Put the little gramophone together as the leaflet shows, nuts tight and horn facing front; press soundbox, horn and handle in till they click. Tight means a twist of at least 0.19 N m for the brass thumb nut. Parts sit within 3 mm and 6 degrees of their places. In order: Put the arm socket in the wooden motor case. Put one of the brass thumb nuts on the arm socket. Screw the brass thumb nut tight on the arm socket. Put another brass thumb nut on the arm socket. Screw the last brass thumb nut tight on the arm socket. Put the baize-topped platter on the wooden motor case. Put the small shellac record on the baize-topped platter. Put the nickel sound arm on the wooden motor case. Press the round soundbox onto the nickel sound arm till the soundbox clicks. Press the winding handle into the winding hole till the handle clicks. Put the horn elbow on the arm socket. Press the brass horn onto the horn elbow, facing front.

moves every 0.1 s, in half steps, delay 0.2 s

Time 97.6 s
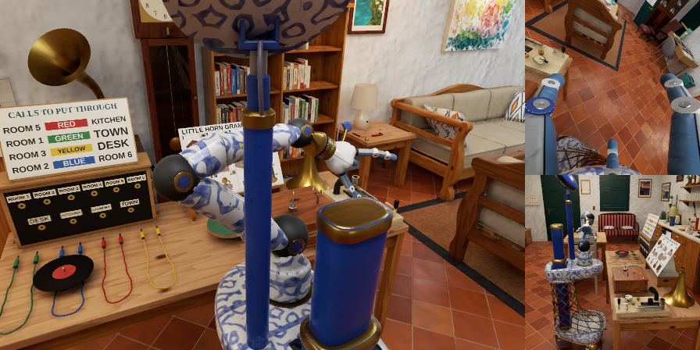C525 R575603474582553522527498404142t500418647i571541647m429541647e457579415

hold
B499498500
B498493499
B497486498
B495479497
B492472495
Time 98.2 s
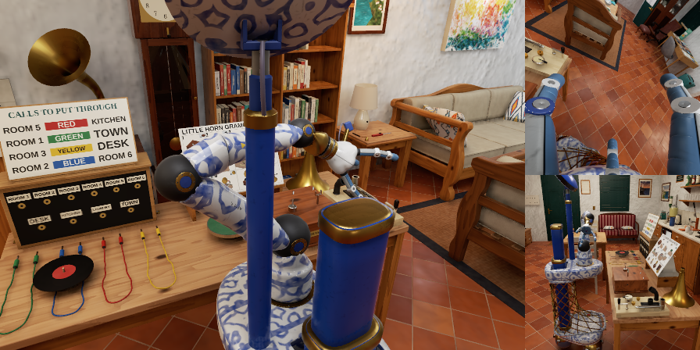C525 R577603474582553522527498404142t500418647i571541647m429541647e459579415

B490466494
B490460494
B489456494
B487452493
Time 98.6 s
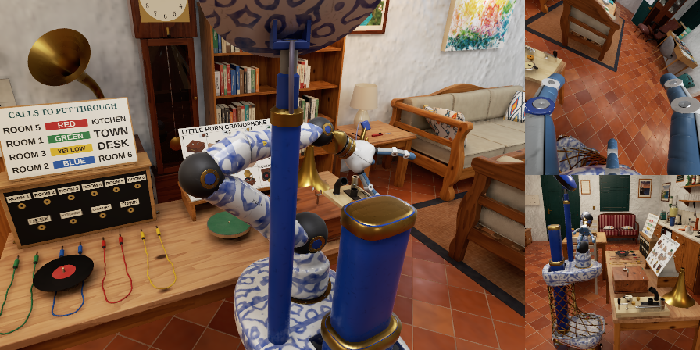C525 R591603477582553520525498403142t500418647i571541647m429541647e470579419

B486450492
B486448492
B486447492
B486447492
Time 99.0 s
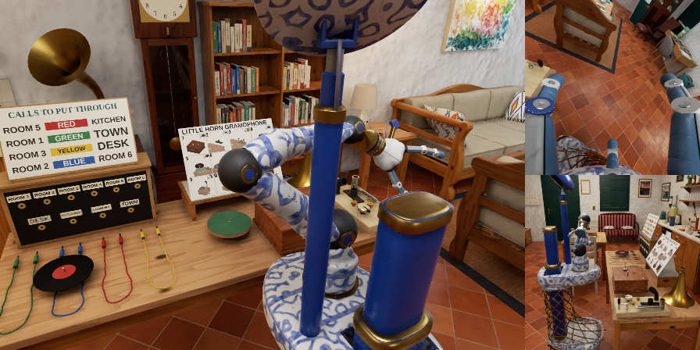C525 R613603480582553519523498403142t500418647i571541647m429541647e490579425

B486449492
B487452492
B488455493
B490460494
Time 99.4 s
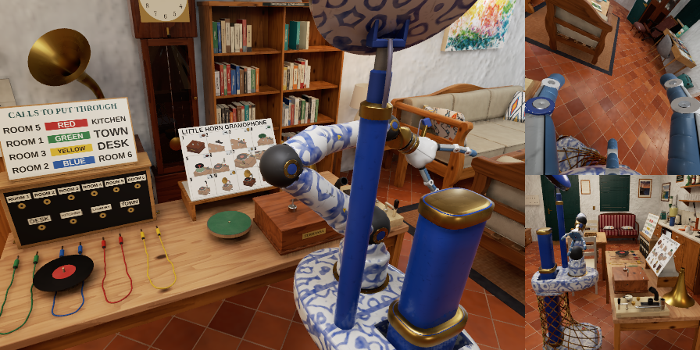C525 R636603484583553517521498402142t500418647i571541647m429541647e512579431

B491465495
B492471495
B494478496
B496485498
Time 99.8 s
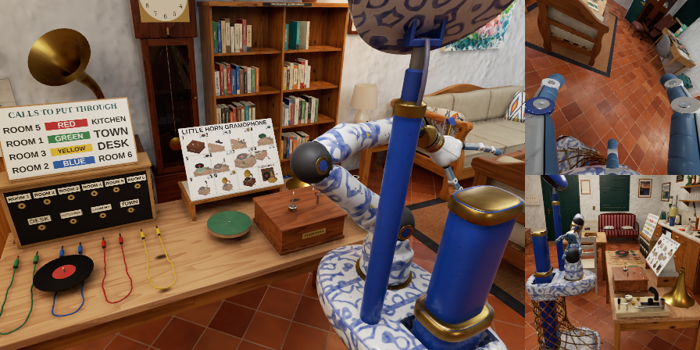C525 R653603486583553515519498402142t500418647i571541647m429541647e529579436

B498492499
hold
hold
hold
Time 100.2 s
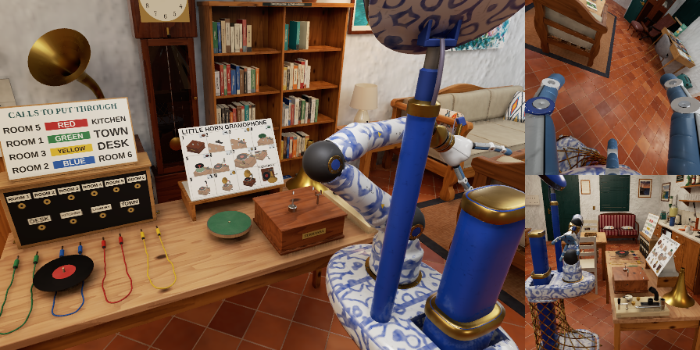C525 R659603487583554515519498402142t500418647i571541647m429541647e537579438

hold
R490512522501492507500t500503500i497499500m503499500
R480524546501482514500t500509500i493496500m507496500
R472536572503474524500t500512500i490494500m510494500
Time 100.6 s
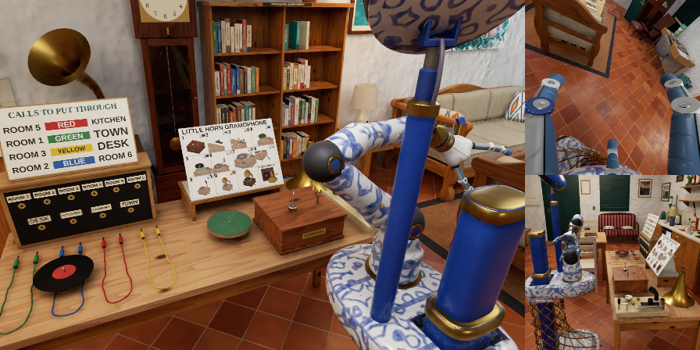C525 R659604487583554515519498402142t500418647i571541647m429541647e537579438

R466546588501470532500t500510500i491494500m509494500
R462550600497470539500t500508500i491495500m509495500
R460552603494474545500t500506500i491495500m509495500
R459554605490480547500t500505500i491495500m509495500
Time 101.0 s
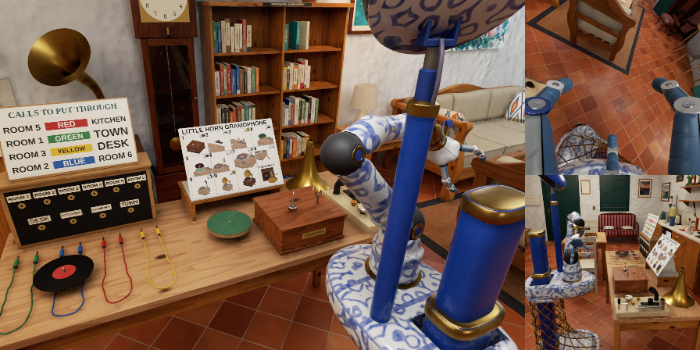C525 R652612503567568529537503407122t500431647i560534647m440534647e546571432

R458554607487484545500t500505500i491495500m509495500
R458554607486490542500t500507500i491495500m509495500
R458556607483494539500t500508500i490494500m509494500
R460556608483498536500t500508500i490494500m510494500
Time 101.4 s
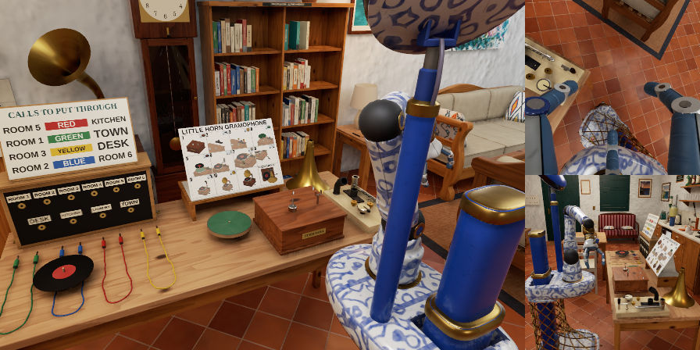C525 R642624525538588529546509412102t500438647i550529647m451529647e567555441

R459556610483502532500t500508500i490494500m510494500
R458556607483506527500t500508500i490494500m510494500
R455556608483508523500t500508500i489494500m511494500
R457558609486508517500t500509500i490495500m510495500
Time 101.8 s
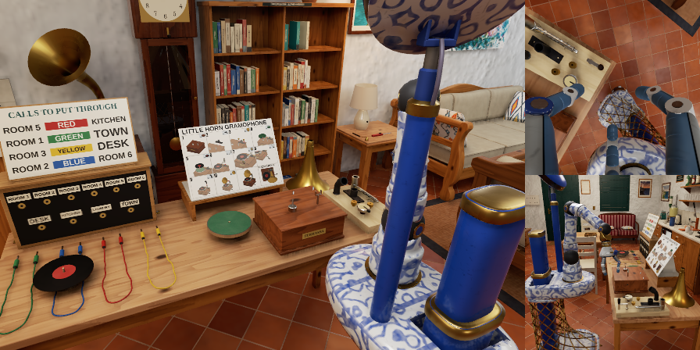C525 R632636547516598515543507410078t500448647i538522647m462522647e595547462

R455558608488510514500t500512500i495497500m505497500
R455558608490510510500t500512500i497498500m504498500
R456558606493510508500t500502499i497498499m503498499e513566619
R455556603497510505500t500509497i486492495m514492495e475562609
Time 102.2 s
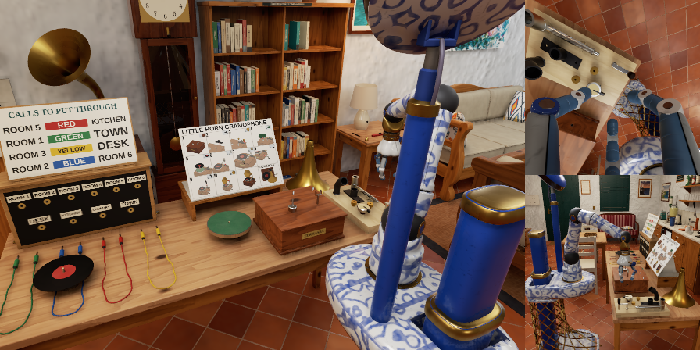C525 R622648569504600503537501407055t500460647i529517647m471517647e620556488

R455554599499508502500t500503500i499500500m500500499e452560601
R458548589500506500500t500507499i494496498m506496498e452558583
R466540575503504499500t500501501i507504502m493504502e466554566
R476530557e473544545
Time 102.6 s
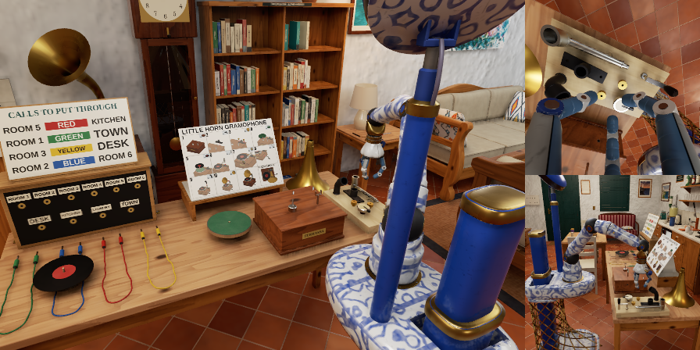C525 R613659590500600498531498405040t500467646i522513645m478513645e618570512

R484522542504500500500t500500501m495503502e475530530
R489512524504500500500
hold
hold
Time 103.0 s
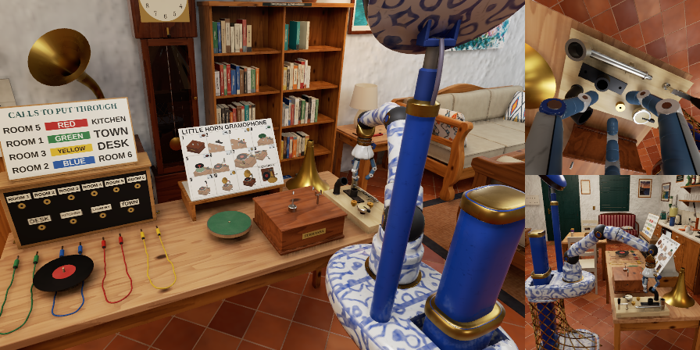C525 R608665601500600499529499404046t500468647i527516646m473515646e611580524

hold
hold
R497518505502498501500
R494536511502494501500
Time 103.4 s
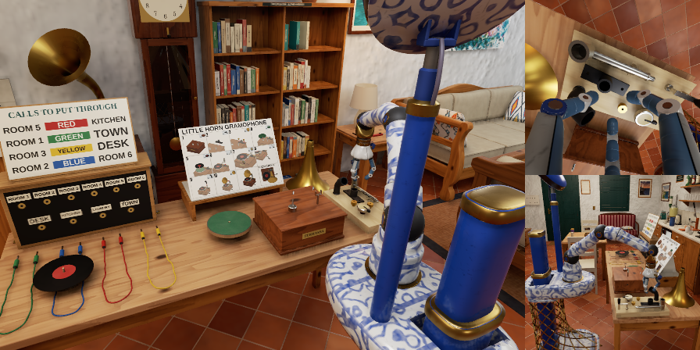C525 R608666602500600500529500404047t500469647i527516646m473516647e611580524

R492550511502494501500
R492554511502494501500
R494554511
R496552511
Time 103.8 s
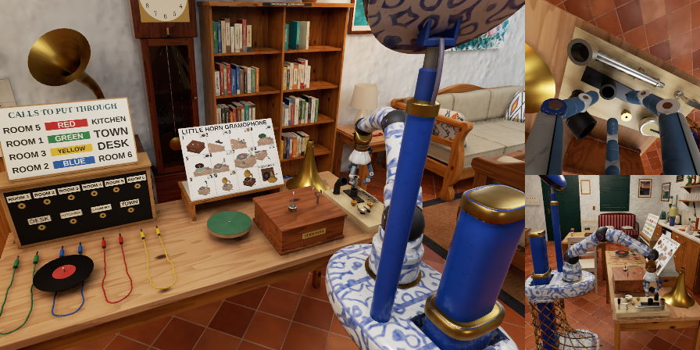C525 R606674604499600501532501405047t500469647i527516646m473516647e610583526

R496542507
R497530505
R499516502
hold
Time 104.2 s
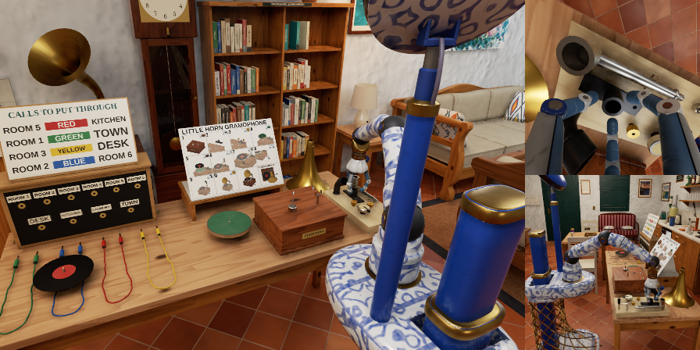C525 R605684606499600501533501406047t500469647i527516646m473516647e610589530

hold
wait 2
Rt500505500i496498500m505497500
hold
Rt500505500i496498500m505497500
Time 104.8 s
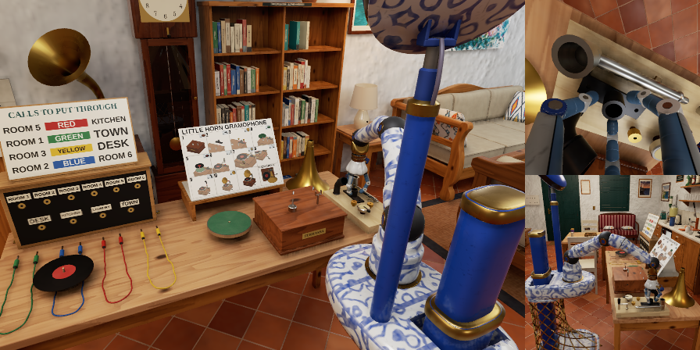C525 R605685606499600501533502406047t500469647i527516646m473516647e610590531

Rt500505500i496497500m505497500
Rt500505500i496497500m505497500
Rt500505500i496497500m505497500
Rt500505500i498499500m501500499
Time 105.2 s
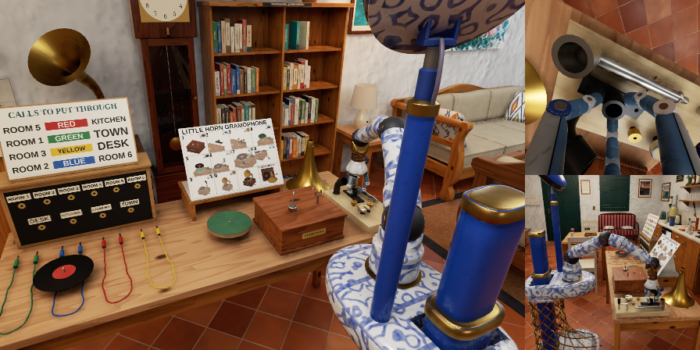C525 R605685606499600501533502406034t500475647i523513647m479512647e610590531

Rt500501500m503499499
Rt500510495i486492493m515492492
Rt500519490i475486486m526485485
hold
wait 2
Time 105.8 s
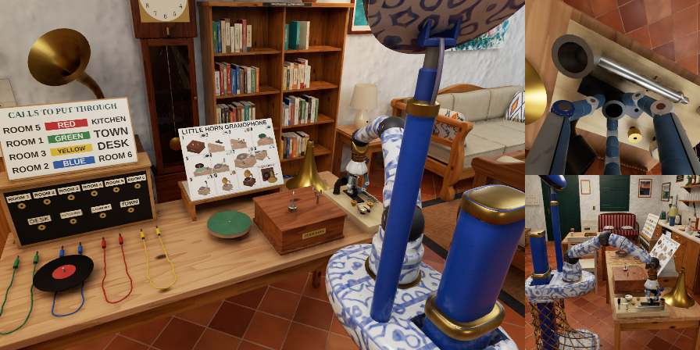C525 R605685606499600501533501406028t500480646i521511646m481511646e610590531

Rm524488486
Ri475487486m525487486
hold
Rt500518491i474486485m526487485
Rt500519490i473486484m527487484
hold
R502498501t500520490i472485483m528486483
hold
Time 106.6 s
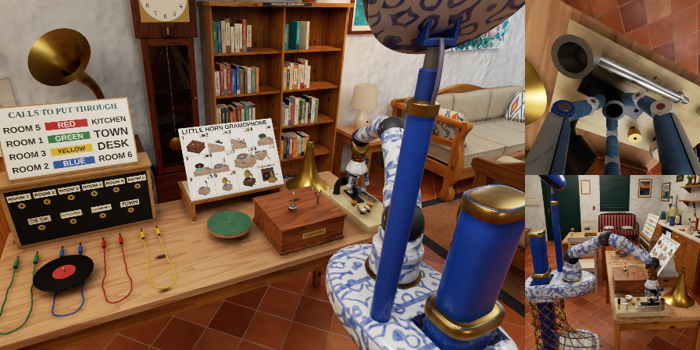C525 R605685606499600501533501406027t500480646i521511646m481510646e610590531

R500498500t500520489i471485482m529486482
Rt500521489i470484481m530485481
hold
R500496500t500521488i469484480m531485480
R500484500
R500468500
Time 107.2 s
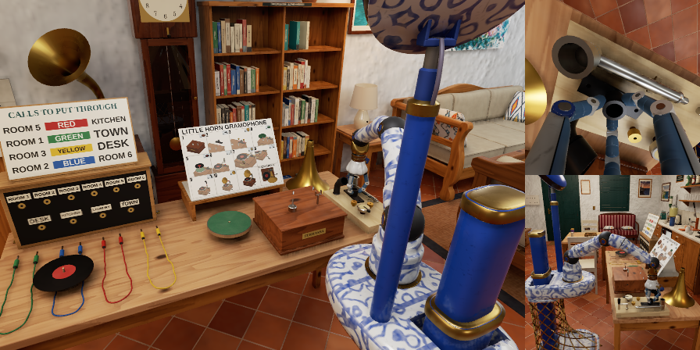C525 R605685606499600501533501406027t500481646i521511646m481510646e610590531

R499452502t500522488i468483479m532484479e506484489
R495438504503496499500i467482478m533484478
R486420517513486498500t500522488i467482477
R474406531523474496500
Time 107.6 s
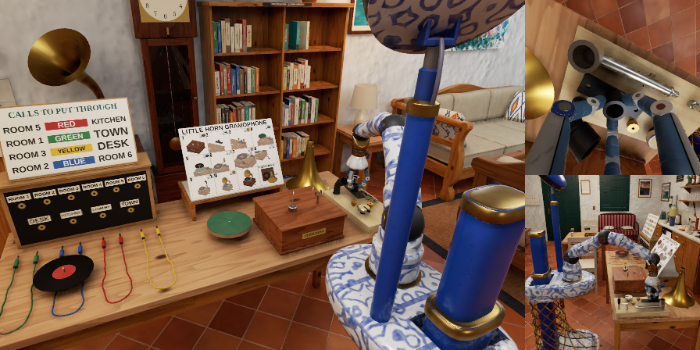C525 R605677607499600502534502406026t500481645i521512646m481510646e610588530

R463400535531464494500
R454400530533456493500
R442410514533452490500
R429424496528450490500e492448448
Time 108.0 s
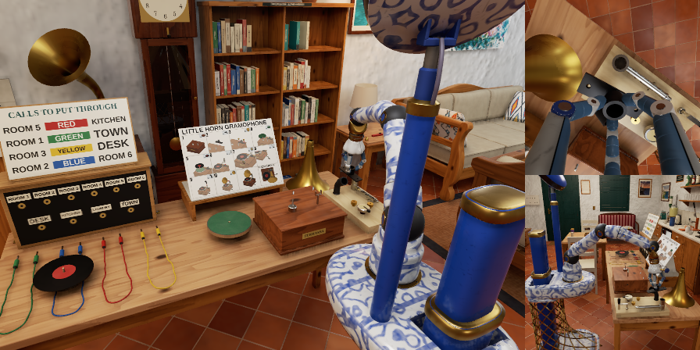C525 R599658613500598520553516417026t500481645i521512646m482511646e608579524

R418444476522446489500
R414458462517444486500
R410468456510442485500
R409472453504442484500
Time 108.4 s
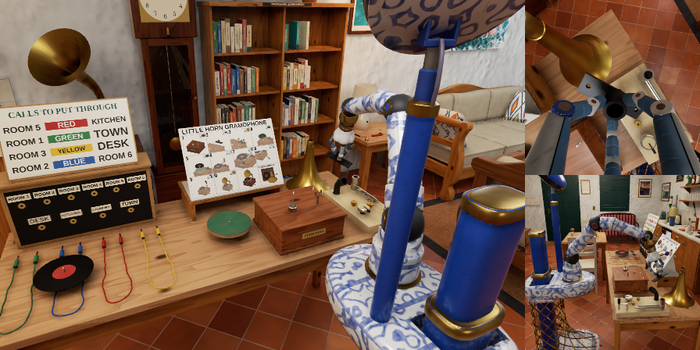C525 R583644611497593538581524447026t500481645i521512646m482511646e605568513

R411476450498444483500
R413482446493446483500e489492492
R419498440486446483500
R432518433477448483500
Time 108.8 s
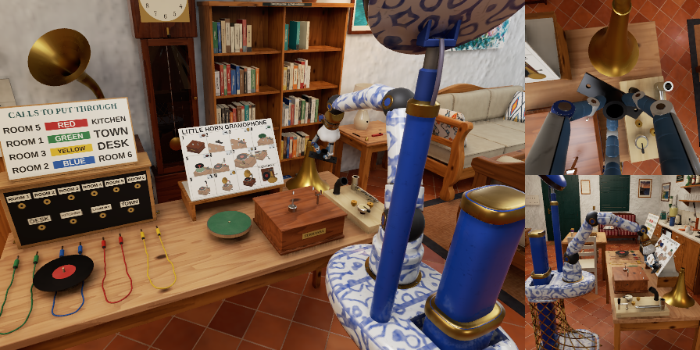C525 R564638601492592538598514486026t500481645i521512646m482511646e601562505

R448538428471452482500i466483476m534485477
R464554428468456483500
R479562434471464486500
R488558443475472491500
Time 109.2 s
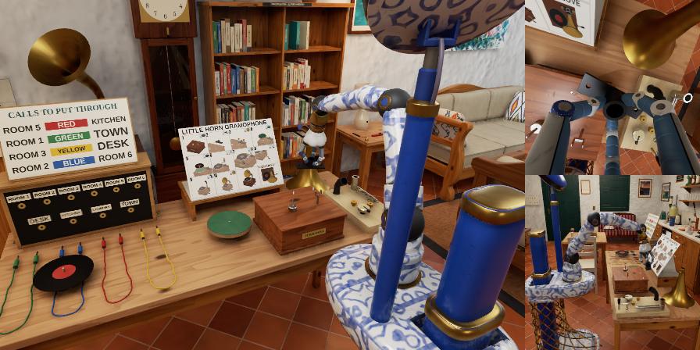C525 R551643586494598520597502522026t500481645i521512646m482511646e598562507

R494544456481480492500
R498532470485486494500
R499518486
hold
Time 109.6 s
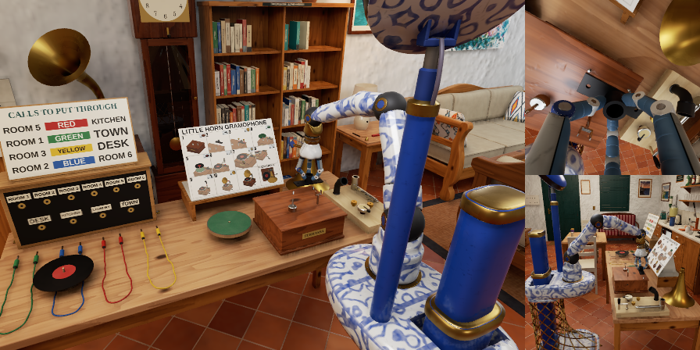C525 R548654574499600504591500541026t500481645i521512646m482511646e597566511

R501498498
R501498498
hold
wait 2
R493502505501498498500
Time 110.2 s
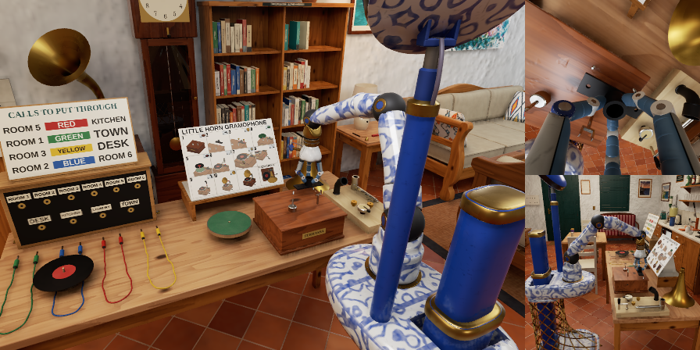C525 R548656573499600501591500542026t500481645i521512646m482511646e596567512

R484506512
R480508516500498496500
R482508516t500521489m534486477
R485512510501500498500
R492512507
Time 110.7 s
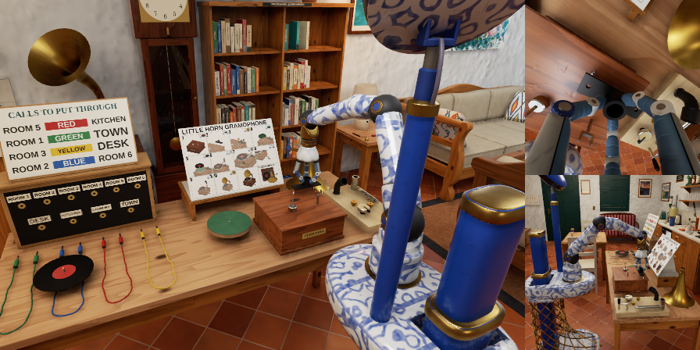C525 R546657575501600501590499544026t500481645i521512646m482511646e594569515

R498508504e503506506
Re507504504
hold
R499498497
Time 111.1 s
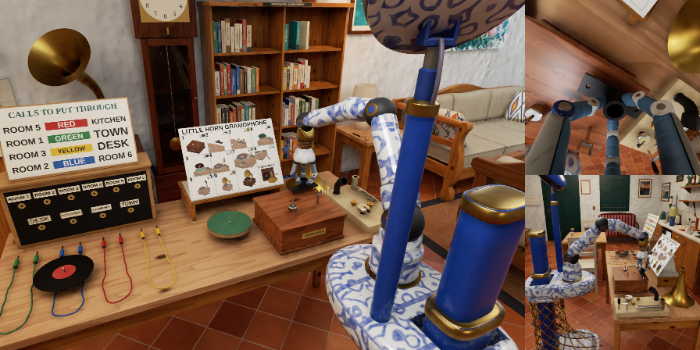C525 R544660577502600501590498544026t500481645i521512646m482511646e592571517

hold
hold
Ri465484476m534485477
hold
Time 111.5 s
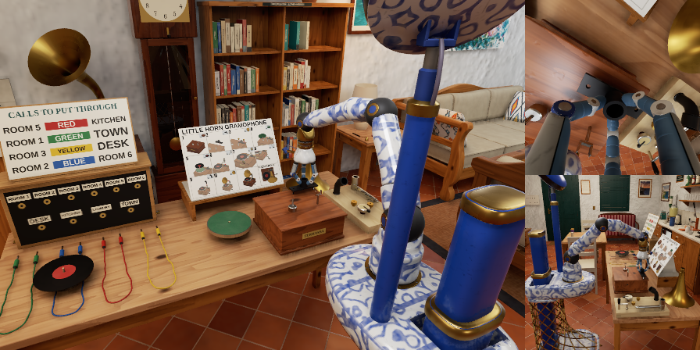C525 R544660577502600502590498544026t500482645i521512646m482511646e593571517

hold
R499498502
R496500503
R495502502
R497504501t501520490
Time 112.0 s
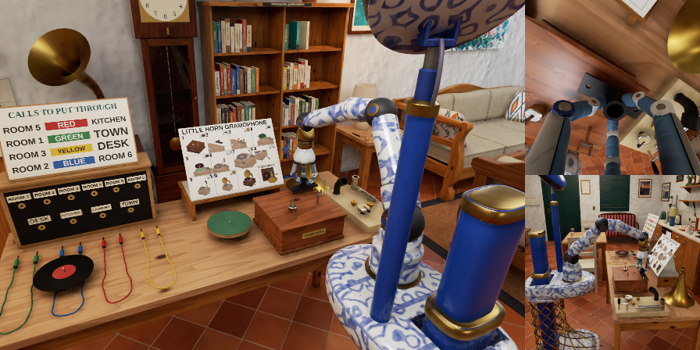C525 R544659577502600502590498544026t500482645i521512646m482511646e593572517

R503504499
R504504497
R504504497
hold
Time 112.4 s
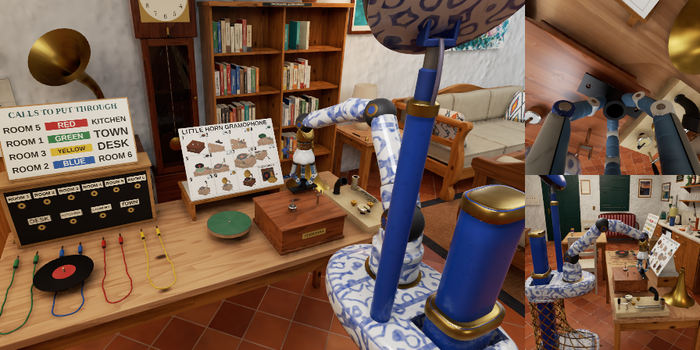C525 R543661577502600501590498544026t500482645i521512646m482511646e592572518

R502502501
R500504500
R498508499
R498510499
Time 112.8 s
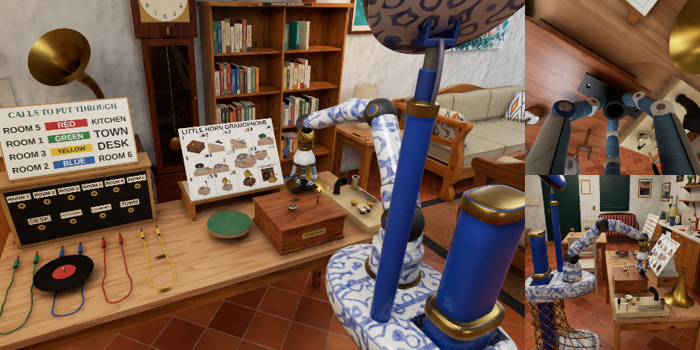C525 R544662577502600501590498544026t500482645i521512646m482511646e593572518

R500510500
R500510500
R500510500
R500510500
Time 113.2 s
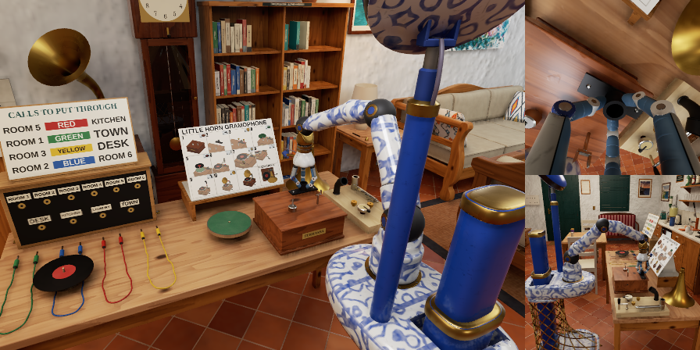C525 R544664577502600501590498544026t500482645i521512646m482511646e592573518

R500510500
R500498500
hold
hold
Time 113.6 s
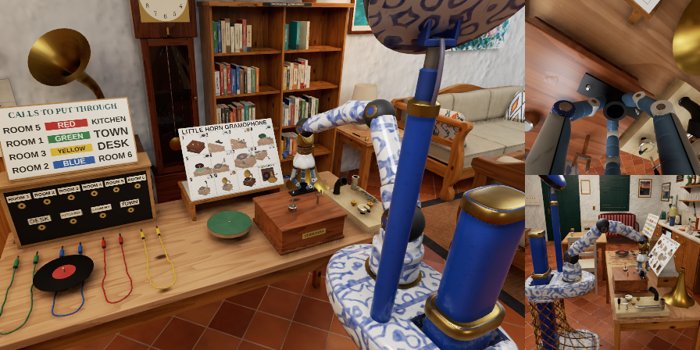C525 R544665577502600502590498544026t500482645i521512646m482511646e592573519

hold
Rt501519490m534486477
hold
R500500500t500513494i475489486m524490487
Rt500503499i494497498m506498498
Rt500499500i501500500m499500500
Rt500499500i501500500m499500500
Rt500498500i501501500m499501500
Rt500498500i501501500m499501500
Rt500497500i501501500m499501500
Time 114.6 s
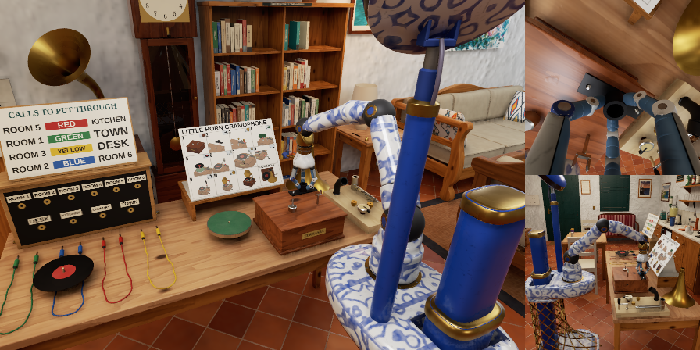C525 R543665577502600502590498544031t500479646i523513647m479512647e592573519

Rm499501499
Rt500499500
Rt500498500i499499500m499501500
Rt500498501
Rt500497501
Rm499500500
Rt500499500
hold
R500496500t500497500i503501500m497501500
R500490500t500493500i505503500m495503500
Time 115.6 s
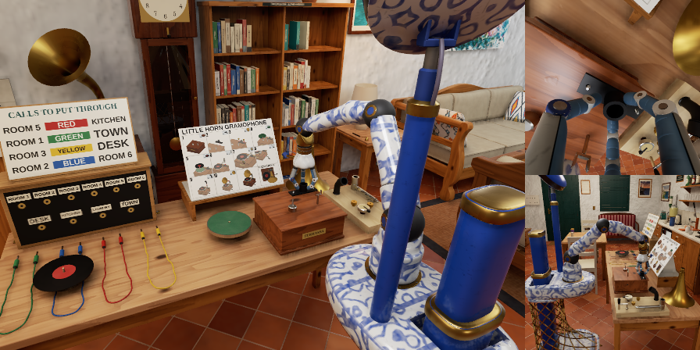C525 R544665577502600502590498544037t500474647i523514647m477514647e592573519

R501482498t500494500i505503500m495503500
R501476498
R500472500
R500468500
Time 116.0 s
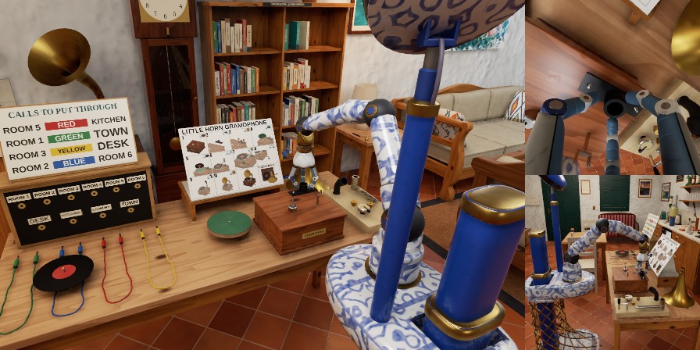C525 R543663577502600502590498544046t500468647i527516647m473516647e592572518

R503464499
R509456500500502500500
R526456503503502499500
R563474509509502500500
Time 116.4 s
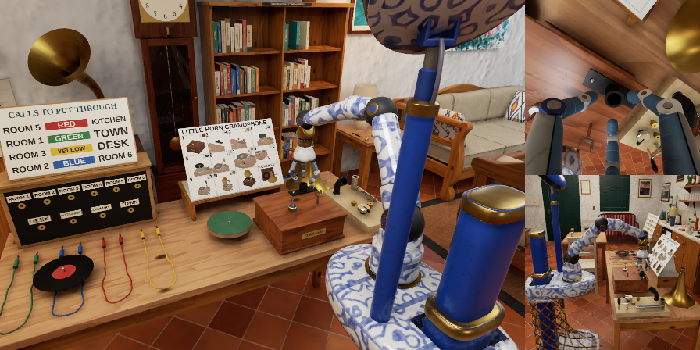C525 R544656577502600502590498544049t500467647i528516647m472517647e592570516

R600496513514500503500e555468462
R617508516520500504500e563464450
R617516516522498505500
R615528515514498503500
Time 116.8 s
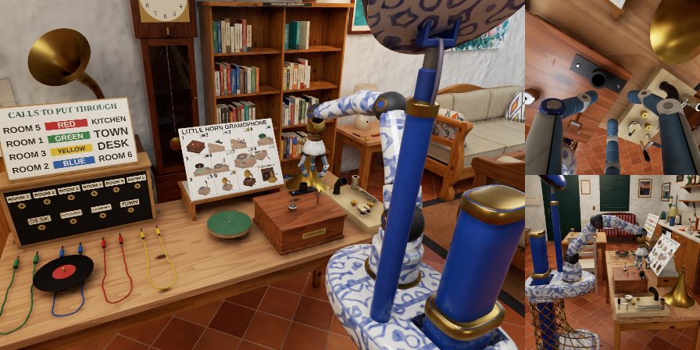C525 R556651579501600508591496542049t500467647i528516647m472517647e599565509

R614538516502500501500
R608546520487502500500
R600550518476502498500e548544549
R585548515479502497500e545546547
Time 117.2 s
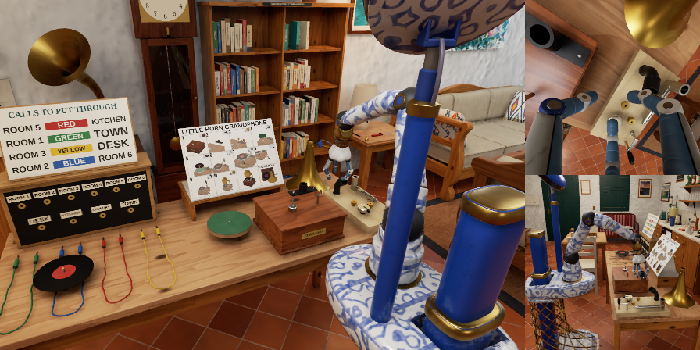C525 R581657583498598518590494542050t500467647i528516647m472517647e610561503

R571540511483502498500
R553528508489502499500
R535520507496502500500
R517510502
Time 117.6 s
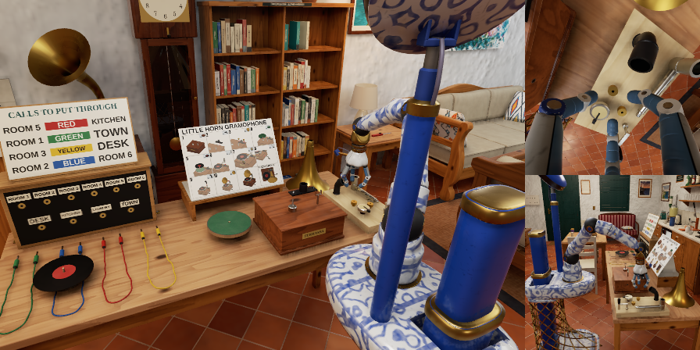C525 R599666585499600503591500542050t500467647i528516647m472517647e619570512

R504502500
hold
hold
hold
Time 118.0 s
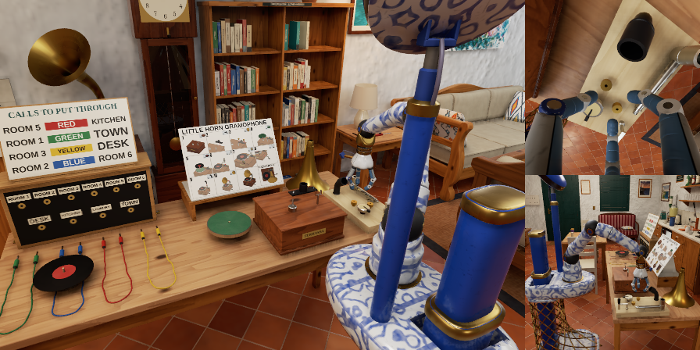C525 R604669586499600501591501541050t500467647i528516647m472517647e621572514

R502500492499492497500t500504500i496498500m503498500
R504502484499482497500t500505500i495497500m504497500
R506502481499474497500t500505500
R507502479500470500500t500504499i495497498m505497499
R506502481499474502500t500513496i484491493m516491494
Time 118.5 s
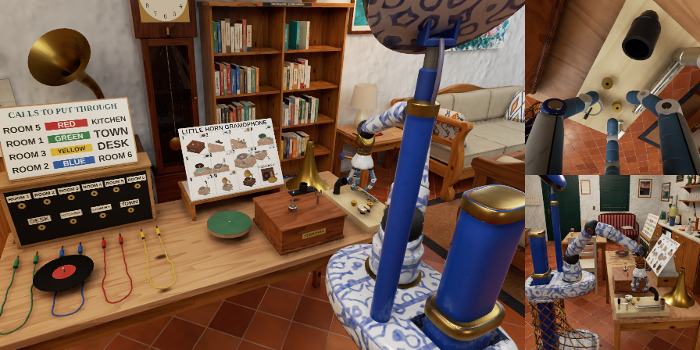C525 R604669585500600501589500547044t500470647i526515647m473515647e621571513

R504502484497482501500t500501500i500499500m501500500
R503502490497492501500t500498501i503502502
Rm493504503
Rt500497501
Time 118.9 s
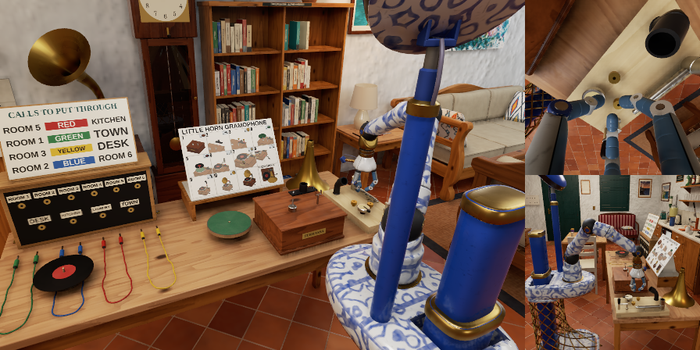C525 R606670581500600500579500562022t500480644i516509643m484509644e623570511

hold
hold
R495516504500498500500
R491534509
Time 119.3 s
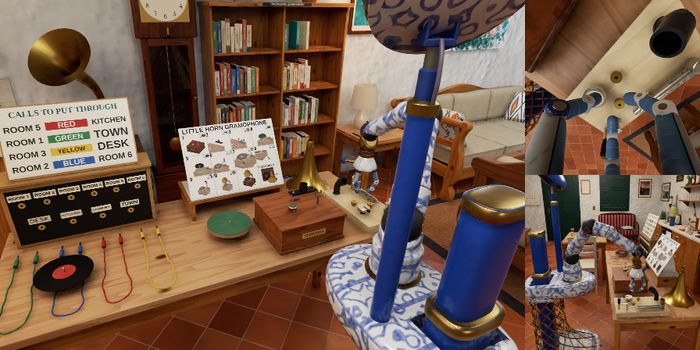C525 R606670580499600500578501563037t500473647i523513647m477513647e623570511

R487546511
R485550510499500502500e505530528
R485550508
R488546509
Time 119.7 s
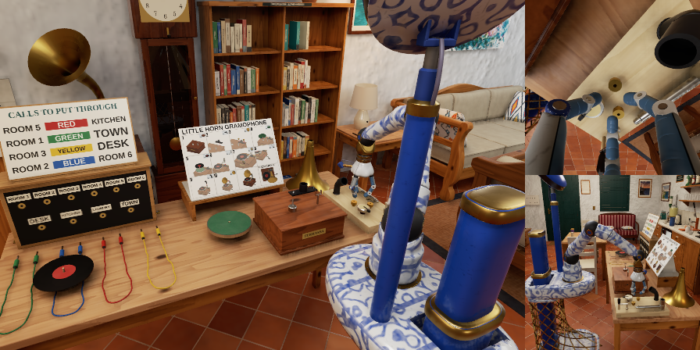C525 R604677582499600499577501563037t500473647i523514647m477513647e623573514

R489536508
R492526507
R496514503
hold
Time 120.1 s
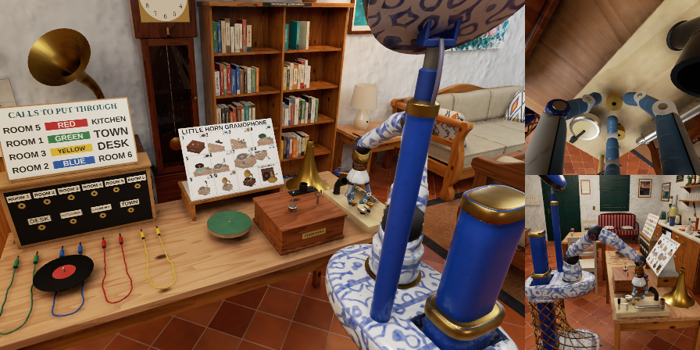C525 R601686584498600499578502563037t500473647i523514647m477513647e623579520

R500500500
hold
hold
hold
Rt500503500i497498500m502499500
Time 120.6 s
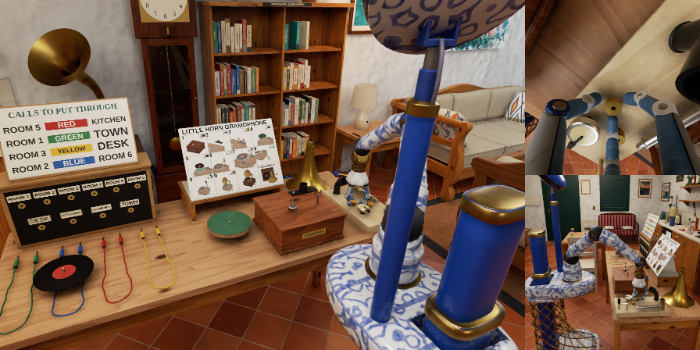C525 R601688584498600499578502563037t500473647i523514647m477513647e623580521

Rt500505500i495497500m504498500
Rt500505500
Rt500505500i495497500m504497500
Rt500505500i495497500m504497500
Rt500505500i495497500m504497500
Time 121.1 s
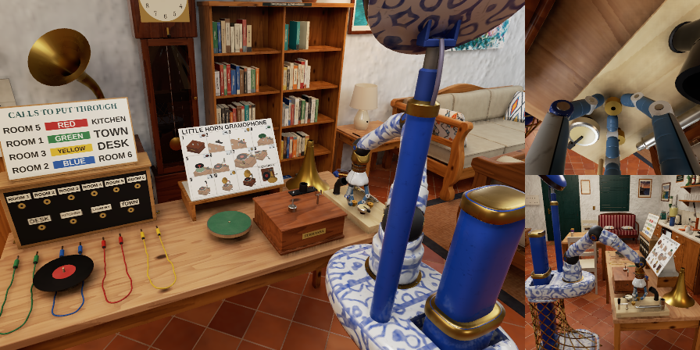C525 R601688584498600499578502563028t500478647i519511647m480512647e623580521

Rt500505500i497498500m505498500
Rt500502499i497498498m502499499
Rt500506497i491495495m508496496
R500500500t500510495i485491492m513493493
Ri487492493m512493494
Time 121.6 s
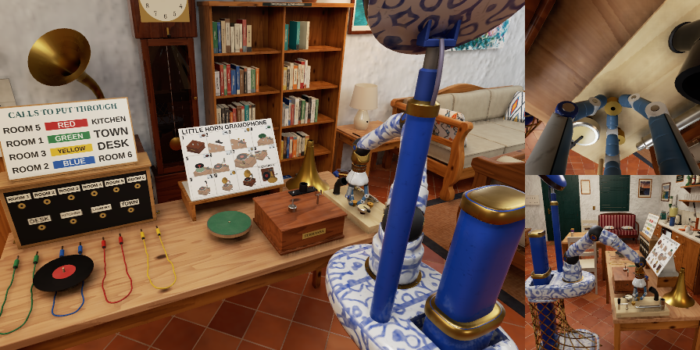C525 R601687584498600499578502563022t500482647i516510648m483510647e623580521

Rt500509496
Rm511494494
hold
hold
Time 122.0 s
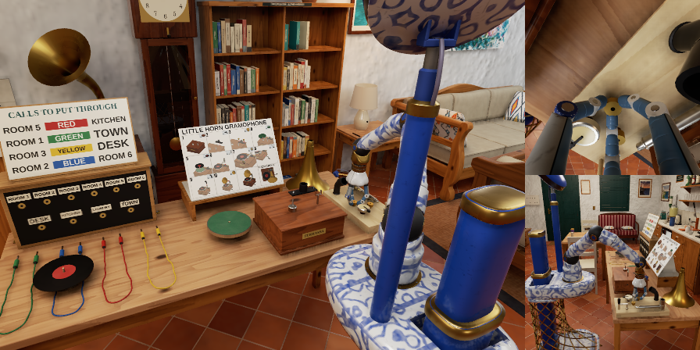C525 R601688584498600499578502563020t500482647i515509647m484509646e623580521

R500484500
R500468500
R498454499
R492446498501498498500
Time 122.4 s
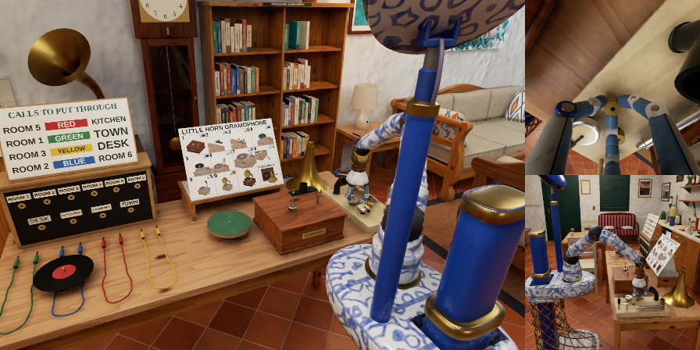C525 R601686584498600499578502563019t500482647i515509647m484509646e623579520

R478428495507498495500e481458467
R457414490516500491500e467444452
R440412485524504493500
R425420482529506497500
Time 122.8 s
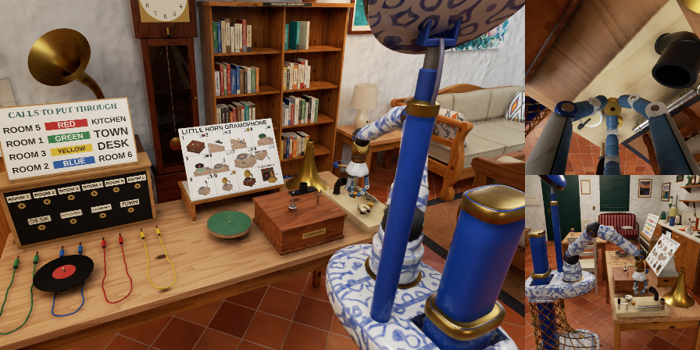C525 R598675584500600502577499564019t500482647i515509647m484509646e620573515

R410438481527508505500
R401454481522508510500
R397464480513510514500
R395466479504512514500t500510495i487492493m512494494e472490489
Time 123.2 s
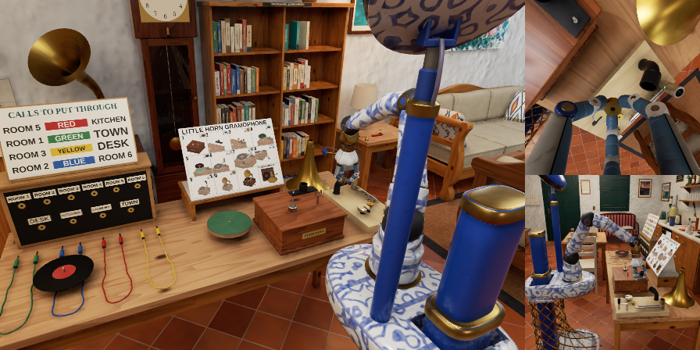C525 R583658581503598521579485559019t500482647i515509647m484509646e610560501

R394468481492514511500t500511494i486491492m513493493
R394474481484514509500t500512494i484490491m515493492
R396490482477512505500t500513494i483490490m516492492
R404506484474510502500
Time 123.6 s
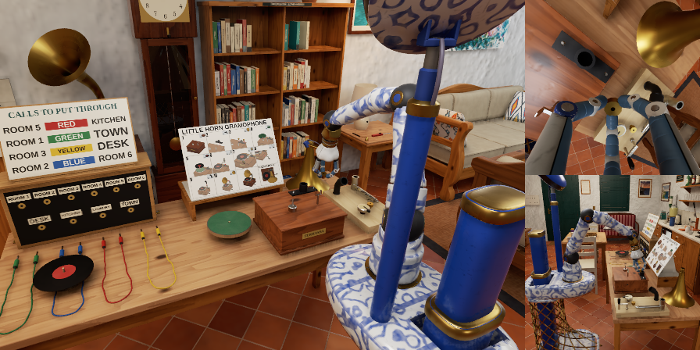C525 R561651576497597524585490551019t500483646i515509647m484509646e603557499

R422528489476508498500
R441542491481506497500
R460540494486504497500t500510495i485491492m513493493
R473530495492502498500t500508497i488493494m511494495e484530530
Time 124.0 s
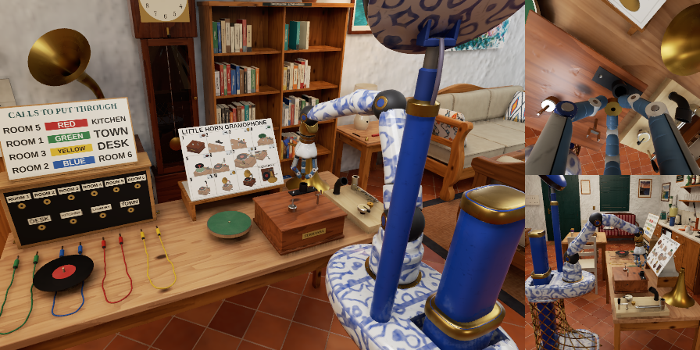C525 R541652572497600507589500545019t500483646i515509647m484509646e594565510

R486516497
hold
R500500500t500509496
hold
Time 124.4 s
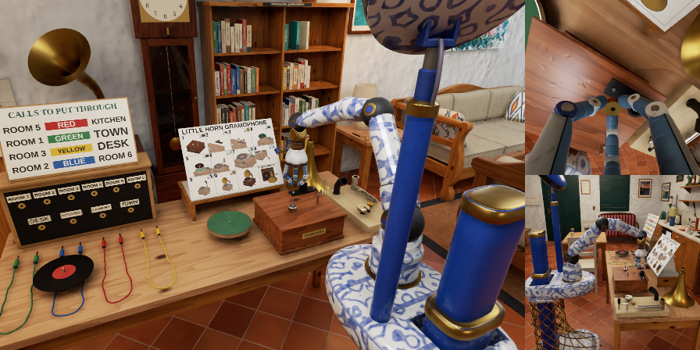C525 R534659571499600500590501543019t500483646i515509647m484509646e590571516

hold
hold
hold
R495506504498500499500
R493514510496502498500
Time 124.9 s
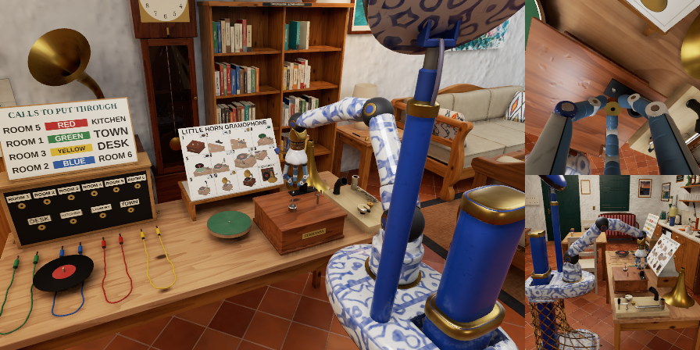C525 R534659571499600500590501543019t500483646i515509647m484509646e590571516

R493518510
R494516506
R497508501
hold
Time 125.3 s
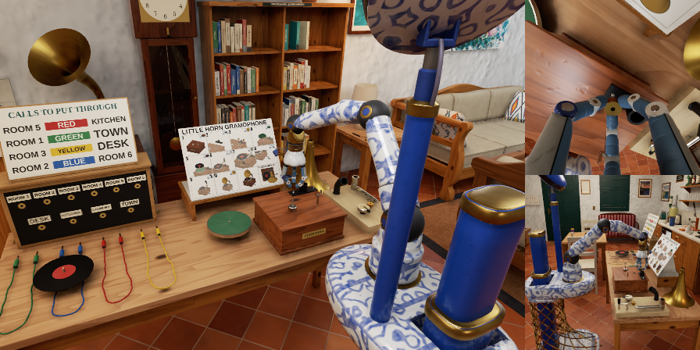C525 R533662573499600498590501543019t500483646i515509647m484509646e588574518

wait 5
R499500502
R496502503
R497504501
R500506500
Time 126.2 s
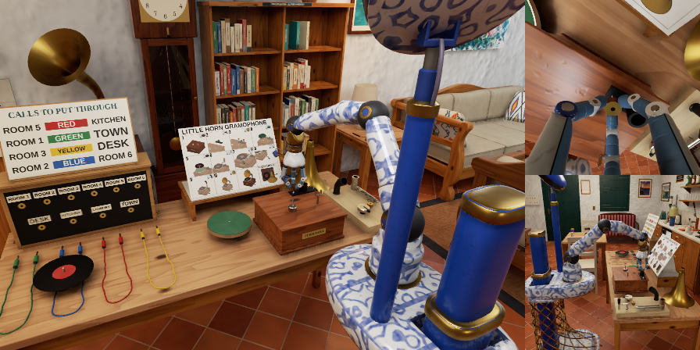C525 R533662573499600499591501543019t500483646i515509647m484509646e588574519

R503506499
R504504497
R504504497
hold
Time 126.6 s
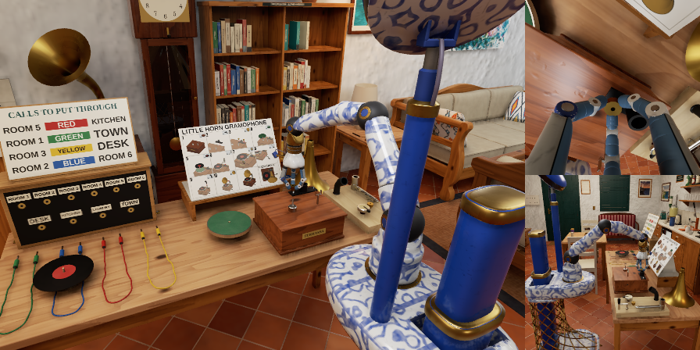C525 R533664573499600499591501542019t500483646i515509647m484509646e587575519

R500504500
R500504500
R500508500
R500510500
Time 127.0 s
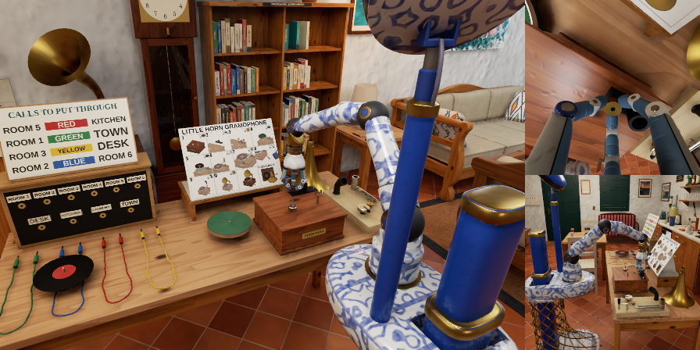C525 R533665573499600499591501542019t500483646i515509647m484509646e588575519

R500500500t500510495i487491493m514493493
Ri486491492
hold
hold
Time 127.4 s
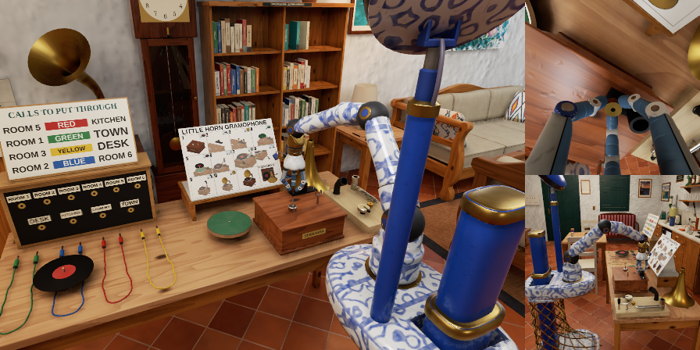C525 R533665572499600499591501542019t500483646i515509647m484509646e587575519

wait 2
Rt500509496i488492494m512494494
R503500499t500504499i495497498m505497498
R503498499501500498500t500499500i501500500m499500500
R503498499t500499500i501501500m499501500
R503492499t500499499i501501499m498501500
R503484499t500498500i501501500m498501500
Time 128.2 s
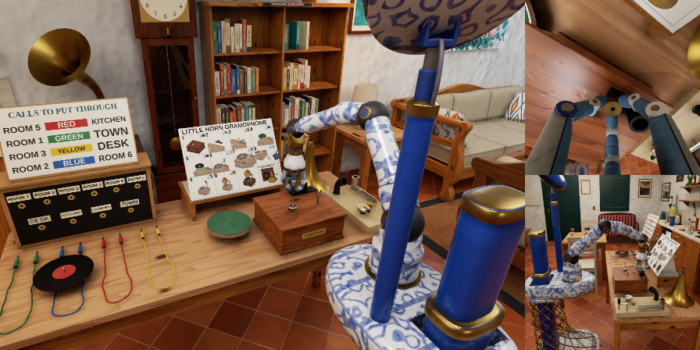C525 R533665572500600499591501543021t500482647i516509647m483509646e587575519

R500478500t500498499i502501499m498501500
R500478500
R500486500t500499500i502501500m499501500
R500494500t500499500
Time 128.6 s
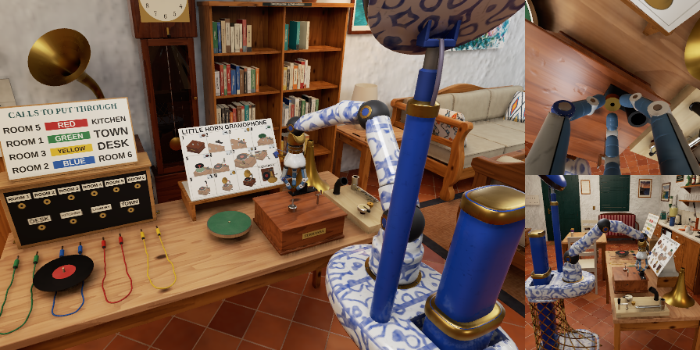C525 R534662572500600499591500542026t500479646i518510647m481510647e588574518

hold
Rt500499500
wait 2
R500500500500452500500t500504501i496497500m504498500
R500500500499404502500
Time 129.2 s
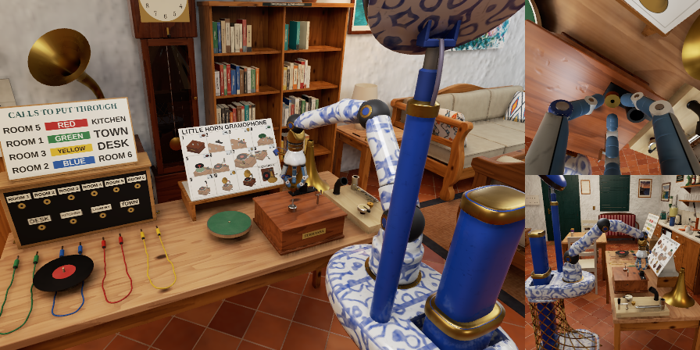C525 R534661572500600499591500543029t500477646i519511647m480511647e588573518

R500500500497384501500t500504500i495497500m504498500e525518521
R500500500498382499500t500506500i495498500m505498500
R500502500500382500500t500506500i495498500m504498500
R501502498499384502500i495497500m504497500e523520520
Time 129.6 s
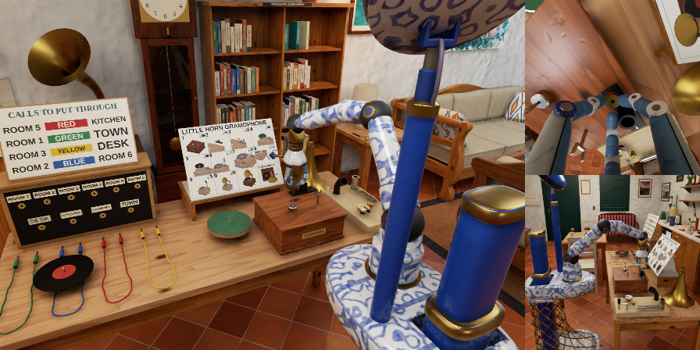C525 R533660572500600499554501584021t500481647i516509647m484509647e591575520

R502500501497384501500t500505500i495497500m505497500
R501500503497382501500t500505500i495497500
R498500499500382500500t500505500i495497500m505497500e519524519
R500500500500382500500t500506500i495497500m505497500
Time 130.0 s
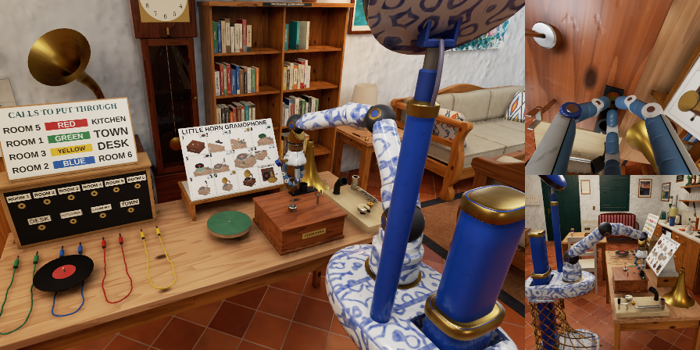C525 R534661572500600499471501596010t500487647i511506647m488507647e595579524

R501502498498382499500t500505500i495497500m505497500
R500502500497382501500t500502499i497498499m502499499e517526518
R500500500497384501500t500506497i493496496m507496496
R502500501500384500500m507496496e516528518
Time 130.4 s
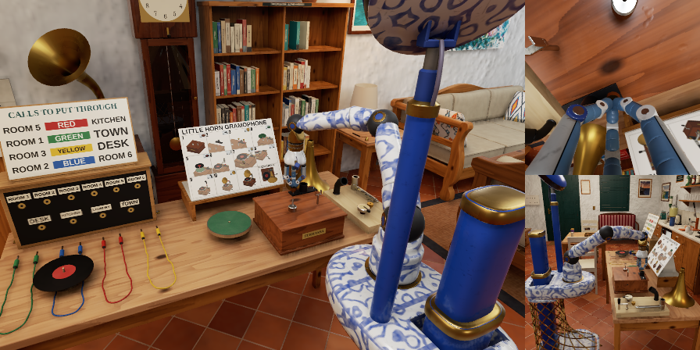C525 R534661572500600499408500539000t500492648i507504648m492504648e599584527

R498502499500382500500i493496496
R498502499500382500500
R500500500497382501500e510528515
R501500498497382501500
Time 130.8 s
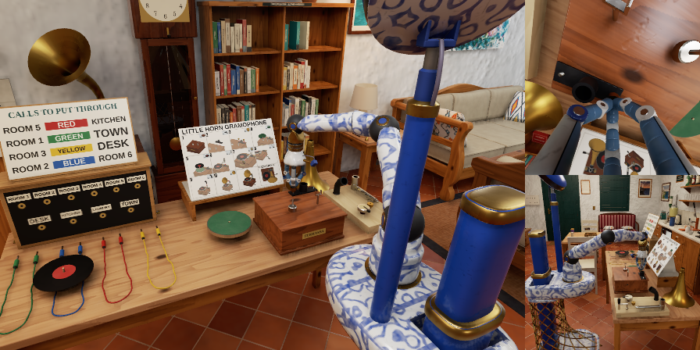C525 R533661572500600499411499455000t500493647i506504648m493504647e602590531

R501502498500384500500e510528515
R501500498500384500500
R500500500499382502500
R500502500497382501500e506526510
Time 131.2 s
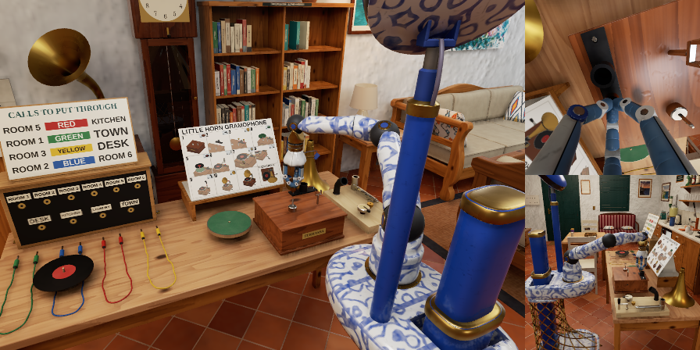C525 R534661572500600499476499403000t500493647i506504648m493504647e605595534

R500500500500382500500
R500500500500390500500t500505498e504524509
R500502500500430500500i494497497
R500502500
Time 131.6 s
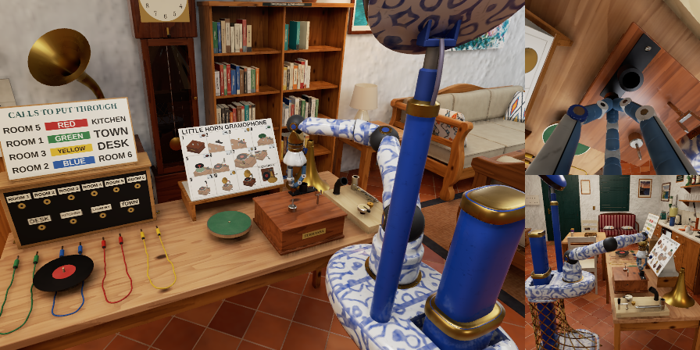C525 R534661572500600499559499419000t500493647i506504648m493504647e606600536

Rm506496497
Rt500504497
hold
R500510500
R500518500500508500500
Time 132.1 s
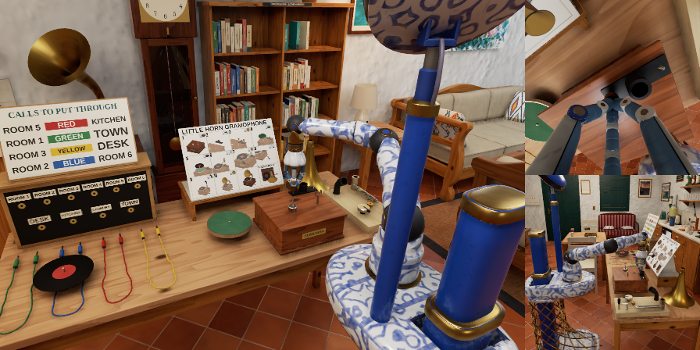C525 R534661572500600499581500441000t500493647i506504648m493504647e606602537

R498518499500548500500
R497518501500592500500t500506497i492497496m507496496e497492496
R499518502500616500500t500508496i491496495m509496495e496488495
R499518502500622500500e497486494
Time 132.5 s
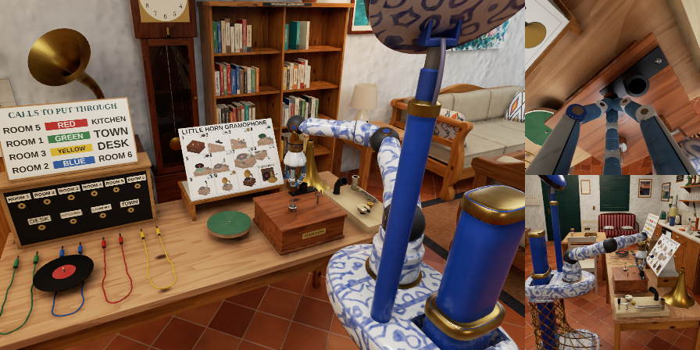C525 R534661572500600500565500424000t500492647i506503647m493503647e606601537

R499518502500622500500t500508497e495482493
R501516503500622500500i490495496e495482493
R501516503499620497500t500508497e491480491
R501516503499620497500e490480490
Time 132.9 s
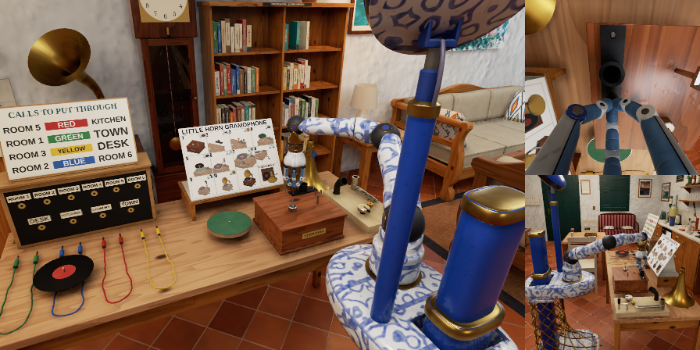C525 R533661572499600500484500401000t500493647i506503647m494503647e605597535

R501516503501620498500e490480490
R501516503500622500500i491494495e491478488
R504516502500622500500e491478488
R504516502501622498500e488478489
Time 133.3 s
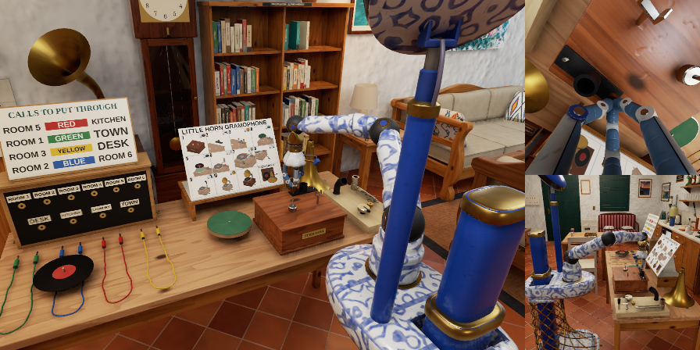C525 R533661572500600499414500449000t500494647i505504647m493504647e603592532

R504516502501622498500e486478488
R504516502500622500500e484478487
R504516502500620500500e483480486
R504516500499622497500e481480485
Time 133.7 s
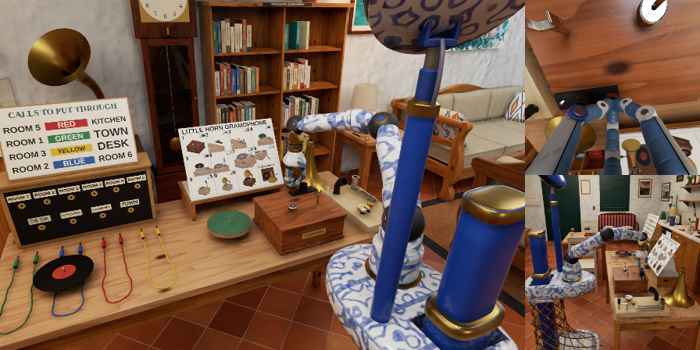C525 R533661572499600500406500533000t500494647i505504647m493504647e600586529

R503516499499622497500e481482485
R503514499500622500500e481482485
R503514499500620500500e479482484
R503514499499620497500e476482485
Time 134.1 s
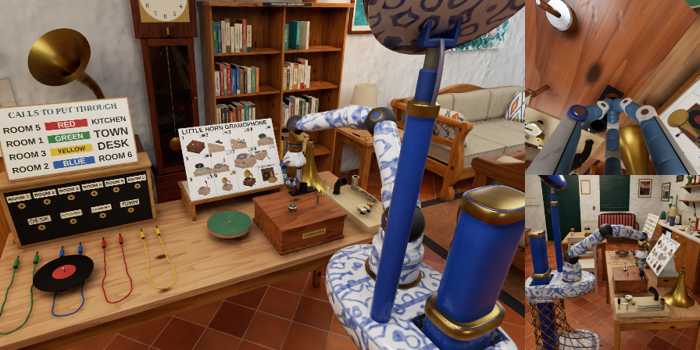C525 R533662572500600499466500594000t500494647i505504647m494505647e596581525

R503514499499622497500e476484485
R503514499501622498500e476486485
R503514499500620500500e476486485
R501514498500620500500e476488485
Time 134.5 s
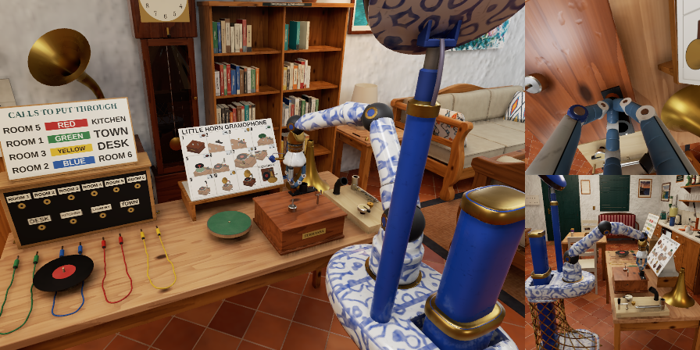C525 R533662572500600499550501587000t500494647i506504647m494504647e592577522

R501514498499622497500e475490487
R501514498499622497500
R501514498500622500500
R501514498500614500500
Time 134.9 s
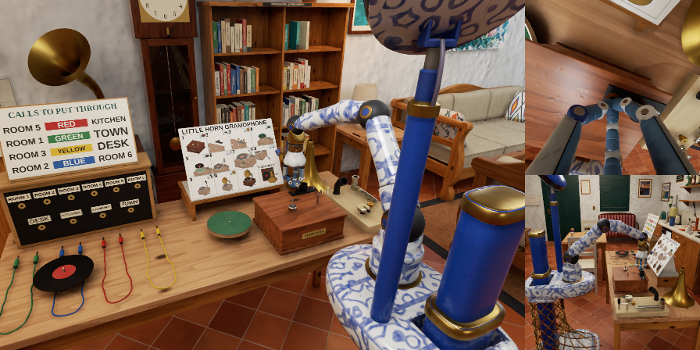C525 R533662573500600499599500517000t500494647i506503647m494504647e587574518

R501514498498572499500
R501512498498528499500
hold
hold
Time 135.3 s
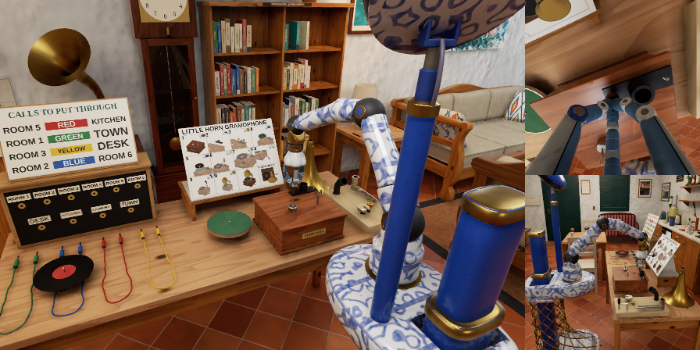C525 R534662573499600499589500455000t500494647i506503647m494504647e583571515

R499504497498502499500
R499496497498494499500
R500496500498454499500e513506509
R502496501500408500500
R502498501499386502500
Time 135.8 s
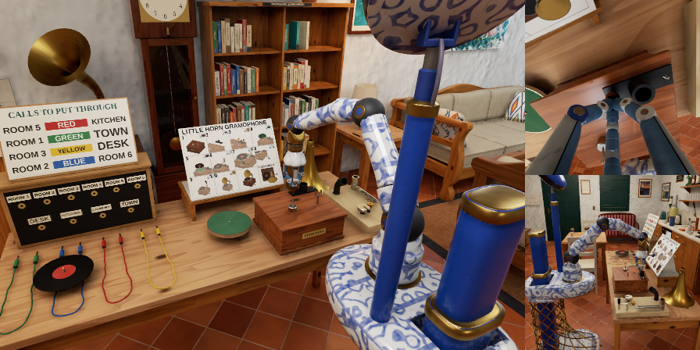C525 R533661572500600499592500460000t500493647i506504647m493504647e582571514

R500500500499382502500e524512518
R500500500500382500500
R502502501498382499500
R500500500497382501500e525518521
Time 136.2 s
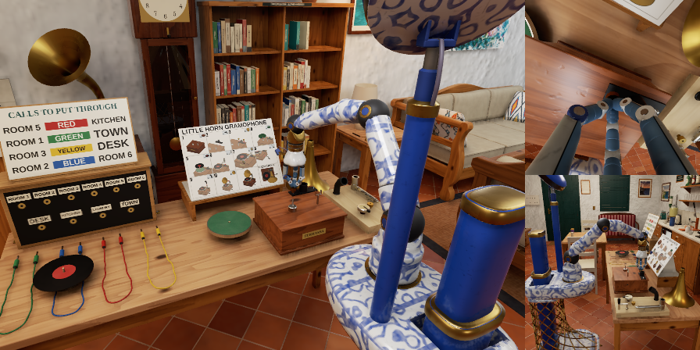C525 R534661572500600499592501540000t500493647i506504648m493504647e587573517

R500500500497382501500t500505497i493496496m506496497
R502500501499382502500
R498502499500382500500t500505498e523520520
R500502500500382500500i494496497
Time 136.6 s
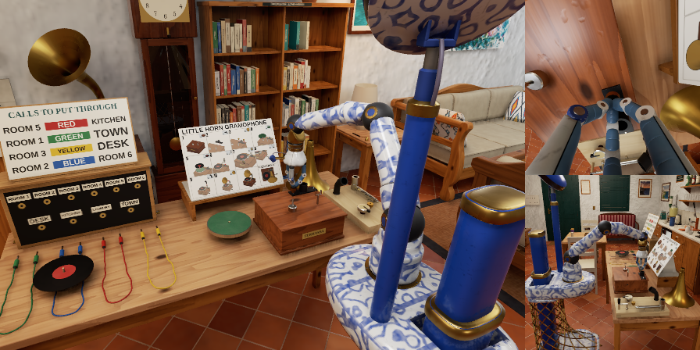C525 R534661572500600499528501596000t500493647i506504648m493504647e592576521

R502502501497382501500
R500500500497382501500e519526519
R500500500500380500500t500505497
R500502500500382500500i494497496e517526518
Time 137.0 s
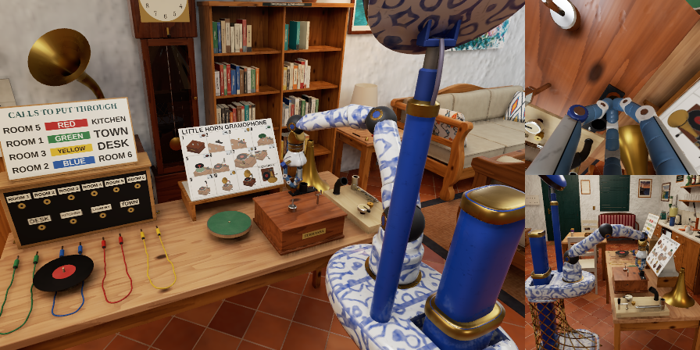C525 R534661572500600499444501583000t500493648i506504648m493504647e597580525

R498502499498382499500
R500500500498382499500t500504497
R500500500497382501500m506497497e514528517
R500502500499382502500
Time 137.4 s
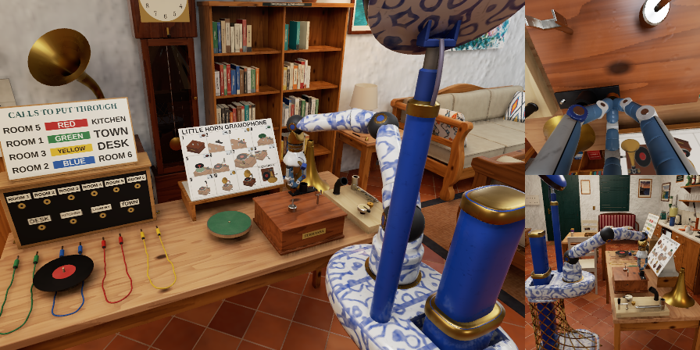C525 R533661572500600499401500510000t500493647i506504647m493504647e600586529

R500502500500382500500e514530517
R501500498500382500500
R500500500498382499500m505497497
R500500500498382499500e507528513
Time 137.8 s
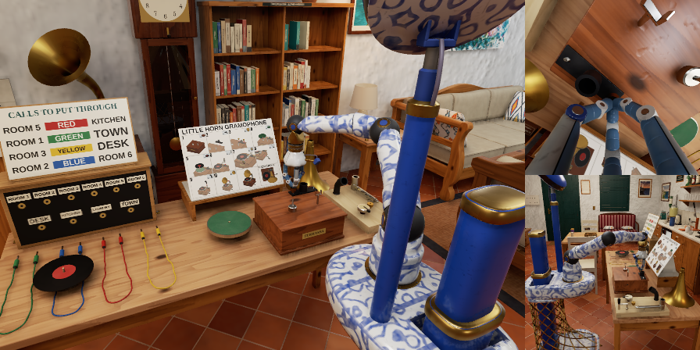C525 R533661572500600499428499430000t500493647i506504647m493504647e603591532

R498502499499380502500
R500502500499380502500
R501500498499382502500e505526512
R500500500500382500500m505497497
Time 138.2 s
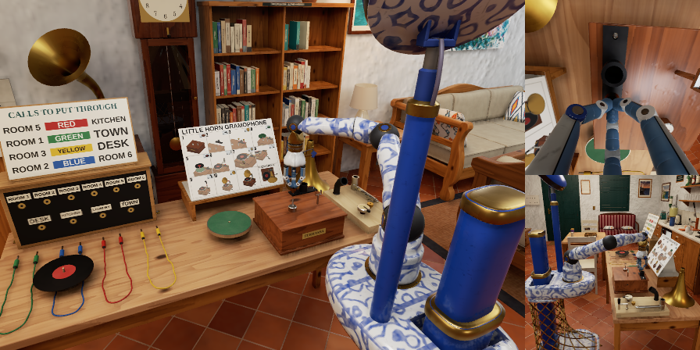C525 R533661572500600499508499400000t500493647i506504647m493504647e605597535

R502502501500390500500
R501512498500430500500t500504498e502520508
R500520500500482500500
R498520499500544500500t500506497i493496496m507496496
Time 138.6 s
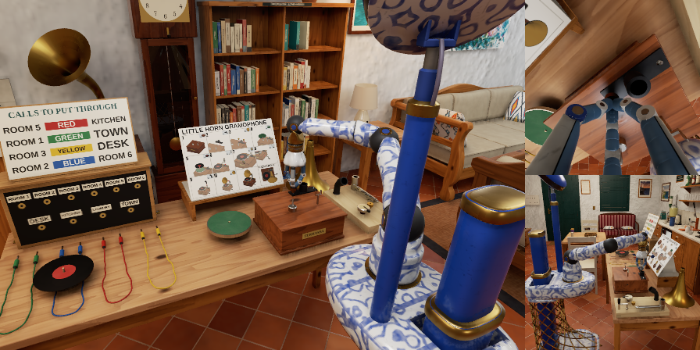C525 R534661572500600499578500437000t500493647i506504647m493503647e606601537

R500520500498594499500t500507497i491495496m508496496
R499520502498616499500e496488495
R499520502501620498500m508496496e496490495
R499520502501622498500t500507497e497486494
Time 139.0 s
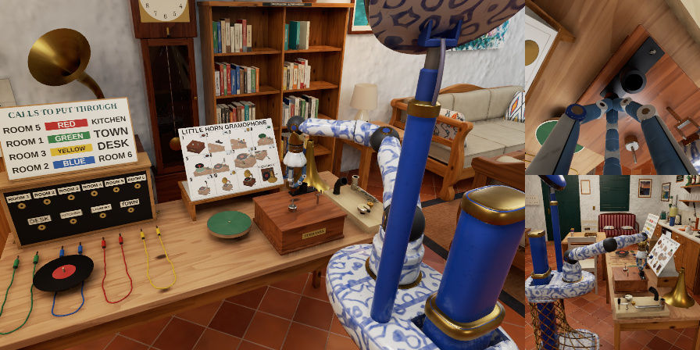C525 R534661572500600499548500412000t500493646i506504646m493503646e606600536

R501520503500622500500e495482493
R501520503498622499500t500508497i490494496m509496496e493482492
R501520503498622499500e491482491
R502520501501622498500e491480491
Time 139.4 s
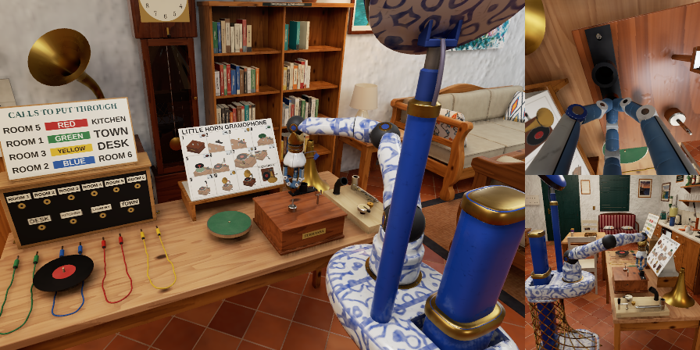C525 R533661572499600500464500407000t500493646i506503647m493503646e605596534

R502520501501622498500e491480491
R504520502498622499500e488480489
R504520502498622499500e486480488
R504520502501622498500e486480488
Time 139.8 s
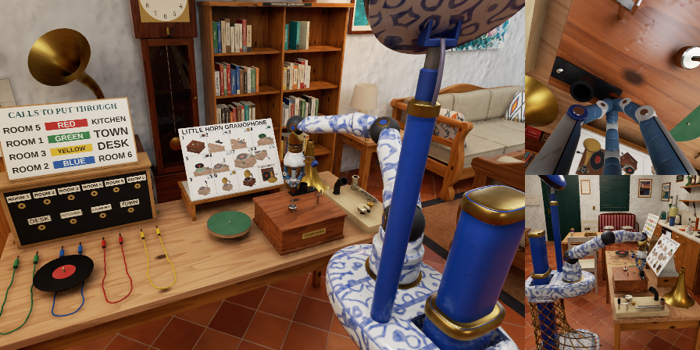C525 R533661572499600500405499468000t500493647i505503647m493503647e603591532

R504520502501622498500e486480488
R504520500498622499500e484480487
R504518500498622499500m509495495e483480486
R503518499499622497500e480482487
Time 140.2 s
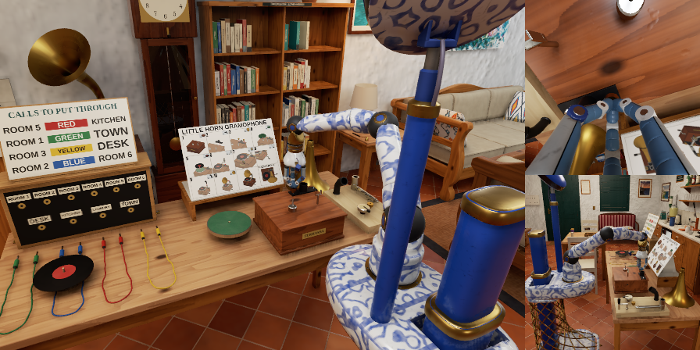C525 R533662572499600500415499553000t500494647i505504647m493504647e600585528

R503518499499622497500e480482487
R503518499501622498500e478482486
R503518499501622498500e479484484
R503518499498622499500
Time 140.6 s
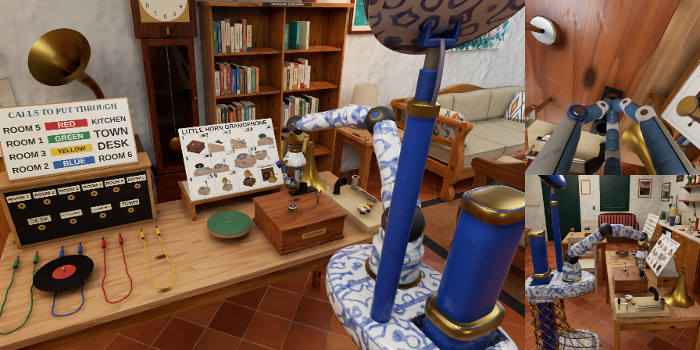C525 R533662572499600499486501599000t500494647i505504647m493504647e596580525

R503518499498622499500
R503518499499622497500
R502518496501622498500e477488488
R501518498500622500500
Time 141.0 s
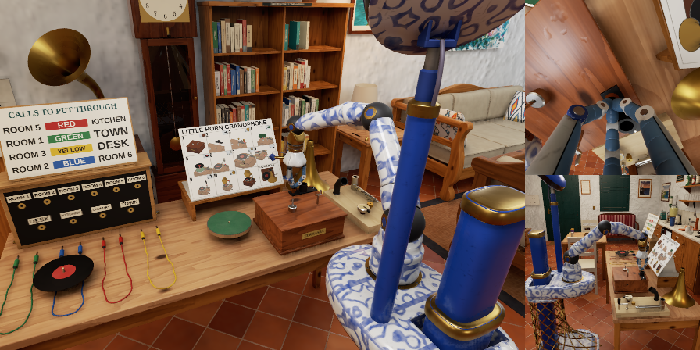C525 R533662573499600499567501574000t500494647i505504647m493504647e591576521

R501518498500622500500
R501516498498622499500
R499516497498612499500e478496490
R499516497498572499500
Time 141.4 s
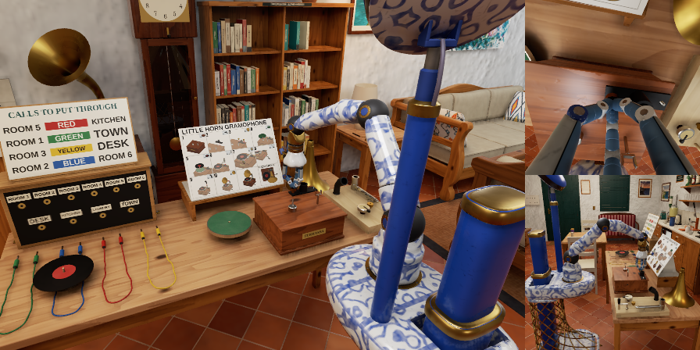C525 R534662573499600500600501495000t500493647i505503647m493504647e586573517

R499516497498530499500
hold
hold
R499506497
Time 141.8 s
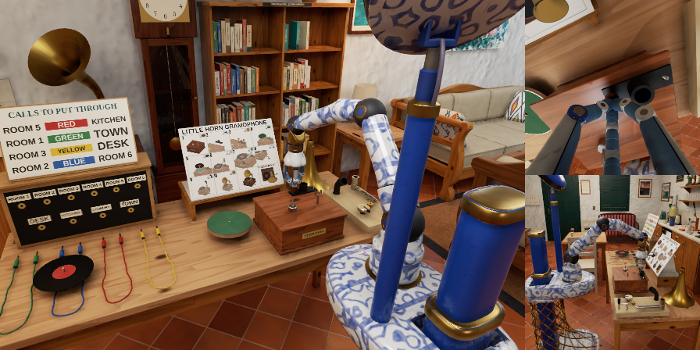C525 R534662573500600500589500454000t500493647i505503647m493504647e583572515

R499498497498494499500
R498496499498454499500
R500496500499410502500
R502498501499386502500i491494494e527510517
R502500501499382502500
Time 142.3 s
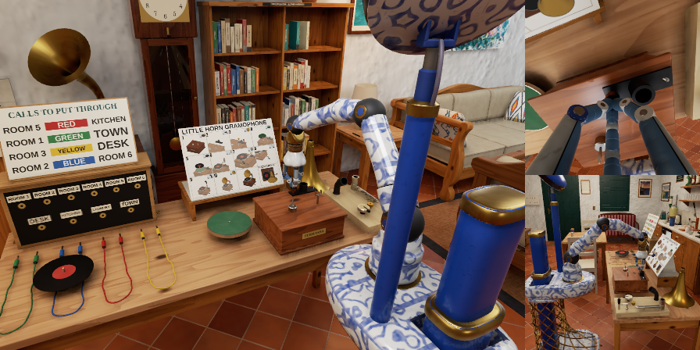C525 R533662572500600499594499467000t500493647i505504648m493504647e584572515

R502500501500382500500
R500500500500382500500e522514519
R500500500497382501500t500506497i494496496m506497497
R501502503497382501500
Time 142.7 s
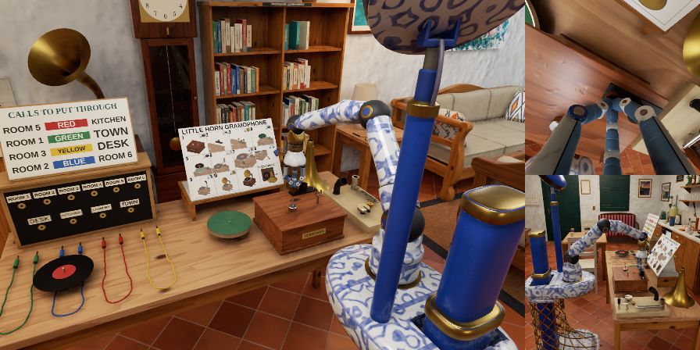C525 R534661572500600499587500549000t500493647i505504648m493504647e589574518

R500502500499382502500t500505497e523520520
R498502499500382500500
R500500500498382499500i494496497
R500500500498380499500t500505498e521524520
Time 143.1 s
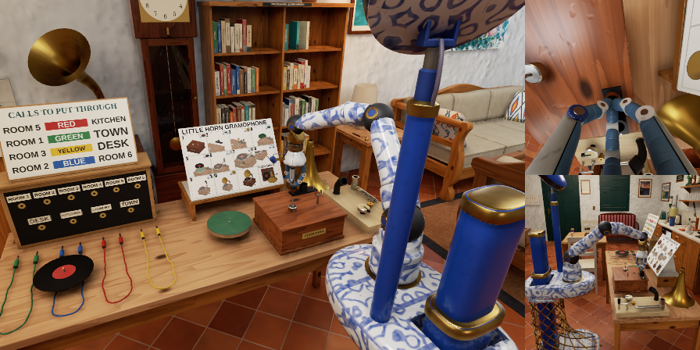C525 R533661572500600499518501598000t500493647i506504648m493504647e594577522

R501502498497382501500i494497497
R502502501499382502500
R500500500499382502500e518526517
R500500500498382499500t500504497
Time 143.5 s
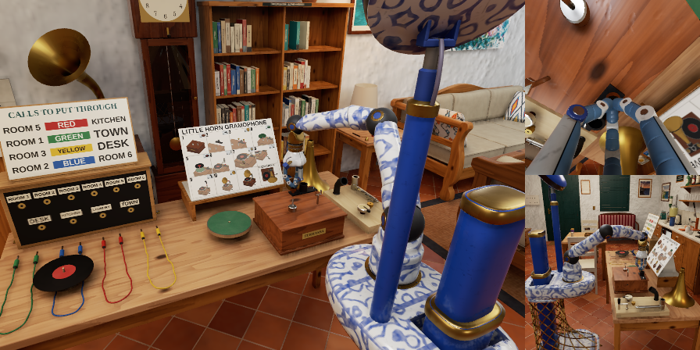C525 R534661572500600499436501576000t500493647i506504648m493504647e598582526

R500502500498382499500e515530519
R498502499500382500500
R500502500499382502500
R500500500497380501500e510528515
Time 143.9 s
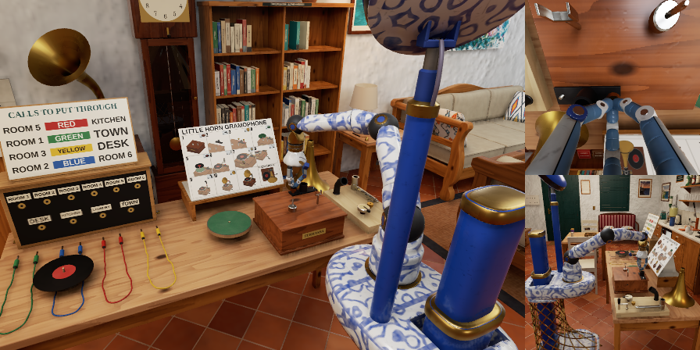C525 R534661572500600499400500499000t500493647i506504648m493504647e601588530

R500500500498380499500m505497497
R500502500500382500500e508528514
R499500497499382502500
R501500498499382502500e509528512
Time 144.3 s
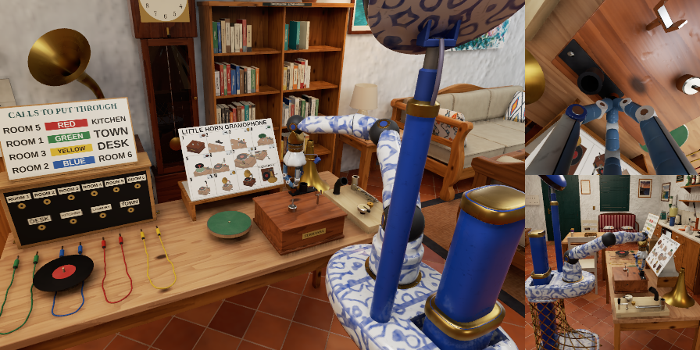C525 R534661572500600499437499422000t500493647i506504648m493504647e604593533

R500502500500382500500
R500502500500382500500i495497497m505497497e503526511
R500502500497382501500
R500504500497390501500
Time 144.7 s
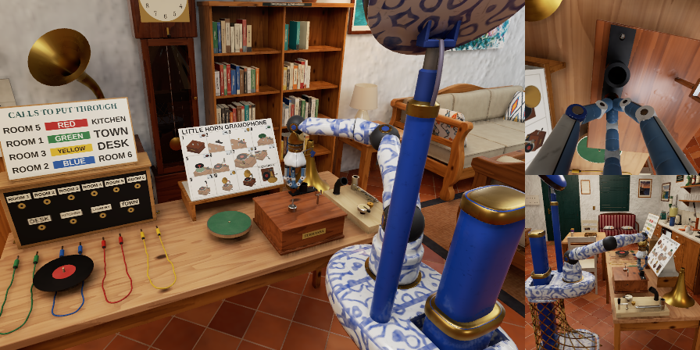C525 R534661572500600499519499402000t500493647i506504648m493504647e606599535

R500512500500430500500t500504498i495497497e502520508
R500520500502482501500
R497520501500544500500
R497520501500592500500t500507497i492495496m508495496
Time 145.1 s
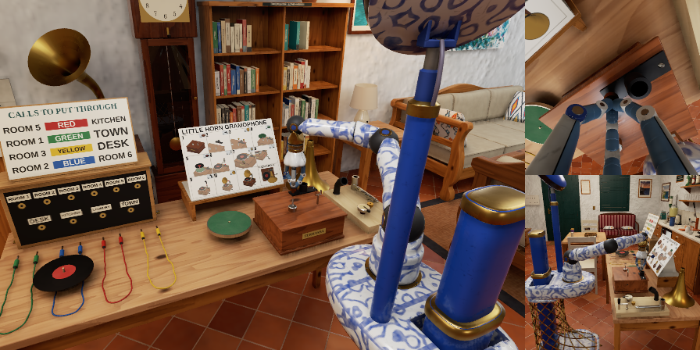C525 R534661572500600499579499439000t500493646i505504647m493503647e606603537

R499520502500616500500m508495496e497488496
R499520502501622498500i491494496e496490495
R500520504499622497500t500507497m509495496e495486493
R500520504500622500500e492482493
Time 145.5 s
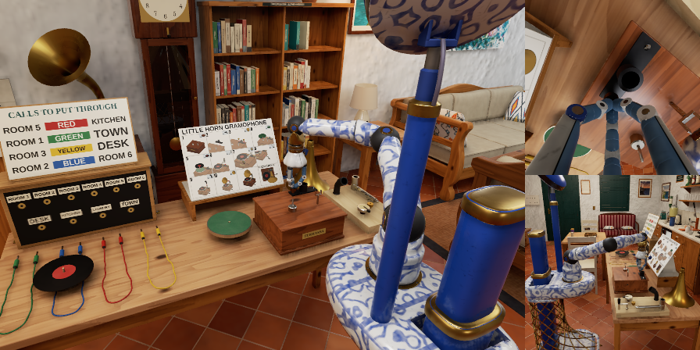C525 R534662572499600500538500408000t500493646i505504646m493503646e606600536

R501520503500622500500e495482493
R503520504501622498500t500508497e493482492
R503520504499622497500e490480490
R504520502498622499500e490480490
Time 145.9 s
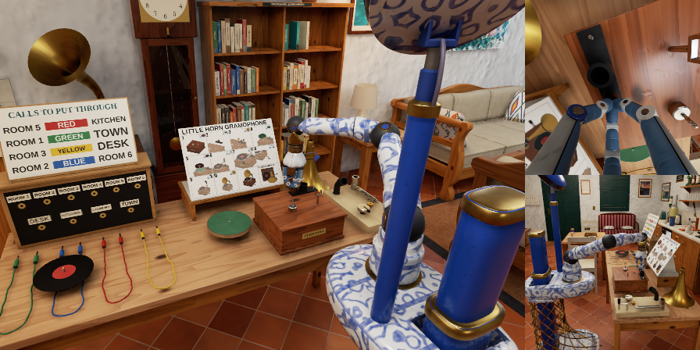C525 R533662572499600500453499412000t500493647i505504647m493503647e605595534

R504520502498622499500e490480490
R504520502499622497500e488480489
R504518500499622497500e486478488
R504518500499622497500e486480488
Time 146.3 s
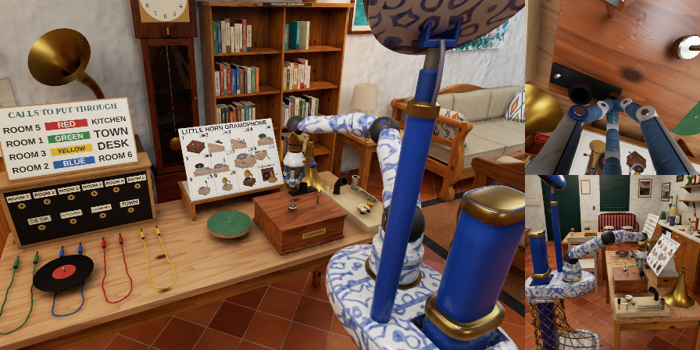C525 R533662572499600499402499479000t500494647i505504647m493504647e602590531

R504518500501622498500i491493495e484480487
R504518497501622498500e483480486
R504518497498622499500
R503518499498622499500
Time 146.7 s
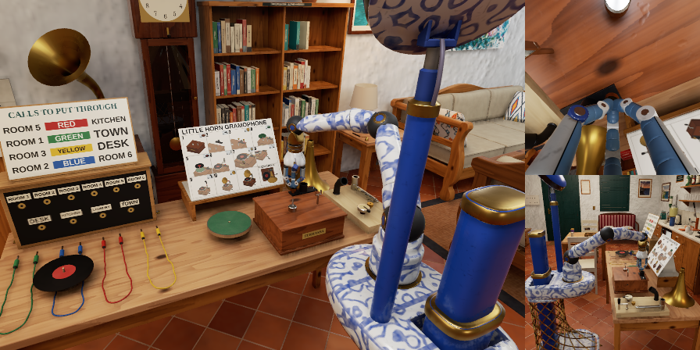C525 R533662573499600500421500562000t500494647i505505647m493504647e599584528

R504518497498622499500
R504518497500622500500e480484487
R502518496499620497500e482486488
R502518496499622497500e477488488
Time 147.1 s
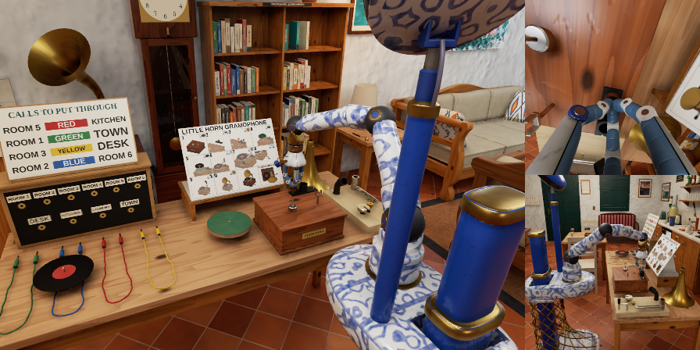C525 R533662573499600500498500600000t500494647i505505647m494505647e595579524

R501518498498622499500e475488487
R499516497500622500500e476488485
R499516497500622500500e475488487
R499516497500622500500e474490486
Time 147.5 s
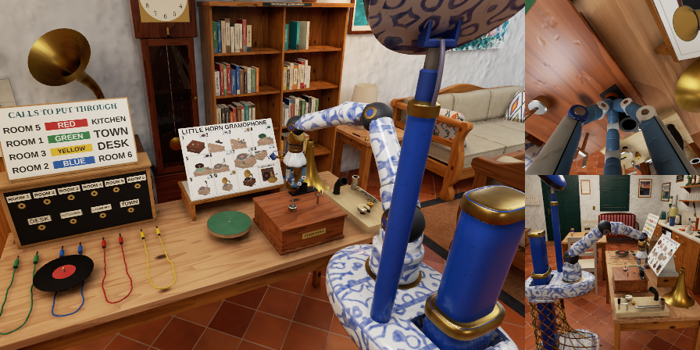C525 R534662573500600499575501566000t500494647i505505647m494505647e590576521

R499516497498620499500e473492487
R498516499498612499500e474494488
R498516499500574500500e483498493
Re494502499
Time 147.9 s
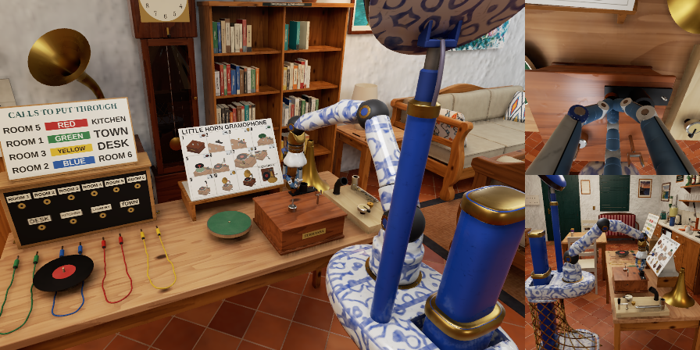C525 R534662572499600499599500485000t500494647i505504647m494504647e586573517

hold
R498516499498502499500
hold
R498514499
R498506499
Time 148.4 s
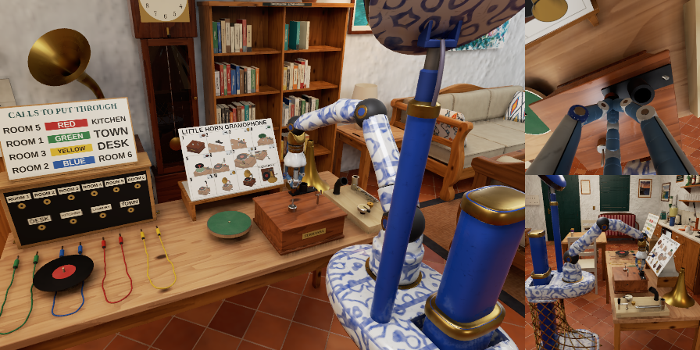C525 R534662572500600500589500455000t500494647i505504647m494504647e584572515

R498496499498494499500
R498496499500454500500
R500496500499410502500
R502498501499388502500e526510519
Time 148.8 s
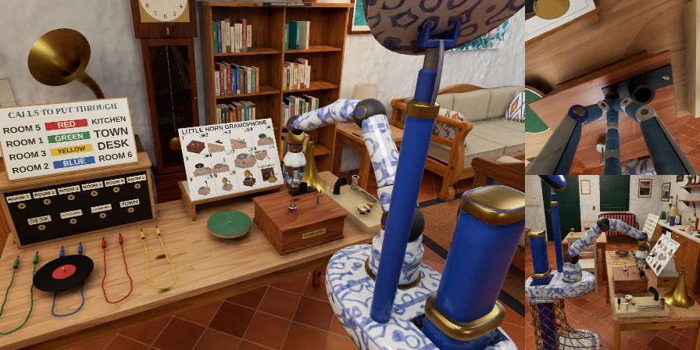C525 R533662572500600499592499460000t500494647i505504648m493504647e584572515

R501500503499382502500
R502500501500382500500
R500500500498382499500e522516519
R500500500497382501500
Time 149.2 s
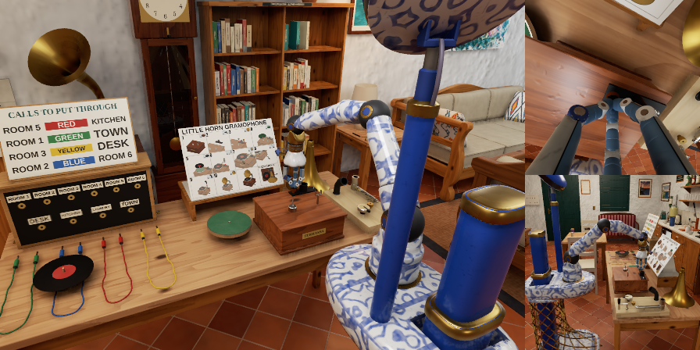C525 R534662572500600499592501540000t500494647i505504648m493504647e588574518

R501502503497382501500t500505498i494495497m506496497
R500502500499382502500e523520520
R498502499500382500500t500505497i494496496m506497496
R500502500500382500500t500504497i494496496m506497496e522524519
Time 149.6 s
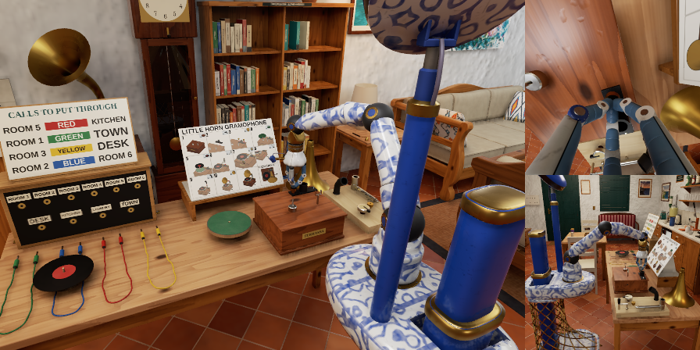C525 R533661572500600499528501596000t500493648i506504648m493504648e592577522

R500500500497382501500m506497497
R503500499497382501500t500505498m506497497
R501502498498382499500t500505498e519526519
R500502500500382500500
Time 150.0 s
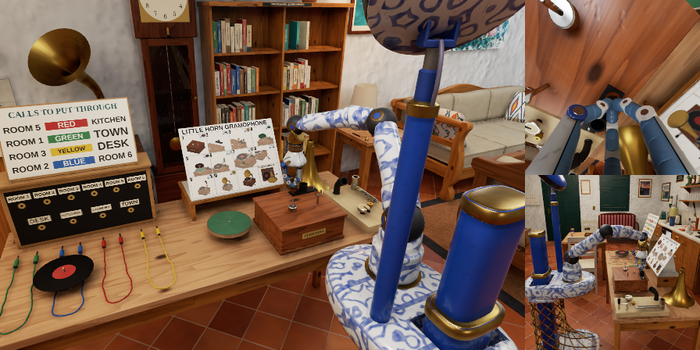C525 R533661572500600499444501583000t500493647i506504647m493504647e597582526

R499502502499382502500
R500500500497380501500e514528517
R499500497498380499500
R500502500500382500500e512528516
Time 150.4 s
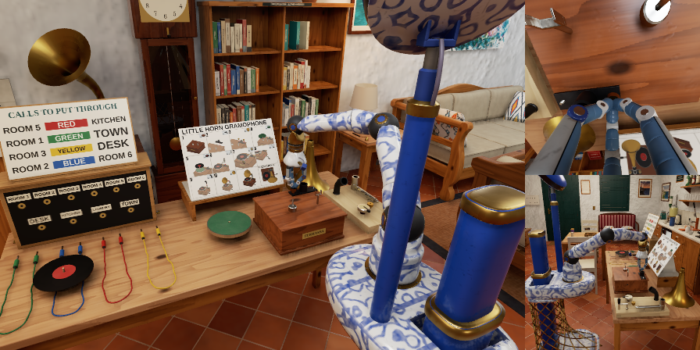C525 R534662572499600499401500510000t500493647i506504648m493504647e601586529

R500500500500382500500
R500500500500382500500i494497497e510528515
R501502498497382501500
R500502500497382501500
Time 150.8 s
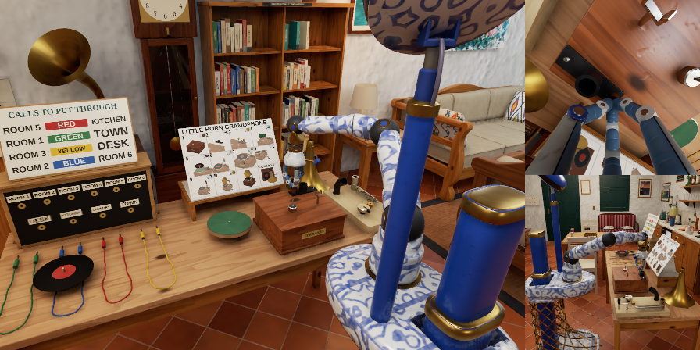C525 R534661572500600499428499430000t500493647i506504648m493504647e604592533

R500500500500382500500e506526510
R500502500500382500500
R500502500499382502500t500504498
R500502500499380502500i495496497e506524510
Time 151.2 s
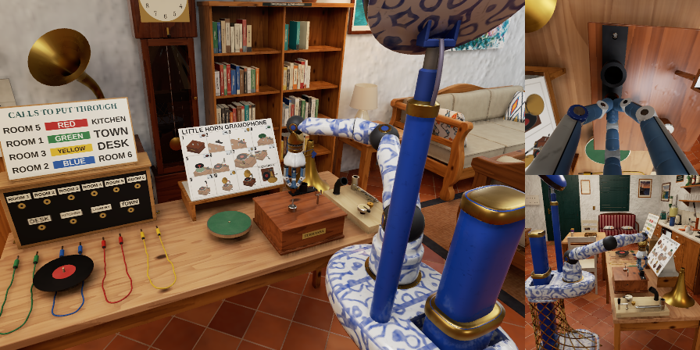C525 R533661572500600499508499400000t500493647i506505648m493504647e605598535

R500502500499388502500m505497497
R500512500500430500500
R498520499500482500500
R498520499500544500500t500506497i493495496m507496496e499504502
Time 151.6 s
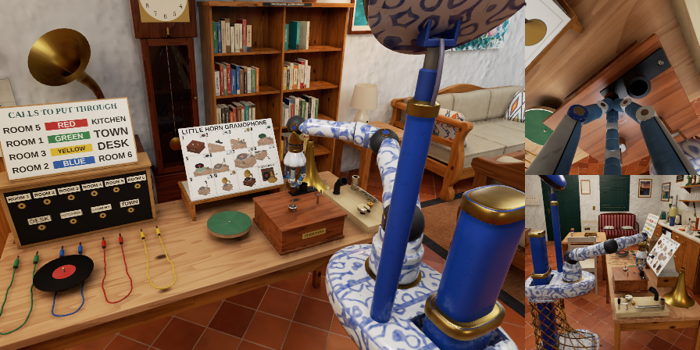C525 R534661572500600499578500437000t500493647i505505647m493504647e606603537

R498520499500594500500t500507496i492494495m509495495e498496499
R499520502499616497500e496490495
R499520502498620499500e494486494
R499520502500622500500t500507497e497484494
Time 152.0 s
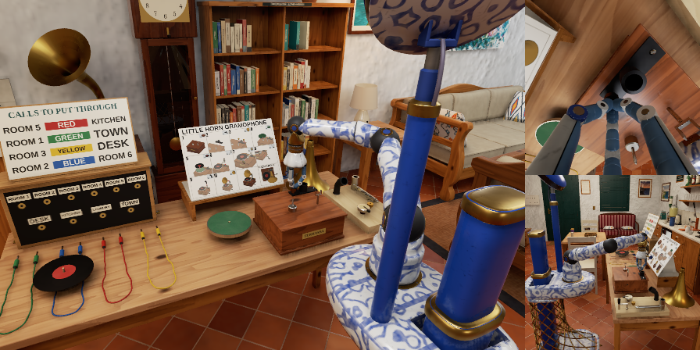C525 R534662572499600500548500412000t500493647i506504647m493504647e606602537

R501518503501622498500i490494496m509495496e495482493
R501518503499622497500t500508497e492482493
R503518504499622497500e491480491
R503518504501622498500i491494495e491480491
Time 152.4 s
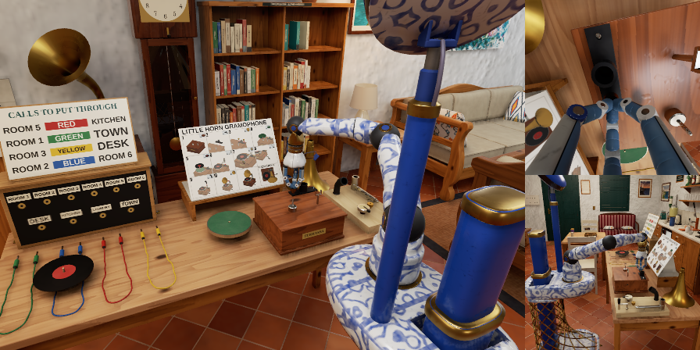C525 R533662572500600500463500407000t500493647i505504647m493504647e605597535

R504520502501622498500e492480489
R504520502500622500500e491478488
R504518502498622499500e488478489
R504518500499622497500e486480488
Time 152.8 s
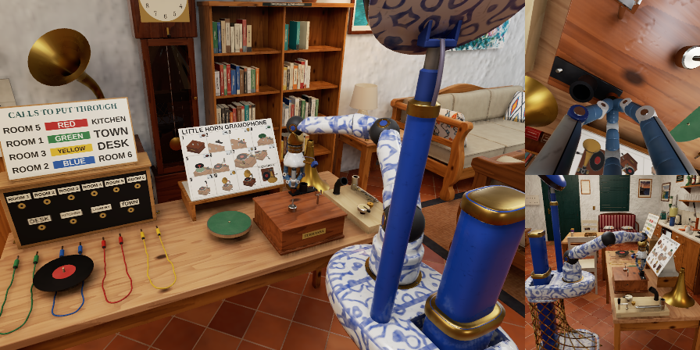C525 R533662572499600500405499468000t500494647i505504647m493504647e603592532

R504518500499622497500e486480488
R504518500499622497500e484480487
R503518499498622499500e483478486
R503518499500622500500e483480486
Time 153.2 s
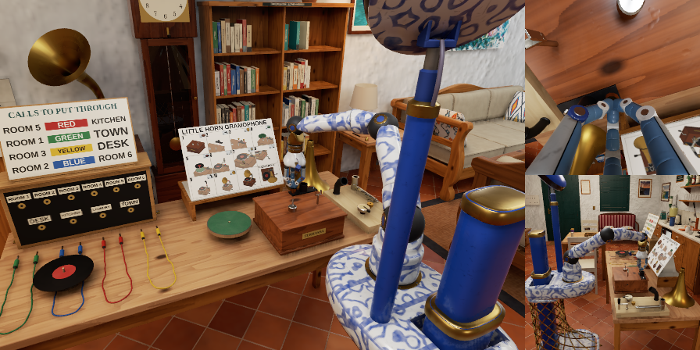C525 R533662572499600500415500553000t500494647i505504647m493505647e600586529

R504518497501622498500e483482486
R504518497499622497500
R503516499498622499500
R501516498498622499500
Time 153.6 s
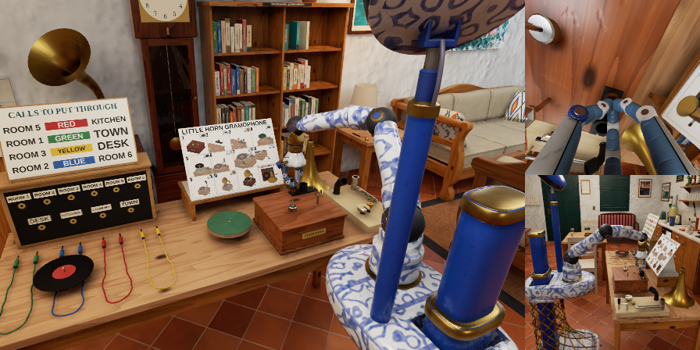C525 R533662573500600500486500599000t500494647i505505647m494505647e597581526

R502516496500622500500e478484486
R501516498500622500500e480486487
R501516498498622499500e477490488
R499516497498622499500e475490487
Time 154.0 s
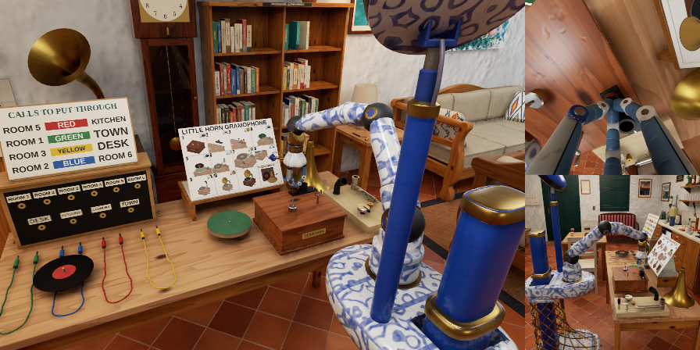C525 R534662573499600500567501574000t500494647i505504647m494505647e592577522

R499516497501622498500e475490487
R499516497501622498500
R498516499500614500500
R498516499498572499500
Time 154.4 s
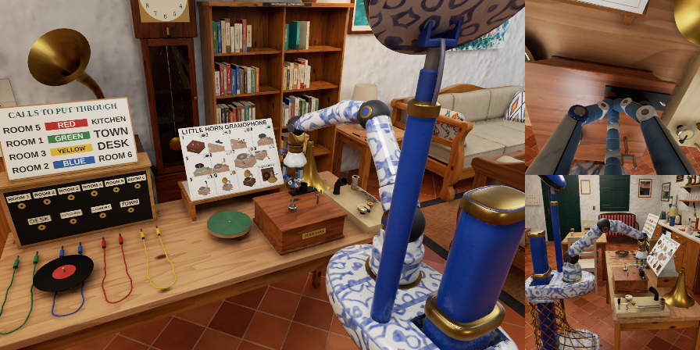C525 R534662572500600500600500495000t500494647i505504647m494505647e587574518

R498516499498530499500
hold
hold
R498506499
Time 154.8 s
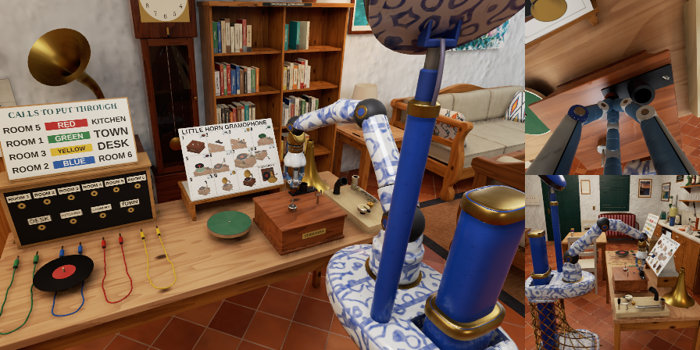C525 R534663572500600499589500454000t500494647i505504647m494505647e584572516

R498496499500494500500
R498496499500452500500
R500496500499408502500e521508516
R502498501497388501500
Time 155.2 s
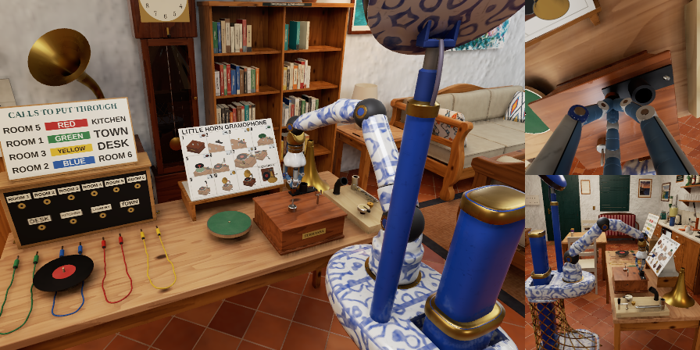C525 R533662572500600499592500460000t500494647i506504647m493504647e584572515

R501500503500384500500
R500500500500382500500e526516519
R500500500497380501500
R502500501497380501500
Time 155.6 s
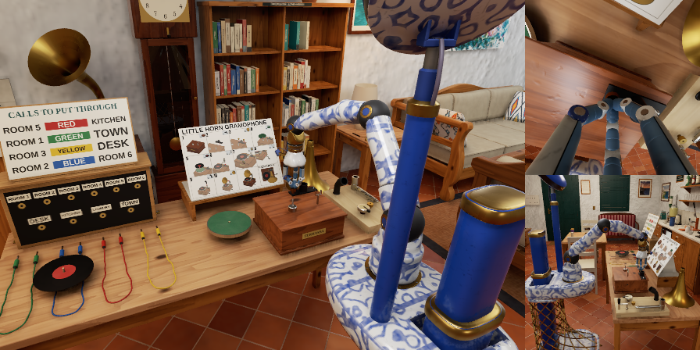C525 R533662572500600500592500540000t500494647i506504648m493504647e588574518

R500502500499382502500t500505498i493495497m506496497e522518519
R500502500499382502500
R502502501498382499500i494496496e523524521
R500500500498382499500t500504498i495496497m506497497
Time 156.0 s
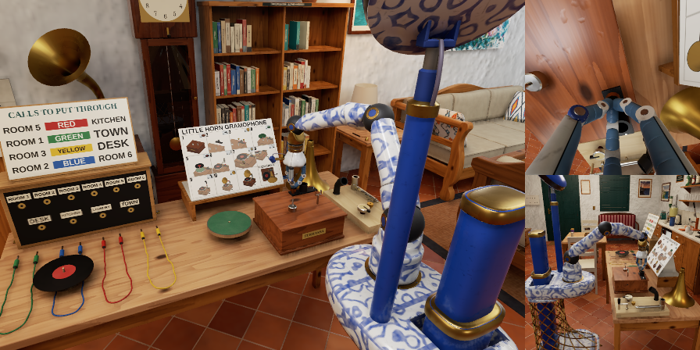C525 R533662572500600499528501596000t500493648i506504648m493504648e593577522

R500500500497382501500i495497497m505497497
R500502500499382502500m506497497e520524518
R500502500500382500500t500505497i494496496
R500502500500382500500e517528518
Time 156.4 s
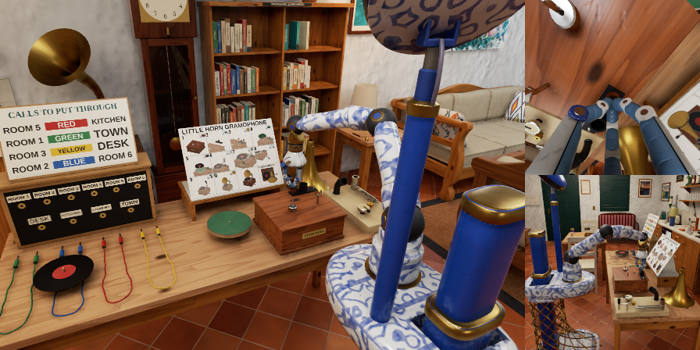C525 R534662572500600499444501583000t500493648i506504648m493504648e597582526

R500500500498382499500
R502500501497382501500m506497496
R498502499497382501500e512528516
R501502498500382500500
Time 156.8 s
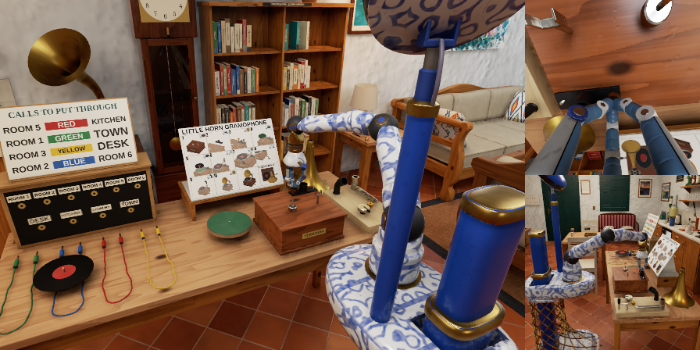C525 R534662573500600499401500510000t500493647i506504648m493504648e601587530

R500502500500382500500e513528514
R500500500500380500500
R500502500498382499500e507528513
R501500498497382501500i494497497
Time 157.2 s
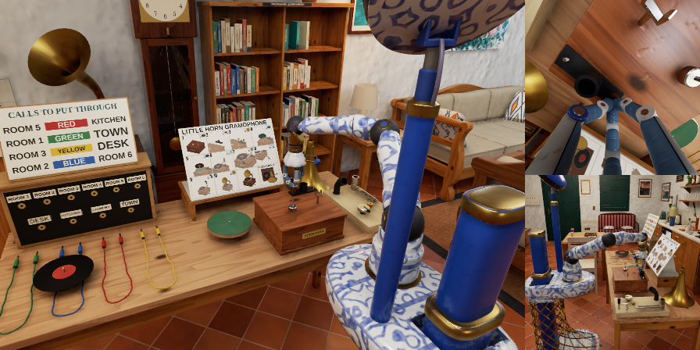C525 R533662572500600499428499430000t500493647i506504647m493504647e604593533

R500500500499382502500e508526511
R500502500499382502500t500504498
R500502500500382500500e503526511
R500502500500380500500
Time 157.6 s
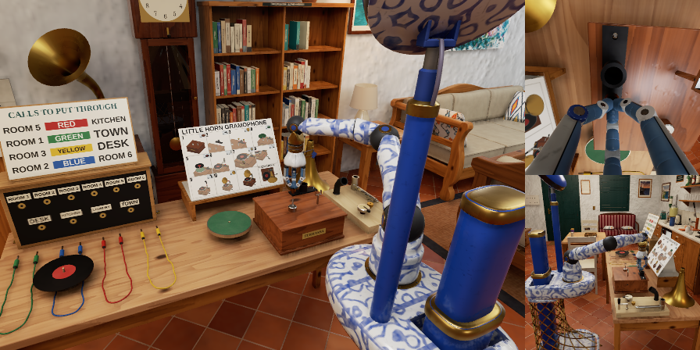C525 R533662572500600499508499400000t500493647i506505648m493504647e605598535

R500502500499388502500
R498510499499430502500i495496497e503520506
R498518499500482500500m505496497
R498520499501544498500t500505497i493495496m507495496
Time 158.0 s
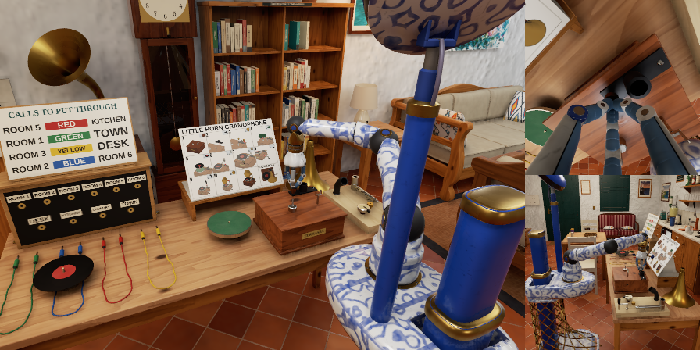C525 R534662572500600499578500437000t500493647i505505647m493504647e606603537

R498520499501592498500t500507496i492494495m509495495
R499518502500614500500e497488496
R499518502498620499500t500507497e497492496
R501518503500620500500e495488497
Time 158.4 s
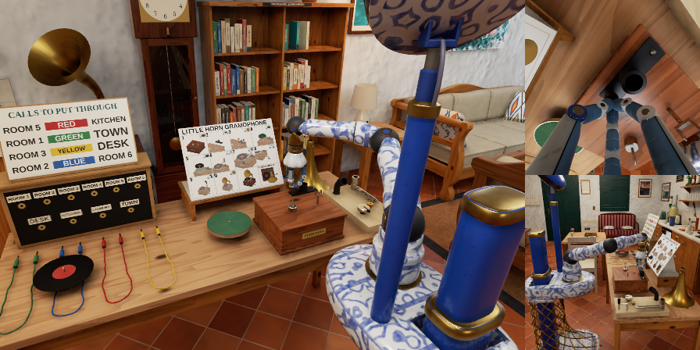C525 R534662572500600500548500412000t500493647i506504647m493504647e606602537

R501518503501620498500t500507497i491494496e495482493
R501518503501620498500t500508497m509495496e493480492
R501518503498620499500e493482492
R503516504500622500500e493480492
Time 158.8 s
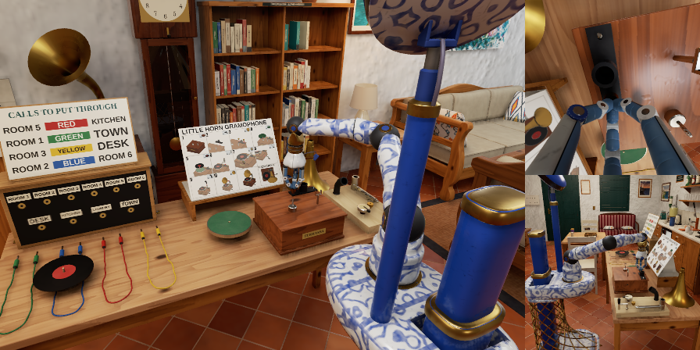C525 R533662572500600500465500406000t500494647i506504647m493504647e605598535

R504518502501622498500e491480491
R504518502499620497500e490480490
R504520502498620499500e488480489
R504520500500620500500e488480489
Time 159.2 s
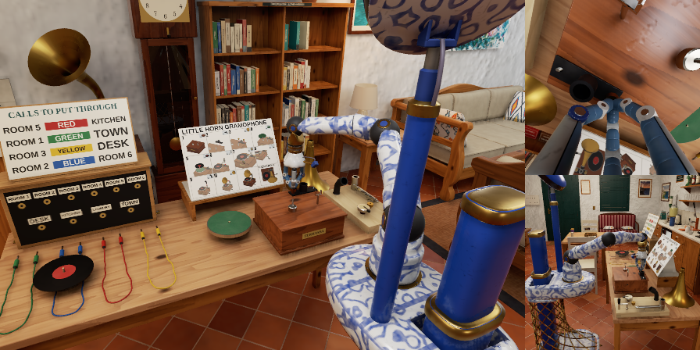C525 R533662572500600500406500466000t500494647i505504647m493504647e604592533

R504522500501620498500e488482489
R504524500499620497500e485482490
R502524501498620499500e483482489
R502524501498622499500i491494495e482482488
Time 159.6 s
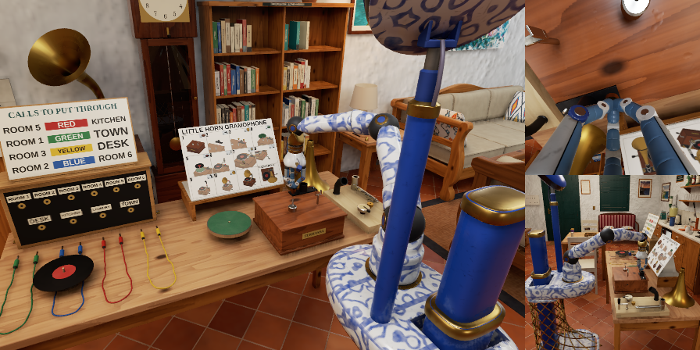C525 R533662572499600500413499549000t500494647i505504647m494505647e601587530

R502524501498622499500e482484488
R502524501501620498500e480484487
R502524501501612498500e482486488
R501524503498574499500
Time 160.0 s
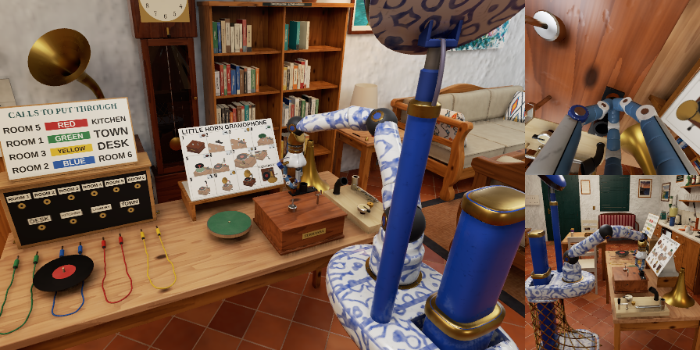C525 R533662572499600499481501598000t500494647i506503647m495505647e597582526

R501524503498530499500
hold
hold
R501506503t500507497
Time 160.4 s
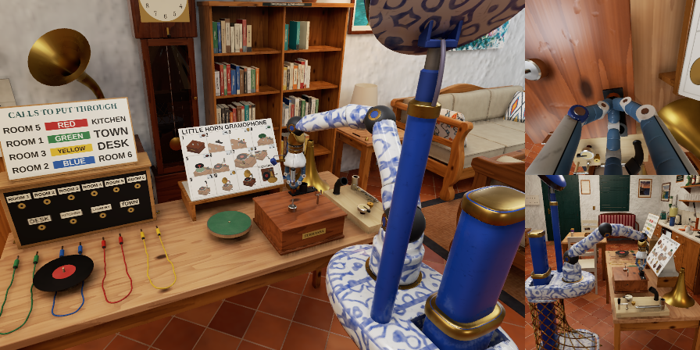C525 R534662572500600499523501597000t500494647i506503647m495505647e595579524

R501490503500506500500t500501498i496498497m502496497
R499488502500528500500t500490499i507504499m492503499
R500490500500552500500t500483499i514508499m486507499
R500496500500564500500t500484500i514508500m486508500
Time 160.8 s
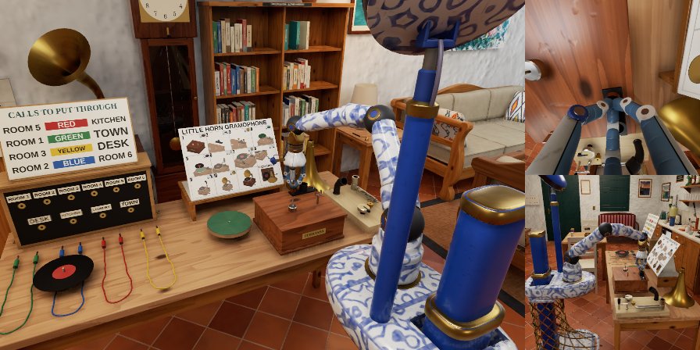C525 R534661572500600499526501596000t500493647i506504647m493505647e595579523

R500500500500560500500
R500500500503538499500
hold
R500500500500502500500i501501500
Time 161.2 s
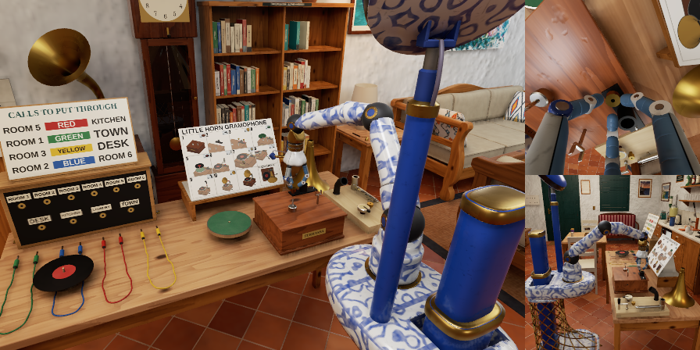C525 R534661572500600499564501577030t500476647i520511646m480512646e592576521

hold
hold
R501508498
R501516498e505508507
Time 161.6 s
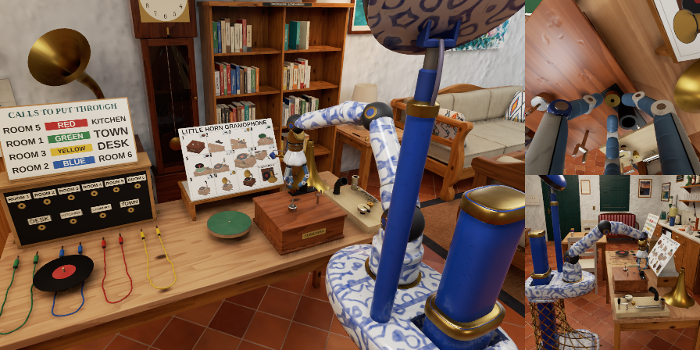C525 R533661572500600499566501575033t500476647i521512646m479512646e591576521

R500520500
R500520500
R500514500
R500510500
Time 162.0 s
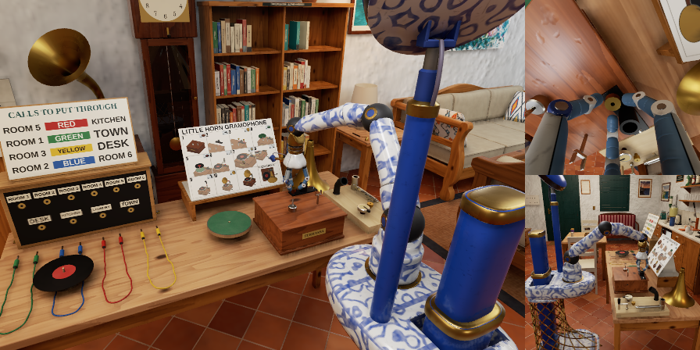C525 R534664572500600499566501575033t500476647i521512646m479512646e592577522

hold
hold
hold
Rt500505500i496498500m504498500
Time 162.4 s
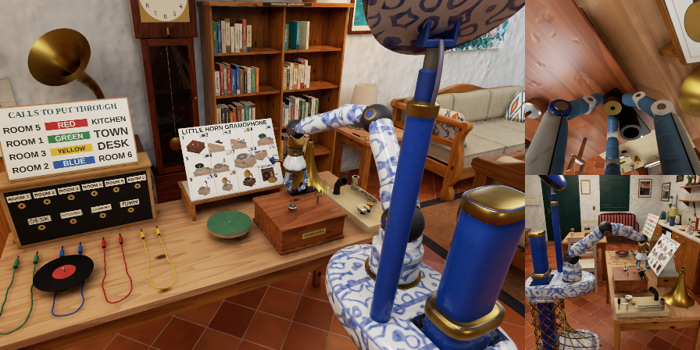C525 R534666572500600499566501575033t500476647i521512646m479512646e592578522

hold
Rt500505500i496498500m504498500
Rt500505500i496497500m504497500
Rt500505500i500499500m504497500
Rt500500499m504497500
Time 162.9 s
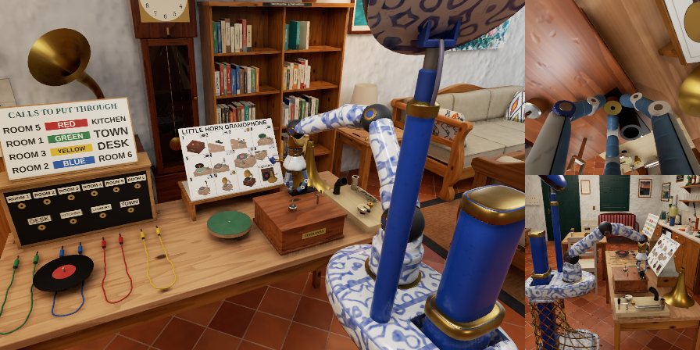C525 R534666572500600499566501575024t500480647i518511647m482510646e592578522

Rt500506497i493496497m506496497
Rt500517491i478488488m519489488
Rt500524487i471484481m526485481
Rt500522488i473485482m525486482
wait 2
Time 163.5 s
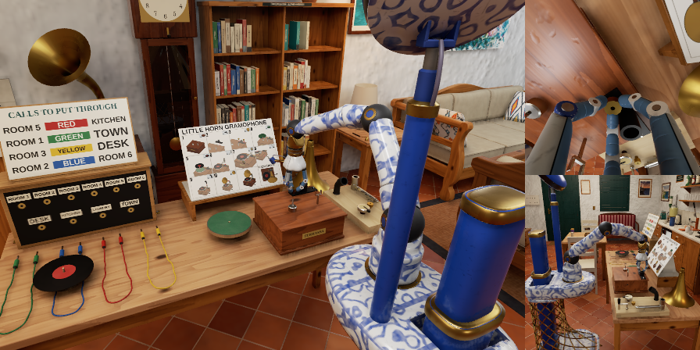C525 R533666572500600499566501575018t500483646i516509646m486509646e592578522

R500498500500522500500m525485483
R500498500500544500500
R500498500500554500500
R500498500500554500500t500522488i470487481m525482481
R500498500501554498500t500525486i467487477m526479478e492494493
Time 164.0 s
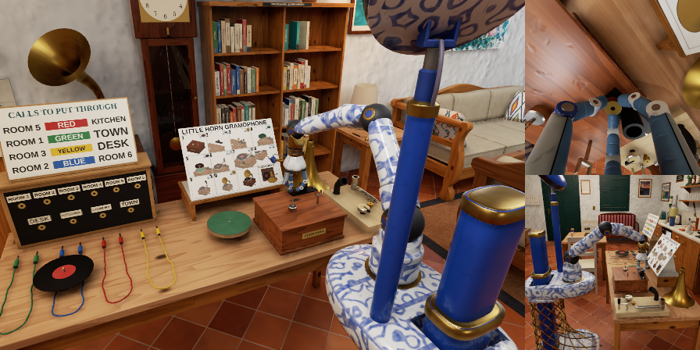C525 R533666572500600499576501564018t500484646i517507646m487510646e591577522

R500498500503554499500t500528483i464485473m527476474
R500498500502554501500t500529482i462485471m528474473
R500498500500550500500
R501498503500532500500i461486471m526473473
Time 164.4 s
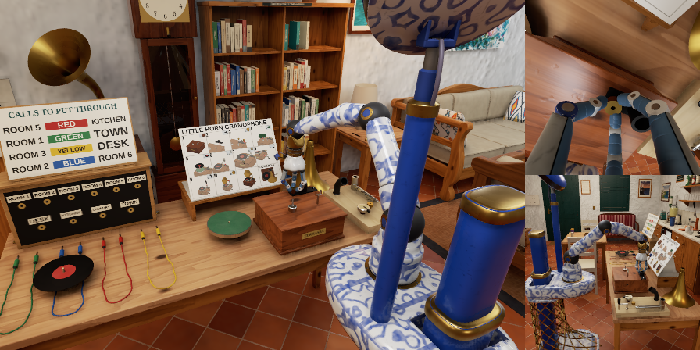C525 R533666572500600499595500530018t500484646i517506646m489512645e589576520

hold
Ri461488471m525471473
hold
R500500500t501528482i460489471m524470473
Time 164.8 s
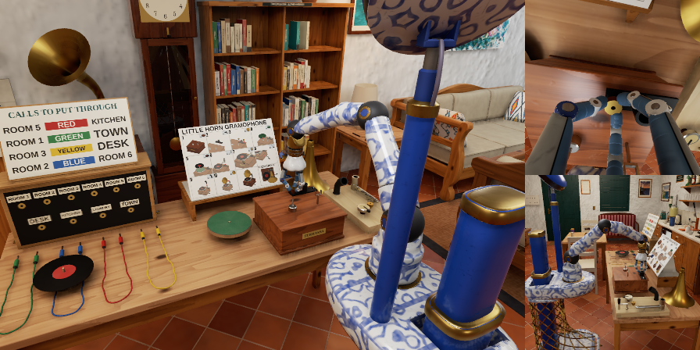C525 R533666572499600499600501507018t500484646i518505646m490513645e587575519

hold
Rt501528482m523469473
hold
Rt501525485i466487476m525474475
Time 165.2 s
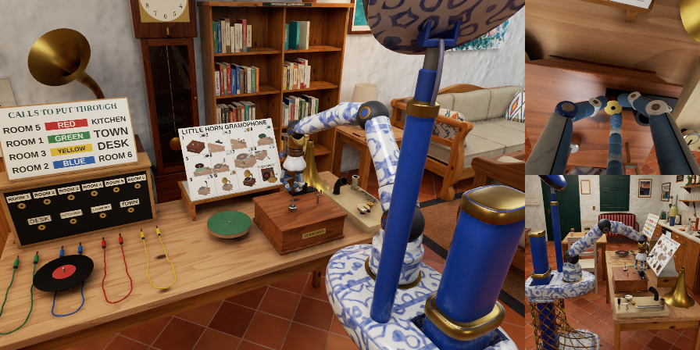C525 R533666572499600499600501507017t500484646i516508646m490512645e587574519

R500498500t500511495i485494493m510487493
R501496503t500499500i500499500m500501500
Rt500499500i501500500m499501500
Rt500499500i501501500m499501500
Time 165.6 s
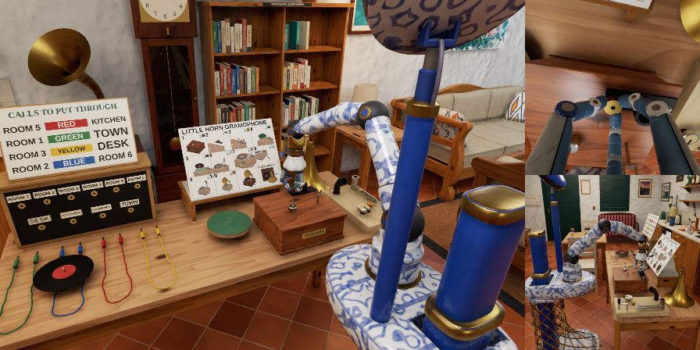C525 R534666572499600499600501507018t500483646i516508646m489512646e587574519

Rt500499499i502501499m499500499
Rt500498499m499500499
Ri502501500m499500499
Ri501500500
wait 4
R499502497
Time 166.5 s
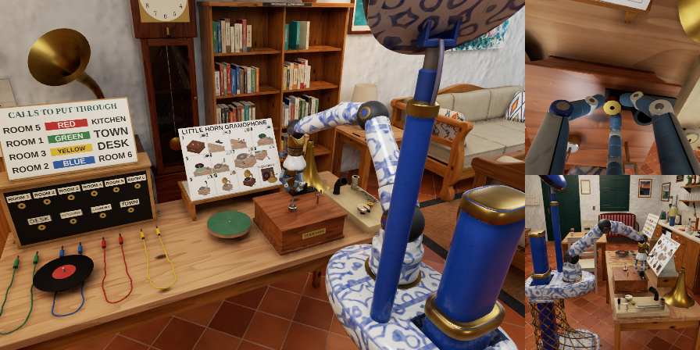C525 R534666572500600499600500506026t500479646i519509646m486514645e587574519

Ri500501500m498499500
Rt500499501m496498501
Rm496498501
Ri500501501m496498501
R500498500t500498500i502502501m496500501
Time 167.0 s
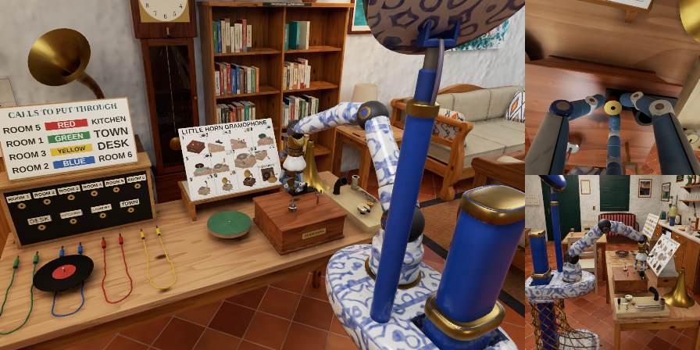C525 R533666572500600499600500506027t500478646i519510646m484513646e587574519

R500492500t500495500i504503501m495502501
R500486500
R500478500
R500472500m498501500
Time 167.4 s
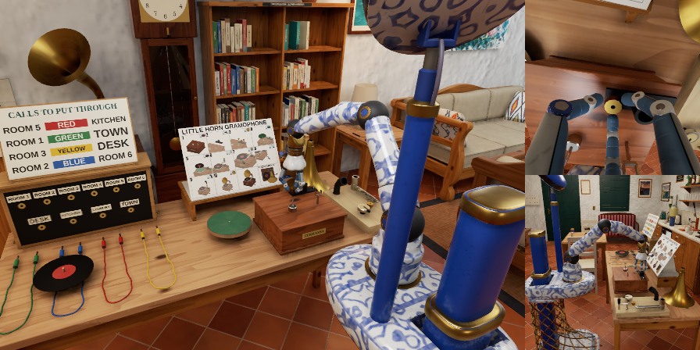C525 R533665572500600499600501506033t500475646i522512647m479513647e587574519

R500468500m499500500
R502466501
R506460501498500499500
R515452501
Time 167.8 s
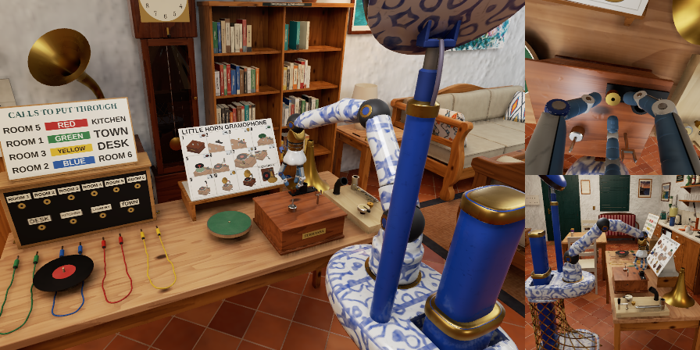C525 R533659572500600499600500506038t500473647i523513647m477514647e587573517

R550464504504492497500
R588486505506478497500e551470473
R613498507513464498500e567464461
R619504508519454499500e570458447
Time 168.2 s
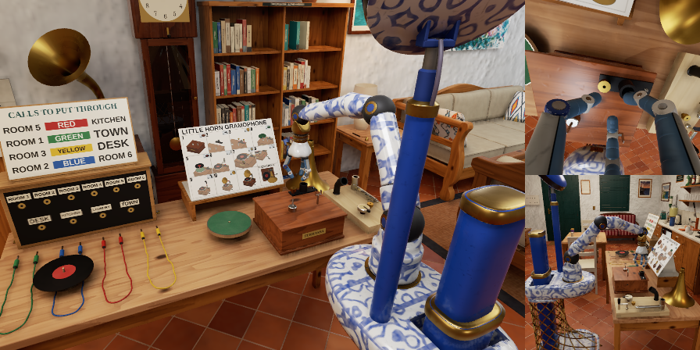C525 R541652573501600501599499511038t500473647i523513647m477513647e590569514

R621508504523450496500e565460440
R621510504523446495500
R618516505514446492500
R617522507504446489500
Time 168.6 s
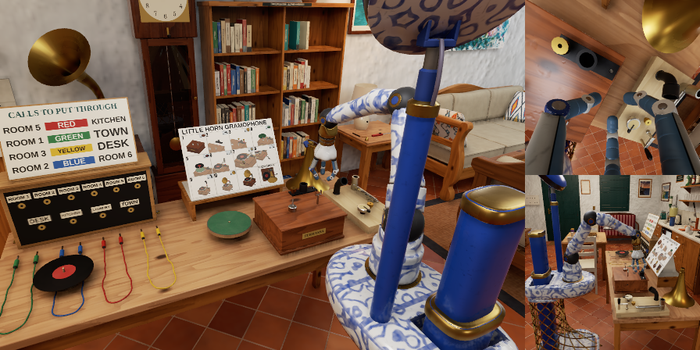C525 R566653575500599516590494543038t500473647i523513647m477513647e604561503

R615530510492448489500
R615534510483450489500e571532525
R613538509479454493500
R609540509477460497500
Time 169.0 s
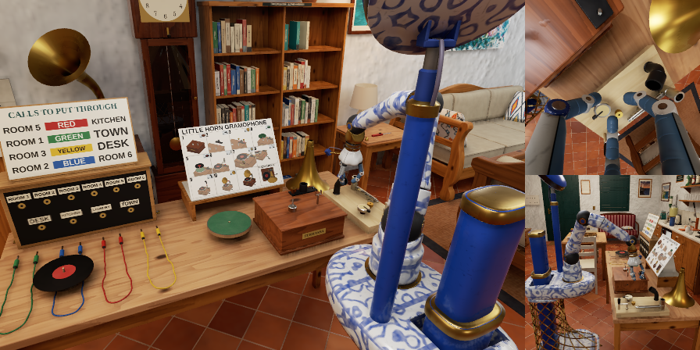C525 R591658577499599517566488574038t500473647i523513647m477513647e616559498

R596536507480468498500
R581532505486474497500
R563526505492482498500
R546518502496490500500
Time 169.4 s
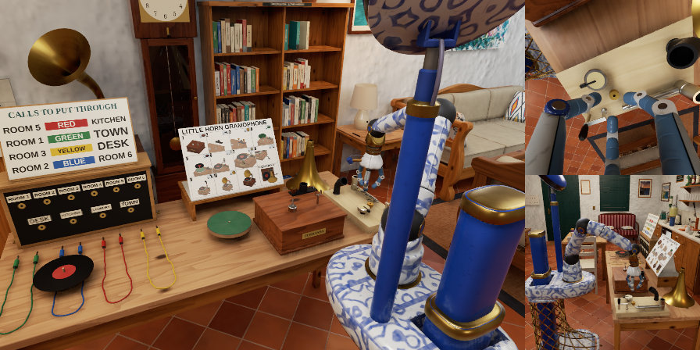C525 R612666578498600502543499590038t500473647i523513647m477513647e630569505

R527510501
R509504500500498500500
hold
R500498500
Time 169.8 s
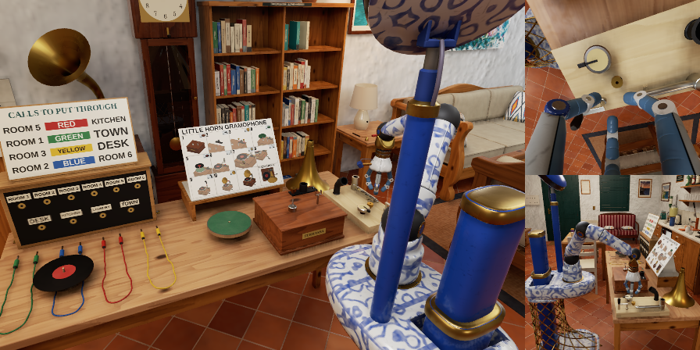C525 R621669579498600499536502593038t500473647i523513647m477513647e635573507

hold
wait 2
R500500504501510498500e501504503
R498500508499524497500
R497500510499536497500
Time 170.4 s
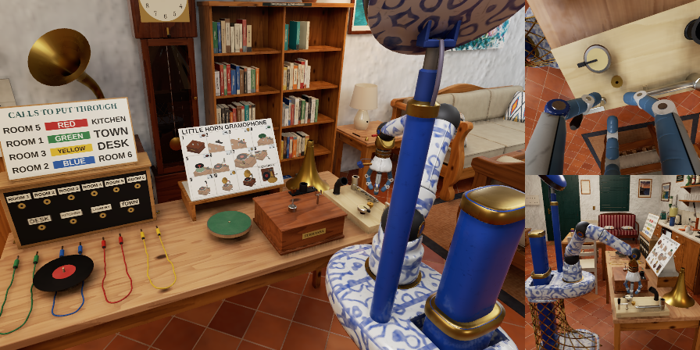C525 R621669579498600499536501593038t500473647i523513647m477513647e636573507

R496500511501544498500
R498500512503550499500
R498498512503552499500
R498498512500552500500
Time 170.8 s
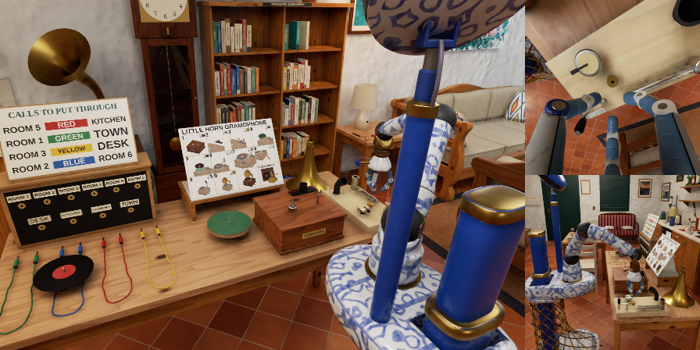C525 R620669581500600499557501582038t500473647i523513647m477513647e633573508

R497500510500552500500e490502510
R497502510500552500500
R499500511500548500500
R498500512501542498500
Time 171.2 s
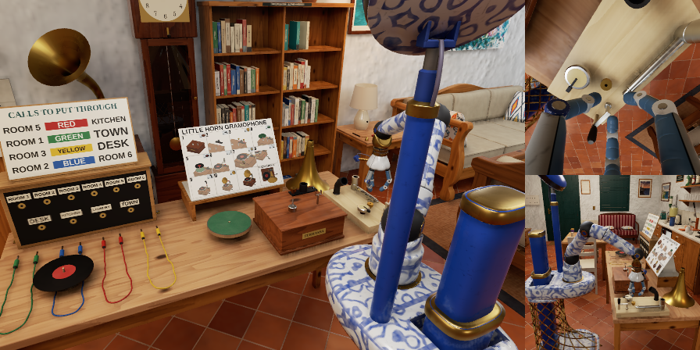C525 R620669583500600499584501554038t500473647i523513647m477513647e630573510

R499500511501534498500
R498500508503526499500
R497500505502520501500
hold
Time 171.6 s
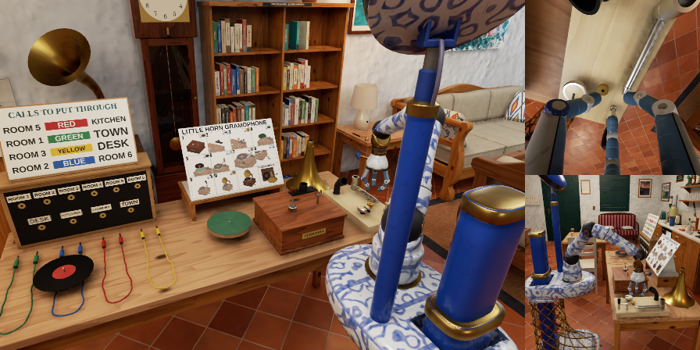C525 R620670586500600499597500525038t500473647i523513647m477513647e627574513

hold
hold
hold
hold
R498516495
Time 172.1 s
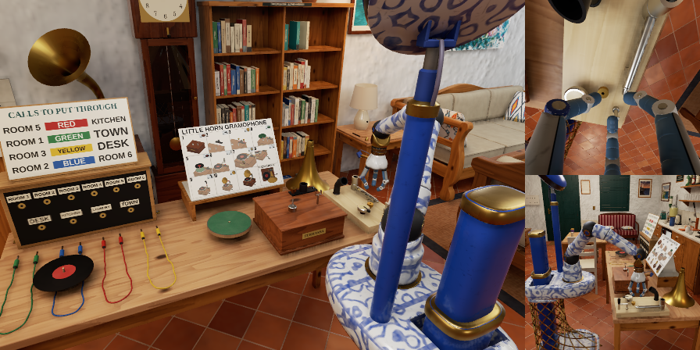C525 R619670586499600500599501516038t500473647i523513647m477513647e626574513

R497534489
R495546484
R493550483e509510505
R493550483
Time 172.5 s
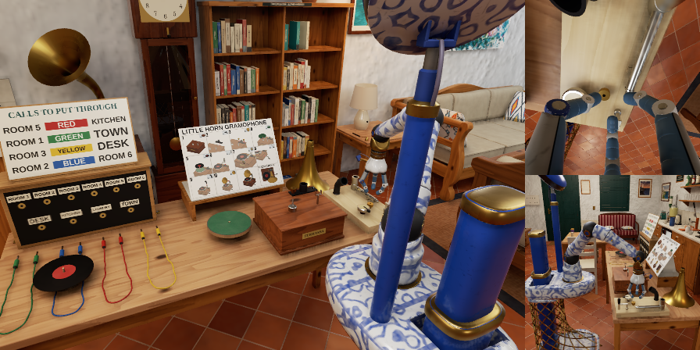C525 R619674585499600500599501516038t500473647i523513647m477513647e626574513

R495548484
R495538488
R496526491
R497514494
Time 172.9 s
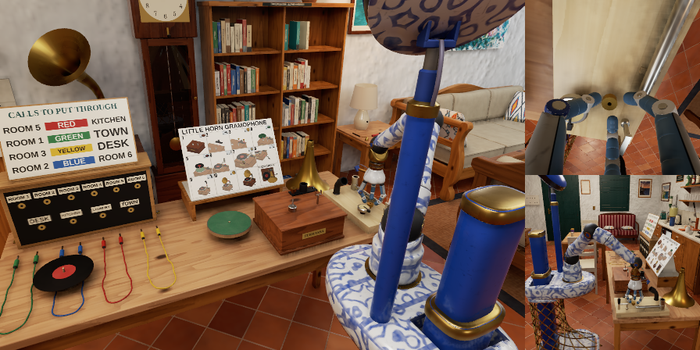C525 R618685581499600500599501516038t500473647i523513647m477513647e628576515

R499504497
hold
hold
hold
Rt500505500i495497500m505497500
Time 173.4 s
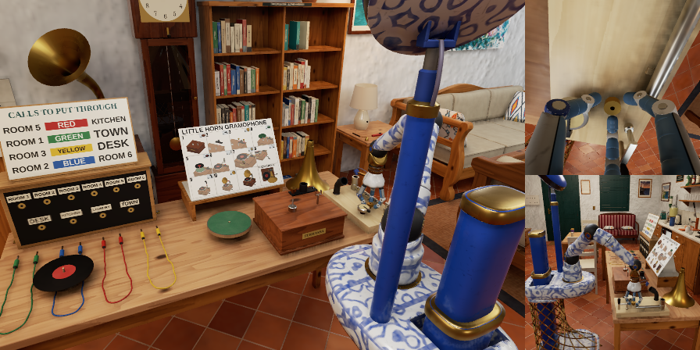C525 R617687580499600500599501516038t500473647i523513647m477513647e627577516

hold
Rt500505500i495497500m505497500
Rt500505500i494497499m505497499
Rt500505500i494497499m505497499
Rt500505500m505497500
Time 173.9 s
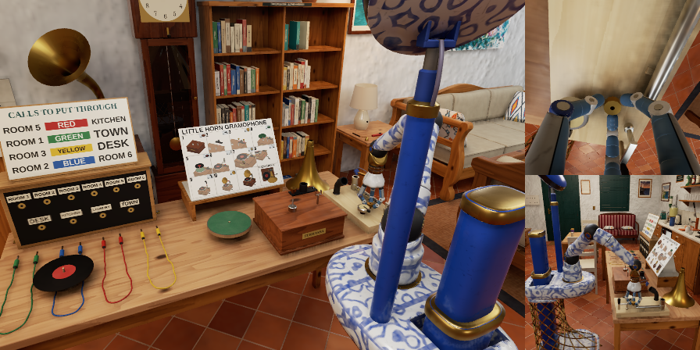C525 R617687580499600500599501516027t500478647i519511647m482511647e627577516

Rt500501500i499499500m501500500
Rt500505497i493496496m507496496
Rt500510495i486492492m513493492
Rt500513494i483490490m517490490
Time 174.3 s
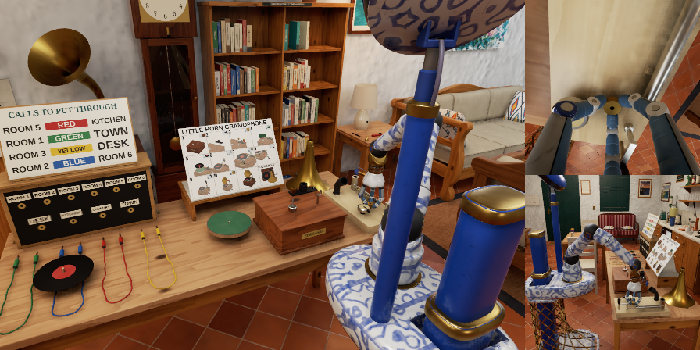C525 R617687580499600500599501516022t500481647i516509647m483510647e628577516

Ri484491491m516491491
hold
hold
R500484500
R500468500
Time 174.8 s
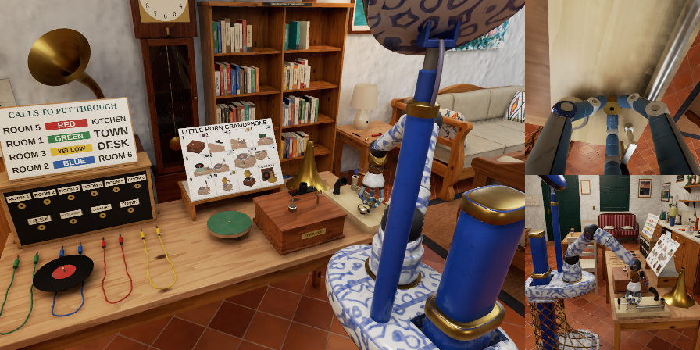C525 R617687580499600500599501516019t500482646i515508646m485509646e628577516

R493454501
R481446501502494501500
R451450503505474498500
R423462504509454496500e475476487
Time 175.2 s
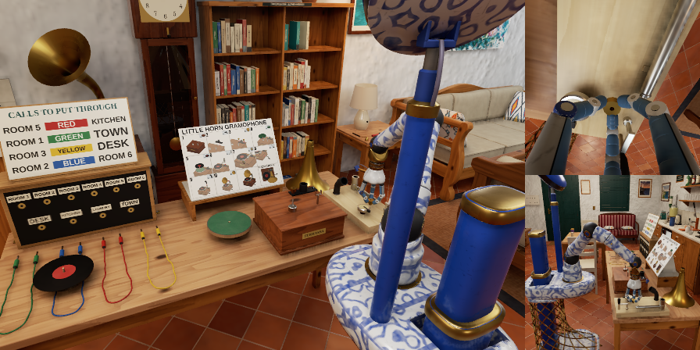C525 R617682580499600500599500516019t500482646i515508646m485509646e627574513

R409470505515444494500i484493491e475478487
R411472504516442495500
R414472503514442496500
R415472506511440497500
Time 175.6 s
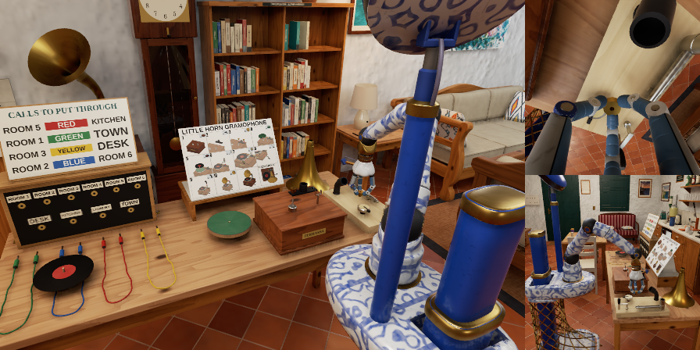C525 R603673581501600507590496543019t500482646i515508646m485509646e622569510

R415474506503440495500
R413472505494440494500
R412474507485442494500e483530541
R414474508482446495500e477540551
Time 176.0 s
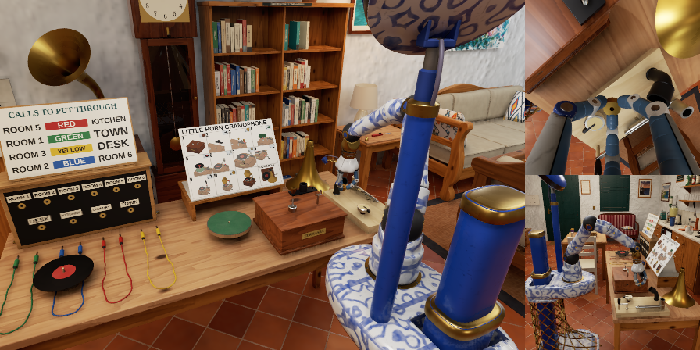C525 R584667582500599515563489577019t500482646i515508646m484509646e616567509

R421476507484452496500e470538547
R427478504488460498500e466532538
R442482502492468498500e471524528
R455486503496476500500
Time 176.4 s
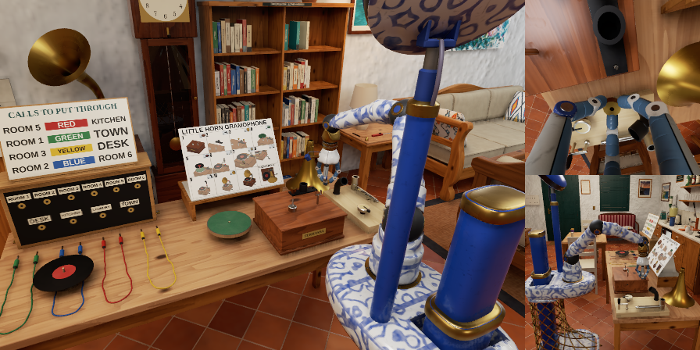C525 R566662583500600504526496596019t500482646i515508646m484509646e611574518

R476494503
R493498501
R500500500500500500500
Ri485493492m516491491
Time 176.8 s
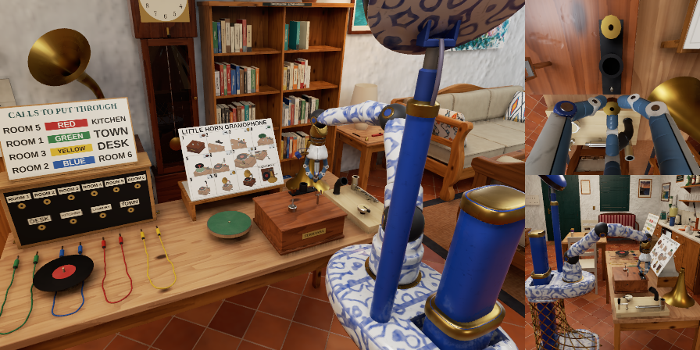C525 R556659584500600500509500600019t500482646i515508646m484509646e606578522

hold
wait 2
R496504495502500501500
R490512493502498501500
R490514493
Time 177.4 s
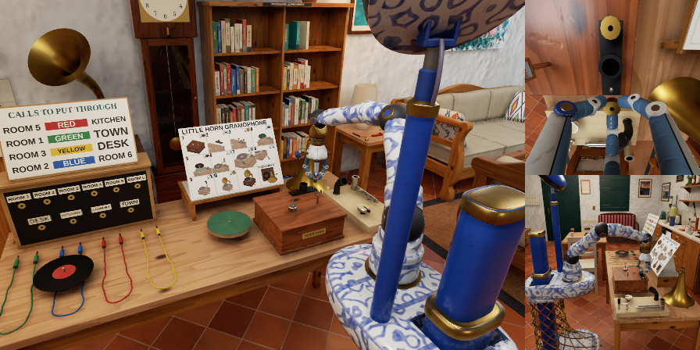C525 R556659584500600500509500600019t500482646i515508646m484509646e606578523

R495516497
R498510499
Rt500510495i487495494m514492493
Rt500508496i489497495m511494494
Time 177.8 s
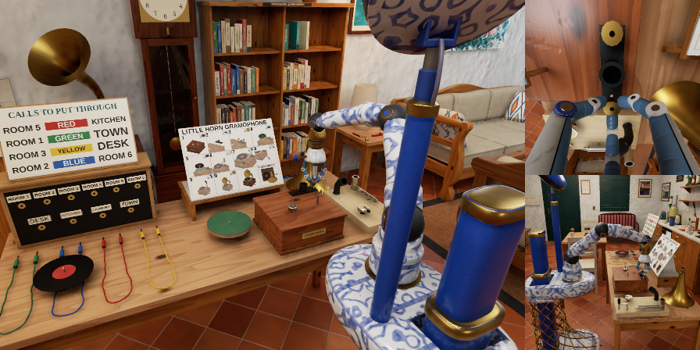C525 R555662583500600500508500600019t500482646i515508646m484509646e606578523

hold
Rm512494494
Ri490495496
hold
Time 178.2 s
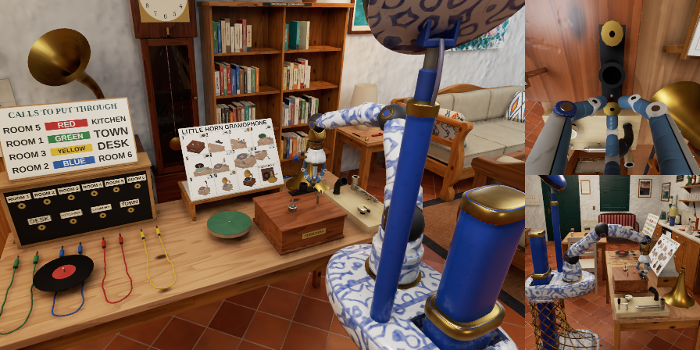C525 R555662583499600500508500600019t500483646i514510646m483509646e606578523

hold
R498500499
R495502497
R496506498
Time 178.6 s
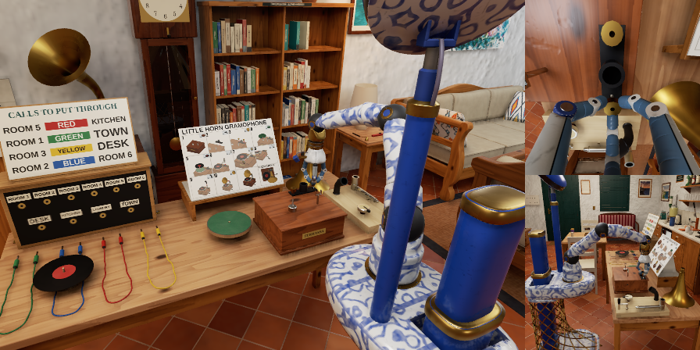C525 R555662583499600500508500600020t500483646i515510647m484510646e606578523

R500506500
R502504501
R502504501t500507497i489494494m513493493
R504504502
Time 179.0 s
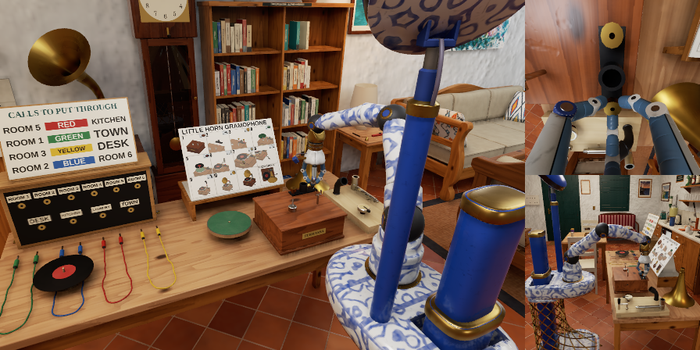C525 R554663582499600500508500600020t500483646i515510647m484510646e605578523

R504504500
R503504499
R500498500t500508496i488494494m514493493
hold
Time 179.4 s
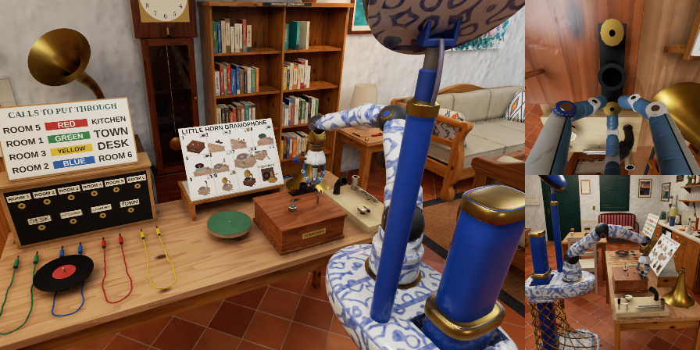C525 R555664583499600500508500600019t500482646i515509646m484509646e605578523

hold
hold
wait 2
R496500498t499507497i489495495m513494494
R495500497
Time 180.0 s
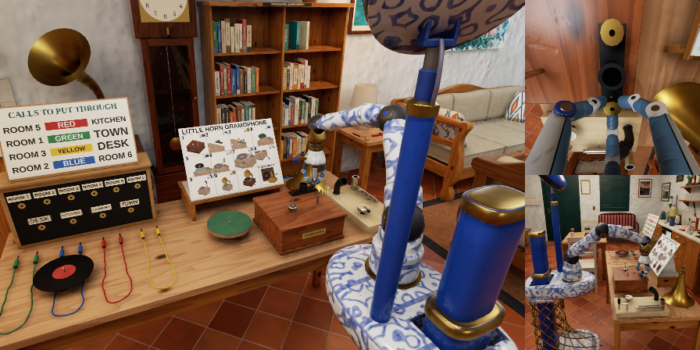C525 R555664583499600500508500600019t500482646i515509646m484509646e605578523

R497500496
R502500496
R504500497t499508497i487494494m514493493
R505500498t499507497i489495494m512494494
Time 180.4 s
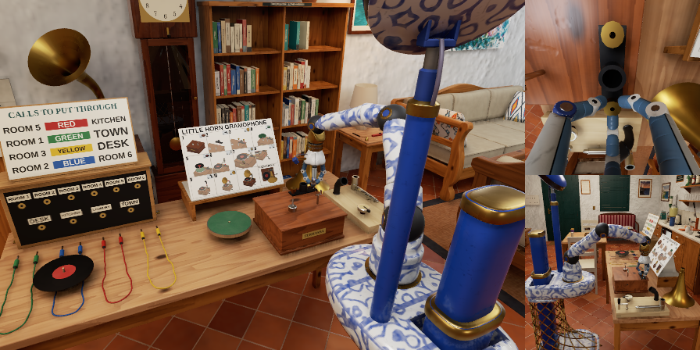C525 R554664582500600500508500600020t500482646i515509646m484510646e605578523

R504500502
R503500504
R502500505i489495495
R500498504
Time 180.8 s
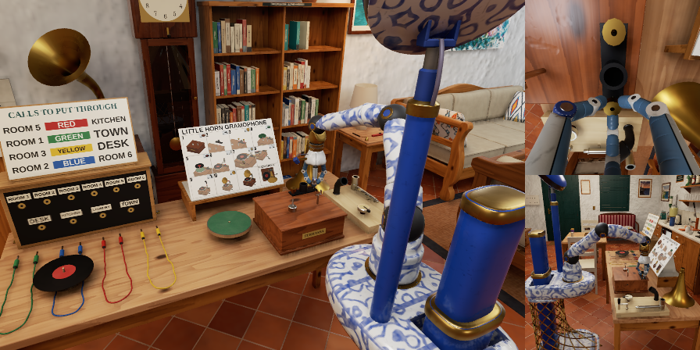C525 R555664582499600500508500600020t500482646i515509646m484510646e606578523

R496500503
R495500502
R495500502
R496500500i488494494m513493494
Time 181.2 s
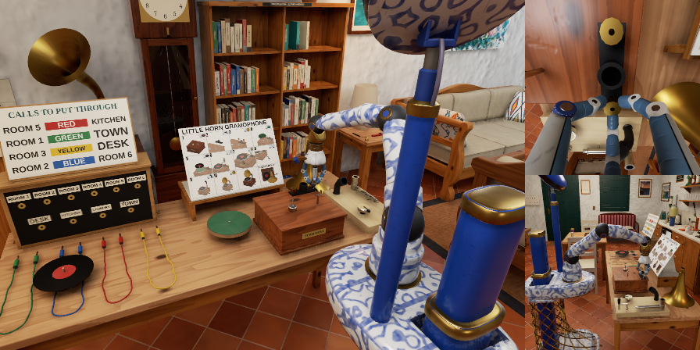C525 R555664583499600500508500600020t500482646i515509646m484510646e605578523

R497500496t499509496i486494493m515492492
R498500495t499510496i485493492m516491492
R501500498t499511495i484492491m517491491
R504500502t499509496i487494493m515492492
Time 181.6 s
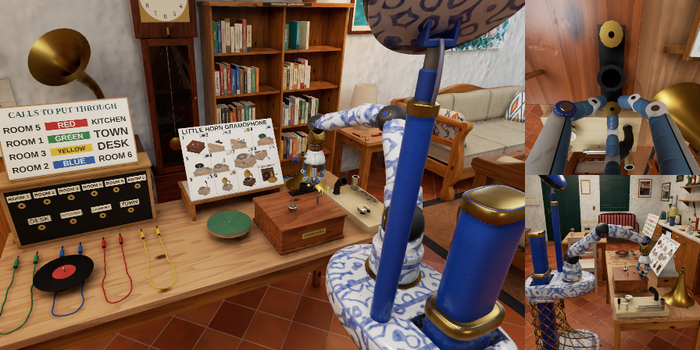C525 R554664582500600500508500600019t500482646i515509646m484509646e605578523

Rt499507497i489495495m513494494
hold
Rt499507497
Rt499507497
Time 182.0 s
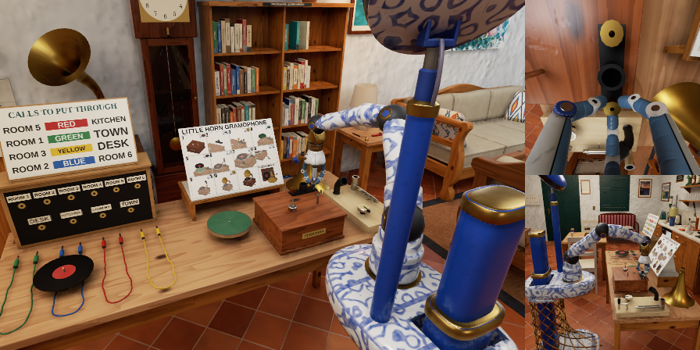C525 R554664583499600500508500600019t500482646i515509646m484509646e605578523

hold
R500506500
R500510500
R500512500
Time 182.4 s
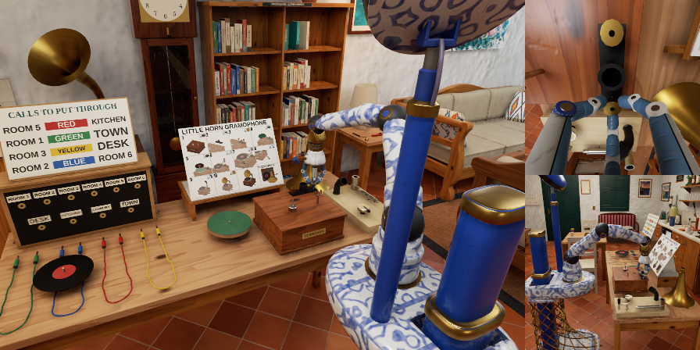C525 R555664583499600500508500600019t500483646i515509646m484510646e605578523

R500500500t499508497i488495494m515493493
Rt499509496i487494493m515492492
Rt499509496
Rt499509496
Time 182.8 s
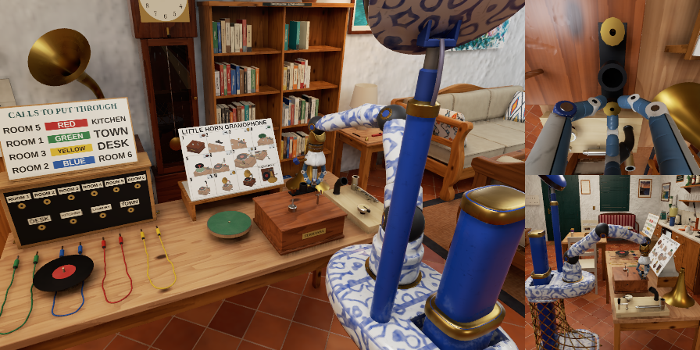C525 R555665582499600500508500600019t500482646i515509646m484509646e605578523

Rt499509496
hold
Rt499507497i489495495m513493494
Rt500503499i495498498m506497498
R500500500499500502500t500499500i501500500m499500500
R501500498t500499500i501501500m499501500
Rt500498500i501501500m499501500
R500492500t500498500i501501500m498501500
R500482500t500498500i501501500
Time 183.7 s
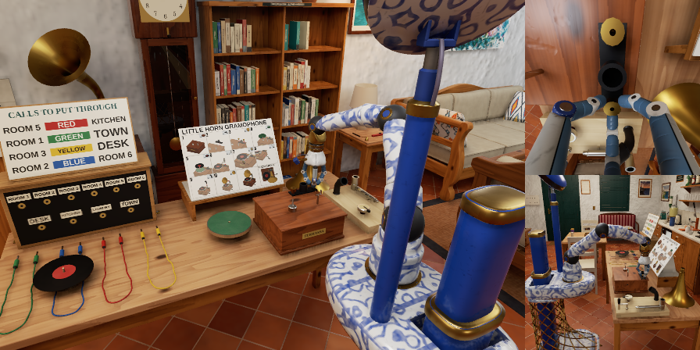C525 R555665582499600500508500600022t500481646i516509646m483510646e606578523

R500476500
R500478500t500499500i502501500
R500484500t500499500i502501500
Rt500499500i502501500
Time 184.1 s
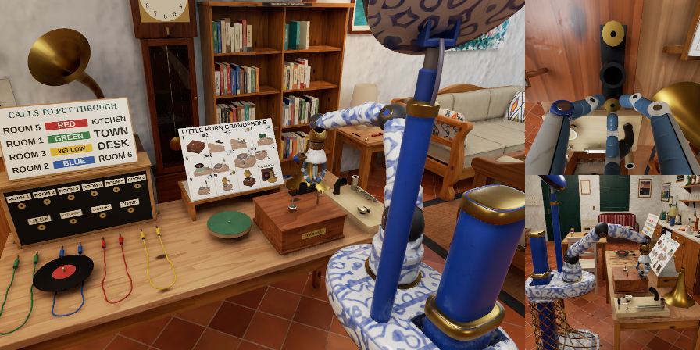C525 R555662582499600500508500600026t500479646i517510647m481511646e606577522

Rt500499500
Ri501500500
R500500500498496499500t500501500i499499500m501499500
R500500500498460499500t500504500i496497500m504498500
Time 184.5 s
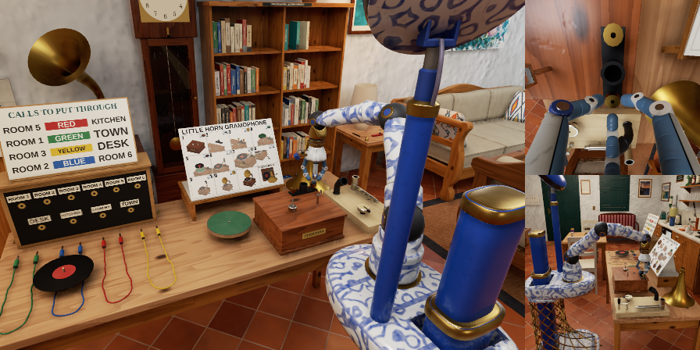C525 R555660582499600500508500600028t500478646i519512647m481511646e605577522

R500502500500414500500e518516512
R502502501500388500500t500504500i496497500m504498500
R502500501500382500500t500504500i495497500m504498500e525524516
R500500500500380500500t500504500m504498500
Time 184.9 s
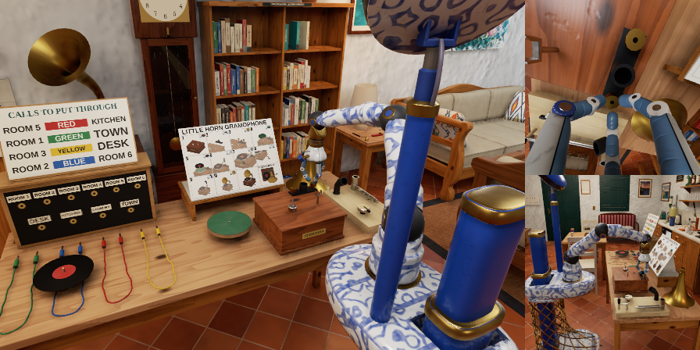C525 R555660582499600499467500594021t500481646i516509647m484509647e607578523

R500502500500380500500t500504500i495498500m504497500
R500502500500380500500t500504501i495498500m504497500e519528515
R498502499500380500500t500504501i495497500m504497500
R500500500500382500500t500504500i495497500m505498500
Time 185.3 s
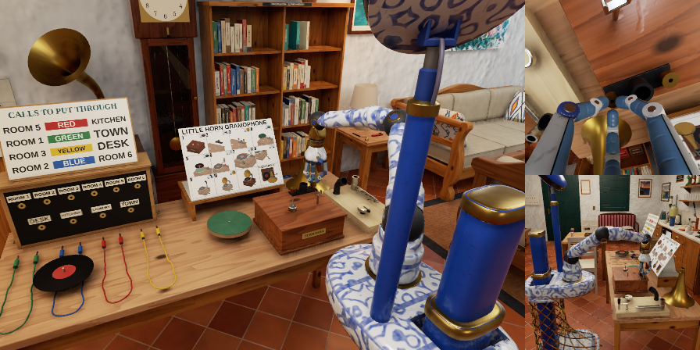C525 R555660582499600500406499534011t500486646i511507647m488507647e612583526

R500500500500380500500t500506500i495497500m505498500e517530514
R500502500500380500500t500506500i495497500m505497500
R500502500500380500500t500505500m505497500
R499500497500380500500t500504498i494497497m505497497e513528514
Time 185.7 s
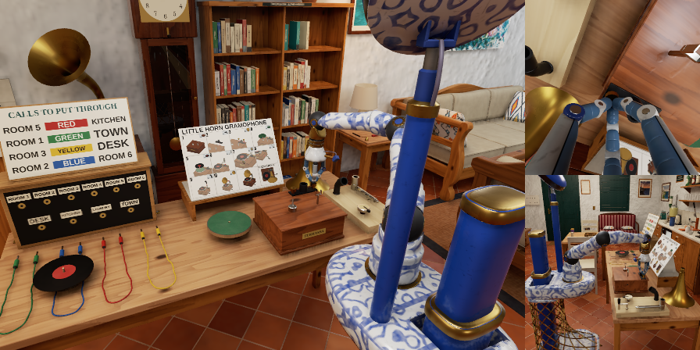C525 R555660582499600500414499449001t500491647i507504647m492505647e616589529

R499500497500380500500t500506497i493496496m507496496
R500502500500380500500t500505497
R500502500500382500500t500506498i493496496m507496497e508528511
R500502500500380500500
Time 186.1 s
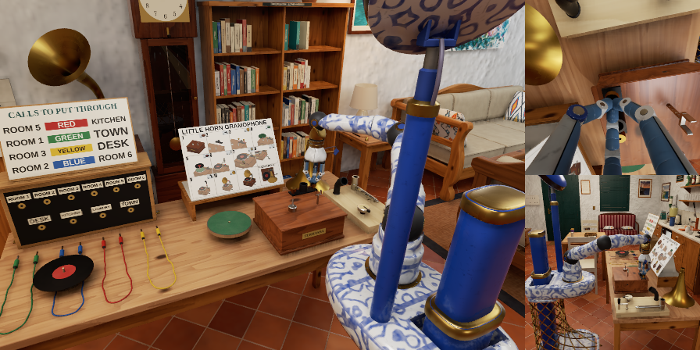C525 R555660582499600499486499401000t500493647i506504648m493504648e619595532

R502502501500384500500m507496496
R500500500500420500500t500505497i494496496m506496496e503518506
R500500500500466500500t500504498i494496497m506497497
R500500500i494497497m506496497
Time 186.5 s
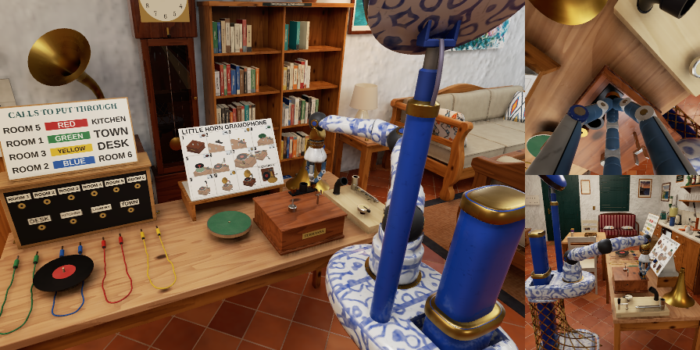C525 R555661582499600500564500423000t500493648i506504648m493504648e620600533

Rt500505497i493496496m507496496
Rm506496496
hold
Rm506496496
R500506500
R500516500500504500500
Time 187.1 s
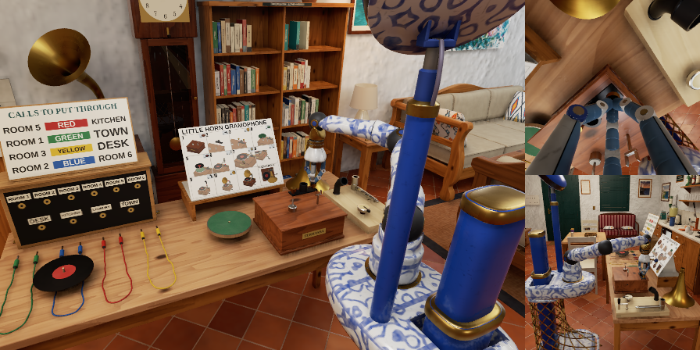C525 R555660582499600499570500428000t500493647i506504648m493504647e620601534

R501516498500540500500i494497497
R500516500500586500500i493497496m507496496e499490497
R500516500498612499500t500508496i491496495m509495495e496488495
R500516500498618499500i490495495m510495495e494484494
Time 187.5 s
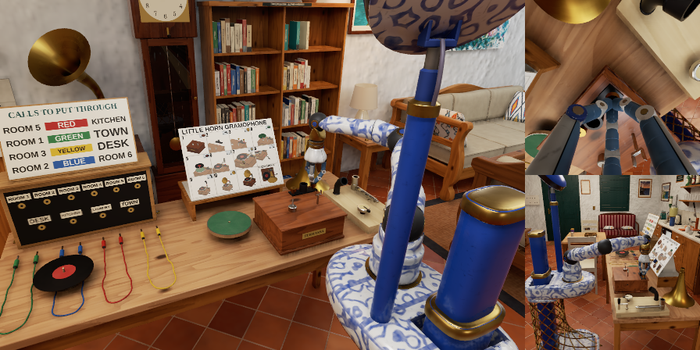C525 R555661582499600500554501416000t500492647i506503647m493503647e620600534

R500514500498620499500e493482492
R500514500500620500500t500508497e493480492
R500514500498622499500e491480491
R500514500498620499500e489478492
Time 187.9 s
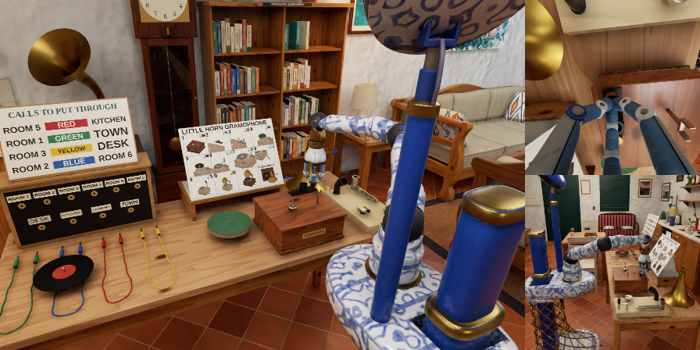C525 R555661582499600500471500404000t500492647i506502647m494503647e619596532

R501514498498620499500e489478492
R501514498498620499500e487478491
R499514497497620501500e485478490
R499514497499620502500e485478490
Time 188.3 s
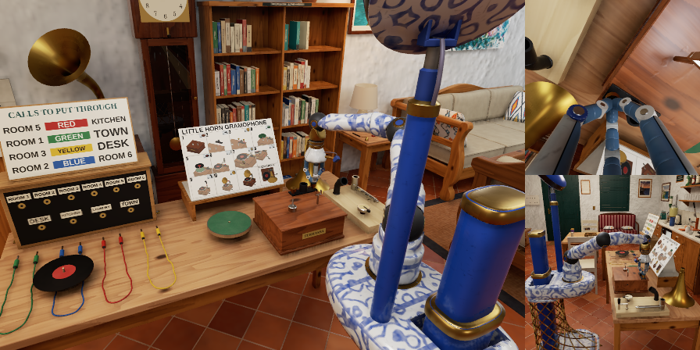C525 R555661583499600500408499461000t500493647i506503647m493503647e616590530

R499514497498620499500e483480489
R499514497498620499500e481480489
R499514497498620499500e481480489
R496512498499620502500e479480489
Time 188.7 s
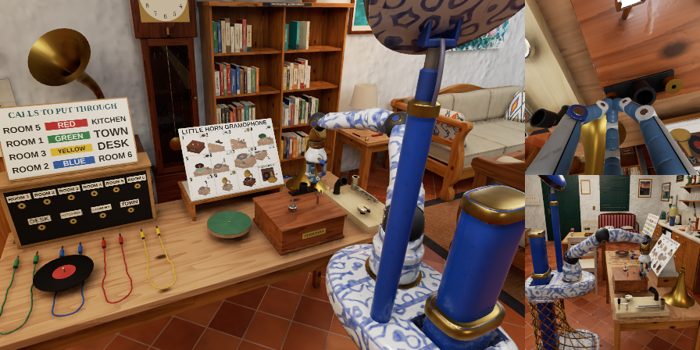C525 R555661583499600500411499545000t500493647i505503647m493503647e613585527

R496512498499620502500e479480489
R496512498500620500500e476482489
R496512498498620499500
R496512498499620502500
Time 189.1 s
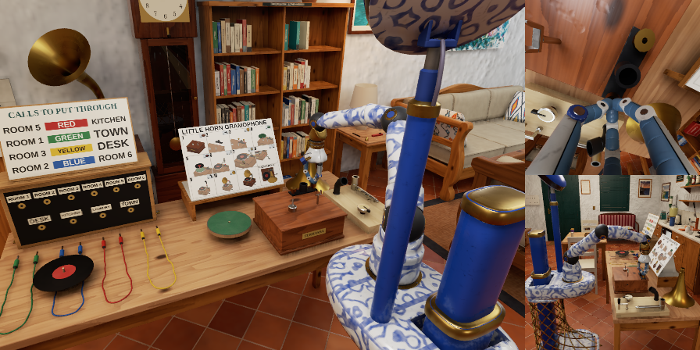C525 R555661582499600500478500598000t500493647i505503647m493504647e608580524

R496512500499620502500
R496512500500620500500e475488491
R496512500500620500500e477490492
R497512501500620500500e475490491
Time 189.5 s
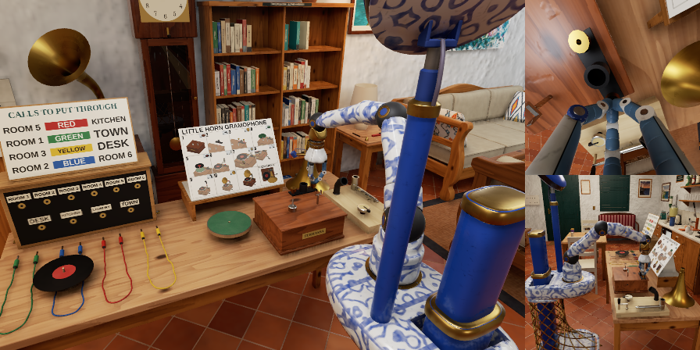C525 R555662582499600500561501580000t500493647i505503647m494504647e603576521

R497512501499622502500e473490490
R497512501499620502500e473490490
R498512499500620500500e473492490
R498510499500616500500i490494495e473492490
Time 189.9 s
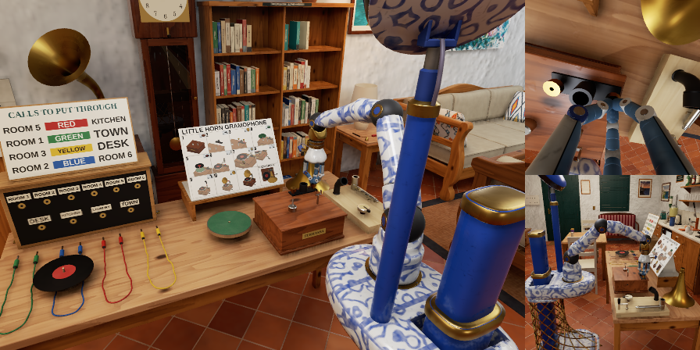C525 R555662582499600500600501504000t500493647i505503647m494504647e598573519

R498510499500582500500e481496494
R498510499498536499500
hold
hold
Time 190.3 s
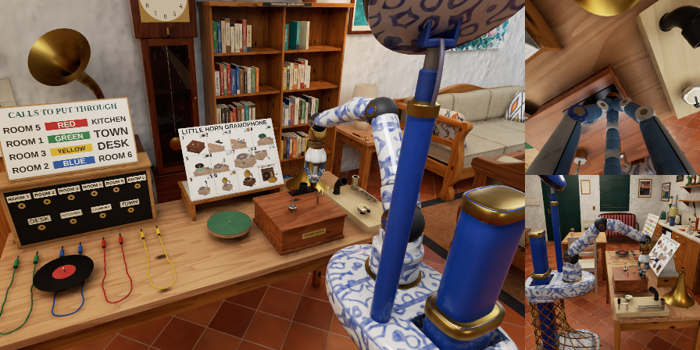C525 R555662582499600500580501440000t500493647i506503647m494504647e593571516

R498502499
R498494499500492500500
R498494499500450500500i490495494
R500494500500408500500i491495494
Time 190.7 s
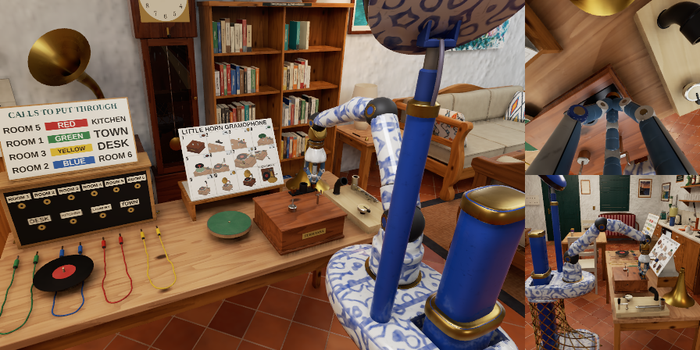C525 R555662582499600499580500440000t500493647i506503648m494503647e592571516

R500498500500386500500e527510513
R500500500499382502500i490494494
R502502501499382502500
R500502500500382500500
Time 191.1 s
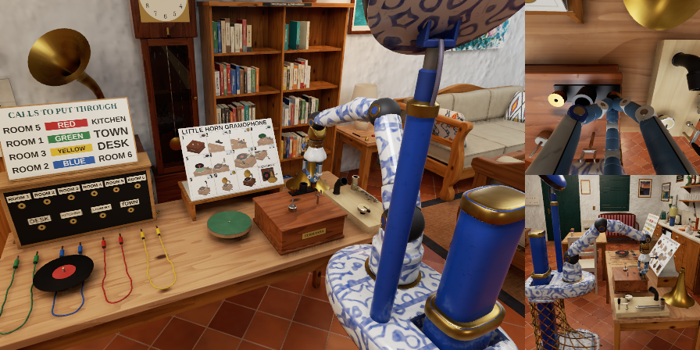C525 R555661582499600500600501502000t500493647i506504648m494504647e596572517

R500502500500382500500t500505497i493496496m507496496e528514515
R500500500500382500500
R502500501499382502500
R500500500500382500500i494496496m506496496e528522515
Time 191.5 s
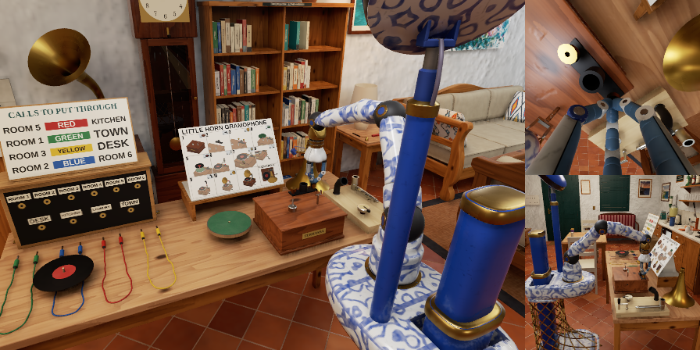C525 R555661582499600500563501578000t500493647i506504648m494504647e601574520

R500500500500380500500
R500502500500380500500
R500502500500382500500t500505498m506496497e524524515
R500502500498382499500i494497497
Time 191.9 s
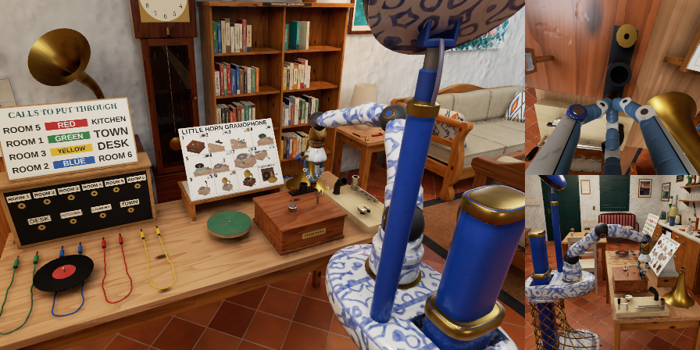C525 R555661582499600500480500598000t500493647i506503647m493503647e607578523

R502500501500382500500
R500500500500382500500e522524514
R500500500500382500500t500504497
R500502500500382500500
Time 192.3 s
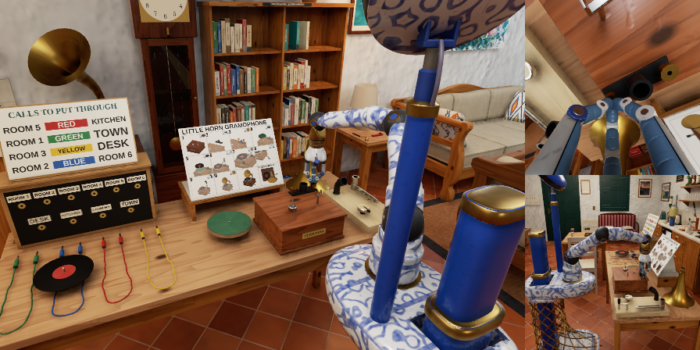C525 R555661582499600500412499547000t500493647i506504648m493504648e611583526

R498502499500382500500e517528514
R498500499500382500500
R502500501500382500500e513530514
R501500498500382500500
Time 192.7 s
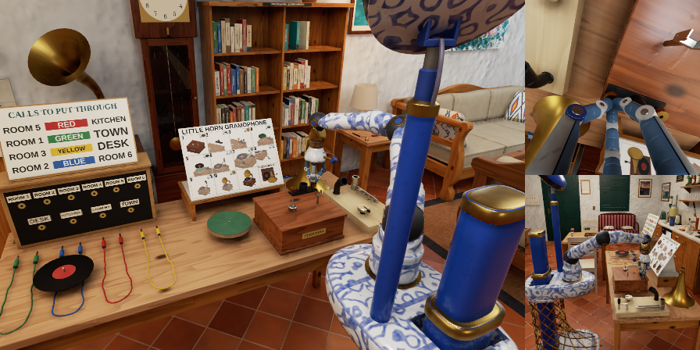C525 R555661582499600500407499463000t500492647i506503648m493503648e615588529

R500500500500382500500
R500502500500382500500e509528512
R498502499500380500500
R500500500500380500500e508528511
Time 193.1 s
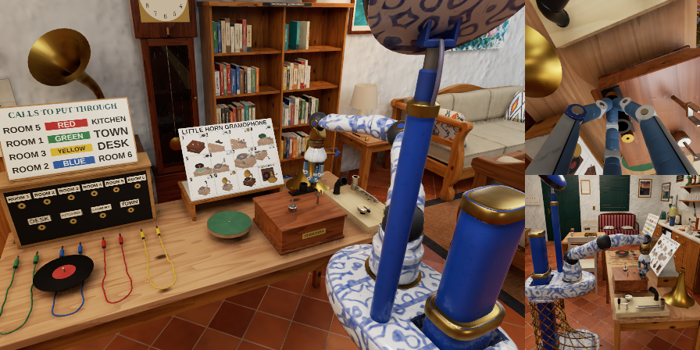C525 R555661582499600499469499405000t500492647i506503648m493503648e618594531

R501500498500382500500
R500504500500390500500
R500510500500430500500m505497497e505520507
R498518499500482500500
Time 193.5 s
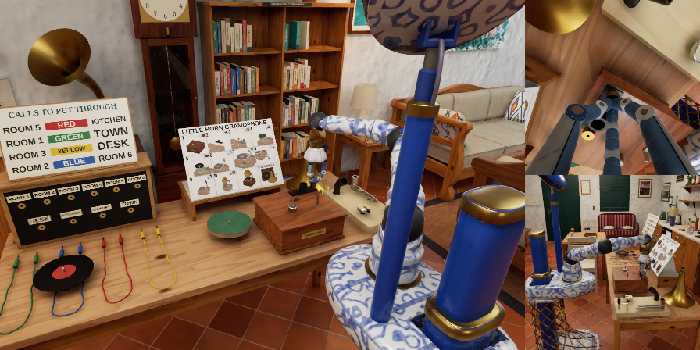C525 R555661582499600499553500415000t500492647i506503648m493503648e620600533

R500518500500544500500i495497497
R499518502500594500500
R499518502500616500500t500507497i491496496m508496496e497486494
R500516500498622499500t500507497e496488495
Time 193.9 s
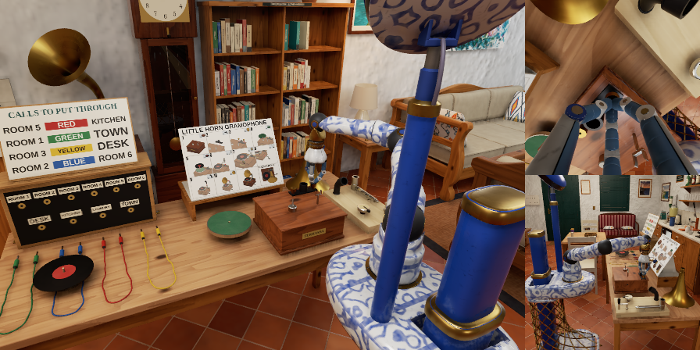C525 R555661582499600500552500414000t500492647i506503647m494503647e620601534

R500516500498622499500t500508497m509496496e494484494
R500516500498622499500e493480492
R500516500500622500500e491480491
R500516500498622499500i491496495e490480490
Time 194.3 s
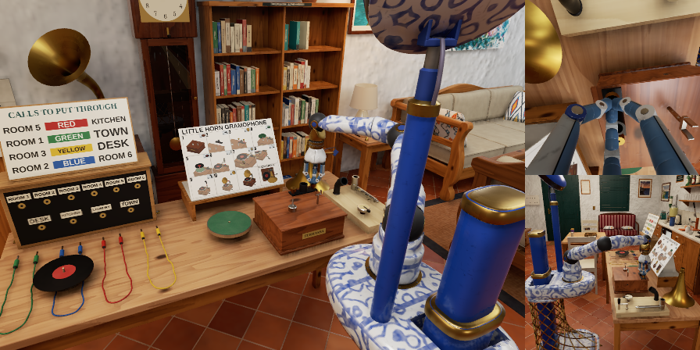C525 R555661582499600500468500405000t500492647i506502647m494502647e619596532

R500516500498620499500i490495495m510496495e487478491
R501516498498622499500e487478491
R501516498498622499500e487478491
R501516498497622501500e485478490
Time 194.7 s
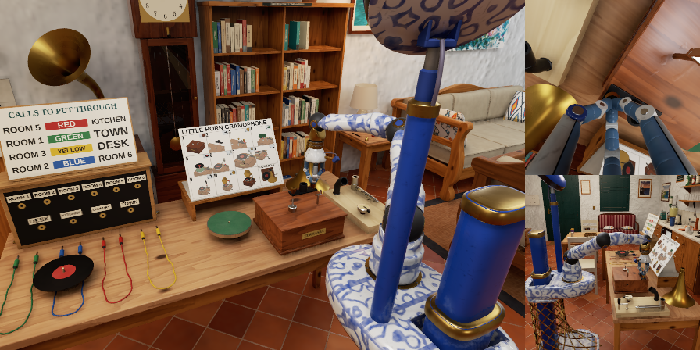C525 R555661583499600500407499464000t500492647i506502647m494502647e616591530

R499516497499622502500t500508497e483478489
R499516497498620499500e481480489
R499516497498622499500e480480491
R498516499498622499500e478480490
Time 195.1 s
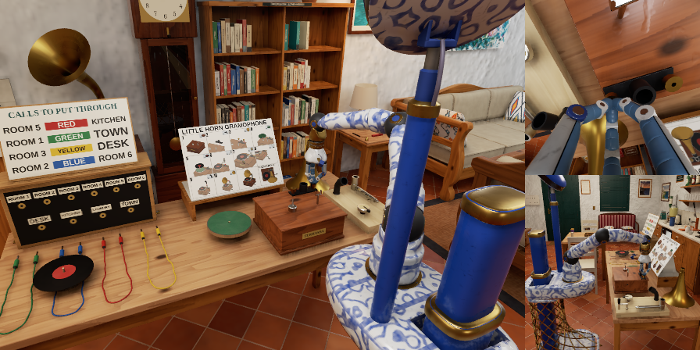C525 R555662583499600500413499549000t500493647i506503647m494503647e613585527

R498516499499622502500e479482489
R498516499499622502500e477482488
R496514498500622500500e476484489
R496514498498622499500
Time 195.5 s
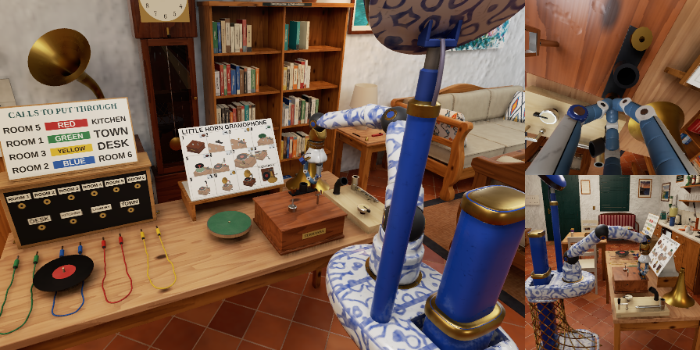C525 R555662582499600500482500598000t500493647i506503647m494504647e608580524

R498514499499620502500
R498514499499622502500
R497514501500622500500
R497514501498622499500e474490493
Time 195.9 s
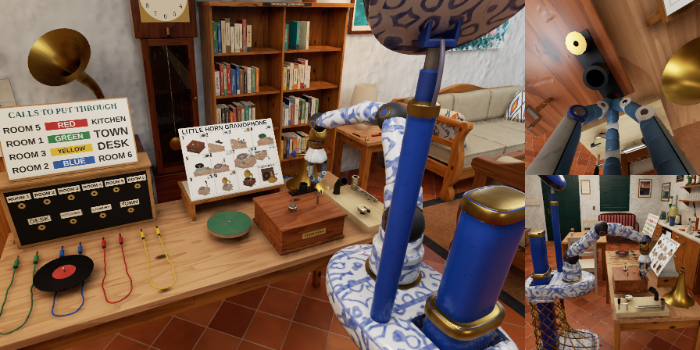C525 R555662582499600500564501577000t500494647i506504647m494504647e603576521

R497514501500622500500e478494495
R498514499500622500500
R498514499500622500500
R498514499500614500500
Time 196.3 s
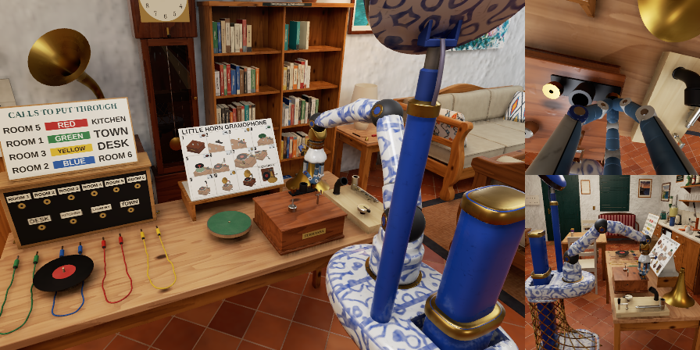C525 R555662582499600500600501500000t500494647i506504647m494504647e598573519

R498514499500572500500
R498514499497528501500
hold
hold
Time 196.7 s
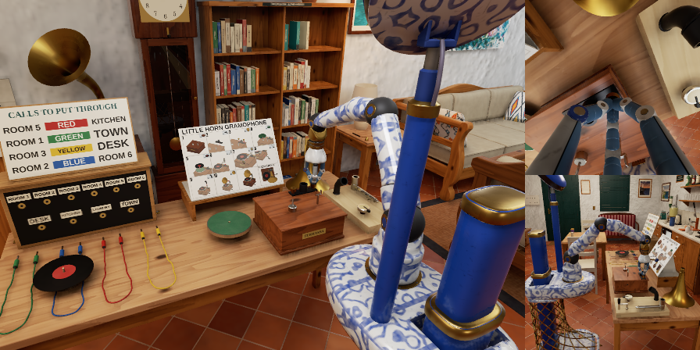C525 R555662582499600500580501441000t500493647i506503647m494504647e592571516

R498504499500502500500
R498494499500494500500
R498492499500454500500e516502504
R500494500500410500500e526508512
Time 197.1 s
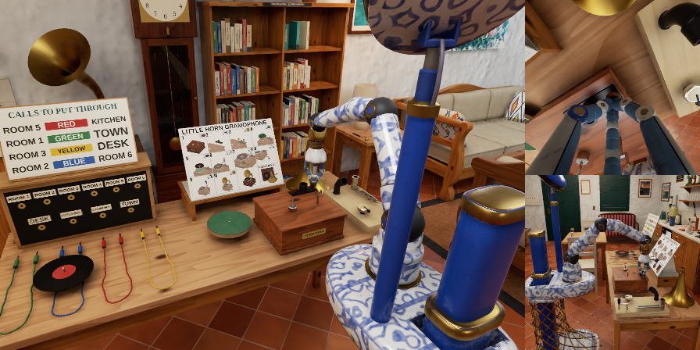C525 R555662582499600500580501441000t500493647i506503648m494504647e592571516

R502498501500388500500
R502500501500382500500
R500500500500382500500e526512514
R500502500499382502500
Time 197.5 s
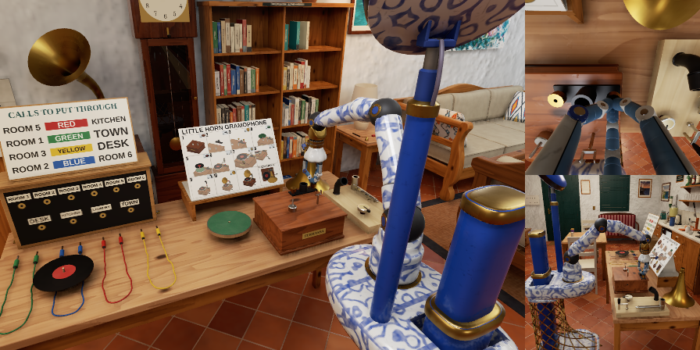C525 R555661582499600500600501502000t500493647i506504648m494504647e596572518

R502502501499382502500
R500500500500382500500t500505497i493496496m507496496e526518514
R500500500500382500500
R502500501500382500500m506496496
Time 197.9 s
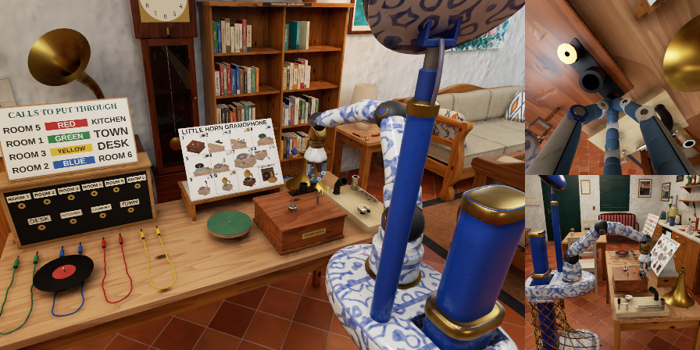C525 R555661582499600500562501578000t500493647i506504648m494504647e602574520

R500502500500382500500e525522516
R498502499500382500500t500505497
R502502501500382500500m506496497
R500500500500382500500i494497497e521526516
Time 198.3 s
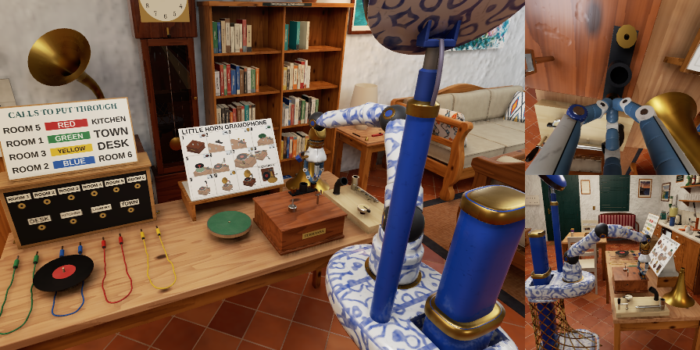C525 R555661582499600500480500598000t500493647i506504648m493504647e607579523

R500500500500380500500t500505498
R502502501498382499500
R498502499498382499500e518528517
R498500499500382500500
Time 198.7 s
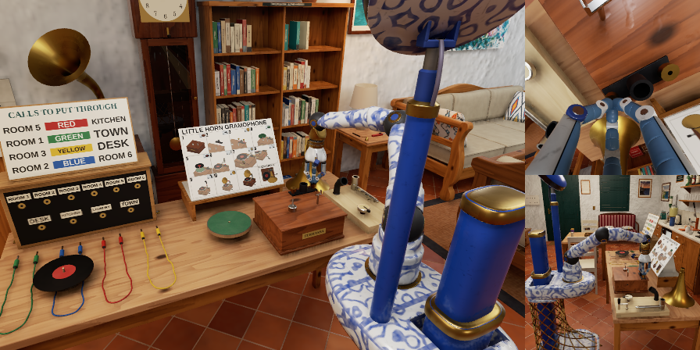C525 R555661582499600500412499547000t500492647i506504648m493503648e612584526

R500500500500380500500
R500502500500380500500t500504497e514528512
R500502500500382500500
R501500498500382500500e514530512
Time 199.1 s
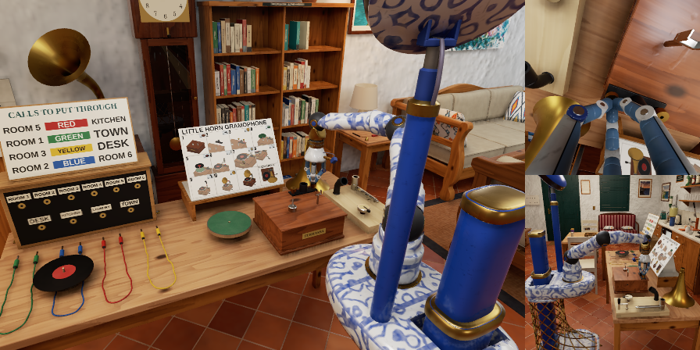C525 R555661582499600499407499462000t500492647i506504648m493503648e615589529

R499500497500382500500
R500502500500382500500
R500502500500382500500e510526510
R500500500500382500500
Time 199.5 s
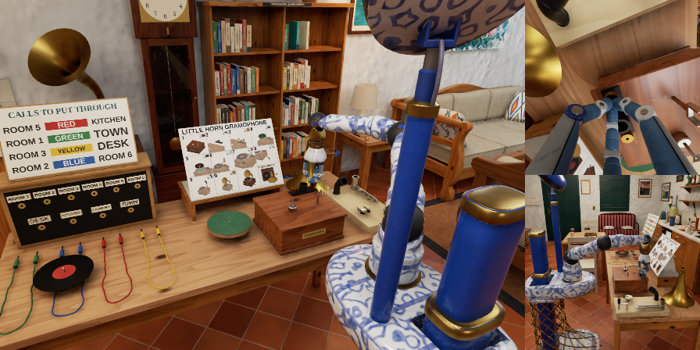C525 R555661582499600500469499405000t500492647i506503648m493503648e618595532

R500500500500382500500e508528511
R500502500499390502500
R500510500500430500500
R500516500500482500500
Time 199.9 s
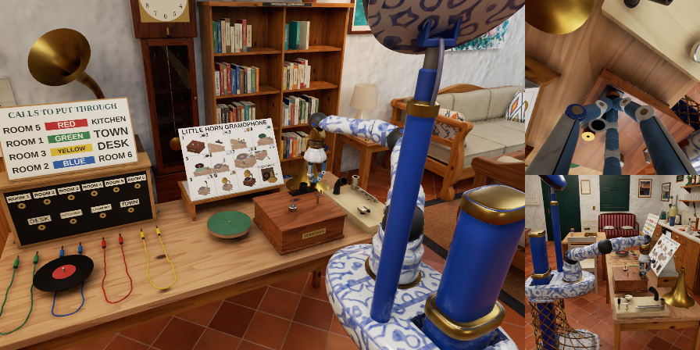C525 R555661582499600500553500415000t500492647i506503648m493503648e620600534

R500518500500544500500m505497497
R500518500500594500500i495498497e496492498
R499516502498616499500t500507497i493497496m507497496e496488495
R499516502498622499500t500508497i491496496m509496496e495484493
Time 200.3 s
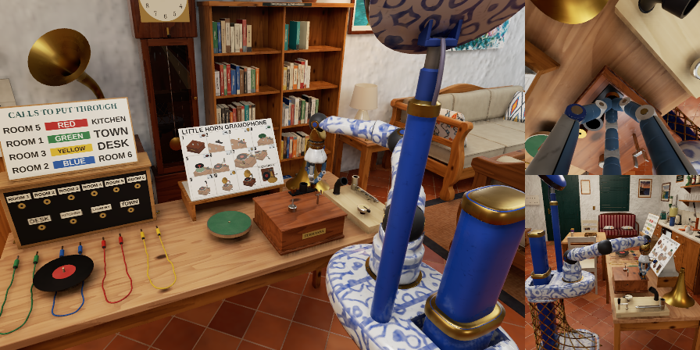C525 R555661582499600500552501414000t500491647i506502647m493502647e620601534

R500516500498622499500e493480492
R500516500498622499500e493480492
R500516500498622499500i491496495m509496495e490480493
R501516498498622499500e490480493
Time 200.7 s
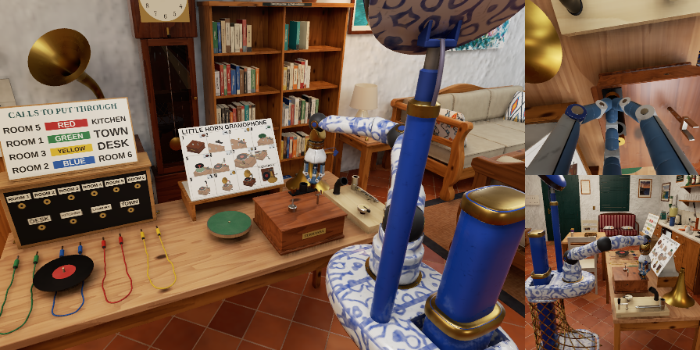C525 R555662582499600500468499405000t500492647i506502647m494502647e619597532

R501516498498622499500t500509496i490495495m510496495e489480492
R501516498498622499500e487478491
R499514497498622499500e485478490
R499514497498622499500t500508497e485478490
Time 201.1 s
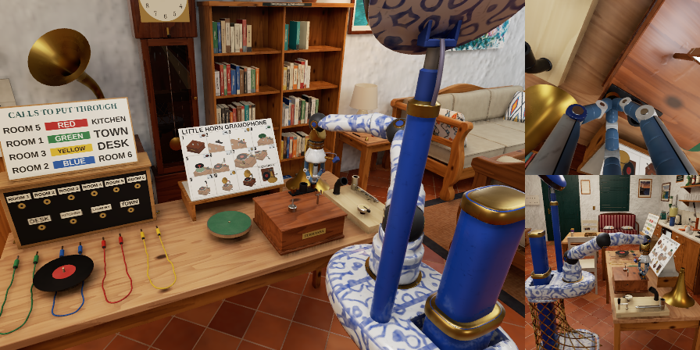C525 R555662583499600500407499464000t500492647i506503647m493503647e617591530

R499514497497620501500e483478489
R499514497499620502500e483478489
R499514497500622500500e481480489
R496514498498622499500
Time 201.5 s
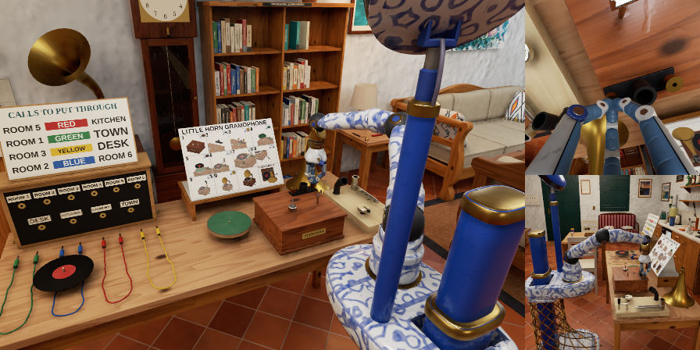C525 R555662583499600500413499549000t500493647i505503647m493503647e613586528

R496514498497622501500
R496514498499622502500
R496514498500622500500e478482490
R496514498500620500500e480486491
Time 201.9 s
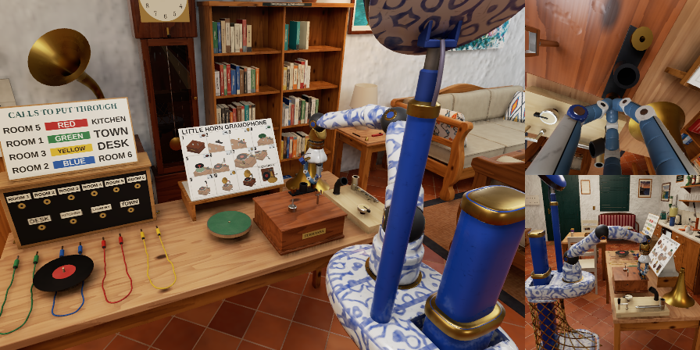C525 R555662582499600500482500598000t500493647i505503647m493503647e608581524

R497514501499620502500e476486489
R497514501499622502500e473486490
R497514501500622500500e473488490
R497514501500622500500e473488490
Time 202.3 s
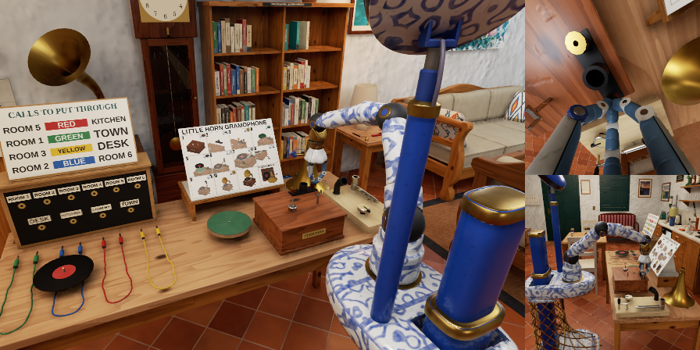C525 R555662582499600500564501577000t500493647i505503647m494504647e604576522

R497512501500622500500e473490490
R497512501500620500500
R498512499500622500500
R498512499500614500500
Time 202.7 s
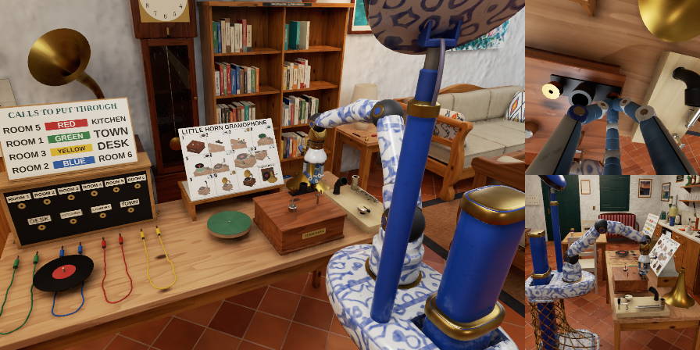C525 R555662582499600500600501500000t500493647i505503647m494504647e598573519

R498512499500574500500
hold
hold
hold
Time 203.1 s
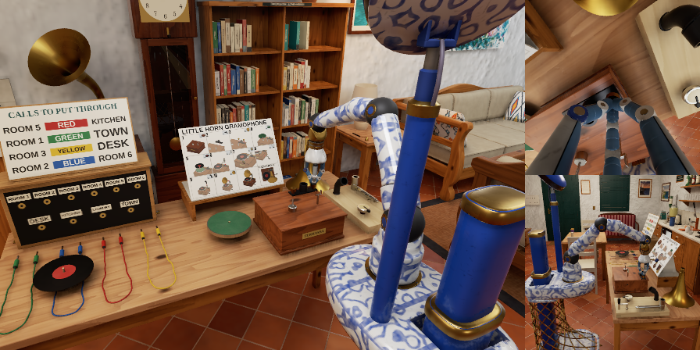C525 R555662582499600500580501440000t500493647i506503647m494504647e593571516

R498502499
R498494499497494501500
R500492500499454502500e517504507
R502494501500410500500e527508510
R502500501500388500500
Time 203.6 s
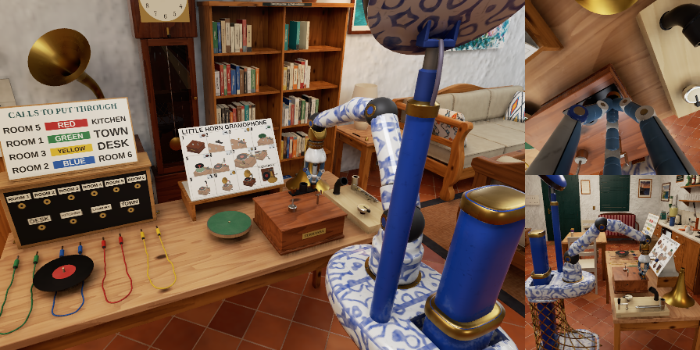C525 R555662582499600499584500445000t500493647i506503648m494504648e593571516

R499500502500382500500
R500500500500382500500e527512513
R500500500500382500500
R500502500499382502500
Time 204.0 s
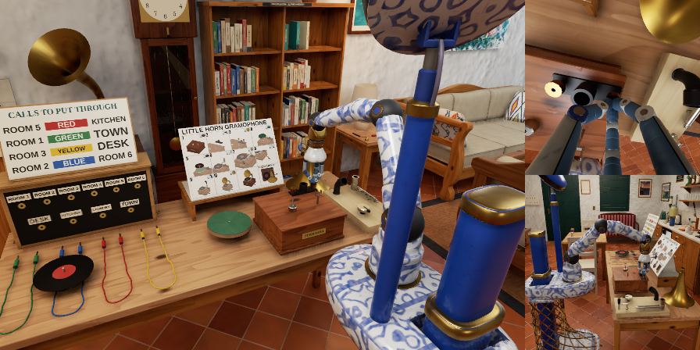C525 R555661582499600500597501524000t500493647i506503648m494504648e598573518

R500502500499382502500t500505497i493496496m507496496e528518515
R502500501500382500500
R502500501500382500500m506496496
R500500500500382500500i494496496e525522516
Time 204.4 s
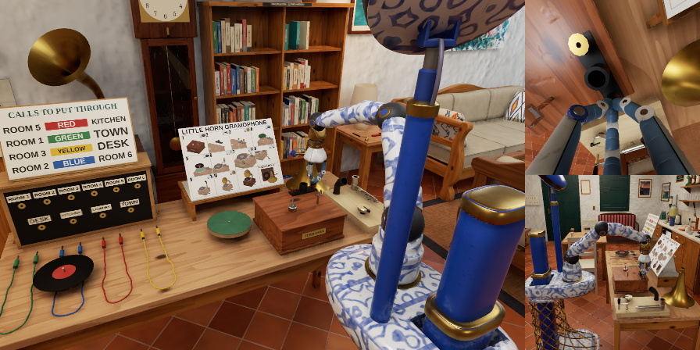C525 R555661582499600499544501590000t500493647i506504648m494504648e603576521

R500502500500380500500
R500502500500382500500i494497496
R498500499500382500500t500505498e522524514
R500500500500382500500
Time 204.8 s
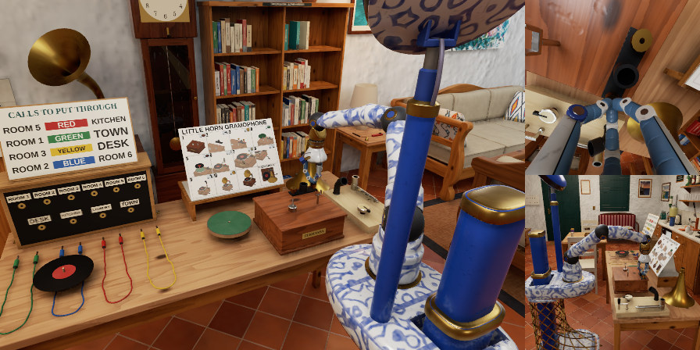C525 R555661582499600500459500591000t500493647i506503647m493503647e609580524

R502502501498382499500i494497497e521530516
R498502499498382499500
R500502500500382500500t500504497
R501500498500382500500e518528512
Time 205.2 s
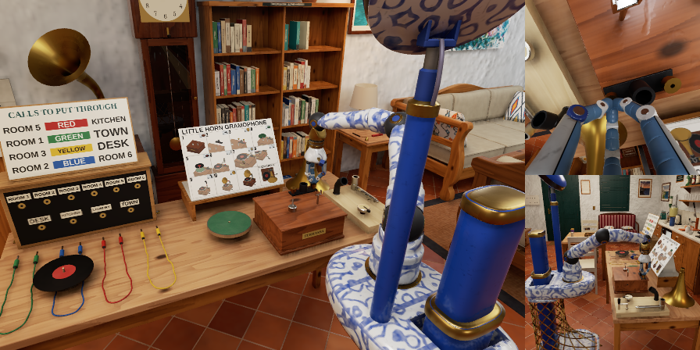C525 R555661582499600499404499527000t500493647i506504647m493503647e613585527

R501500498500380500500
R499502502500382500500m506497497
R500500500500382500500e511528513
R498500499500382500500
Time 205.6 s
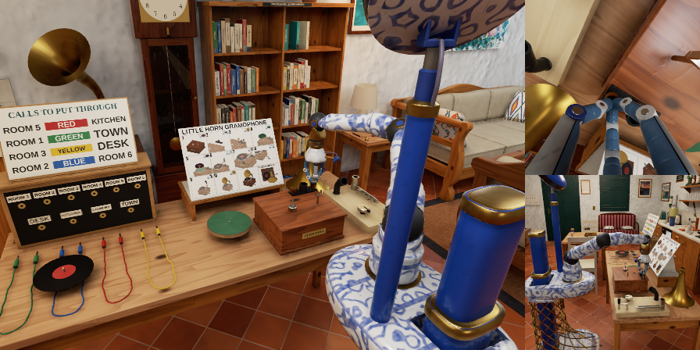C525 R555661582499600499418499443000t500492647i506504647m493503647e617591530

R500502500500380500500
R500502500500382500500e509526509
R500500500500382500500
R500500500500382500500e509526509
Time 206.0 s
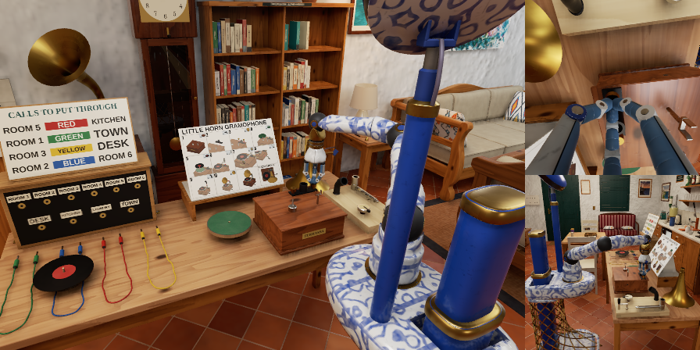C525 R555661582499600500491500400000t500492647i506504647m493503647e619596532

R499502497499388502500
R501510498499430502500m505497497
R500518500500482500500
R500518500501544498500i495497497e500502500
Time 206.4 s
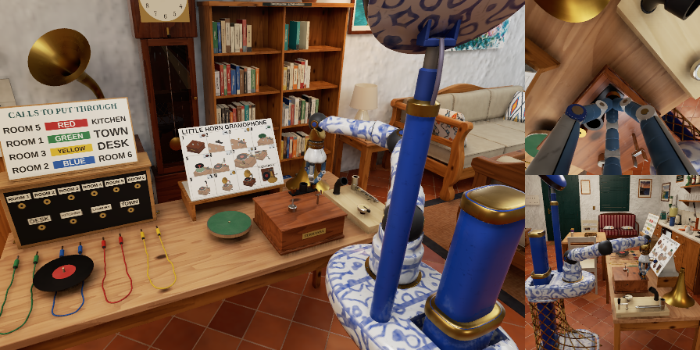C525 R555661582499600499566500425000t500492647i506504647m493503647e620602534

R499516502500594500500t500506497i493496496m507496496e499494497
R499516502498616499500t500507497i491496496m509496496e494486494
R502516501498622499500t500508497e494484494
R502516501498622499500i491495496
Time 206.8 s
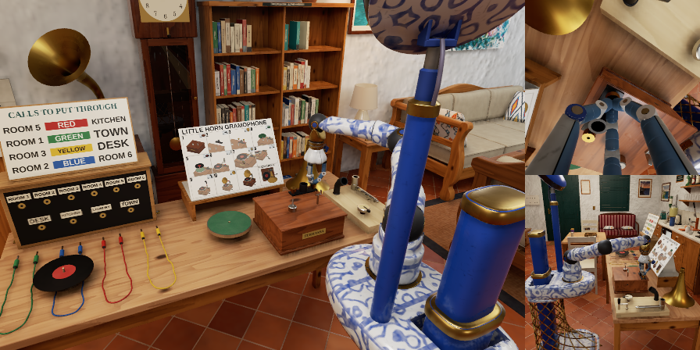C525 R555662582498600500532501405000t500492647i506503647m493503647e620601534

R502516501498622499500
R503516499498622499500i490495495m510495495e490480493
R501516498498622499500e492482493
R501516498498622499500e490480493
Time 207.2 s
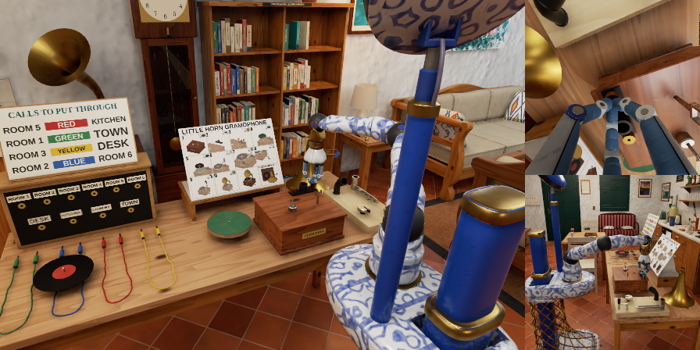C525 R555662583499600500448499415000t500492647i506503647m493503647e618596532

R501516498498622499500e487478491
R501516498498620499500e485478490
R502516496498622499500e485478490
R500516496497622501500e485478490
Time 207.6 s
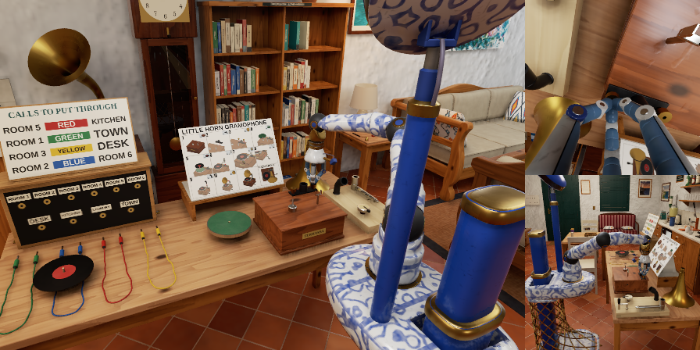C525 R555662583499600500401499485000t500492647i505503647m493503647e616590530

R500514496497622501500e482480490
R499514497498622499500m510495495e480480491
R497514496498622499500e478480490
R497514496497622501500e477480488
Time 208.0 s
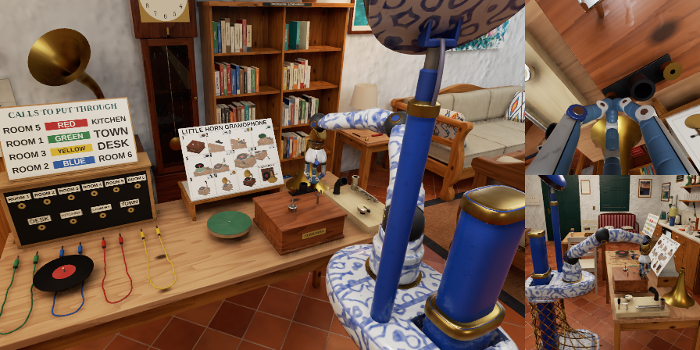C525 R555662583499600500426499567000t500493647i505503647m493503647e613585527

R497514496499622502500e477480488
R496514498500620500500e476482489
R496514498499622502500e473484490
R496514498499622502500e473484490
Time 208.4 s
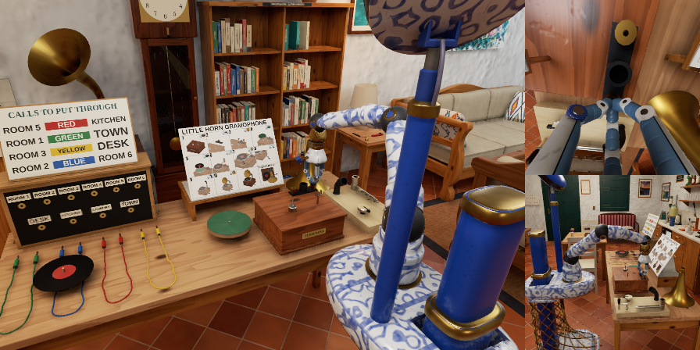C525 R555662582499600500504500600000t500493647i505503647m494504647e608580524

R496514500499622502500e473486490
R496514500497622501500e473488492
R496514500500620500500e473490492
R496514500500622500500
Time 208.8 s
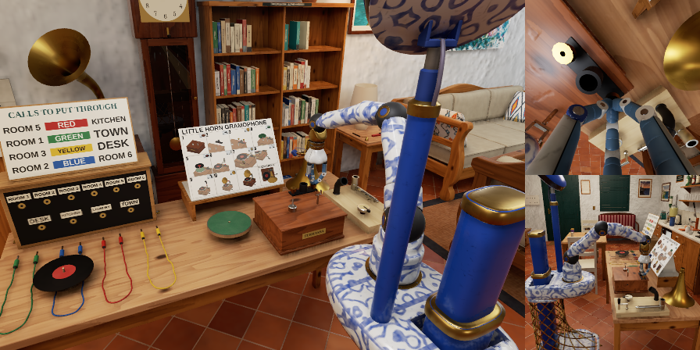C525 R555662582499600500579501561000t500493647i505503647m494504647e603576521

R496512500500622500500
R497512501500622500500
R497512501500612500500e477494492
R497512501499574502500
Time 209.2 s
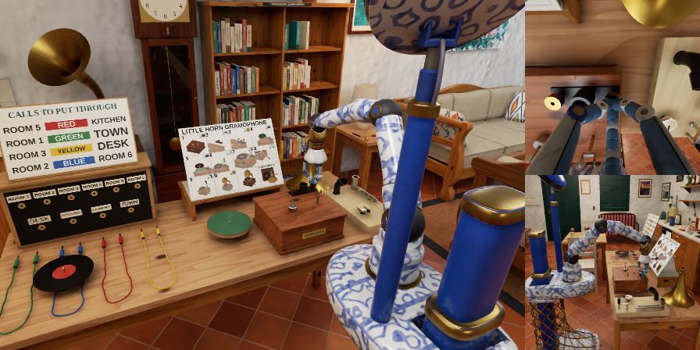C525 R555663582499600500598501479000t500493647i505503647m494504647e597573518

hold
hold
R497512501500502500500
R497510501
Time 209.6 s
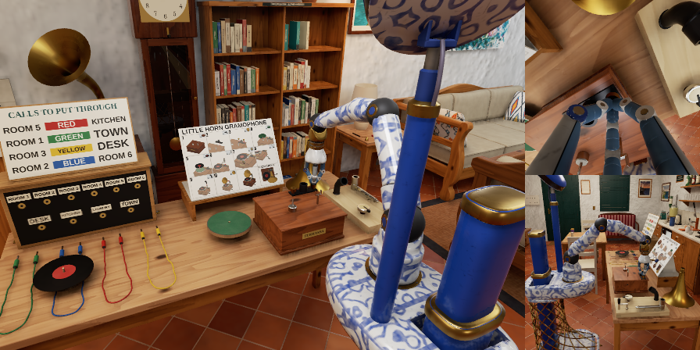C525 R555663582499600499580501440000t500493647i506503647m494504647e594572517

R497502501
R497494501500494500500
R500492500500454500500
R500494500500410500500
R502498501500386500500e527510513
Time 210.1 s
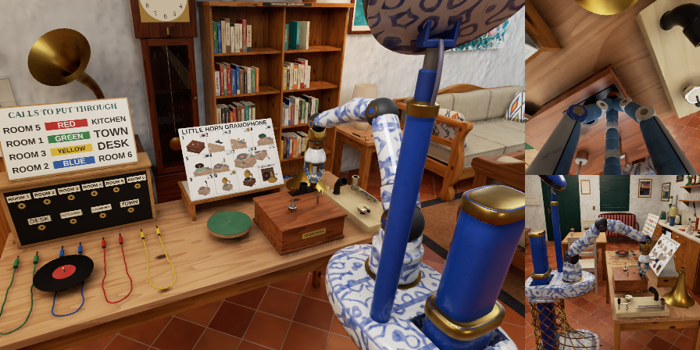C525 R555662582499600499583500445000t500493647i506503647m494503647e594571517

R502500501500382500500
R502500501499382502500
R500502500499382502500e528516515
R500500500500382500500t500505498i493496497m507496497
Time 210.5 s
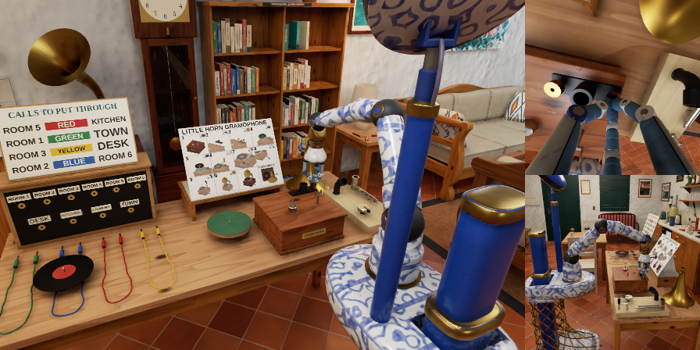C525 R555661582499600499597501523000t500493647i506503647m494503647e598573519

R500500500500382500500e528518515
R500500500500382500500i494496496
R500502500499380502500m506496496
R500502500500382500500t500505497i494497496m506497496e525522513
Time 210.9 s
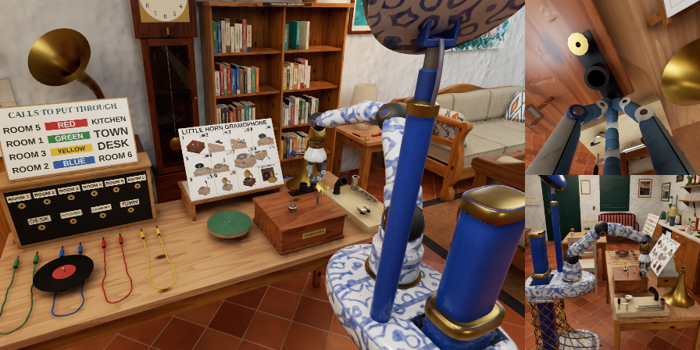C525 R555661582499600499544501590000t500492648i506503648m493503648e604576522

R500502500500382500500
R500502500500382500500
R500500500500382500500e524526515
R500500500500382500500
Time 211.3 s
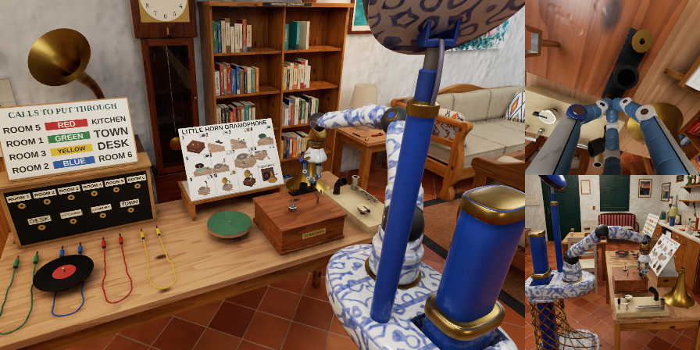C525 R555661582499600500459500591000t500492647i506504647m493503647e609581524

R502502501500382500500
R500502500498380499500e516528516
R500500500500380500500
R500500500500382500500e517530514
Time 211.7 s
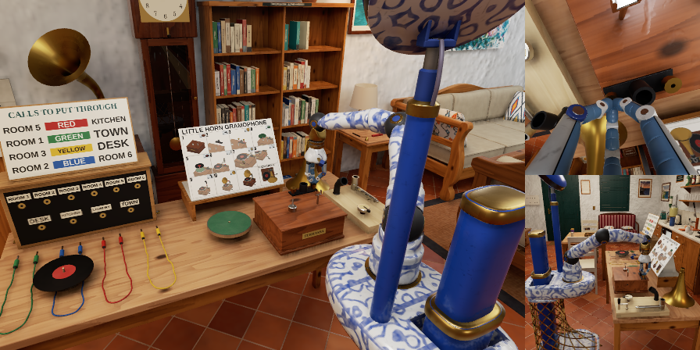C525 R555661582499600500404499527000t500492647i506504647m493503647e613585527

R499502497500382500500
R500502500500382500500
R500500500500382500500e509526512
R498500499500382500500
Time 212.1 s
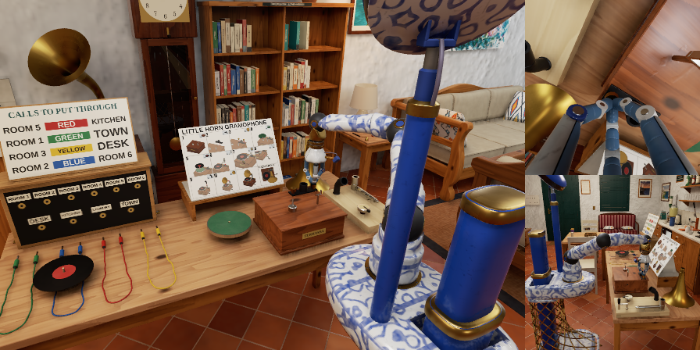C525 R555661582499600499418499443000t500492647i506504647m493503647e617592530

R500502500500382500500e510528510
R500500500500382500500i495496497m505496497
R500500500500382500500t500504498e510526507
R498500499500382500500
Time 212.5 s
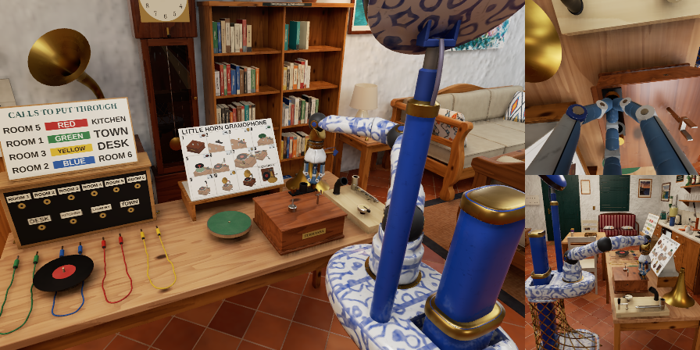C525 R555662582499600499491499400000t500492647i506504647m493503647e619597533

R501502498500388500500e507524508
R500512500500428500500
R500520500500482500500
R500518500500544500500t500506497i493496496m508496496
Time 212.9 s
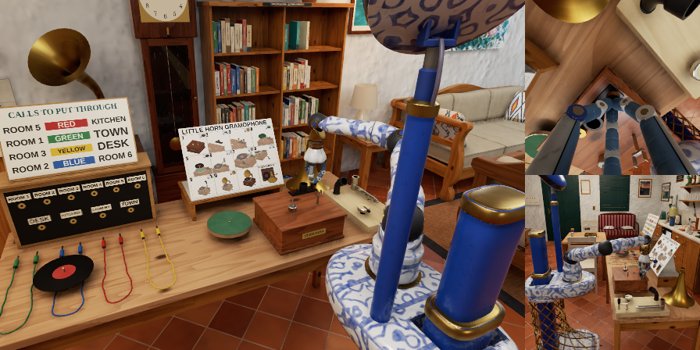C525 R555662582499600499566500425000t500492647i506503647m493503647e620602534

R499518502500592500500t500507496i491495495m509495495e500492496
R499518502498614499500e499488493
R500518500498620499500e494484494
R502516501498622499500t500508497e495482493
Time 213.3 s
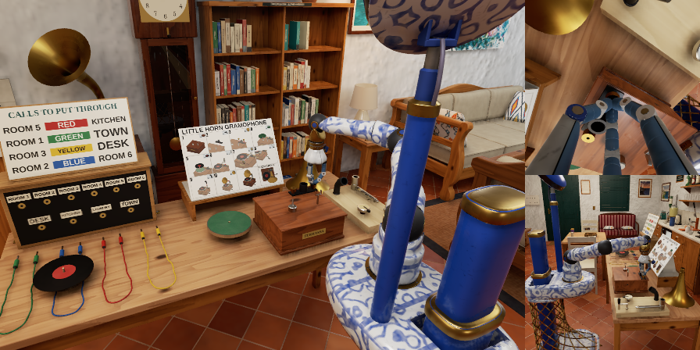C525 R555662582499600500533501406000t500492647i506502647m494503647e620601534

R502516501500620500500e495482493
R502516501498620499500t500509497i490496496m510496496e492482493
R501516498498620499500e490478493
R501516498498620499500i490495495e489478492
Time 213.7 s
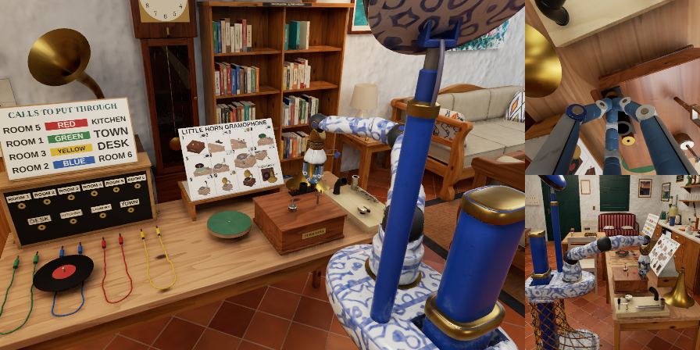C525 R555662582498600501450500414000t500492647i506502647m494502647e619597532

R501516498498620499500e487480491
R501518498497620501500e486480492
R501518498497620501500e486480492
R501520498497620501500e484480491
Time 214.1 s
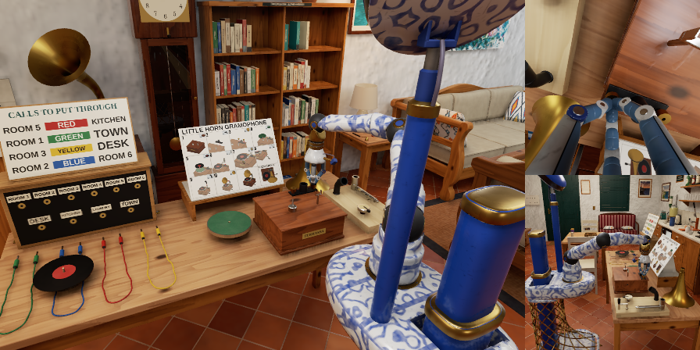C525 R555662583499600501402499482000t500493647i506502647m494503647e616591530

R499520497498620499500m509495495e481480492
R499522497498620499500e481482492
R501524498497622501500e480482491
R500522500497622501500e480484491
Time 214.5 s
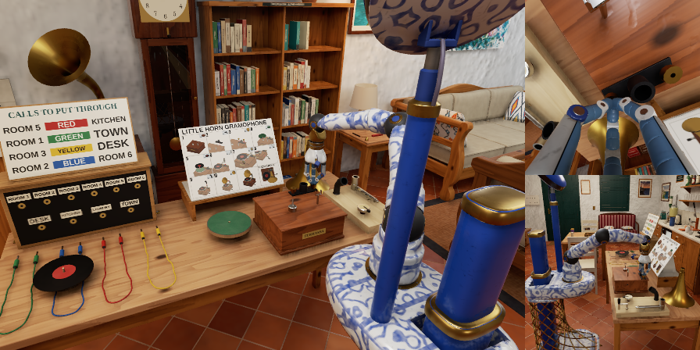C525 R555662582499600500423499563000t500493647i506502647m495504647e613586527

R500522500498620499500e479486493
R498522499498620499500
R498522499499614502500
R500522500500572500500
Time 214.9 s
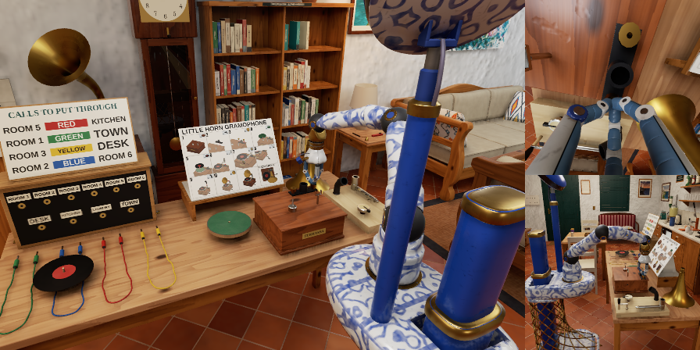C525 R555662582499600500498500600000t500493647i507502647m496507647e609581525

R500522500498528499500
hold
hold
R500506500t500505497i492497496m505493496
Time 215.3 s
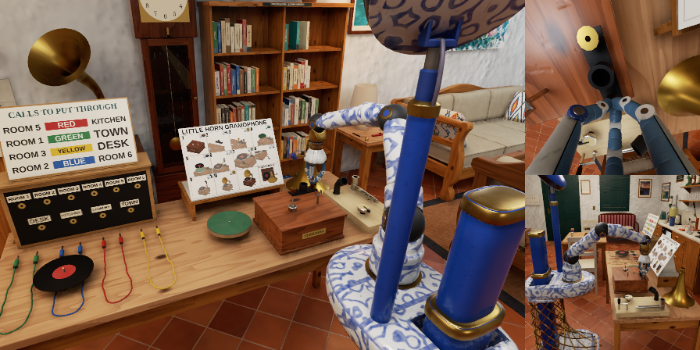C525 R555662582499600500539500592000t500494647i507502647m497507647e605578523

R500492500498496499500t500496499i501503499m496498499
R500490500500462500500t500486500i511508500m486504500e512504502
R501492498500424500500t500484500i514510500m483506500e520512509
R502498501500404500500e523518512
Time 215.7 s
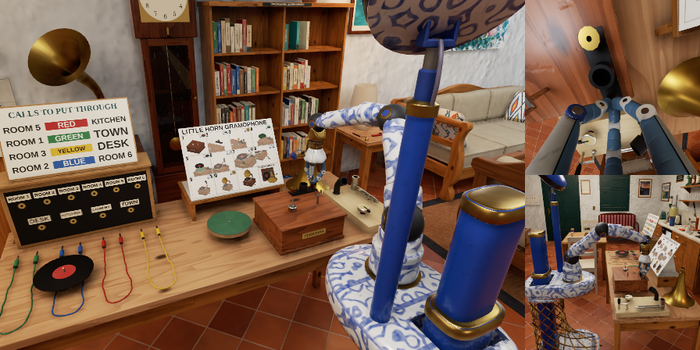C525 R555662582499600499534501594001t500491647i508503647m494506647e605578522

R501500503500406500500t500493500
R500500500500440500500i503502500
hold
hold
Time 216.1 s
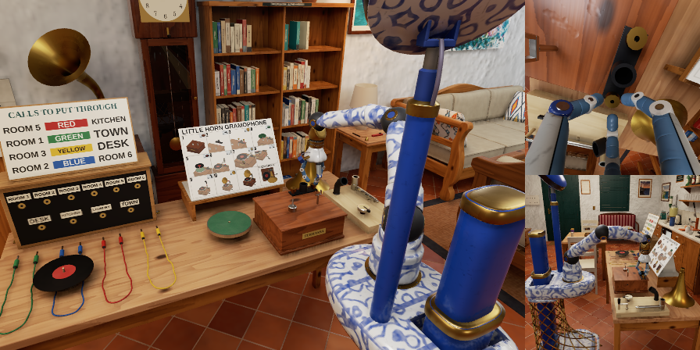C525 R555661582499600500471500596031t500476647i520512647m479512647e609581525

hold
R500508500
R500516500
R500520500
R500520500
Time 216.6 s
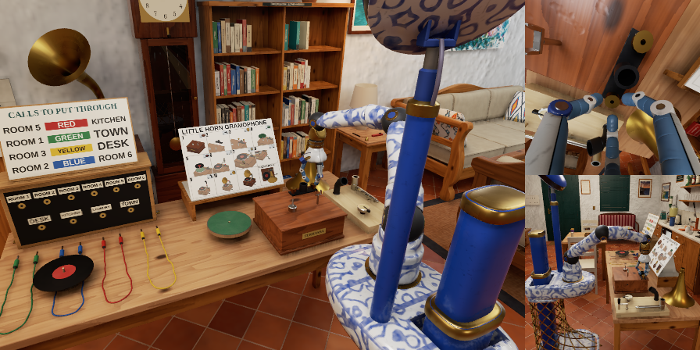C525 R555661582499600500467500595033t500475647i521512647m479512647e610581525

R500516500500498500500
R500510500
hold
hold
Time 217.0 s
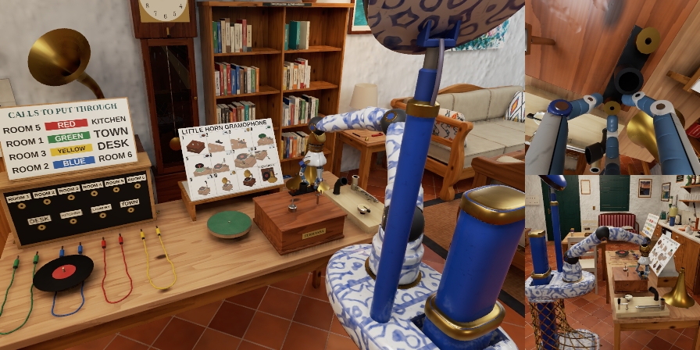C525 R555665582499600500467500594033t500475647i521512647m479512647e609582526

hold
Rt500506500i495497500m505497500
hold
Rt500506500i495497500m505497500
Rt500506500i495497500m505497500
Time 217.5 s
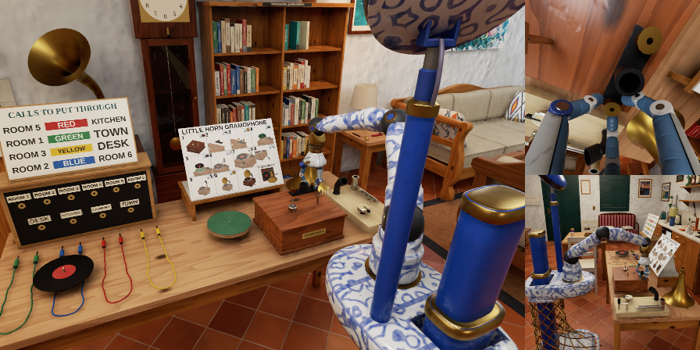C525 R555666582499600500467500594029t500478647i519511647m480511647e609583526

Rt500501499i495497499m501499499
Rt500506497i492495496m509495496
Rt500518491i478488486m523487486
Rt500523487i473485480m528484480
Rt500522488i474485481m527484481
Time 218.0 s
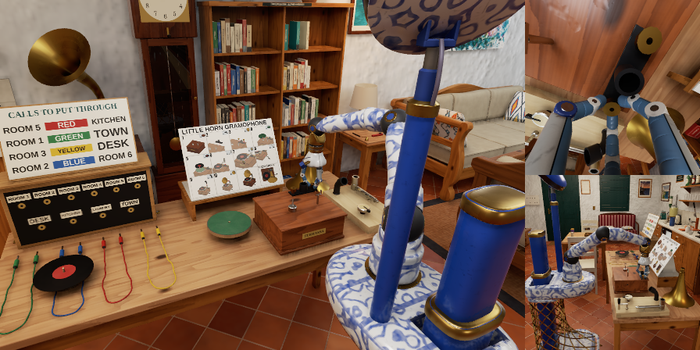C525 R555666582499600500467500594020t500482647i515509647m483510647e609583526

hold
Ri475485482m526484482
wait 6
R502498501500524500500
R502498501500548500500
R500496500500556500500e494492494
R500496500500556500500m523481483
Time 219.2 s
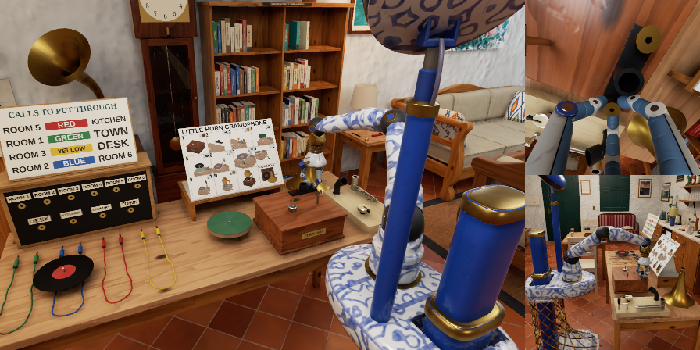C525 R555666582499600499473500596018t500483646i514508646m485510646e609582526

R498496499500556500500t500524486i469486478m524478479
R498496499500558500500t500527484i465485474m526475476
R498496499502558501500t500529481i462484470m528473472
R498496499502554501500
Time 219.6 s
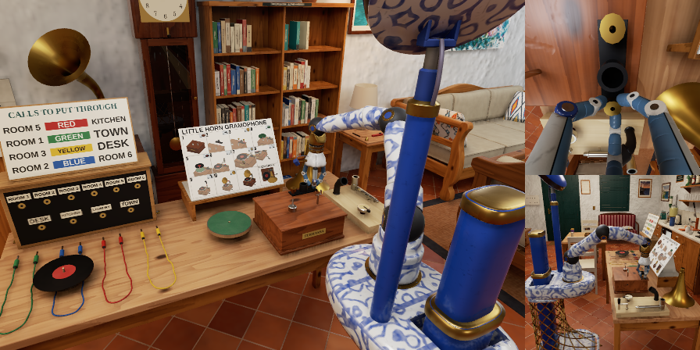C525 R555666582499600499514501599018t500483646i517506646m488512646e607580525

R497496501500534500500i461486470m526472473
Rm525470474
hold
R500500500500500500500i460487470m524469473
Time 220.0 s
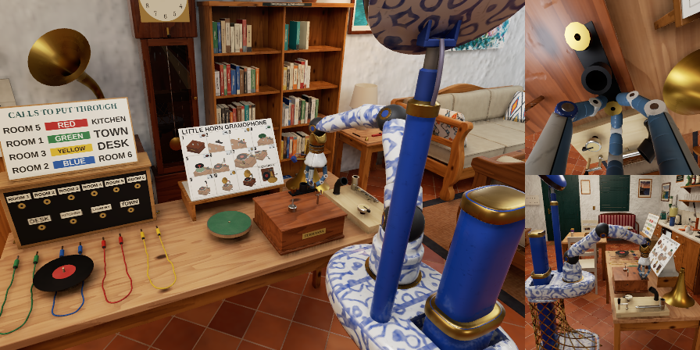C525 R555666582499600499547501588018t500483646i517505646m490513645e605578523

hold
Rt501529482i460488470m523468473
hold
Rt501529482i460489470m523467473
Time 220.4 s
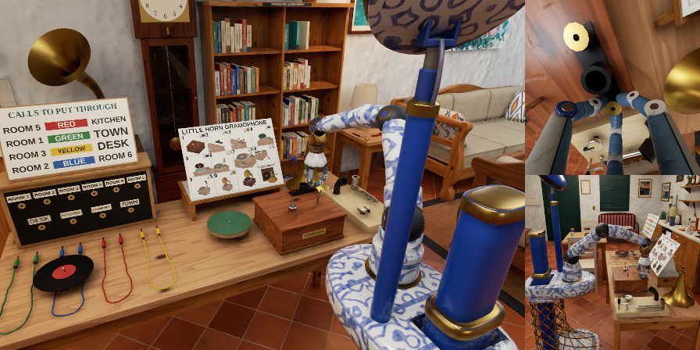C525 R555666582499600499547501588018t500483646i517505646m490513645e605578523

Rt501522487i468488478m521474479
Rt500508496i488497495m508491495
Rt500499500i501500500m500501500
Rt500499500m499501500
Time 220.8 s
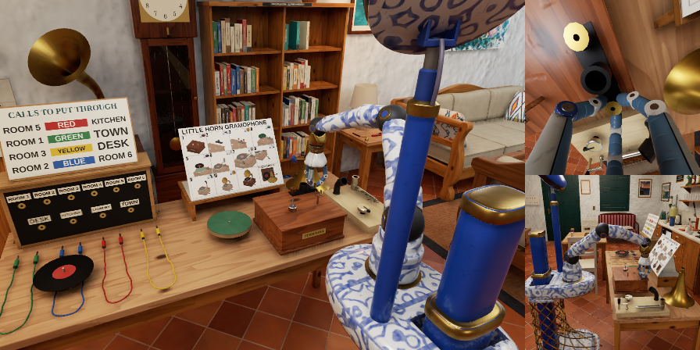C525 R555666582499600499547501588018t500483646i517505646m490513645e605578523

Rt500499500i501501500m498500500
Rt500498500i501501500m498500500
Ri501502500m498500500
Rt500498499m498500499
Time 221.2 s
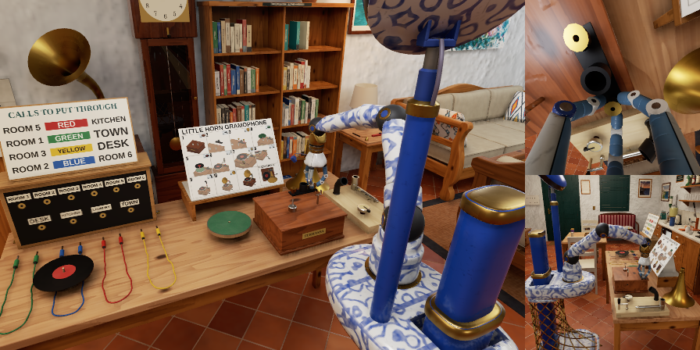C525 R555666582499600499548501588024t500480647i520506647m488515646e605578523

hold
Rt500500499
R500498500t500501500
Rt500500501i500502500m497498501
Ri499503500m496497501
hold
Rt500499500i499502500m497498501
Rt500497500i502503500m496500501
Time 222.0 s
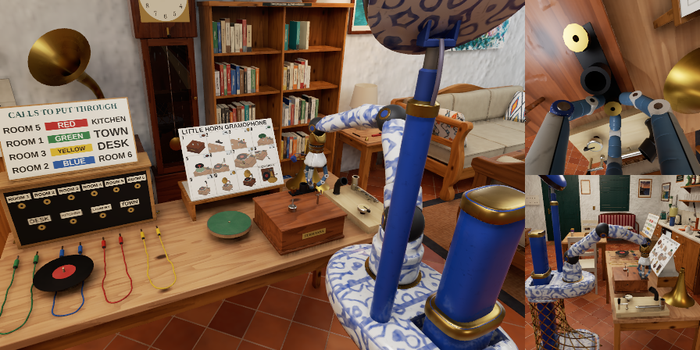C525 R555666582499600499548501588027t500479646i520509647m484513646e604578523

R500492500t500491500i507505500m491503501
R500484500t500486500i512507500m488506500
R500476500t500483500i515509500m485508500
R500472500t500482500i516510500m484509500
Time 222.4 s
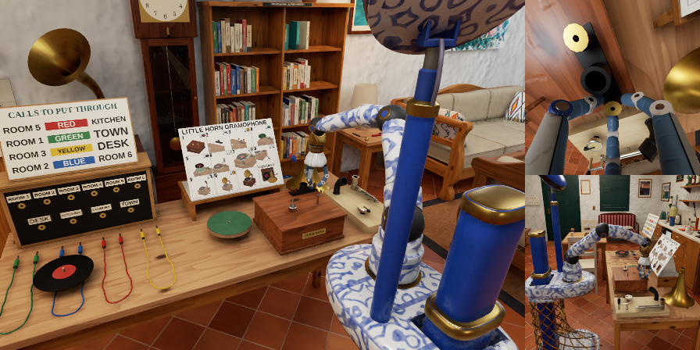C525 R555666582499600499548501588033t500475647i521512647m479512647e604578523

R500468500t500482500i516510500m483510500
R500466500t500482500i517510500m483510500
R501466498t500482500i517509500m483510500
R502468501t500482500i517509500m483510500
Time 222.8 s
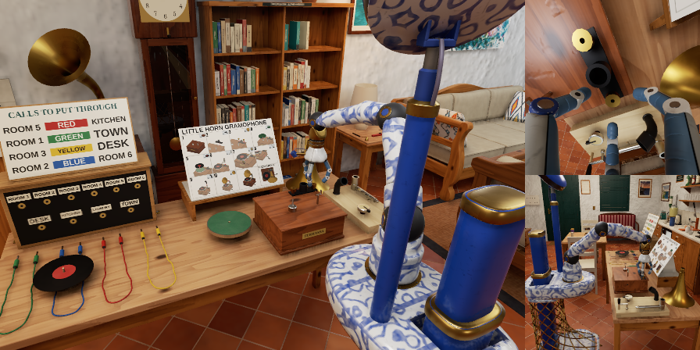C525 R555660582499600499548501588074t500454647i538522647m462522647e604576522

R502470501t500484500i517509499m483510499
R500474500t500482499i516510499m484509499
R498484499t500488500i512507499m488507499
hold
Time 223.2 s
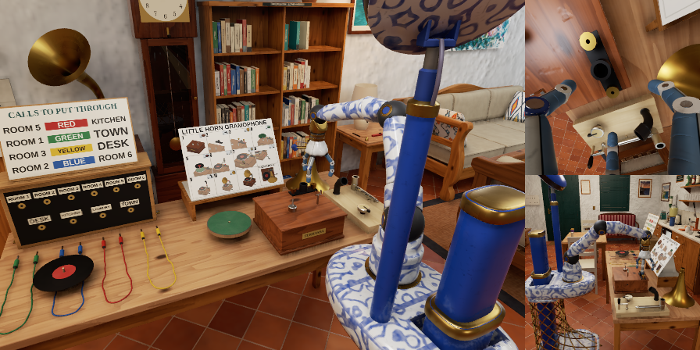C525 R555653583499600499548501588120t500432647i559534647m441534647e604574520

Rt500496500
Rt500498500
hold
hold
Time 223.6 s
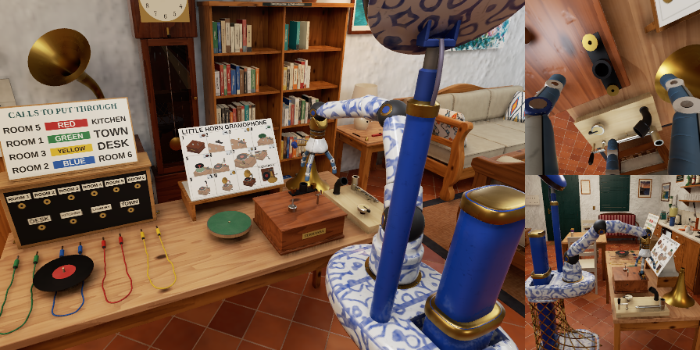C525 R555651582499600499548501588142t500419647i571541646m429541646e604574519

hold
R500502500
hold
hold
hold
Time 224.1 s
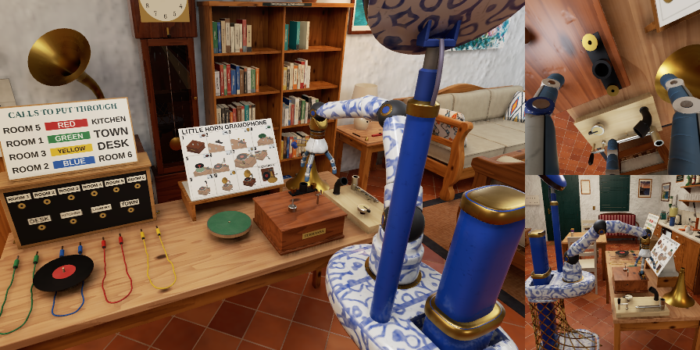C525 R555652582499600499548501588142t500418647i571541646m429541646e604574519

B500501500
B500505500
B500511500
B500517500
B500522500
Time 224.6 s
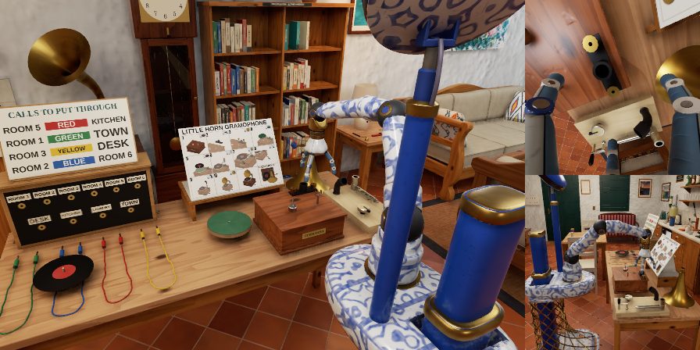C525 R554652582499600499548501588142t500418647i571541646m429541646e603574519

B500527500
B500533500
B500538500
B500542500
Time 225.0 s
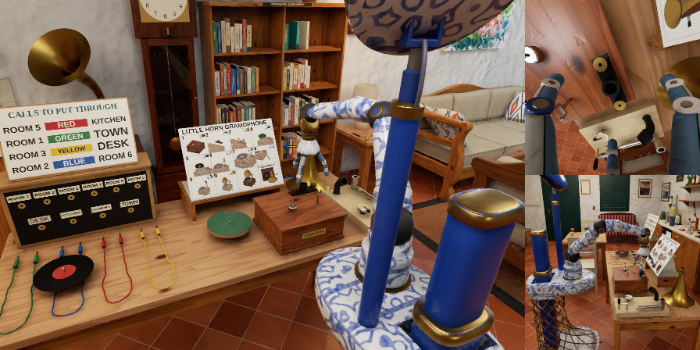C525 R545652578499600499548501588142t500418647i571541646m429541646e595574515

B500546500
B500550499
B500554499
B500556500
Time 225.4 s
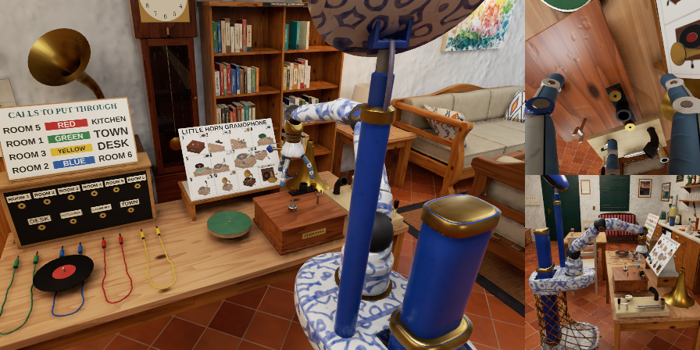C525 R528652570499600499548501588142t500418647i571541646m429541646e579574508

B500558500
B500559500
B500560500
B500561500
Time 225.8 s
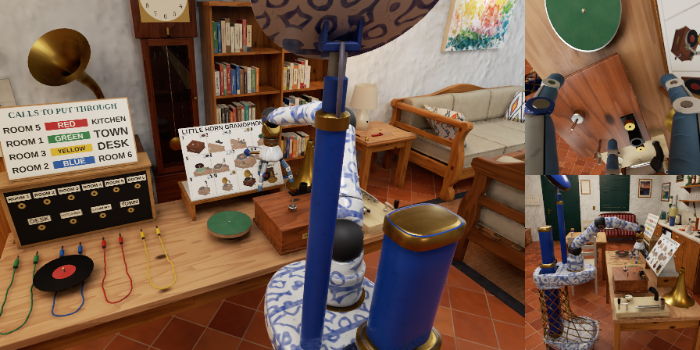C525 R506652560499600499548501588142t500418647i571541646m429541646e557574498

B500561500
B500560500
B500559500
B500557500
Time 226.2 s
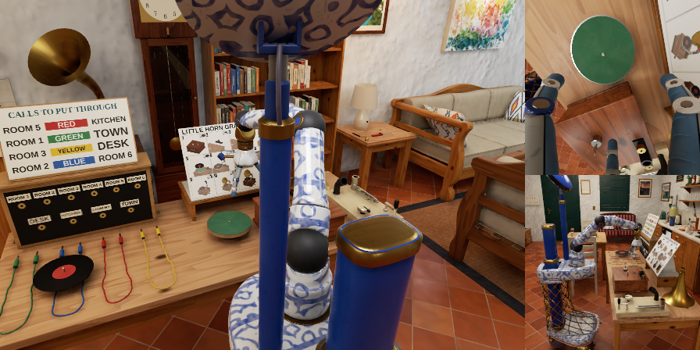C525 R482652549499600499548501588142t500418647i571541646m429541646e533574488

B500555500
B500551500
B500548500
B500544500
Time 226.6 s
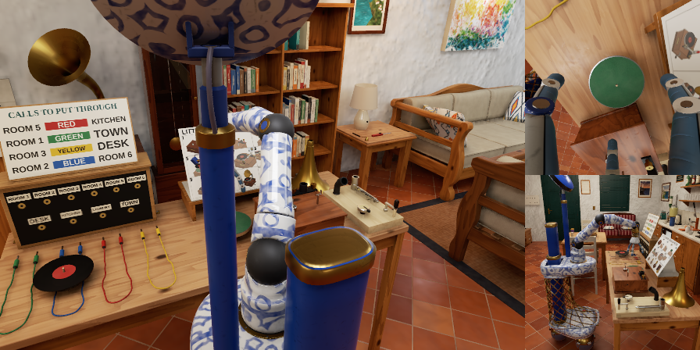C525 R460652540499600499548501588142t500418647i571541646m429541646e511574478

B500540500
B500536500
B500531500
B500525500
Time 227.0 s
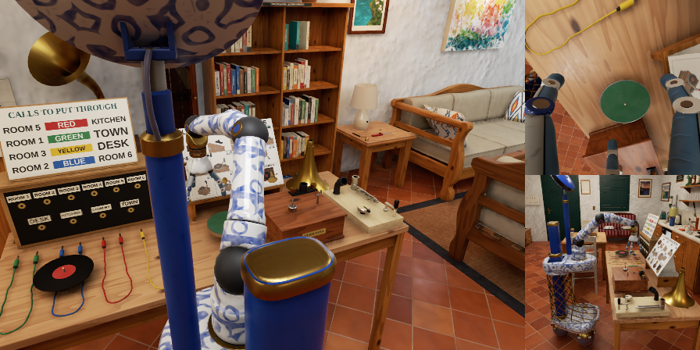C525 R444652532499600499548501588142t500418647i571541646m429541646e494574470

B500519500
B500514500
B500508500
hold
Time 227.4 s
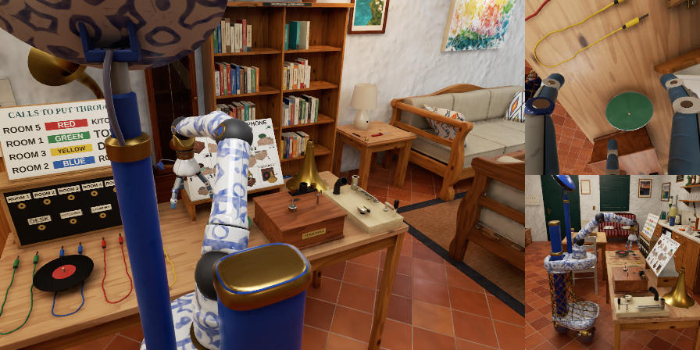C525 R435652528499600499548501588142t500418647i571541646m429541646e484574465

hold
hold
hold
Rt500499500i501501500m499500500
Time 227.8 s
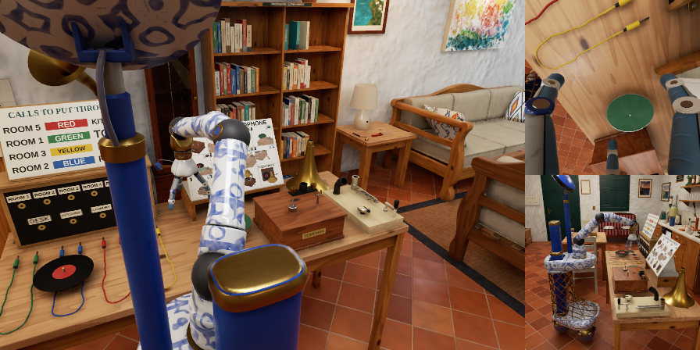C525 R434652528499600499548501588142t500418647i571541646m429541646e482574464

Rt500493496i507504497m493504497
Rt500484490i515509491m485509491
Rt500477483i521512485m479512485
Rt500479484i519511485m481511485
Rt500488489
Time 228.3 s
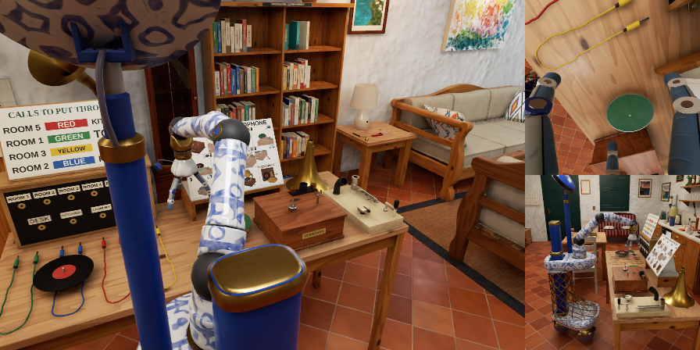C525 R434652528499600499548501588142t500411643i577544644m423544644e482574464

hold
hold
hold
R522502510502512501500t500505504i496498503m504497503
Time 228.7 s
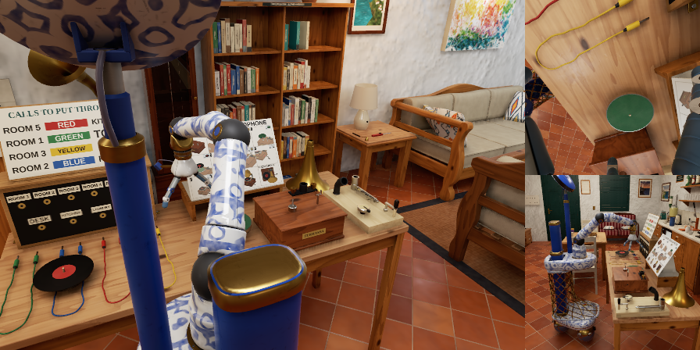C525 R434652528499600499548501588142t500391627i595555629m405555629e482574464

R543508521506526501500t500504503m504497504
R562514529511538504500t500513508i484491512m516491512
R570518534517548507500t500501502i498499501m502499501
R575526534514554508500t500508505i491494507m510495507
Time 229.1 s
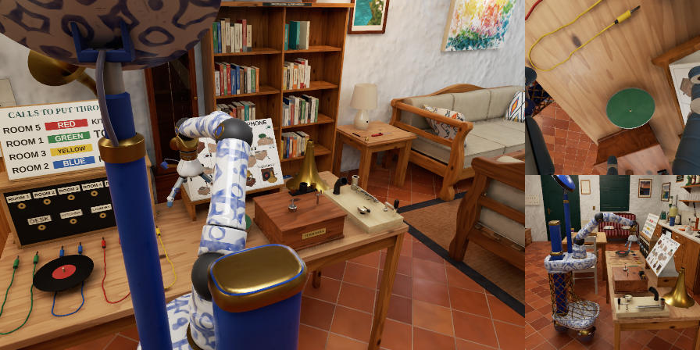C525 R440653531498600502558499581142t500395630i592553632m408553632e484573464

R570534534508556507500t500496498i505503495m495503495
R564544533498556504500e519524519
R559550530490554501500t500495497
R553550529487546500500
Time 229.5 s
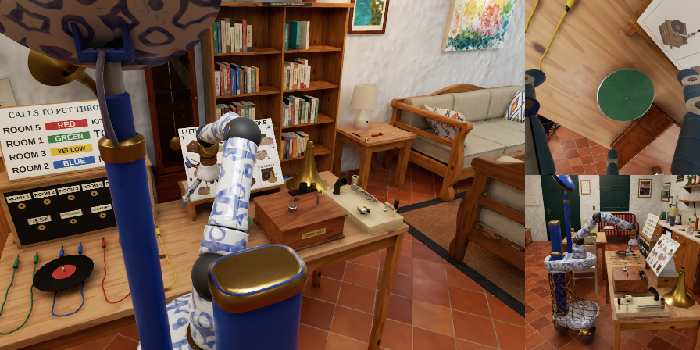C525 R455659538496599510586498552142t500400634i586550636m414550636e489572461

R546546525489536496500
R537540520493528496500
R528530515495520497500
R514514508499510497500
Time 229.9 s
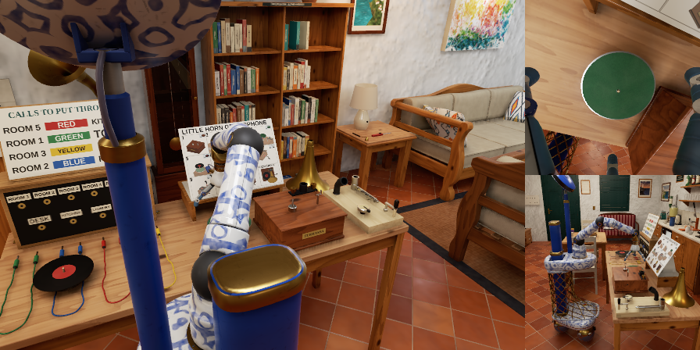C525 R466670544499600501598501522142t500396631i590552633m410552633e490581469

hold
R501498498
R502500501500500500500
hold
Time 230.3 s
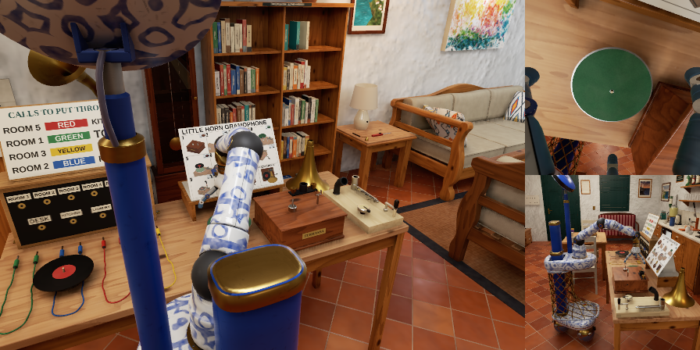C525 R468673545500600500599500515142t500396631i590552633m410552633e490584472

hold
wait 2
R500518496
R501538494
R501550494
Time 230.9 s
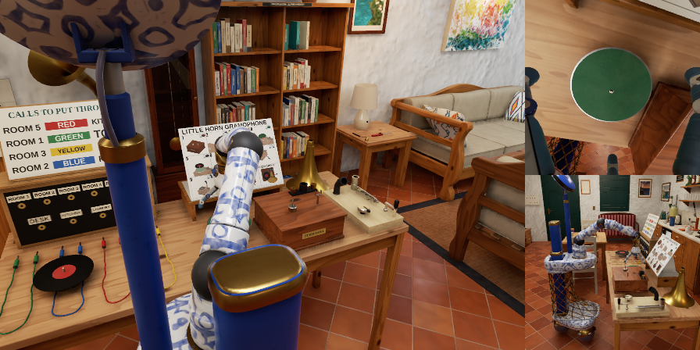C525 R468673545500600500599500515142t500396631i590552633m410552633e490584472

R503554495
R502556496
R499552497e508524514
R498542499e508520511
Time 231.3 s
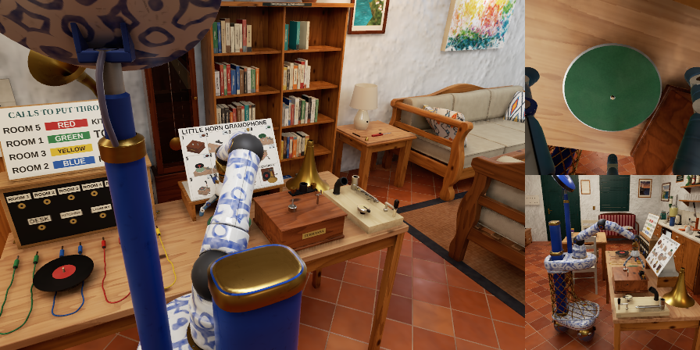C525 R469682544500600500599500515142t500396631i590552633m410552633e491587473

R500530500
R500516500
hold
hold
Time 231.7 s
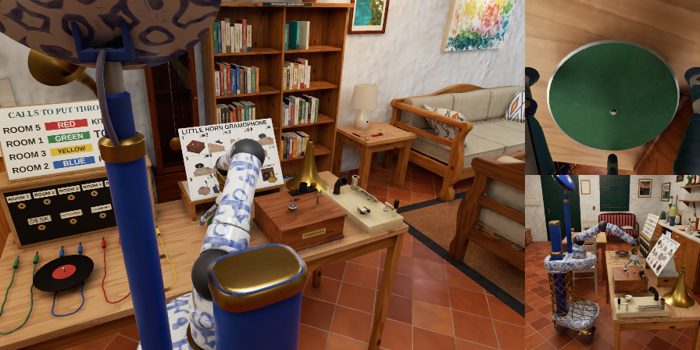C525 R468692544500600500599500515142t500396631i590552633m410552633e491591476

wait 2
Rt500506504i495497503m505497503
hold
Rt500505504i495497503m505497503
Rt500503503i496497504m504497504
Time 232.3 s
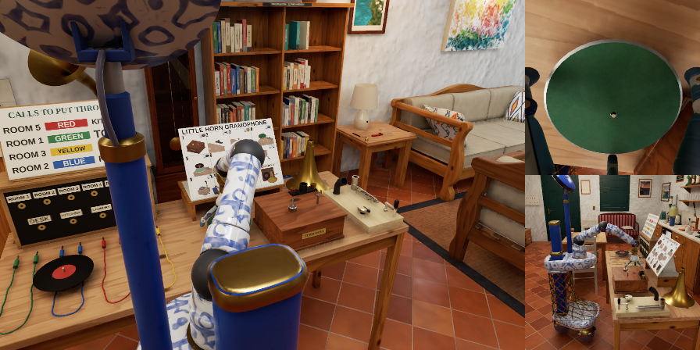C525 R469692544500600500599500515142t500397632i589552633m411552633e491591476

Ri497498503m503498503
Rt500503503i500500501
Rt500504503i502501498m504498503
Rt500505503m500501500
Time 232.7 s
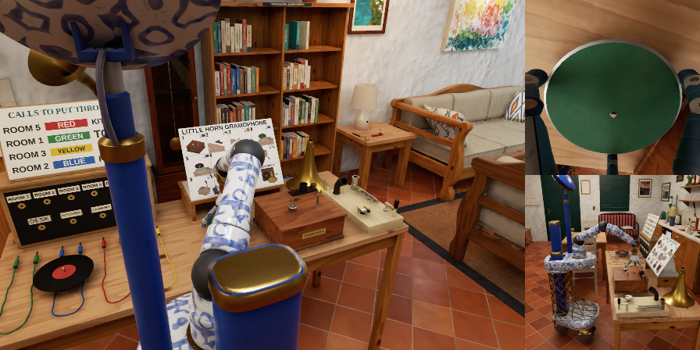C525 R469692544500600500599500515142t500403637i584549637m416548637e491591476

Rt500505504
Rt500501501
Rt500507503i489494506m511493506
Rt500516506i478487512m523486511
Rt500524508i469482513m533481512
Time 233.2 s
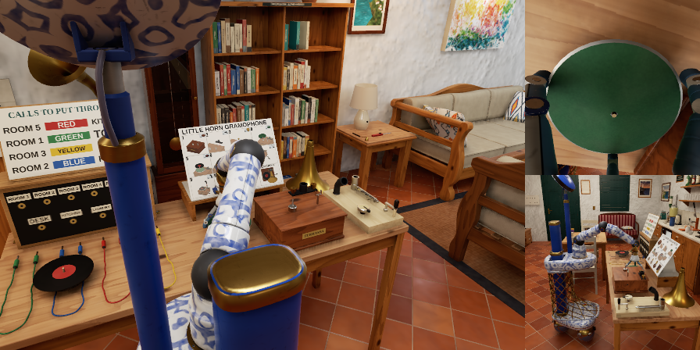C525 R468692544500600500599500515142t500407640i585549636m417548638e491591476

hold
Ri471484511
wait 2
R502492501
R502480501
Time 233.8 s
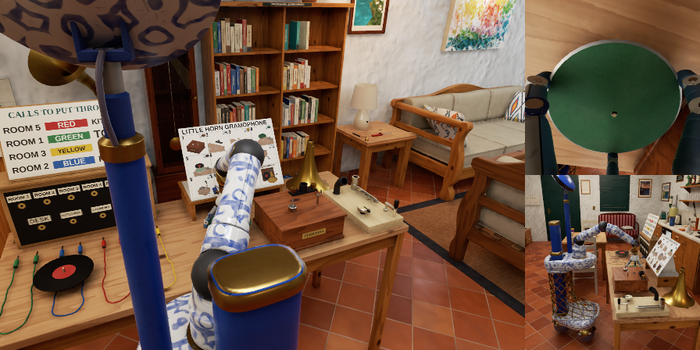C525 R468692544500600500599500515142t500410641i583547637m419547639e491591476

R500466500
R501456498
R502446496
R506436489500498500500
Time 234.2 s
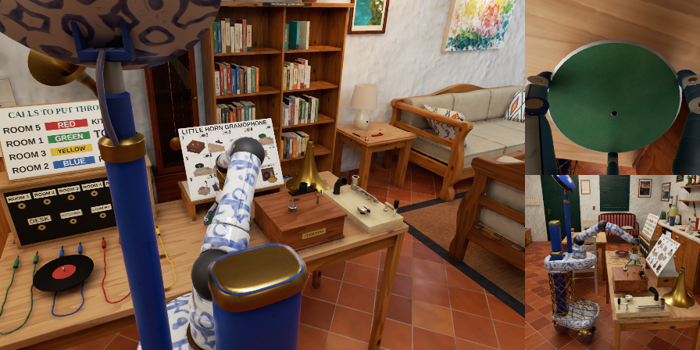C525 R469688544500600500599500515142t500411641i583548637m419547639e491590475

R516428466501490494500
R529422443503480490500
R542416432507476488500e519416419
R555418432513478489500e520418404
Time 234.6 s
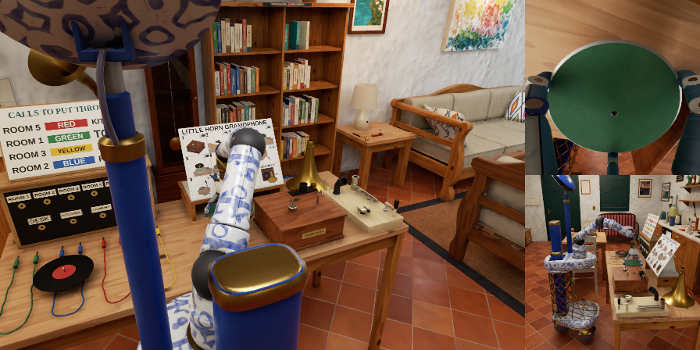C525 R471675539503600501598497520142t500411641i583548637m419547639e492581469

R574426444514482492500
R588432459515488494500
R602440476508494498500
R607446488501498498500
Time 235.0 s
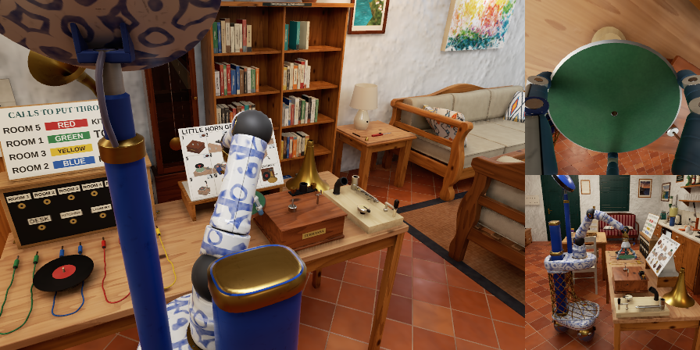C525 R484659527509599512593487534142t500411641i583548637m419547639e496564450

R611456501493500501500
R612466511486500504500e554526518
R606488530482498508500
R597510548484496509500
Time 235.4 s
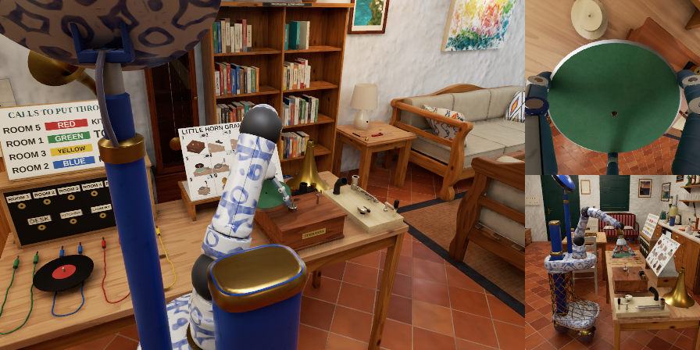C525 R507648525508599512592488536142t500411641i583548637m419547639e501560440

R576528553487494507500
R556532548494494503500
R538528539497494501500
R525520529
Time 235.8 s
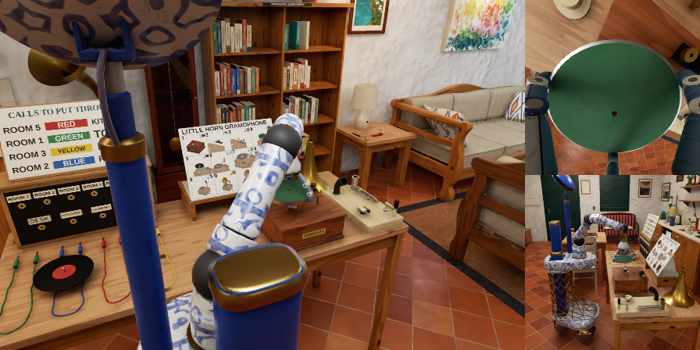C525 R526651535501600502591498541142t500411642i583548637m419547639e513573453

R512510516t500522507i472485511
R503500506
hold
hold
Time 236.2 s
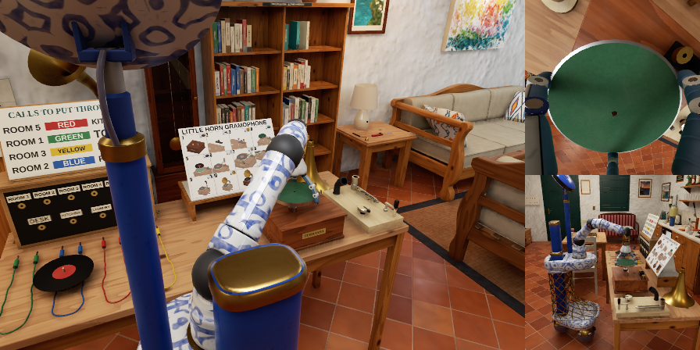C525 R530655540501600501591499542142t500411642i583548637m419547639e516582460

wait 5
R498496499
hold
hold
hold
R495502497503500499500
R489510494504500500500
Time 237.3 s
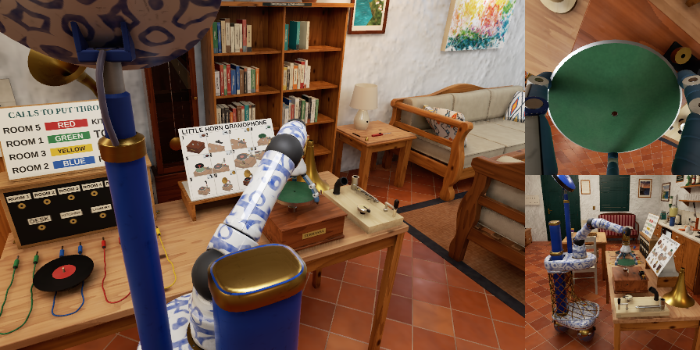C525 R530655540501600501591498542142t500411642i583548637m419547639e515582460

R491514495503500499500
R495512497
hold
R498500499
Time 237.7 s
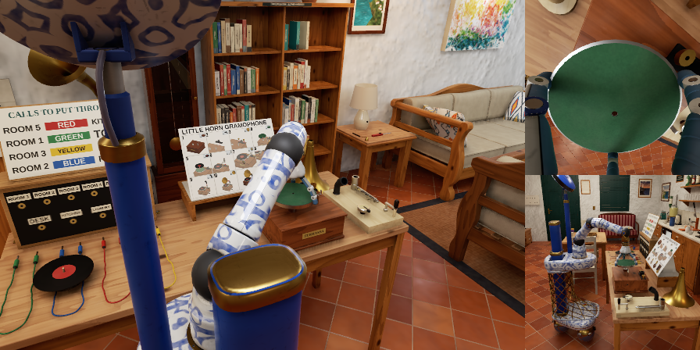C525 R529657540502600503591497542142t500411642i583548637m419548639e515581459

hold
hold
hold
hold
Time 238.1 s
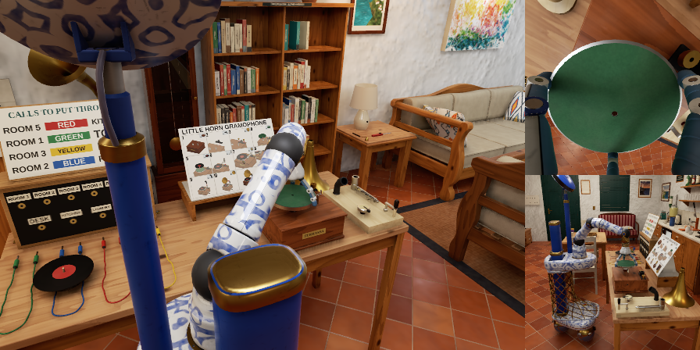C525 R529659540502600503591497542142t500411642i583548637m419547639e515581459

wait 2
R503498499502502501500
R503500499
R502502501
R499504502
R500506500
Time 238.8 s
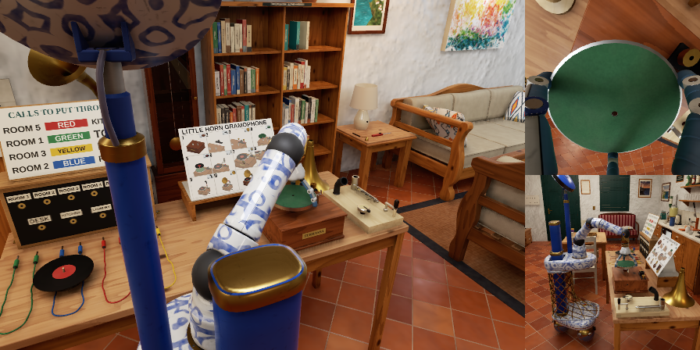C525 R529659540501600504591497541142t500411642i583548637m419547639e516581459

R499508497
R499508497
R500508500e506506501
R500508500e506508501
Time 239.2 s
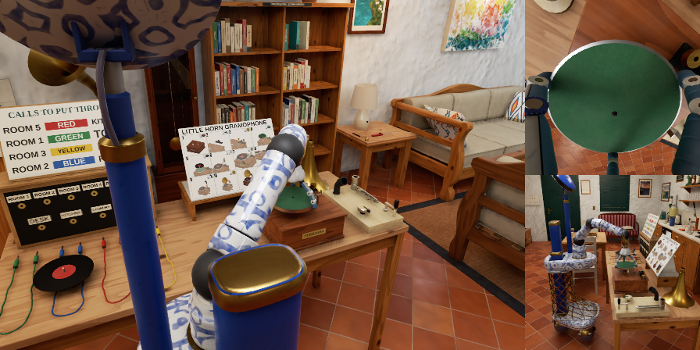C525 R529661540501600504591497541142t500411642i583548637m419548639e516581459

R500508500e504506502
R498508499e501502503
R500508500e501502503
R500508500e501502503
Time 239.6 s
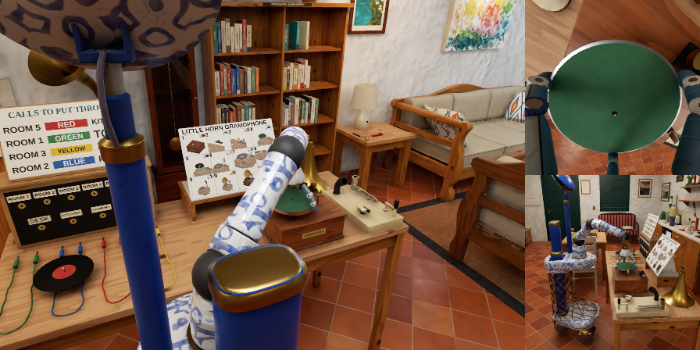C525 R529664540501600504591497541142t500411642i583548637m419548639e517583459

R500508500e502502501
R498508499i473485511e502502501
R498508499e502502501
R500508500
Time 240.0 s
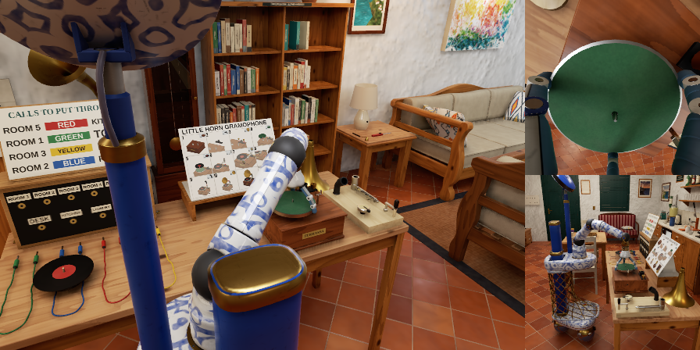C525 R529666540501600504591497541142t500411642i583548637m419548639e517583460

R500510500
R500496500
hold
hold
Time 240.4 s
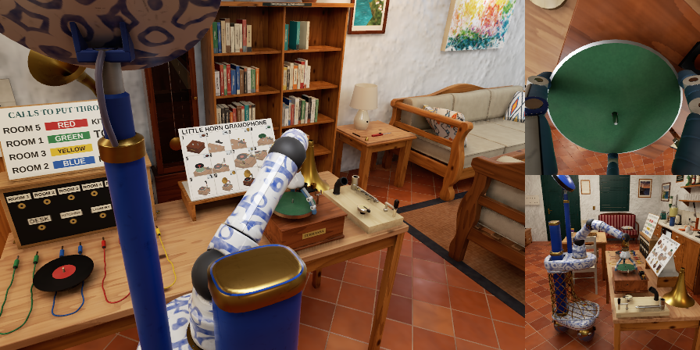C525 R529667540501600504591497541142t500411642i583548637m419548639e517584460

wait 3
R498500499t500514505i483491508m520489509
Rt500503501i496498502m504497502
Rt500499500i501500500m499500500
Rt500498499i501501499m499500499
Rt500498499i502501499m499500499
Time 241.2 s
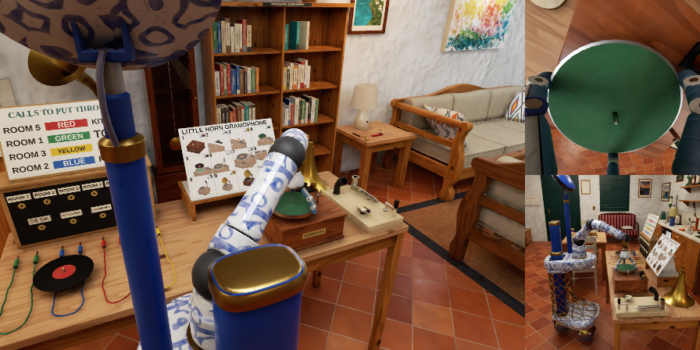C525 R529667540501600504591497541142t500411641i583549637m419548639e517583460

Rt500498498i502501499m499501499
Rt500498498i502501499m498501498
Ri501500499
Rt500497498i499499500m499500499
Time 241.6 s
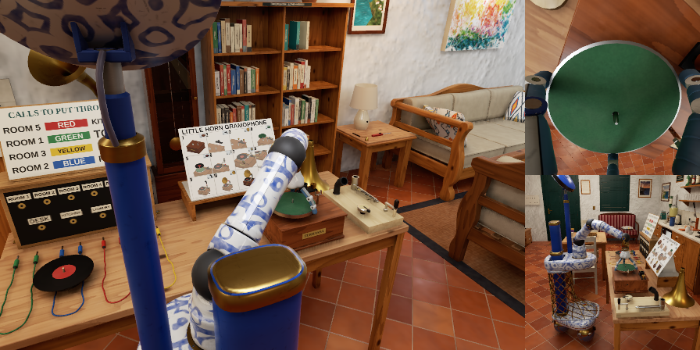C525 R529667540501600504591497541142t500408640i586550635m417549637e517583460

Rt500495497i498499501
Ri499500501m499500500
Rt500496498
hold
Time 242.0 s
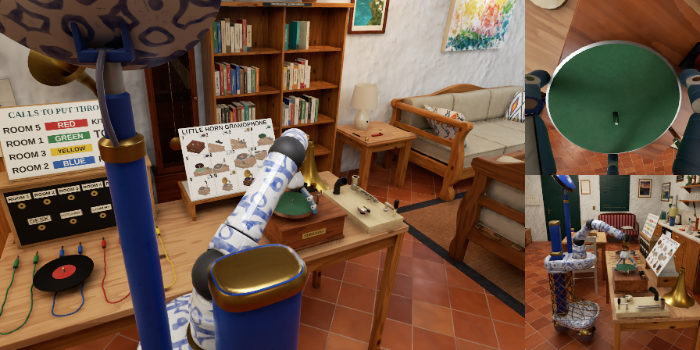C525 R529667540501600504591497541142t500404637i585549635m415550636e517583460

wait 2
R500492500t500497497i504502498m497501498
R501486498t500493494i507504495m493503495
R501482498
R498478499i504502497
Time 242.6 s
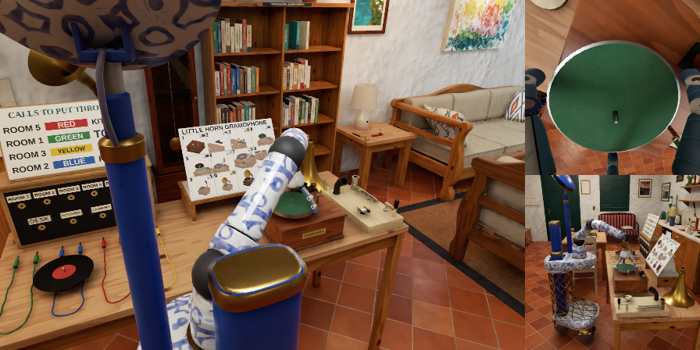C525 R529666540501600504591497541142t500400634i587551635m413550635e517583460

R498474499
R500472500
R501472498
R498470499
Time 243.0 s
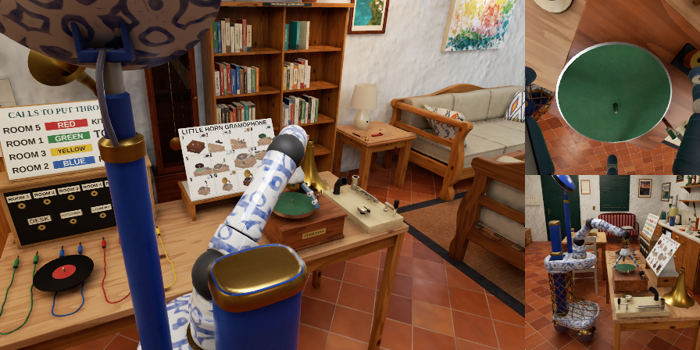C525 R529661539501600504591497541142t500394630i593554631m409552632e516582459

R498468499
R498466499
R493458496
R480456491498498499500
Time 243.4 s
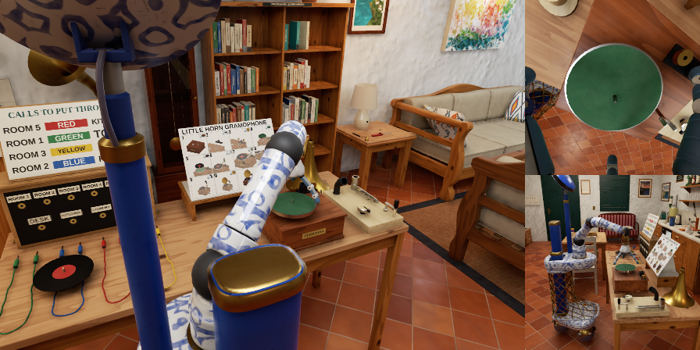C525 R529655539501600504591497541142t500394629i593554631m409552632e515580458

R448474483492488498500
R414500474486476497500e472480496
R396514469485470494500e469478494
R389516465489470494500e464474492
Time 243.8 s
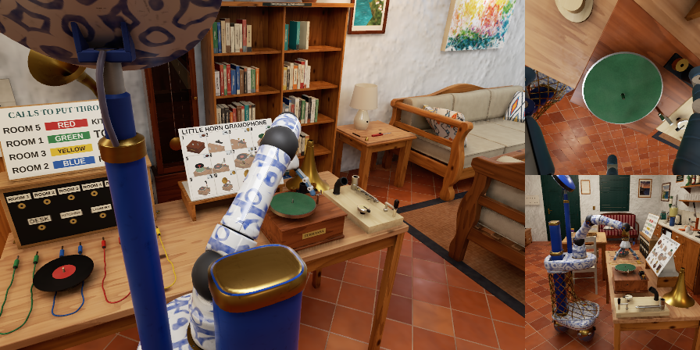C525 R521648536502600500588498547142t500394629i593554631m409552632e512576456

R388516464491470495500e462474491
R386516463493470496500
R386518463496468498500
R386518463500468500500
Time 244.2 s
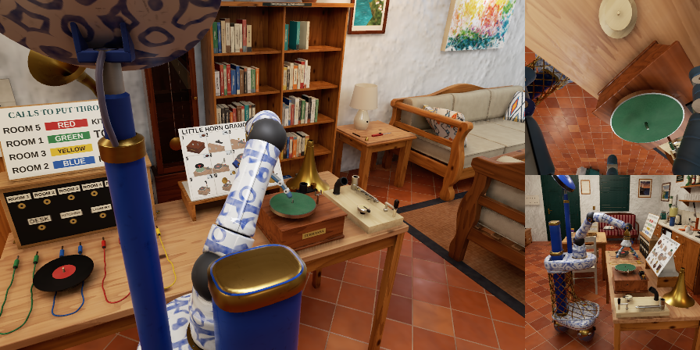C525 R497652528508600494575498566142t500394629i593554631m409552632e504570454

R388516464502470501500e468484492
R388516464502470501500e470488493
R387518461503470504500e468488496
R387518461503470504500e467490498
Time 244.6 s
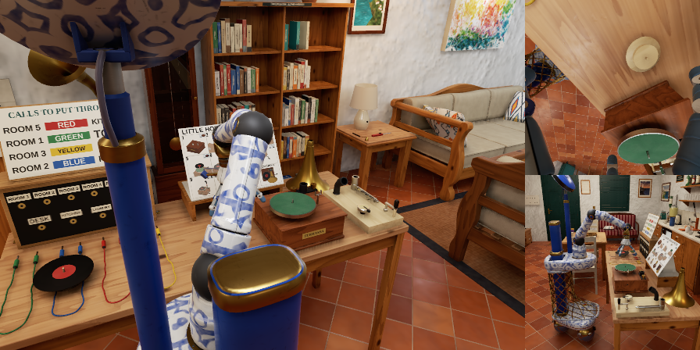C525 R473656520510599497558496581142t500394629i593554631m409552632e496565452

R389516462503470504500e469496503
R388516464502470505500
R388518464501470507500
R386518463499472506500
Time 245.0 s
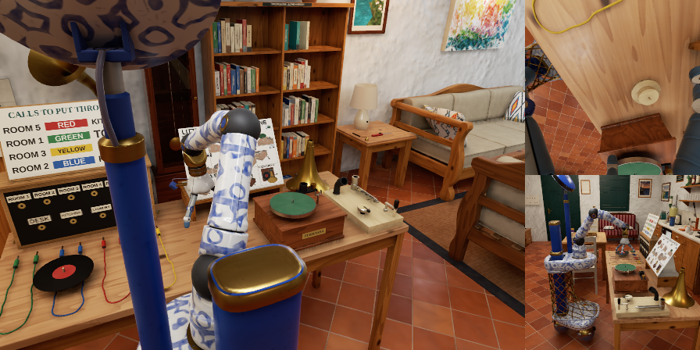C525 R449660512509600501538495592142t500394629i593554631m409552632e489564452

R388518464497472505500e460520528
R388518464494472503500e457526533
R388518464494474503500e449532536
R386518463493476501500e441534534
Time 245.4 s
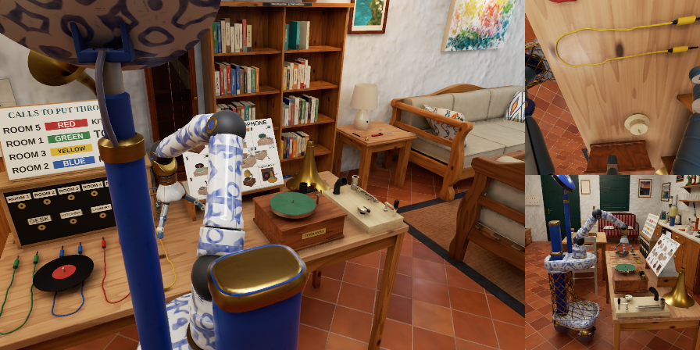C525 R425664504506600501518498598142t500394629i593554631m409552632e480566456

R389518462493476501500e433540532
R389518462494476499500e426544528
R389518462494476499500
R386518463494478499500
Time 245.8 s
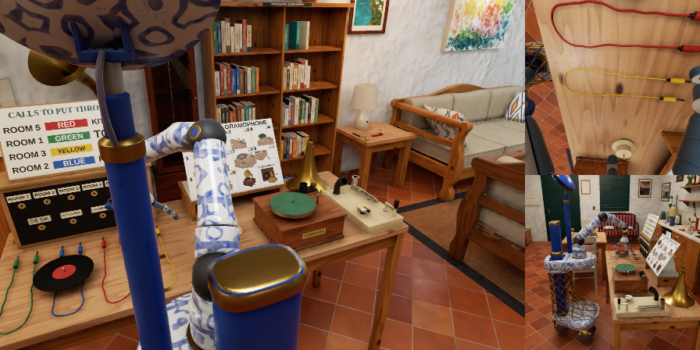C525 R401668496506600497500503600142t500394629i593554631m409552632e467574463

R386520463496478500500
R387520461497478501500
R389518460501480503500e413554489
R390518463503480504500e415556481
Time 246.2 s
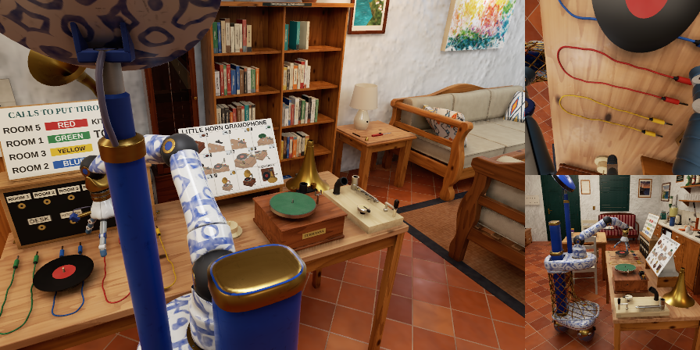C525 R377672488509599493483508598142t500394629i593554631m409552632e448585467

R392518464505482507500e418554476
R395516463507482508500
R408514468506484510500
R421512473506488510500
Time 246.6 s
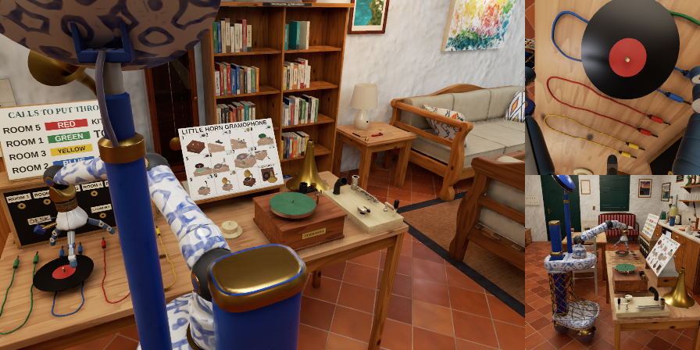C525 R354675479507600496469506595142t500394629i593554631m409552632e429597463

R440508481507490508500
R457504488505492507500
R478502495
hold
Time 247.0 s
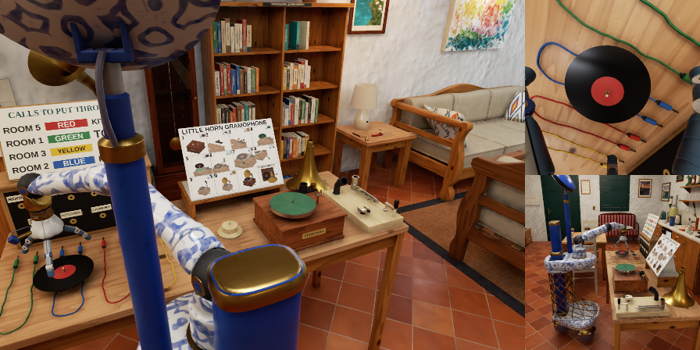C525 R338678474502600500461501592142t500394629i593554631m409552632e416606455

hold
hold
hold
hold
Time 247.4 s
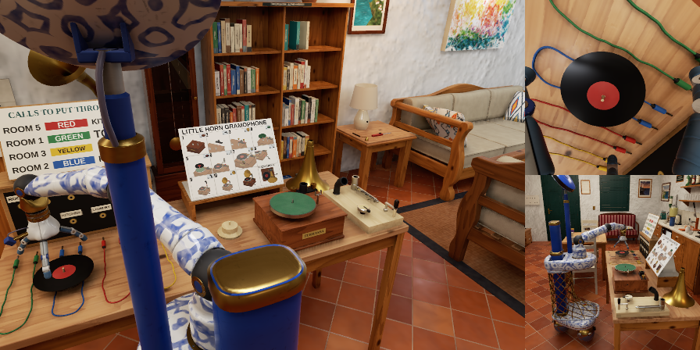C525 R336678474501600500460500592142t500394629i593554631m409552632e414607453

R516518500
R530540500
R530554500499500502500
R521560500
R510554499
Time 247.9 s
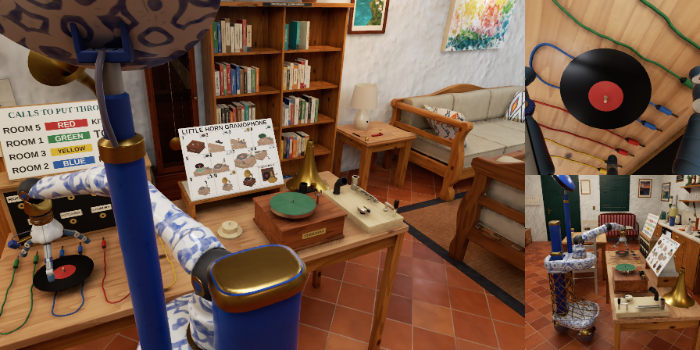C525 R339682474501600500460500592142t500394629i593554631m409552632e417605456

R503542499e501522510
R501522498
hold
hold
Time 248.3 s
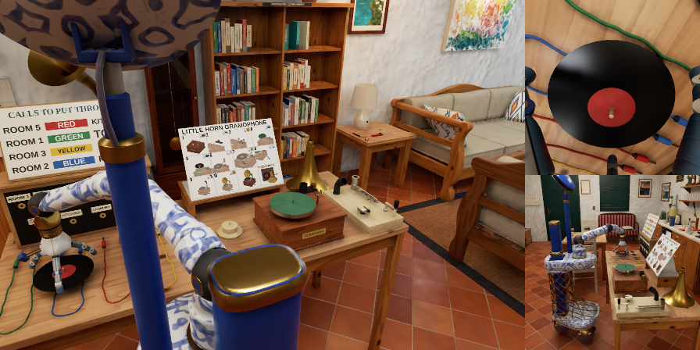C525 R342693473500600500460500592142t500394629i593554631m409552632e419608459

R499500502
hold
hold
hold
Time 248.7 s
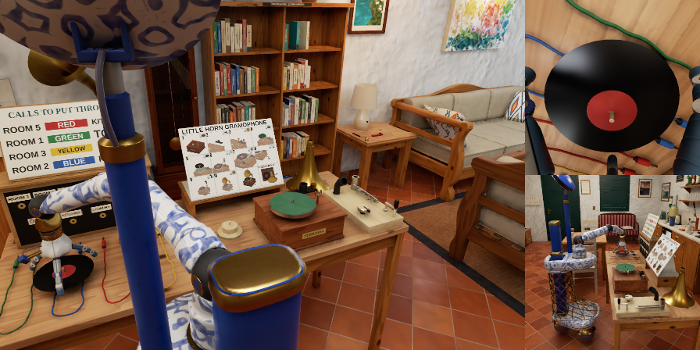C525 R342694473500600500460500592142t500394629i593554631m409552632e419609459

Rt500506505i495497503m505497503
hold
Rt500506505m505498503
Rt500505504i496497503m505498504
Rt500505504i495497504m504498504
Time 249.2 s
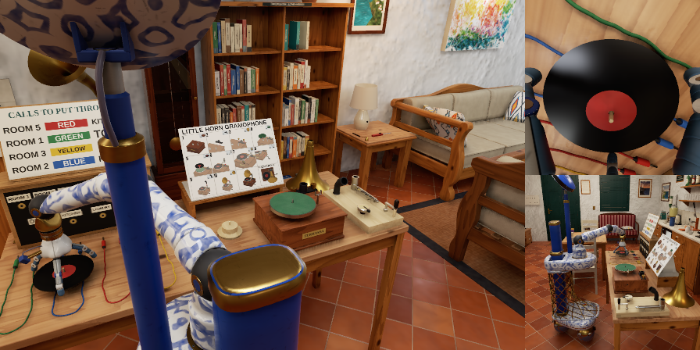C525 R342695473500600500460500592142t500399634i588551634m413550634e419609459

Rt500504504m504498504
Rt500504503i495498504m505497504
Rt500505503i496498503m505497504
Rt500501500i496498503m502499501
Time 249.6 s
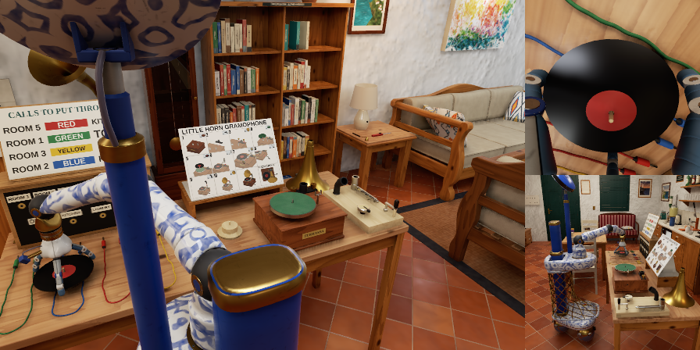C525 R342694473500600500460500592142t500404638i584548637m417548638e419609459

Ri496497503
Rt500505503i495497503m507495504
Rt500514507i485491507m519488509
Rt500523509i474485509m530482511
Rt500524509i471483510m533480511
hold
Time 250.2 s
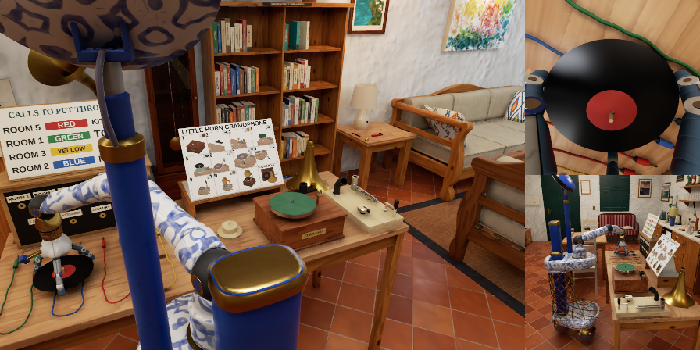C525 R342694473500600500460500592142t500406639i580546640m419547640e419609459

Rt500523508i473484509
hold
Rm532479510
hold
R502496501
R502486501
R500474500
R501464498
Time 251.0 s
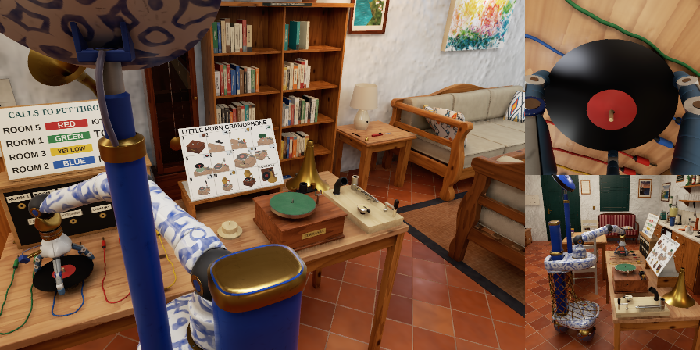C525 R342694473500600500460500592142t500407640i579545640m421547640e419608459

R503456499i473485509m531478510
R508446502
R531444510502500496500
R565448522505498491500
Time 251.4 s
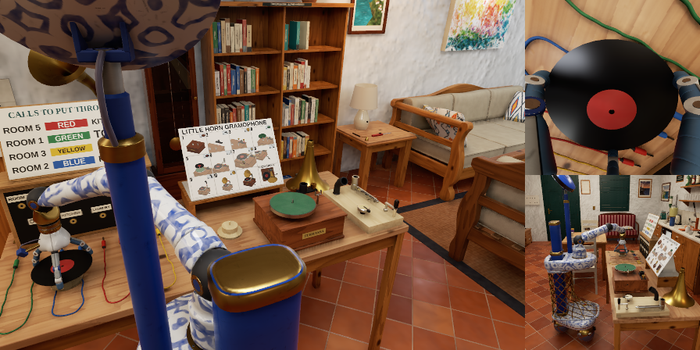C525 R342687473500600500460500592142t500407640i579545640m421547640e420604459

R592454532508498489500e563440518
R603456538508502489500e573438517
R605456537507504490500e575436509
R608456536509506491500e577434501
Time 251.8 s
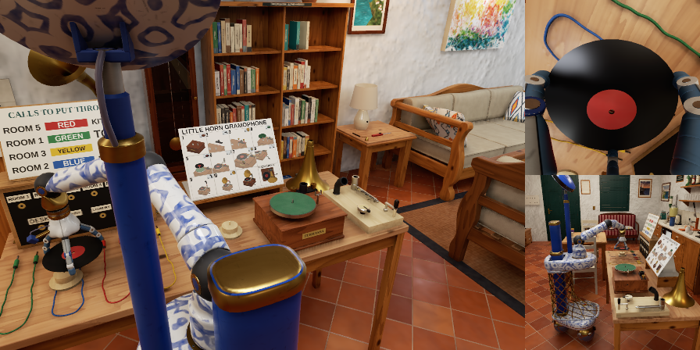C525 R354676478504600504459498591142t500407640i578546640m421546640e429593461

R608456536510510494500
R607456538511512497500
R605456537510516499500
R608456536510520499500i474485509m531477510e576444469
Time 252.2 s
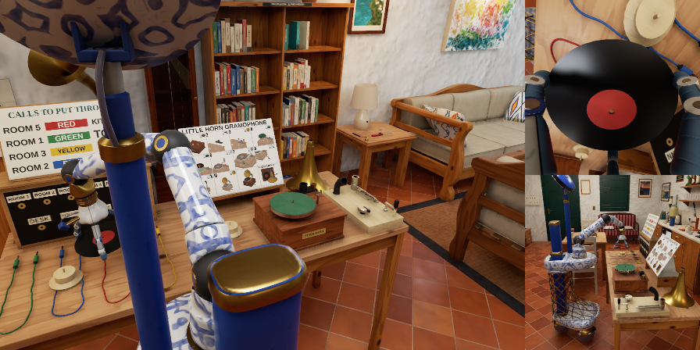C525 R377667486509599511463493593142t500407640i578546640m421546640e446579461

R610456537511522501500e576448461
R608456536511524504500e571450452
R608458536511528504500
R608460536509530505500
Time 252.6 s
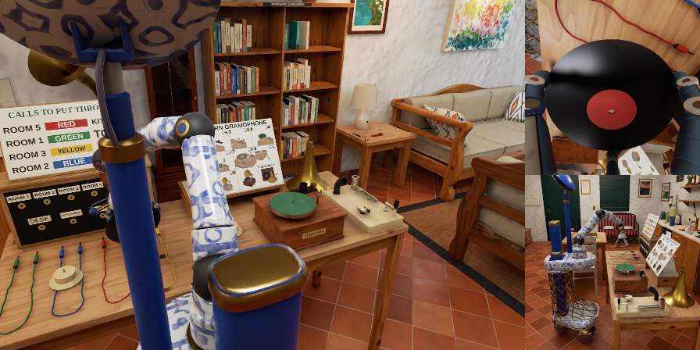C525 R400658494510598518476485596142t500407640i578546640m421546640e463566454

R610464537506532506500
R611468538506536506500
R613476539502538505500e536484467
R614484541497540505500e535494485
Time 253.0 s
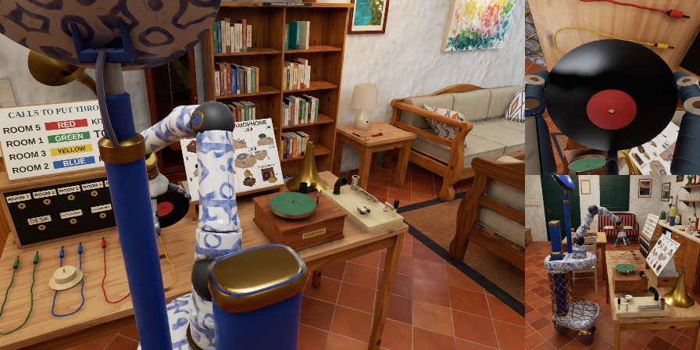C525 R423650502510597523497477597142t500407639i578546640m420546640e475557442

R614494541494542506500e534500500
R615500540493542505500t499524509i475485509e534506512
R615506540490542506500e538514523
R614512541487540507500e541522534
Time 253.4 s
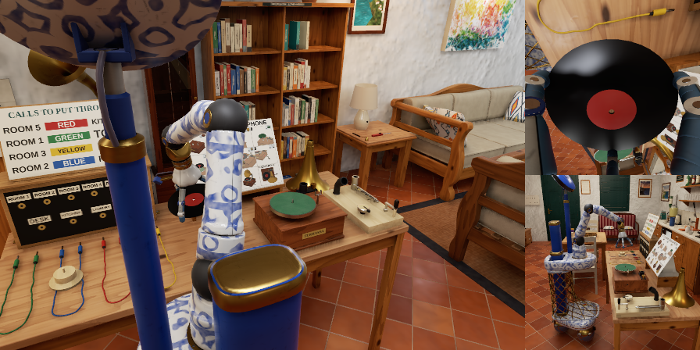C525 R447647511511598519527479594142t500407639i578546640m420546640e483555437

R614516541487540507500e543528537
R615516540488540505500e544532540
R613514539490538506500e547536539
R613516539492536507500
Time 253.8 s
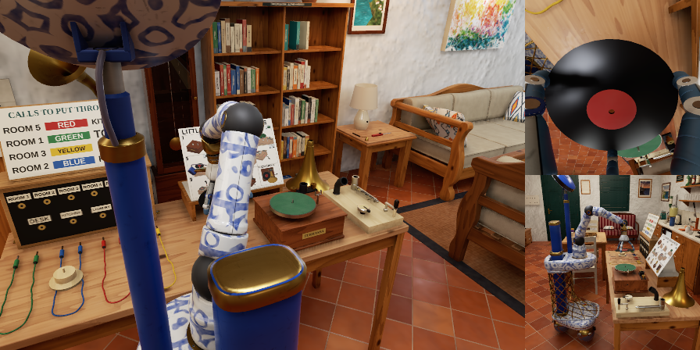C525 R471649519510599506555489583142t500407640i579545640m420546640e491559444

R613516539494534506500
R613516539497532505500
R611514538500528504500
R610514537501526503500e544546528
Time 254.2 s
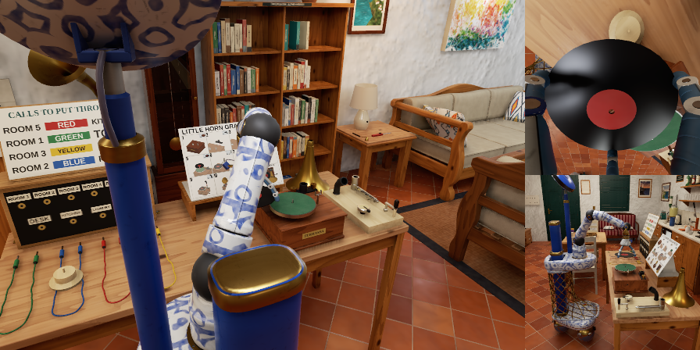C525 R495652528505600497576498565142t500407640i579545640m420546640e501567452

R600514534504524500500t499525509i476486509m531477511e541544525
R587512529507518499500t499525509
R567508523507514499500t499525509
R550506518506510497500t499525509
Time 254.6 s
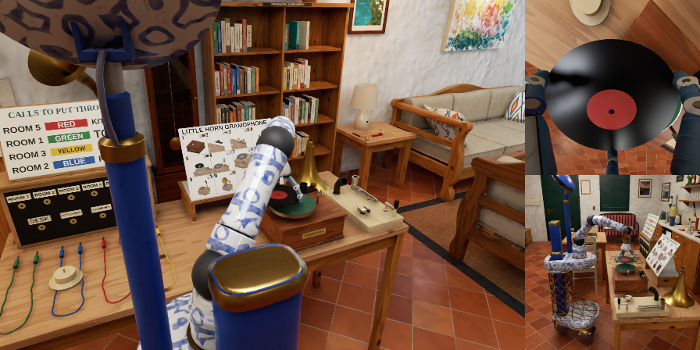C525 R518655536501600497587501549142t500407640i579545640m420546640e511577458

R532504513t499525508m531476510
R513500505503502499500t499525508
Rt499525508
R498498499501500498500t499524509i477485509
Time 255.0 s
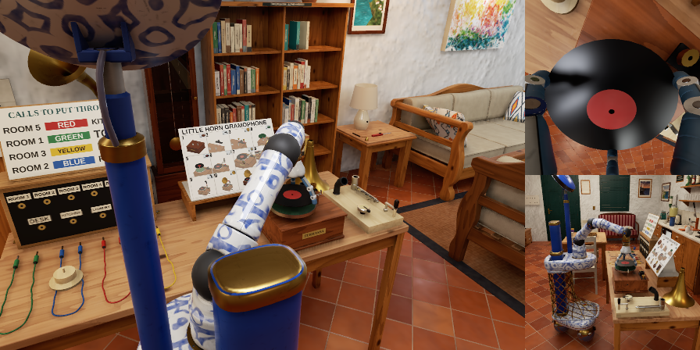C525 R530657540501600500591499542142t500407640i579545640m420546641e514582461

Rt499525509
Rt499525509
Rt499525509m531477510
Rt499525509
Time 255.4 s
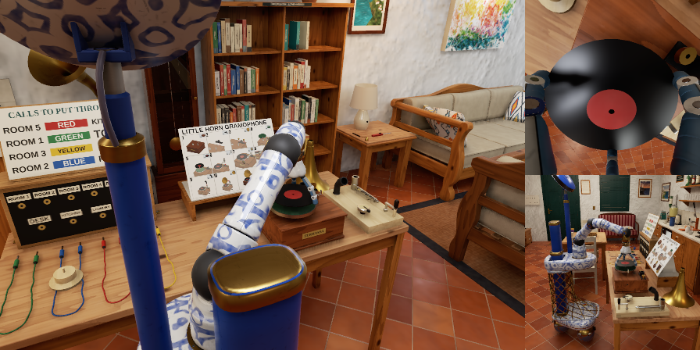C525 R530657540502600501591498541142t500407639i579545640m420546641e514582461

Rt499525509
Rt499525509i477486509
Rt498525509
R499504502497500501500t498525509
R500510504496500500500t498525509
R500516504496500500500t498525509
R499514502t498525509
R498510499498500499500t498526509
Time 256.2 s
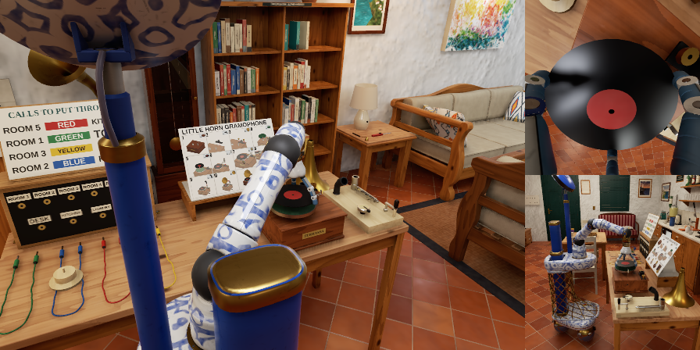C525 R530658540502600499591499542142t500407640i579545640m420546641e514583462

Rt498526509
Rt498526509i478486508
Rt498526509
Rt498526509
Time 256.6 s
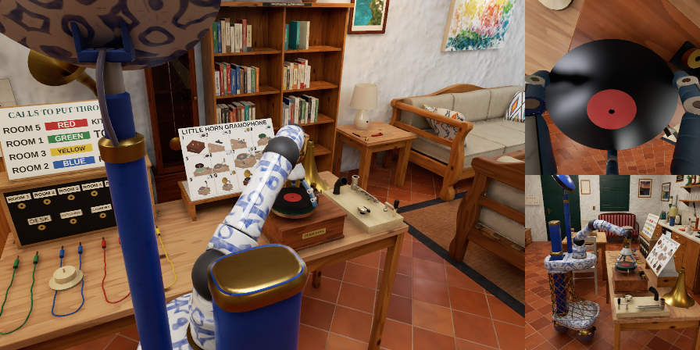C525 R530660541502600498591499542142t500407640i579545640m420546641e514585463

Rt498526509
Rt498526509i478487508
Rt498526509
Rt498526509
Rt498526509
Rt498526509
Rt498526509
R502500501t498526509
R502502501500498500500t498526509
R500504500t498526509i479487508
R500506500t498526509
R500510500t498526509
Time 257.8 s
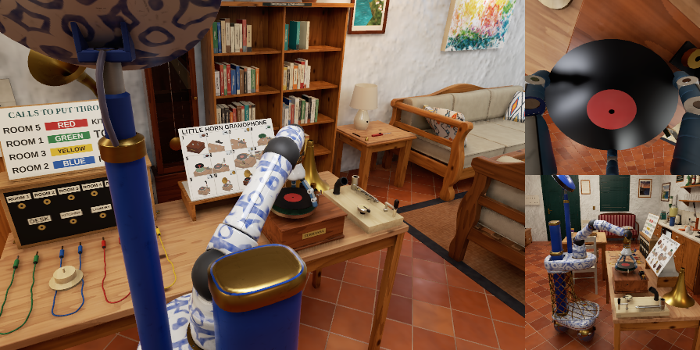C525 R530661541502600498591499542142t500407640i579545640m420546641e514585463

R500512500t498526509
R500508500t498526509
Rt498526509
Rt498526509
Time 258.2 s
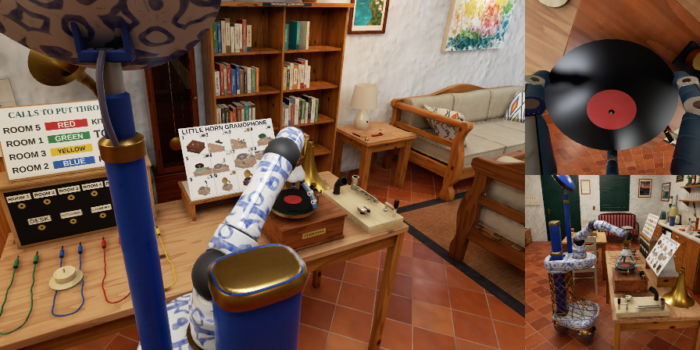C525 R530663541502600498591499542142t500407640i579545640m420546640e514586464

Rt498526509
Rt498526509
R500500500t499514506i489493505m517487508
R500502500t500501501i499499501m502499501
Rt500499499i501500499m499500499
Rt500499499i501501499m499501499
Rt500499499i501501499m499501499
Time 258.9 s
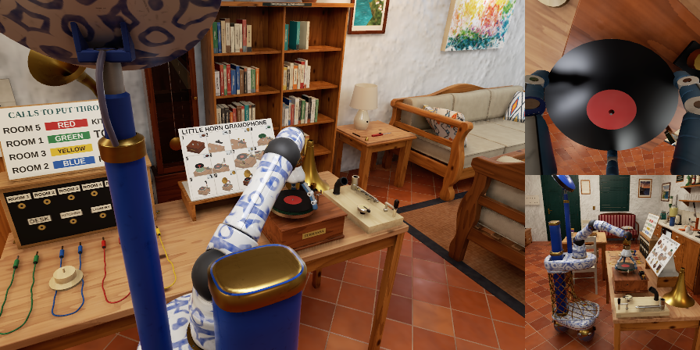C525 R530663541502600498591499542142t500405639i580546640m419546640e514586464

Rt500498498i502501498m498501498
Rt500495496i505503496m496502496
Rt500496497i504502497
Ri504502498
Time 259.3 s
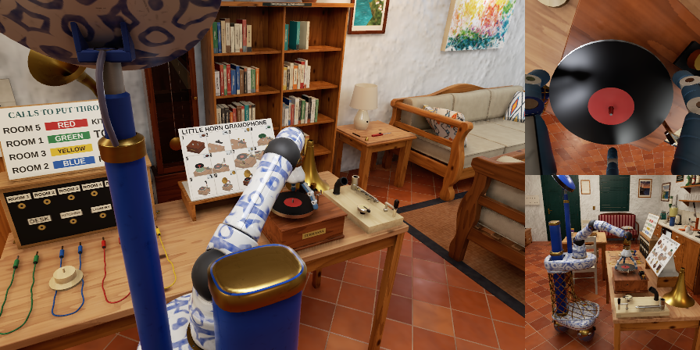C525 R530663541502600498591499542142t500403637i581547638m417548638e514586464

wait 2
R500502500m499501500
hold
R500504500
R500504500
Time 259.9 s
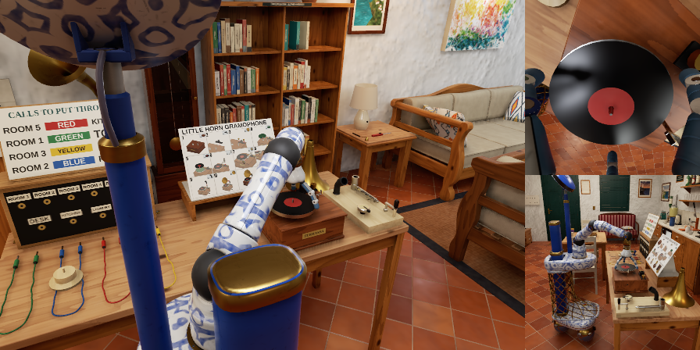C525 R530664541502600498591499542142t500400635i586549636m414549635e514586464

R500504500
hold
hold
hold
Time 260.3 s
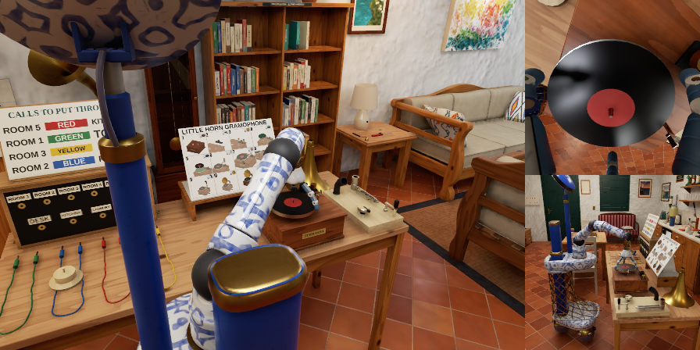C525 R530665541502600498591499542142t500400635i586549636m413550635e514586464

R498490499t500497498i504502498m497502498
R498482499
R500474500i503502498
R499468502t500499499
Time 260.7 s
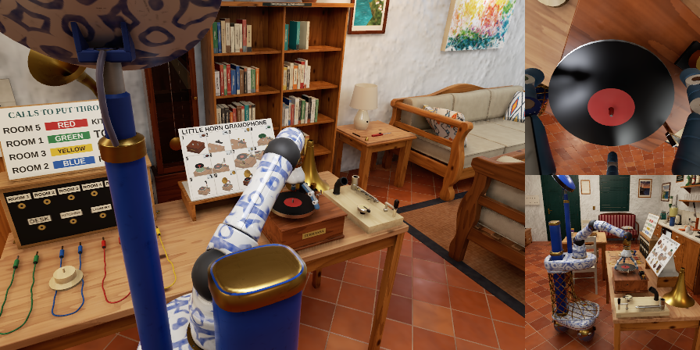C525 R530663541502600498591499542142t500399634i588550635m412551634e514586464

R499464502
R498460499
R500452500
R499450502
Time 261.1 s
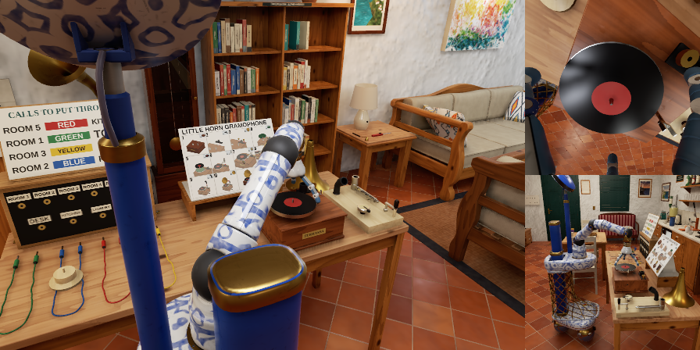C525 R530657541502600498591499542142t500397632i590552633m411552633e513584463

R497468501
R498488499
hold
hold
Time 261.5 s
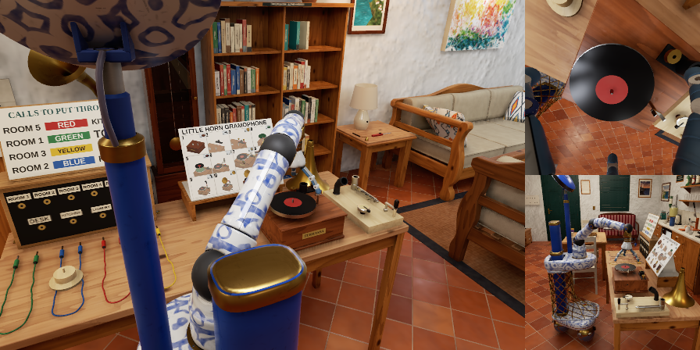C525 R529648541502600498591499542142t500397632i590552633m411552633e512583463

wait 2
B500499500
B500497500
B500493500
B500488500
B500484500
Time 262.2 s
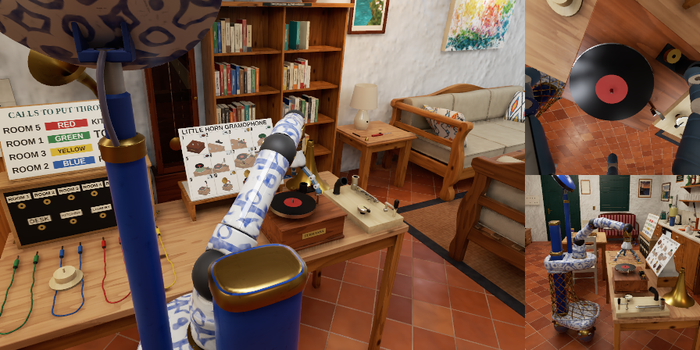C525 R530648541502600498591499542142t500397632i590552633m411552633e512583463

B500481499
B501477499
B501473500
B500470500
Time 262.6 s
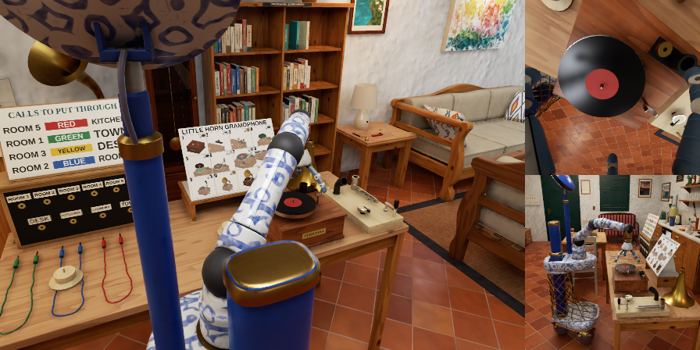C525 R536648544502600498591499542142t500397632i590552633m411552633e518583466

B500467499
B501463499
B501459500
B500456500
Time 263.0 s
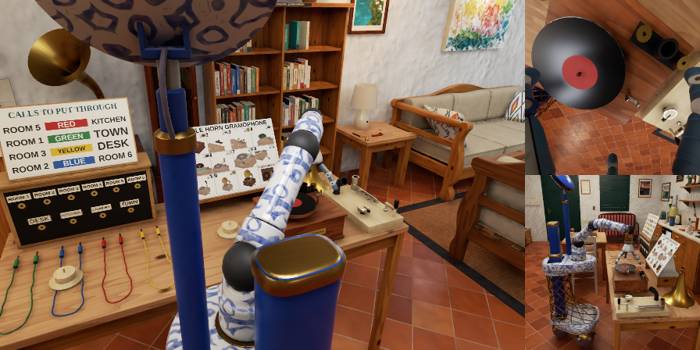C525 R547648549502600498591499542142t500397632i590552633m411552633e529583471

B500454499
B501452499
B501450499
B500447499
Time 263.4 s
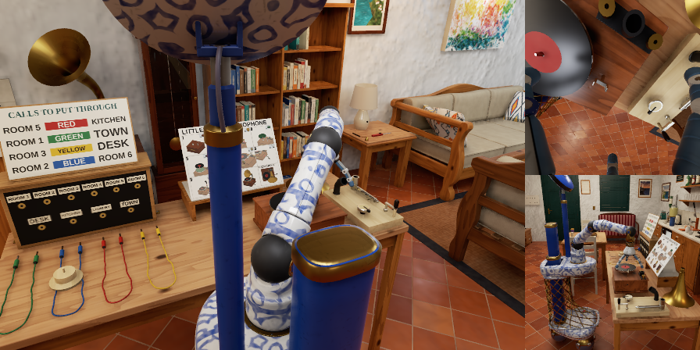C525 R564648556502600498591499542142t500397632i590552633m411552633e546583479

B500445499
B501444500
B501443500
B501442499
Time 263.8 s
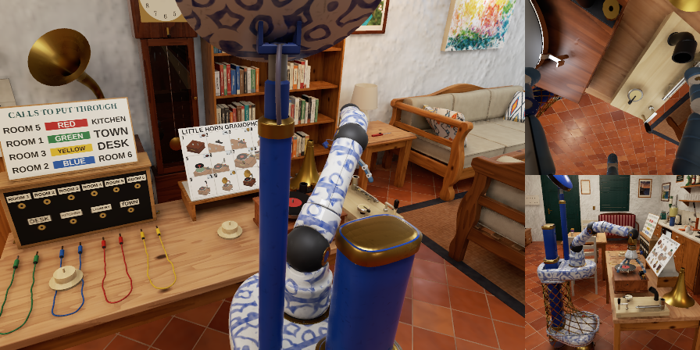C525 R585648566502600498591499542142t500397632i590552633m411552633e567583488

B501440499
B501440499
B500440499
B500440499
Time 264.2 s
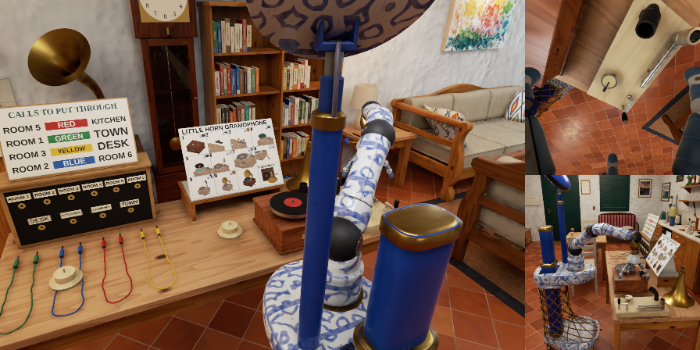C525 R608648576502600498591499542142t500397632i590552633m411552633e589583498

B501440499
B501441499
B501442499
B500443499
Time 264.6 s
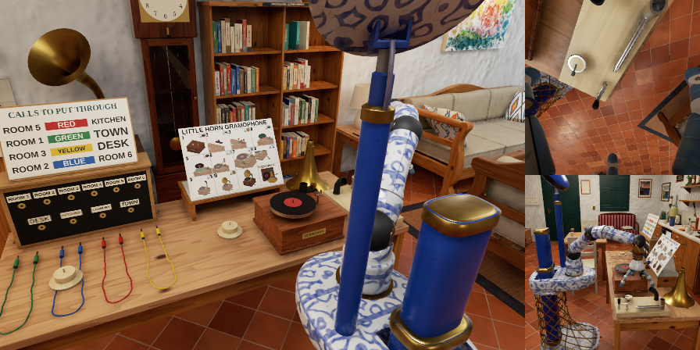C525 R632648587502600498591499541142t500397632i590552633m411552633e613583509

B500445499
B501446500
B501448499
B501450499
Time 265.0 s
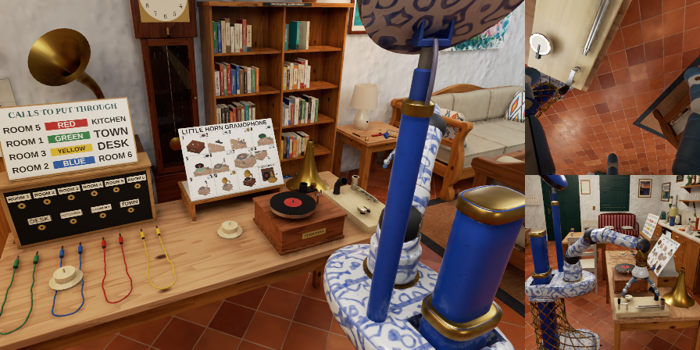C525 R654648596502600498591499541142t500397632i590552633m411552633e635583519

B501452499
B501455500
B500458500
B500461499
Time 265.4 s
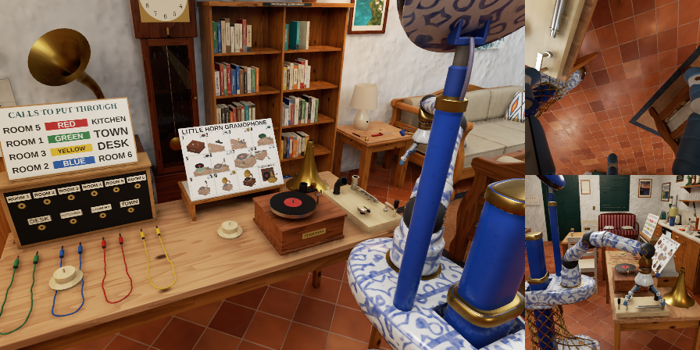C525 R674648605502600498591499541142t500397632i590552633m411552633e655583528

B500464499
B501467499
B501470500
B500474500
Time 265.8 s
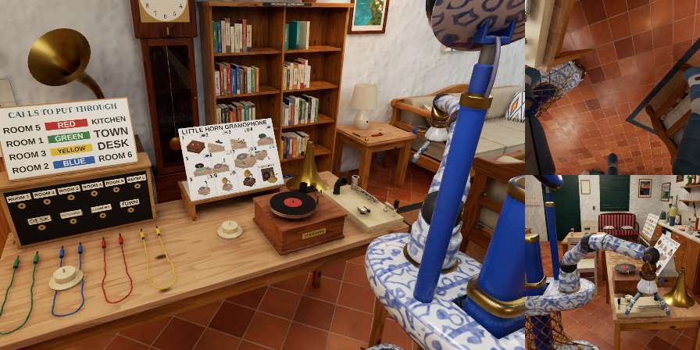C525 R690648612502600498591499541142t500397632i590552633m411552633e671583534

B500478500
B500482500
B500486500
B500490499
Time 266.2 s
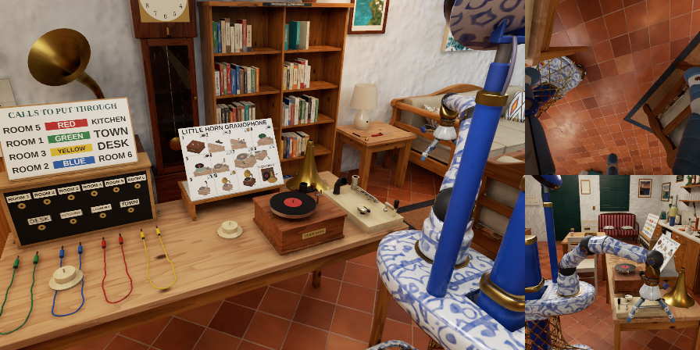C525 R701648616502600498591499541142t500397632i590552633m411552633e681583539

B500494499
hold
hold
R496500500t500502501i501501499
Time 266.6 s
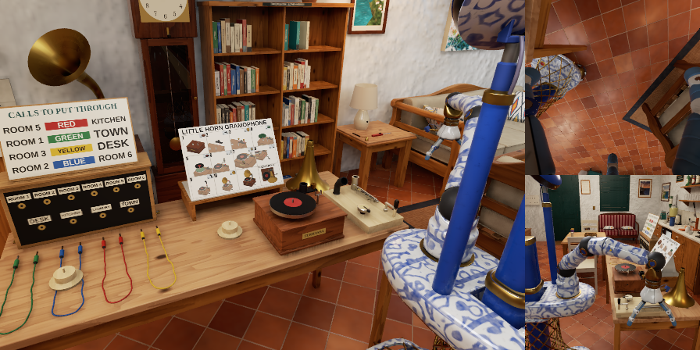C525 R705648618502600498591499540142t500397632i590552633m411552633e685583541

R474504502500498500500t500507506i496498503m505497503
R447508505498494499500t500513509i491495507m509494507
R417512507502492496500t500512509m510494507
R396518507506490497500t500512508i493496505m509495507
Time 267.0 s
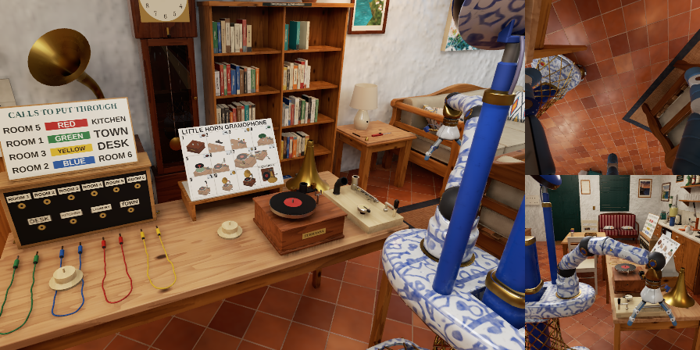C525 R703649618502600498591499541142t500399634i590552633m411551634e685582541

R383518507513492498500t500510506i492495505m510494507
R380518508519496499500t500509504i489494507m509495507
R380518508520500502500t500508502i489494506m510494505e465468481
R380518508516502504500t500506500i491494504m510494502
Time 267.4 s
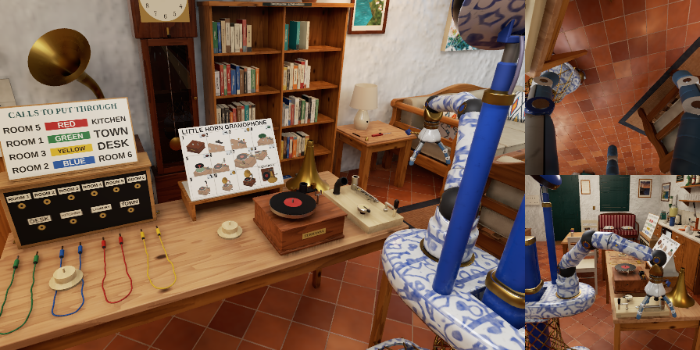C525 R682652620504600502588495546142t500414645i580546640m422545642e677576539

R381520510508504507500t500504500i491495502m510494501
R379520509501504507500t500502500i490494501m510494500
R379520509493506508500t500503500i489494500m510494500
R379520509487506507500t500507500i490494500m510494500
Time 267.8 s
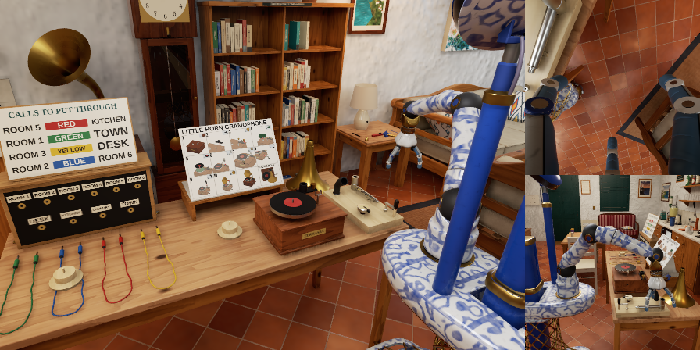C525 R656657622503599512589492544137t500423646i568539646m435537647e668571538

R381520513486504504500t500510500i491495500m510494500
R387520511487502502500t500510500i490494500m510494500e445550547
R398518508492500502500t500509500i490494500m510494500e449546539
R415514506496500500500t500508500i490494500m510494500e453536527
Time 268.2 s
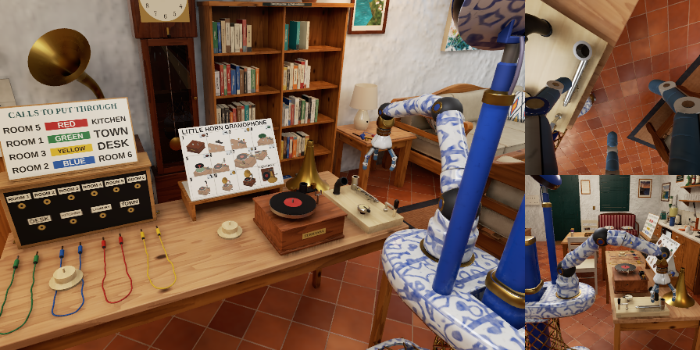C525 R631661624500600504591499541114t500430647i556532647m447530647e656578546

R435510503500498500500t500508500i490494500m510494500
R452508504t500509500i490494500m510494500
R476504503t500509500i490494500m511494500
Rt500509500i490494500m505498500
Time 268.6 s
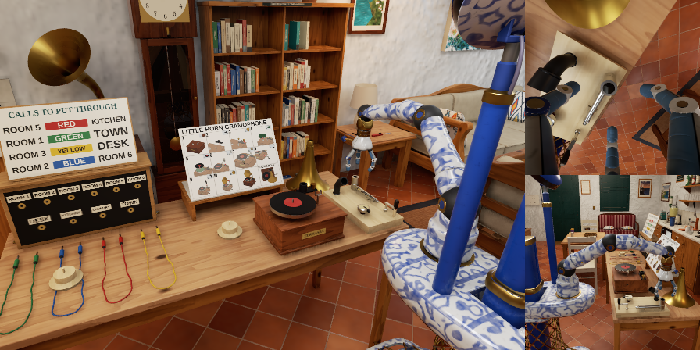C525 R612664625499600500591501541089t500441647i544525647m458524647e646586553

Rt500509500i495498500m505498500
Rt500512500i496498500
Rt500512500
Rt500504499i492495498m507496498
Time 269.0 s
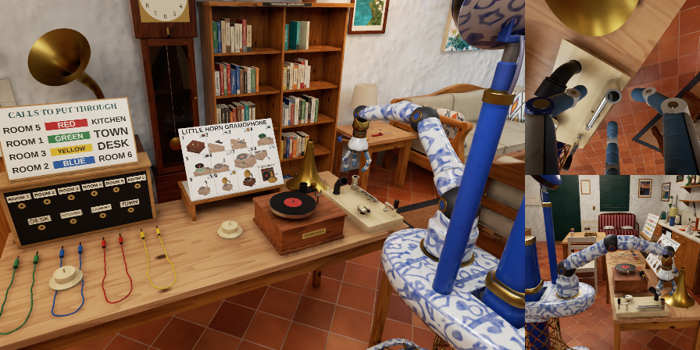C525 R609665625499600500591501542067t500452647i533519647m467519647e644587553

Rt500514496i479488492m520488492
Rt500503499i497498499m502498499
Rt500501501i506503502m494503502
hold
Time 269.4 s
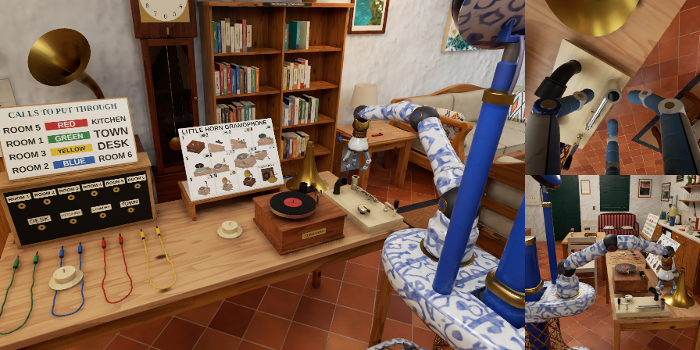C525 R609665625499600501591501542048t500463646i525515645m475515645e644587553

Ri507504502
R502500501
hold
hold
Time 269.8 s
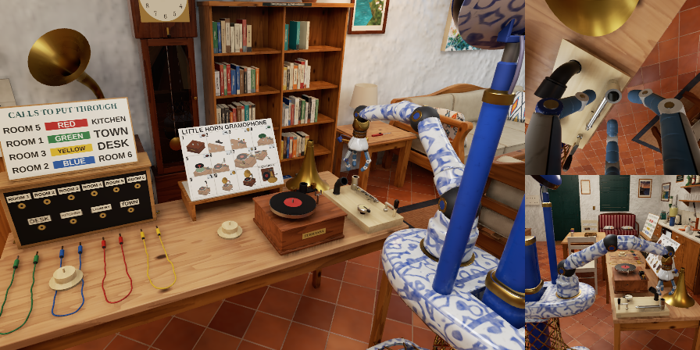C525 R609665625499600501591501542054t500464647i530517647m470517647e644587553

hold
R506520497
R509540496497500501500
R508552498
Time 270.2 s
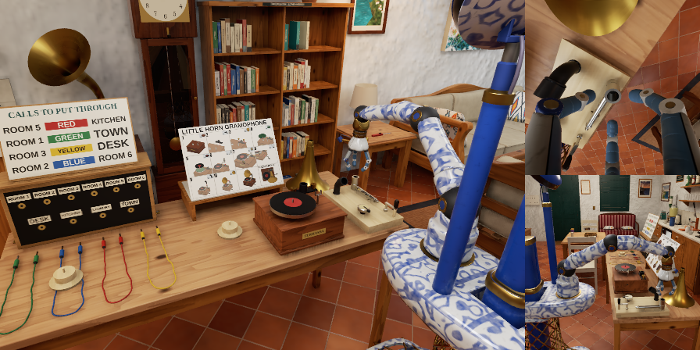C525 R609665625499600501591501542055t500464647i531518647m469518647e644587553

R505556498
R504546497
R503534499
R500518500
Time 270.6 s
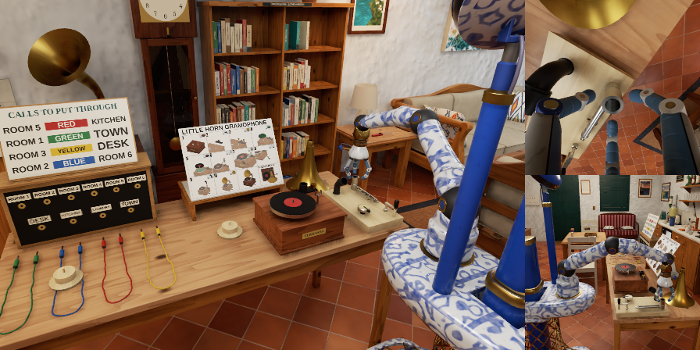C525 R611676624499600499591502542055t500464647i531518647m469518647e645590555

hold
hold
hold
hold
Rt500505500i495497500m505497500
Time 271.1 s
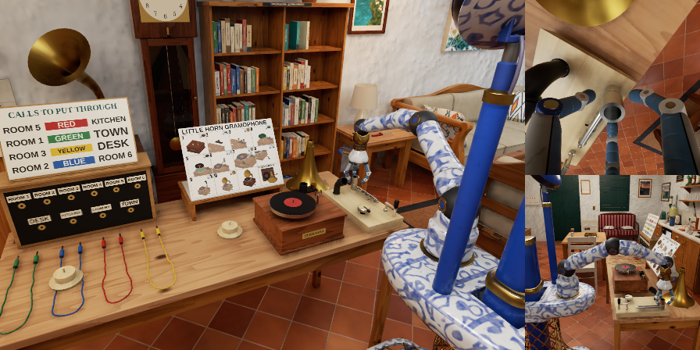C525 R611680624499600499591502542055t500464647i531518647m469518647e645591556

hold
Rt500505500
Rt500505500i495497500m505497500
Rt500505500i495498500m505497500
Rt500505500i495497500m505497500
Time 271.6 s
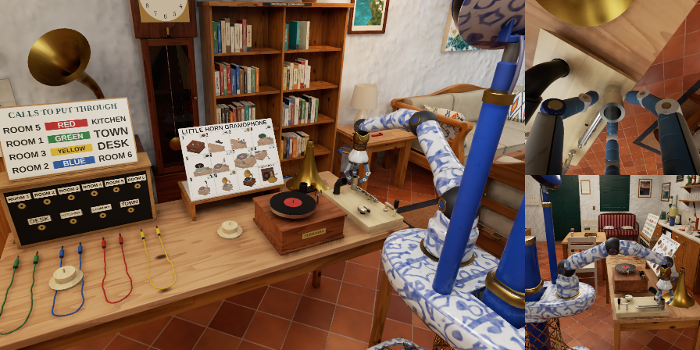C525 R611680624499600499591502542045t500469647i526515647m474515647e645591556

Rt500505500i495497500m505497500
Rt500505500i495497500m505497500
Rt500505500i495497500m505497500
Rt500501500i498499499m502499499
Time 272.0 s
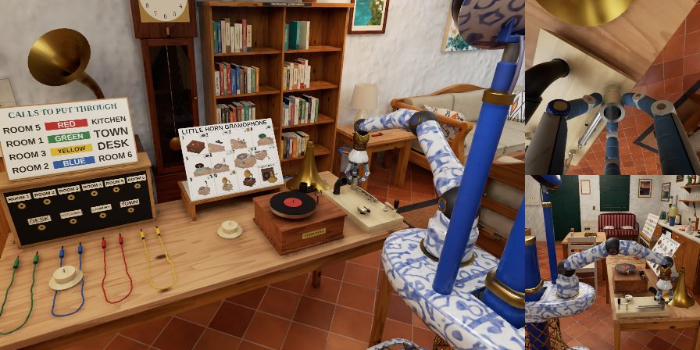C525 R611680624499600499591502542033t500475647i521512647m479512647e645591556

Rt500511495i485491492m515491492
Rt500522489i472484482m528484482
Rt500529483i465480473m536480473
hold
hold
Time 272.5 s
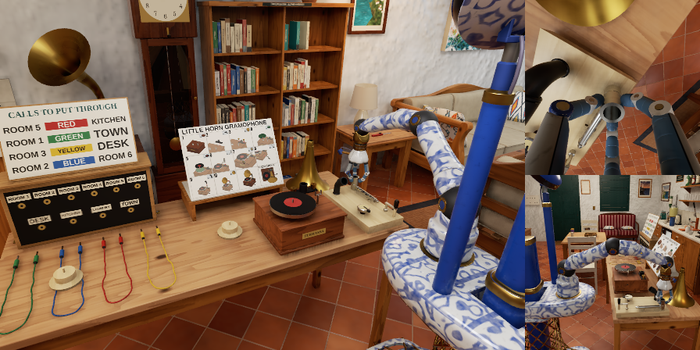C525 R611680624499600499591502542028t500478646i519511646m481511646e645591556

Ri466481475
Rt500526485m534480474
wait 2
R500490500
R500482500
R500474500
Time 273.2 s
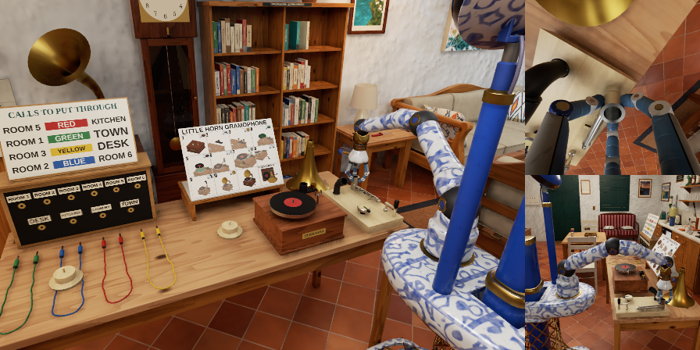C525 R611680624499600499591502542027t500479645i519511646m482511646e646591556

R500470500
R500466500
R501462498
R499454497
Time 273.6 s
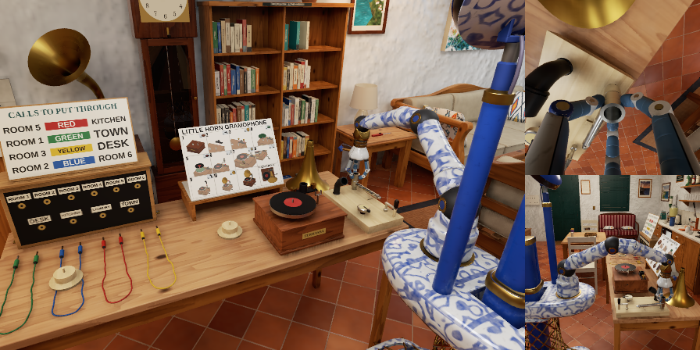C525 R611675625499600500591501542027t500479645i519511646m481511646e645590555

R496442495
R478428486505498498500e497466476
R461414472513496498500
R447410460519498499500
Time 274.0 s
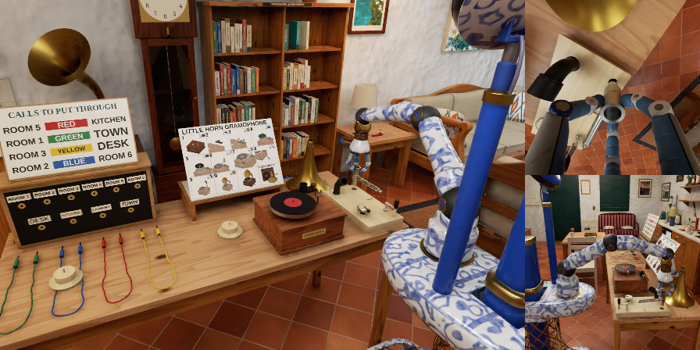C525 R610665624498600500591502542027t500479645i519511646m482511646e645586552

R437416452521500503500
R425432446521500507500
R419448440518502510500
R412458436512504511500
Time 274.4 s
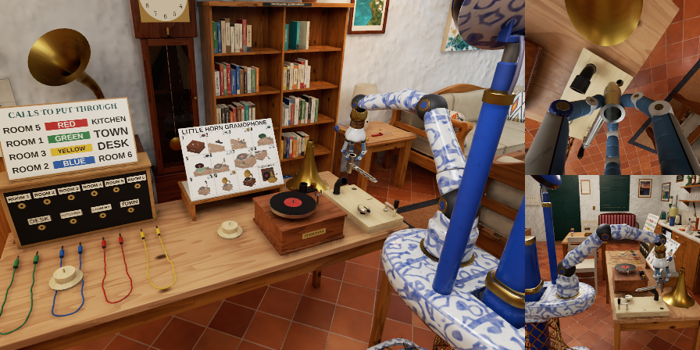C525 R600648617499599513590496543027t500479645i519511646m482511646e643572541

R411462438506504510500e482476463
R409464437498504508500e477492480
R411466438490506506500
R410466440485508503500
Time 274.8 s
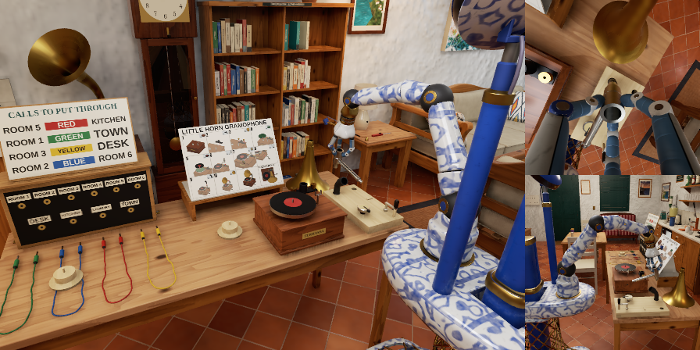C525 R582638604492597523591498540027t500479645i519511646m482511646e639563529

R410468440480506498500
R412484441481504494500
R414504444480502491500
R427524454481500492500
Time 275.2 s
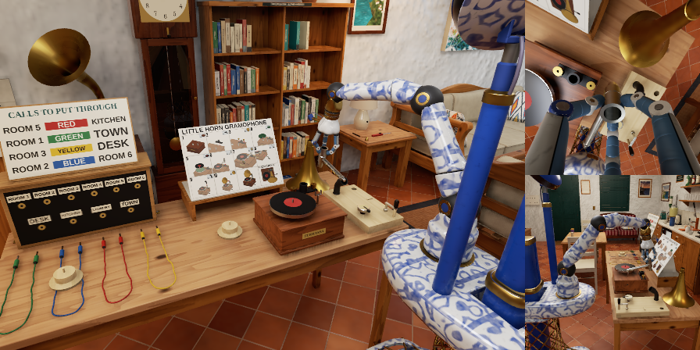C525 R562631590491599514593503536027t500479645i519511646m482511646e630565529

R445536463486500492500i465482474m534479473
R462534473490500493500
R474526481494500494500
R487516491
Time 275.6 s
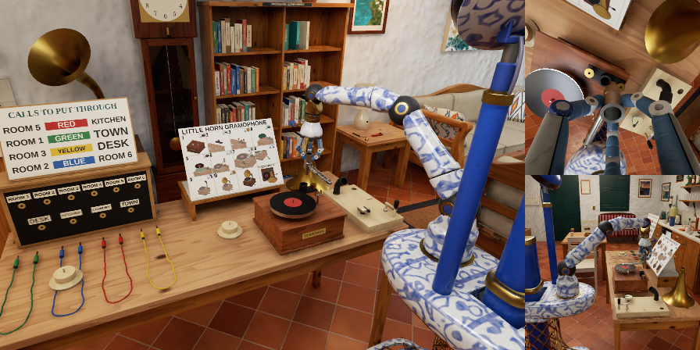C525 R547635580498600501594502535026t500479645i519511646m482511646e615574533

hold
R500498500
hold
R500498500
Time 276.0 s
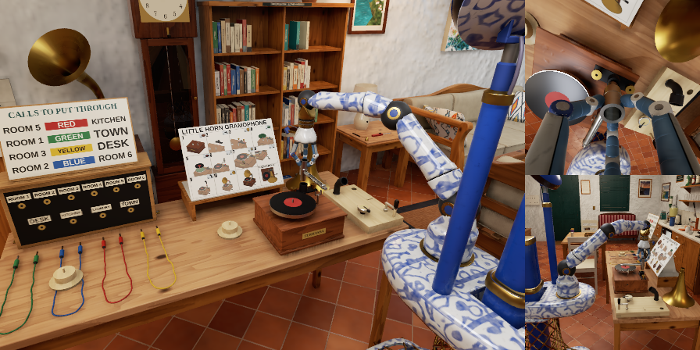C525 R544639577500600498594500535026t500479645i518511646m481511646e611578533

hold
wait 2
R504508502496498498500
R506518501495498497500
R504514502
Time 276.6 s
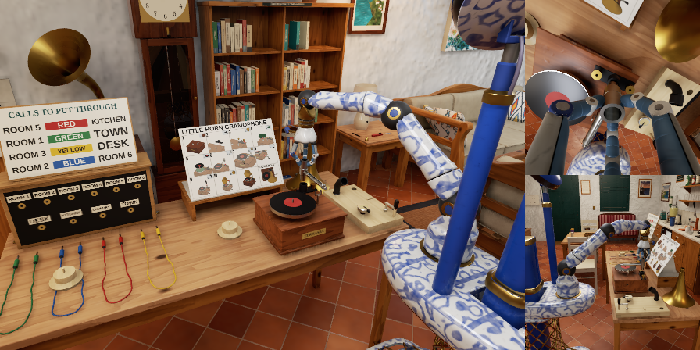C525 R544639577500600498594500535026t500479645i518511646m481511646e611578533

hold
hold
hold
hold
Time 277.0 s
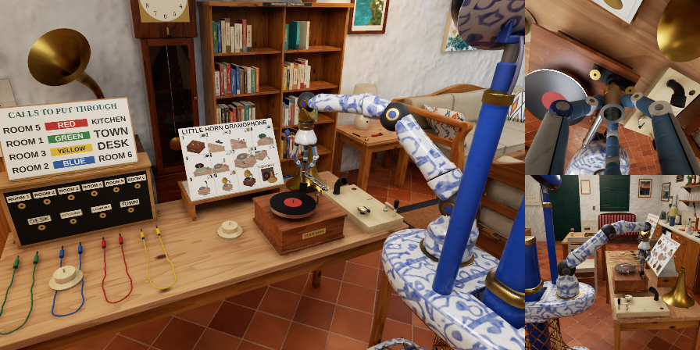C525 R544641577501600496593500536026t500479645i518511646m481511646e611579535

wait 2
R500500500
R499502502
R499504502
R502504501
R503504499
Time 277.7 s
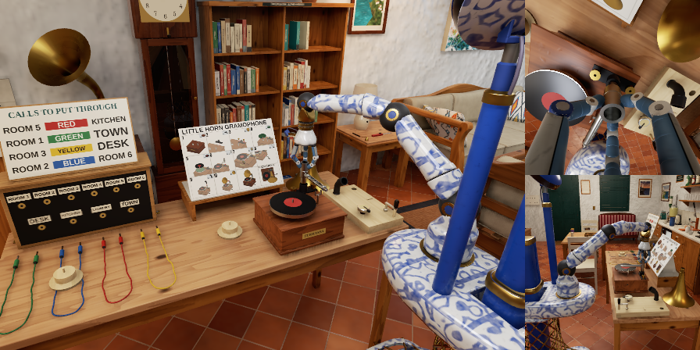C525 R544642578501600496593500536026t500479645i518511646m481511646e611579535

R503504499
R501504498
R501502498
R501502498e503502506
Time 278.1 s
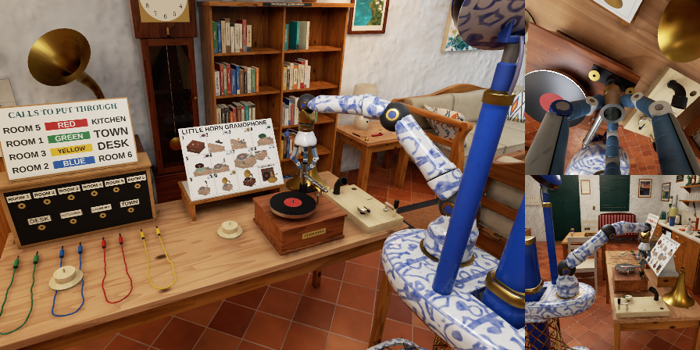C525 R544643578501600496593500536026t500479645i518511646m481511646e611579535

R500506500
R500508500
R500508500
R502508501
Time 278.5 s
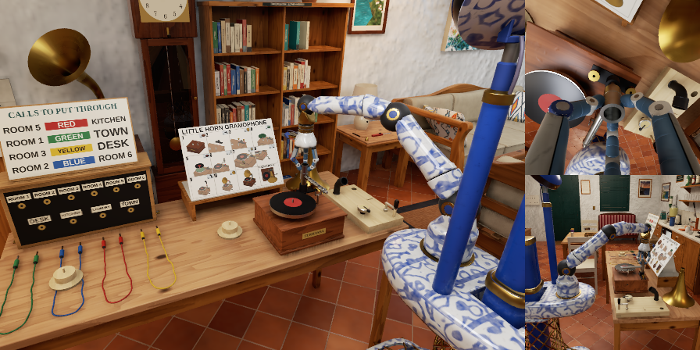C525 R544645577501600496593500536026t500479645i518511646m481511646e612580536

R502510501
R500510500
R501510498
R501510498
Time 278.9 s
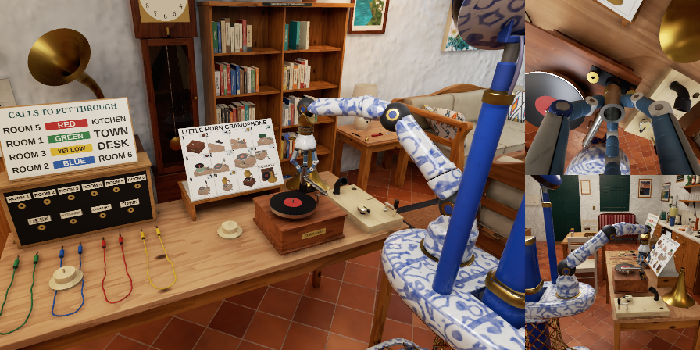C525 R544647578501600496593500536026t500479645i518511646m481511646e612580536

R500510500
R500510500
R500510500
R502510501
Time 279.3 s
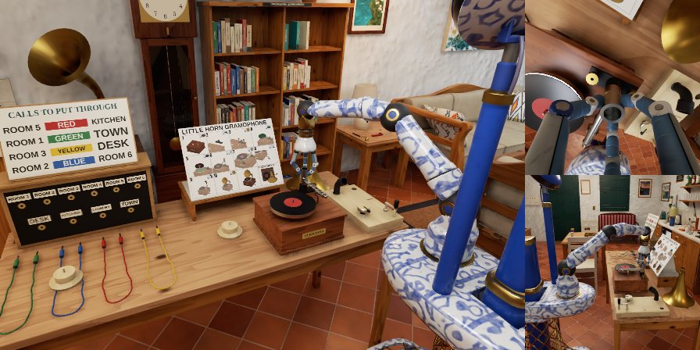C525 R544649577501600496593500536026t500479645i518511646m481511646e612580536

R500510500
R500498500
hold
hold
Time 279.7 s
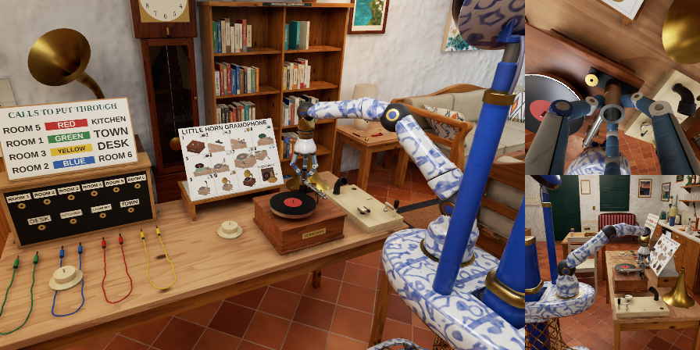C525 R544650577501600496593500536026t500479645i518511646m481511646e612580536

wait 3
R502500501t500522489i470484480m531481478
Rt500510496i486493494m514491493
Rt500499500i500500501m500500501
Ri501501500m499501500
Rt500499500i501501500m499501500
Rt500499499i501501499m499501499
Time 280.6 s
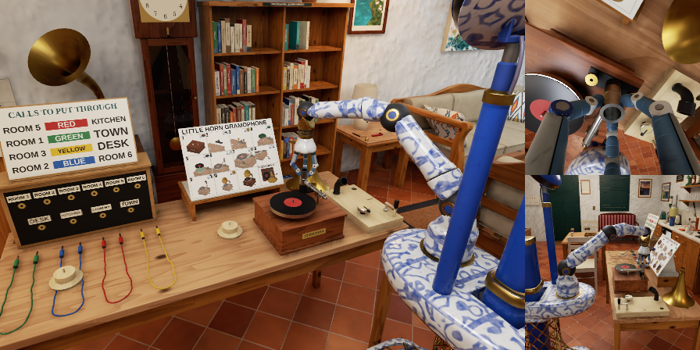C525 R544650578501600496593500536030t500477646i519511647m480511647e612580536

Rt500498499i502501499m498501499
hold
Rt500499500
Ri502501501m498501501
Rt500499501
Rt500499501m499501500
Rt500499501i501500500
Rt500497501i502501500m498501500
R500492500t500492500i507504500m493504500
R500484500t500487500i512506500m489506500
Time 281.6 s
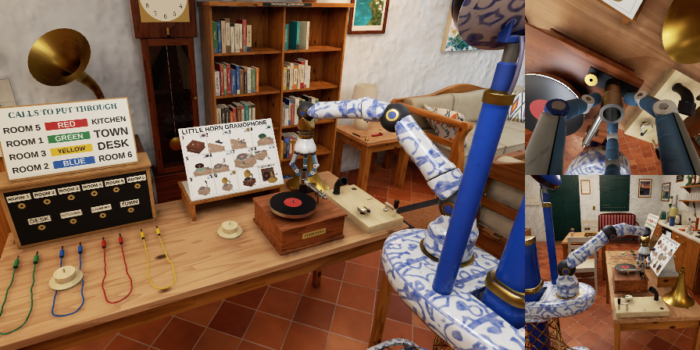C525 R544650578501600496593500536038t500473646i523514646m476514646e612580537

R500478500t500486500i513507500m487507500
R500474500t500490500
R500470500
R500466500
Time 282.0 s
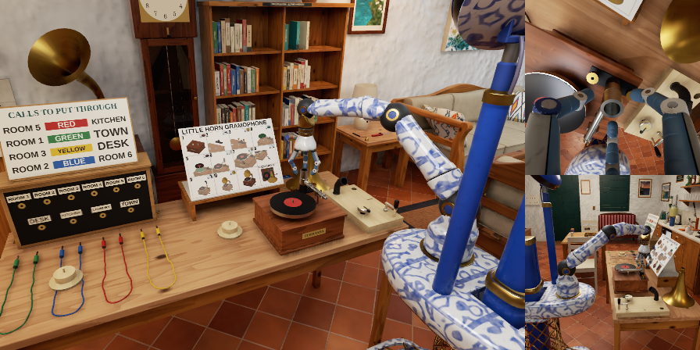C525 R544647578501600496593500536064t500460646i535520647m465520647e612580536

R504456500i501501500
R513448500503500499500
R540456497512492502500
R575470491526482507500
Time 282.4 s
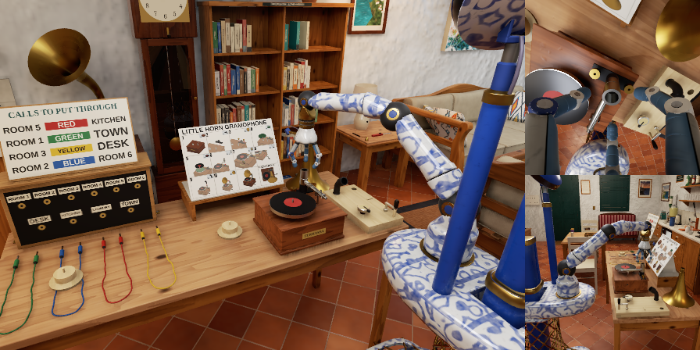C525 R545639578501600496593500536071t500456646i538522646m462522647e611579535

R598492487535476515500
R602520485539476524500
R593550484534478525500
R583574486526484523500
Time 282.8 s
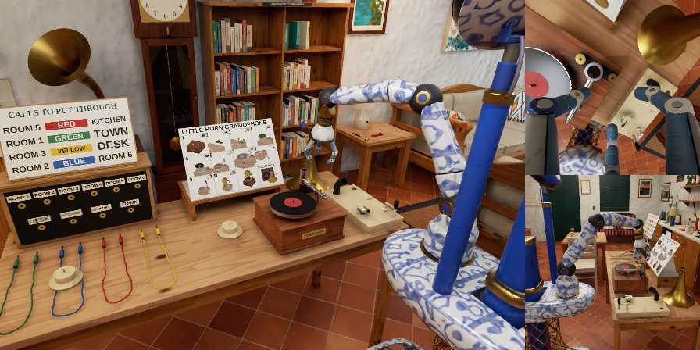C525 R561635577492598517588499547071t500456646i538522646m462522647e628562523

R569582490516488516500
R557576492509492509500
R542562493504496505500e514500503
R532546495504500502500e508502507
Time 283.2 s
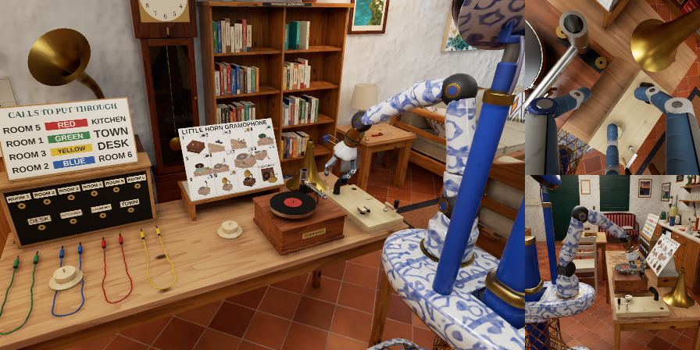C525 R577650575476591532582502557071t500456646i538522646m462522647e642551506

R520528497503500499500e502500505
R510512499
hold
hold
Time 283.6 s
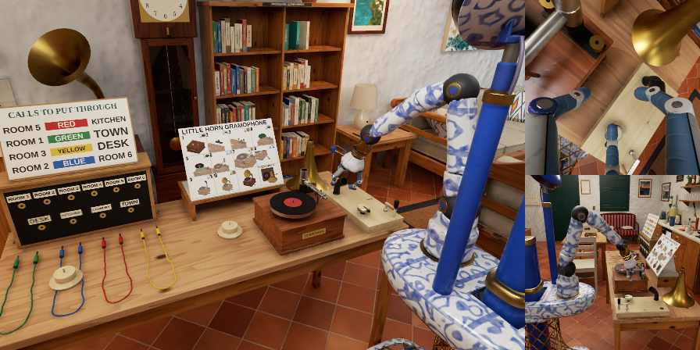C525 R583658574474590534582502558071t500456646i538522646m462522647e644551507

hold
B500498502
B499492507
B498483514
B498474522
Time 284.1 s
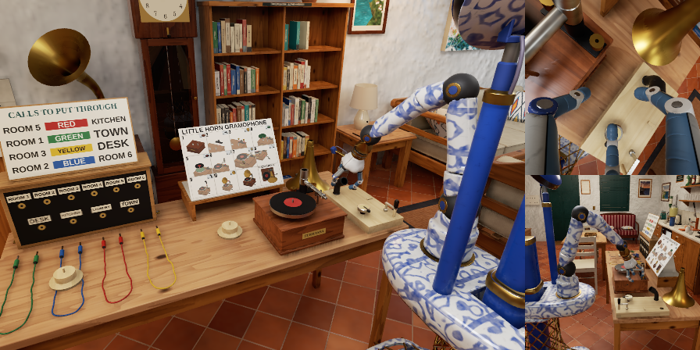C525 R583658574474590534582501558071t500456646i538522646m462522647e644551507

B497466529
B496459534
B496454539
B497449543
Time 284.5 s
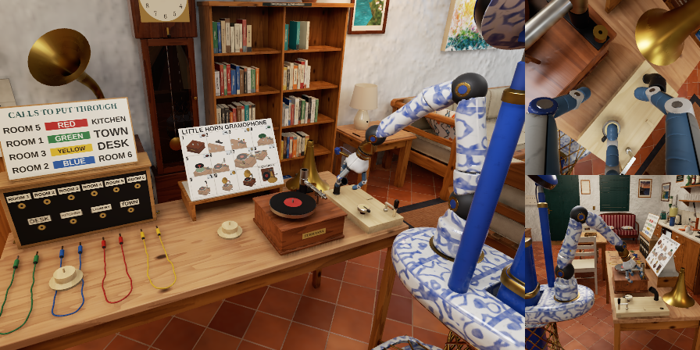C525 R587659572472590532577501563071t500456646i538522646m462522647e651551510

B496446546
B496444547
B496445546
B496447545
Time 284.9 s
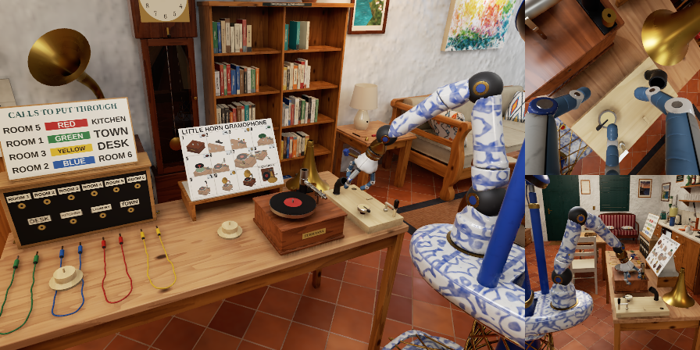C525 R595658570468590528569502573071t500456646i538522646m462522647e666551516

B496451542
B497455537
B497462532
B497470526
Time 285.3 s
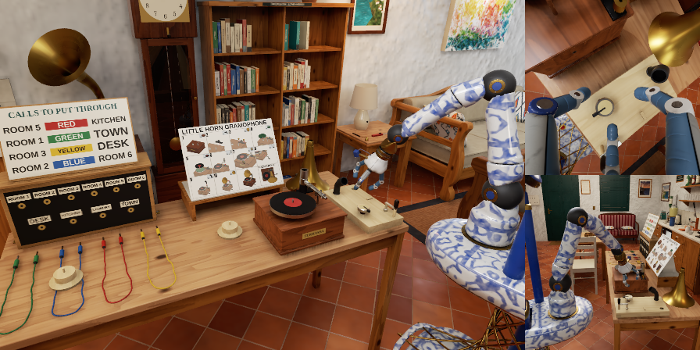C525 R603658569464590524559502581071t500456646i538522646m462522647e681551525

B498478519
B499487511
hold
hold
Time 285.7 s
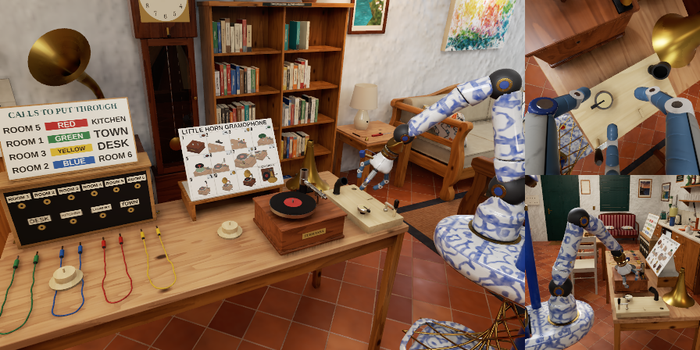C525 R607658569463590521553502585071t500456646i538522646m462522647e689551531

hold
hold
hold
hold
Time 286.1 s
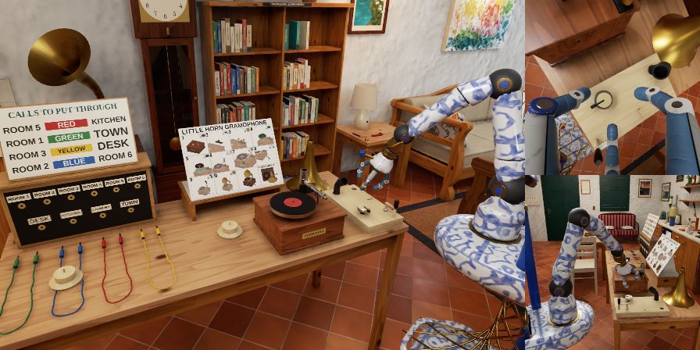C525 R607658569463590521553502585071t500456646i538522646m462522647e690551531

R502514501494500490500
R502528501487502482500
R499538502483502473500
R501538503481502467500
R501536503481500467500
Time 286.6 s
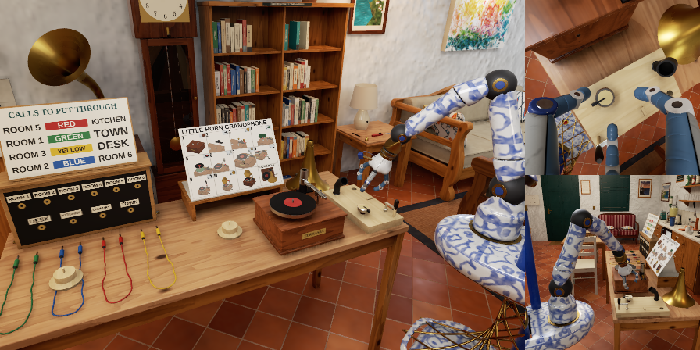C525 R608661569469593517553502585071t500456646i538522646m462522647e687553535

R501530503483500473500
R500524500487500477500
R502518501491500484500
R500510500494500490500
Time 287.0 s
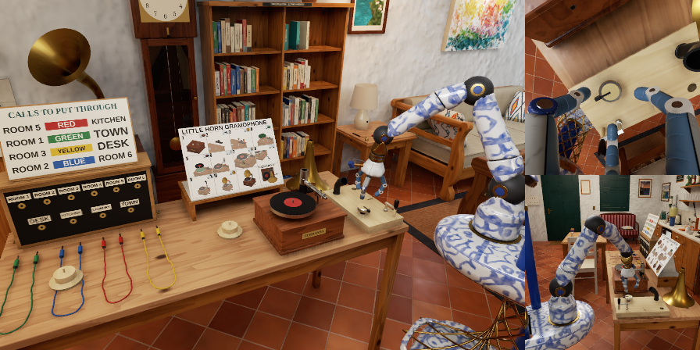C525 R608669569491599504554501584071t500456646i538522646m462522647e678560546

hold
R501500498500500500500
hold
hold
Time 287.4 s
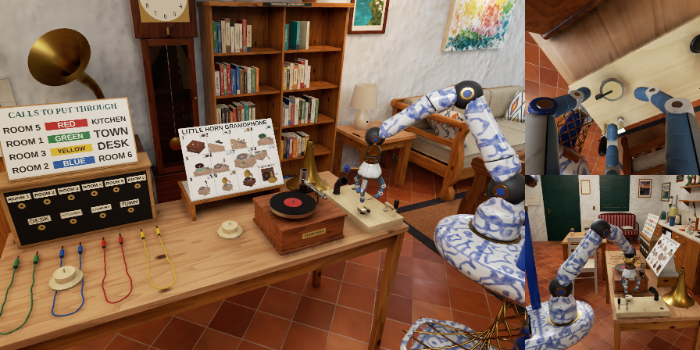C525 R609672569499600500554501584071t500456646i538522646m462522647e674564550

R497520501
R497542501498502499500
R496554500
R498554499e479526523
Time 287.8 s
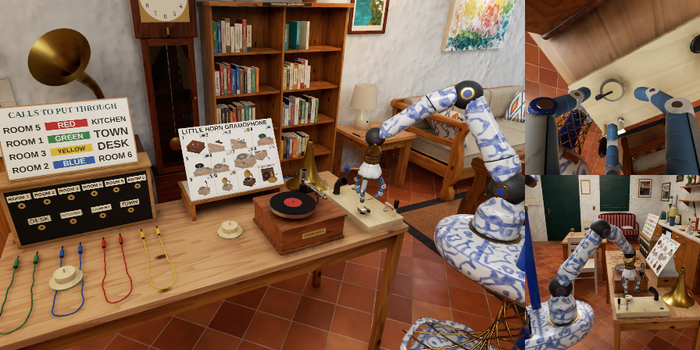C525 R608673569499600500554501584071t500456646i538522646m462522647e673564550

R498546499
R500534500
R500518500
hold
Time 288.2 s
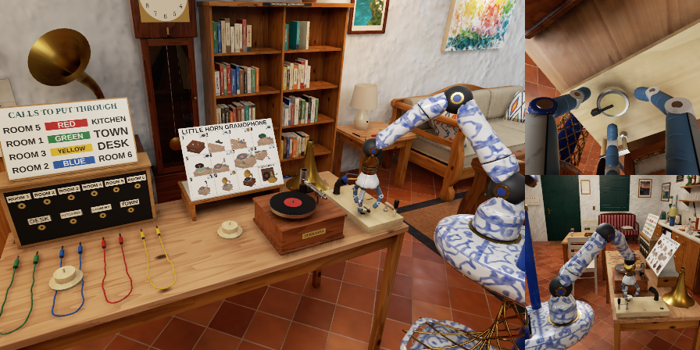C525 R608684569500600499554501584071t500456646i538522646m462522647e669570555

hold
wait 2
Rt500505500i496497500m504498500
hold
Rt500505500m504498500
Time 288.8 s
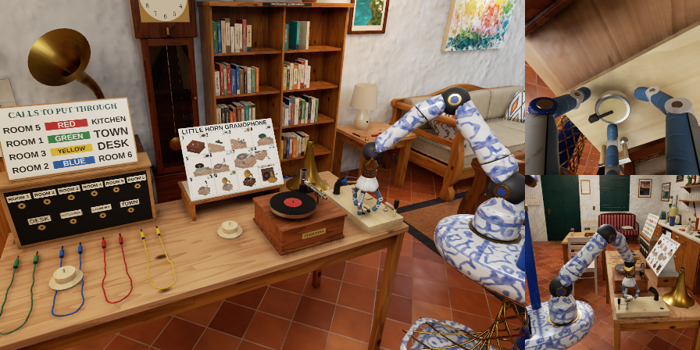C525 R608686569499600499554501584071t500456646i538522646m462522647e668571555

Rt500505500i496498500m504498500
Rt500505500i496498500m504498500
Rt500505500i496498500m504498500
Rt500505500i496498500m504497500
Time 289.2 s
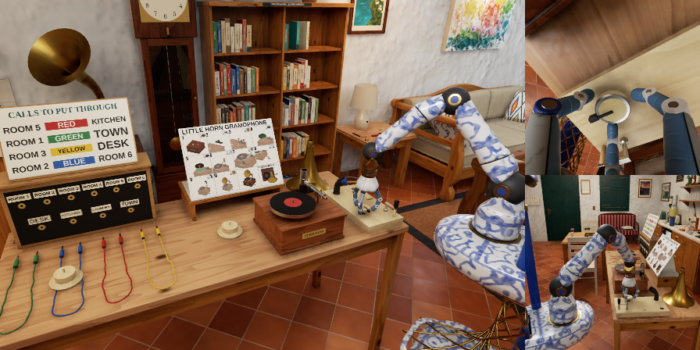C525 R608686569499600499554501584060t500463646i533519647m466519647e668571555

Rt500505500i496498500m504497500
Rt500505500i496498500m504497500
Rt500499500i496498500m504498500
Rt500505498i494496498m507496498
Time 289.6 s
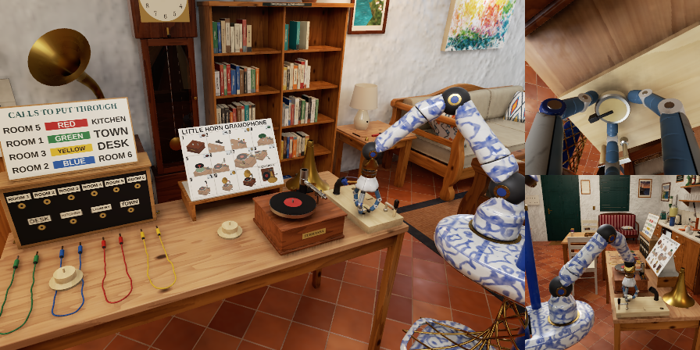C525 R608686569499600499554501584050t500468647i529517647m471517647e668571555

Rt500518493i479488490m522488490
Rt500530487i466481480m534480480
Rt500532484i463479476m538478475
hold
hold
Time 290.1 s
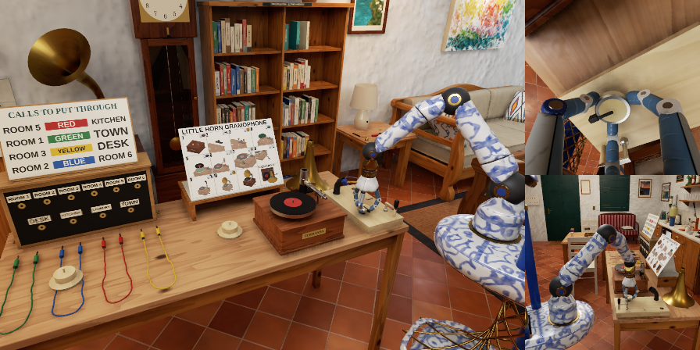C525 R608686569499600499554501584045t500471646i526515646m473516646e668571555

R501500498e494496490
Rt500529485e482490470
Re475488454
Re470488450
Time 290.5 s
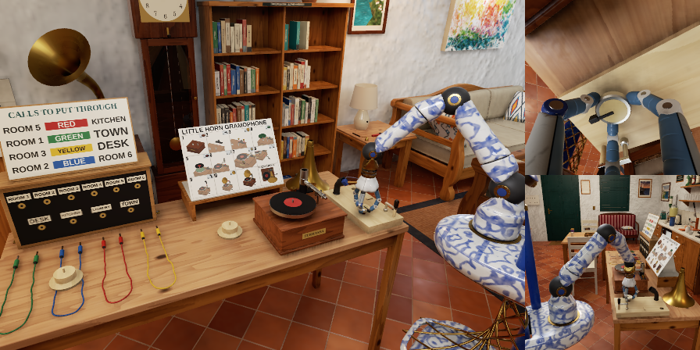C525 R608687568499600499554501584044t500472645i526516646m473516646e667570555

R500498500e470490450
Re471494452
R500498500e471498452
R500496500e475498454
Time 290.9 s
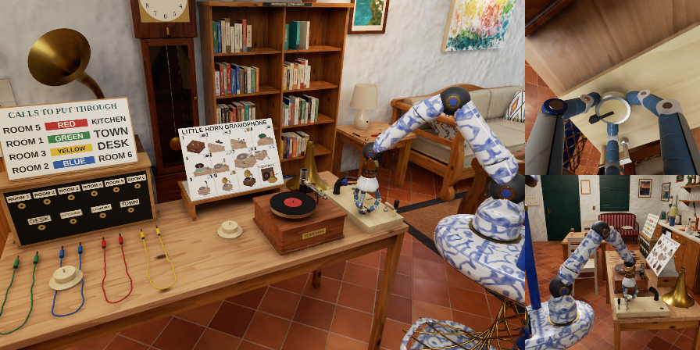C525 R608687568499600499555501584044t500472645i526516646m473516646e662568545

R498488499e488496468
R500480500e500492484
R502474501
R500468500
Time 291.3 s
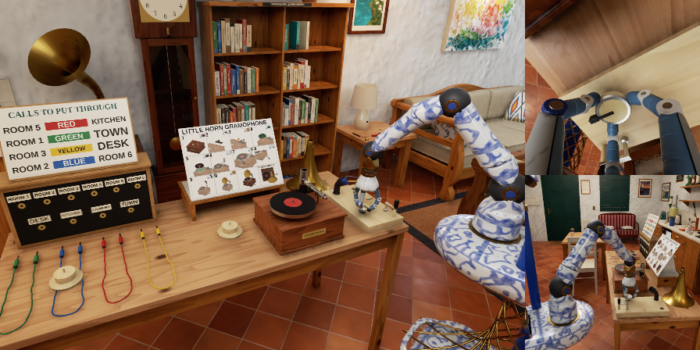C525 R608685568499600499555501584044t500472645i526516646m473516646e657567536

R497454496
R492442489500498504500
R480440473503496524500
R468442455505496546500
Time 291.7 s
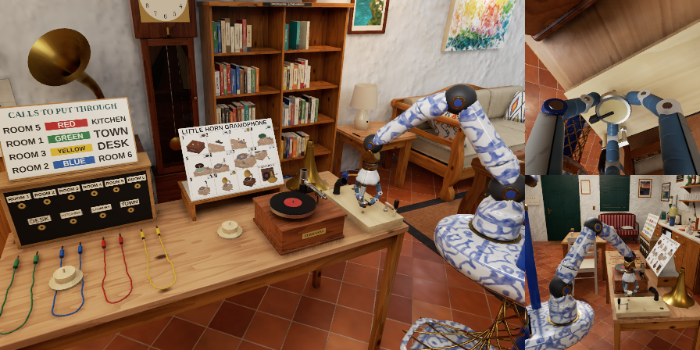C525 R607677568499600499555501584044t500472645i526516646m473516646e660564534

R462446448508498557500
R463452450513500560500
R463458450521502557500
R462462448530504553500
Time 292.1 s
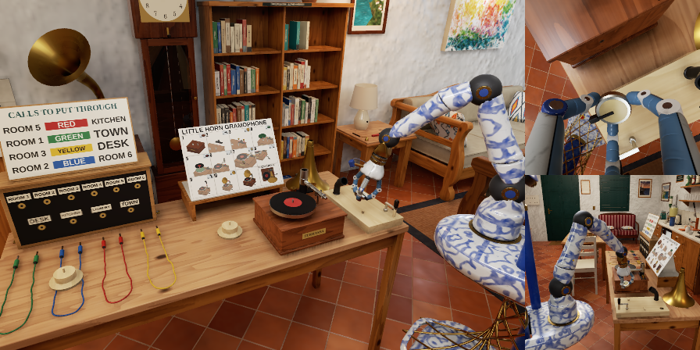C525 R599665559466594504550514585044t500472645i526516646m473516646e673555528

R458468443540506547500
R453474440547506539500e483502459
R449484438554506527500e452514463
R454494443558510515500e423526462
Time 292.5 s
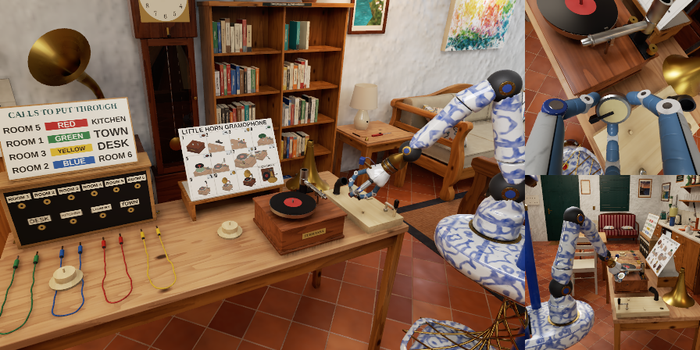C525 R590657549436572526548510587044t500472645i526516646m473516646e683551521

R455502444561516506500
R455508444559520500500
R457514445556524497500t500529486m537476475
R456518447554528497500
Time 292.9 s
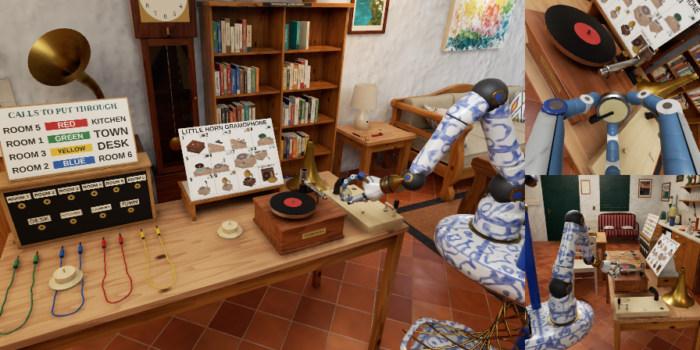C525 R581655539434549557555479581044t500472645i526516646m473516646e669555512

R461520451547530498500
R468518458537526499500
R476512469530520500500
R483508477521516500500
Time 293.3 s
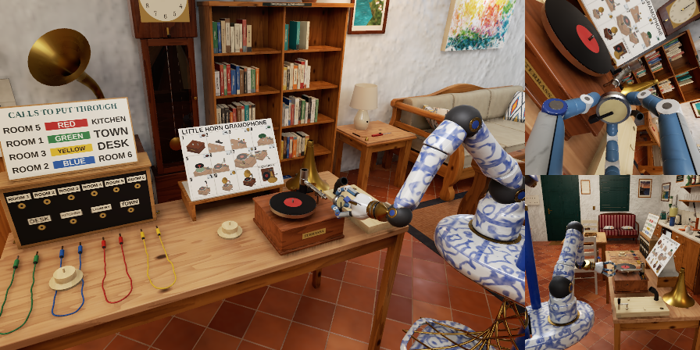C525 R572658529450526582568453556044t500471646i526516646m472515646e647572499

R491506488511508501500
hold
hold
hold
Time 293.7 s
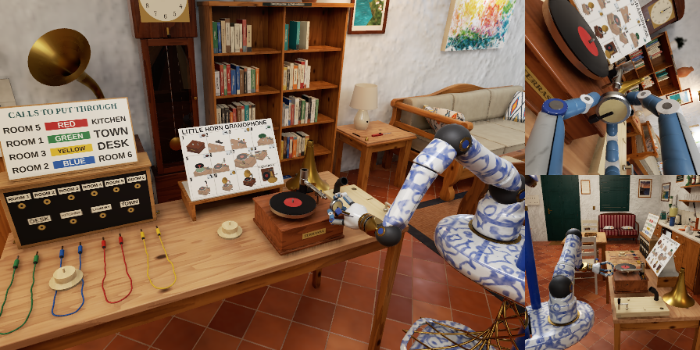C525 R570659525458515589573447543044t500471646i526516645m472515646e638584491

hold
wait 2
R496498511501502498500
R491498525504502497500
R489500533504502497500m538478475
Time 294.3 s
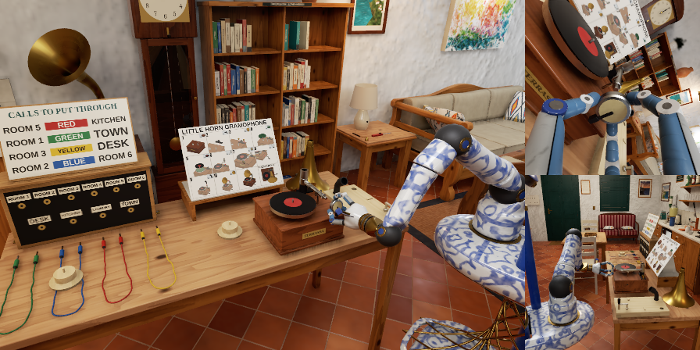C525 R570659525457515589573447544044t500471646i526516645m472515646e638584491

R489498533502502496500
R491498529
R491498525501500498500
hold
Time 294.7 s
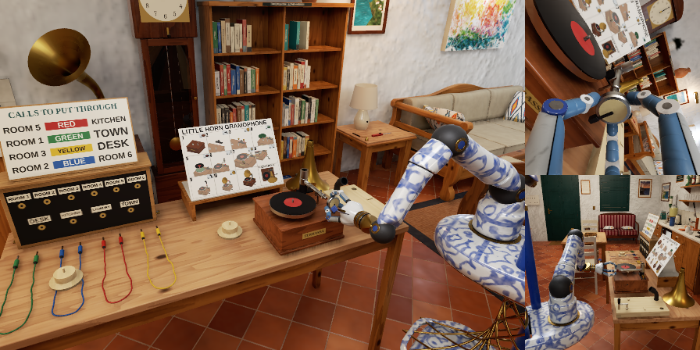C525 R568659531459514590572444541044t500472646i526516646m472516646e637585494

R498498504
hold
hold
hold
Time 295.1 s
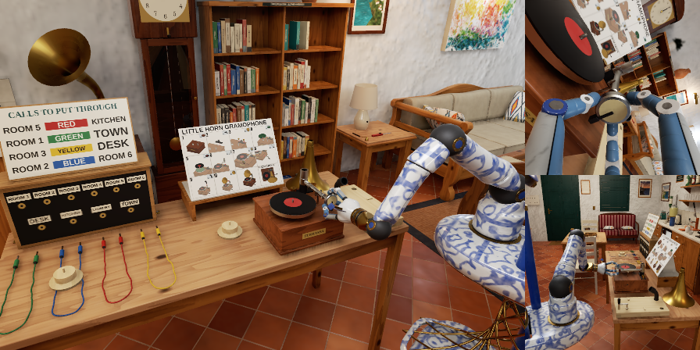C525 R566659534459514590572444541044t500472646i526516646m472516646e637585495

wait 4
R497500501501500498500
R494498506
R494498511
R496498511
R497500510
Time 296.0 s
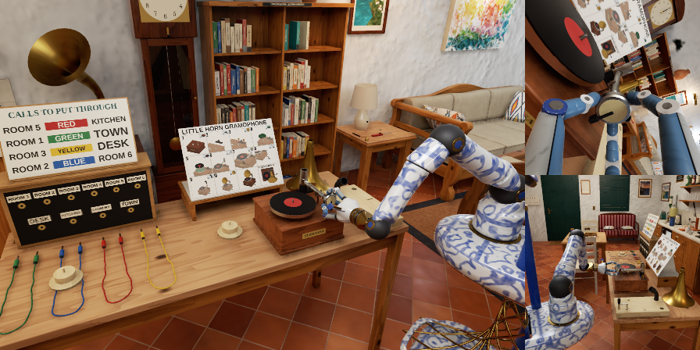C525 R565659535459514590571443541044t500472646i526516646m472516646e636585495

R499500506
hold
hold
hold
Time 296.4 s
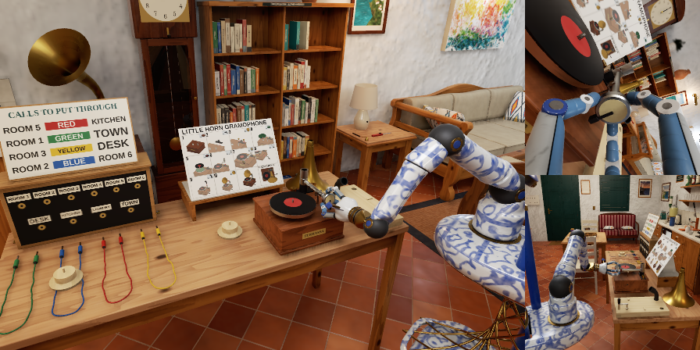C525 R565659537459514590571443541044t500472646i526516646m472516646e636585496

R499500502
R498502504
R500504504
R501506503502500501500
R500506500507500504500
R500508500512500507500
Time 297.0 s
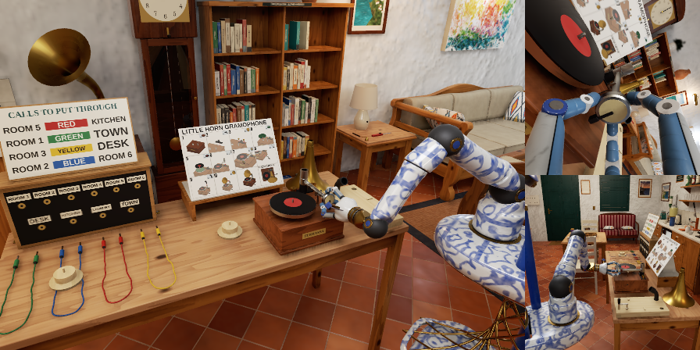C525 R565660537459514590571443541044t500472646i526516645m472516646e636586496

R499508502517500507500
R499508502515500506500
R498504504510500503500
R497500505
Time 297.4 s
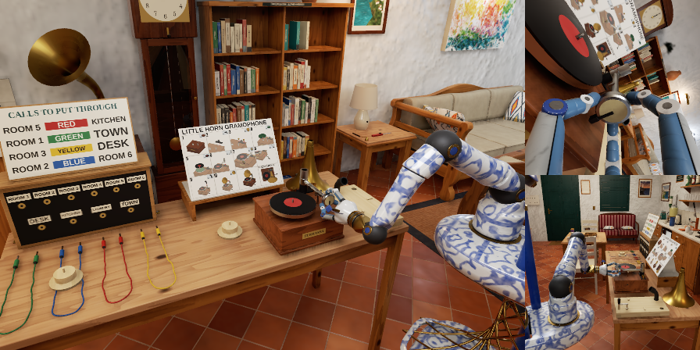C525 R565660537459504591574443536044t500472646i526516645m473516646e634590494

R497500505
hold
hold
hold
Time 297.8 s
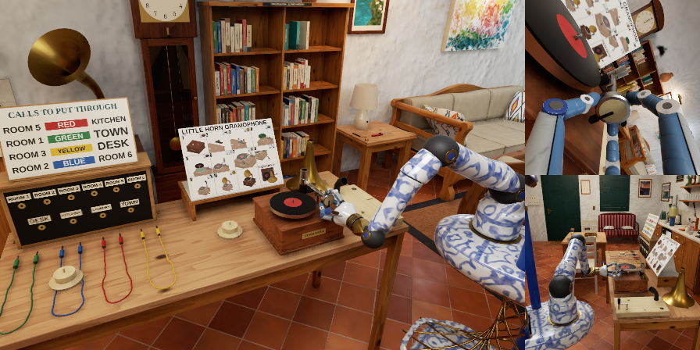C525 R564661538459500591575442533044t500472646i526516645m473516646e632593493

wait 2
R497500505
R497500510
R495500513
R493502517
R491502520
R499500502
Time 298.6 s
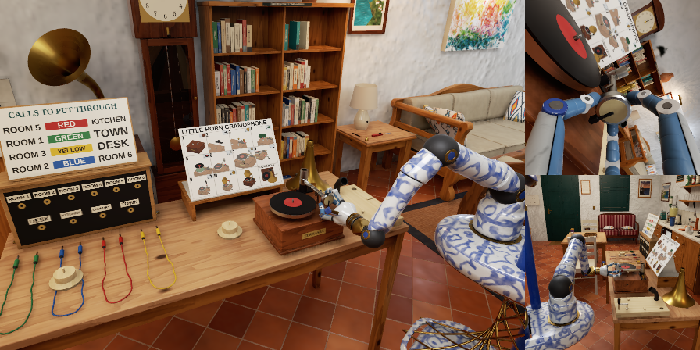C525 R564661538459500591574442534044t500472645i526516645m473516646e632593493

R501500503t500529485m537478477
hold
hold
hold
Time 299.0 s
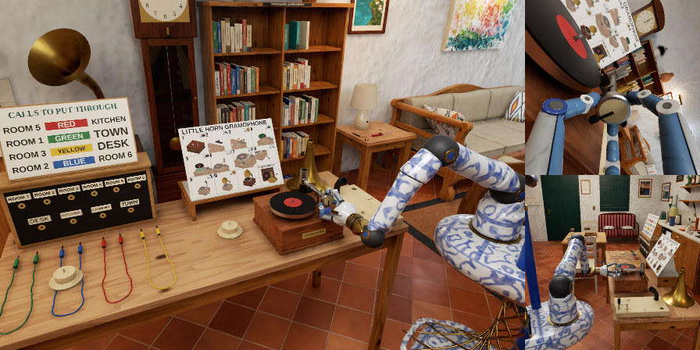C525 R564661538459500591574442534044t500472645i526516645m473516646e632593493

hold
R501500503
R503500499
R502500496
R503500495
hold
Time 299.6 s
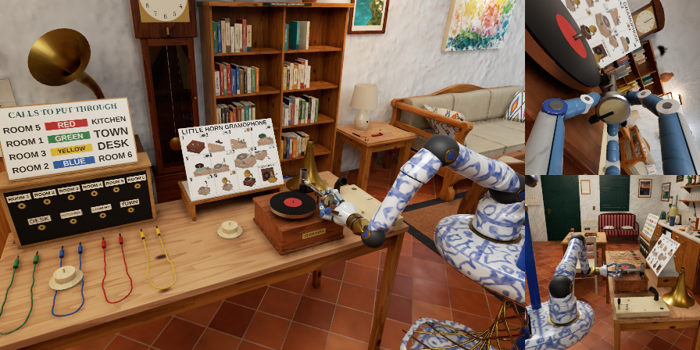C525 R564661538459500591574442533044t500472645i526516646m473516646e633592493

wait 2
R499500502t500516494i480488491m521488491
R497500505t500501500i499500500m501500500
Rt500499500i501500500m499500500
Rt500498500i501500500m499500500
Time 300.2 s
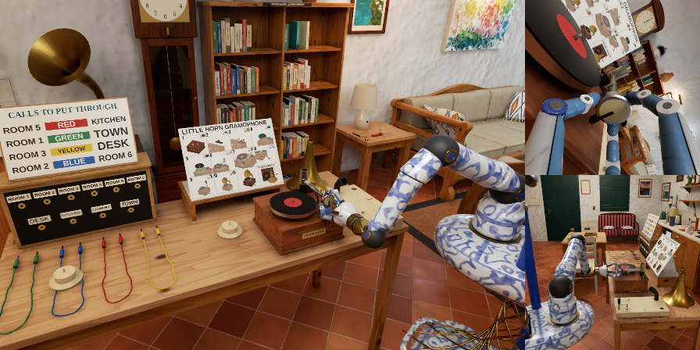C525 R564661538459500591574442533045t500471645i527516646m473517646e633593493

Rt500498500i501500500m499500500
Rt500498500i501501500m498501500
Rt500498500i501501500
R505500496t500495500i503502500m497501500
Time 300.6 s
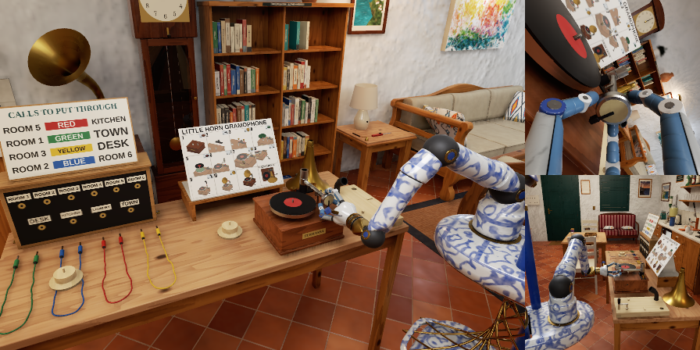C525 R564661538459500591574442533050t500469646i529517646m470518646e632593493

R508500489
R511500483t500496500
R511502479
R512502477i501500500
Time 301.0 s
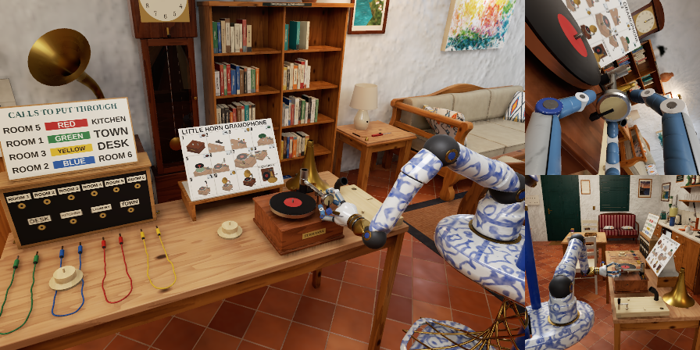C525 R565661537459500591574442533057t500464646i532519646m468519646e633592493

R516502475500502500500
R525502470
R536496472496498498500
R548482496489484492500
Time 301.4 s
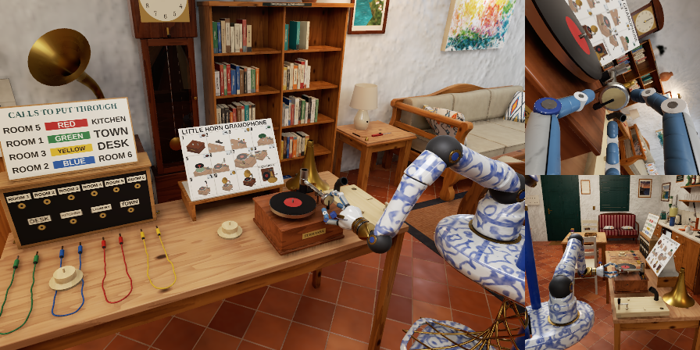C525 R568661532460500591575442533059t500463646i533519646m467519646e633592491

R556470526476472485500
R565470544465468485500
R566478550456470490500
R564490551450476491500
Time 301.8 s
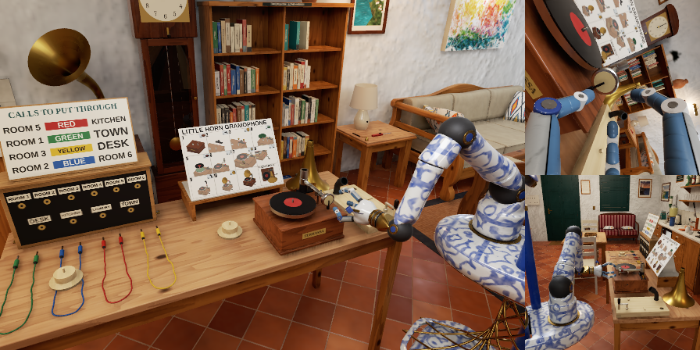C525 R578657533447514584564442550059t500463646i533519646m467519646e641579493

R563498552446482491500
R563502552444490490500
R564502553443494492500
R564502553442498489500
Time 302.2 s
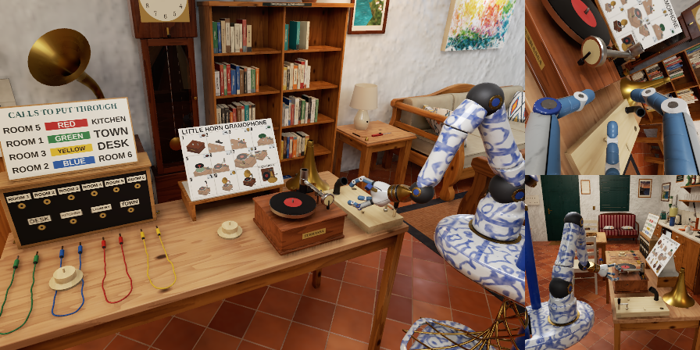C525 R592657543436544563551463578059t500463646i533519646m467519646e664558508

R568502555444502486500
R567502557450506479500
R565504556454506475500
R551502548462504477500
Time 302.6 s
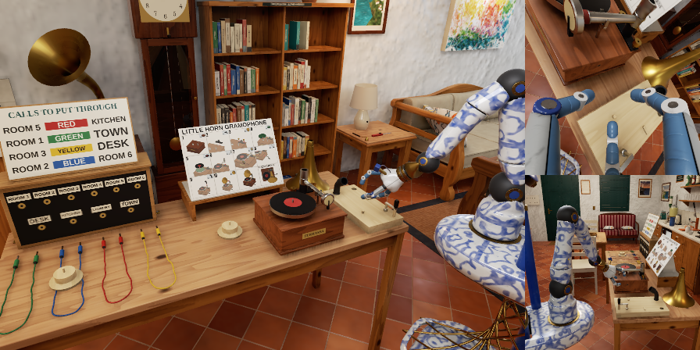C525 R606658553441570539549493587059t500463646i533519646m467519646e687549515

R540504540475504479500
R534508534483506477500
R533508532485506478500e480504503
R536508533482504474500
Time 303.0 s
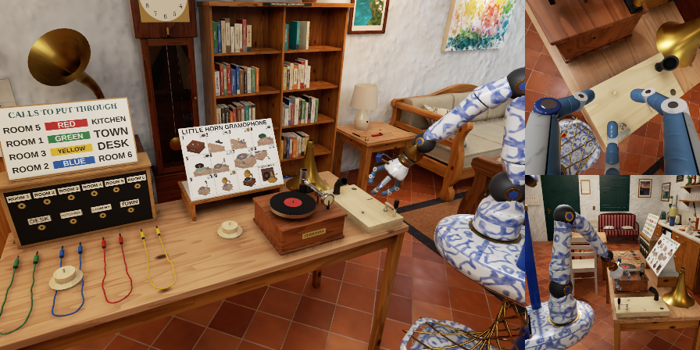C525 R617660561454586522551506586059t500463646i533519646m467519646e694548516

R543516539478504465500
R548526546477504458500
R542530541482504458500
R533528532485502465500
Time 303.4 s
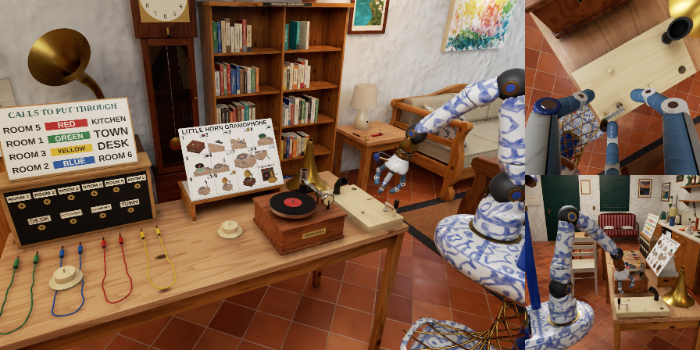C525 R626663568474596509556507583059t500463646i533519646m467519646e688549518

R524524522489502474500
R516518516493502483500
R508508507498500492500
R502502501499500497500
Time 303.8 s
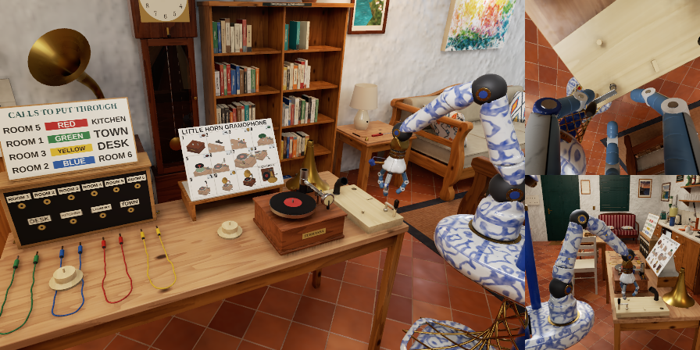C525 R633668574497600499558502581059t500463646i533519646m467519646e674554523

hold
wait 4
R498500499
hold
hold
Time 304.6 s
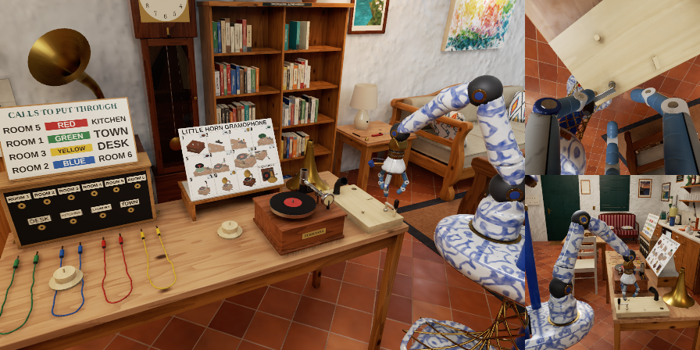C525 R634669574499600499558502581059t500463646i533519646m467519646e672555524

hold
R498524499501500498500t500503500i497498500m504498500
R497548496t500509500i492495500m508495500
R497564496t500511500i490494500m510494500
R501564498t500507500i493496500m506496500
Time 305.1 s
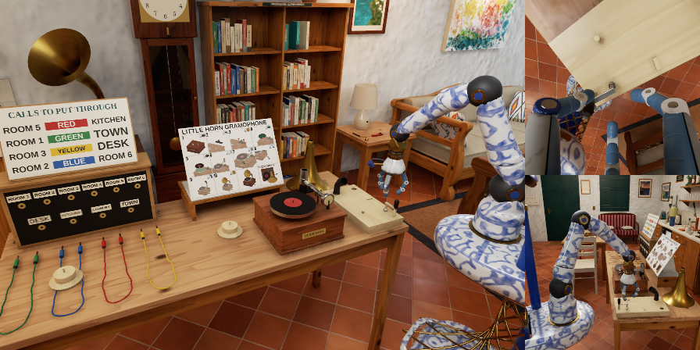C525 R633671574499600499558501581058t500463646i533519646m468519646e670556524

R501554498i495497499m505497499
R500540500t500500501i499500500m501499500
R500522500t500501500i498499499m502499499
R500506500t500506498i492495497m509495497
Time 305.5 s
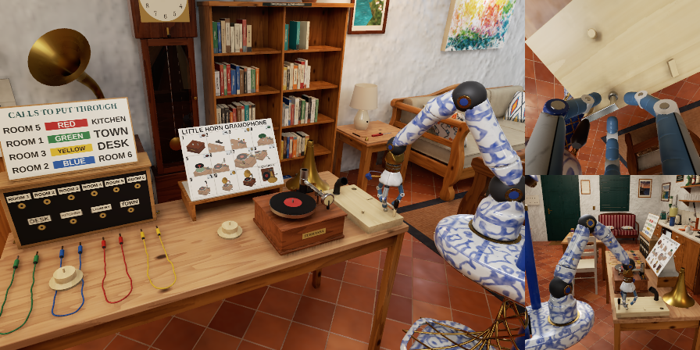C525 R633684574500600499558501581038t500473646i524513646m476513646e663561528

Rt500501500i500500501m500501500
Rt500504499i495497499m505497499
Rt500499501i502502502m497502502
Rt500502499i497498499m503498499
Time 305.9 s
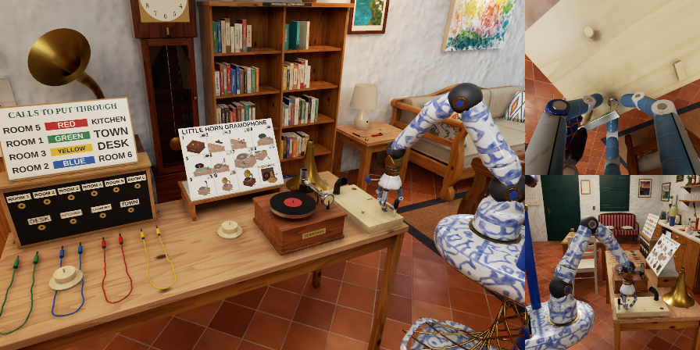C525 R633687573500600499558501581028t500476645i519511645m481511645e661562529

Rt500507498i491495496m509495496
Rt500499501i502501501m498501501
Rt500499502i501501502m498501502
Rt500500502i501501503m499501503
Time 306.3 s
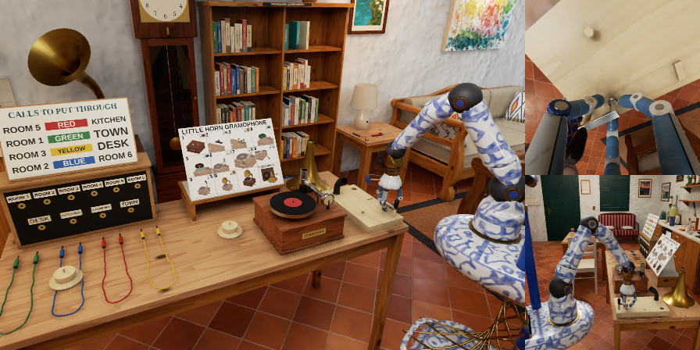C525 R633687573500600499558501581021t500480644i515509644m485509644e661562529

Rt500503501i498499501
Rt500505500i496498500m504498500
Rt500505500i496497500m504497500
Rt500505500i496497500m504497500
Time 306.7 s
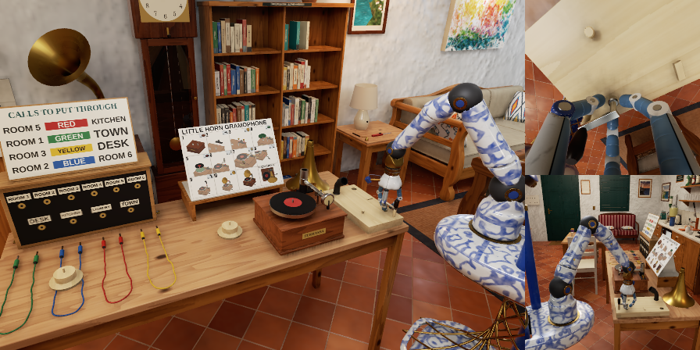C525 R633687573500600499558501581023t500480647i517510647m483510647e661562529

Rt500505500i496497500m504498500
Rt500505500i495498500m504498500
Rt500505500i495498500m504498500
Rt500505500i495498500m504497500
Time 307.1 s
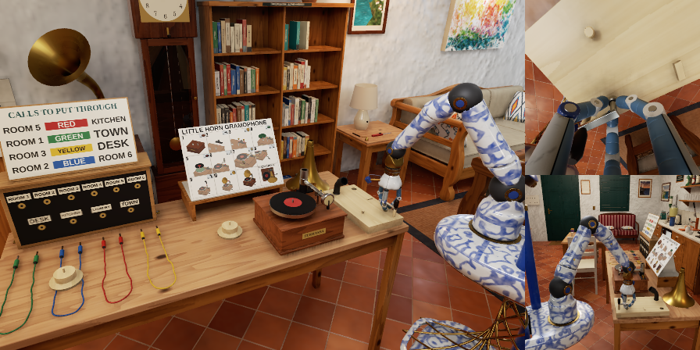C525 R633687573500600499558501581012t500486647i512507647m488507647e661562529

Rt500505500i499500500m500500499
Rt500501499i497498498m503499498
Rt500506496i491495494m509495494
Rt500510494i484490490m516491491
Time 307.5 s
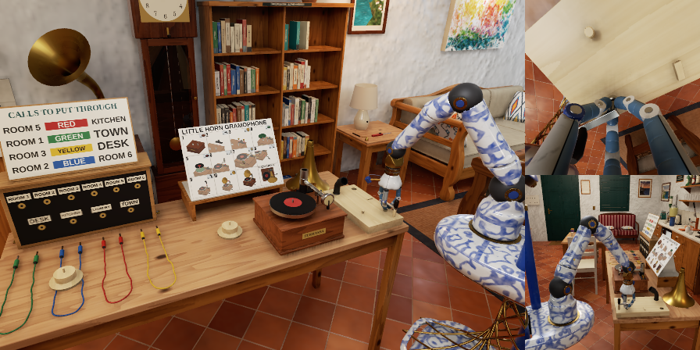C525 R633686573500600499558501581007t500490647i510506648m489506647e661562529

Rt500514492i481489488m519489488
Rm518490489
Ri482491489
hold
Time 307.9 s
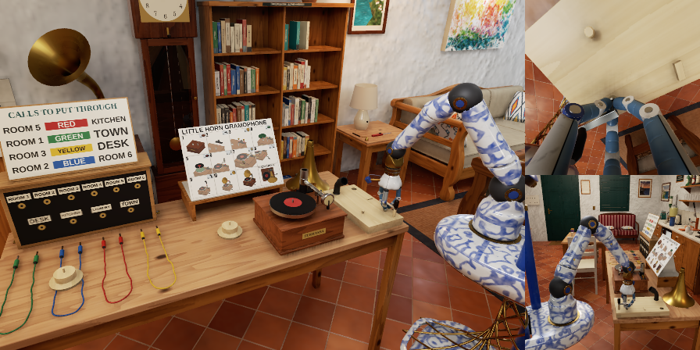C525 R633687573500600499558501581004t500491646i509504646m490505646e661562529

hold
R500494500
R500486500
R500478500
R500476500
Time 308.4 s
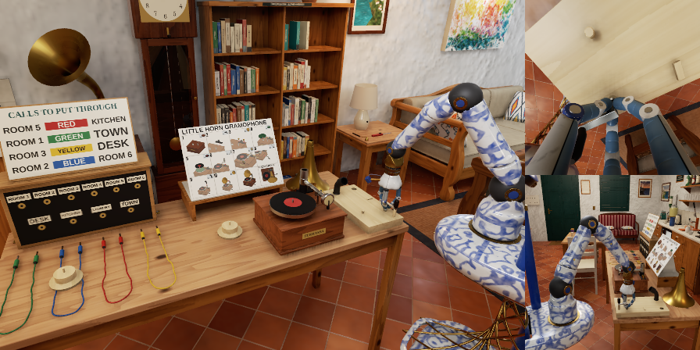C525 R633686573500600499558501581004t500491646i509505646m490505646e662562529

R500474500
R500468500
R496458500
R488452498503496499500
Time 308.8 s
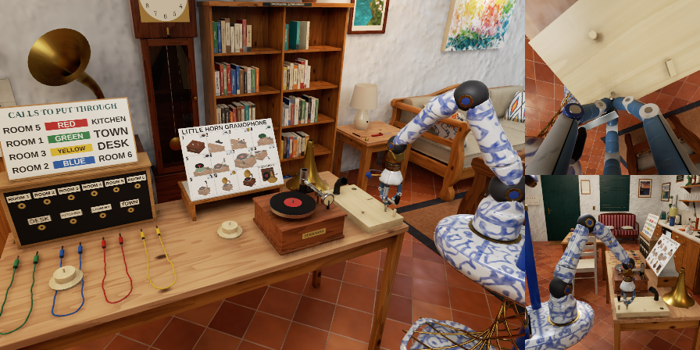C525 R633681573500600499558501581004t500491646i509505646m490505646e664560527

R473462495518484505500
R462476491532472513500
R455484487538464518500
R453488486539462521500
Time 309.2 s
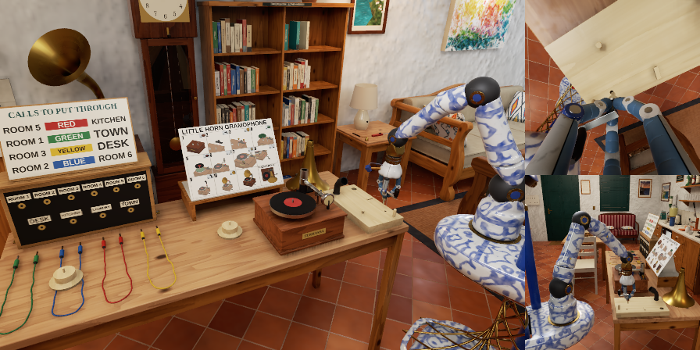C525 R629672573497600508552495585004t500491646i509505646m490505646e669556523

R454490489535464528500
R457494488528464531500
R464498492520470531500
R472502494512476527500i482492489m519492489
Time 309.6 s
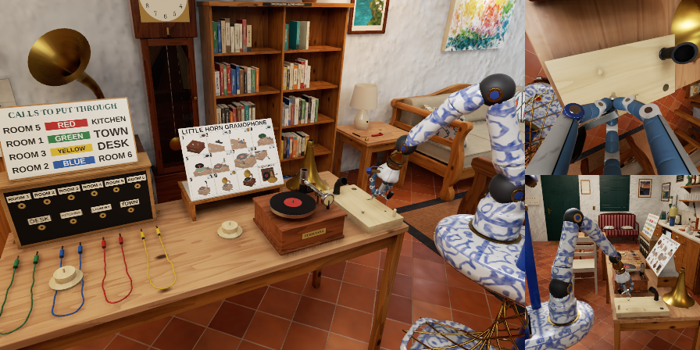C525 R618670571474592529530479593004t500491646i509505646m490505646e675553516

R474502497509480525500
R474502497504480527500e526504569
R470504497497478530500e522510578
R468506496492476532500e517518582
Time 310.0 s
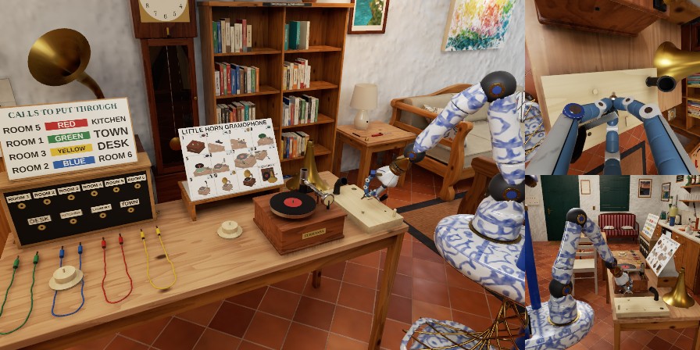C525 R611670570452582532519474595004t500491646i508505646m490506646e680552523

R464512494485474535500
R462518495476474539500
R460520499466472541500
R462520500463470539500e535586644
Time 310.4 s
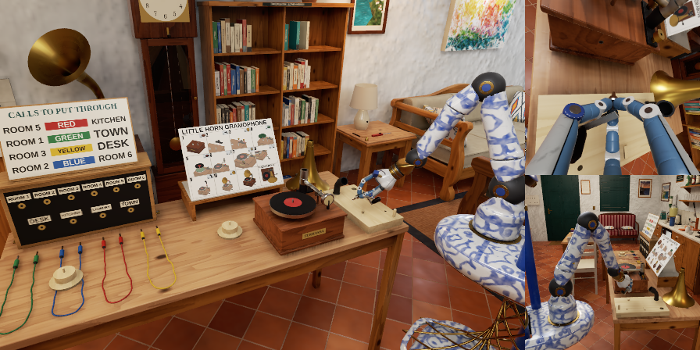C525 R603671568430570516507484598004t500491646i508505646m490506646e683555540

R465520501462470536500e526596628
R466522500463472535500e515604611
R469522499466472529500
R472520501472474526500
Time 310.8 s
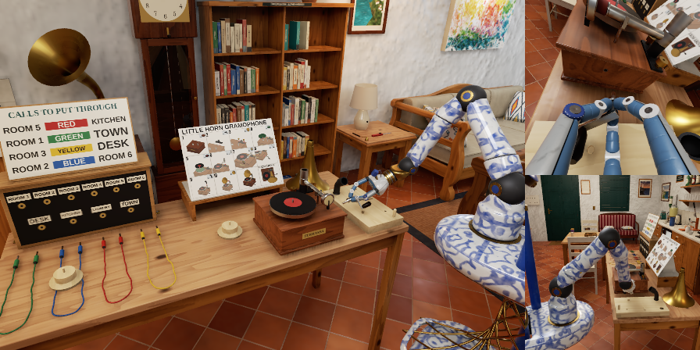C525 R594674567414548484487509599004t500491646i508505646m490506646e688571567

R478516499480478521500
R482512499485484515500
R489506499491492509500
R496504500495498504500
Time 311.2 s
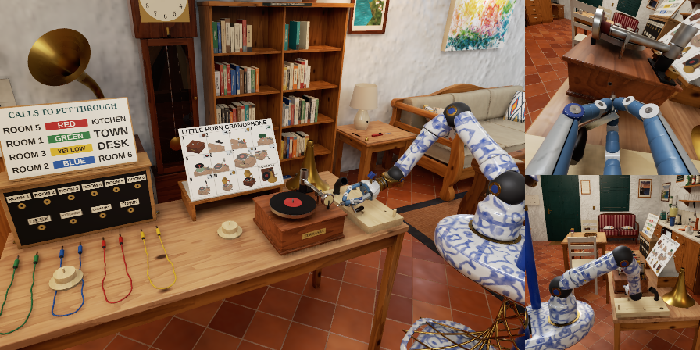C525 R588677566412528462467523592004t500491646i508505646m490506646e688590582

hold
hold
hold
hold
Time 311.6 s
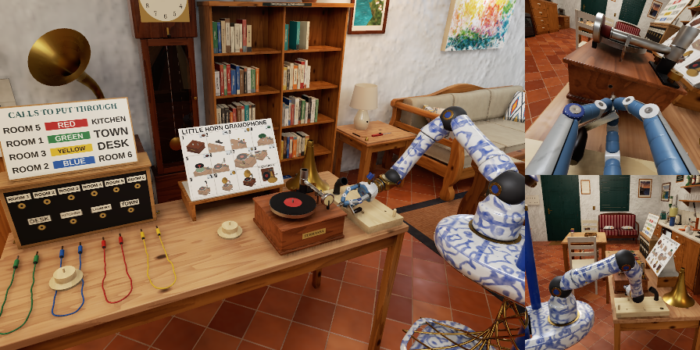C525 R587677566412524459465525590004t500491646i508505646m490506646e686594584

hold
R490504493497500494500
R481508485494502485500
R477506483494504485500
R481502485498502492500
R489500492
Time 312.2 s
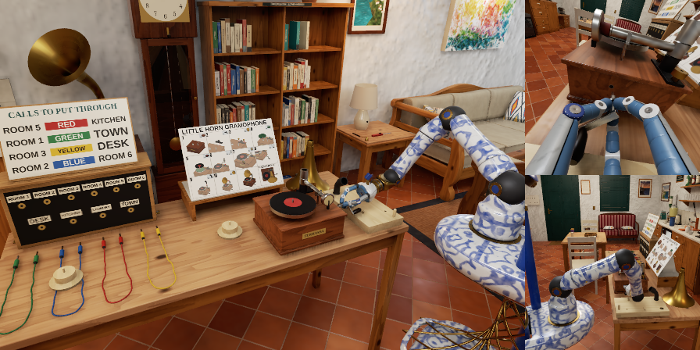C525 R585678564413528459466528590004t500491646i508505646m490506646e684594583

R495500497499500497500
hold
hold
hold
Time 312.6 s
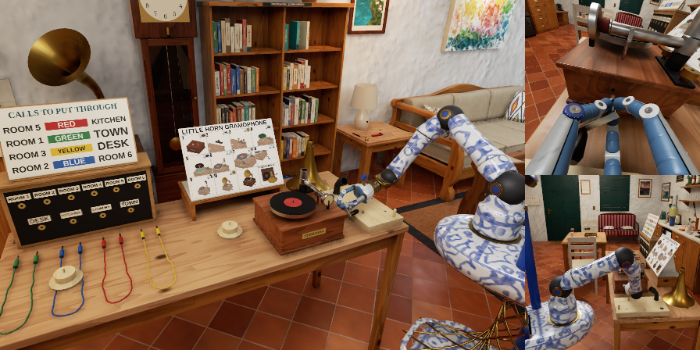C525 R583679562414531459468531590004t500491646i508505646m490506646e682593582

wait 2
R500500500500502504500t499510495i484494491m516492491
R498502499496502511500t499508496i486495492m515493492
R496504498495500513500t499507496i487495493m513494493
R495502497496500507500t499507497i488496494
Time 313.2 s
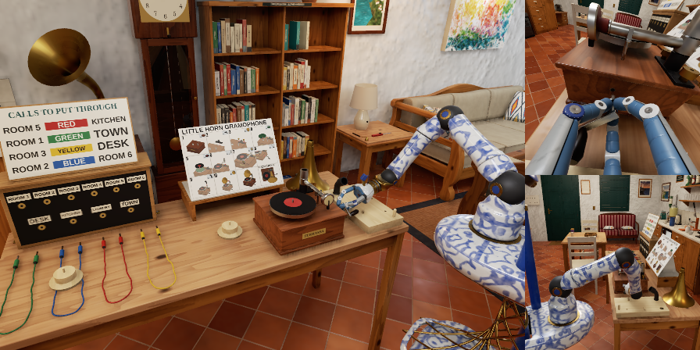C525 R583679562413529460468531590004t500491646i508505646m490506647e682593582

R494500494t499506497i489496495m512495494
R494500494
R493502496t499505497i490496495m511495494
R492506498t499505497
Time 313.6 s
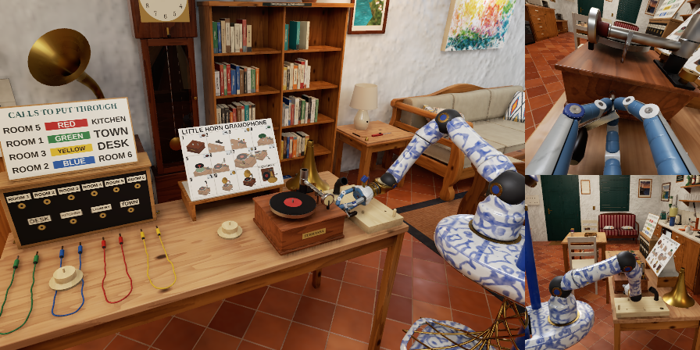C525 R581679561412524459467531589005t500491646i509506647m490506647e682597584

R492508498
R491508495t499505498i490497495
R493506496
Rt499505498
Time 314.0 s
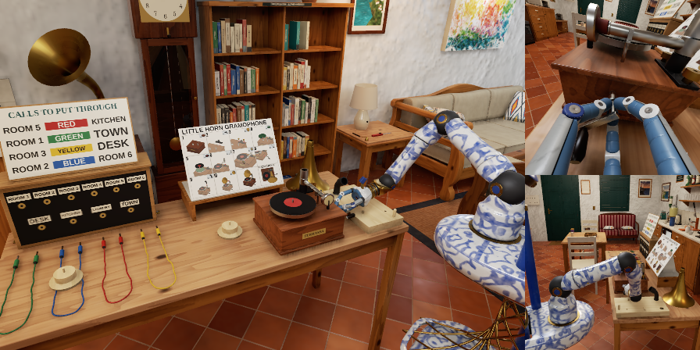C525 R580681561412524459467531589005t500491646i509506647m489506647e681599584

Ri491497495
hold
Rt499505498i491497496
R500500500513496505500
R498500499534490516500
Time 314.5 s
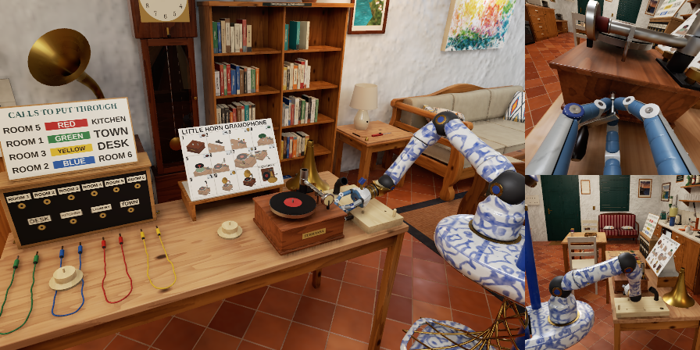C525 R579681560412524459467531589005t500491646i509506646m489506647e680599584

R498500499553486524500
R498500499561482526500
R499500497561482526500e505504503
R499500497555484525500
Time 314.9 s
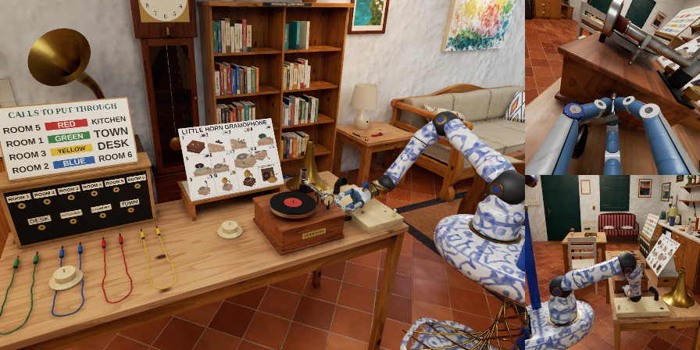C525 R579681560412524459458501591005t500491646i509506647m489506647e680600585

R498500499540490519500
hold
R500500500504498502500
hold
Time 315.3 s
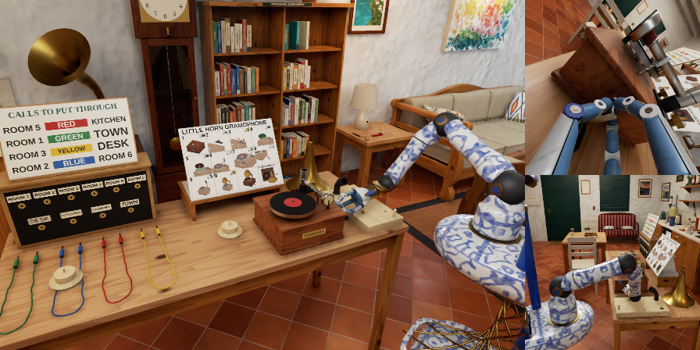C525 R579681560412524459453464581005t500490647i509506646m489506647e681600585

hold
hold
R501500498511504504500
R502500496520506509500
R503500495524508511500t499505497i492497496m512496494
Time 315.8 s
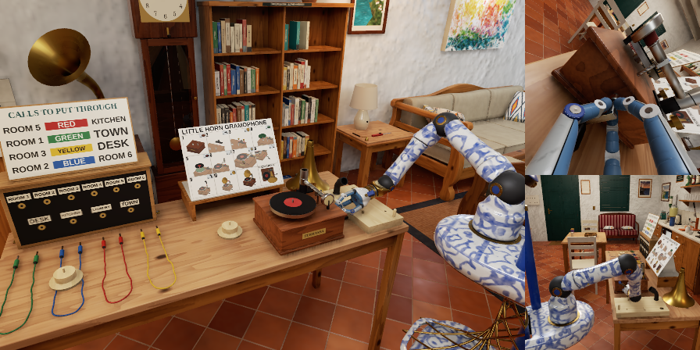C525 R579681560412523459453464580005t500490647i509506646m489506647e681601585

R502500496522508510500
R501500498515504506500
R501500498
hold
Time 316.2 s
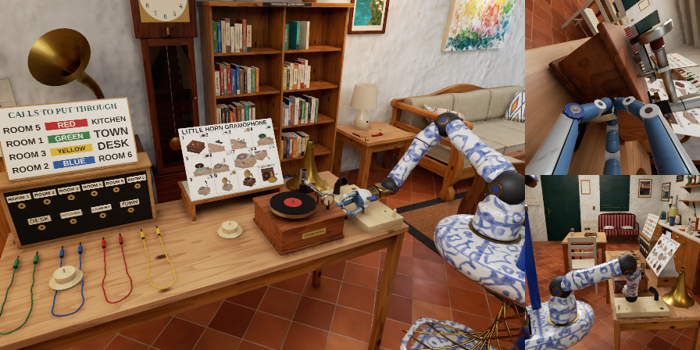C525 R579681560408523467460448576005t500490646i508506646m489506647e683601586

hold
hold
R498498499499502497500
R496496498498504495500
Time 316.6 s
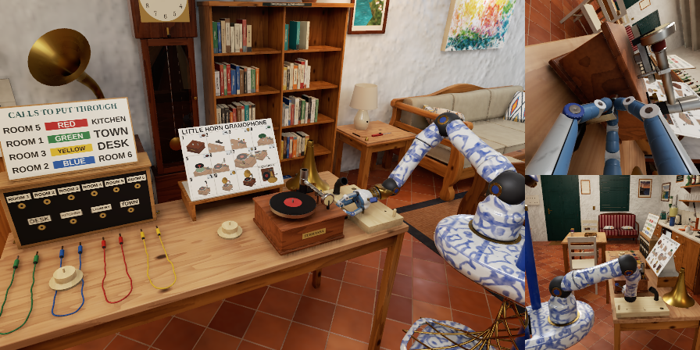C525 R579681559408523468461446574005t500490646i508506646m489506647e683601586

R496496495497504494500
R493498496t499505498i493497497
R489500494
R486500492
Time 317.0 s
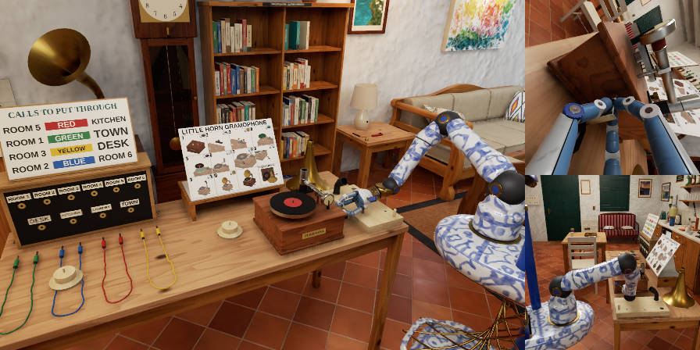C525 R579681559408525470461448576005t500490646i508506646m489506647e683599585

R486498492
R484498491
R481500489t499506497i495498499
R481500489
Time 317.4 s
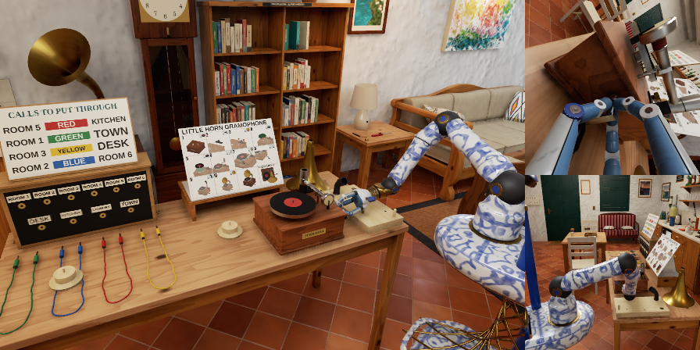C525 R578681559408526470461448576005t500490647i507505645m489506647e682599585

R482502490t499506497i498499501m513495493
R484504491501500498500i496497499m510493495
hold
hold
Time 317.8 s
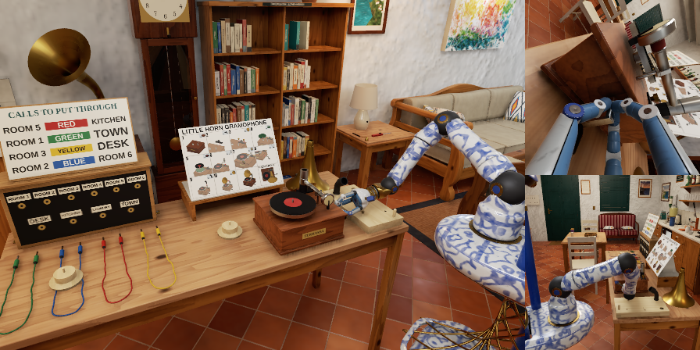C525 R576680558408525470461448576003t500490647i503503643m491509647e681599585

R496502498500500500500
R505500503
R507500504
R508500502
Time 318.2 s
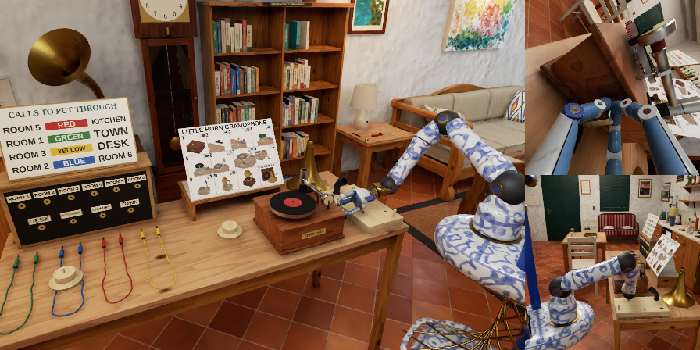C525 R576680558408526471461448576002t500490647i503503643m491509647e681599584

Ri496497497m506491495
hold
hold
R498502499t500503498i498499499m502495498
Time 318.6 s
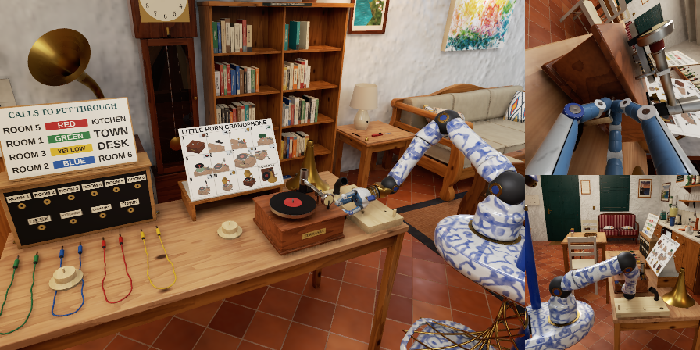C525 R577680558408526470461448576001t500490646i503503644m494509647e682598584

R495502497t500499500i500501501m500500501
Ri501502501m499501500
Rt500498500i502502500m498501500
R497502501t500498500i502502500m497501500
Rt500497500i503502500m496501500
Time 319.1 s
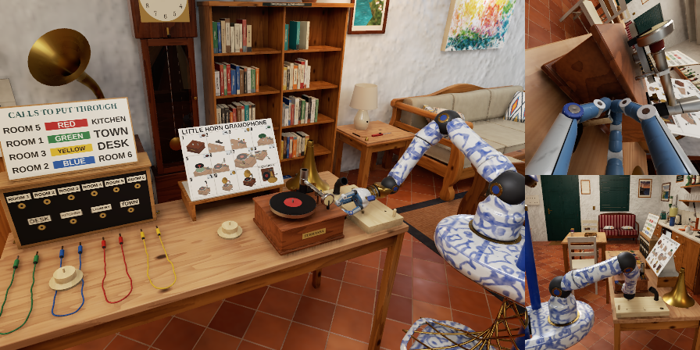C525 R577680558408526470461448576002t500489646i504502644m494510647e682598584

Rt500491500i511506501m491502500
Rt500490500i512506502m491501500
Rt500493500m492500500
Rt500498500m496499500
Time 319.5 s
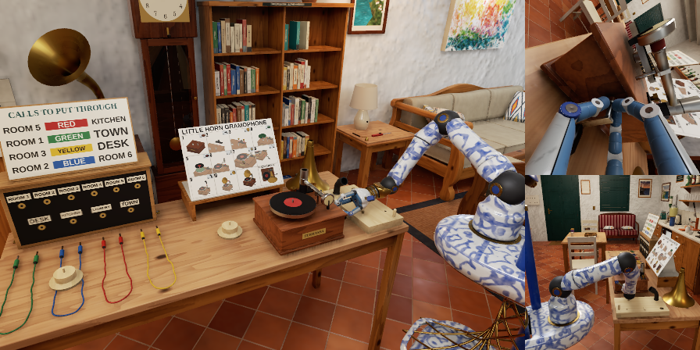C525 R577680558408526470461448576010t500485646i508505644m490512646e681599584

hold
Ri501501501m499499500
Rt500497500i504502501m496501500
R508498502t500491500i508505500m492504500
R517496507t500486500i513507500m488507500
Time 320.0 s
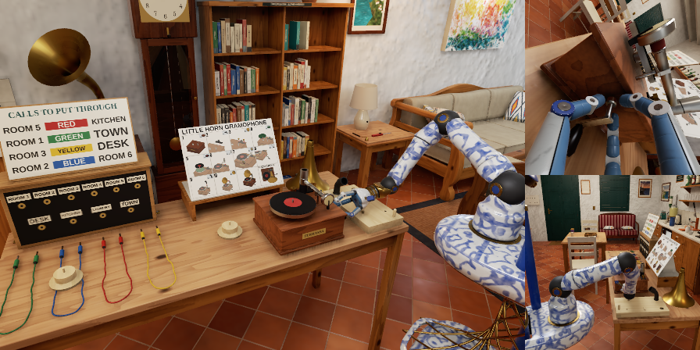C525 R577680558408526470461448576026t500479646i518510646m482511646e681599584

R524496511t500487500i512507500m489506500
R529496514t500492500
R533496515m496502500
R536494517
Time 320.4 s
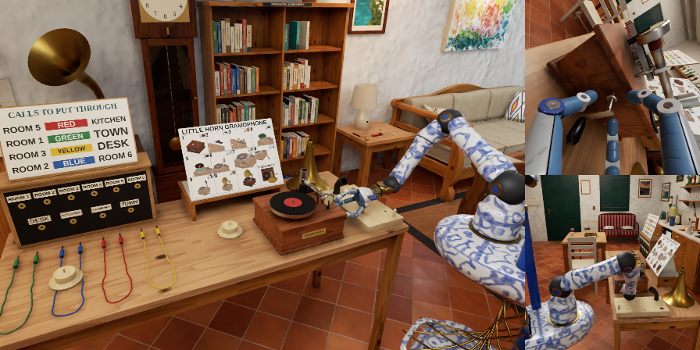C525 R580680560408526471461448576053t500465647i530517646m471517646e684597585

R540492522
R542490527500502500500
R532484533507516490500
R518480537515532481500
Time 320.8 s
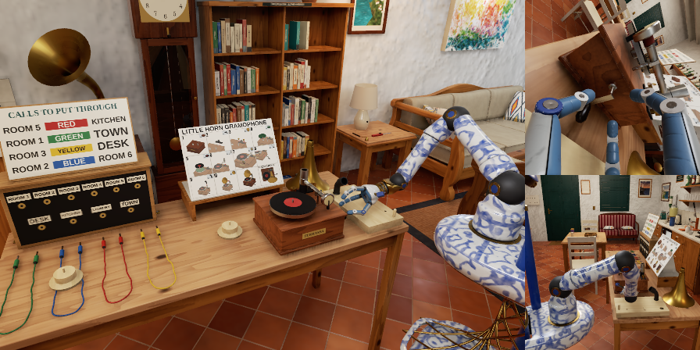C525 R588678564408526471461448576057t500463647i532518647m468518646e690595585

R511480534518540476500
R508482532519544474500
R504482530521546475500
R503480529522548476500
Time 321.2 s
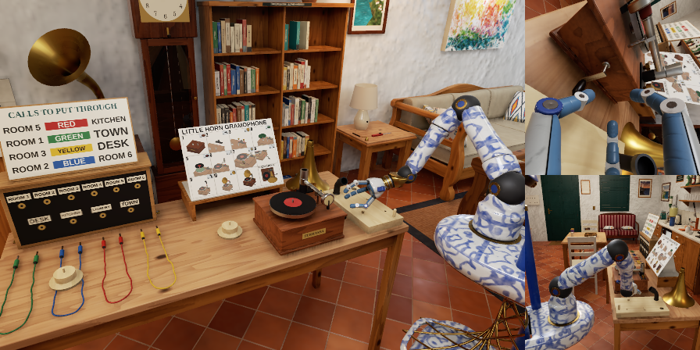C525 R593675573409540495472445579058t500463647i532518647m468518646e692582578

R503480529521552477500
R502480530519554481500
R502482530516554484500
R502482533510556485500
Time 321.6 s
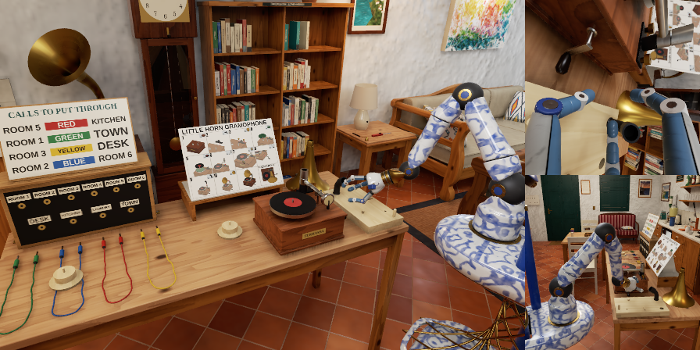C525 R594672580422553532489437577058t500463647i532518647m468518646e680567558

R502482533505558491500
R502482530500554496500
R503484529499548497500
R502486526498540499500
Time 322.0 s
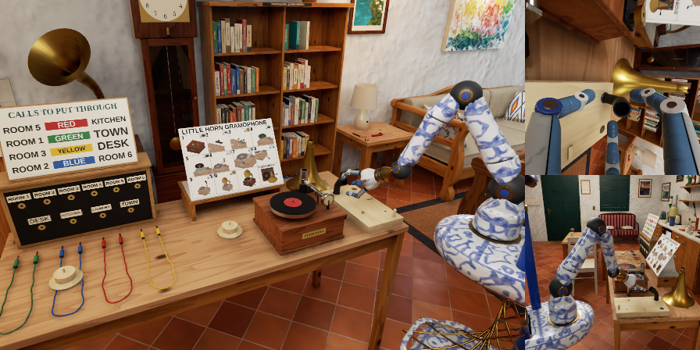C525 R596669588445556562513433573058t500463647i532518647m468518646e669563543

R501492519497532501500
R501494514497524501500
hold
R499498502
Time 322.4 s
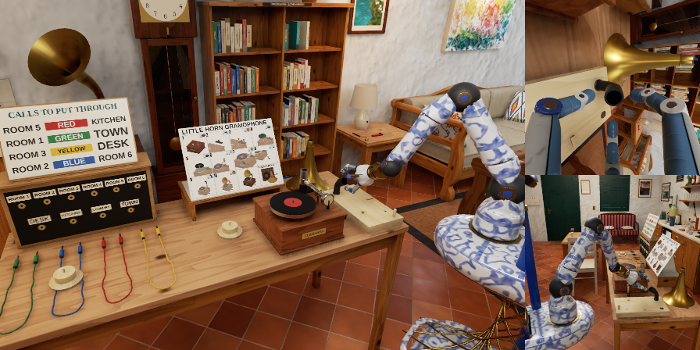C525 R597667594463558573532434568058t500463647i532518647m468518646e664563537

hold
hold
hold
R494510515501502498500
R489520528502502496500
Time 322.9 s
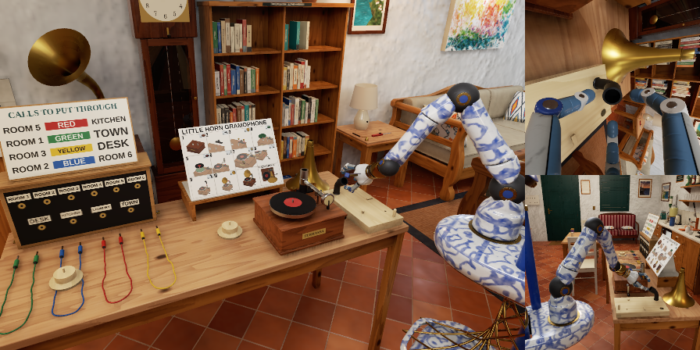C525 R597666595465558574534434567058t500463647i532518647m468518646e663563537

R487526536502502496500
R488526534502500496500
R489522528
R491516520
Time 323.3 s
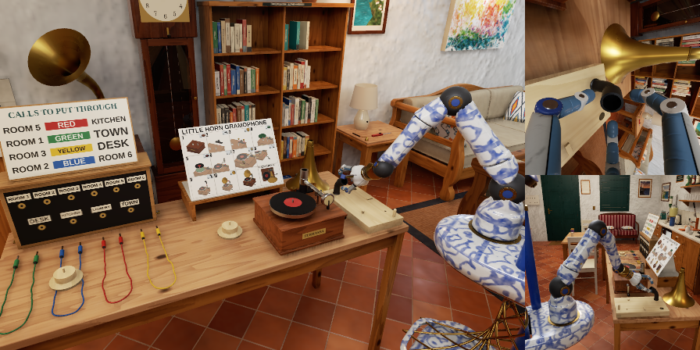C525 R595671600468558575533433566058t500463647i532518647m468518646e660567540

R496508511
hold
hold
hold
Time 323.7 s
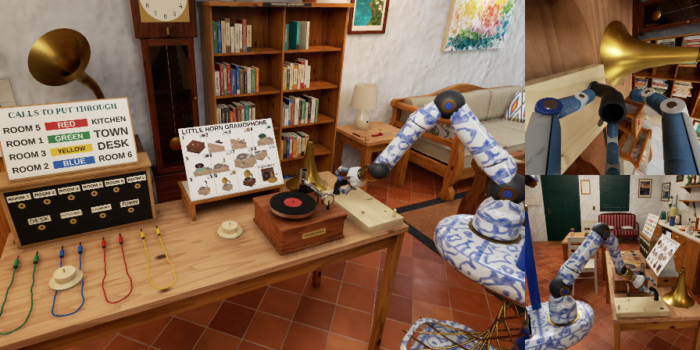C525 R593674604468558575532432566058t500463647i532518647m468518646e657571543

hold
Rt500505500i496498500m504498500
hold
Rt500505500i496498500m504498500
Rt500505500i496498500m504498500
Rt500505500i496498500m504498500
Rt500505500i496498500m504498500
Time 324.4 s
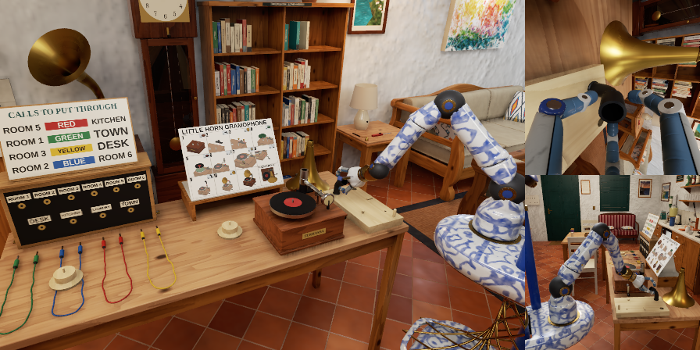C525 R593674604468558575532432566049t500468647i529517647m472517646e657571543

Rt500505500i496498500m504498500
Rt500505500i496498500m504498500
Rt500505500i496497500m504497500
Rt500502500i496497500m504497500
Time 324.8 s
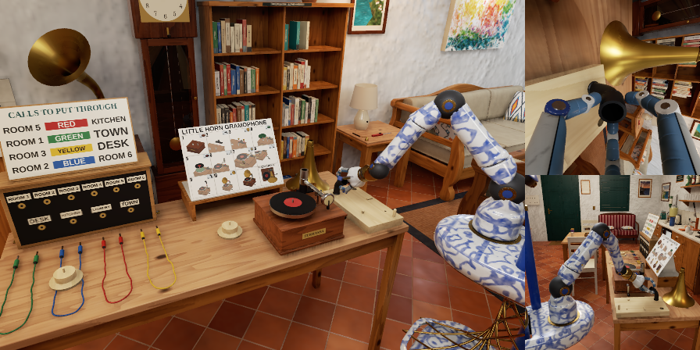C525 R593674604468558575532432566039t500473647i525514646m476514646e657571543

Ri499499500m501499500
Rt500512495i486492493m514492493
Rt500523489i473485484m527484484
Rt500530483i465480475m535480475
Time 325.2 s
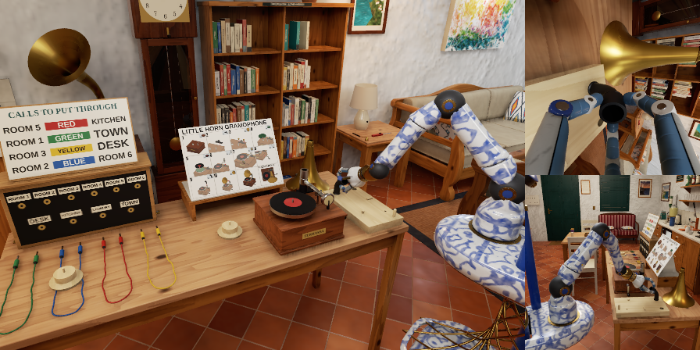C525 R593674604468558575532432566035t500476647i522513647m478513647e657571543

Ri467481476
hold
hold
R500490500
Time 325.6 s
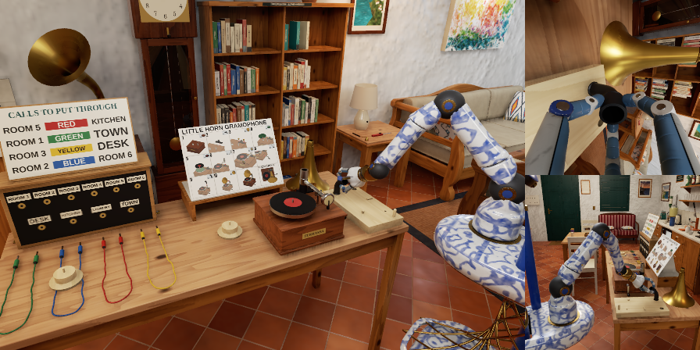C525 R593674604468558575532432566030t500478646i520512646m479513646e657571543

R500480500
R500474500
R500470500
R500464500
R500460500
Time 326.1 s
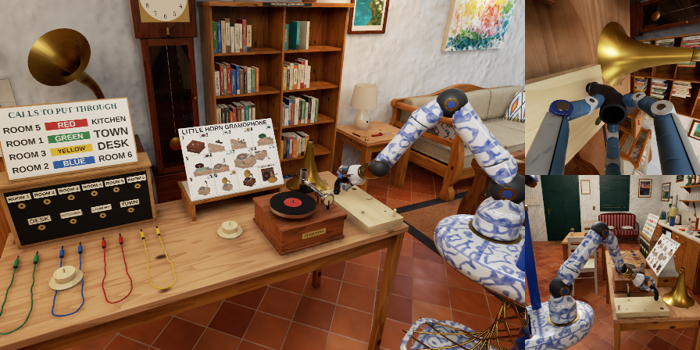C525 R593671604468558575532432566030t500478646i520512646m479513646e659569542

R498450499
R492442493
R477428480506498501500
R459414466512498502500
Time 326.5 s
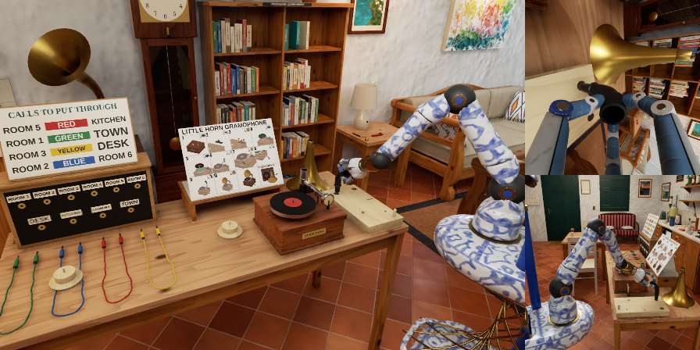C525 R593662604468558575532432566030t500478646i520512646m480513646e663564538

R448408458514500503500
R445406454515504501500
R442408452512508500500
R438410450506508501500
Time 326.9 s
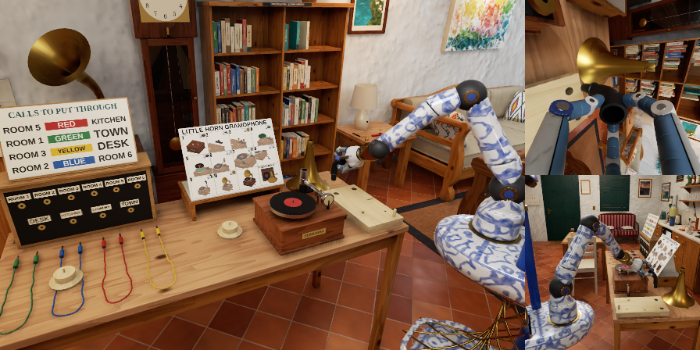C525 R586645598466553578532429562030t500478646i520512646m480513646e666560531

R433418448502508501500e477510492
R427426442497508501500t500527485m533479476
R423442440493506501500
R422454437491502500500
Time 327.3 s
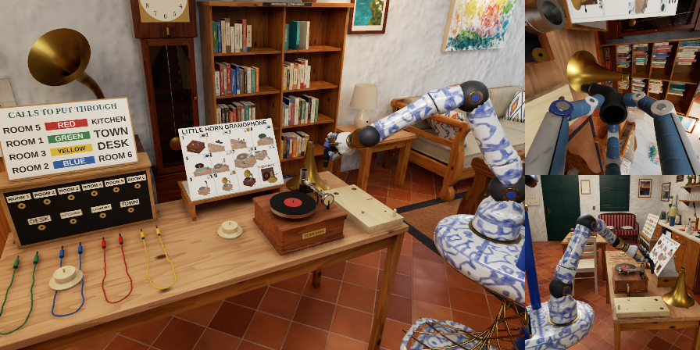C525 R573626587471549582535426557030t500478646i520512646m480513646e663560527

R430466444492500502500
R440476451494498503500
R454482464494496503500
R467486473
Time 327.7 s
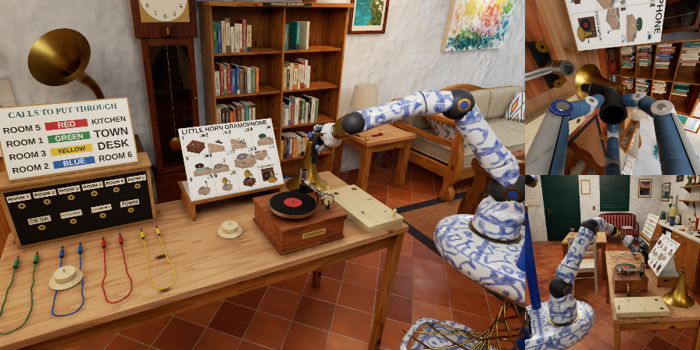C525 R557616575474555579537430561030t500478646i520512646m480513646e653567526

R483492486499498502500
hold
hold
hold
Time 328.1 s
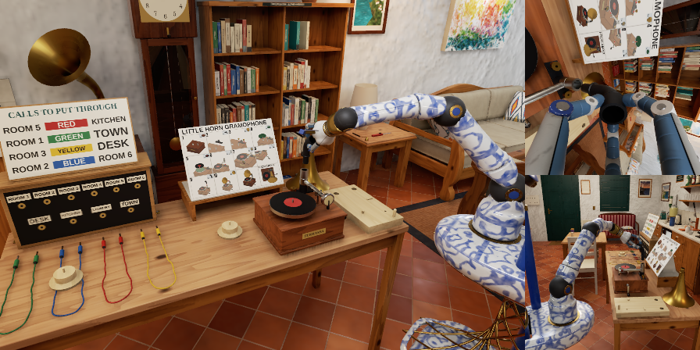C525 R549614568472557577537432564030t500478646i520512646m480513646e648571524

hold
hold
hold
R501512503498502504500
R502524505495504504500
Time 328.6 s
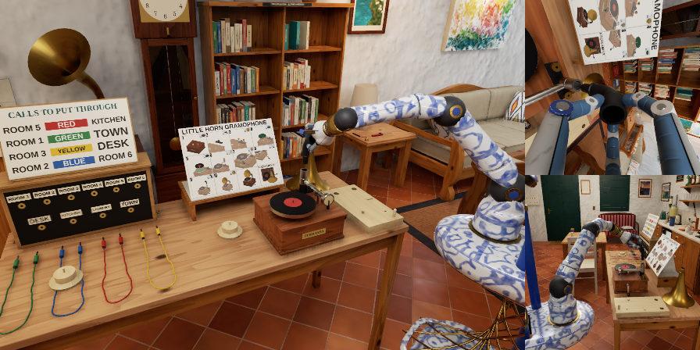C525 R549614568471557577537432564030t500478646i520512646m480513646e648571524

R502528505495504504500
R501524503
R501514503
hold
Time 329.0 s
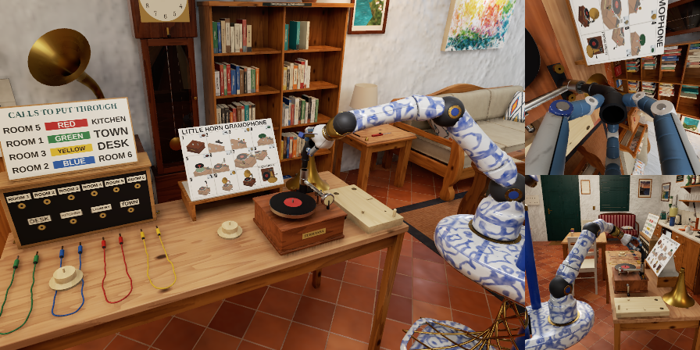C525 R549619569472558576540435565030t500478646i520512646m480513646e648572525

hold
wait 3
Rm532478476
hold
hold
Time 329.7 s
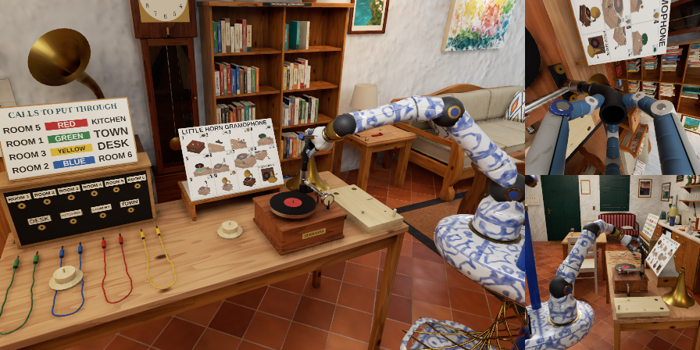C525 R549620569472558576540435565030t500478646i520512646m480513646e647572525

R502500496
R504500493500498500500
R503502495
R503504499500498500500
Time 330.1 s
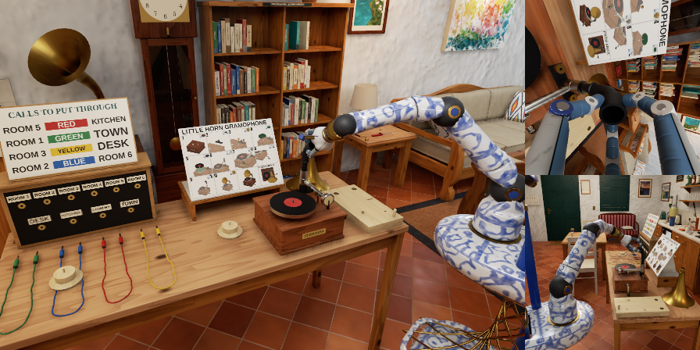C525 R549620569471558576540435565030t500478646i520512646m479512646e647572525

R503506504
R502504505
R502504505
R500504504
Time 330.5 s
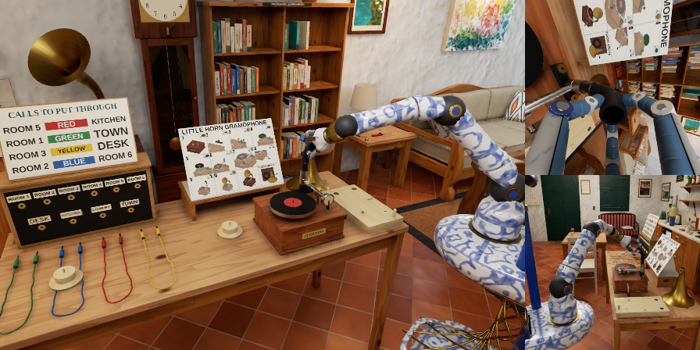C525 R550621569470558576539435565030t500478646i520512646m479512646e648571525

R501504503
R501506498
R500508496i468481477m533479475
R499510497
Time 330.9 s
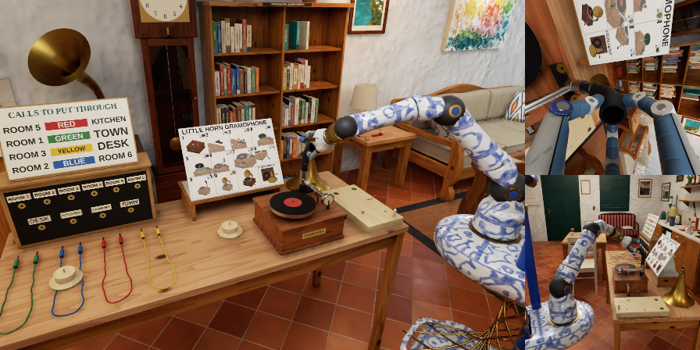C525 R550622570470558576539435565030t500478646i520512645m479512646e648571526

R500510500
R502510501
R503510499
R501510498
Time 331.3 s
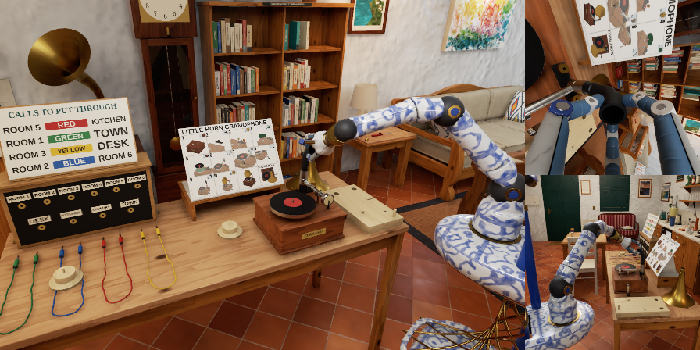C525 R550624569470558576539435565030t500478646i520512646m479512646e648572525

R500510500
R500510500
R501510498
R501512498
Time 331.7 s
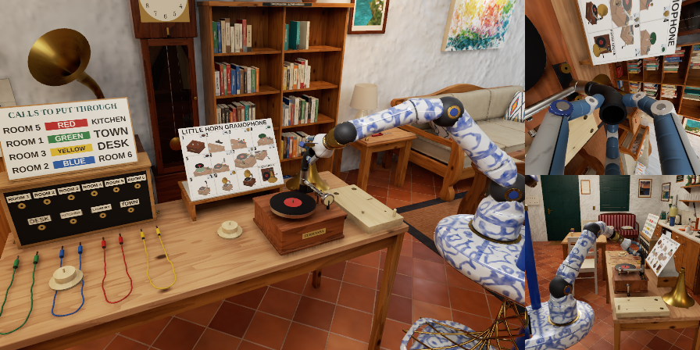C525 R550627569471558576539435565030t500478646i520512646m479512646e647572526

R500512500
R500510500
R502512501
R500500500
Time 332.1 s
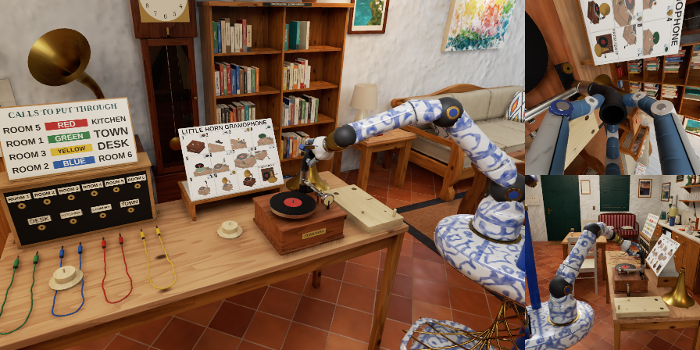C525 R550629569470558576539435565030t500478646i520512646m480512645e647573526

R499498502
hold
hold
hold
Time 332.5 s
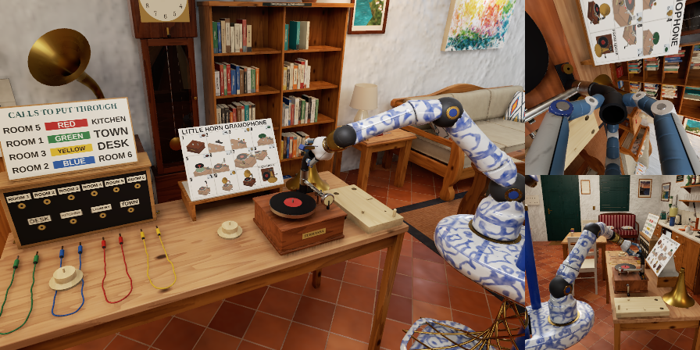C525 R550629569470558576539435565030t500478646i521512646m480512645e647573526

hold
Rt500524488i471483482m528482481
Rt500510496i487492494m513492494
Rt500499500i500500501m500500501
Rt500499500i501501500m499500500
Rt500499500i501501500m499500500
Rt500498499i501501499m498500499
Rm498501499
Rt500498499i501500499
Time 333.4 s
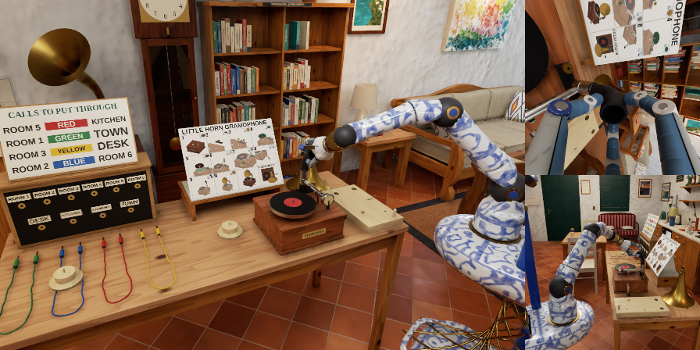C525 R550629569470558576539435565035t500476646i523513646m478514646e647573526

Rt500499500
Rm501500500
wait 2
R504494493t500494501i505503501m495502501
R505490487t500487501i510506501m489505501
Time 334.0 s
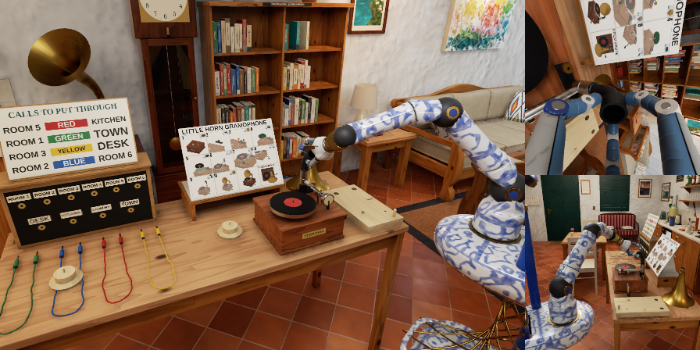C525 R550629569470558576539435565038t500474646i524514645m477514645e647573526

R508486481t500482501i515509501m484508501
R509484480t500481500i516510500m483510500
R511482476t500481500i517510500m482510500
R512480474t500486500i513508500m486508500
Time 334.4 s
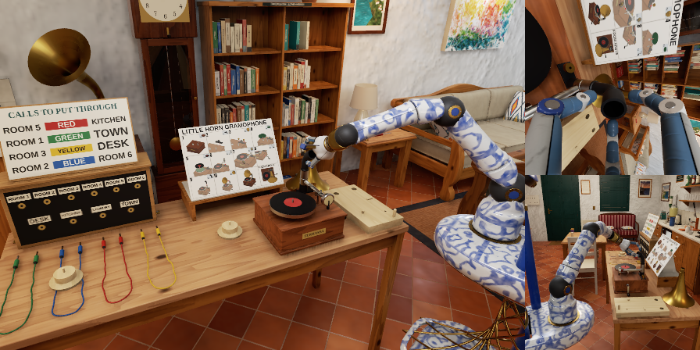C525 R551627567470558576539435565058t500462647i532518646m469518646e648571525

R519476469501500498500t500491500
R531478472503500495500
R550494491517492482500
R564514512532484467500
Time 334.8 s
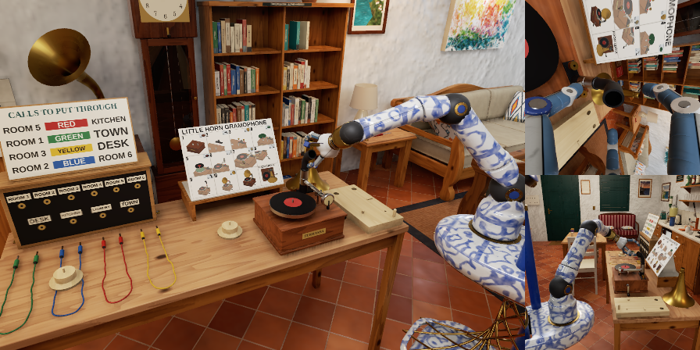C525 R554623561470558576539435565097t500443647i549528647m451528647e651568522

R569524524538480459500
R566526525539480457500
R565526526537478457500
R561524526536478458500
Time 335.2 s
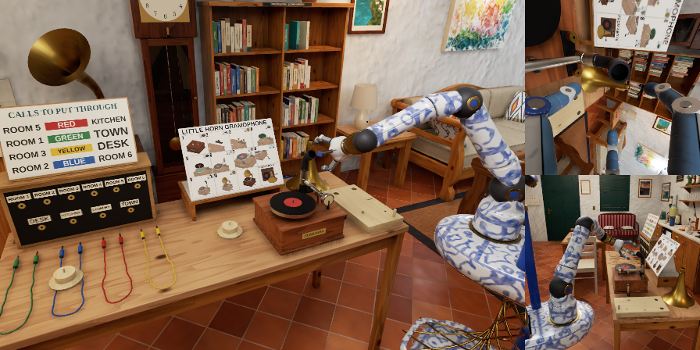C525 R566624562472548583518417554100t500442647i550529647m450529646e658563520

R559526530536478456500
R554528534536478456500
R550532543534478455500
R544536549534478455500
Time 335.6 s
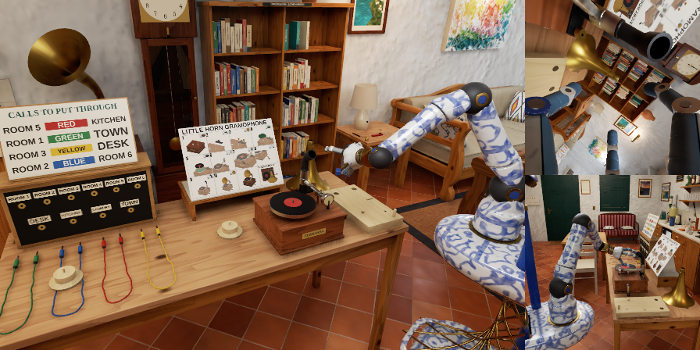C525 R579629568470533590482406529100t500442647i550529647m450529646e662559519

R533542561532478454500
R521544571533480452500
R505548578535478453500
R491550584534476455500
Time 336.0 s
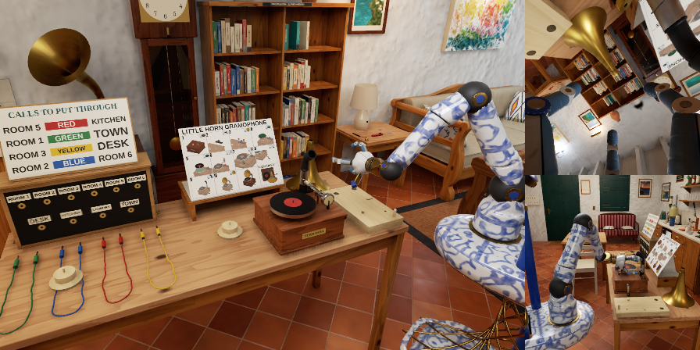C525 R588636579463521591449414499100t500442647i550529647m450529646e662560522

R479552589535474457500
R470552593536474458500
R465554597537474461500
R465554597535476465500
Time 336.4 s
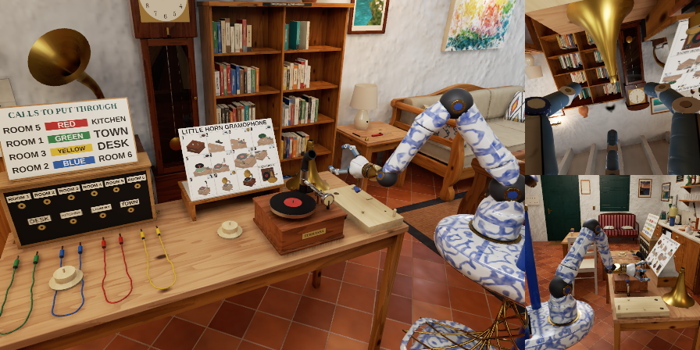C525 R586646597454512588426440470100t500442647i550529647m450529646e654568530

R470548588531480472500
R473540574528484479500
R480530557519488485500
R484522542514492492500
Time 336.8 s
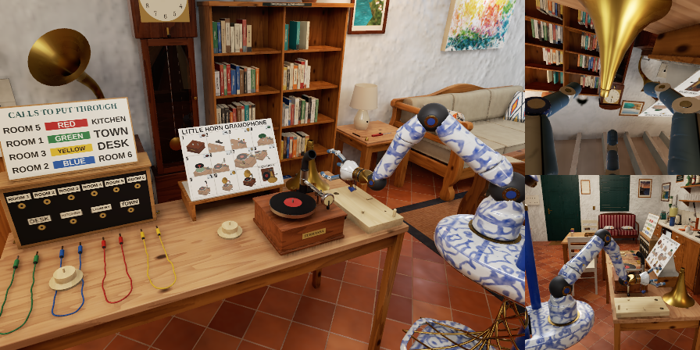C525 R579657616442504581421471445100t500442647i550529647m450529646e644583541

R492510523
R496502507
hold
R500498500500500500500
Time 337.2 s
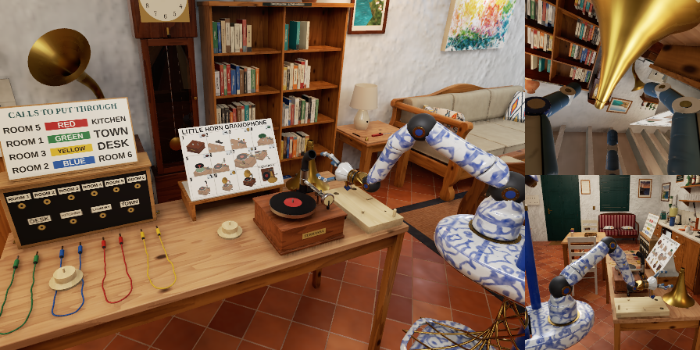C525 R575663626437500578423484438100t500442647i550529647m450529646e640592546

hold
hold
R487498516e503506511
R474496531
R467496544
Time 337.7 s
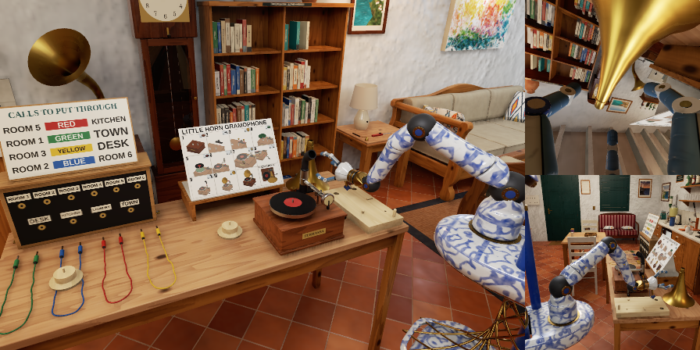C525 R575662626437500578423484438100t500442647i550529647m450529646e640592546

R465496547
R463496548
R461498547498498499500
R464498546
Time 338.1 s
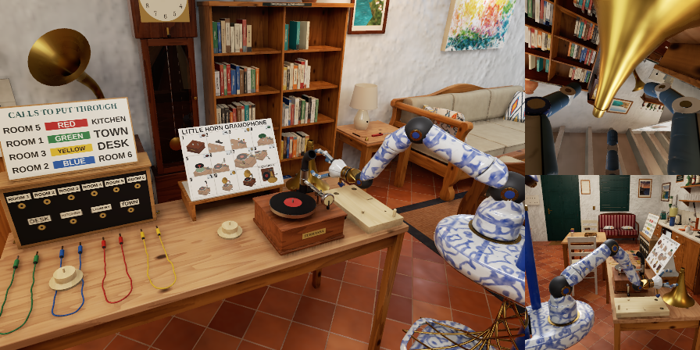C525 R569662634437500578423483438100t500442647i550529647m450529646e640596550

R467498544
R472500535
R479500525
R491498513
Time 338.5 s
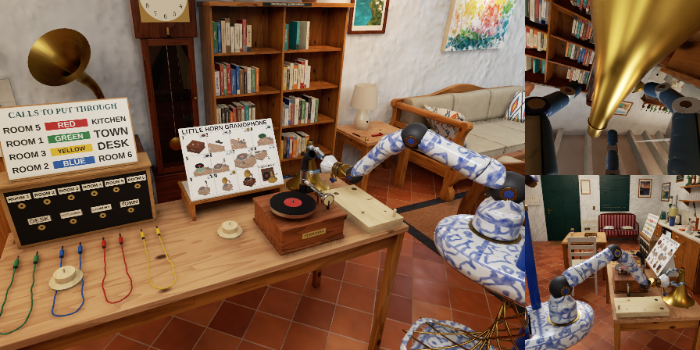C525 R561662644437500578423483438100t500442647i550529647m450529646e639603554

R498500504
hold
hold
hold
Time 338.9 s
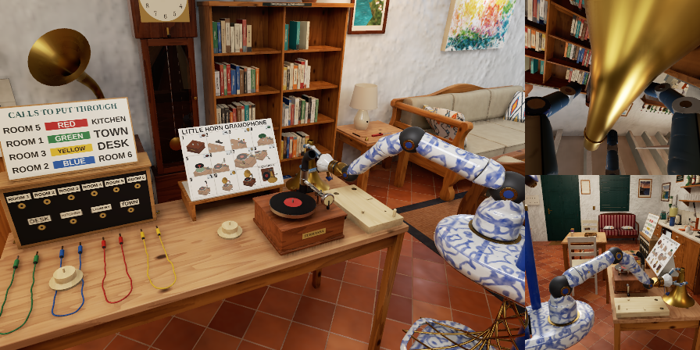C525 R558662648437501577424483438100t500442647i550529647m450529646e639606555

Rt500524500i487492500m513493500
Rt500518503
Rt500524500
Rt500530491
Rt500534486
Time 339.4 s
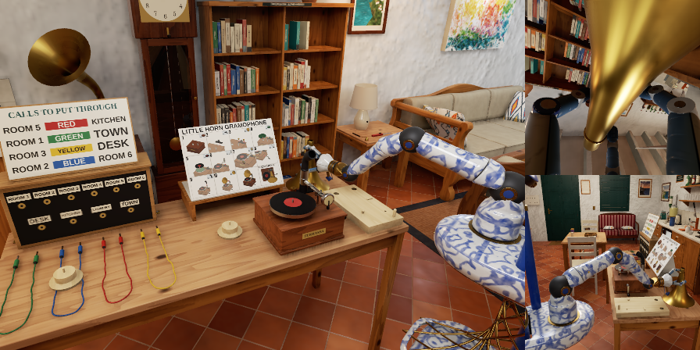C525 R558662648437501577424483438073t500459648i540523647m460523647e639606555

Rt500533484i498497500m502496500
Rt500531482i496489499m502489500
R500498500t500530481i495479499m502481500
Rt500530481i490476498m506479499
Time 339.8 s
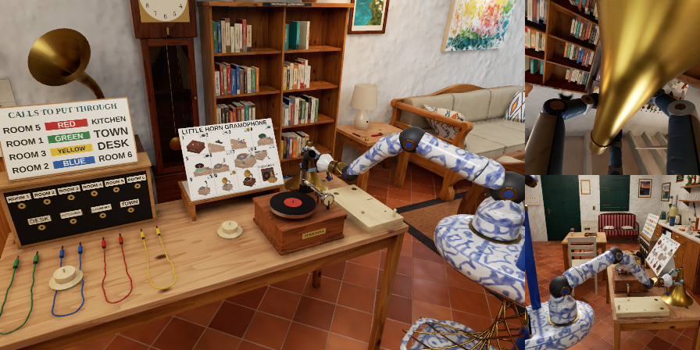C525 R558662648437501577424483438067t500474644i539531647m463531646e639606555

Rt500529480i489476497m510477498
Rm511476497
hold
hold
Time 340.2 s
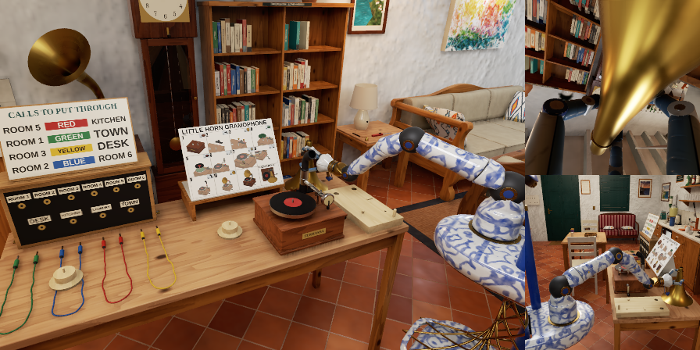C525 R558662648437500577424483438065t500475643i538531647m463531647e638606555

hold
hold
R502498501
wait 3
R500492500
R500486500
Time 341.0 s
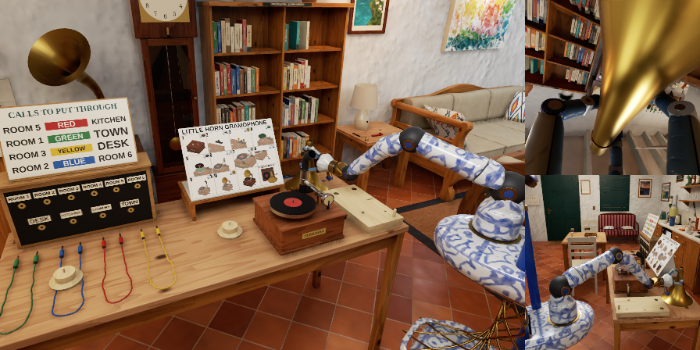C525 R558662648437500577424483438065t500475642i538531647m464531647e639606555

R501478498
R501476498
R500470500
R500466500
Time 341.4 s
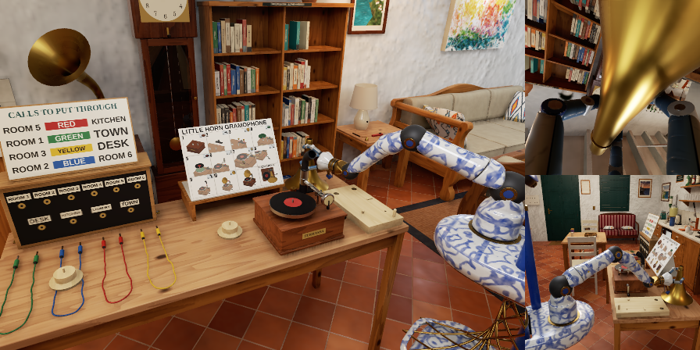C525 R558659648437501577424483438065t500475642i538531647m464531647e639604555

R501454498
R502436496499502502500
R502412488493502505500
R501390478483502511500e537416474
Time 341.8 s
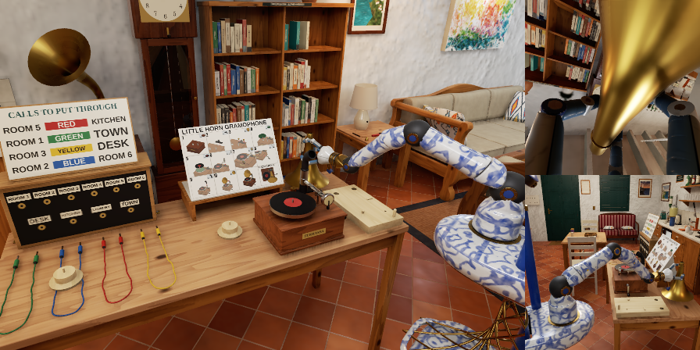C525 R558650647437501577424483438065t500475642i538531647m464531647e640599553

R500378470475502516500e546410470
R500374470472502519500e549416468
R499374468469498520500
R502376467468496521500
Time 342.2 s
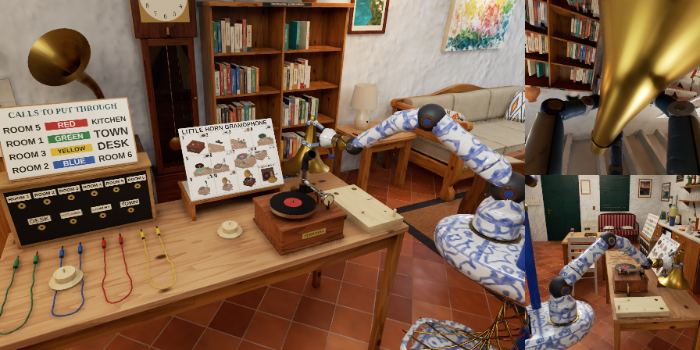C525 R558628643438505578425468442065t500475642i538531647m464530647e647583548

R503380461465494522500
R502384451463492523500
R503392436459488521500
R504402422458482518500
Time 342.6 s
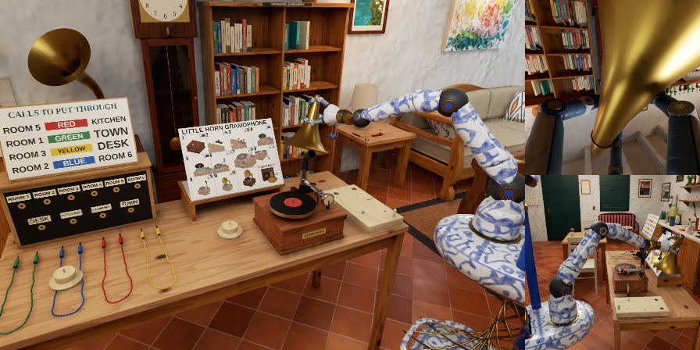C525 R558602634434514573434443451065t500475642i538531647m464531647e658568541

R504416409455478516500
R504430400454476514500
R504444393453472511500
R504452388452470508500
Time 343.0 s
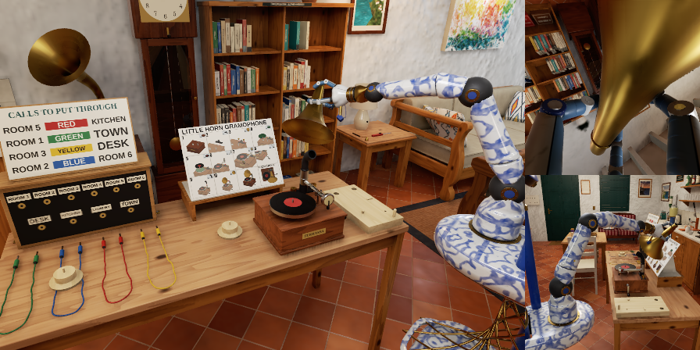C525 R558583616422526557449422465065t500475642i538531647m464530647e670558533

R504456388453468506500
R502460387454466505500
R500472386455464503500
R500486386454462500500
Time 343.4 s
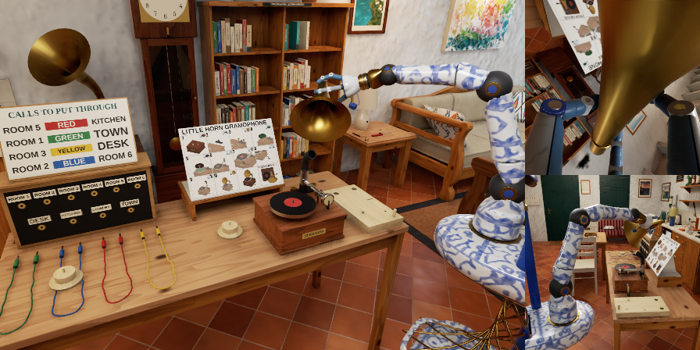C525 R559573591411535529460410484065t500475642i538531647m464530647e680553527

R500514391453462495500e496502498
R499546402452464488500
R497578418449466481500
R498602442446470478500
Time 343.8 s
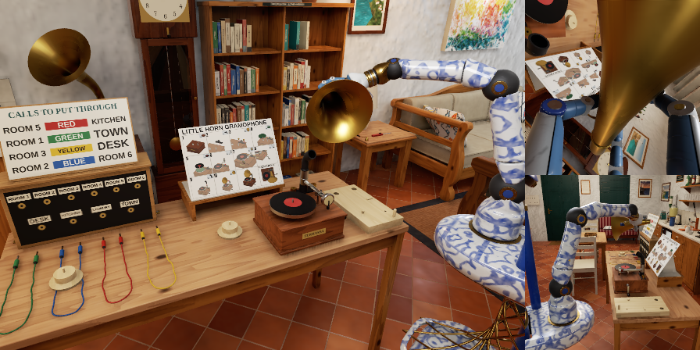C525 R559572566408539492460408504065t500475642i538531647m464530647e684551525

R499616461447474476500
R498618467450478475500
R498608474455482478500
R500594479462484482500
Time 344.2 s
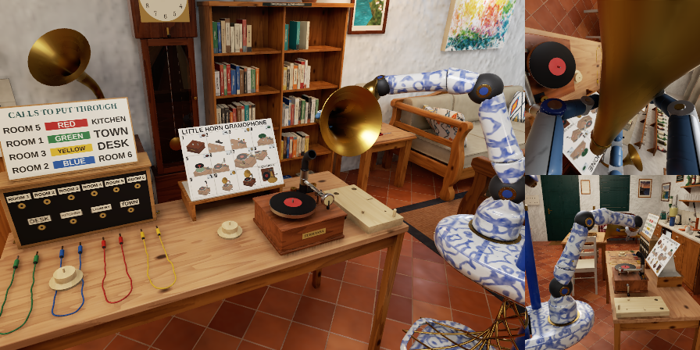C525 R559593553420543459444421526065t500475642i538531647m464530647e677555531

R500572487471488486500
R500552488479492489500
R499528493
hold
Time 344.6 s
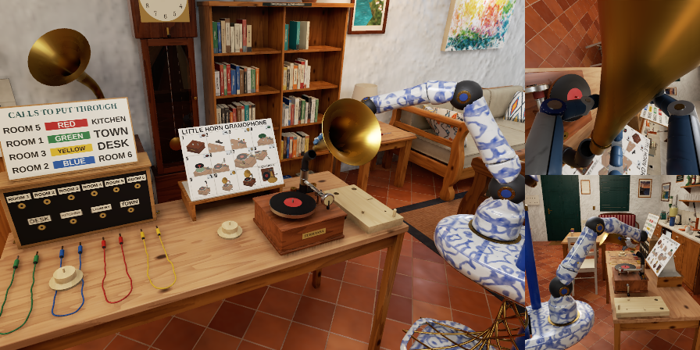C525 R559610548430539441432437538065t500475642i538531647m464530647e668562540

R502500501498500499500
hold
hold
hold
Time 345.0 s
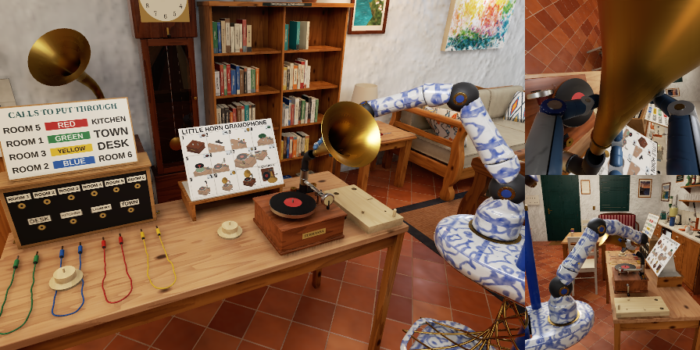C525 R559613547431539439431439539065t500475642i538531647m464530647e666564542

hold
R496502507
R491506516499500502500
R490510518
R492510514
R496504507
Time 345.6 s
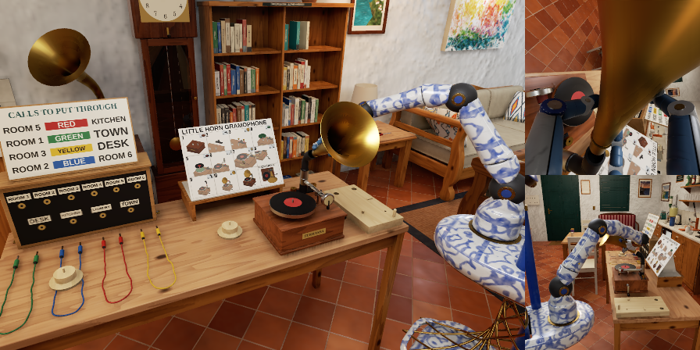C525 R558613549431539439431439539065t500475642i538531647m464530647e665565543

hold
R500500500500502500500
hold
hold
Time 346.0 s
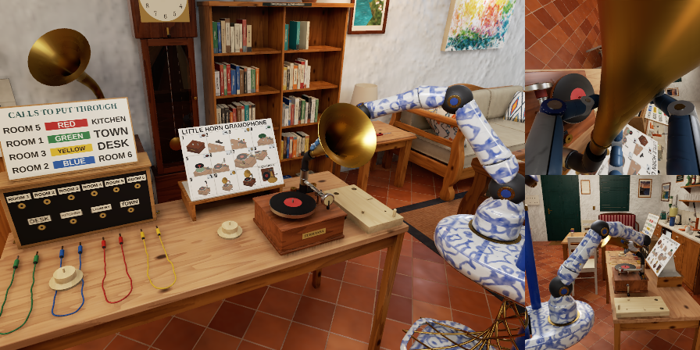C525 R557615551431538439431439539065t500475642i538531647m464530647e664567545

R502498501
hold
hold
hold
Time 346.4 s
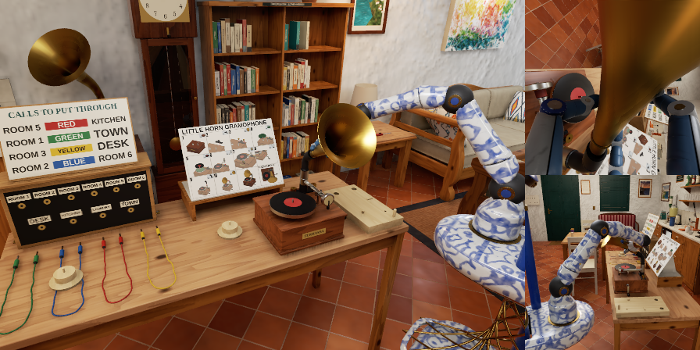C525 R557615551430538439432438539065t500475642i538531647m464530647e664566544

hold
R503498504
R501500507
R499502506
R496502503
R495502502
R495502502
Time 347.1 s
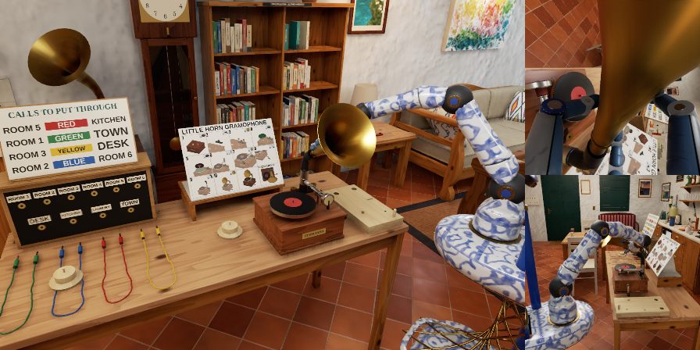C525 R557615552430538439432438539065t500475642i538531647m464530647e664567545

R496504503
R498502504
R499502506
R500504509
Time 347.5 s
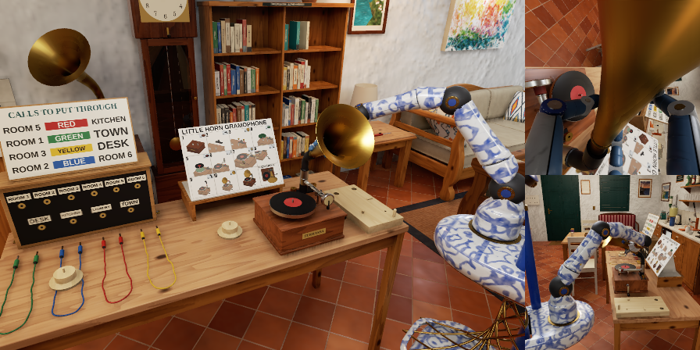C525 R556616552431538439432438539065t500475642i538531647m464530647e663568546

R498504508
R500502504
hold
hold
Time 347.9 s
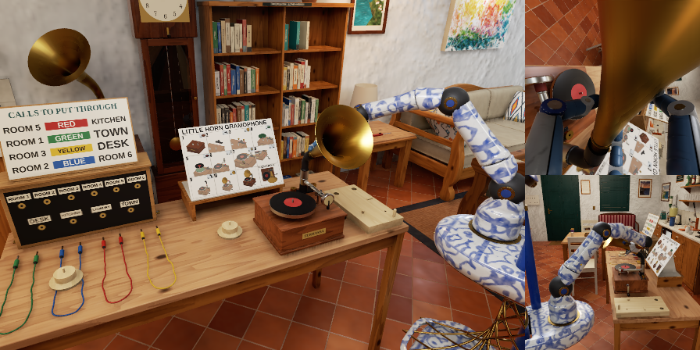C525 R555617554430538439432438539065t500475642i538531647m464530647e662569547

hold
R500500500
R498502504
R496504507
R497506510
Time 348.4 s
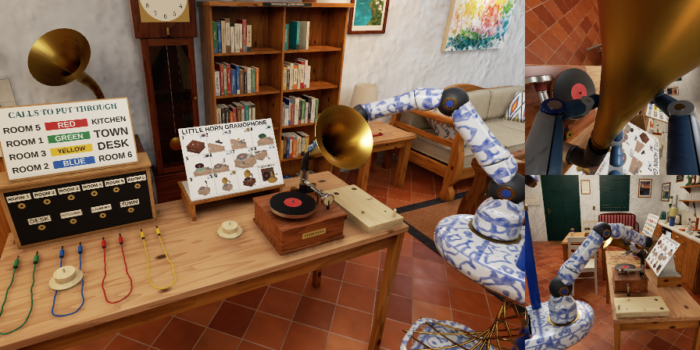C525 R555617554430538439432438539065t500475642i538531647m464530647e662569547

R497506510
R498506508
R498506508
R497506510
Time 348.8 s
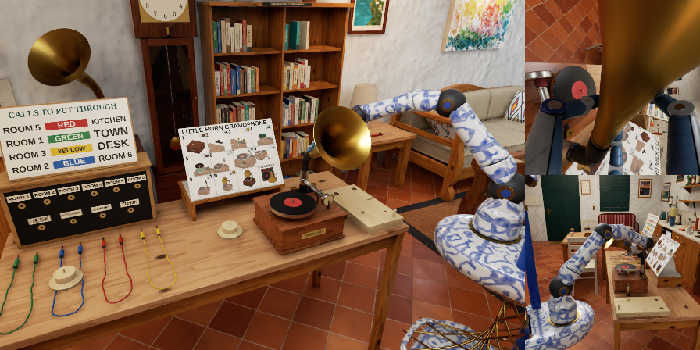C525 R554619556430538439432438539065t500475642i538531647m464530647e661571548

R497506510
R497508510
R495510513
R494512515
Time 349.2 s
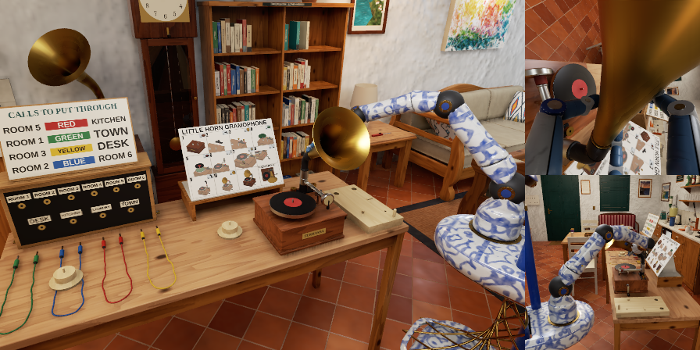C525 R554619557430538439432438539064t500475642i539531647m465530647e660572549

R495512513498500499500
hold
hold
hold
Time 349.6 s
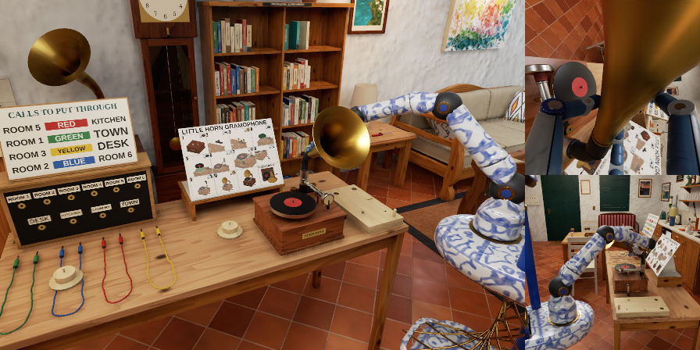C525 R553620558431538439432438539061t500476642i540530647m470529646e659574550

R500502500498500499500
R502496496
R501494494
hold
R502496496
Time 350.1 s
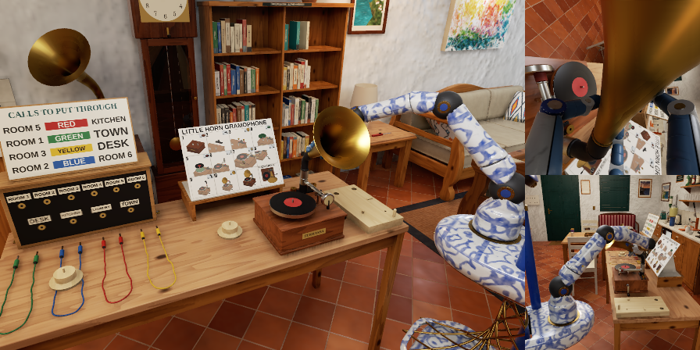C525 R553620558430538439432438539060t500476642i539529647m470529646e659573550

R503496499499500502500
R501500498501500503500
R501504498502500501500
R501504498504498502500
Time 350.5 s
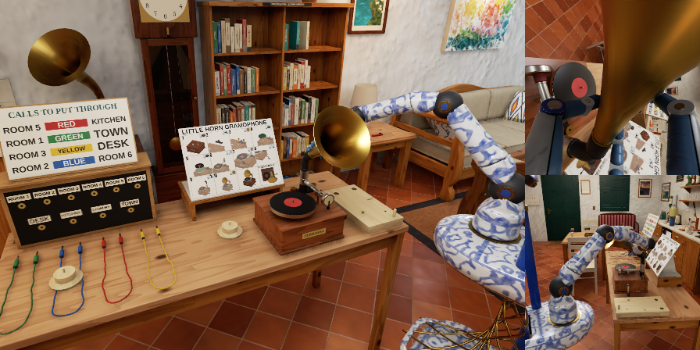C525 R553620558430538439432437539060t500476642i539529647m470529646e660572550

R502504496504498502500
R502502496502500501500
hold
hold
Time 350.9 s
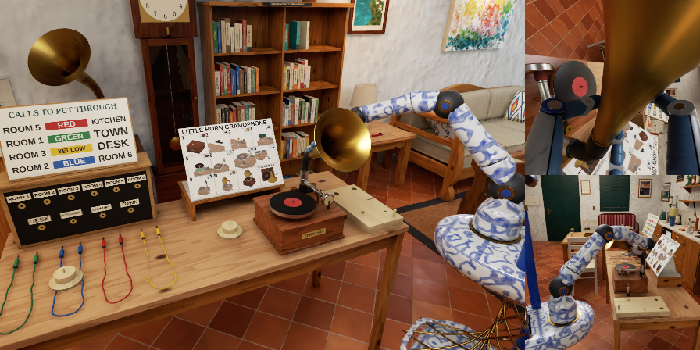C525 R553621557430539440433436537060t500476642i539530647m470529646e660572549

Rt500511494i507502500m495499500
Rt500473504i519511498m481511500
Ri520511498m480511500
Rt500473503i520510497m479510499
R502502501500500500500t500475499i508502499m482506498
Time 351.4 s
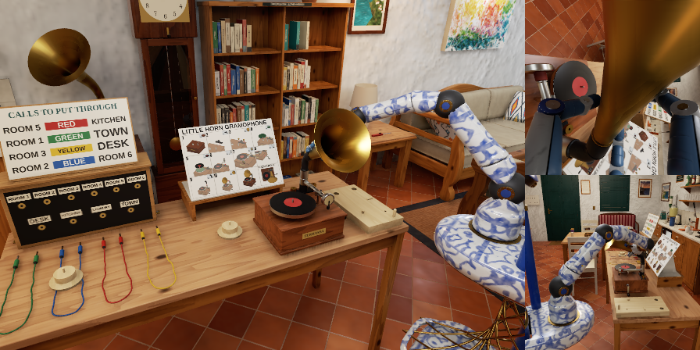C525 R553621557430539440433435537080t500466644i548535647m462534647e660572549

Rt500484500i500495501m491498499
R500500500t500490501i496493502m496494501
Ri496494502m501493501
Rt500500501m503489502
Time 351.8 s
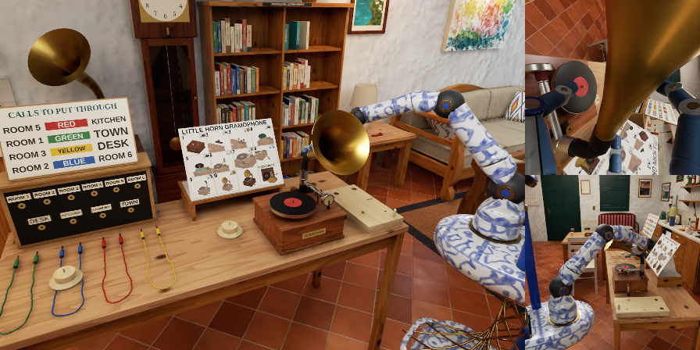C525 R554621557430539440433435537120t500436645i559538645m443540645e660572549

Rm504486502
Rm505485501
hold
Rm503495500
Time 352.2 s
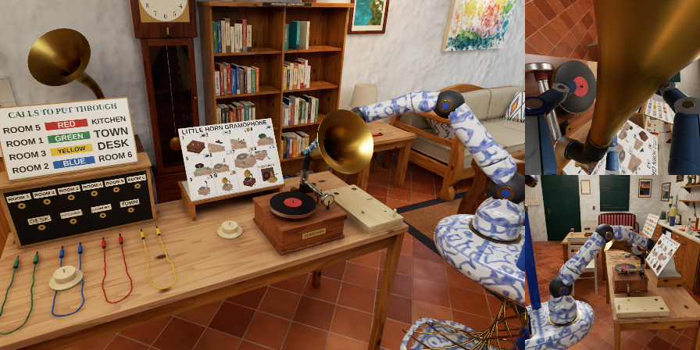C525 R553621557430539440433435536113t500435646i556534647m445530647e660572549

Rm501501500
Rm499506500
R501496503m497510499
R502492505m495511498
R504490509i500499500m497505499
R508488514m499498500
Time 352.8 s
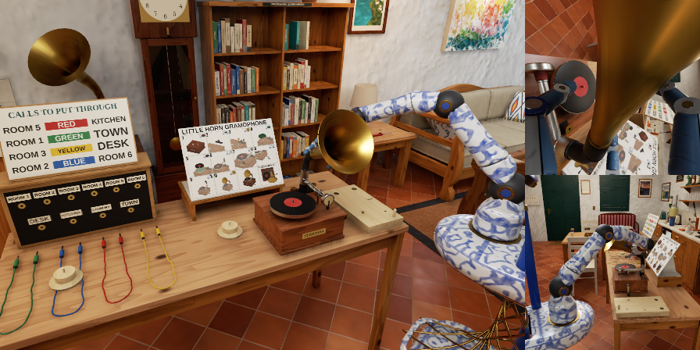C525 R553621557430539440433435536113t500435646i556534647m445533647e660572549

R516486518m501494501
R521486520t500499500
R526484523m501497500
R531482526
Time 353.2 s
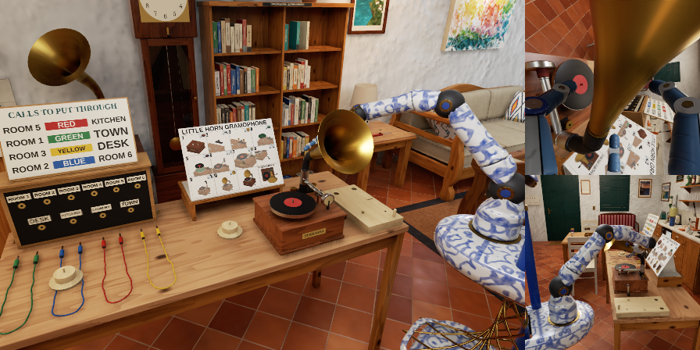C525 R555618560430539440433435537116t500435646i556533647m443536646e661572550

R537480529m500499500
R539478533
R540478535
R541478534
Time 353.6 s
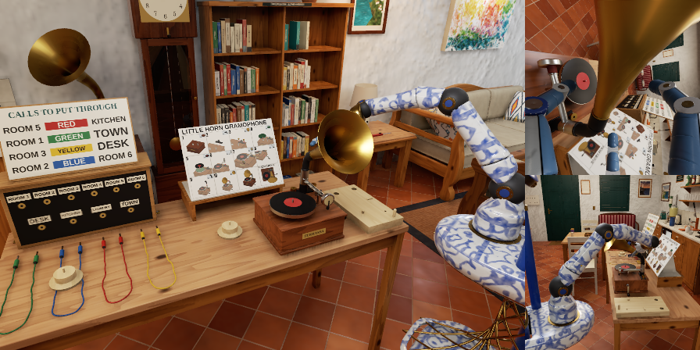C525 R562615566430539440433435537115t500435646i556533647m444533646e665570551

R546478529e516490500
R547478526
R545482518
R542486514
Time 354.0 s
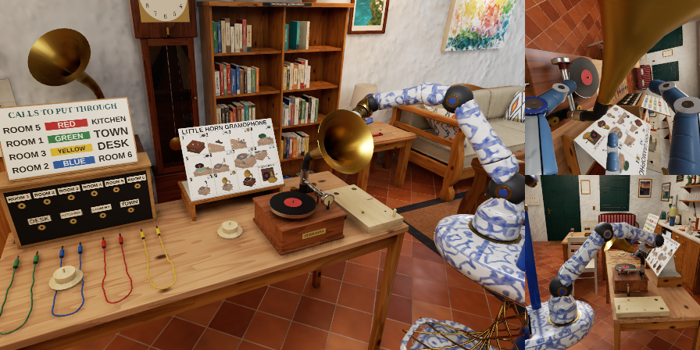C525 R571610573430539440433435537115t500435646i556533647m443533647e669568552

R534490509
R523494503
R511496501
hold
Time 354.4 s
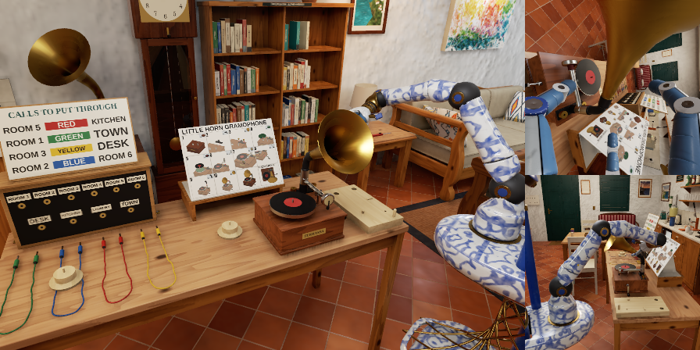C525 R579607576430539440433435537115t500435646i556533647m443533647e673565551

hold
R500500500
hold
hold
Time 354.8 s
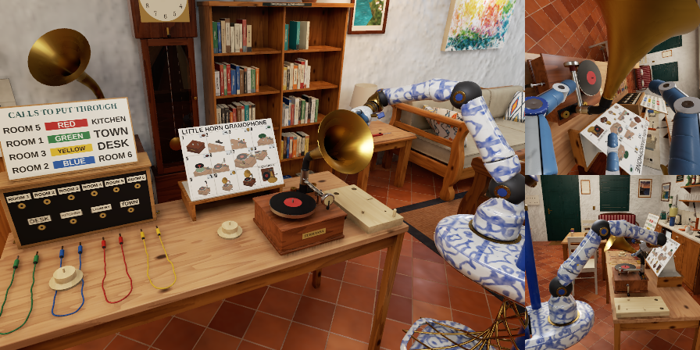C525 R581606576430539440433435537115t500435646i556533647m443533647e674565551

hold
hold
hold
hold
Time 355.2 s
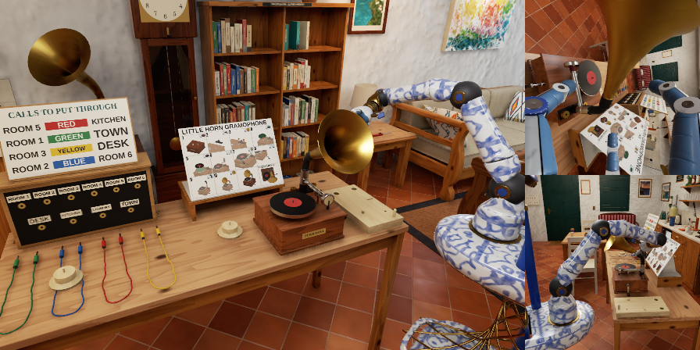C525 R581606576430539440433435537115t500435646i556533647m443533647e674565551

hold
hold
hold
hold
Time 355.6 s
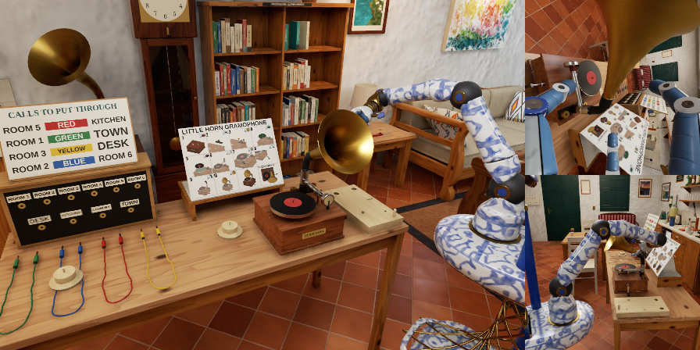C525 R581606576430539440433435537115t500435646i556533647m443533647e674565551

done
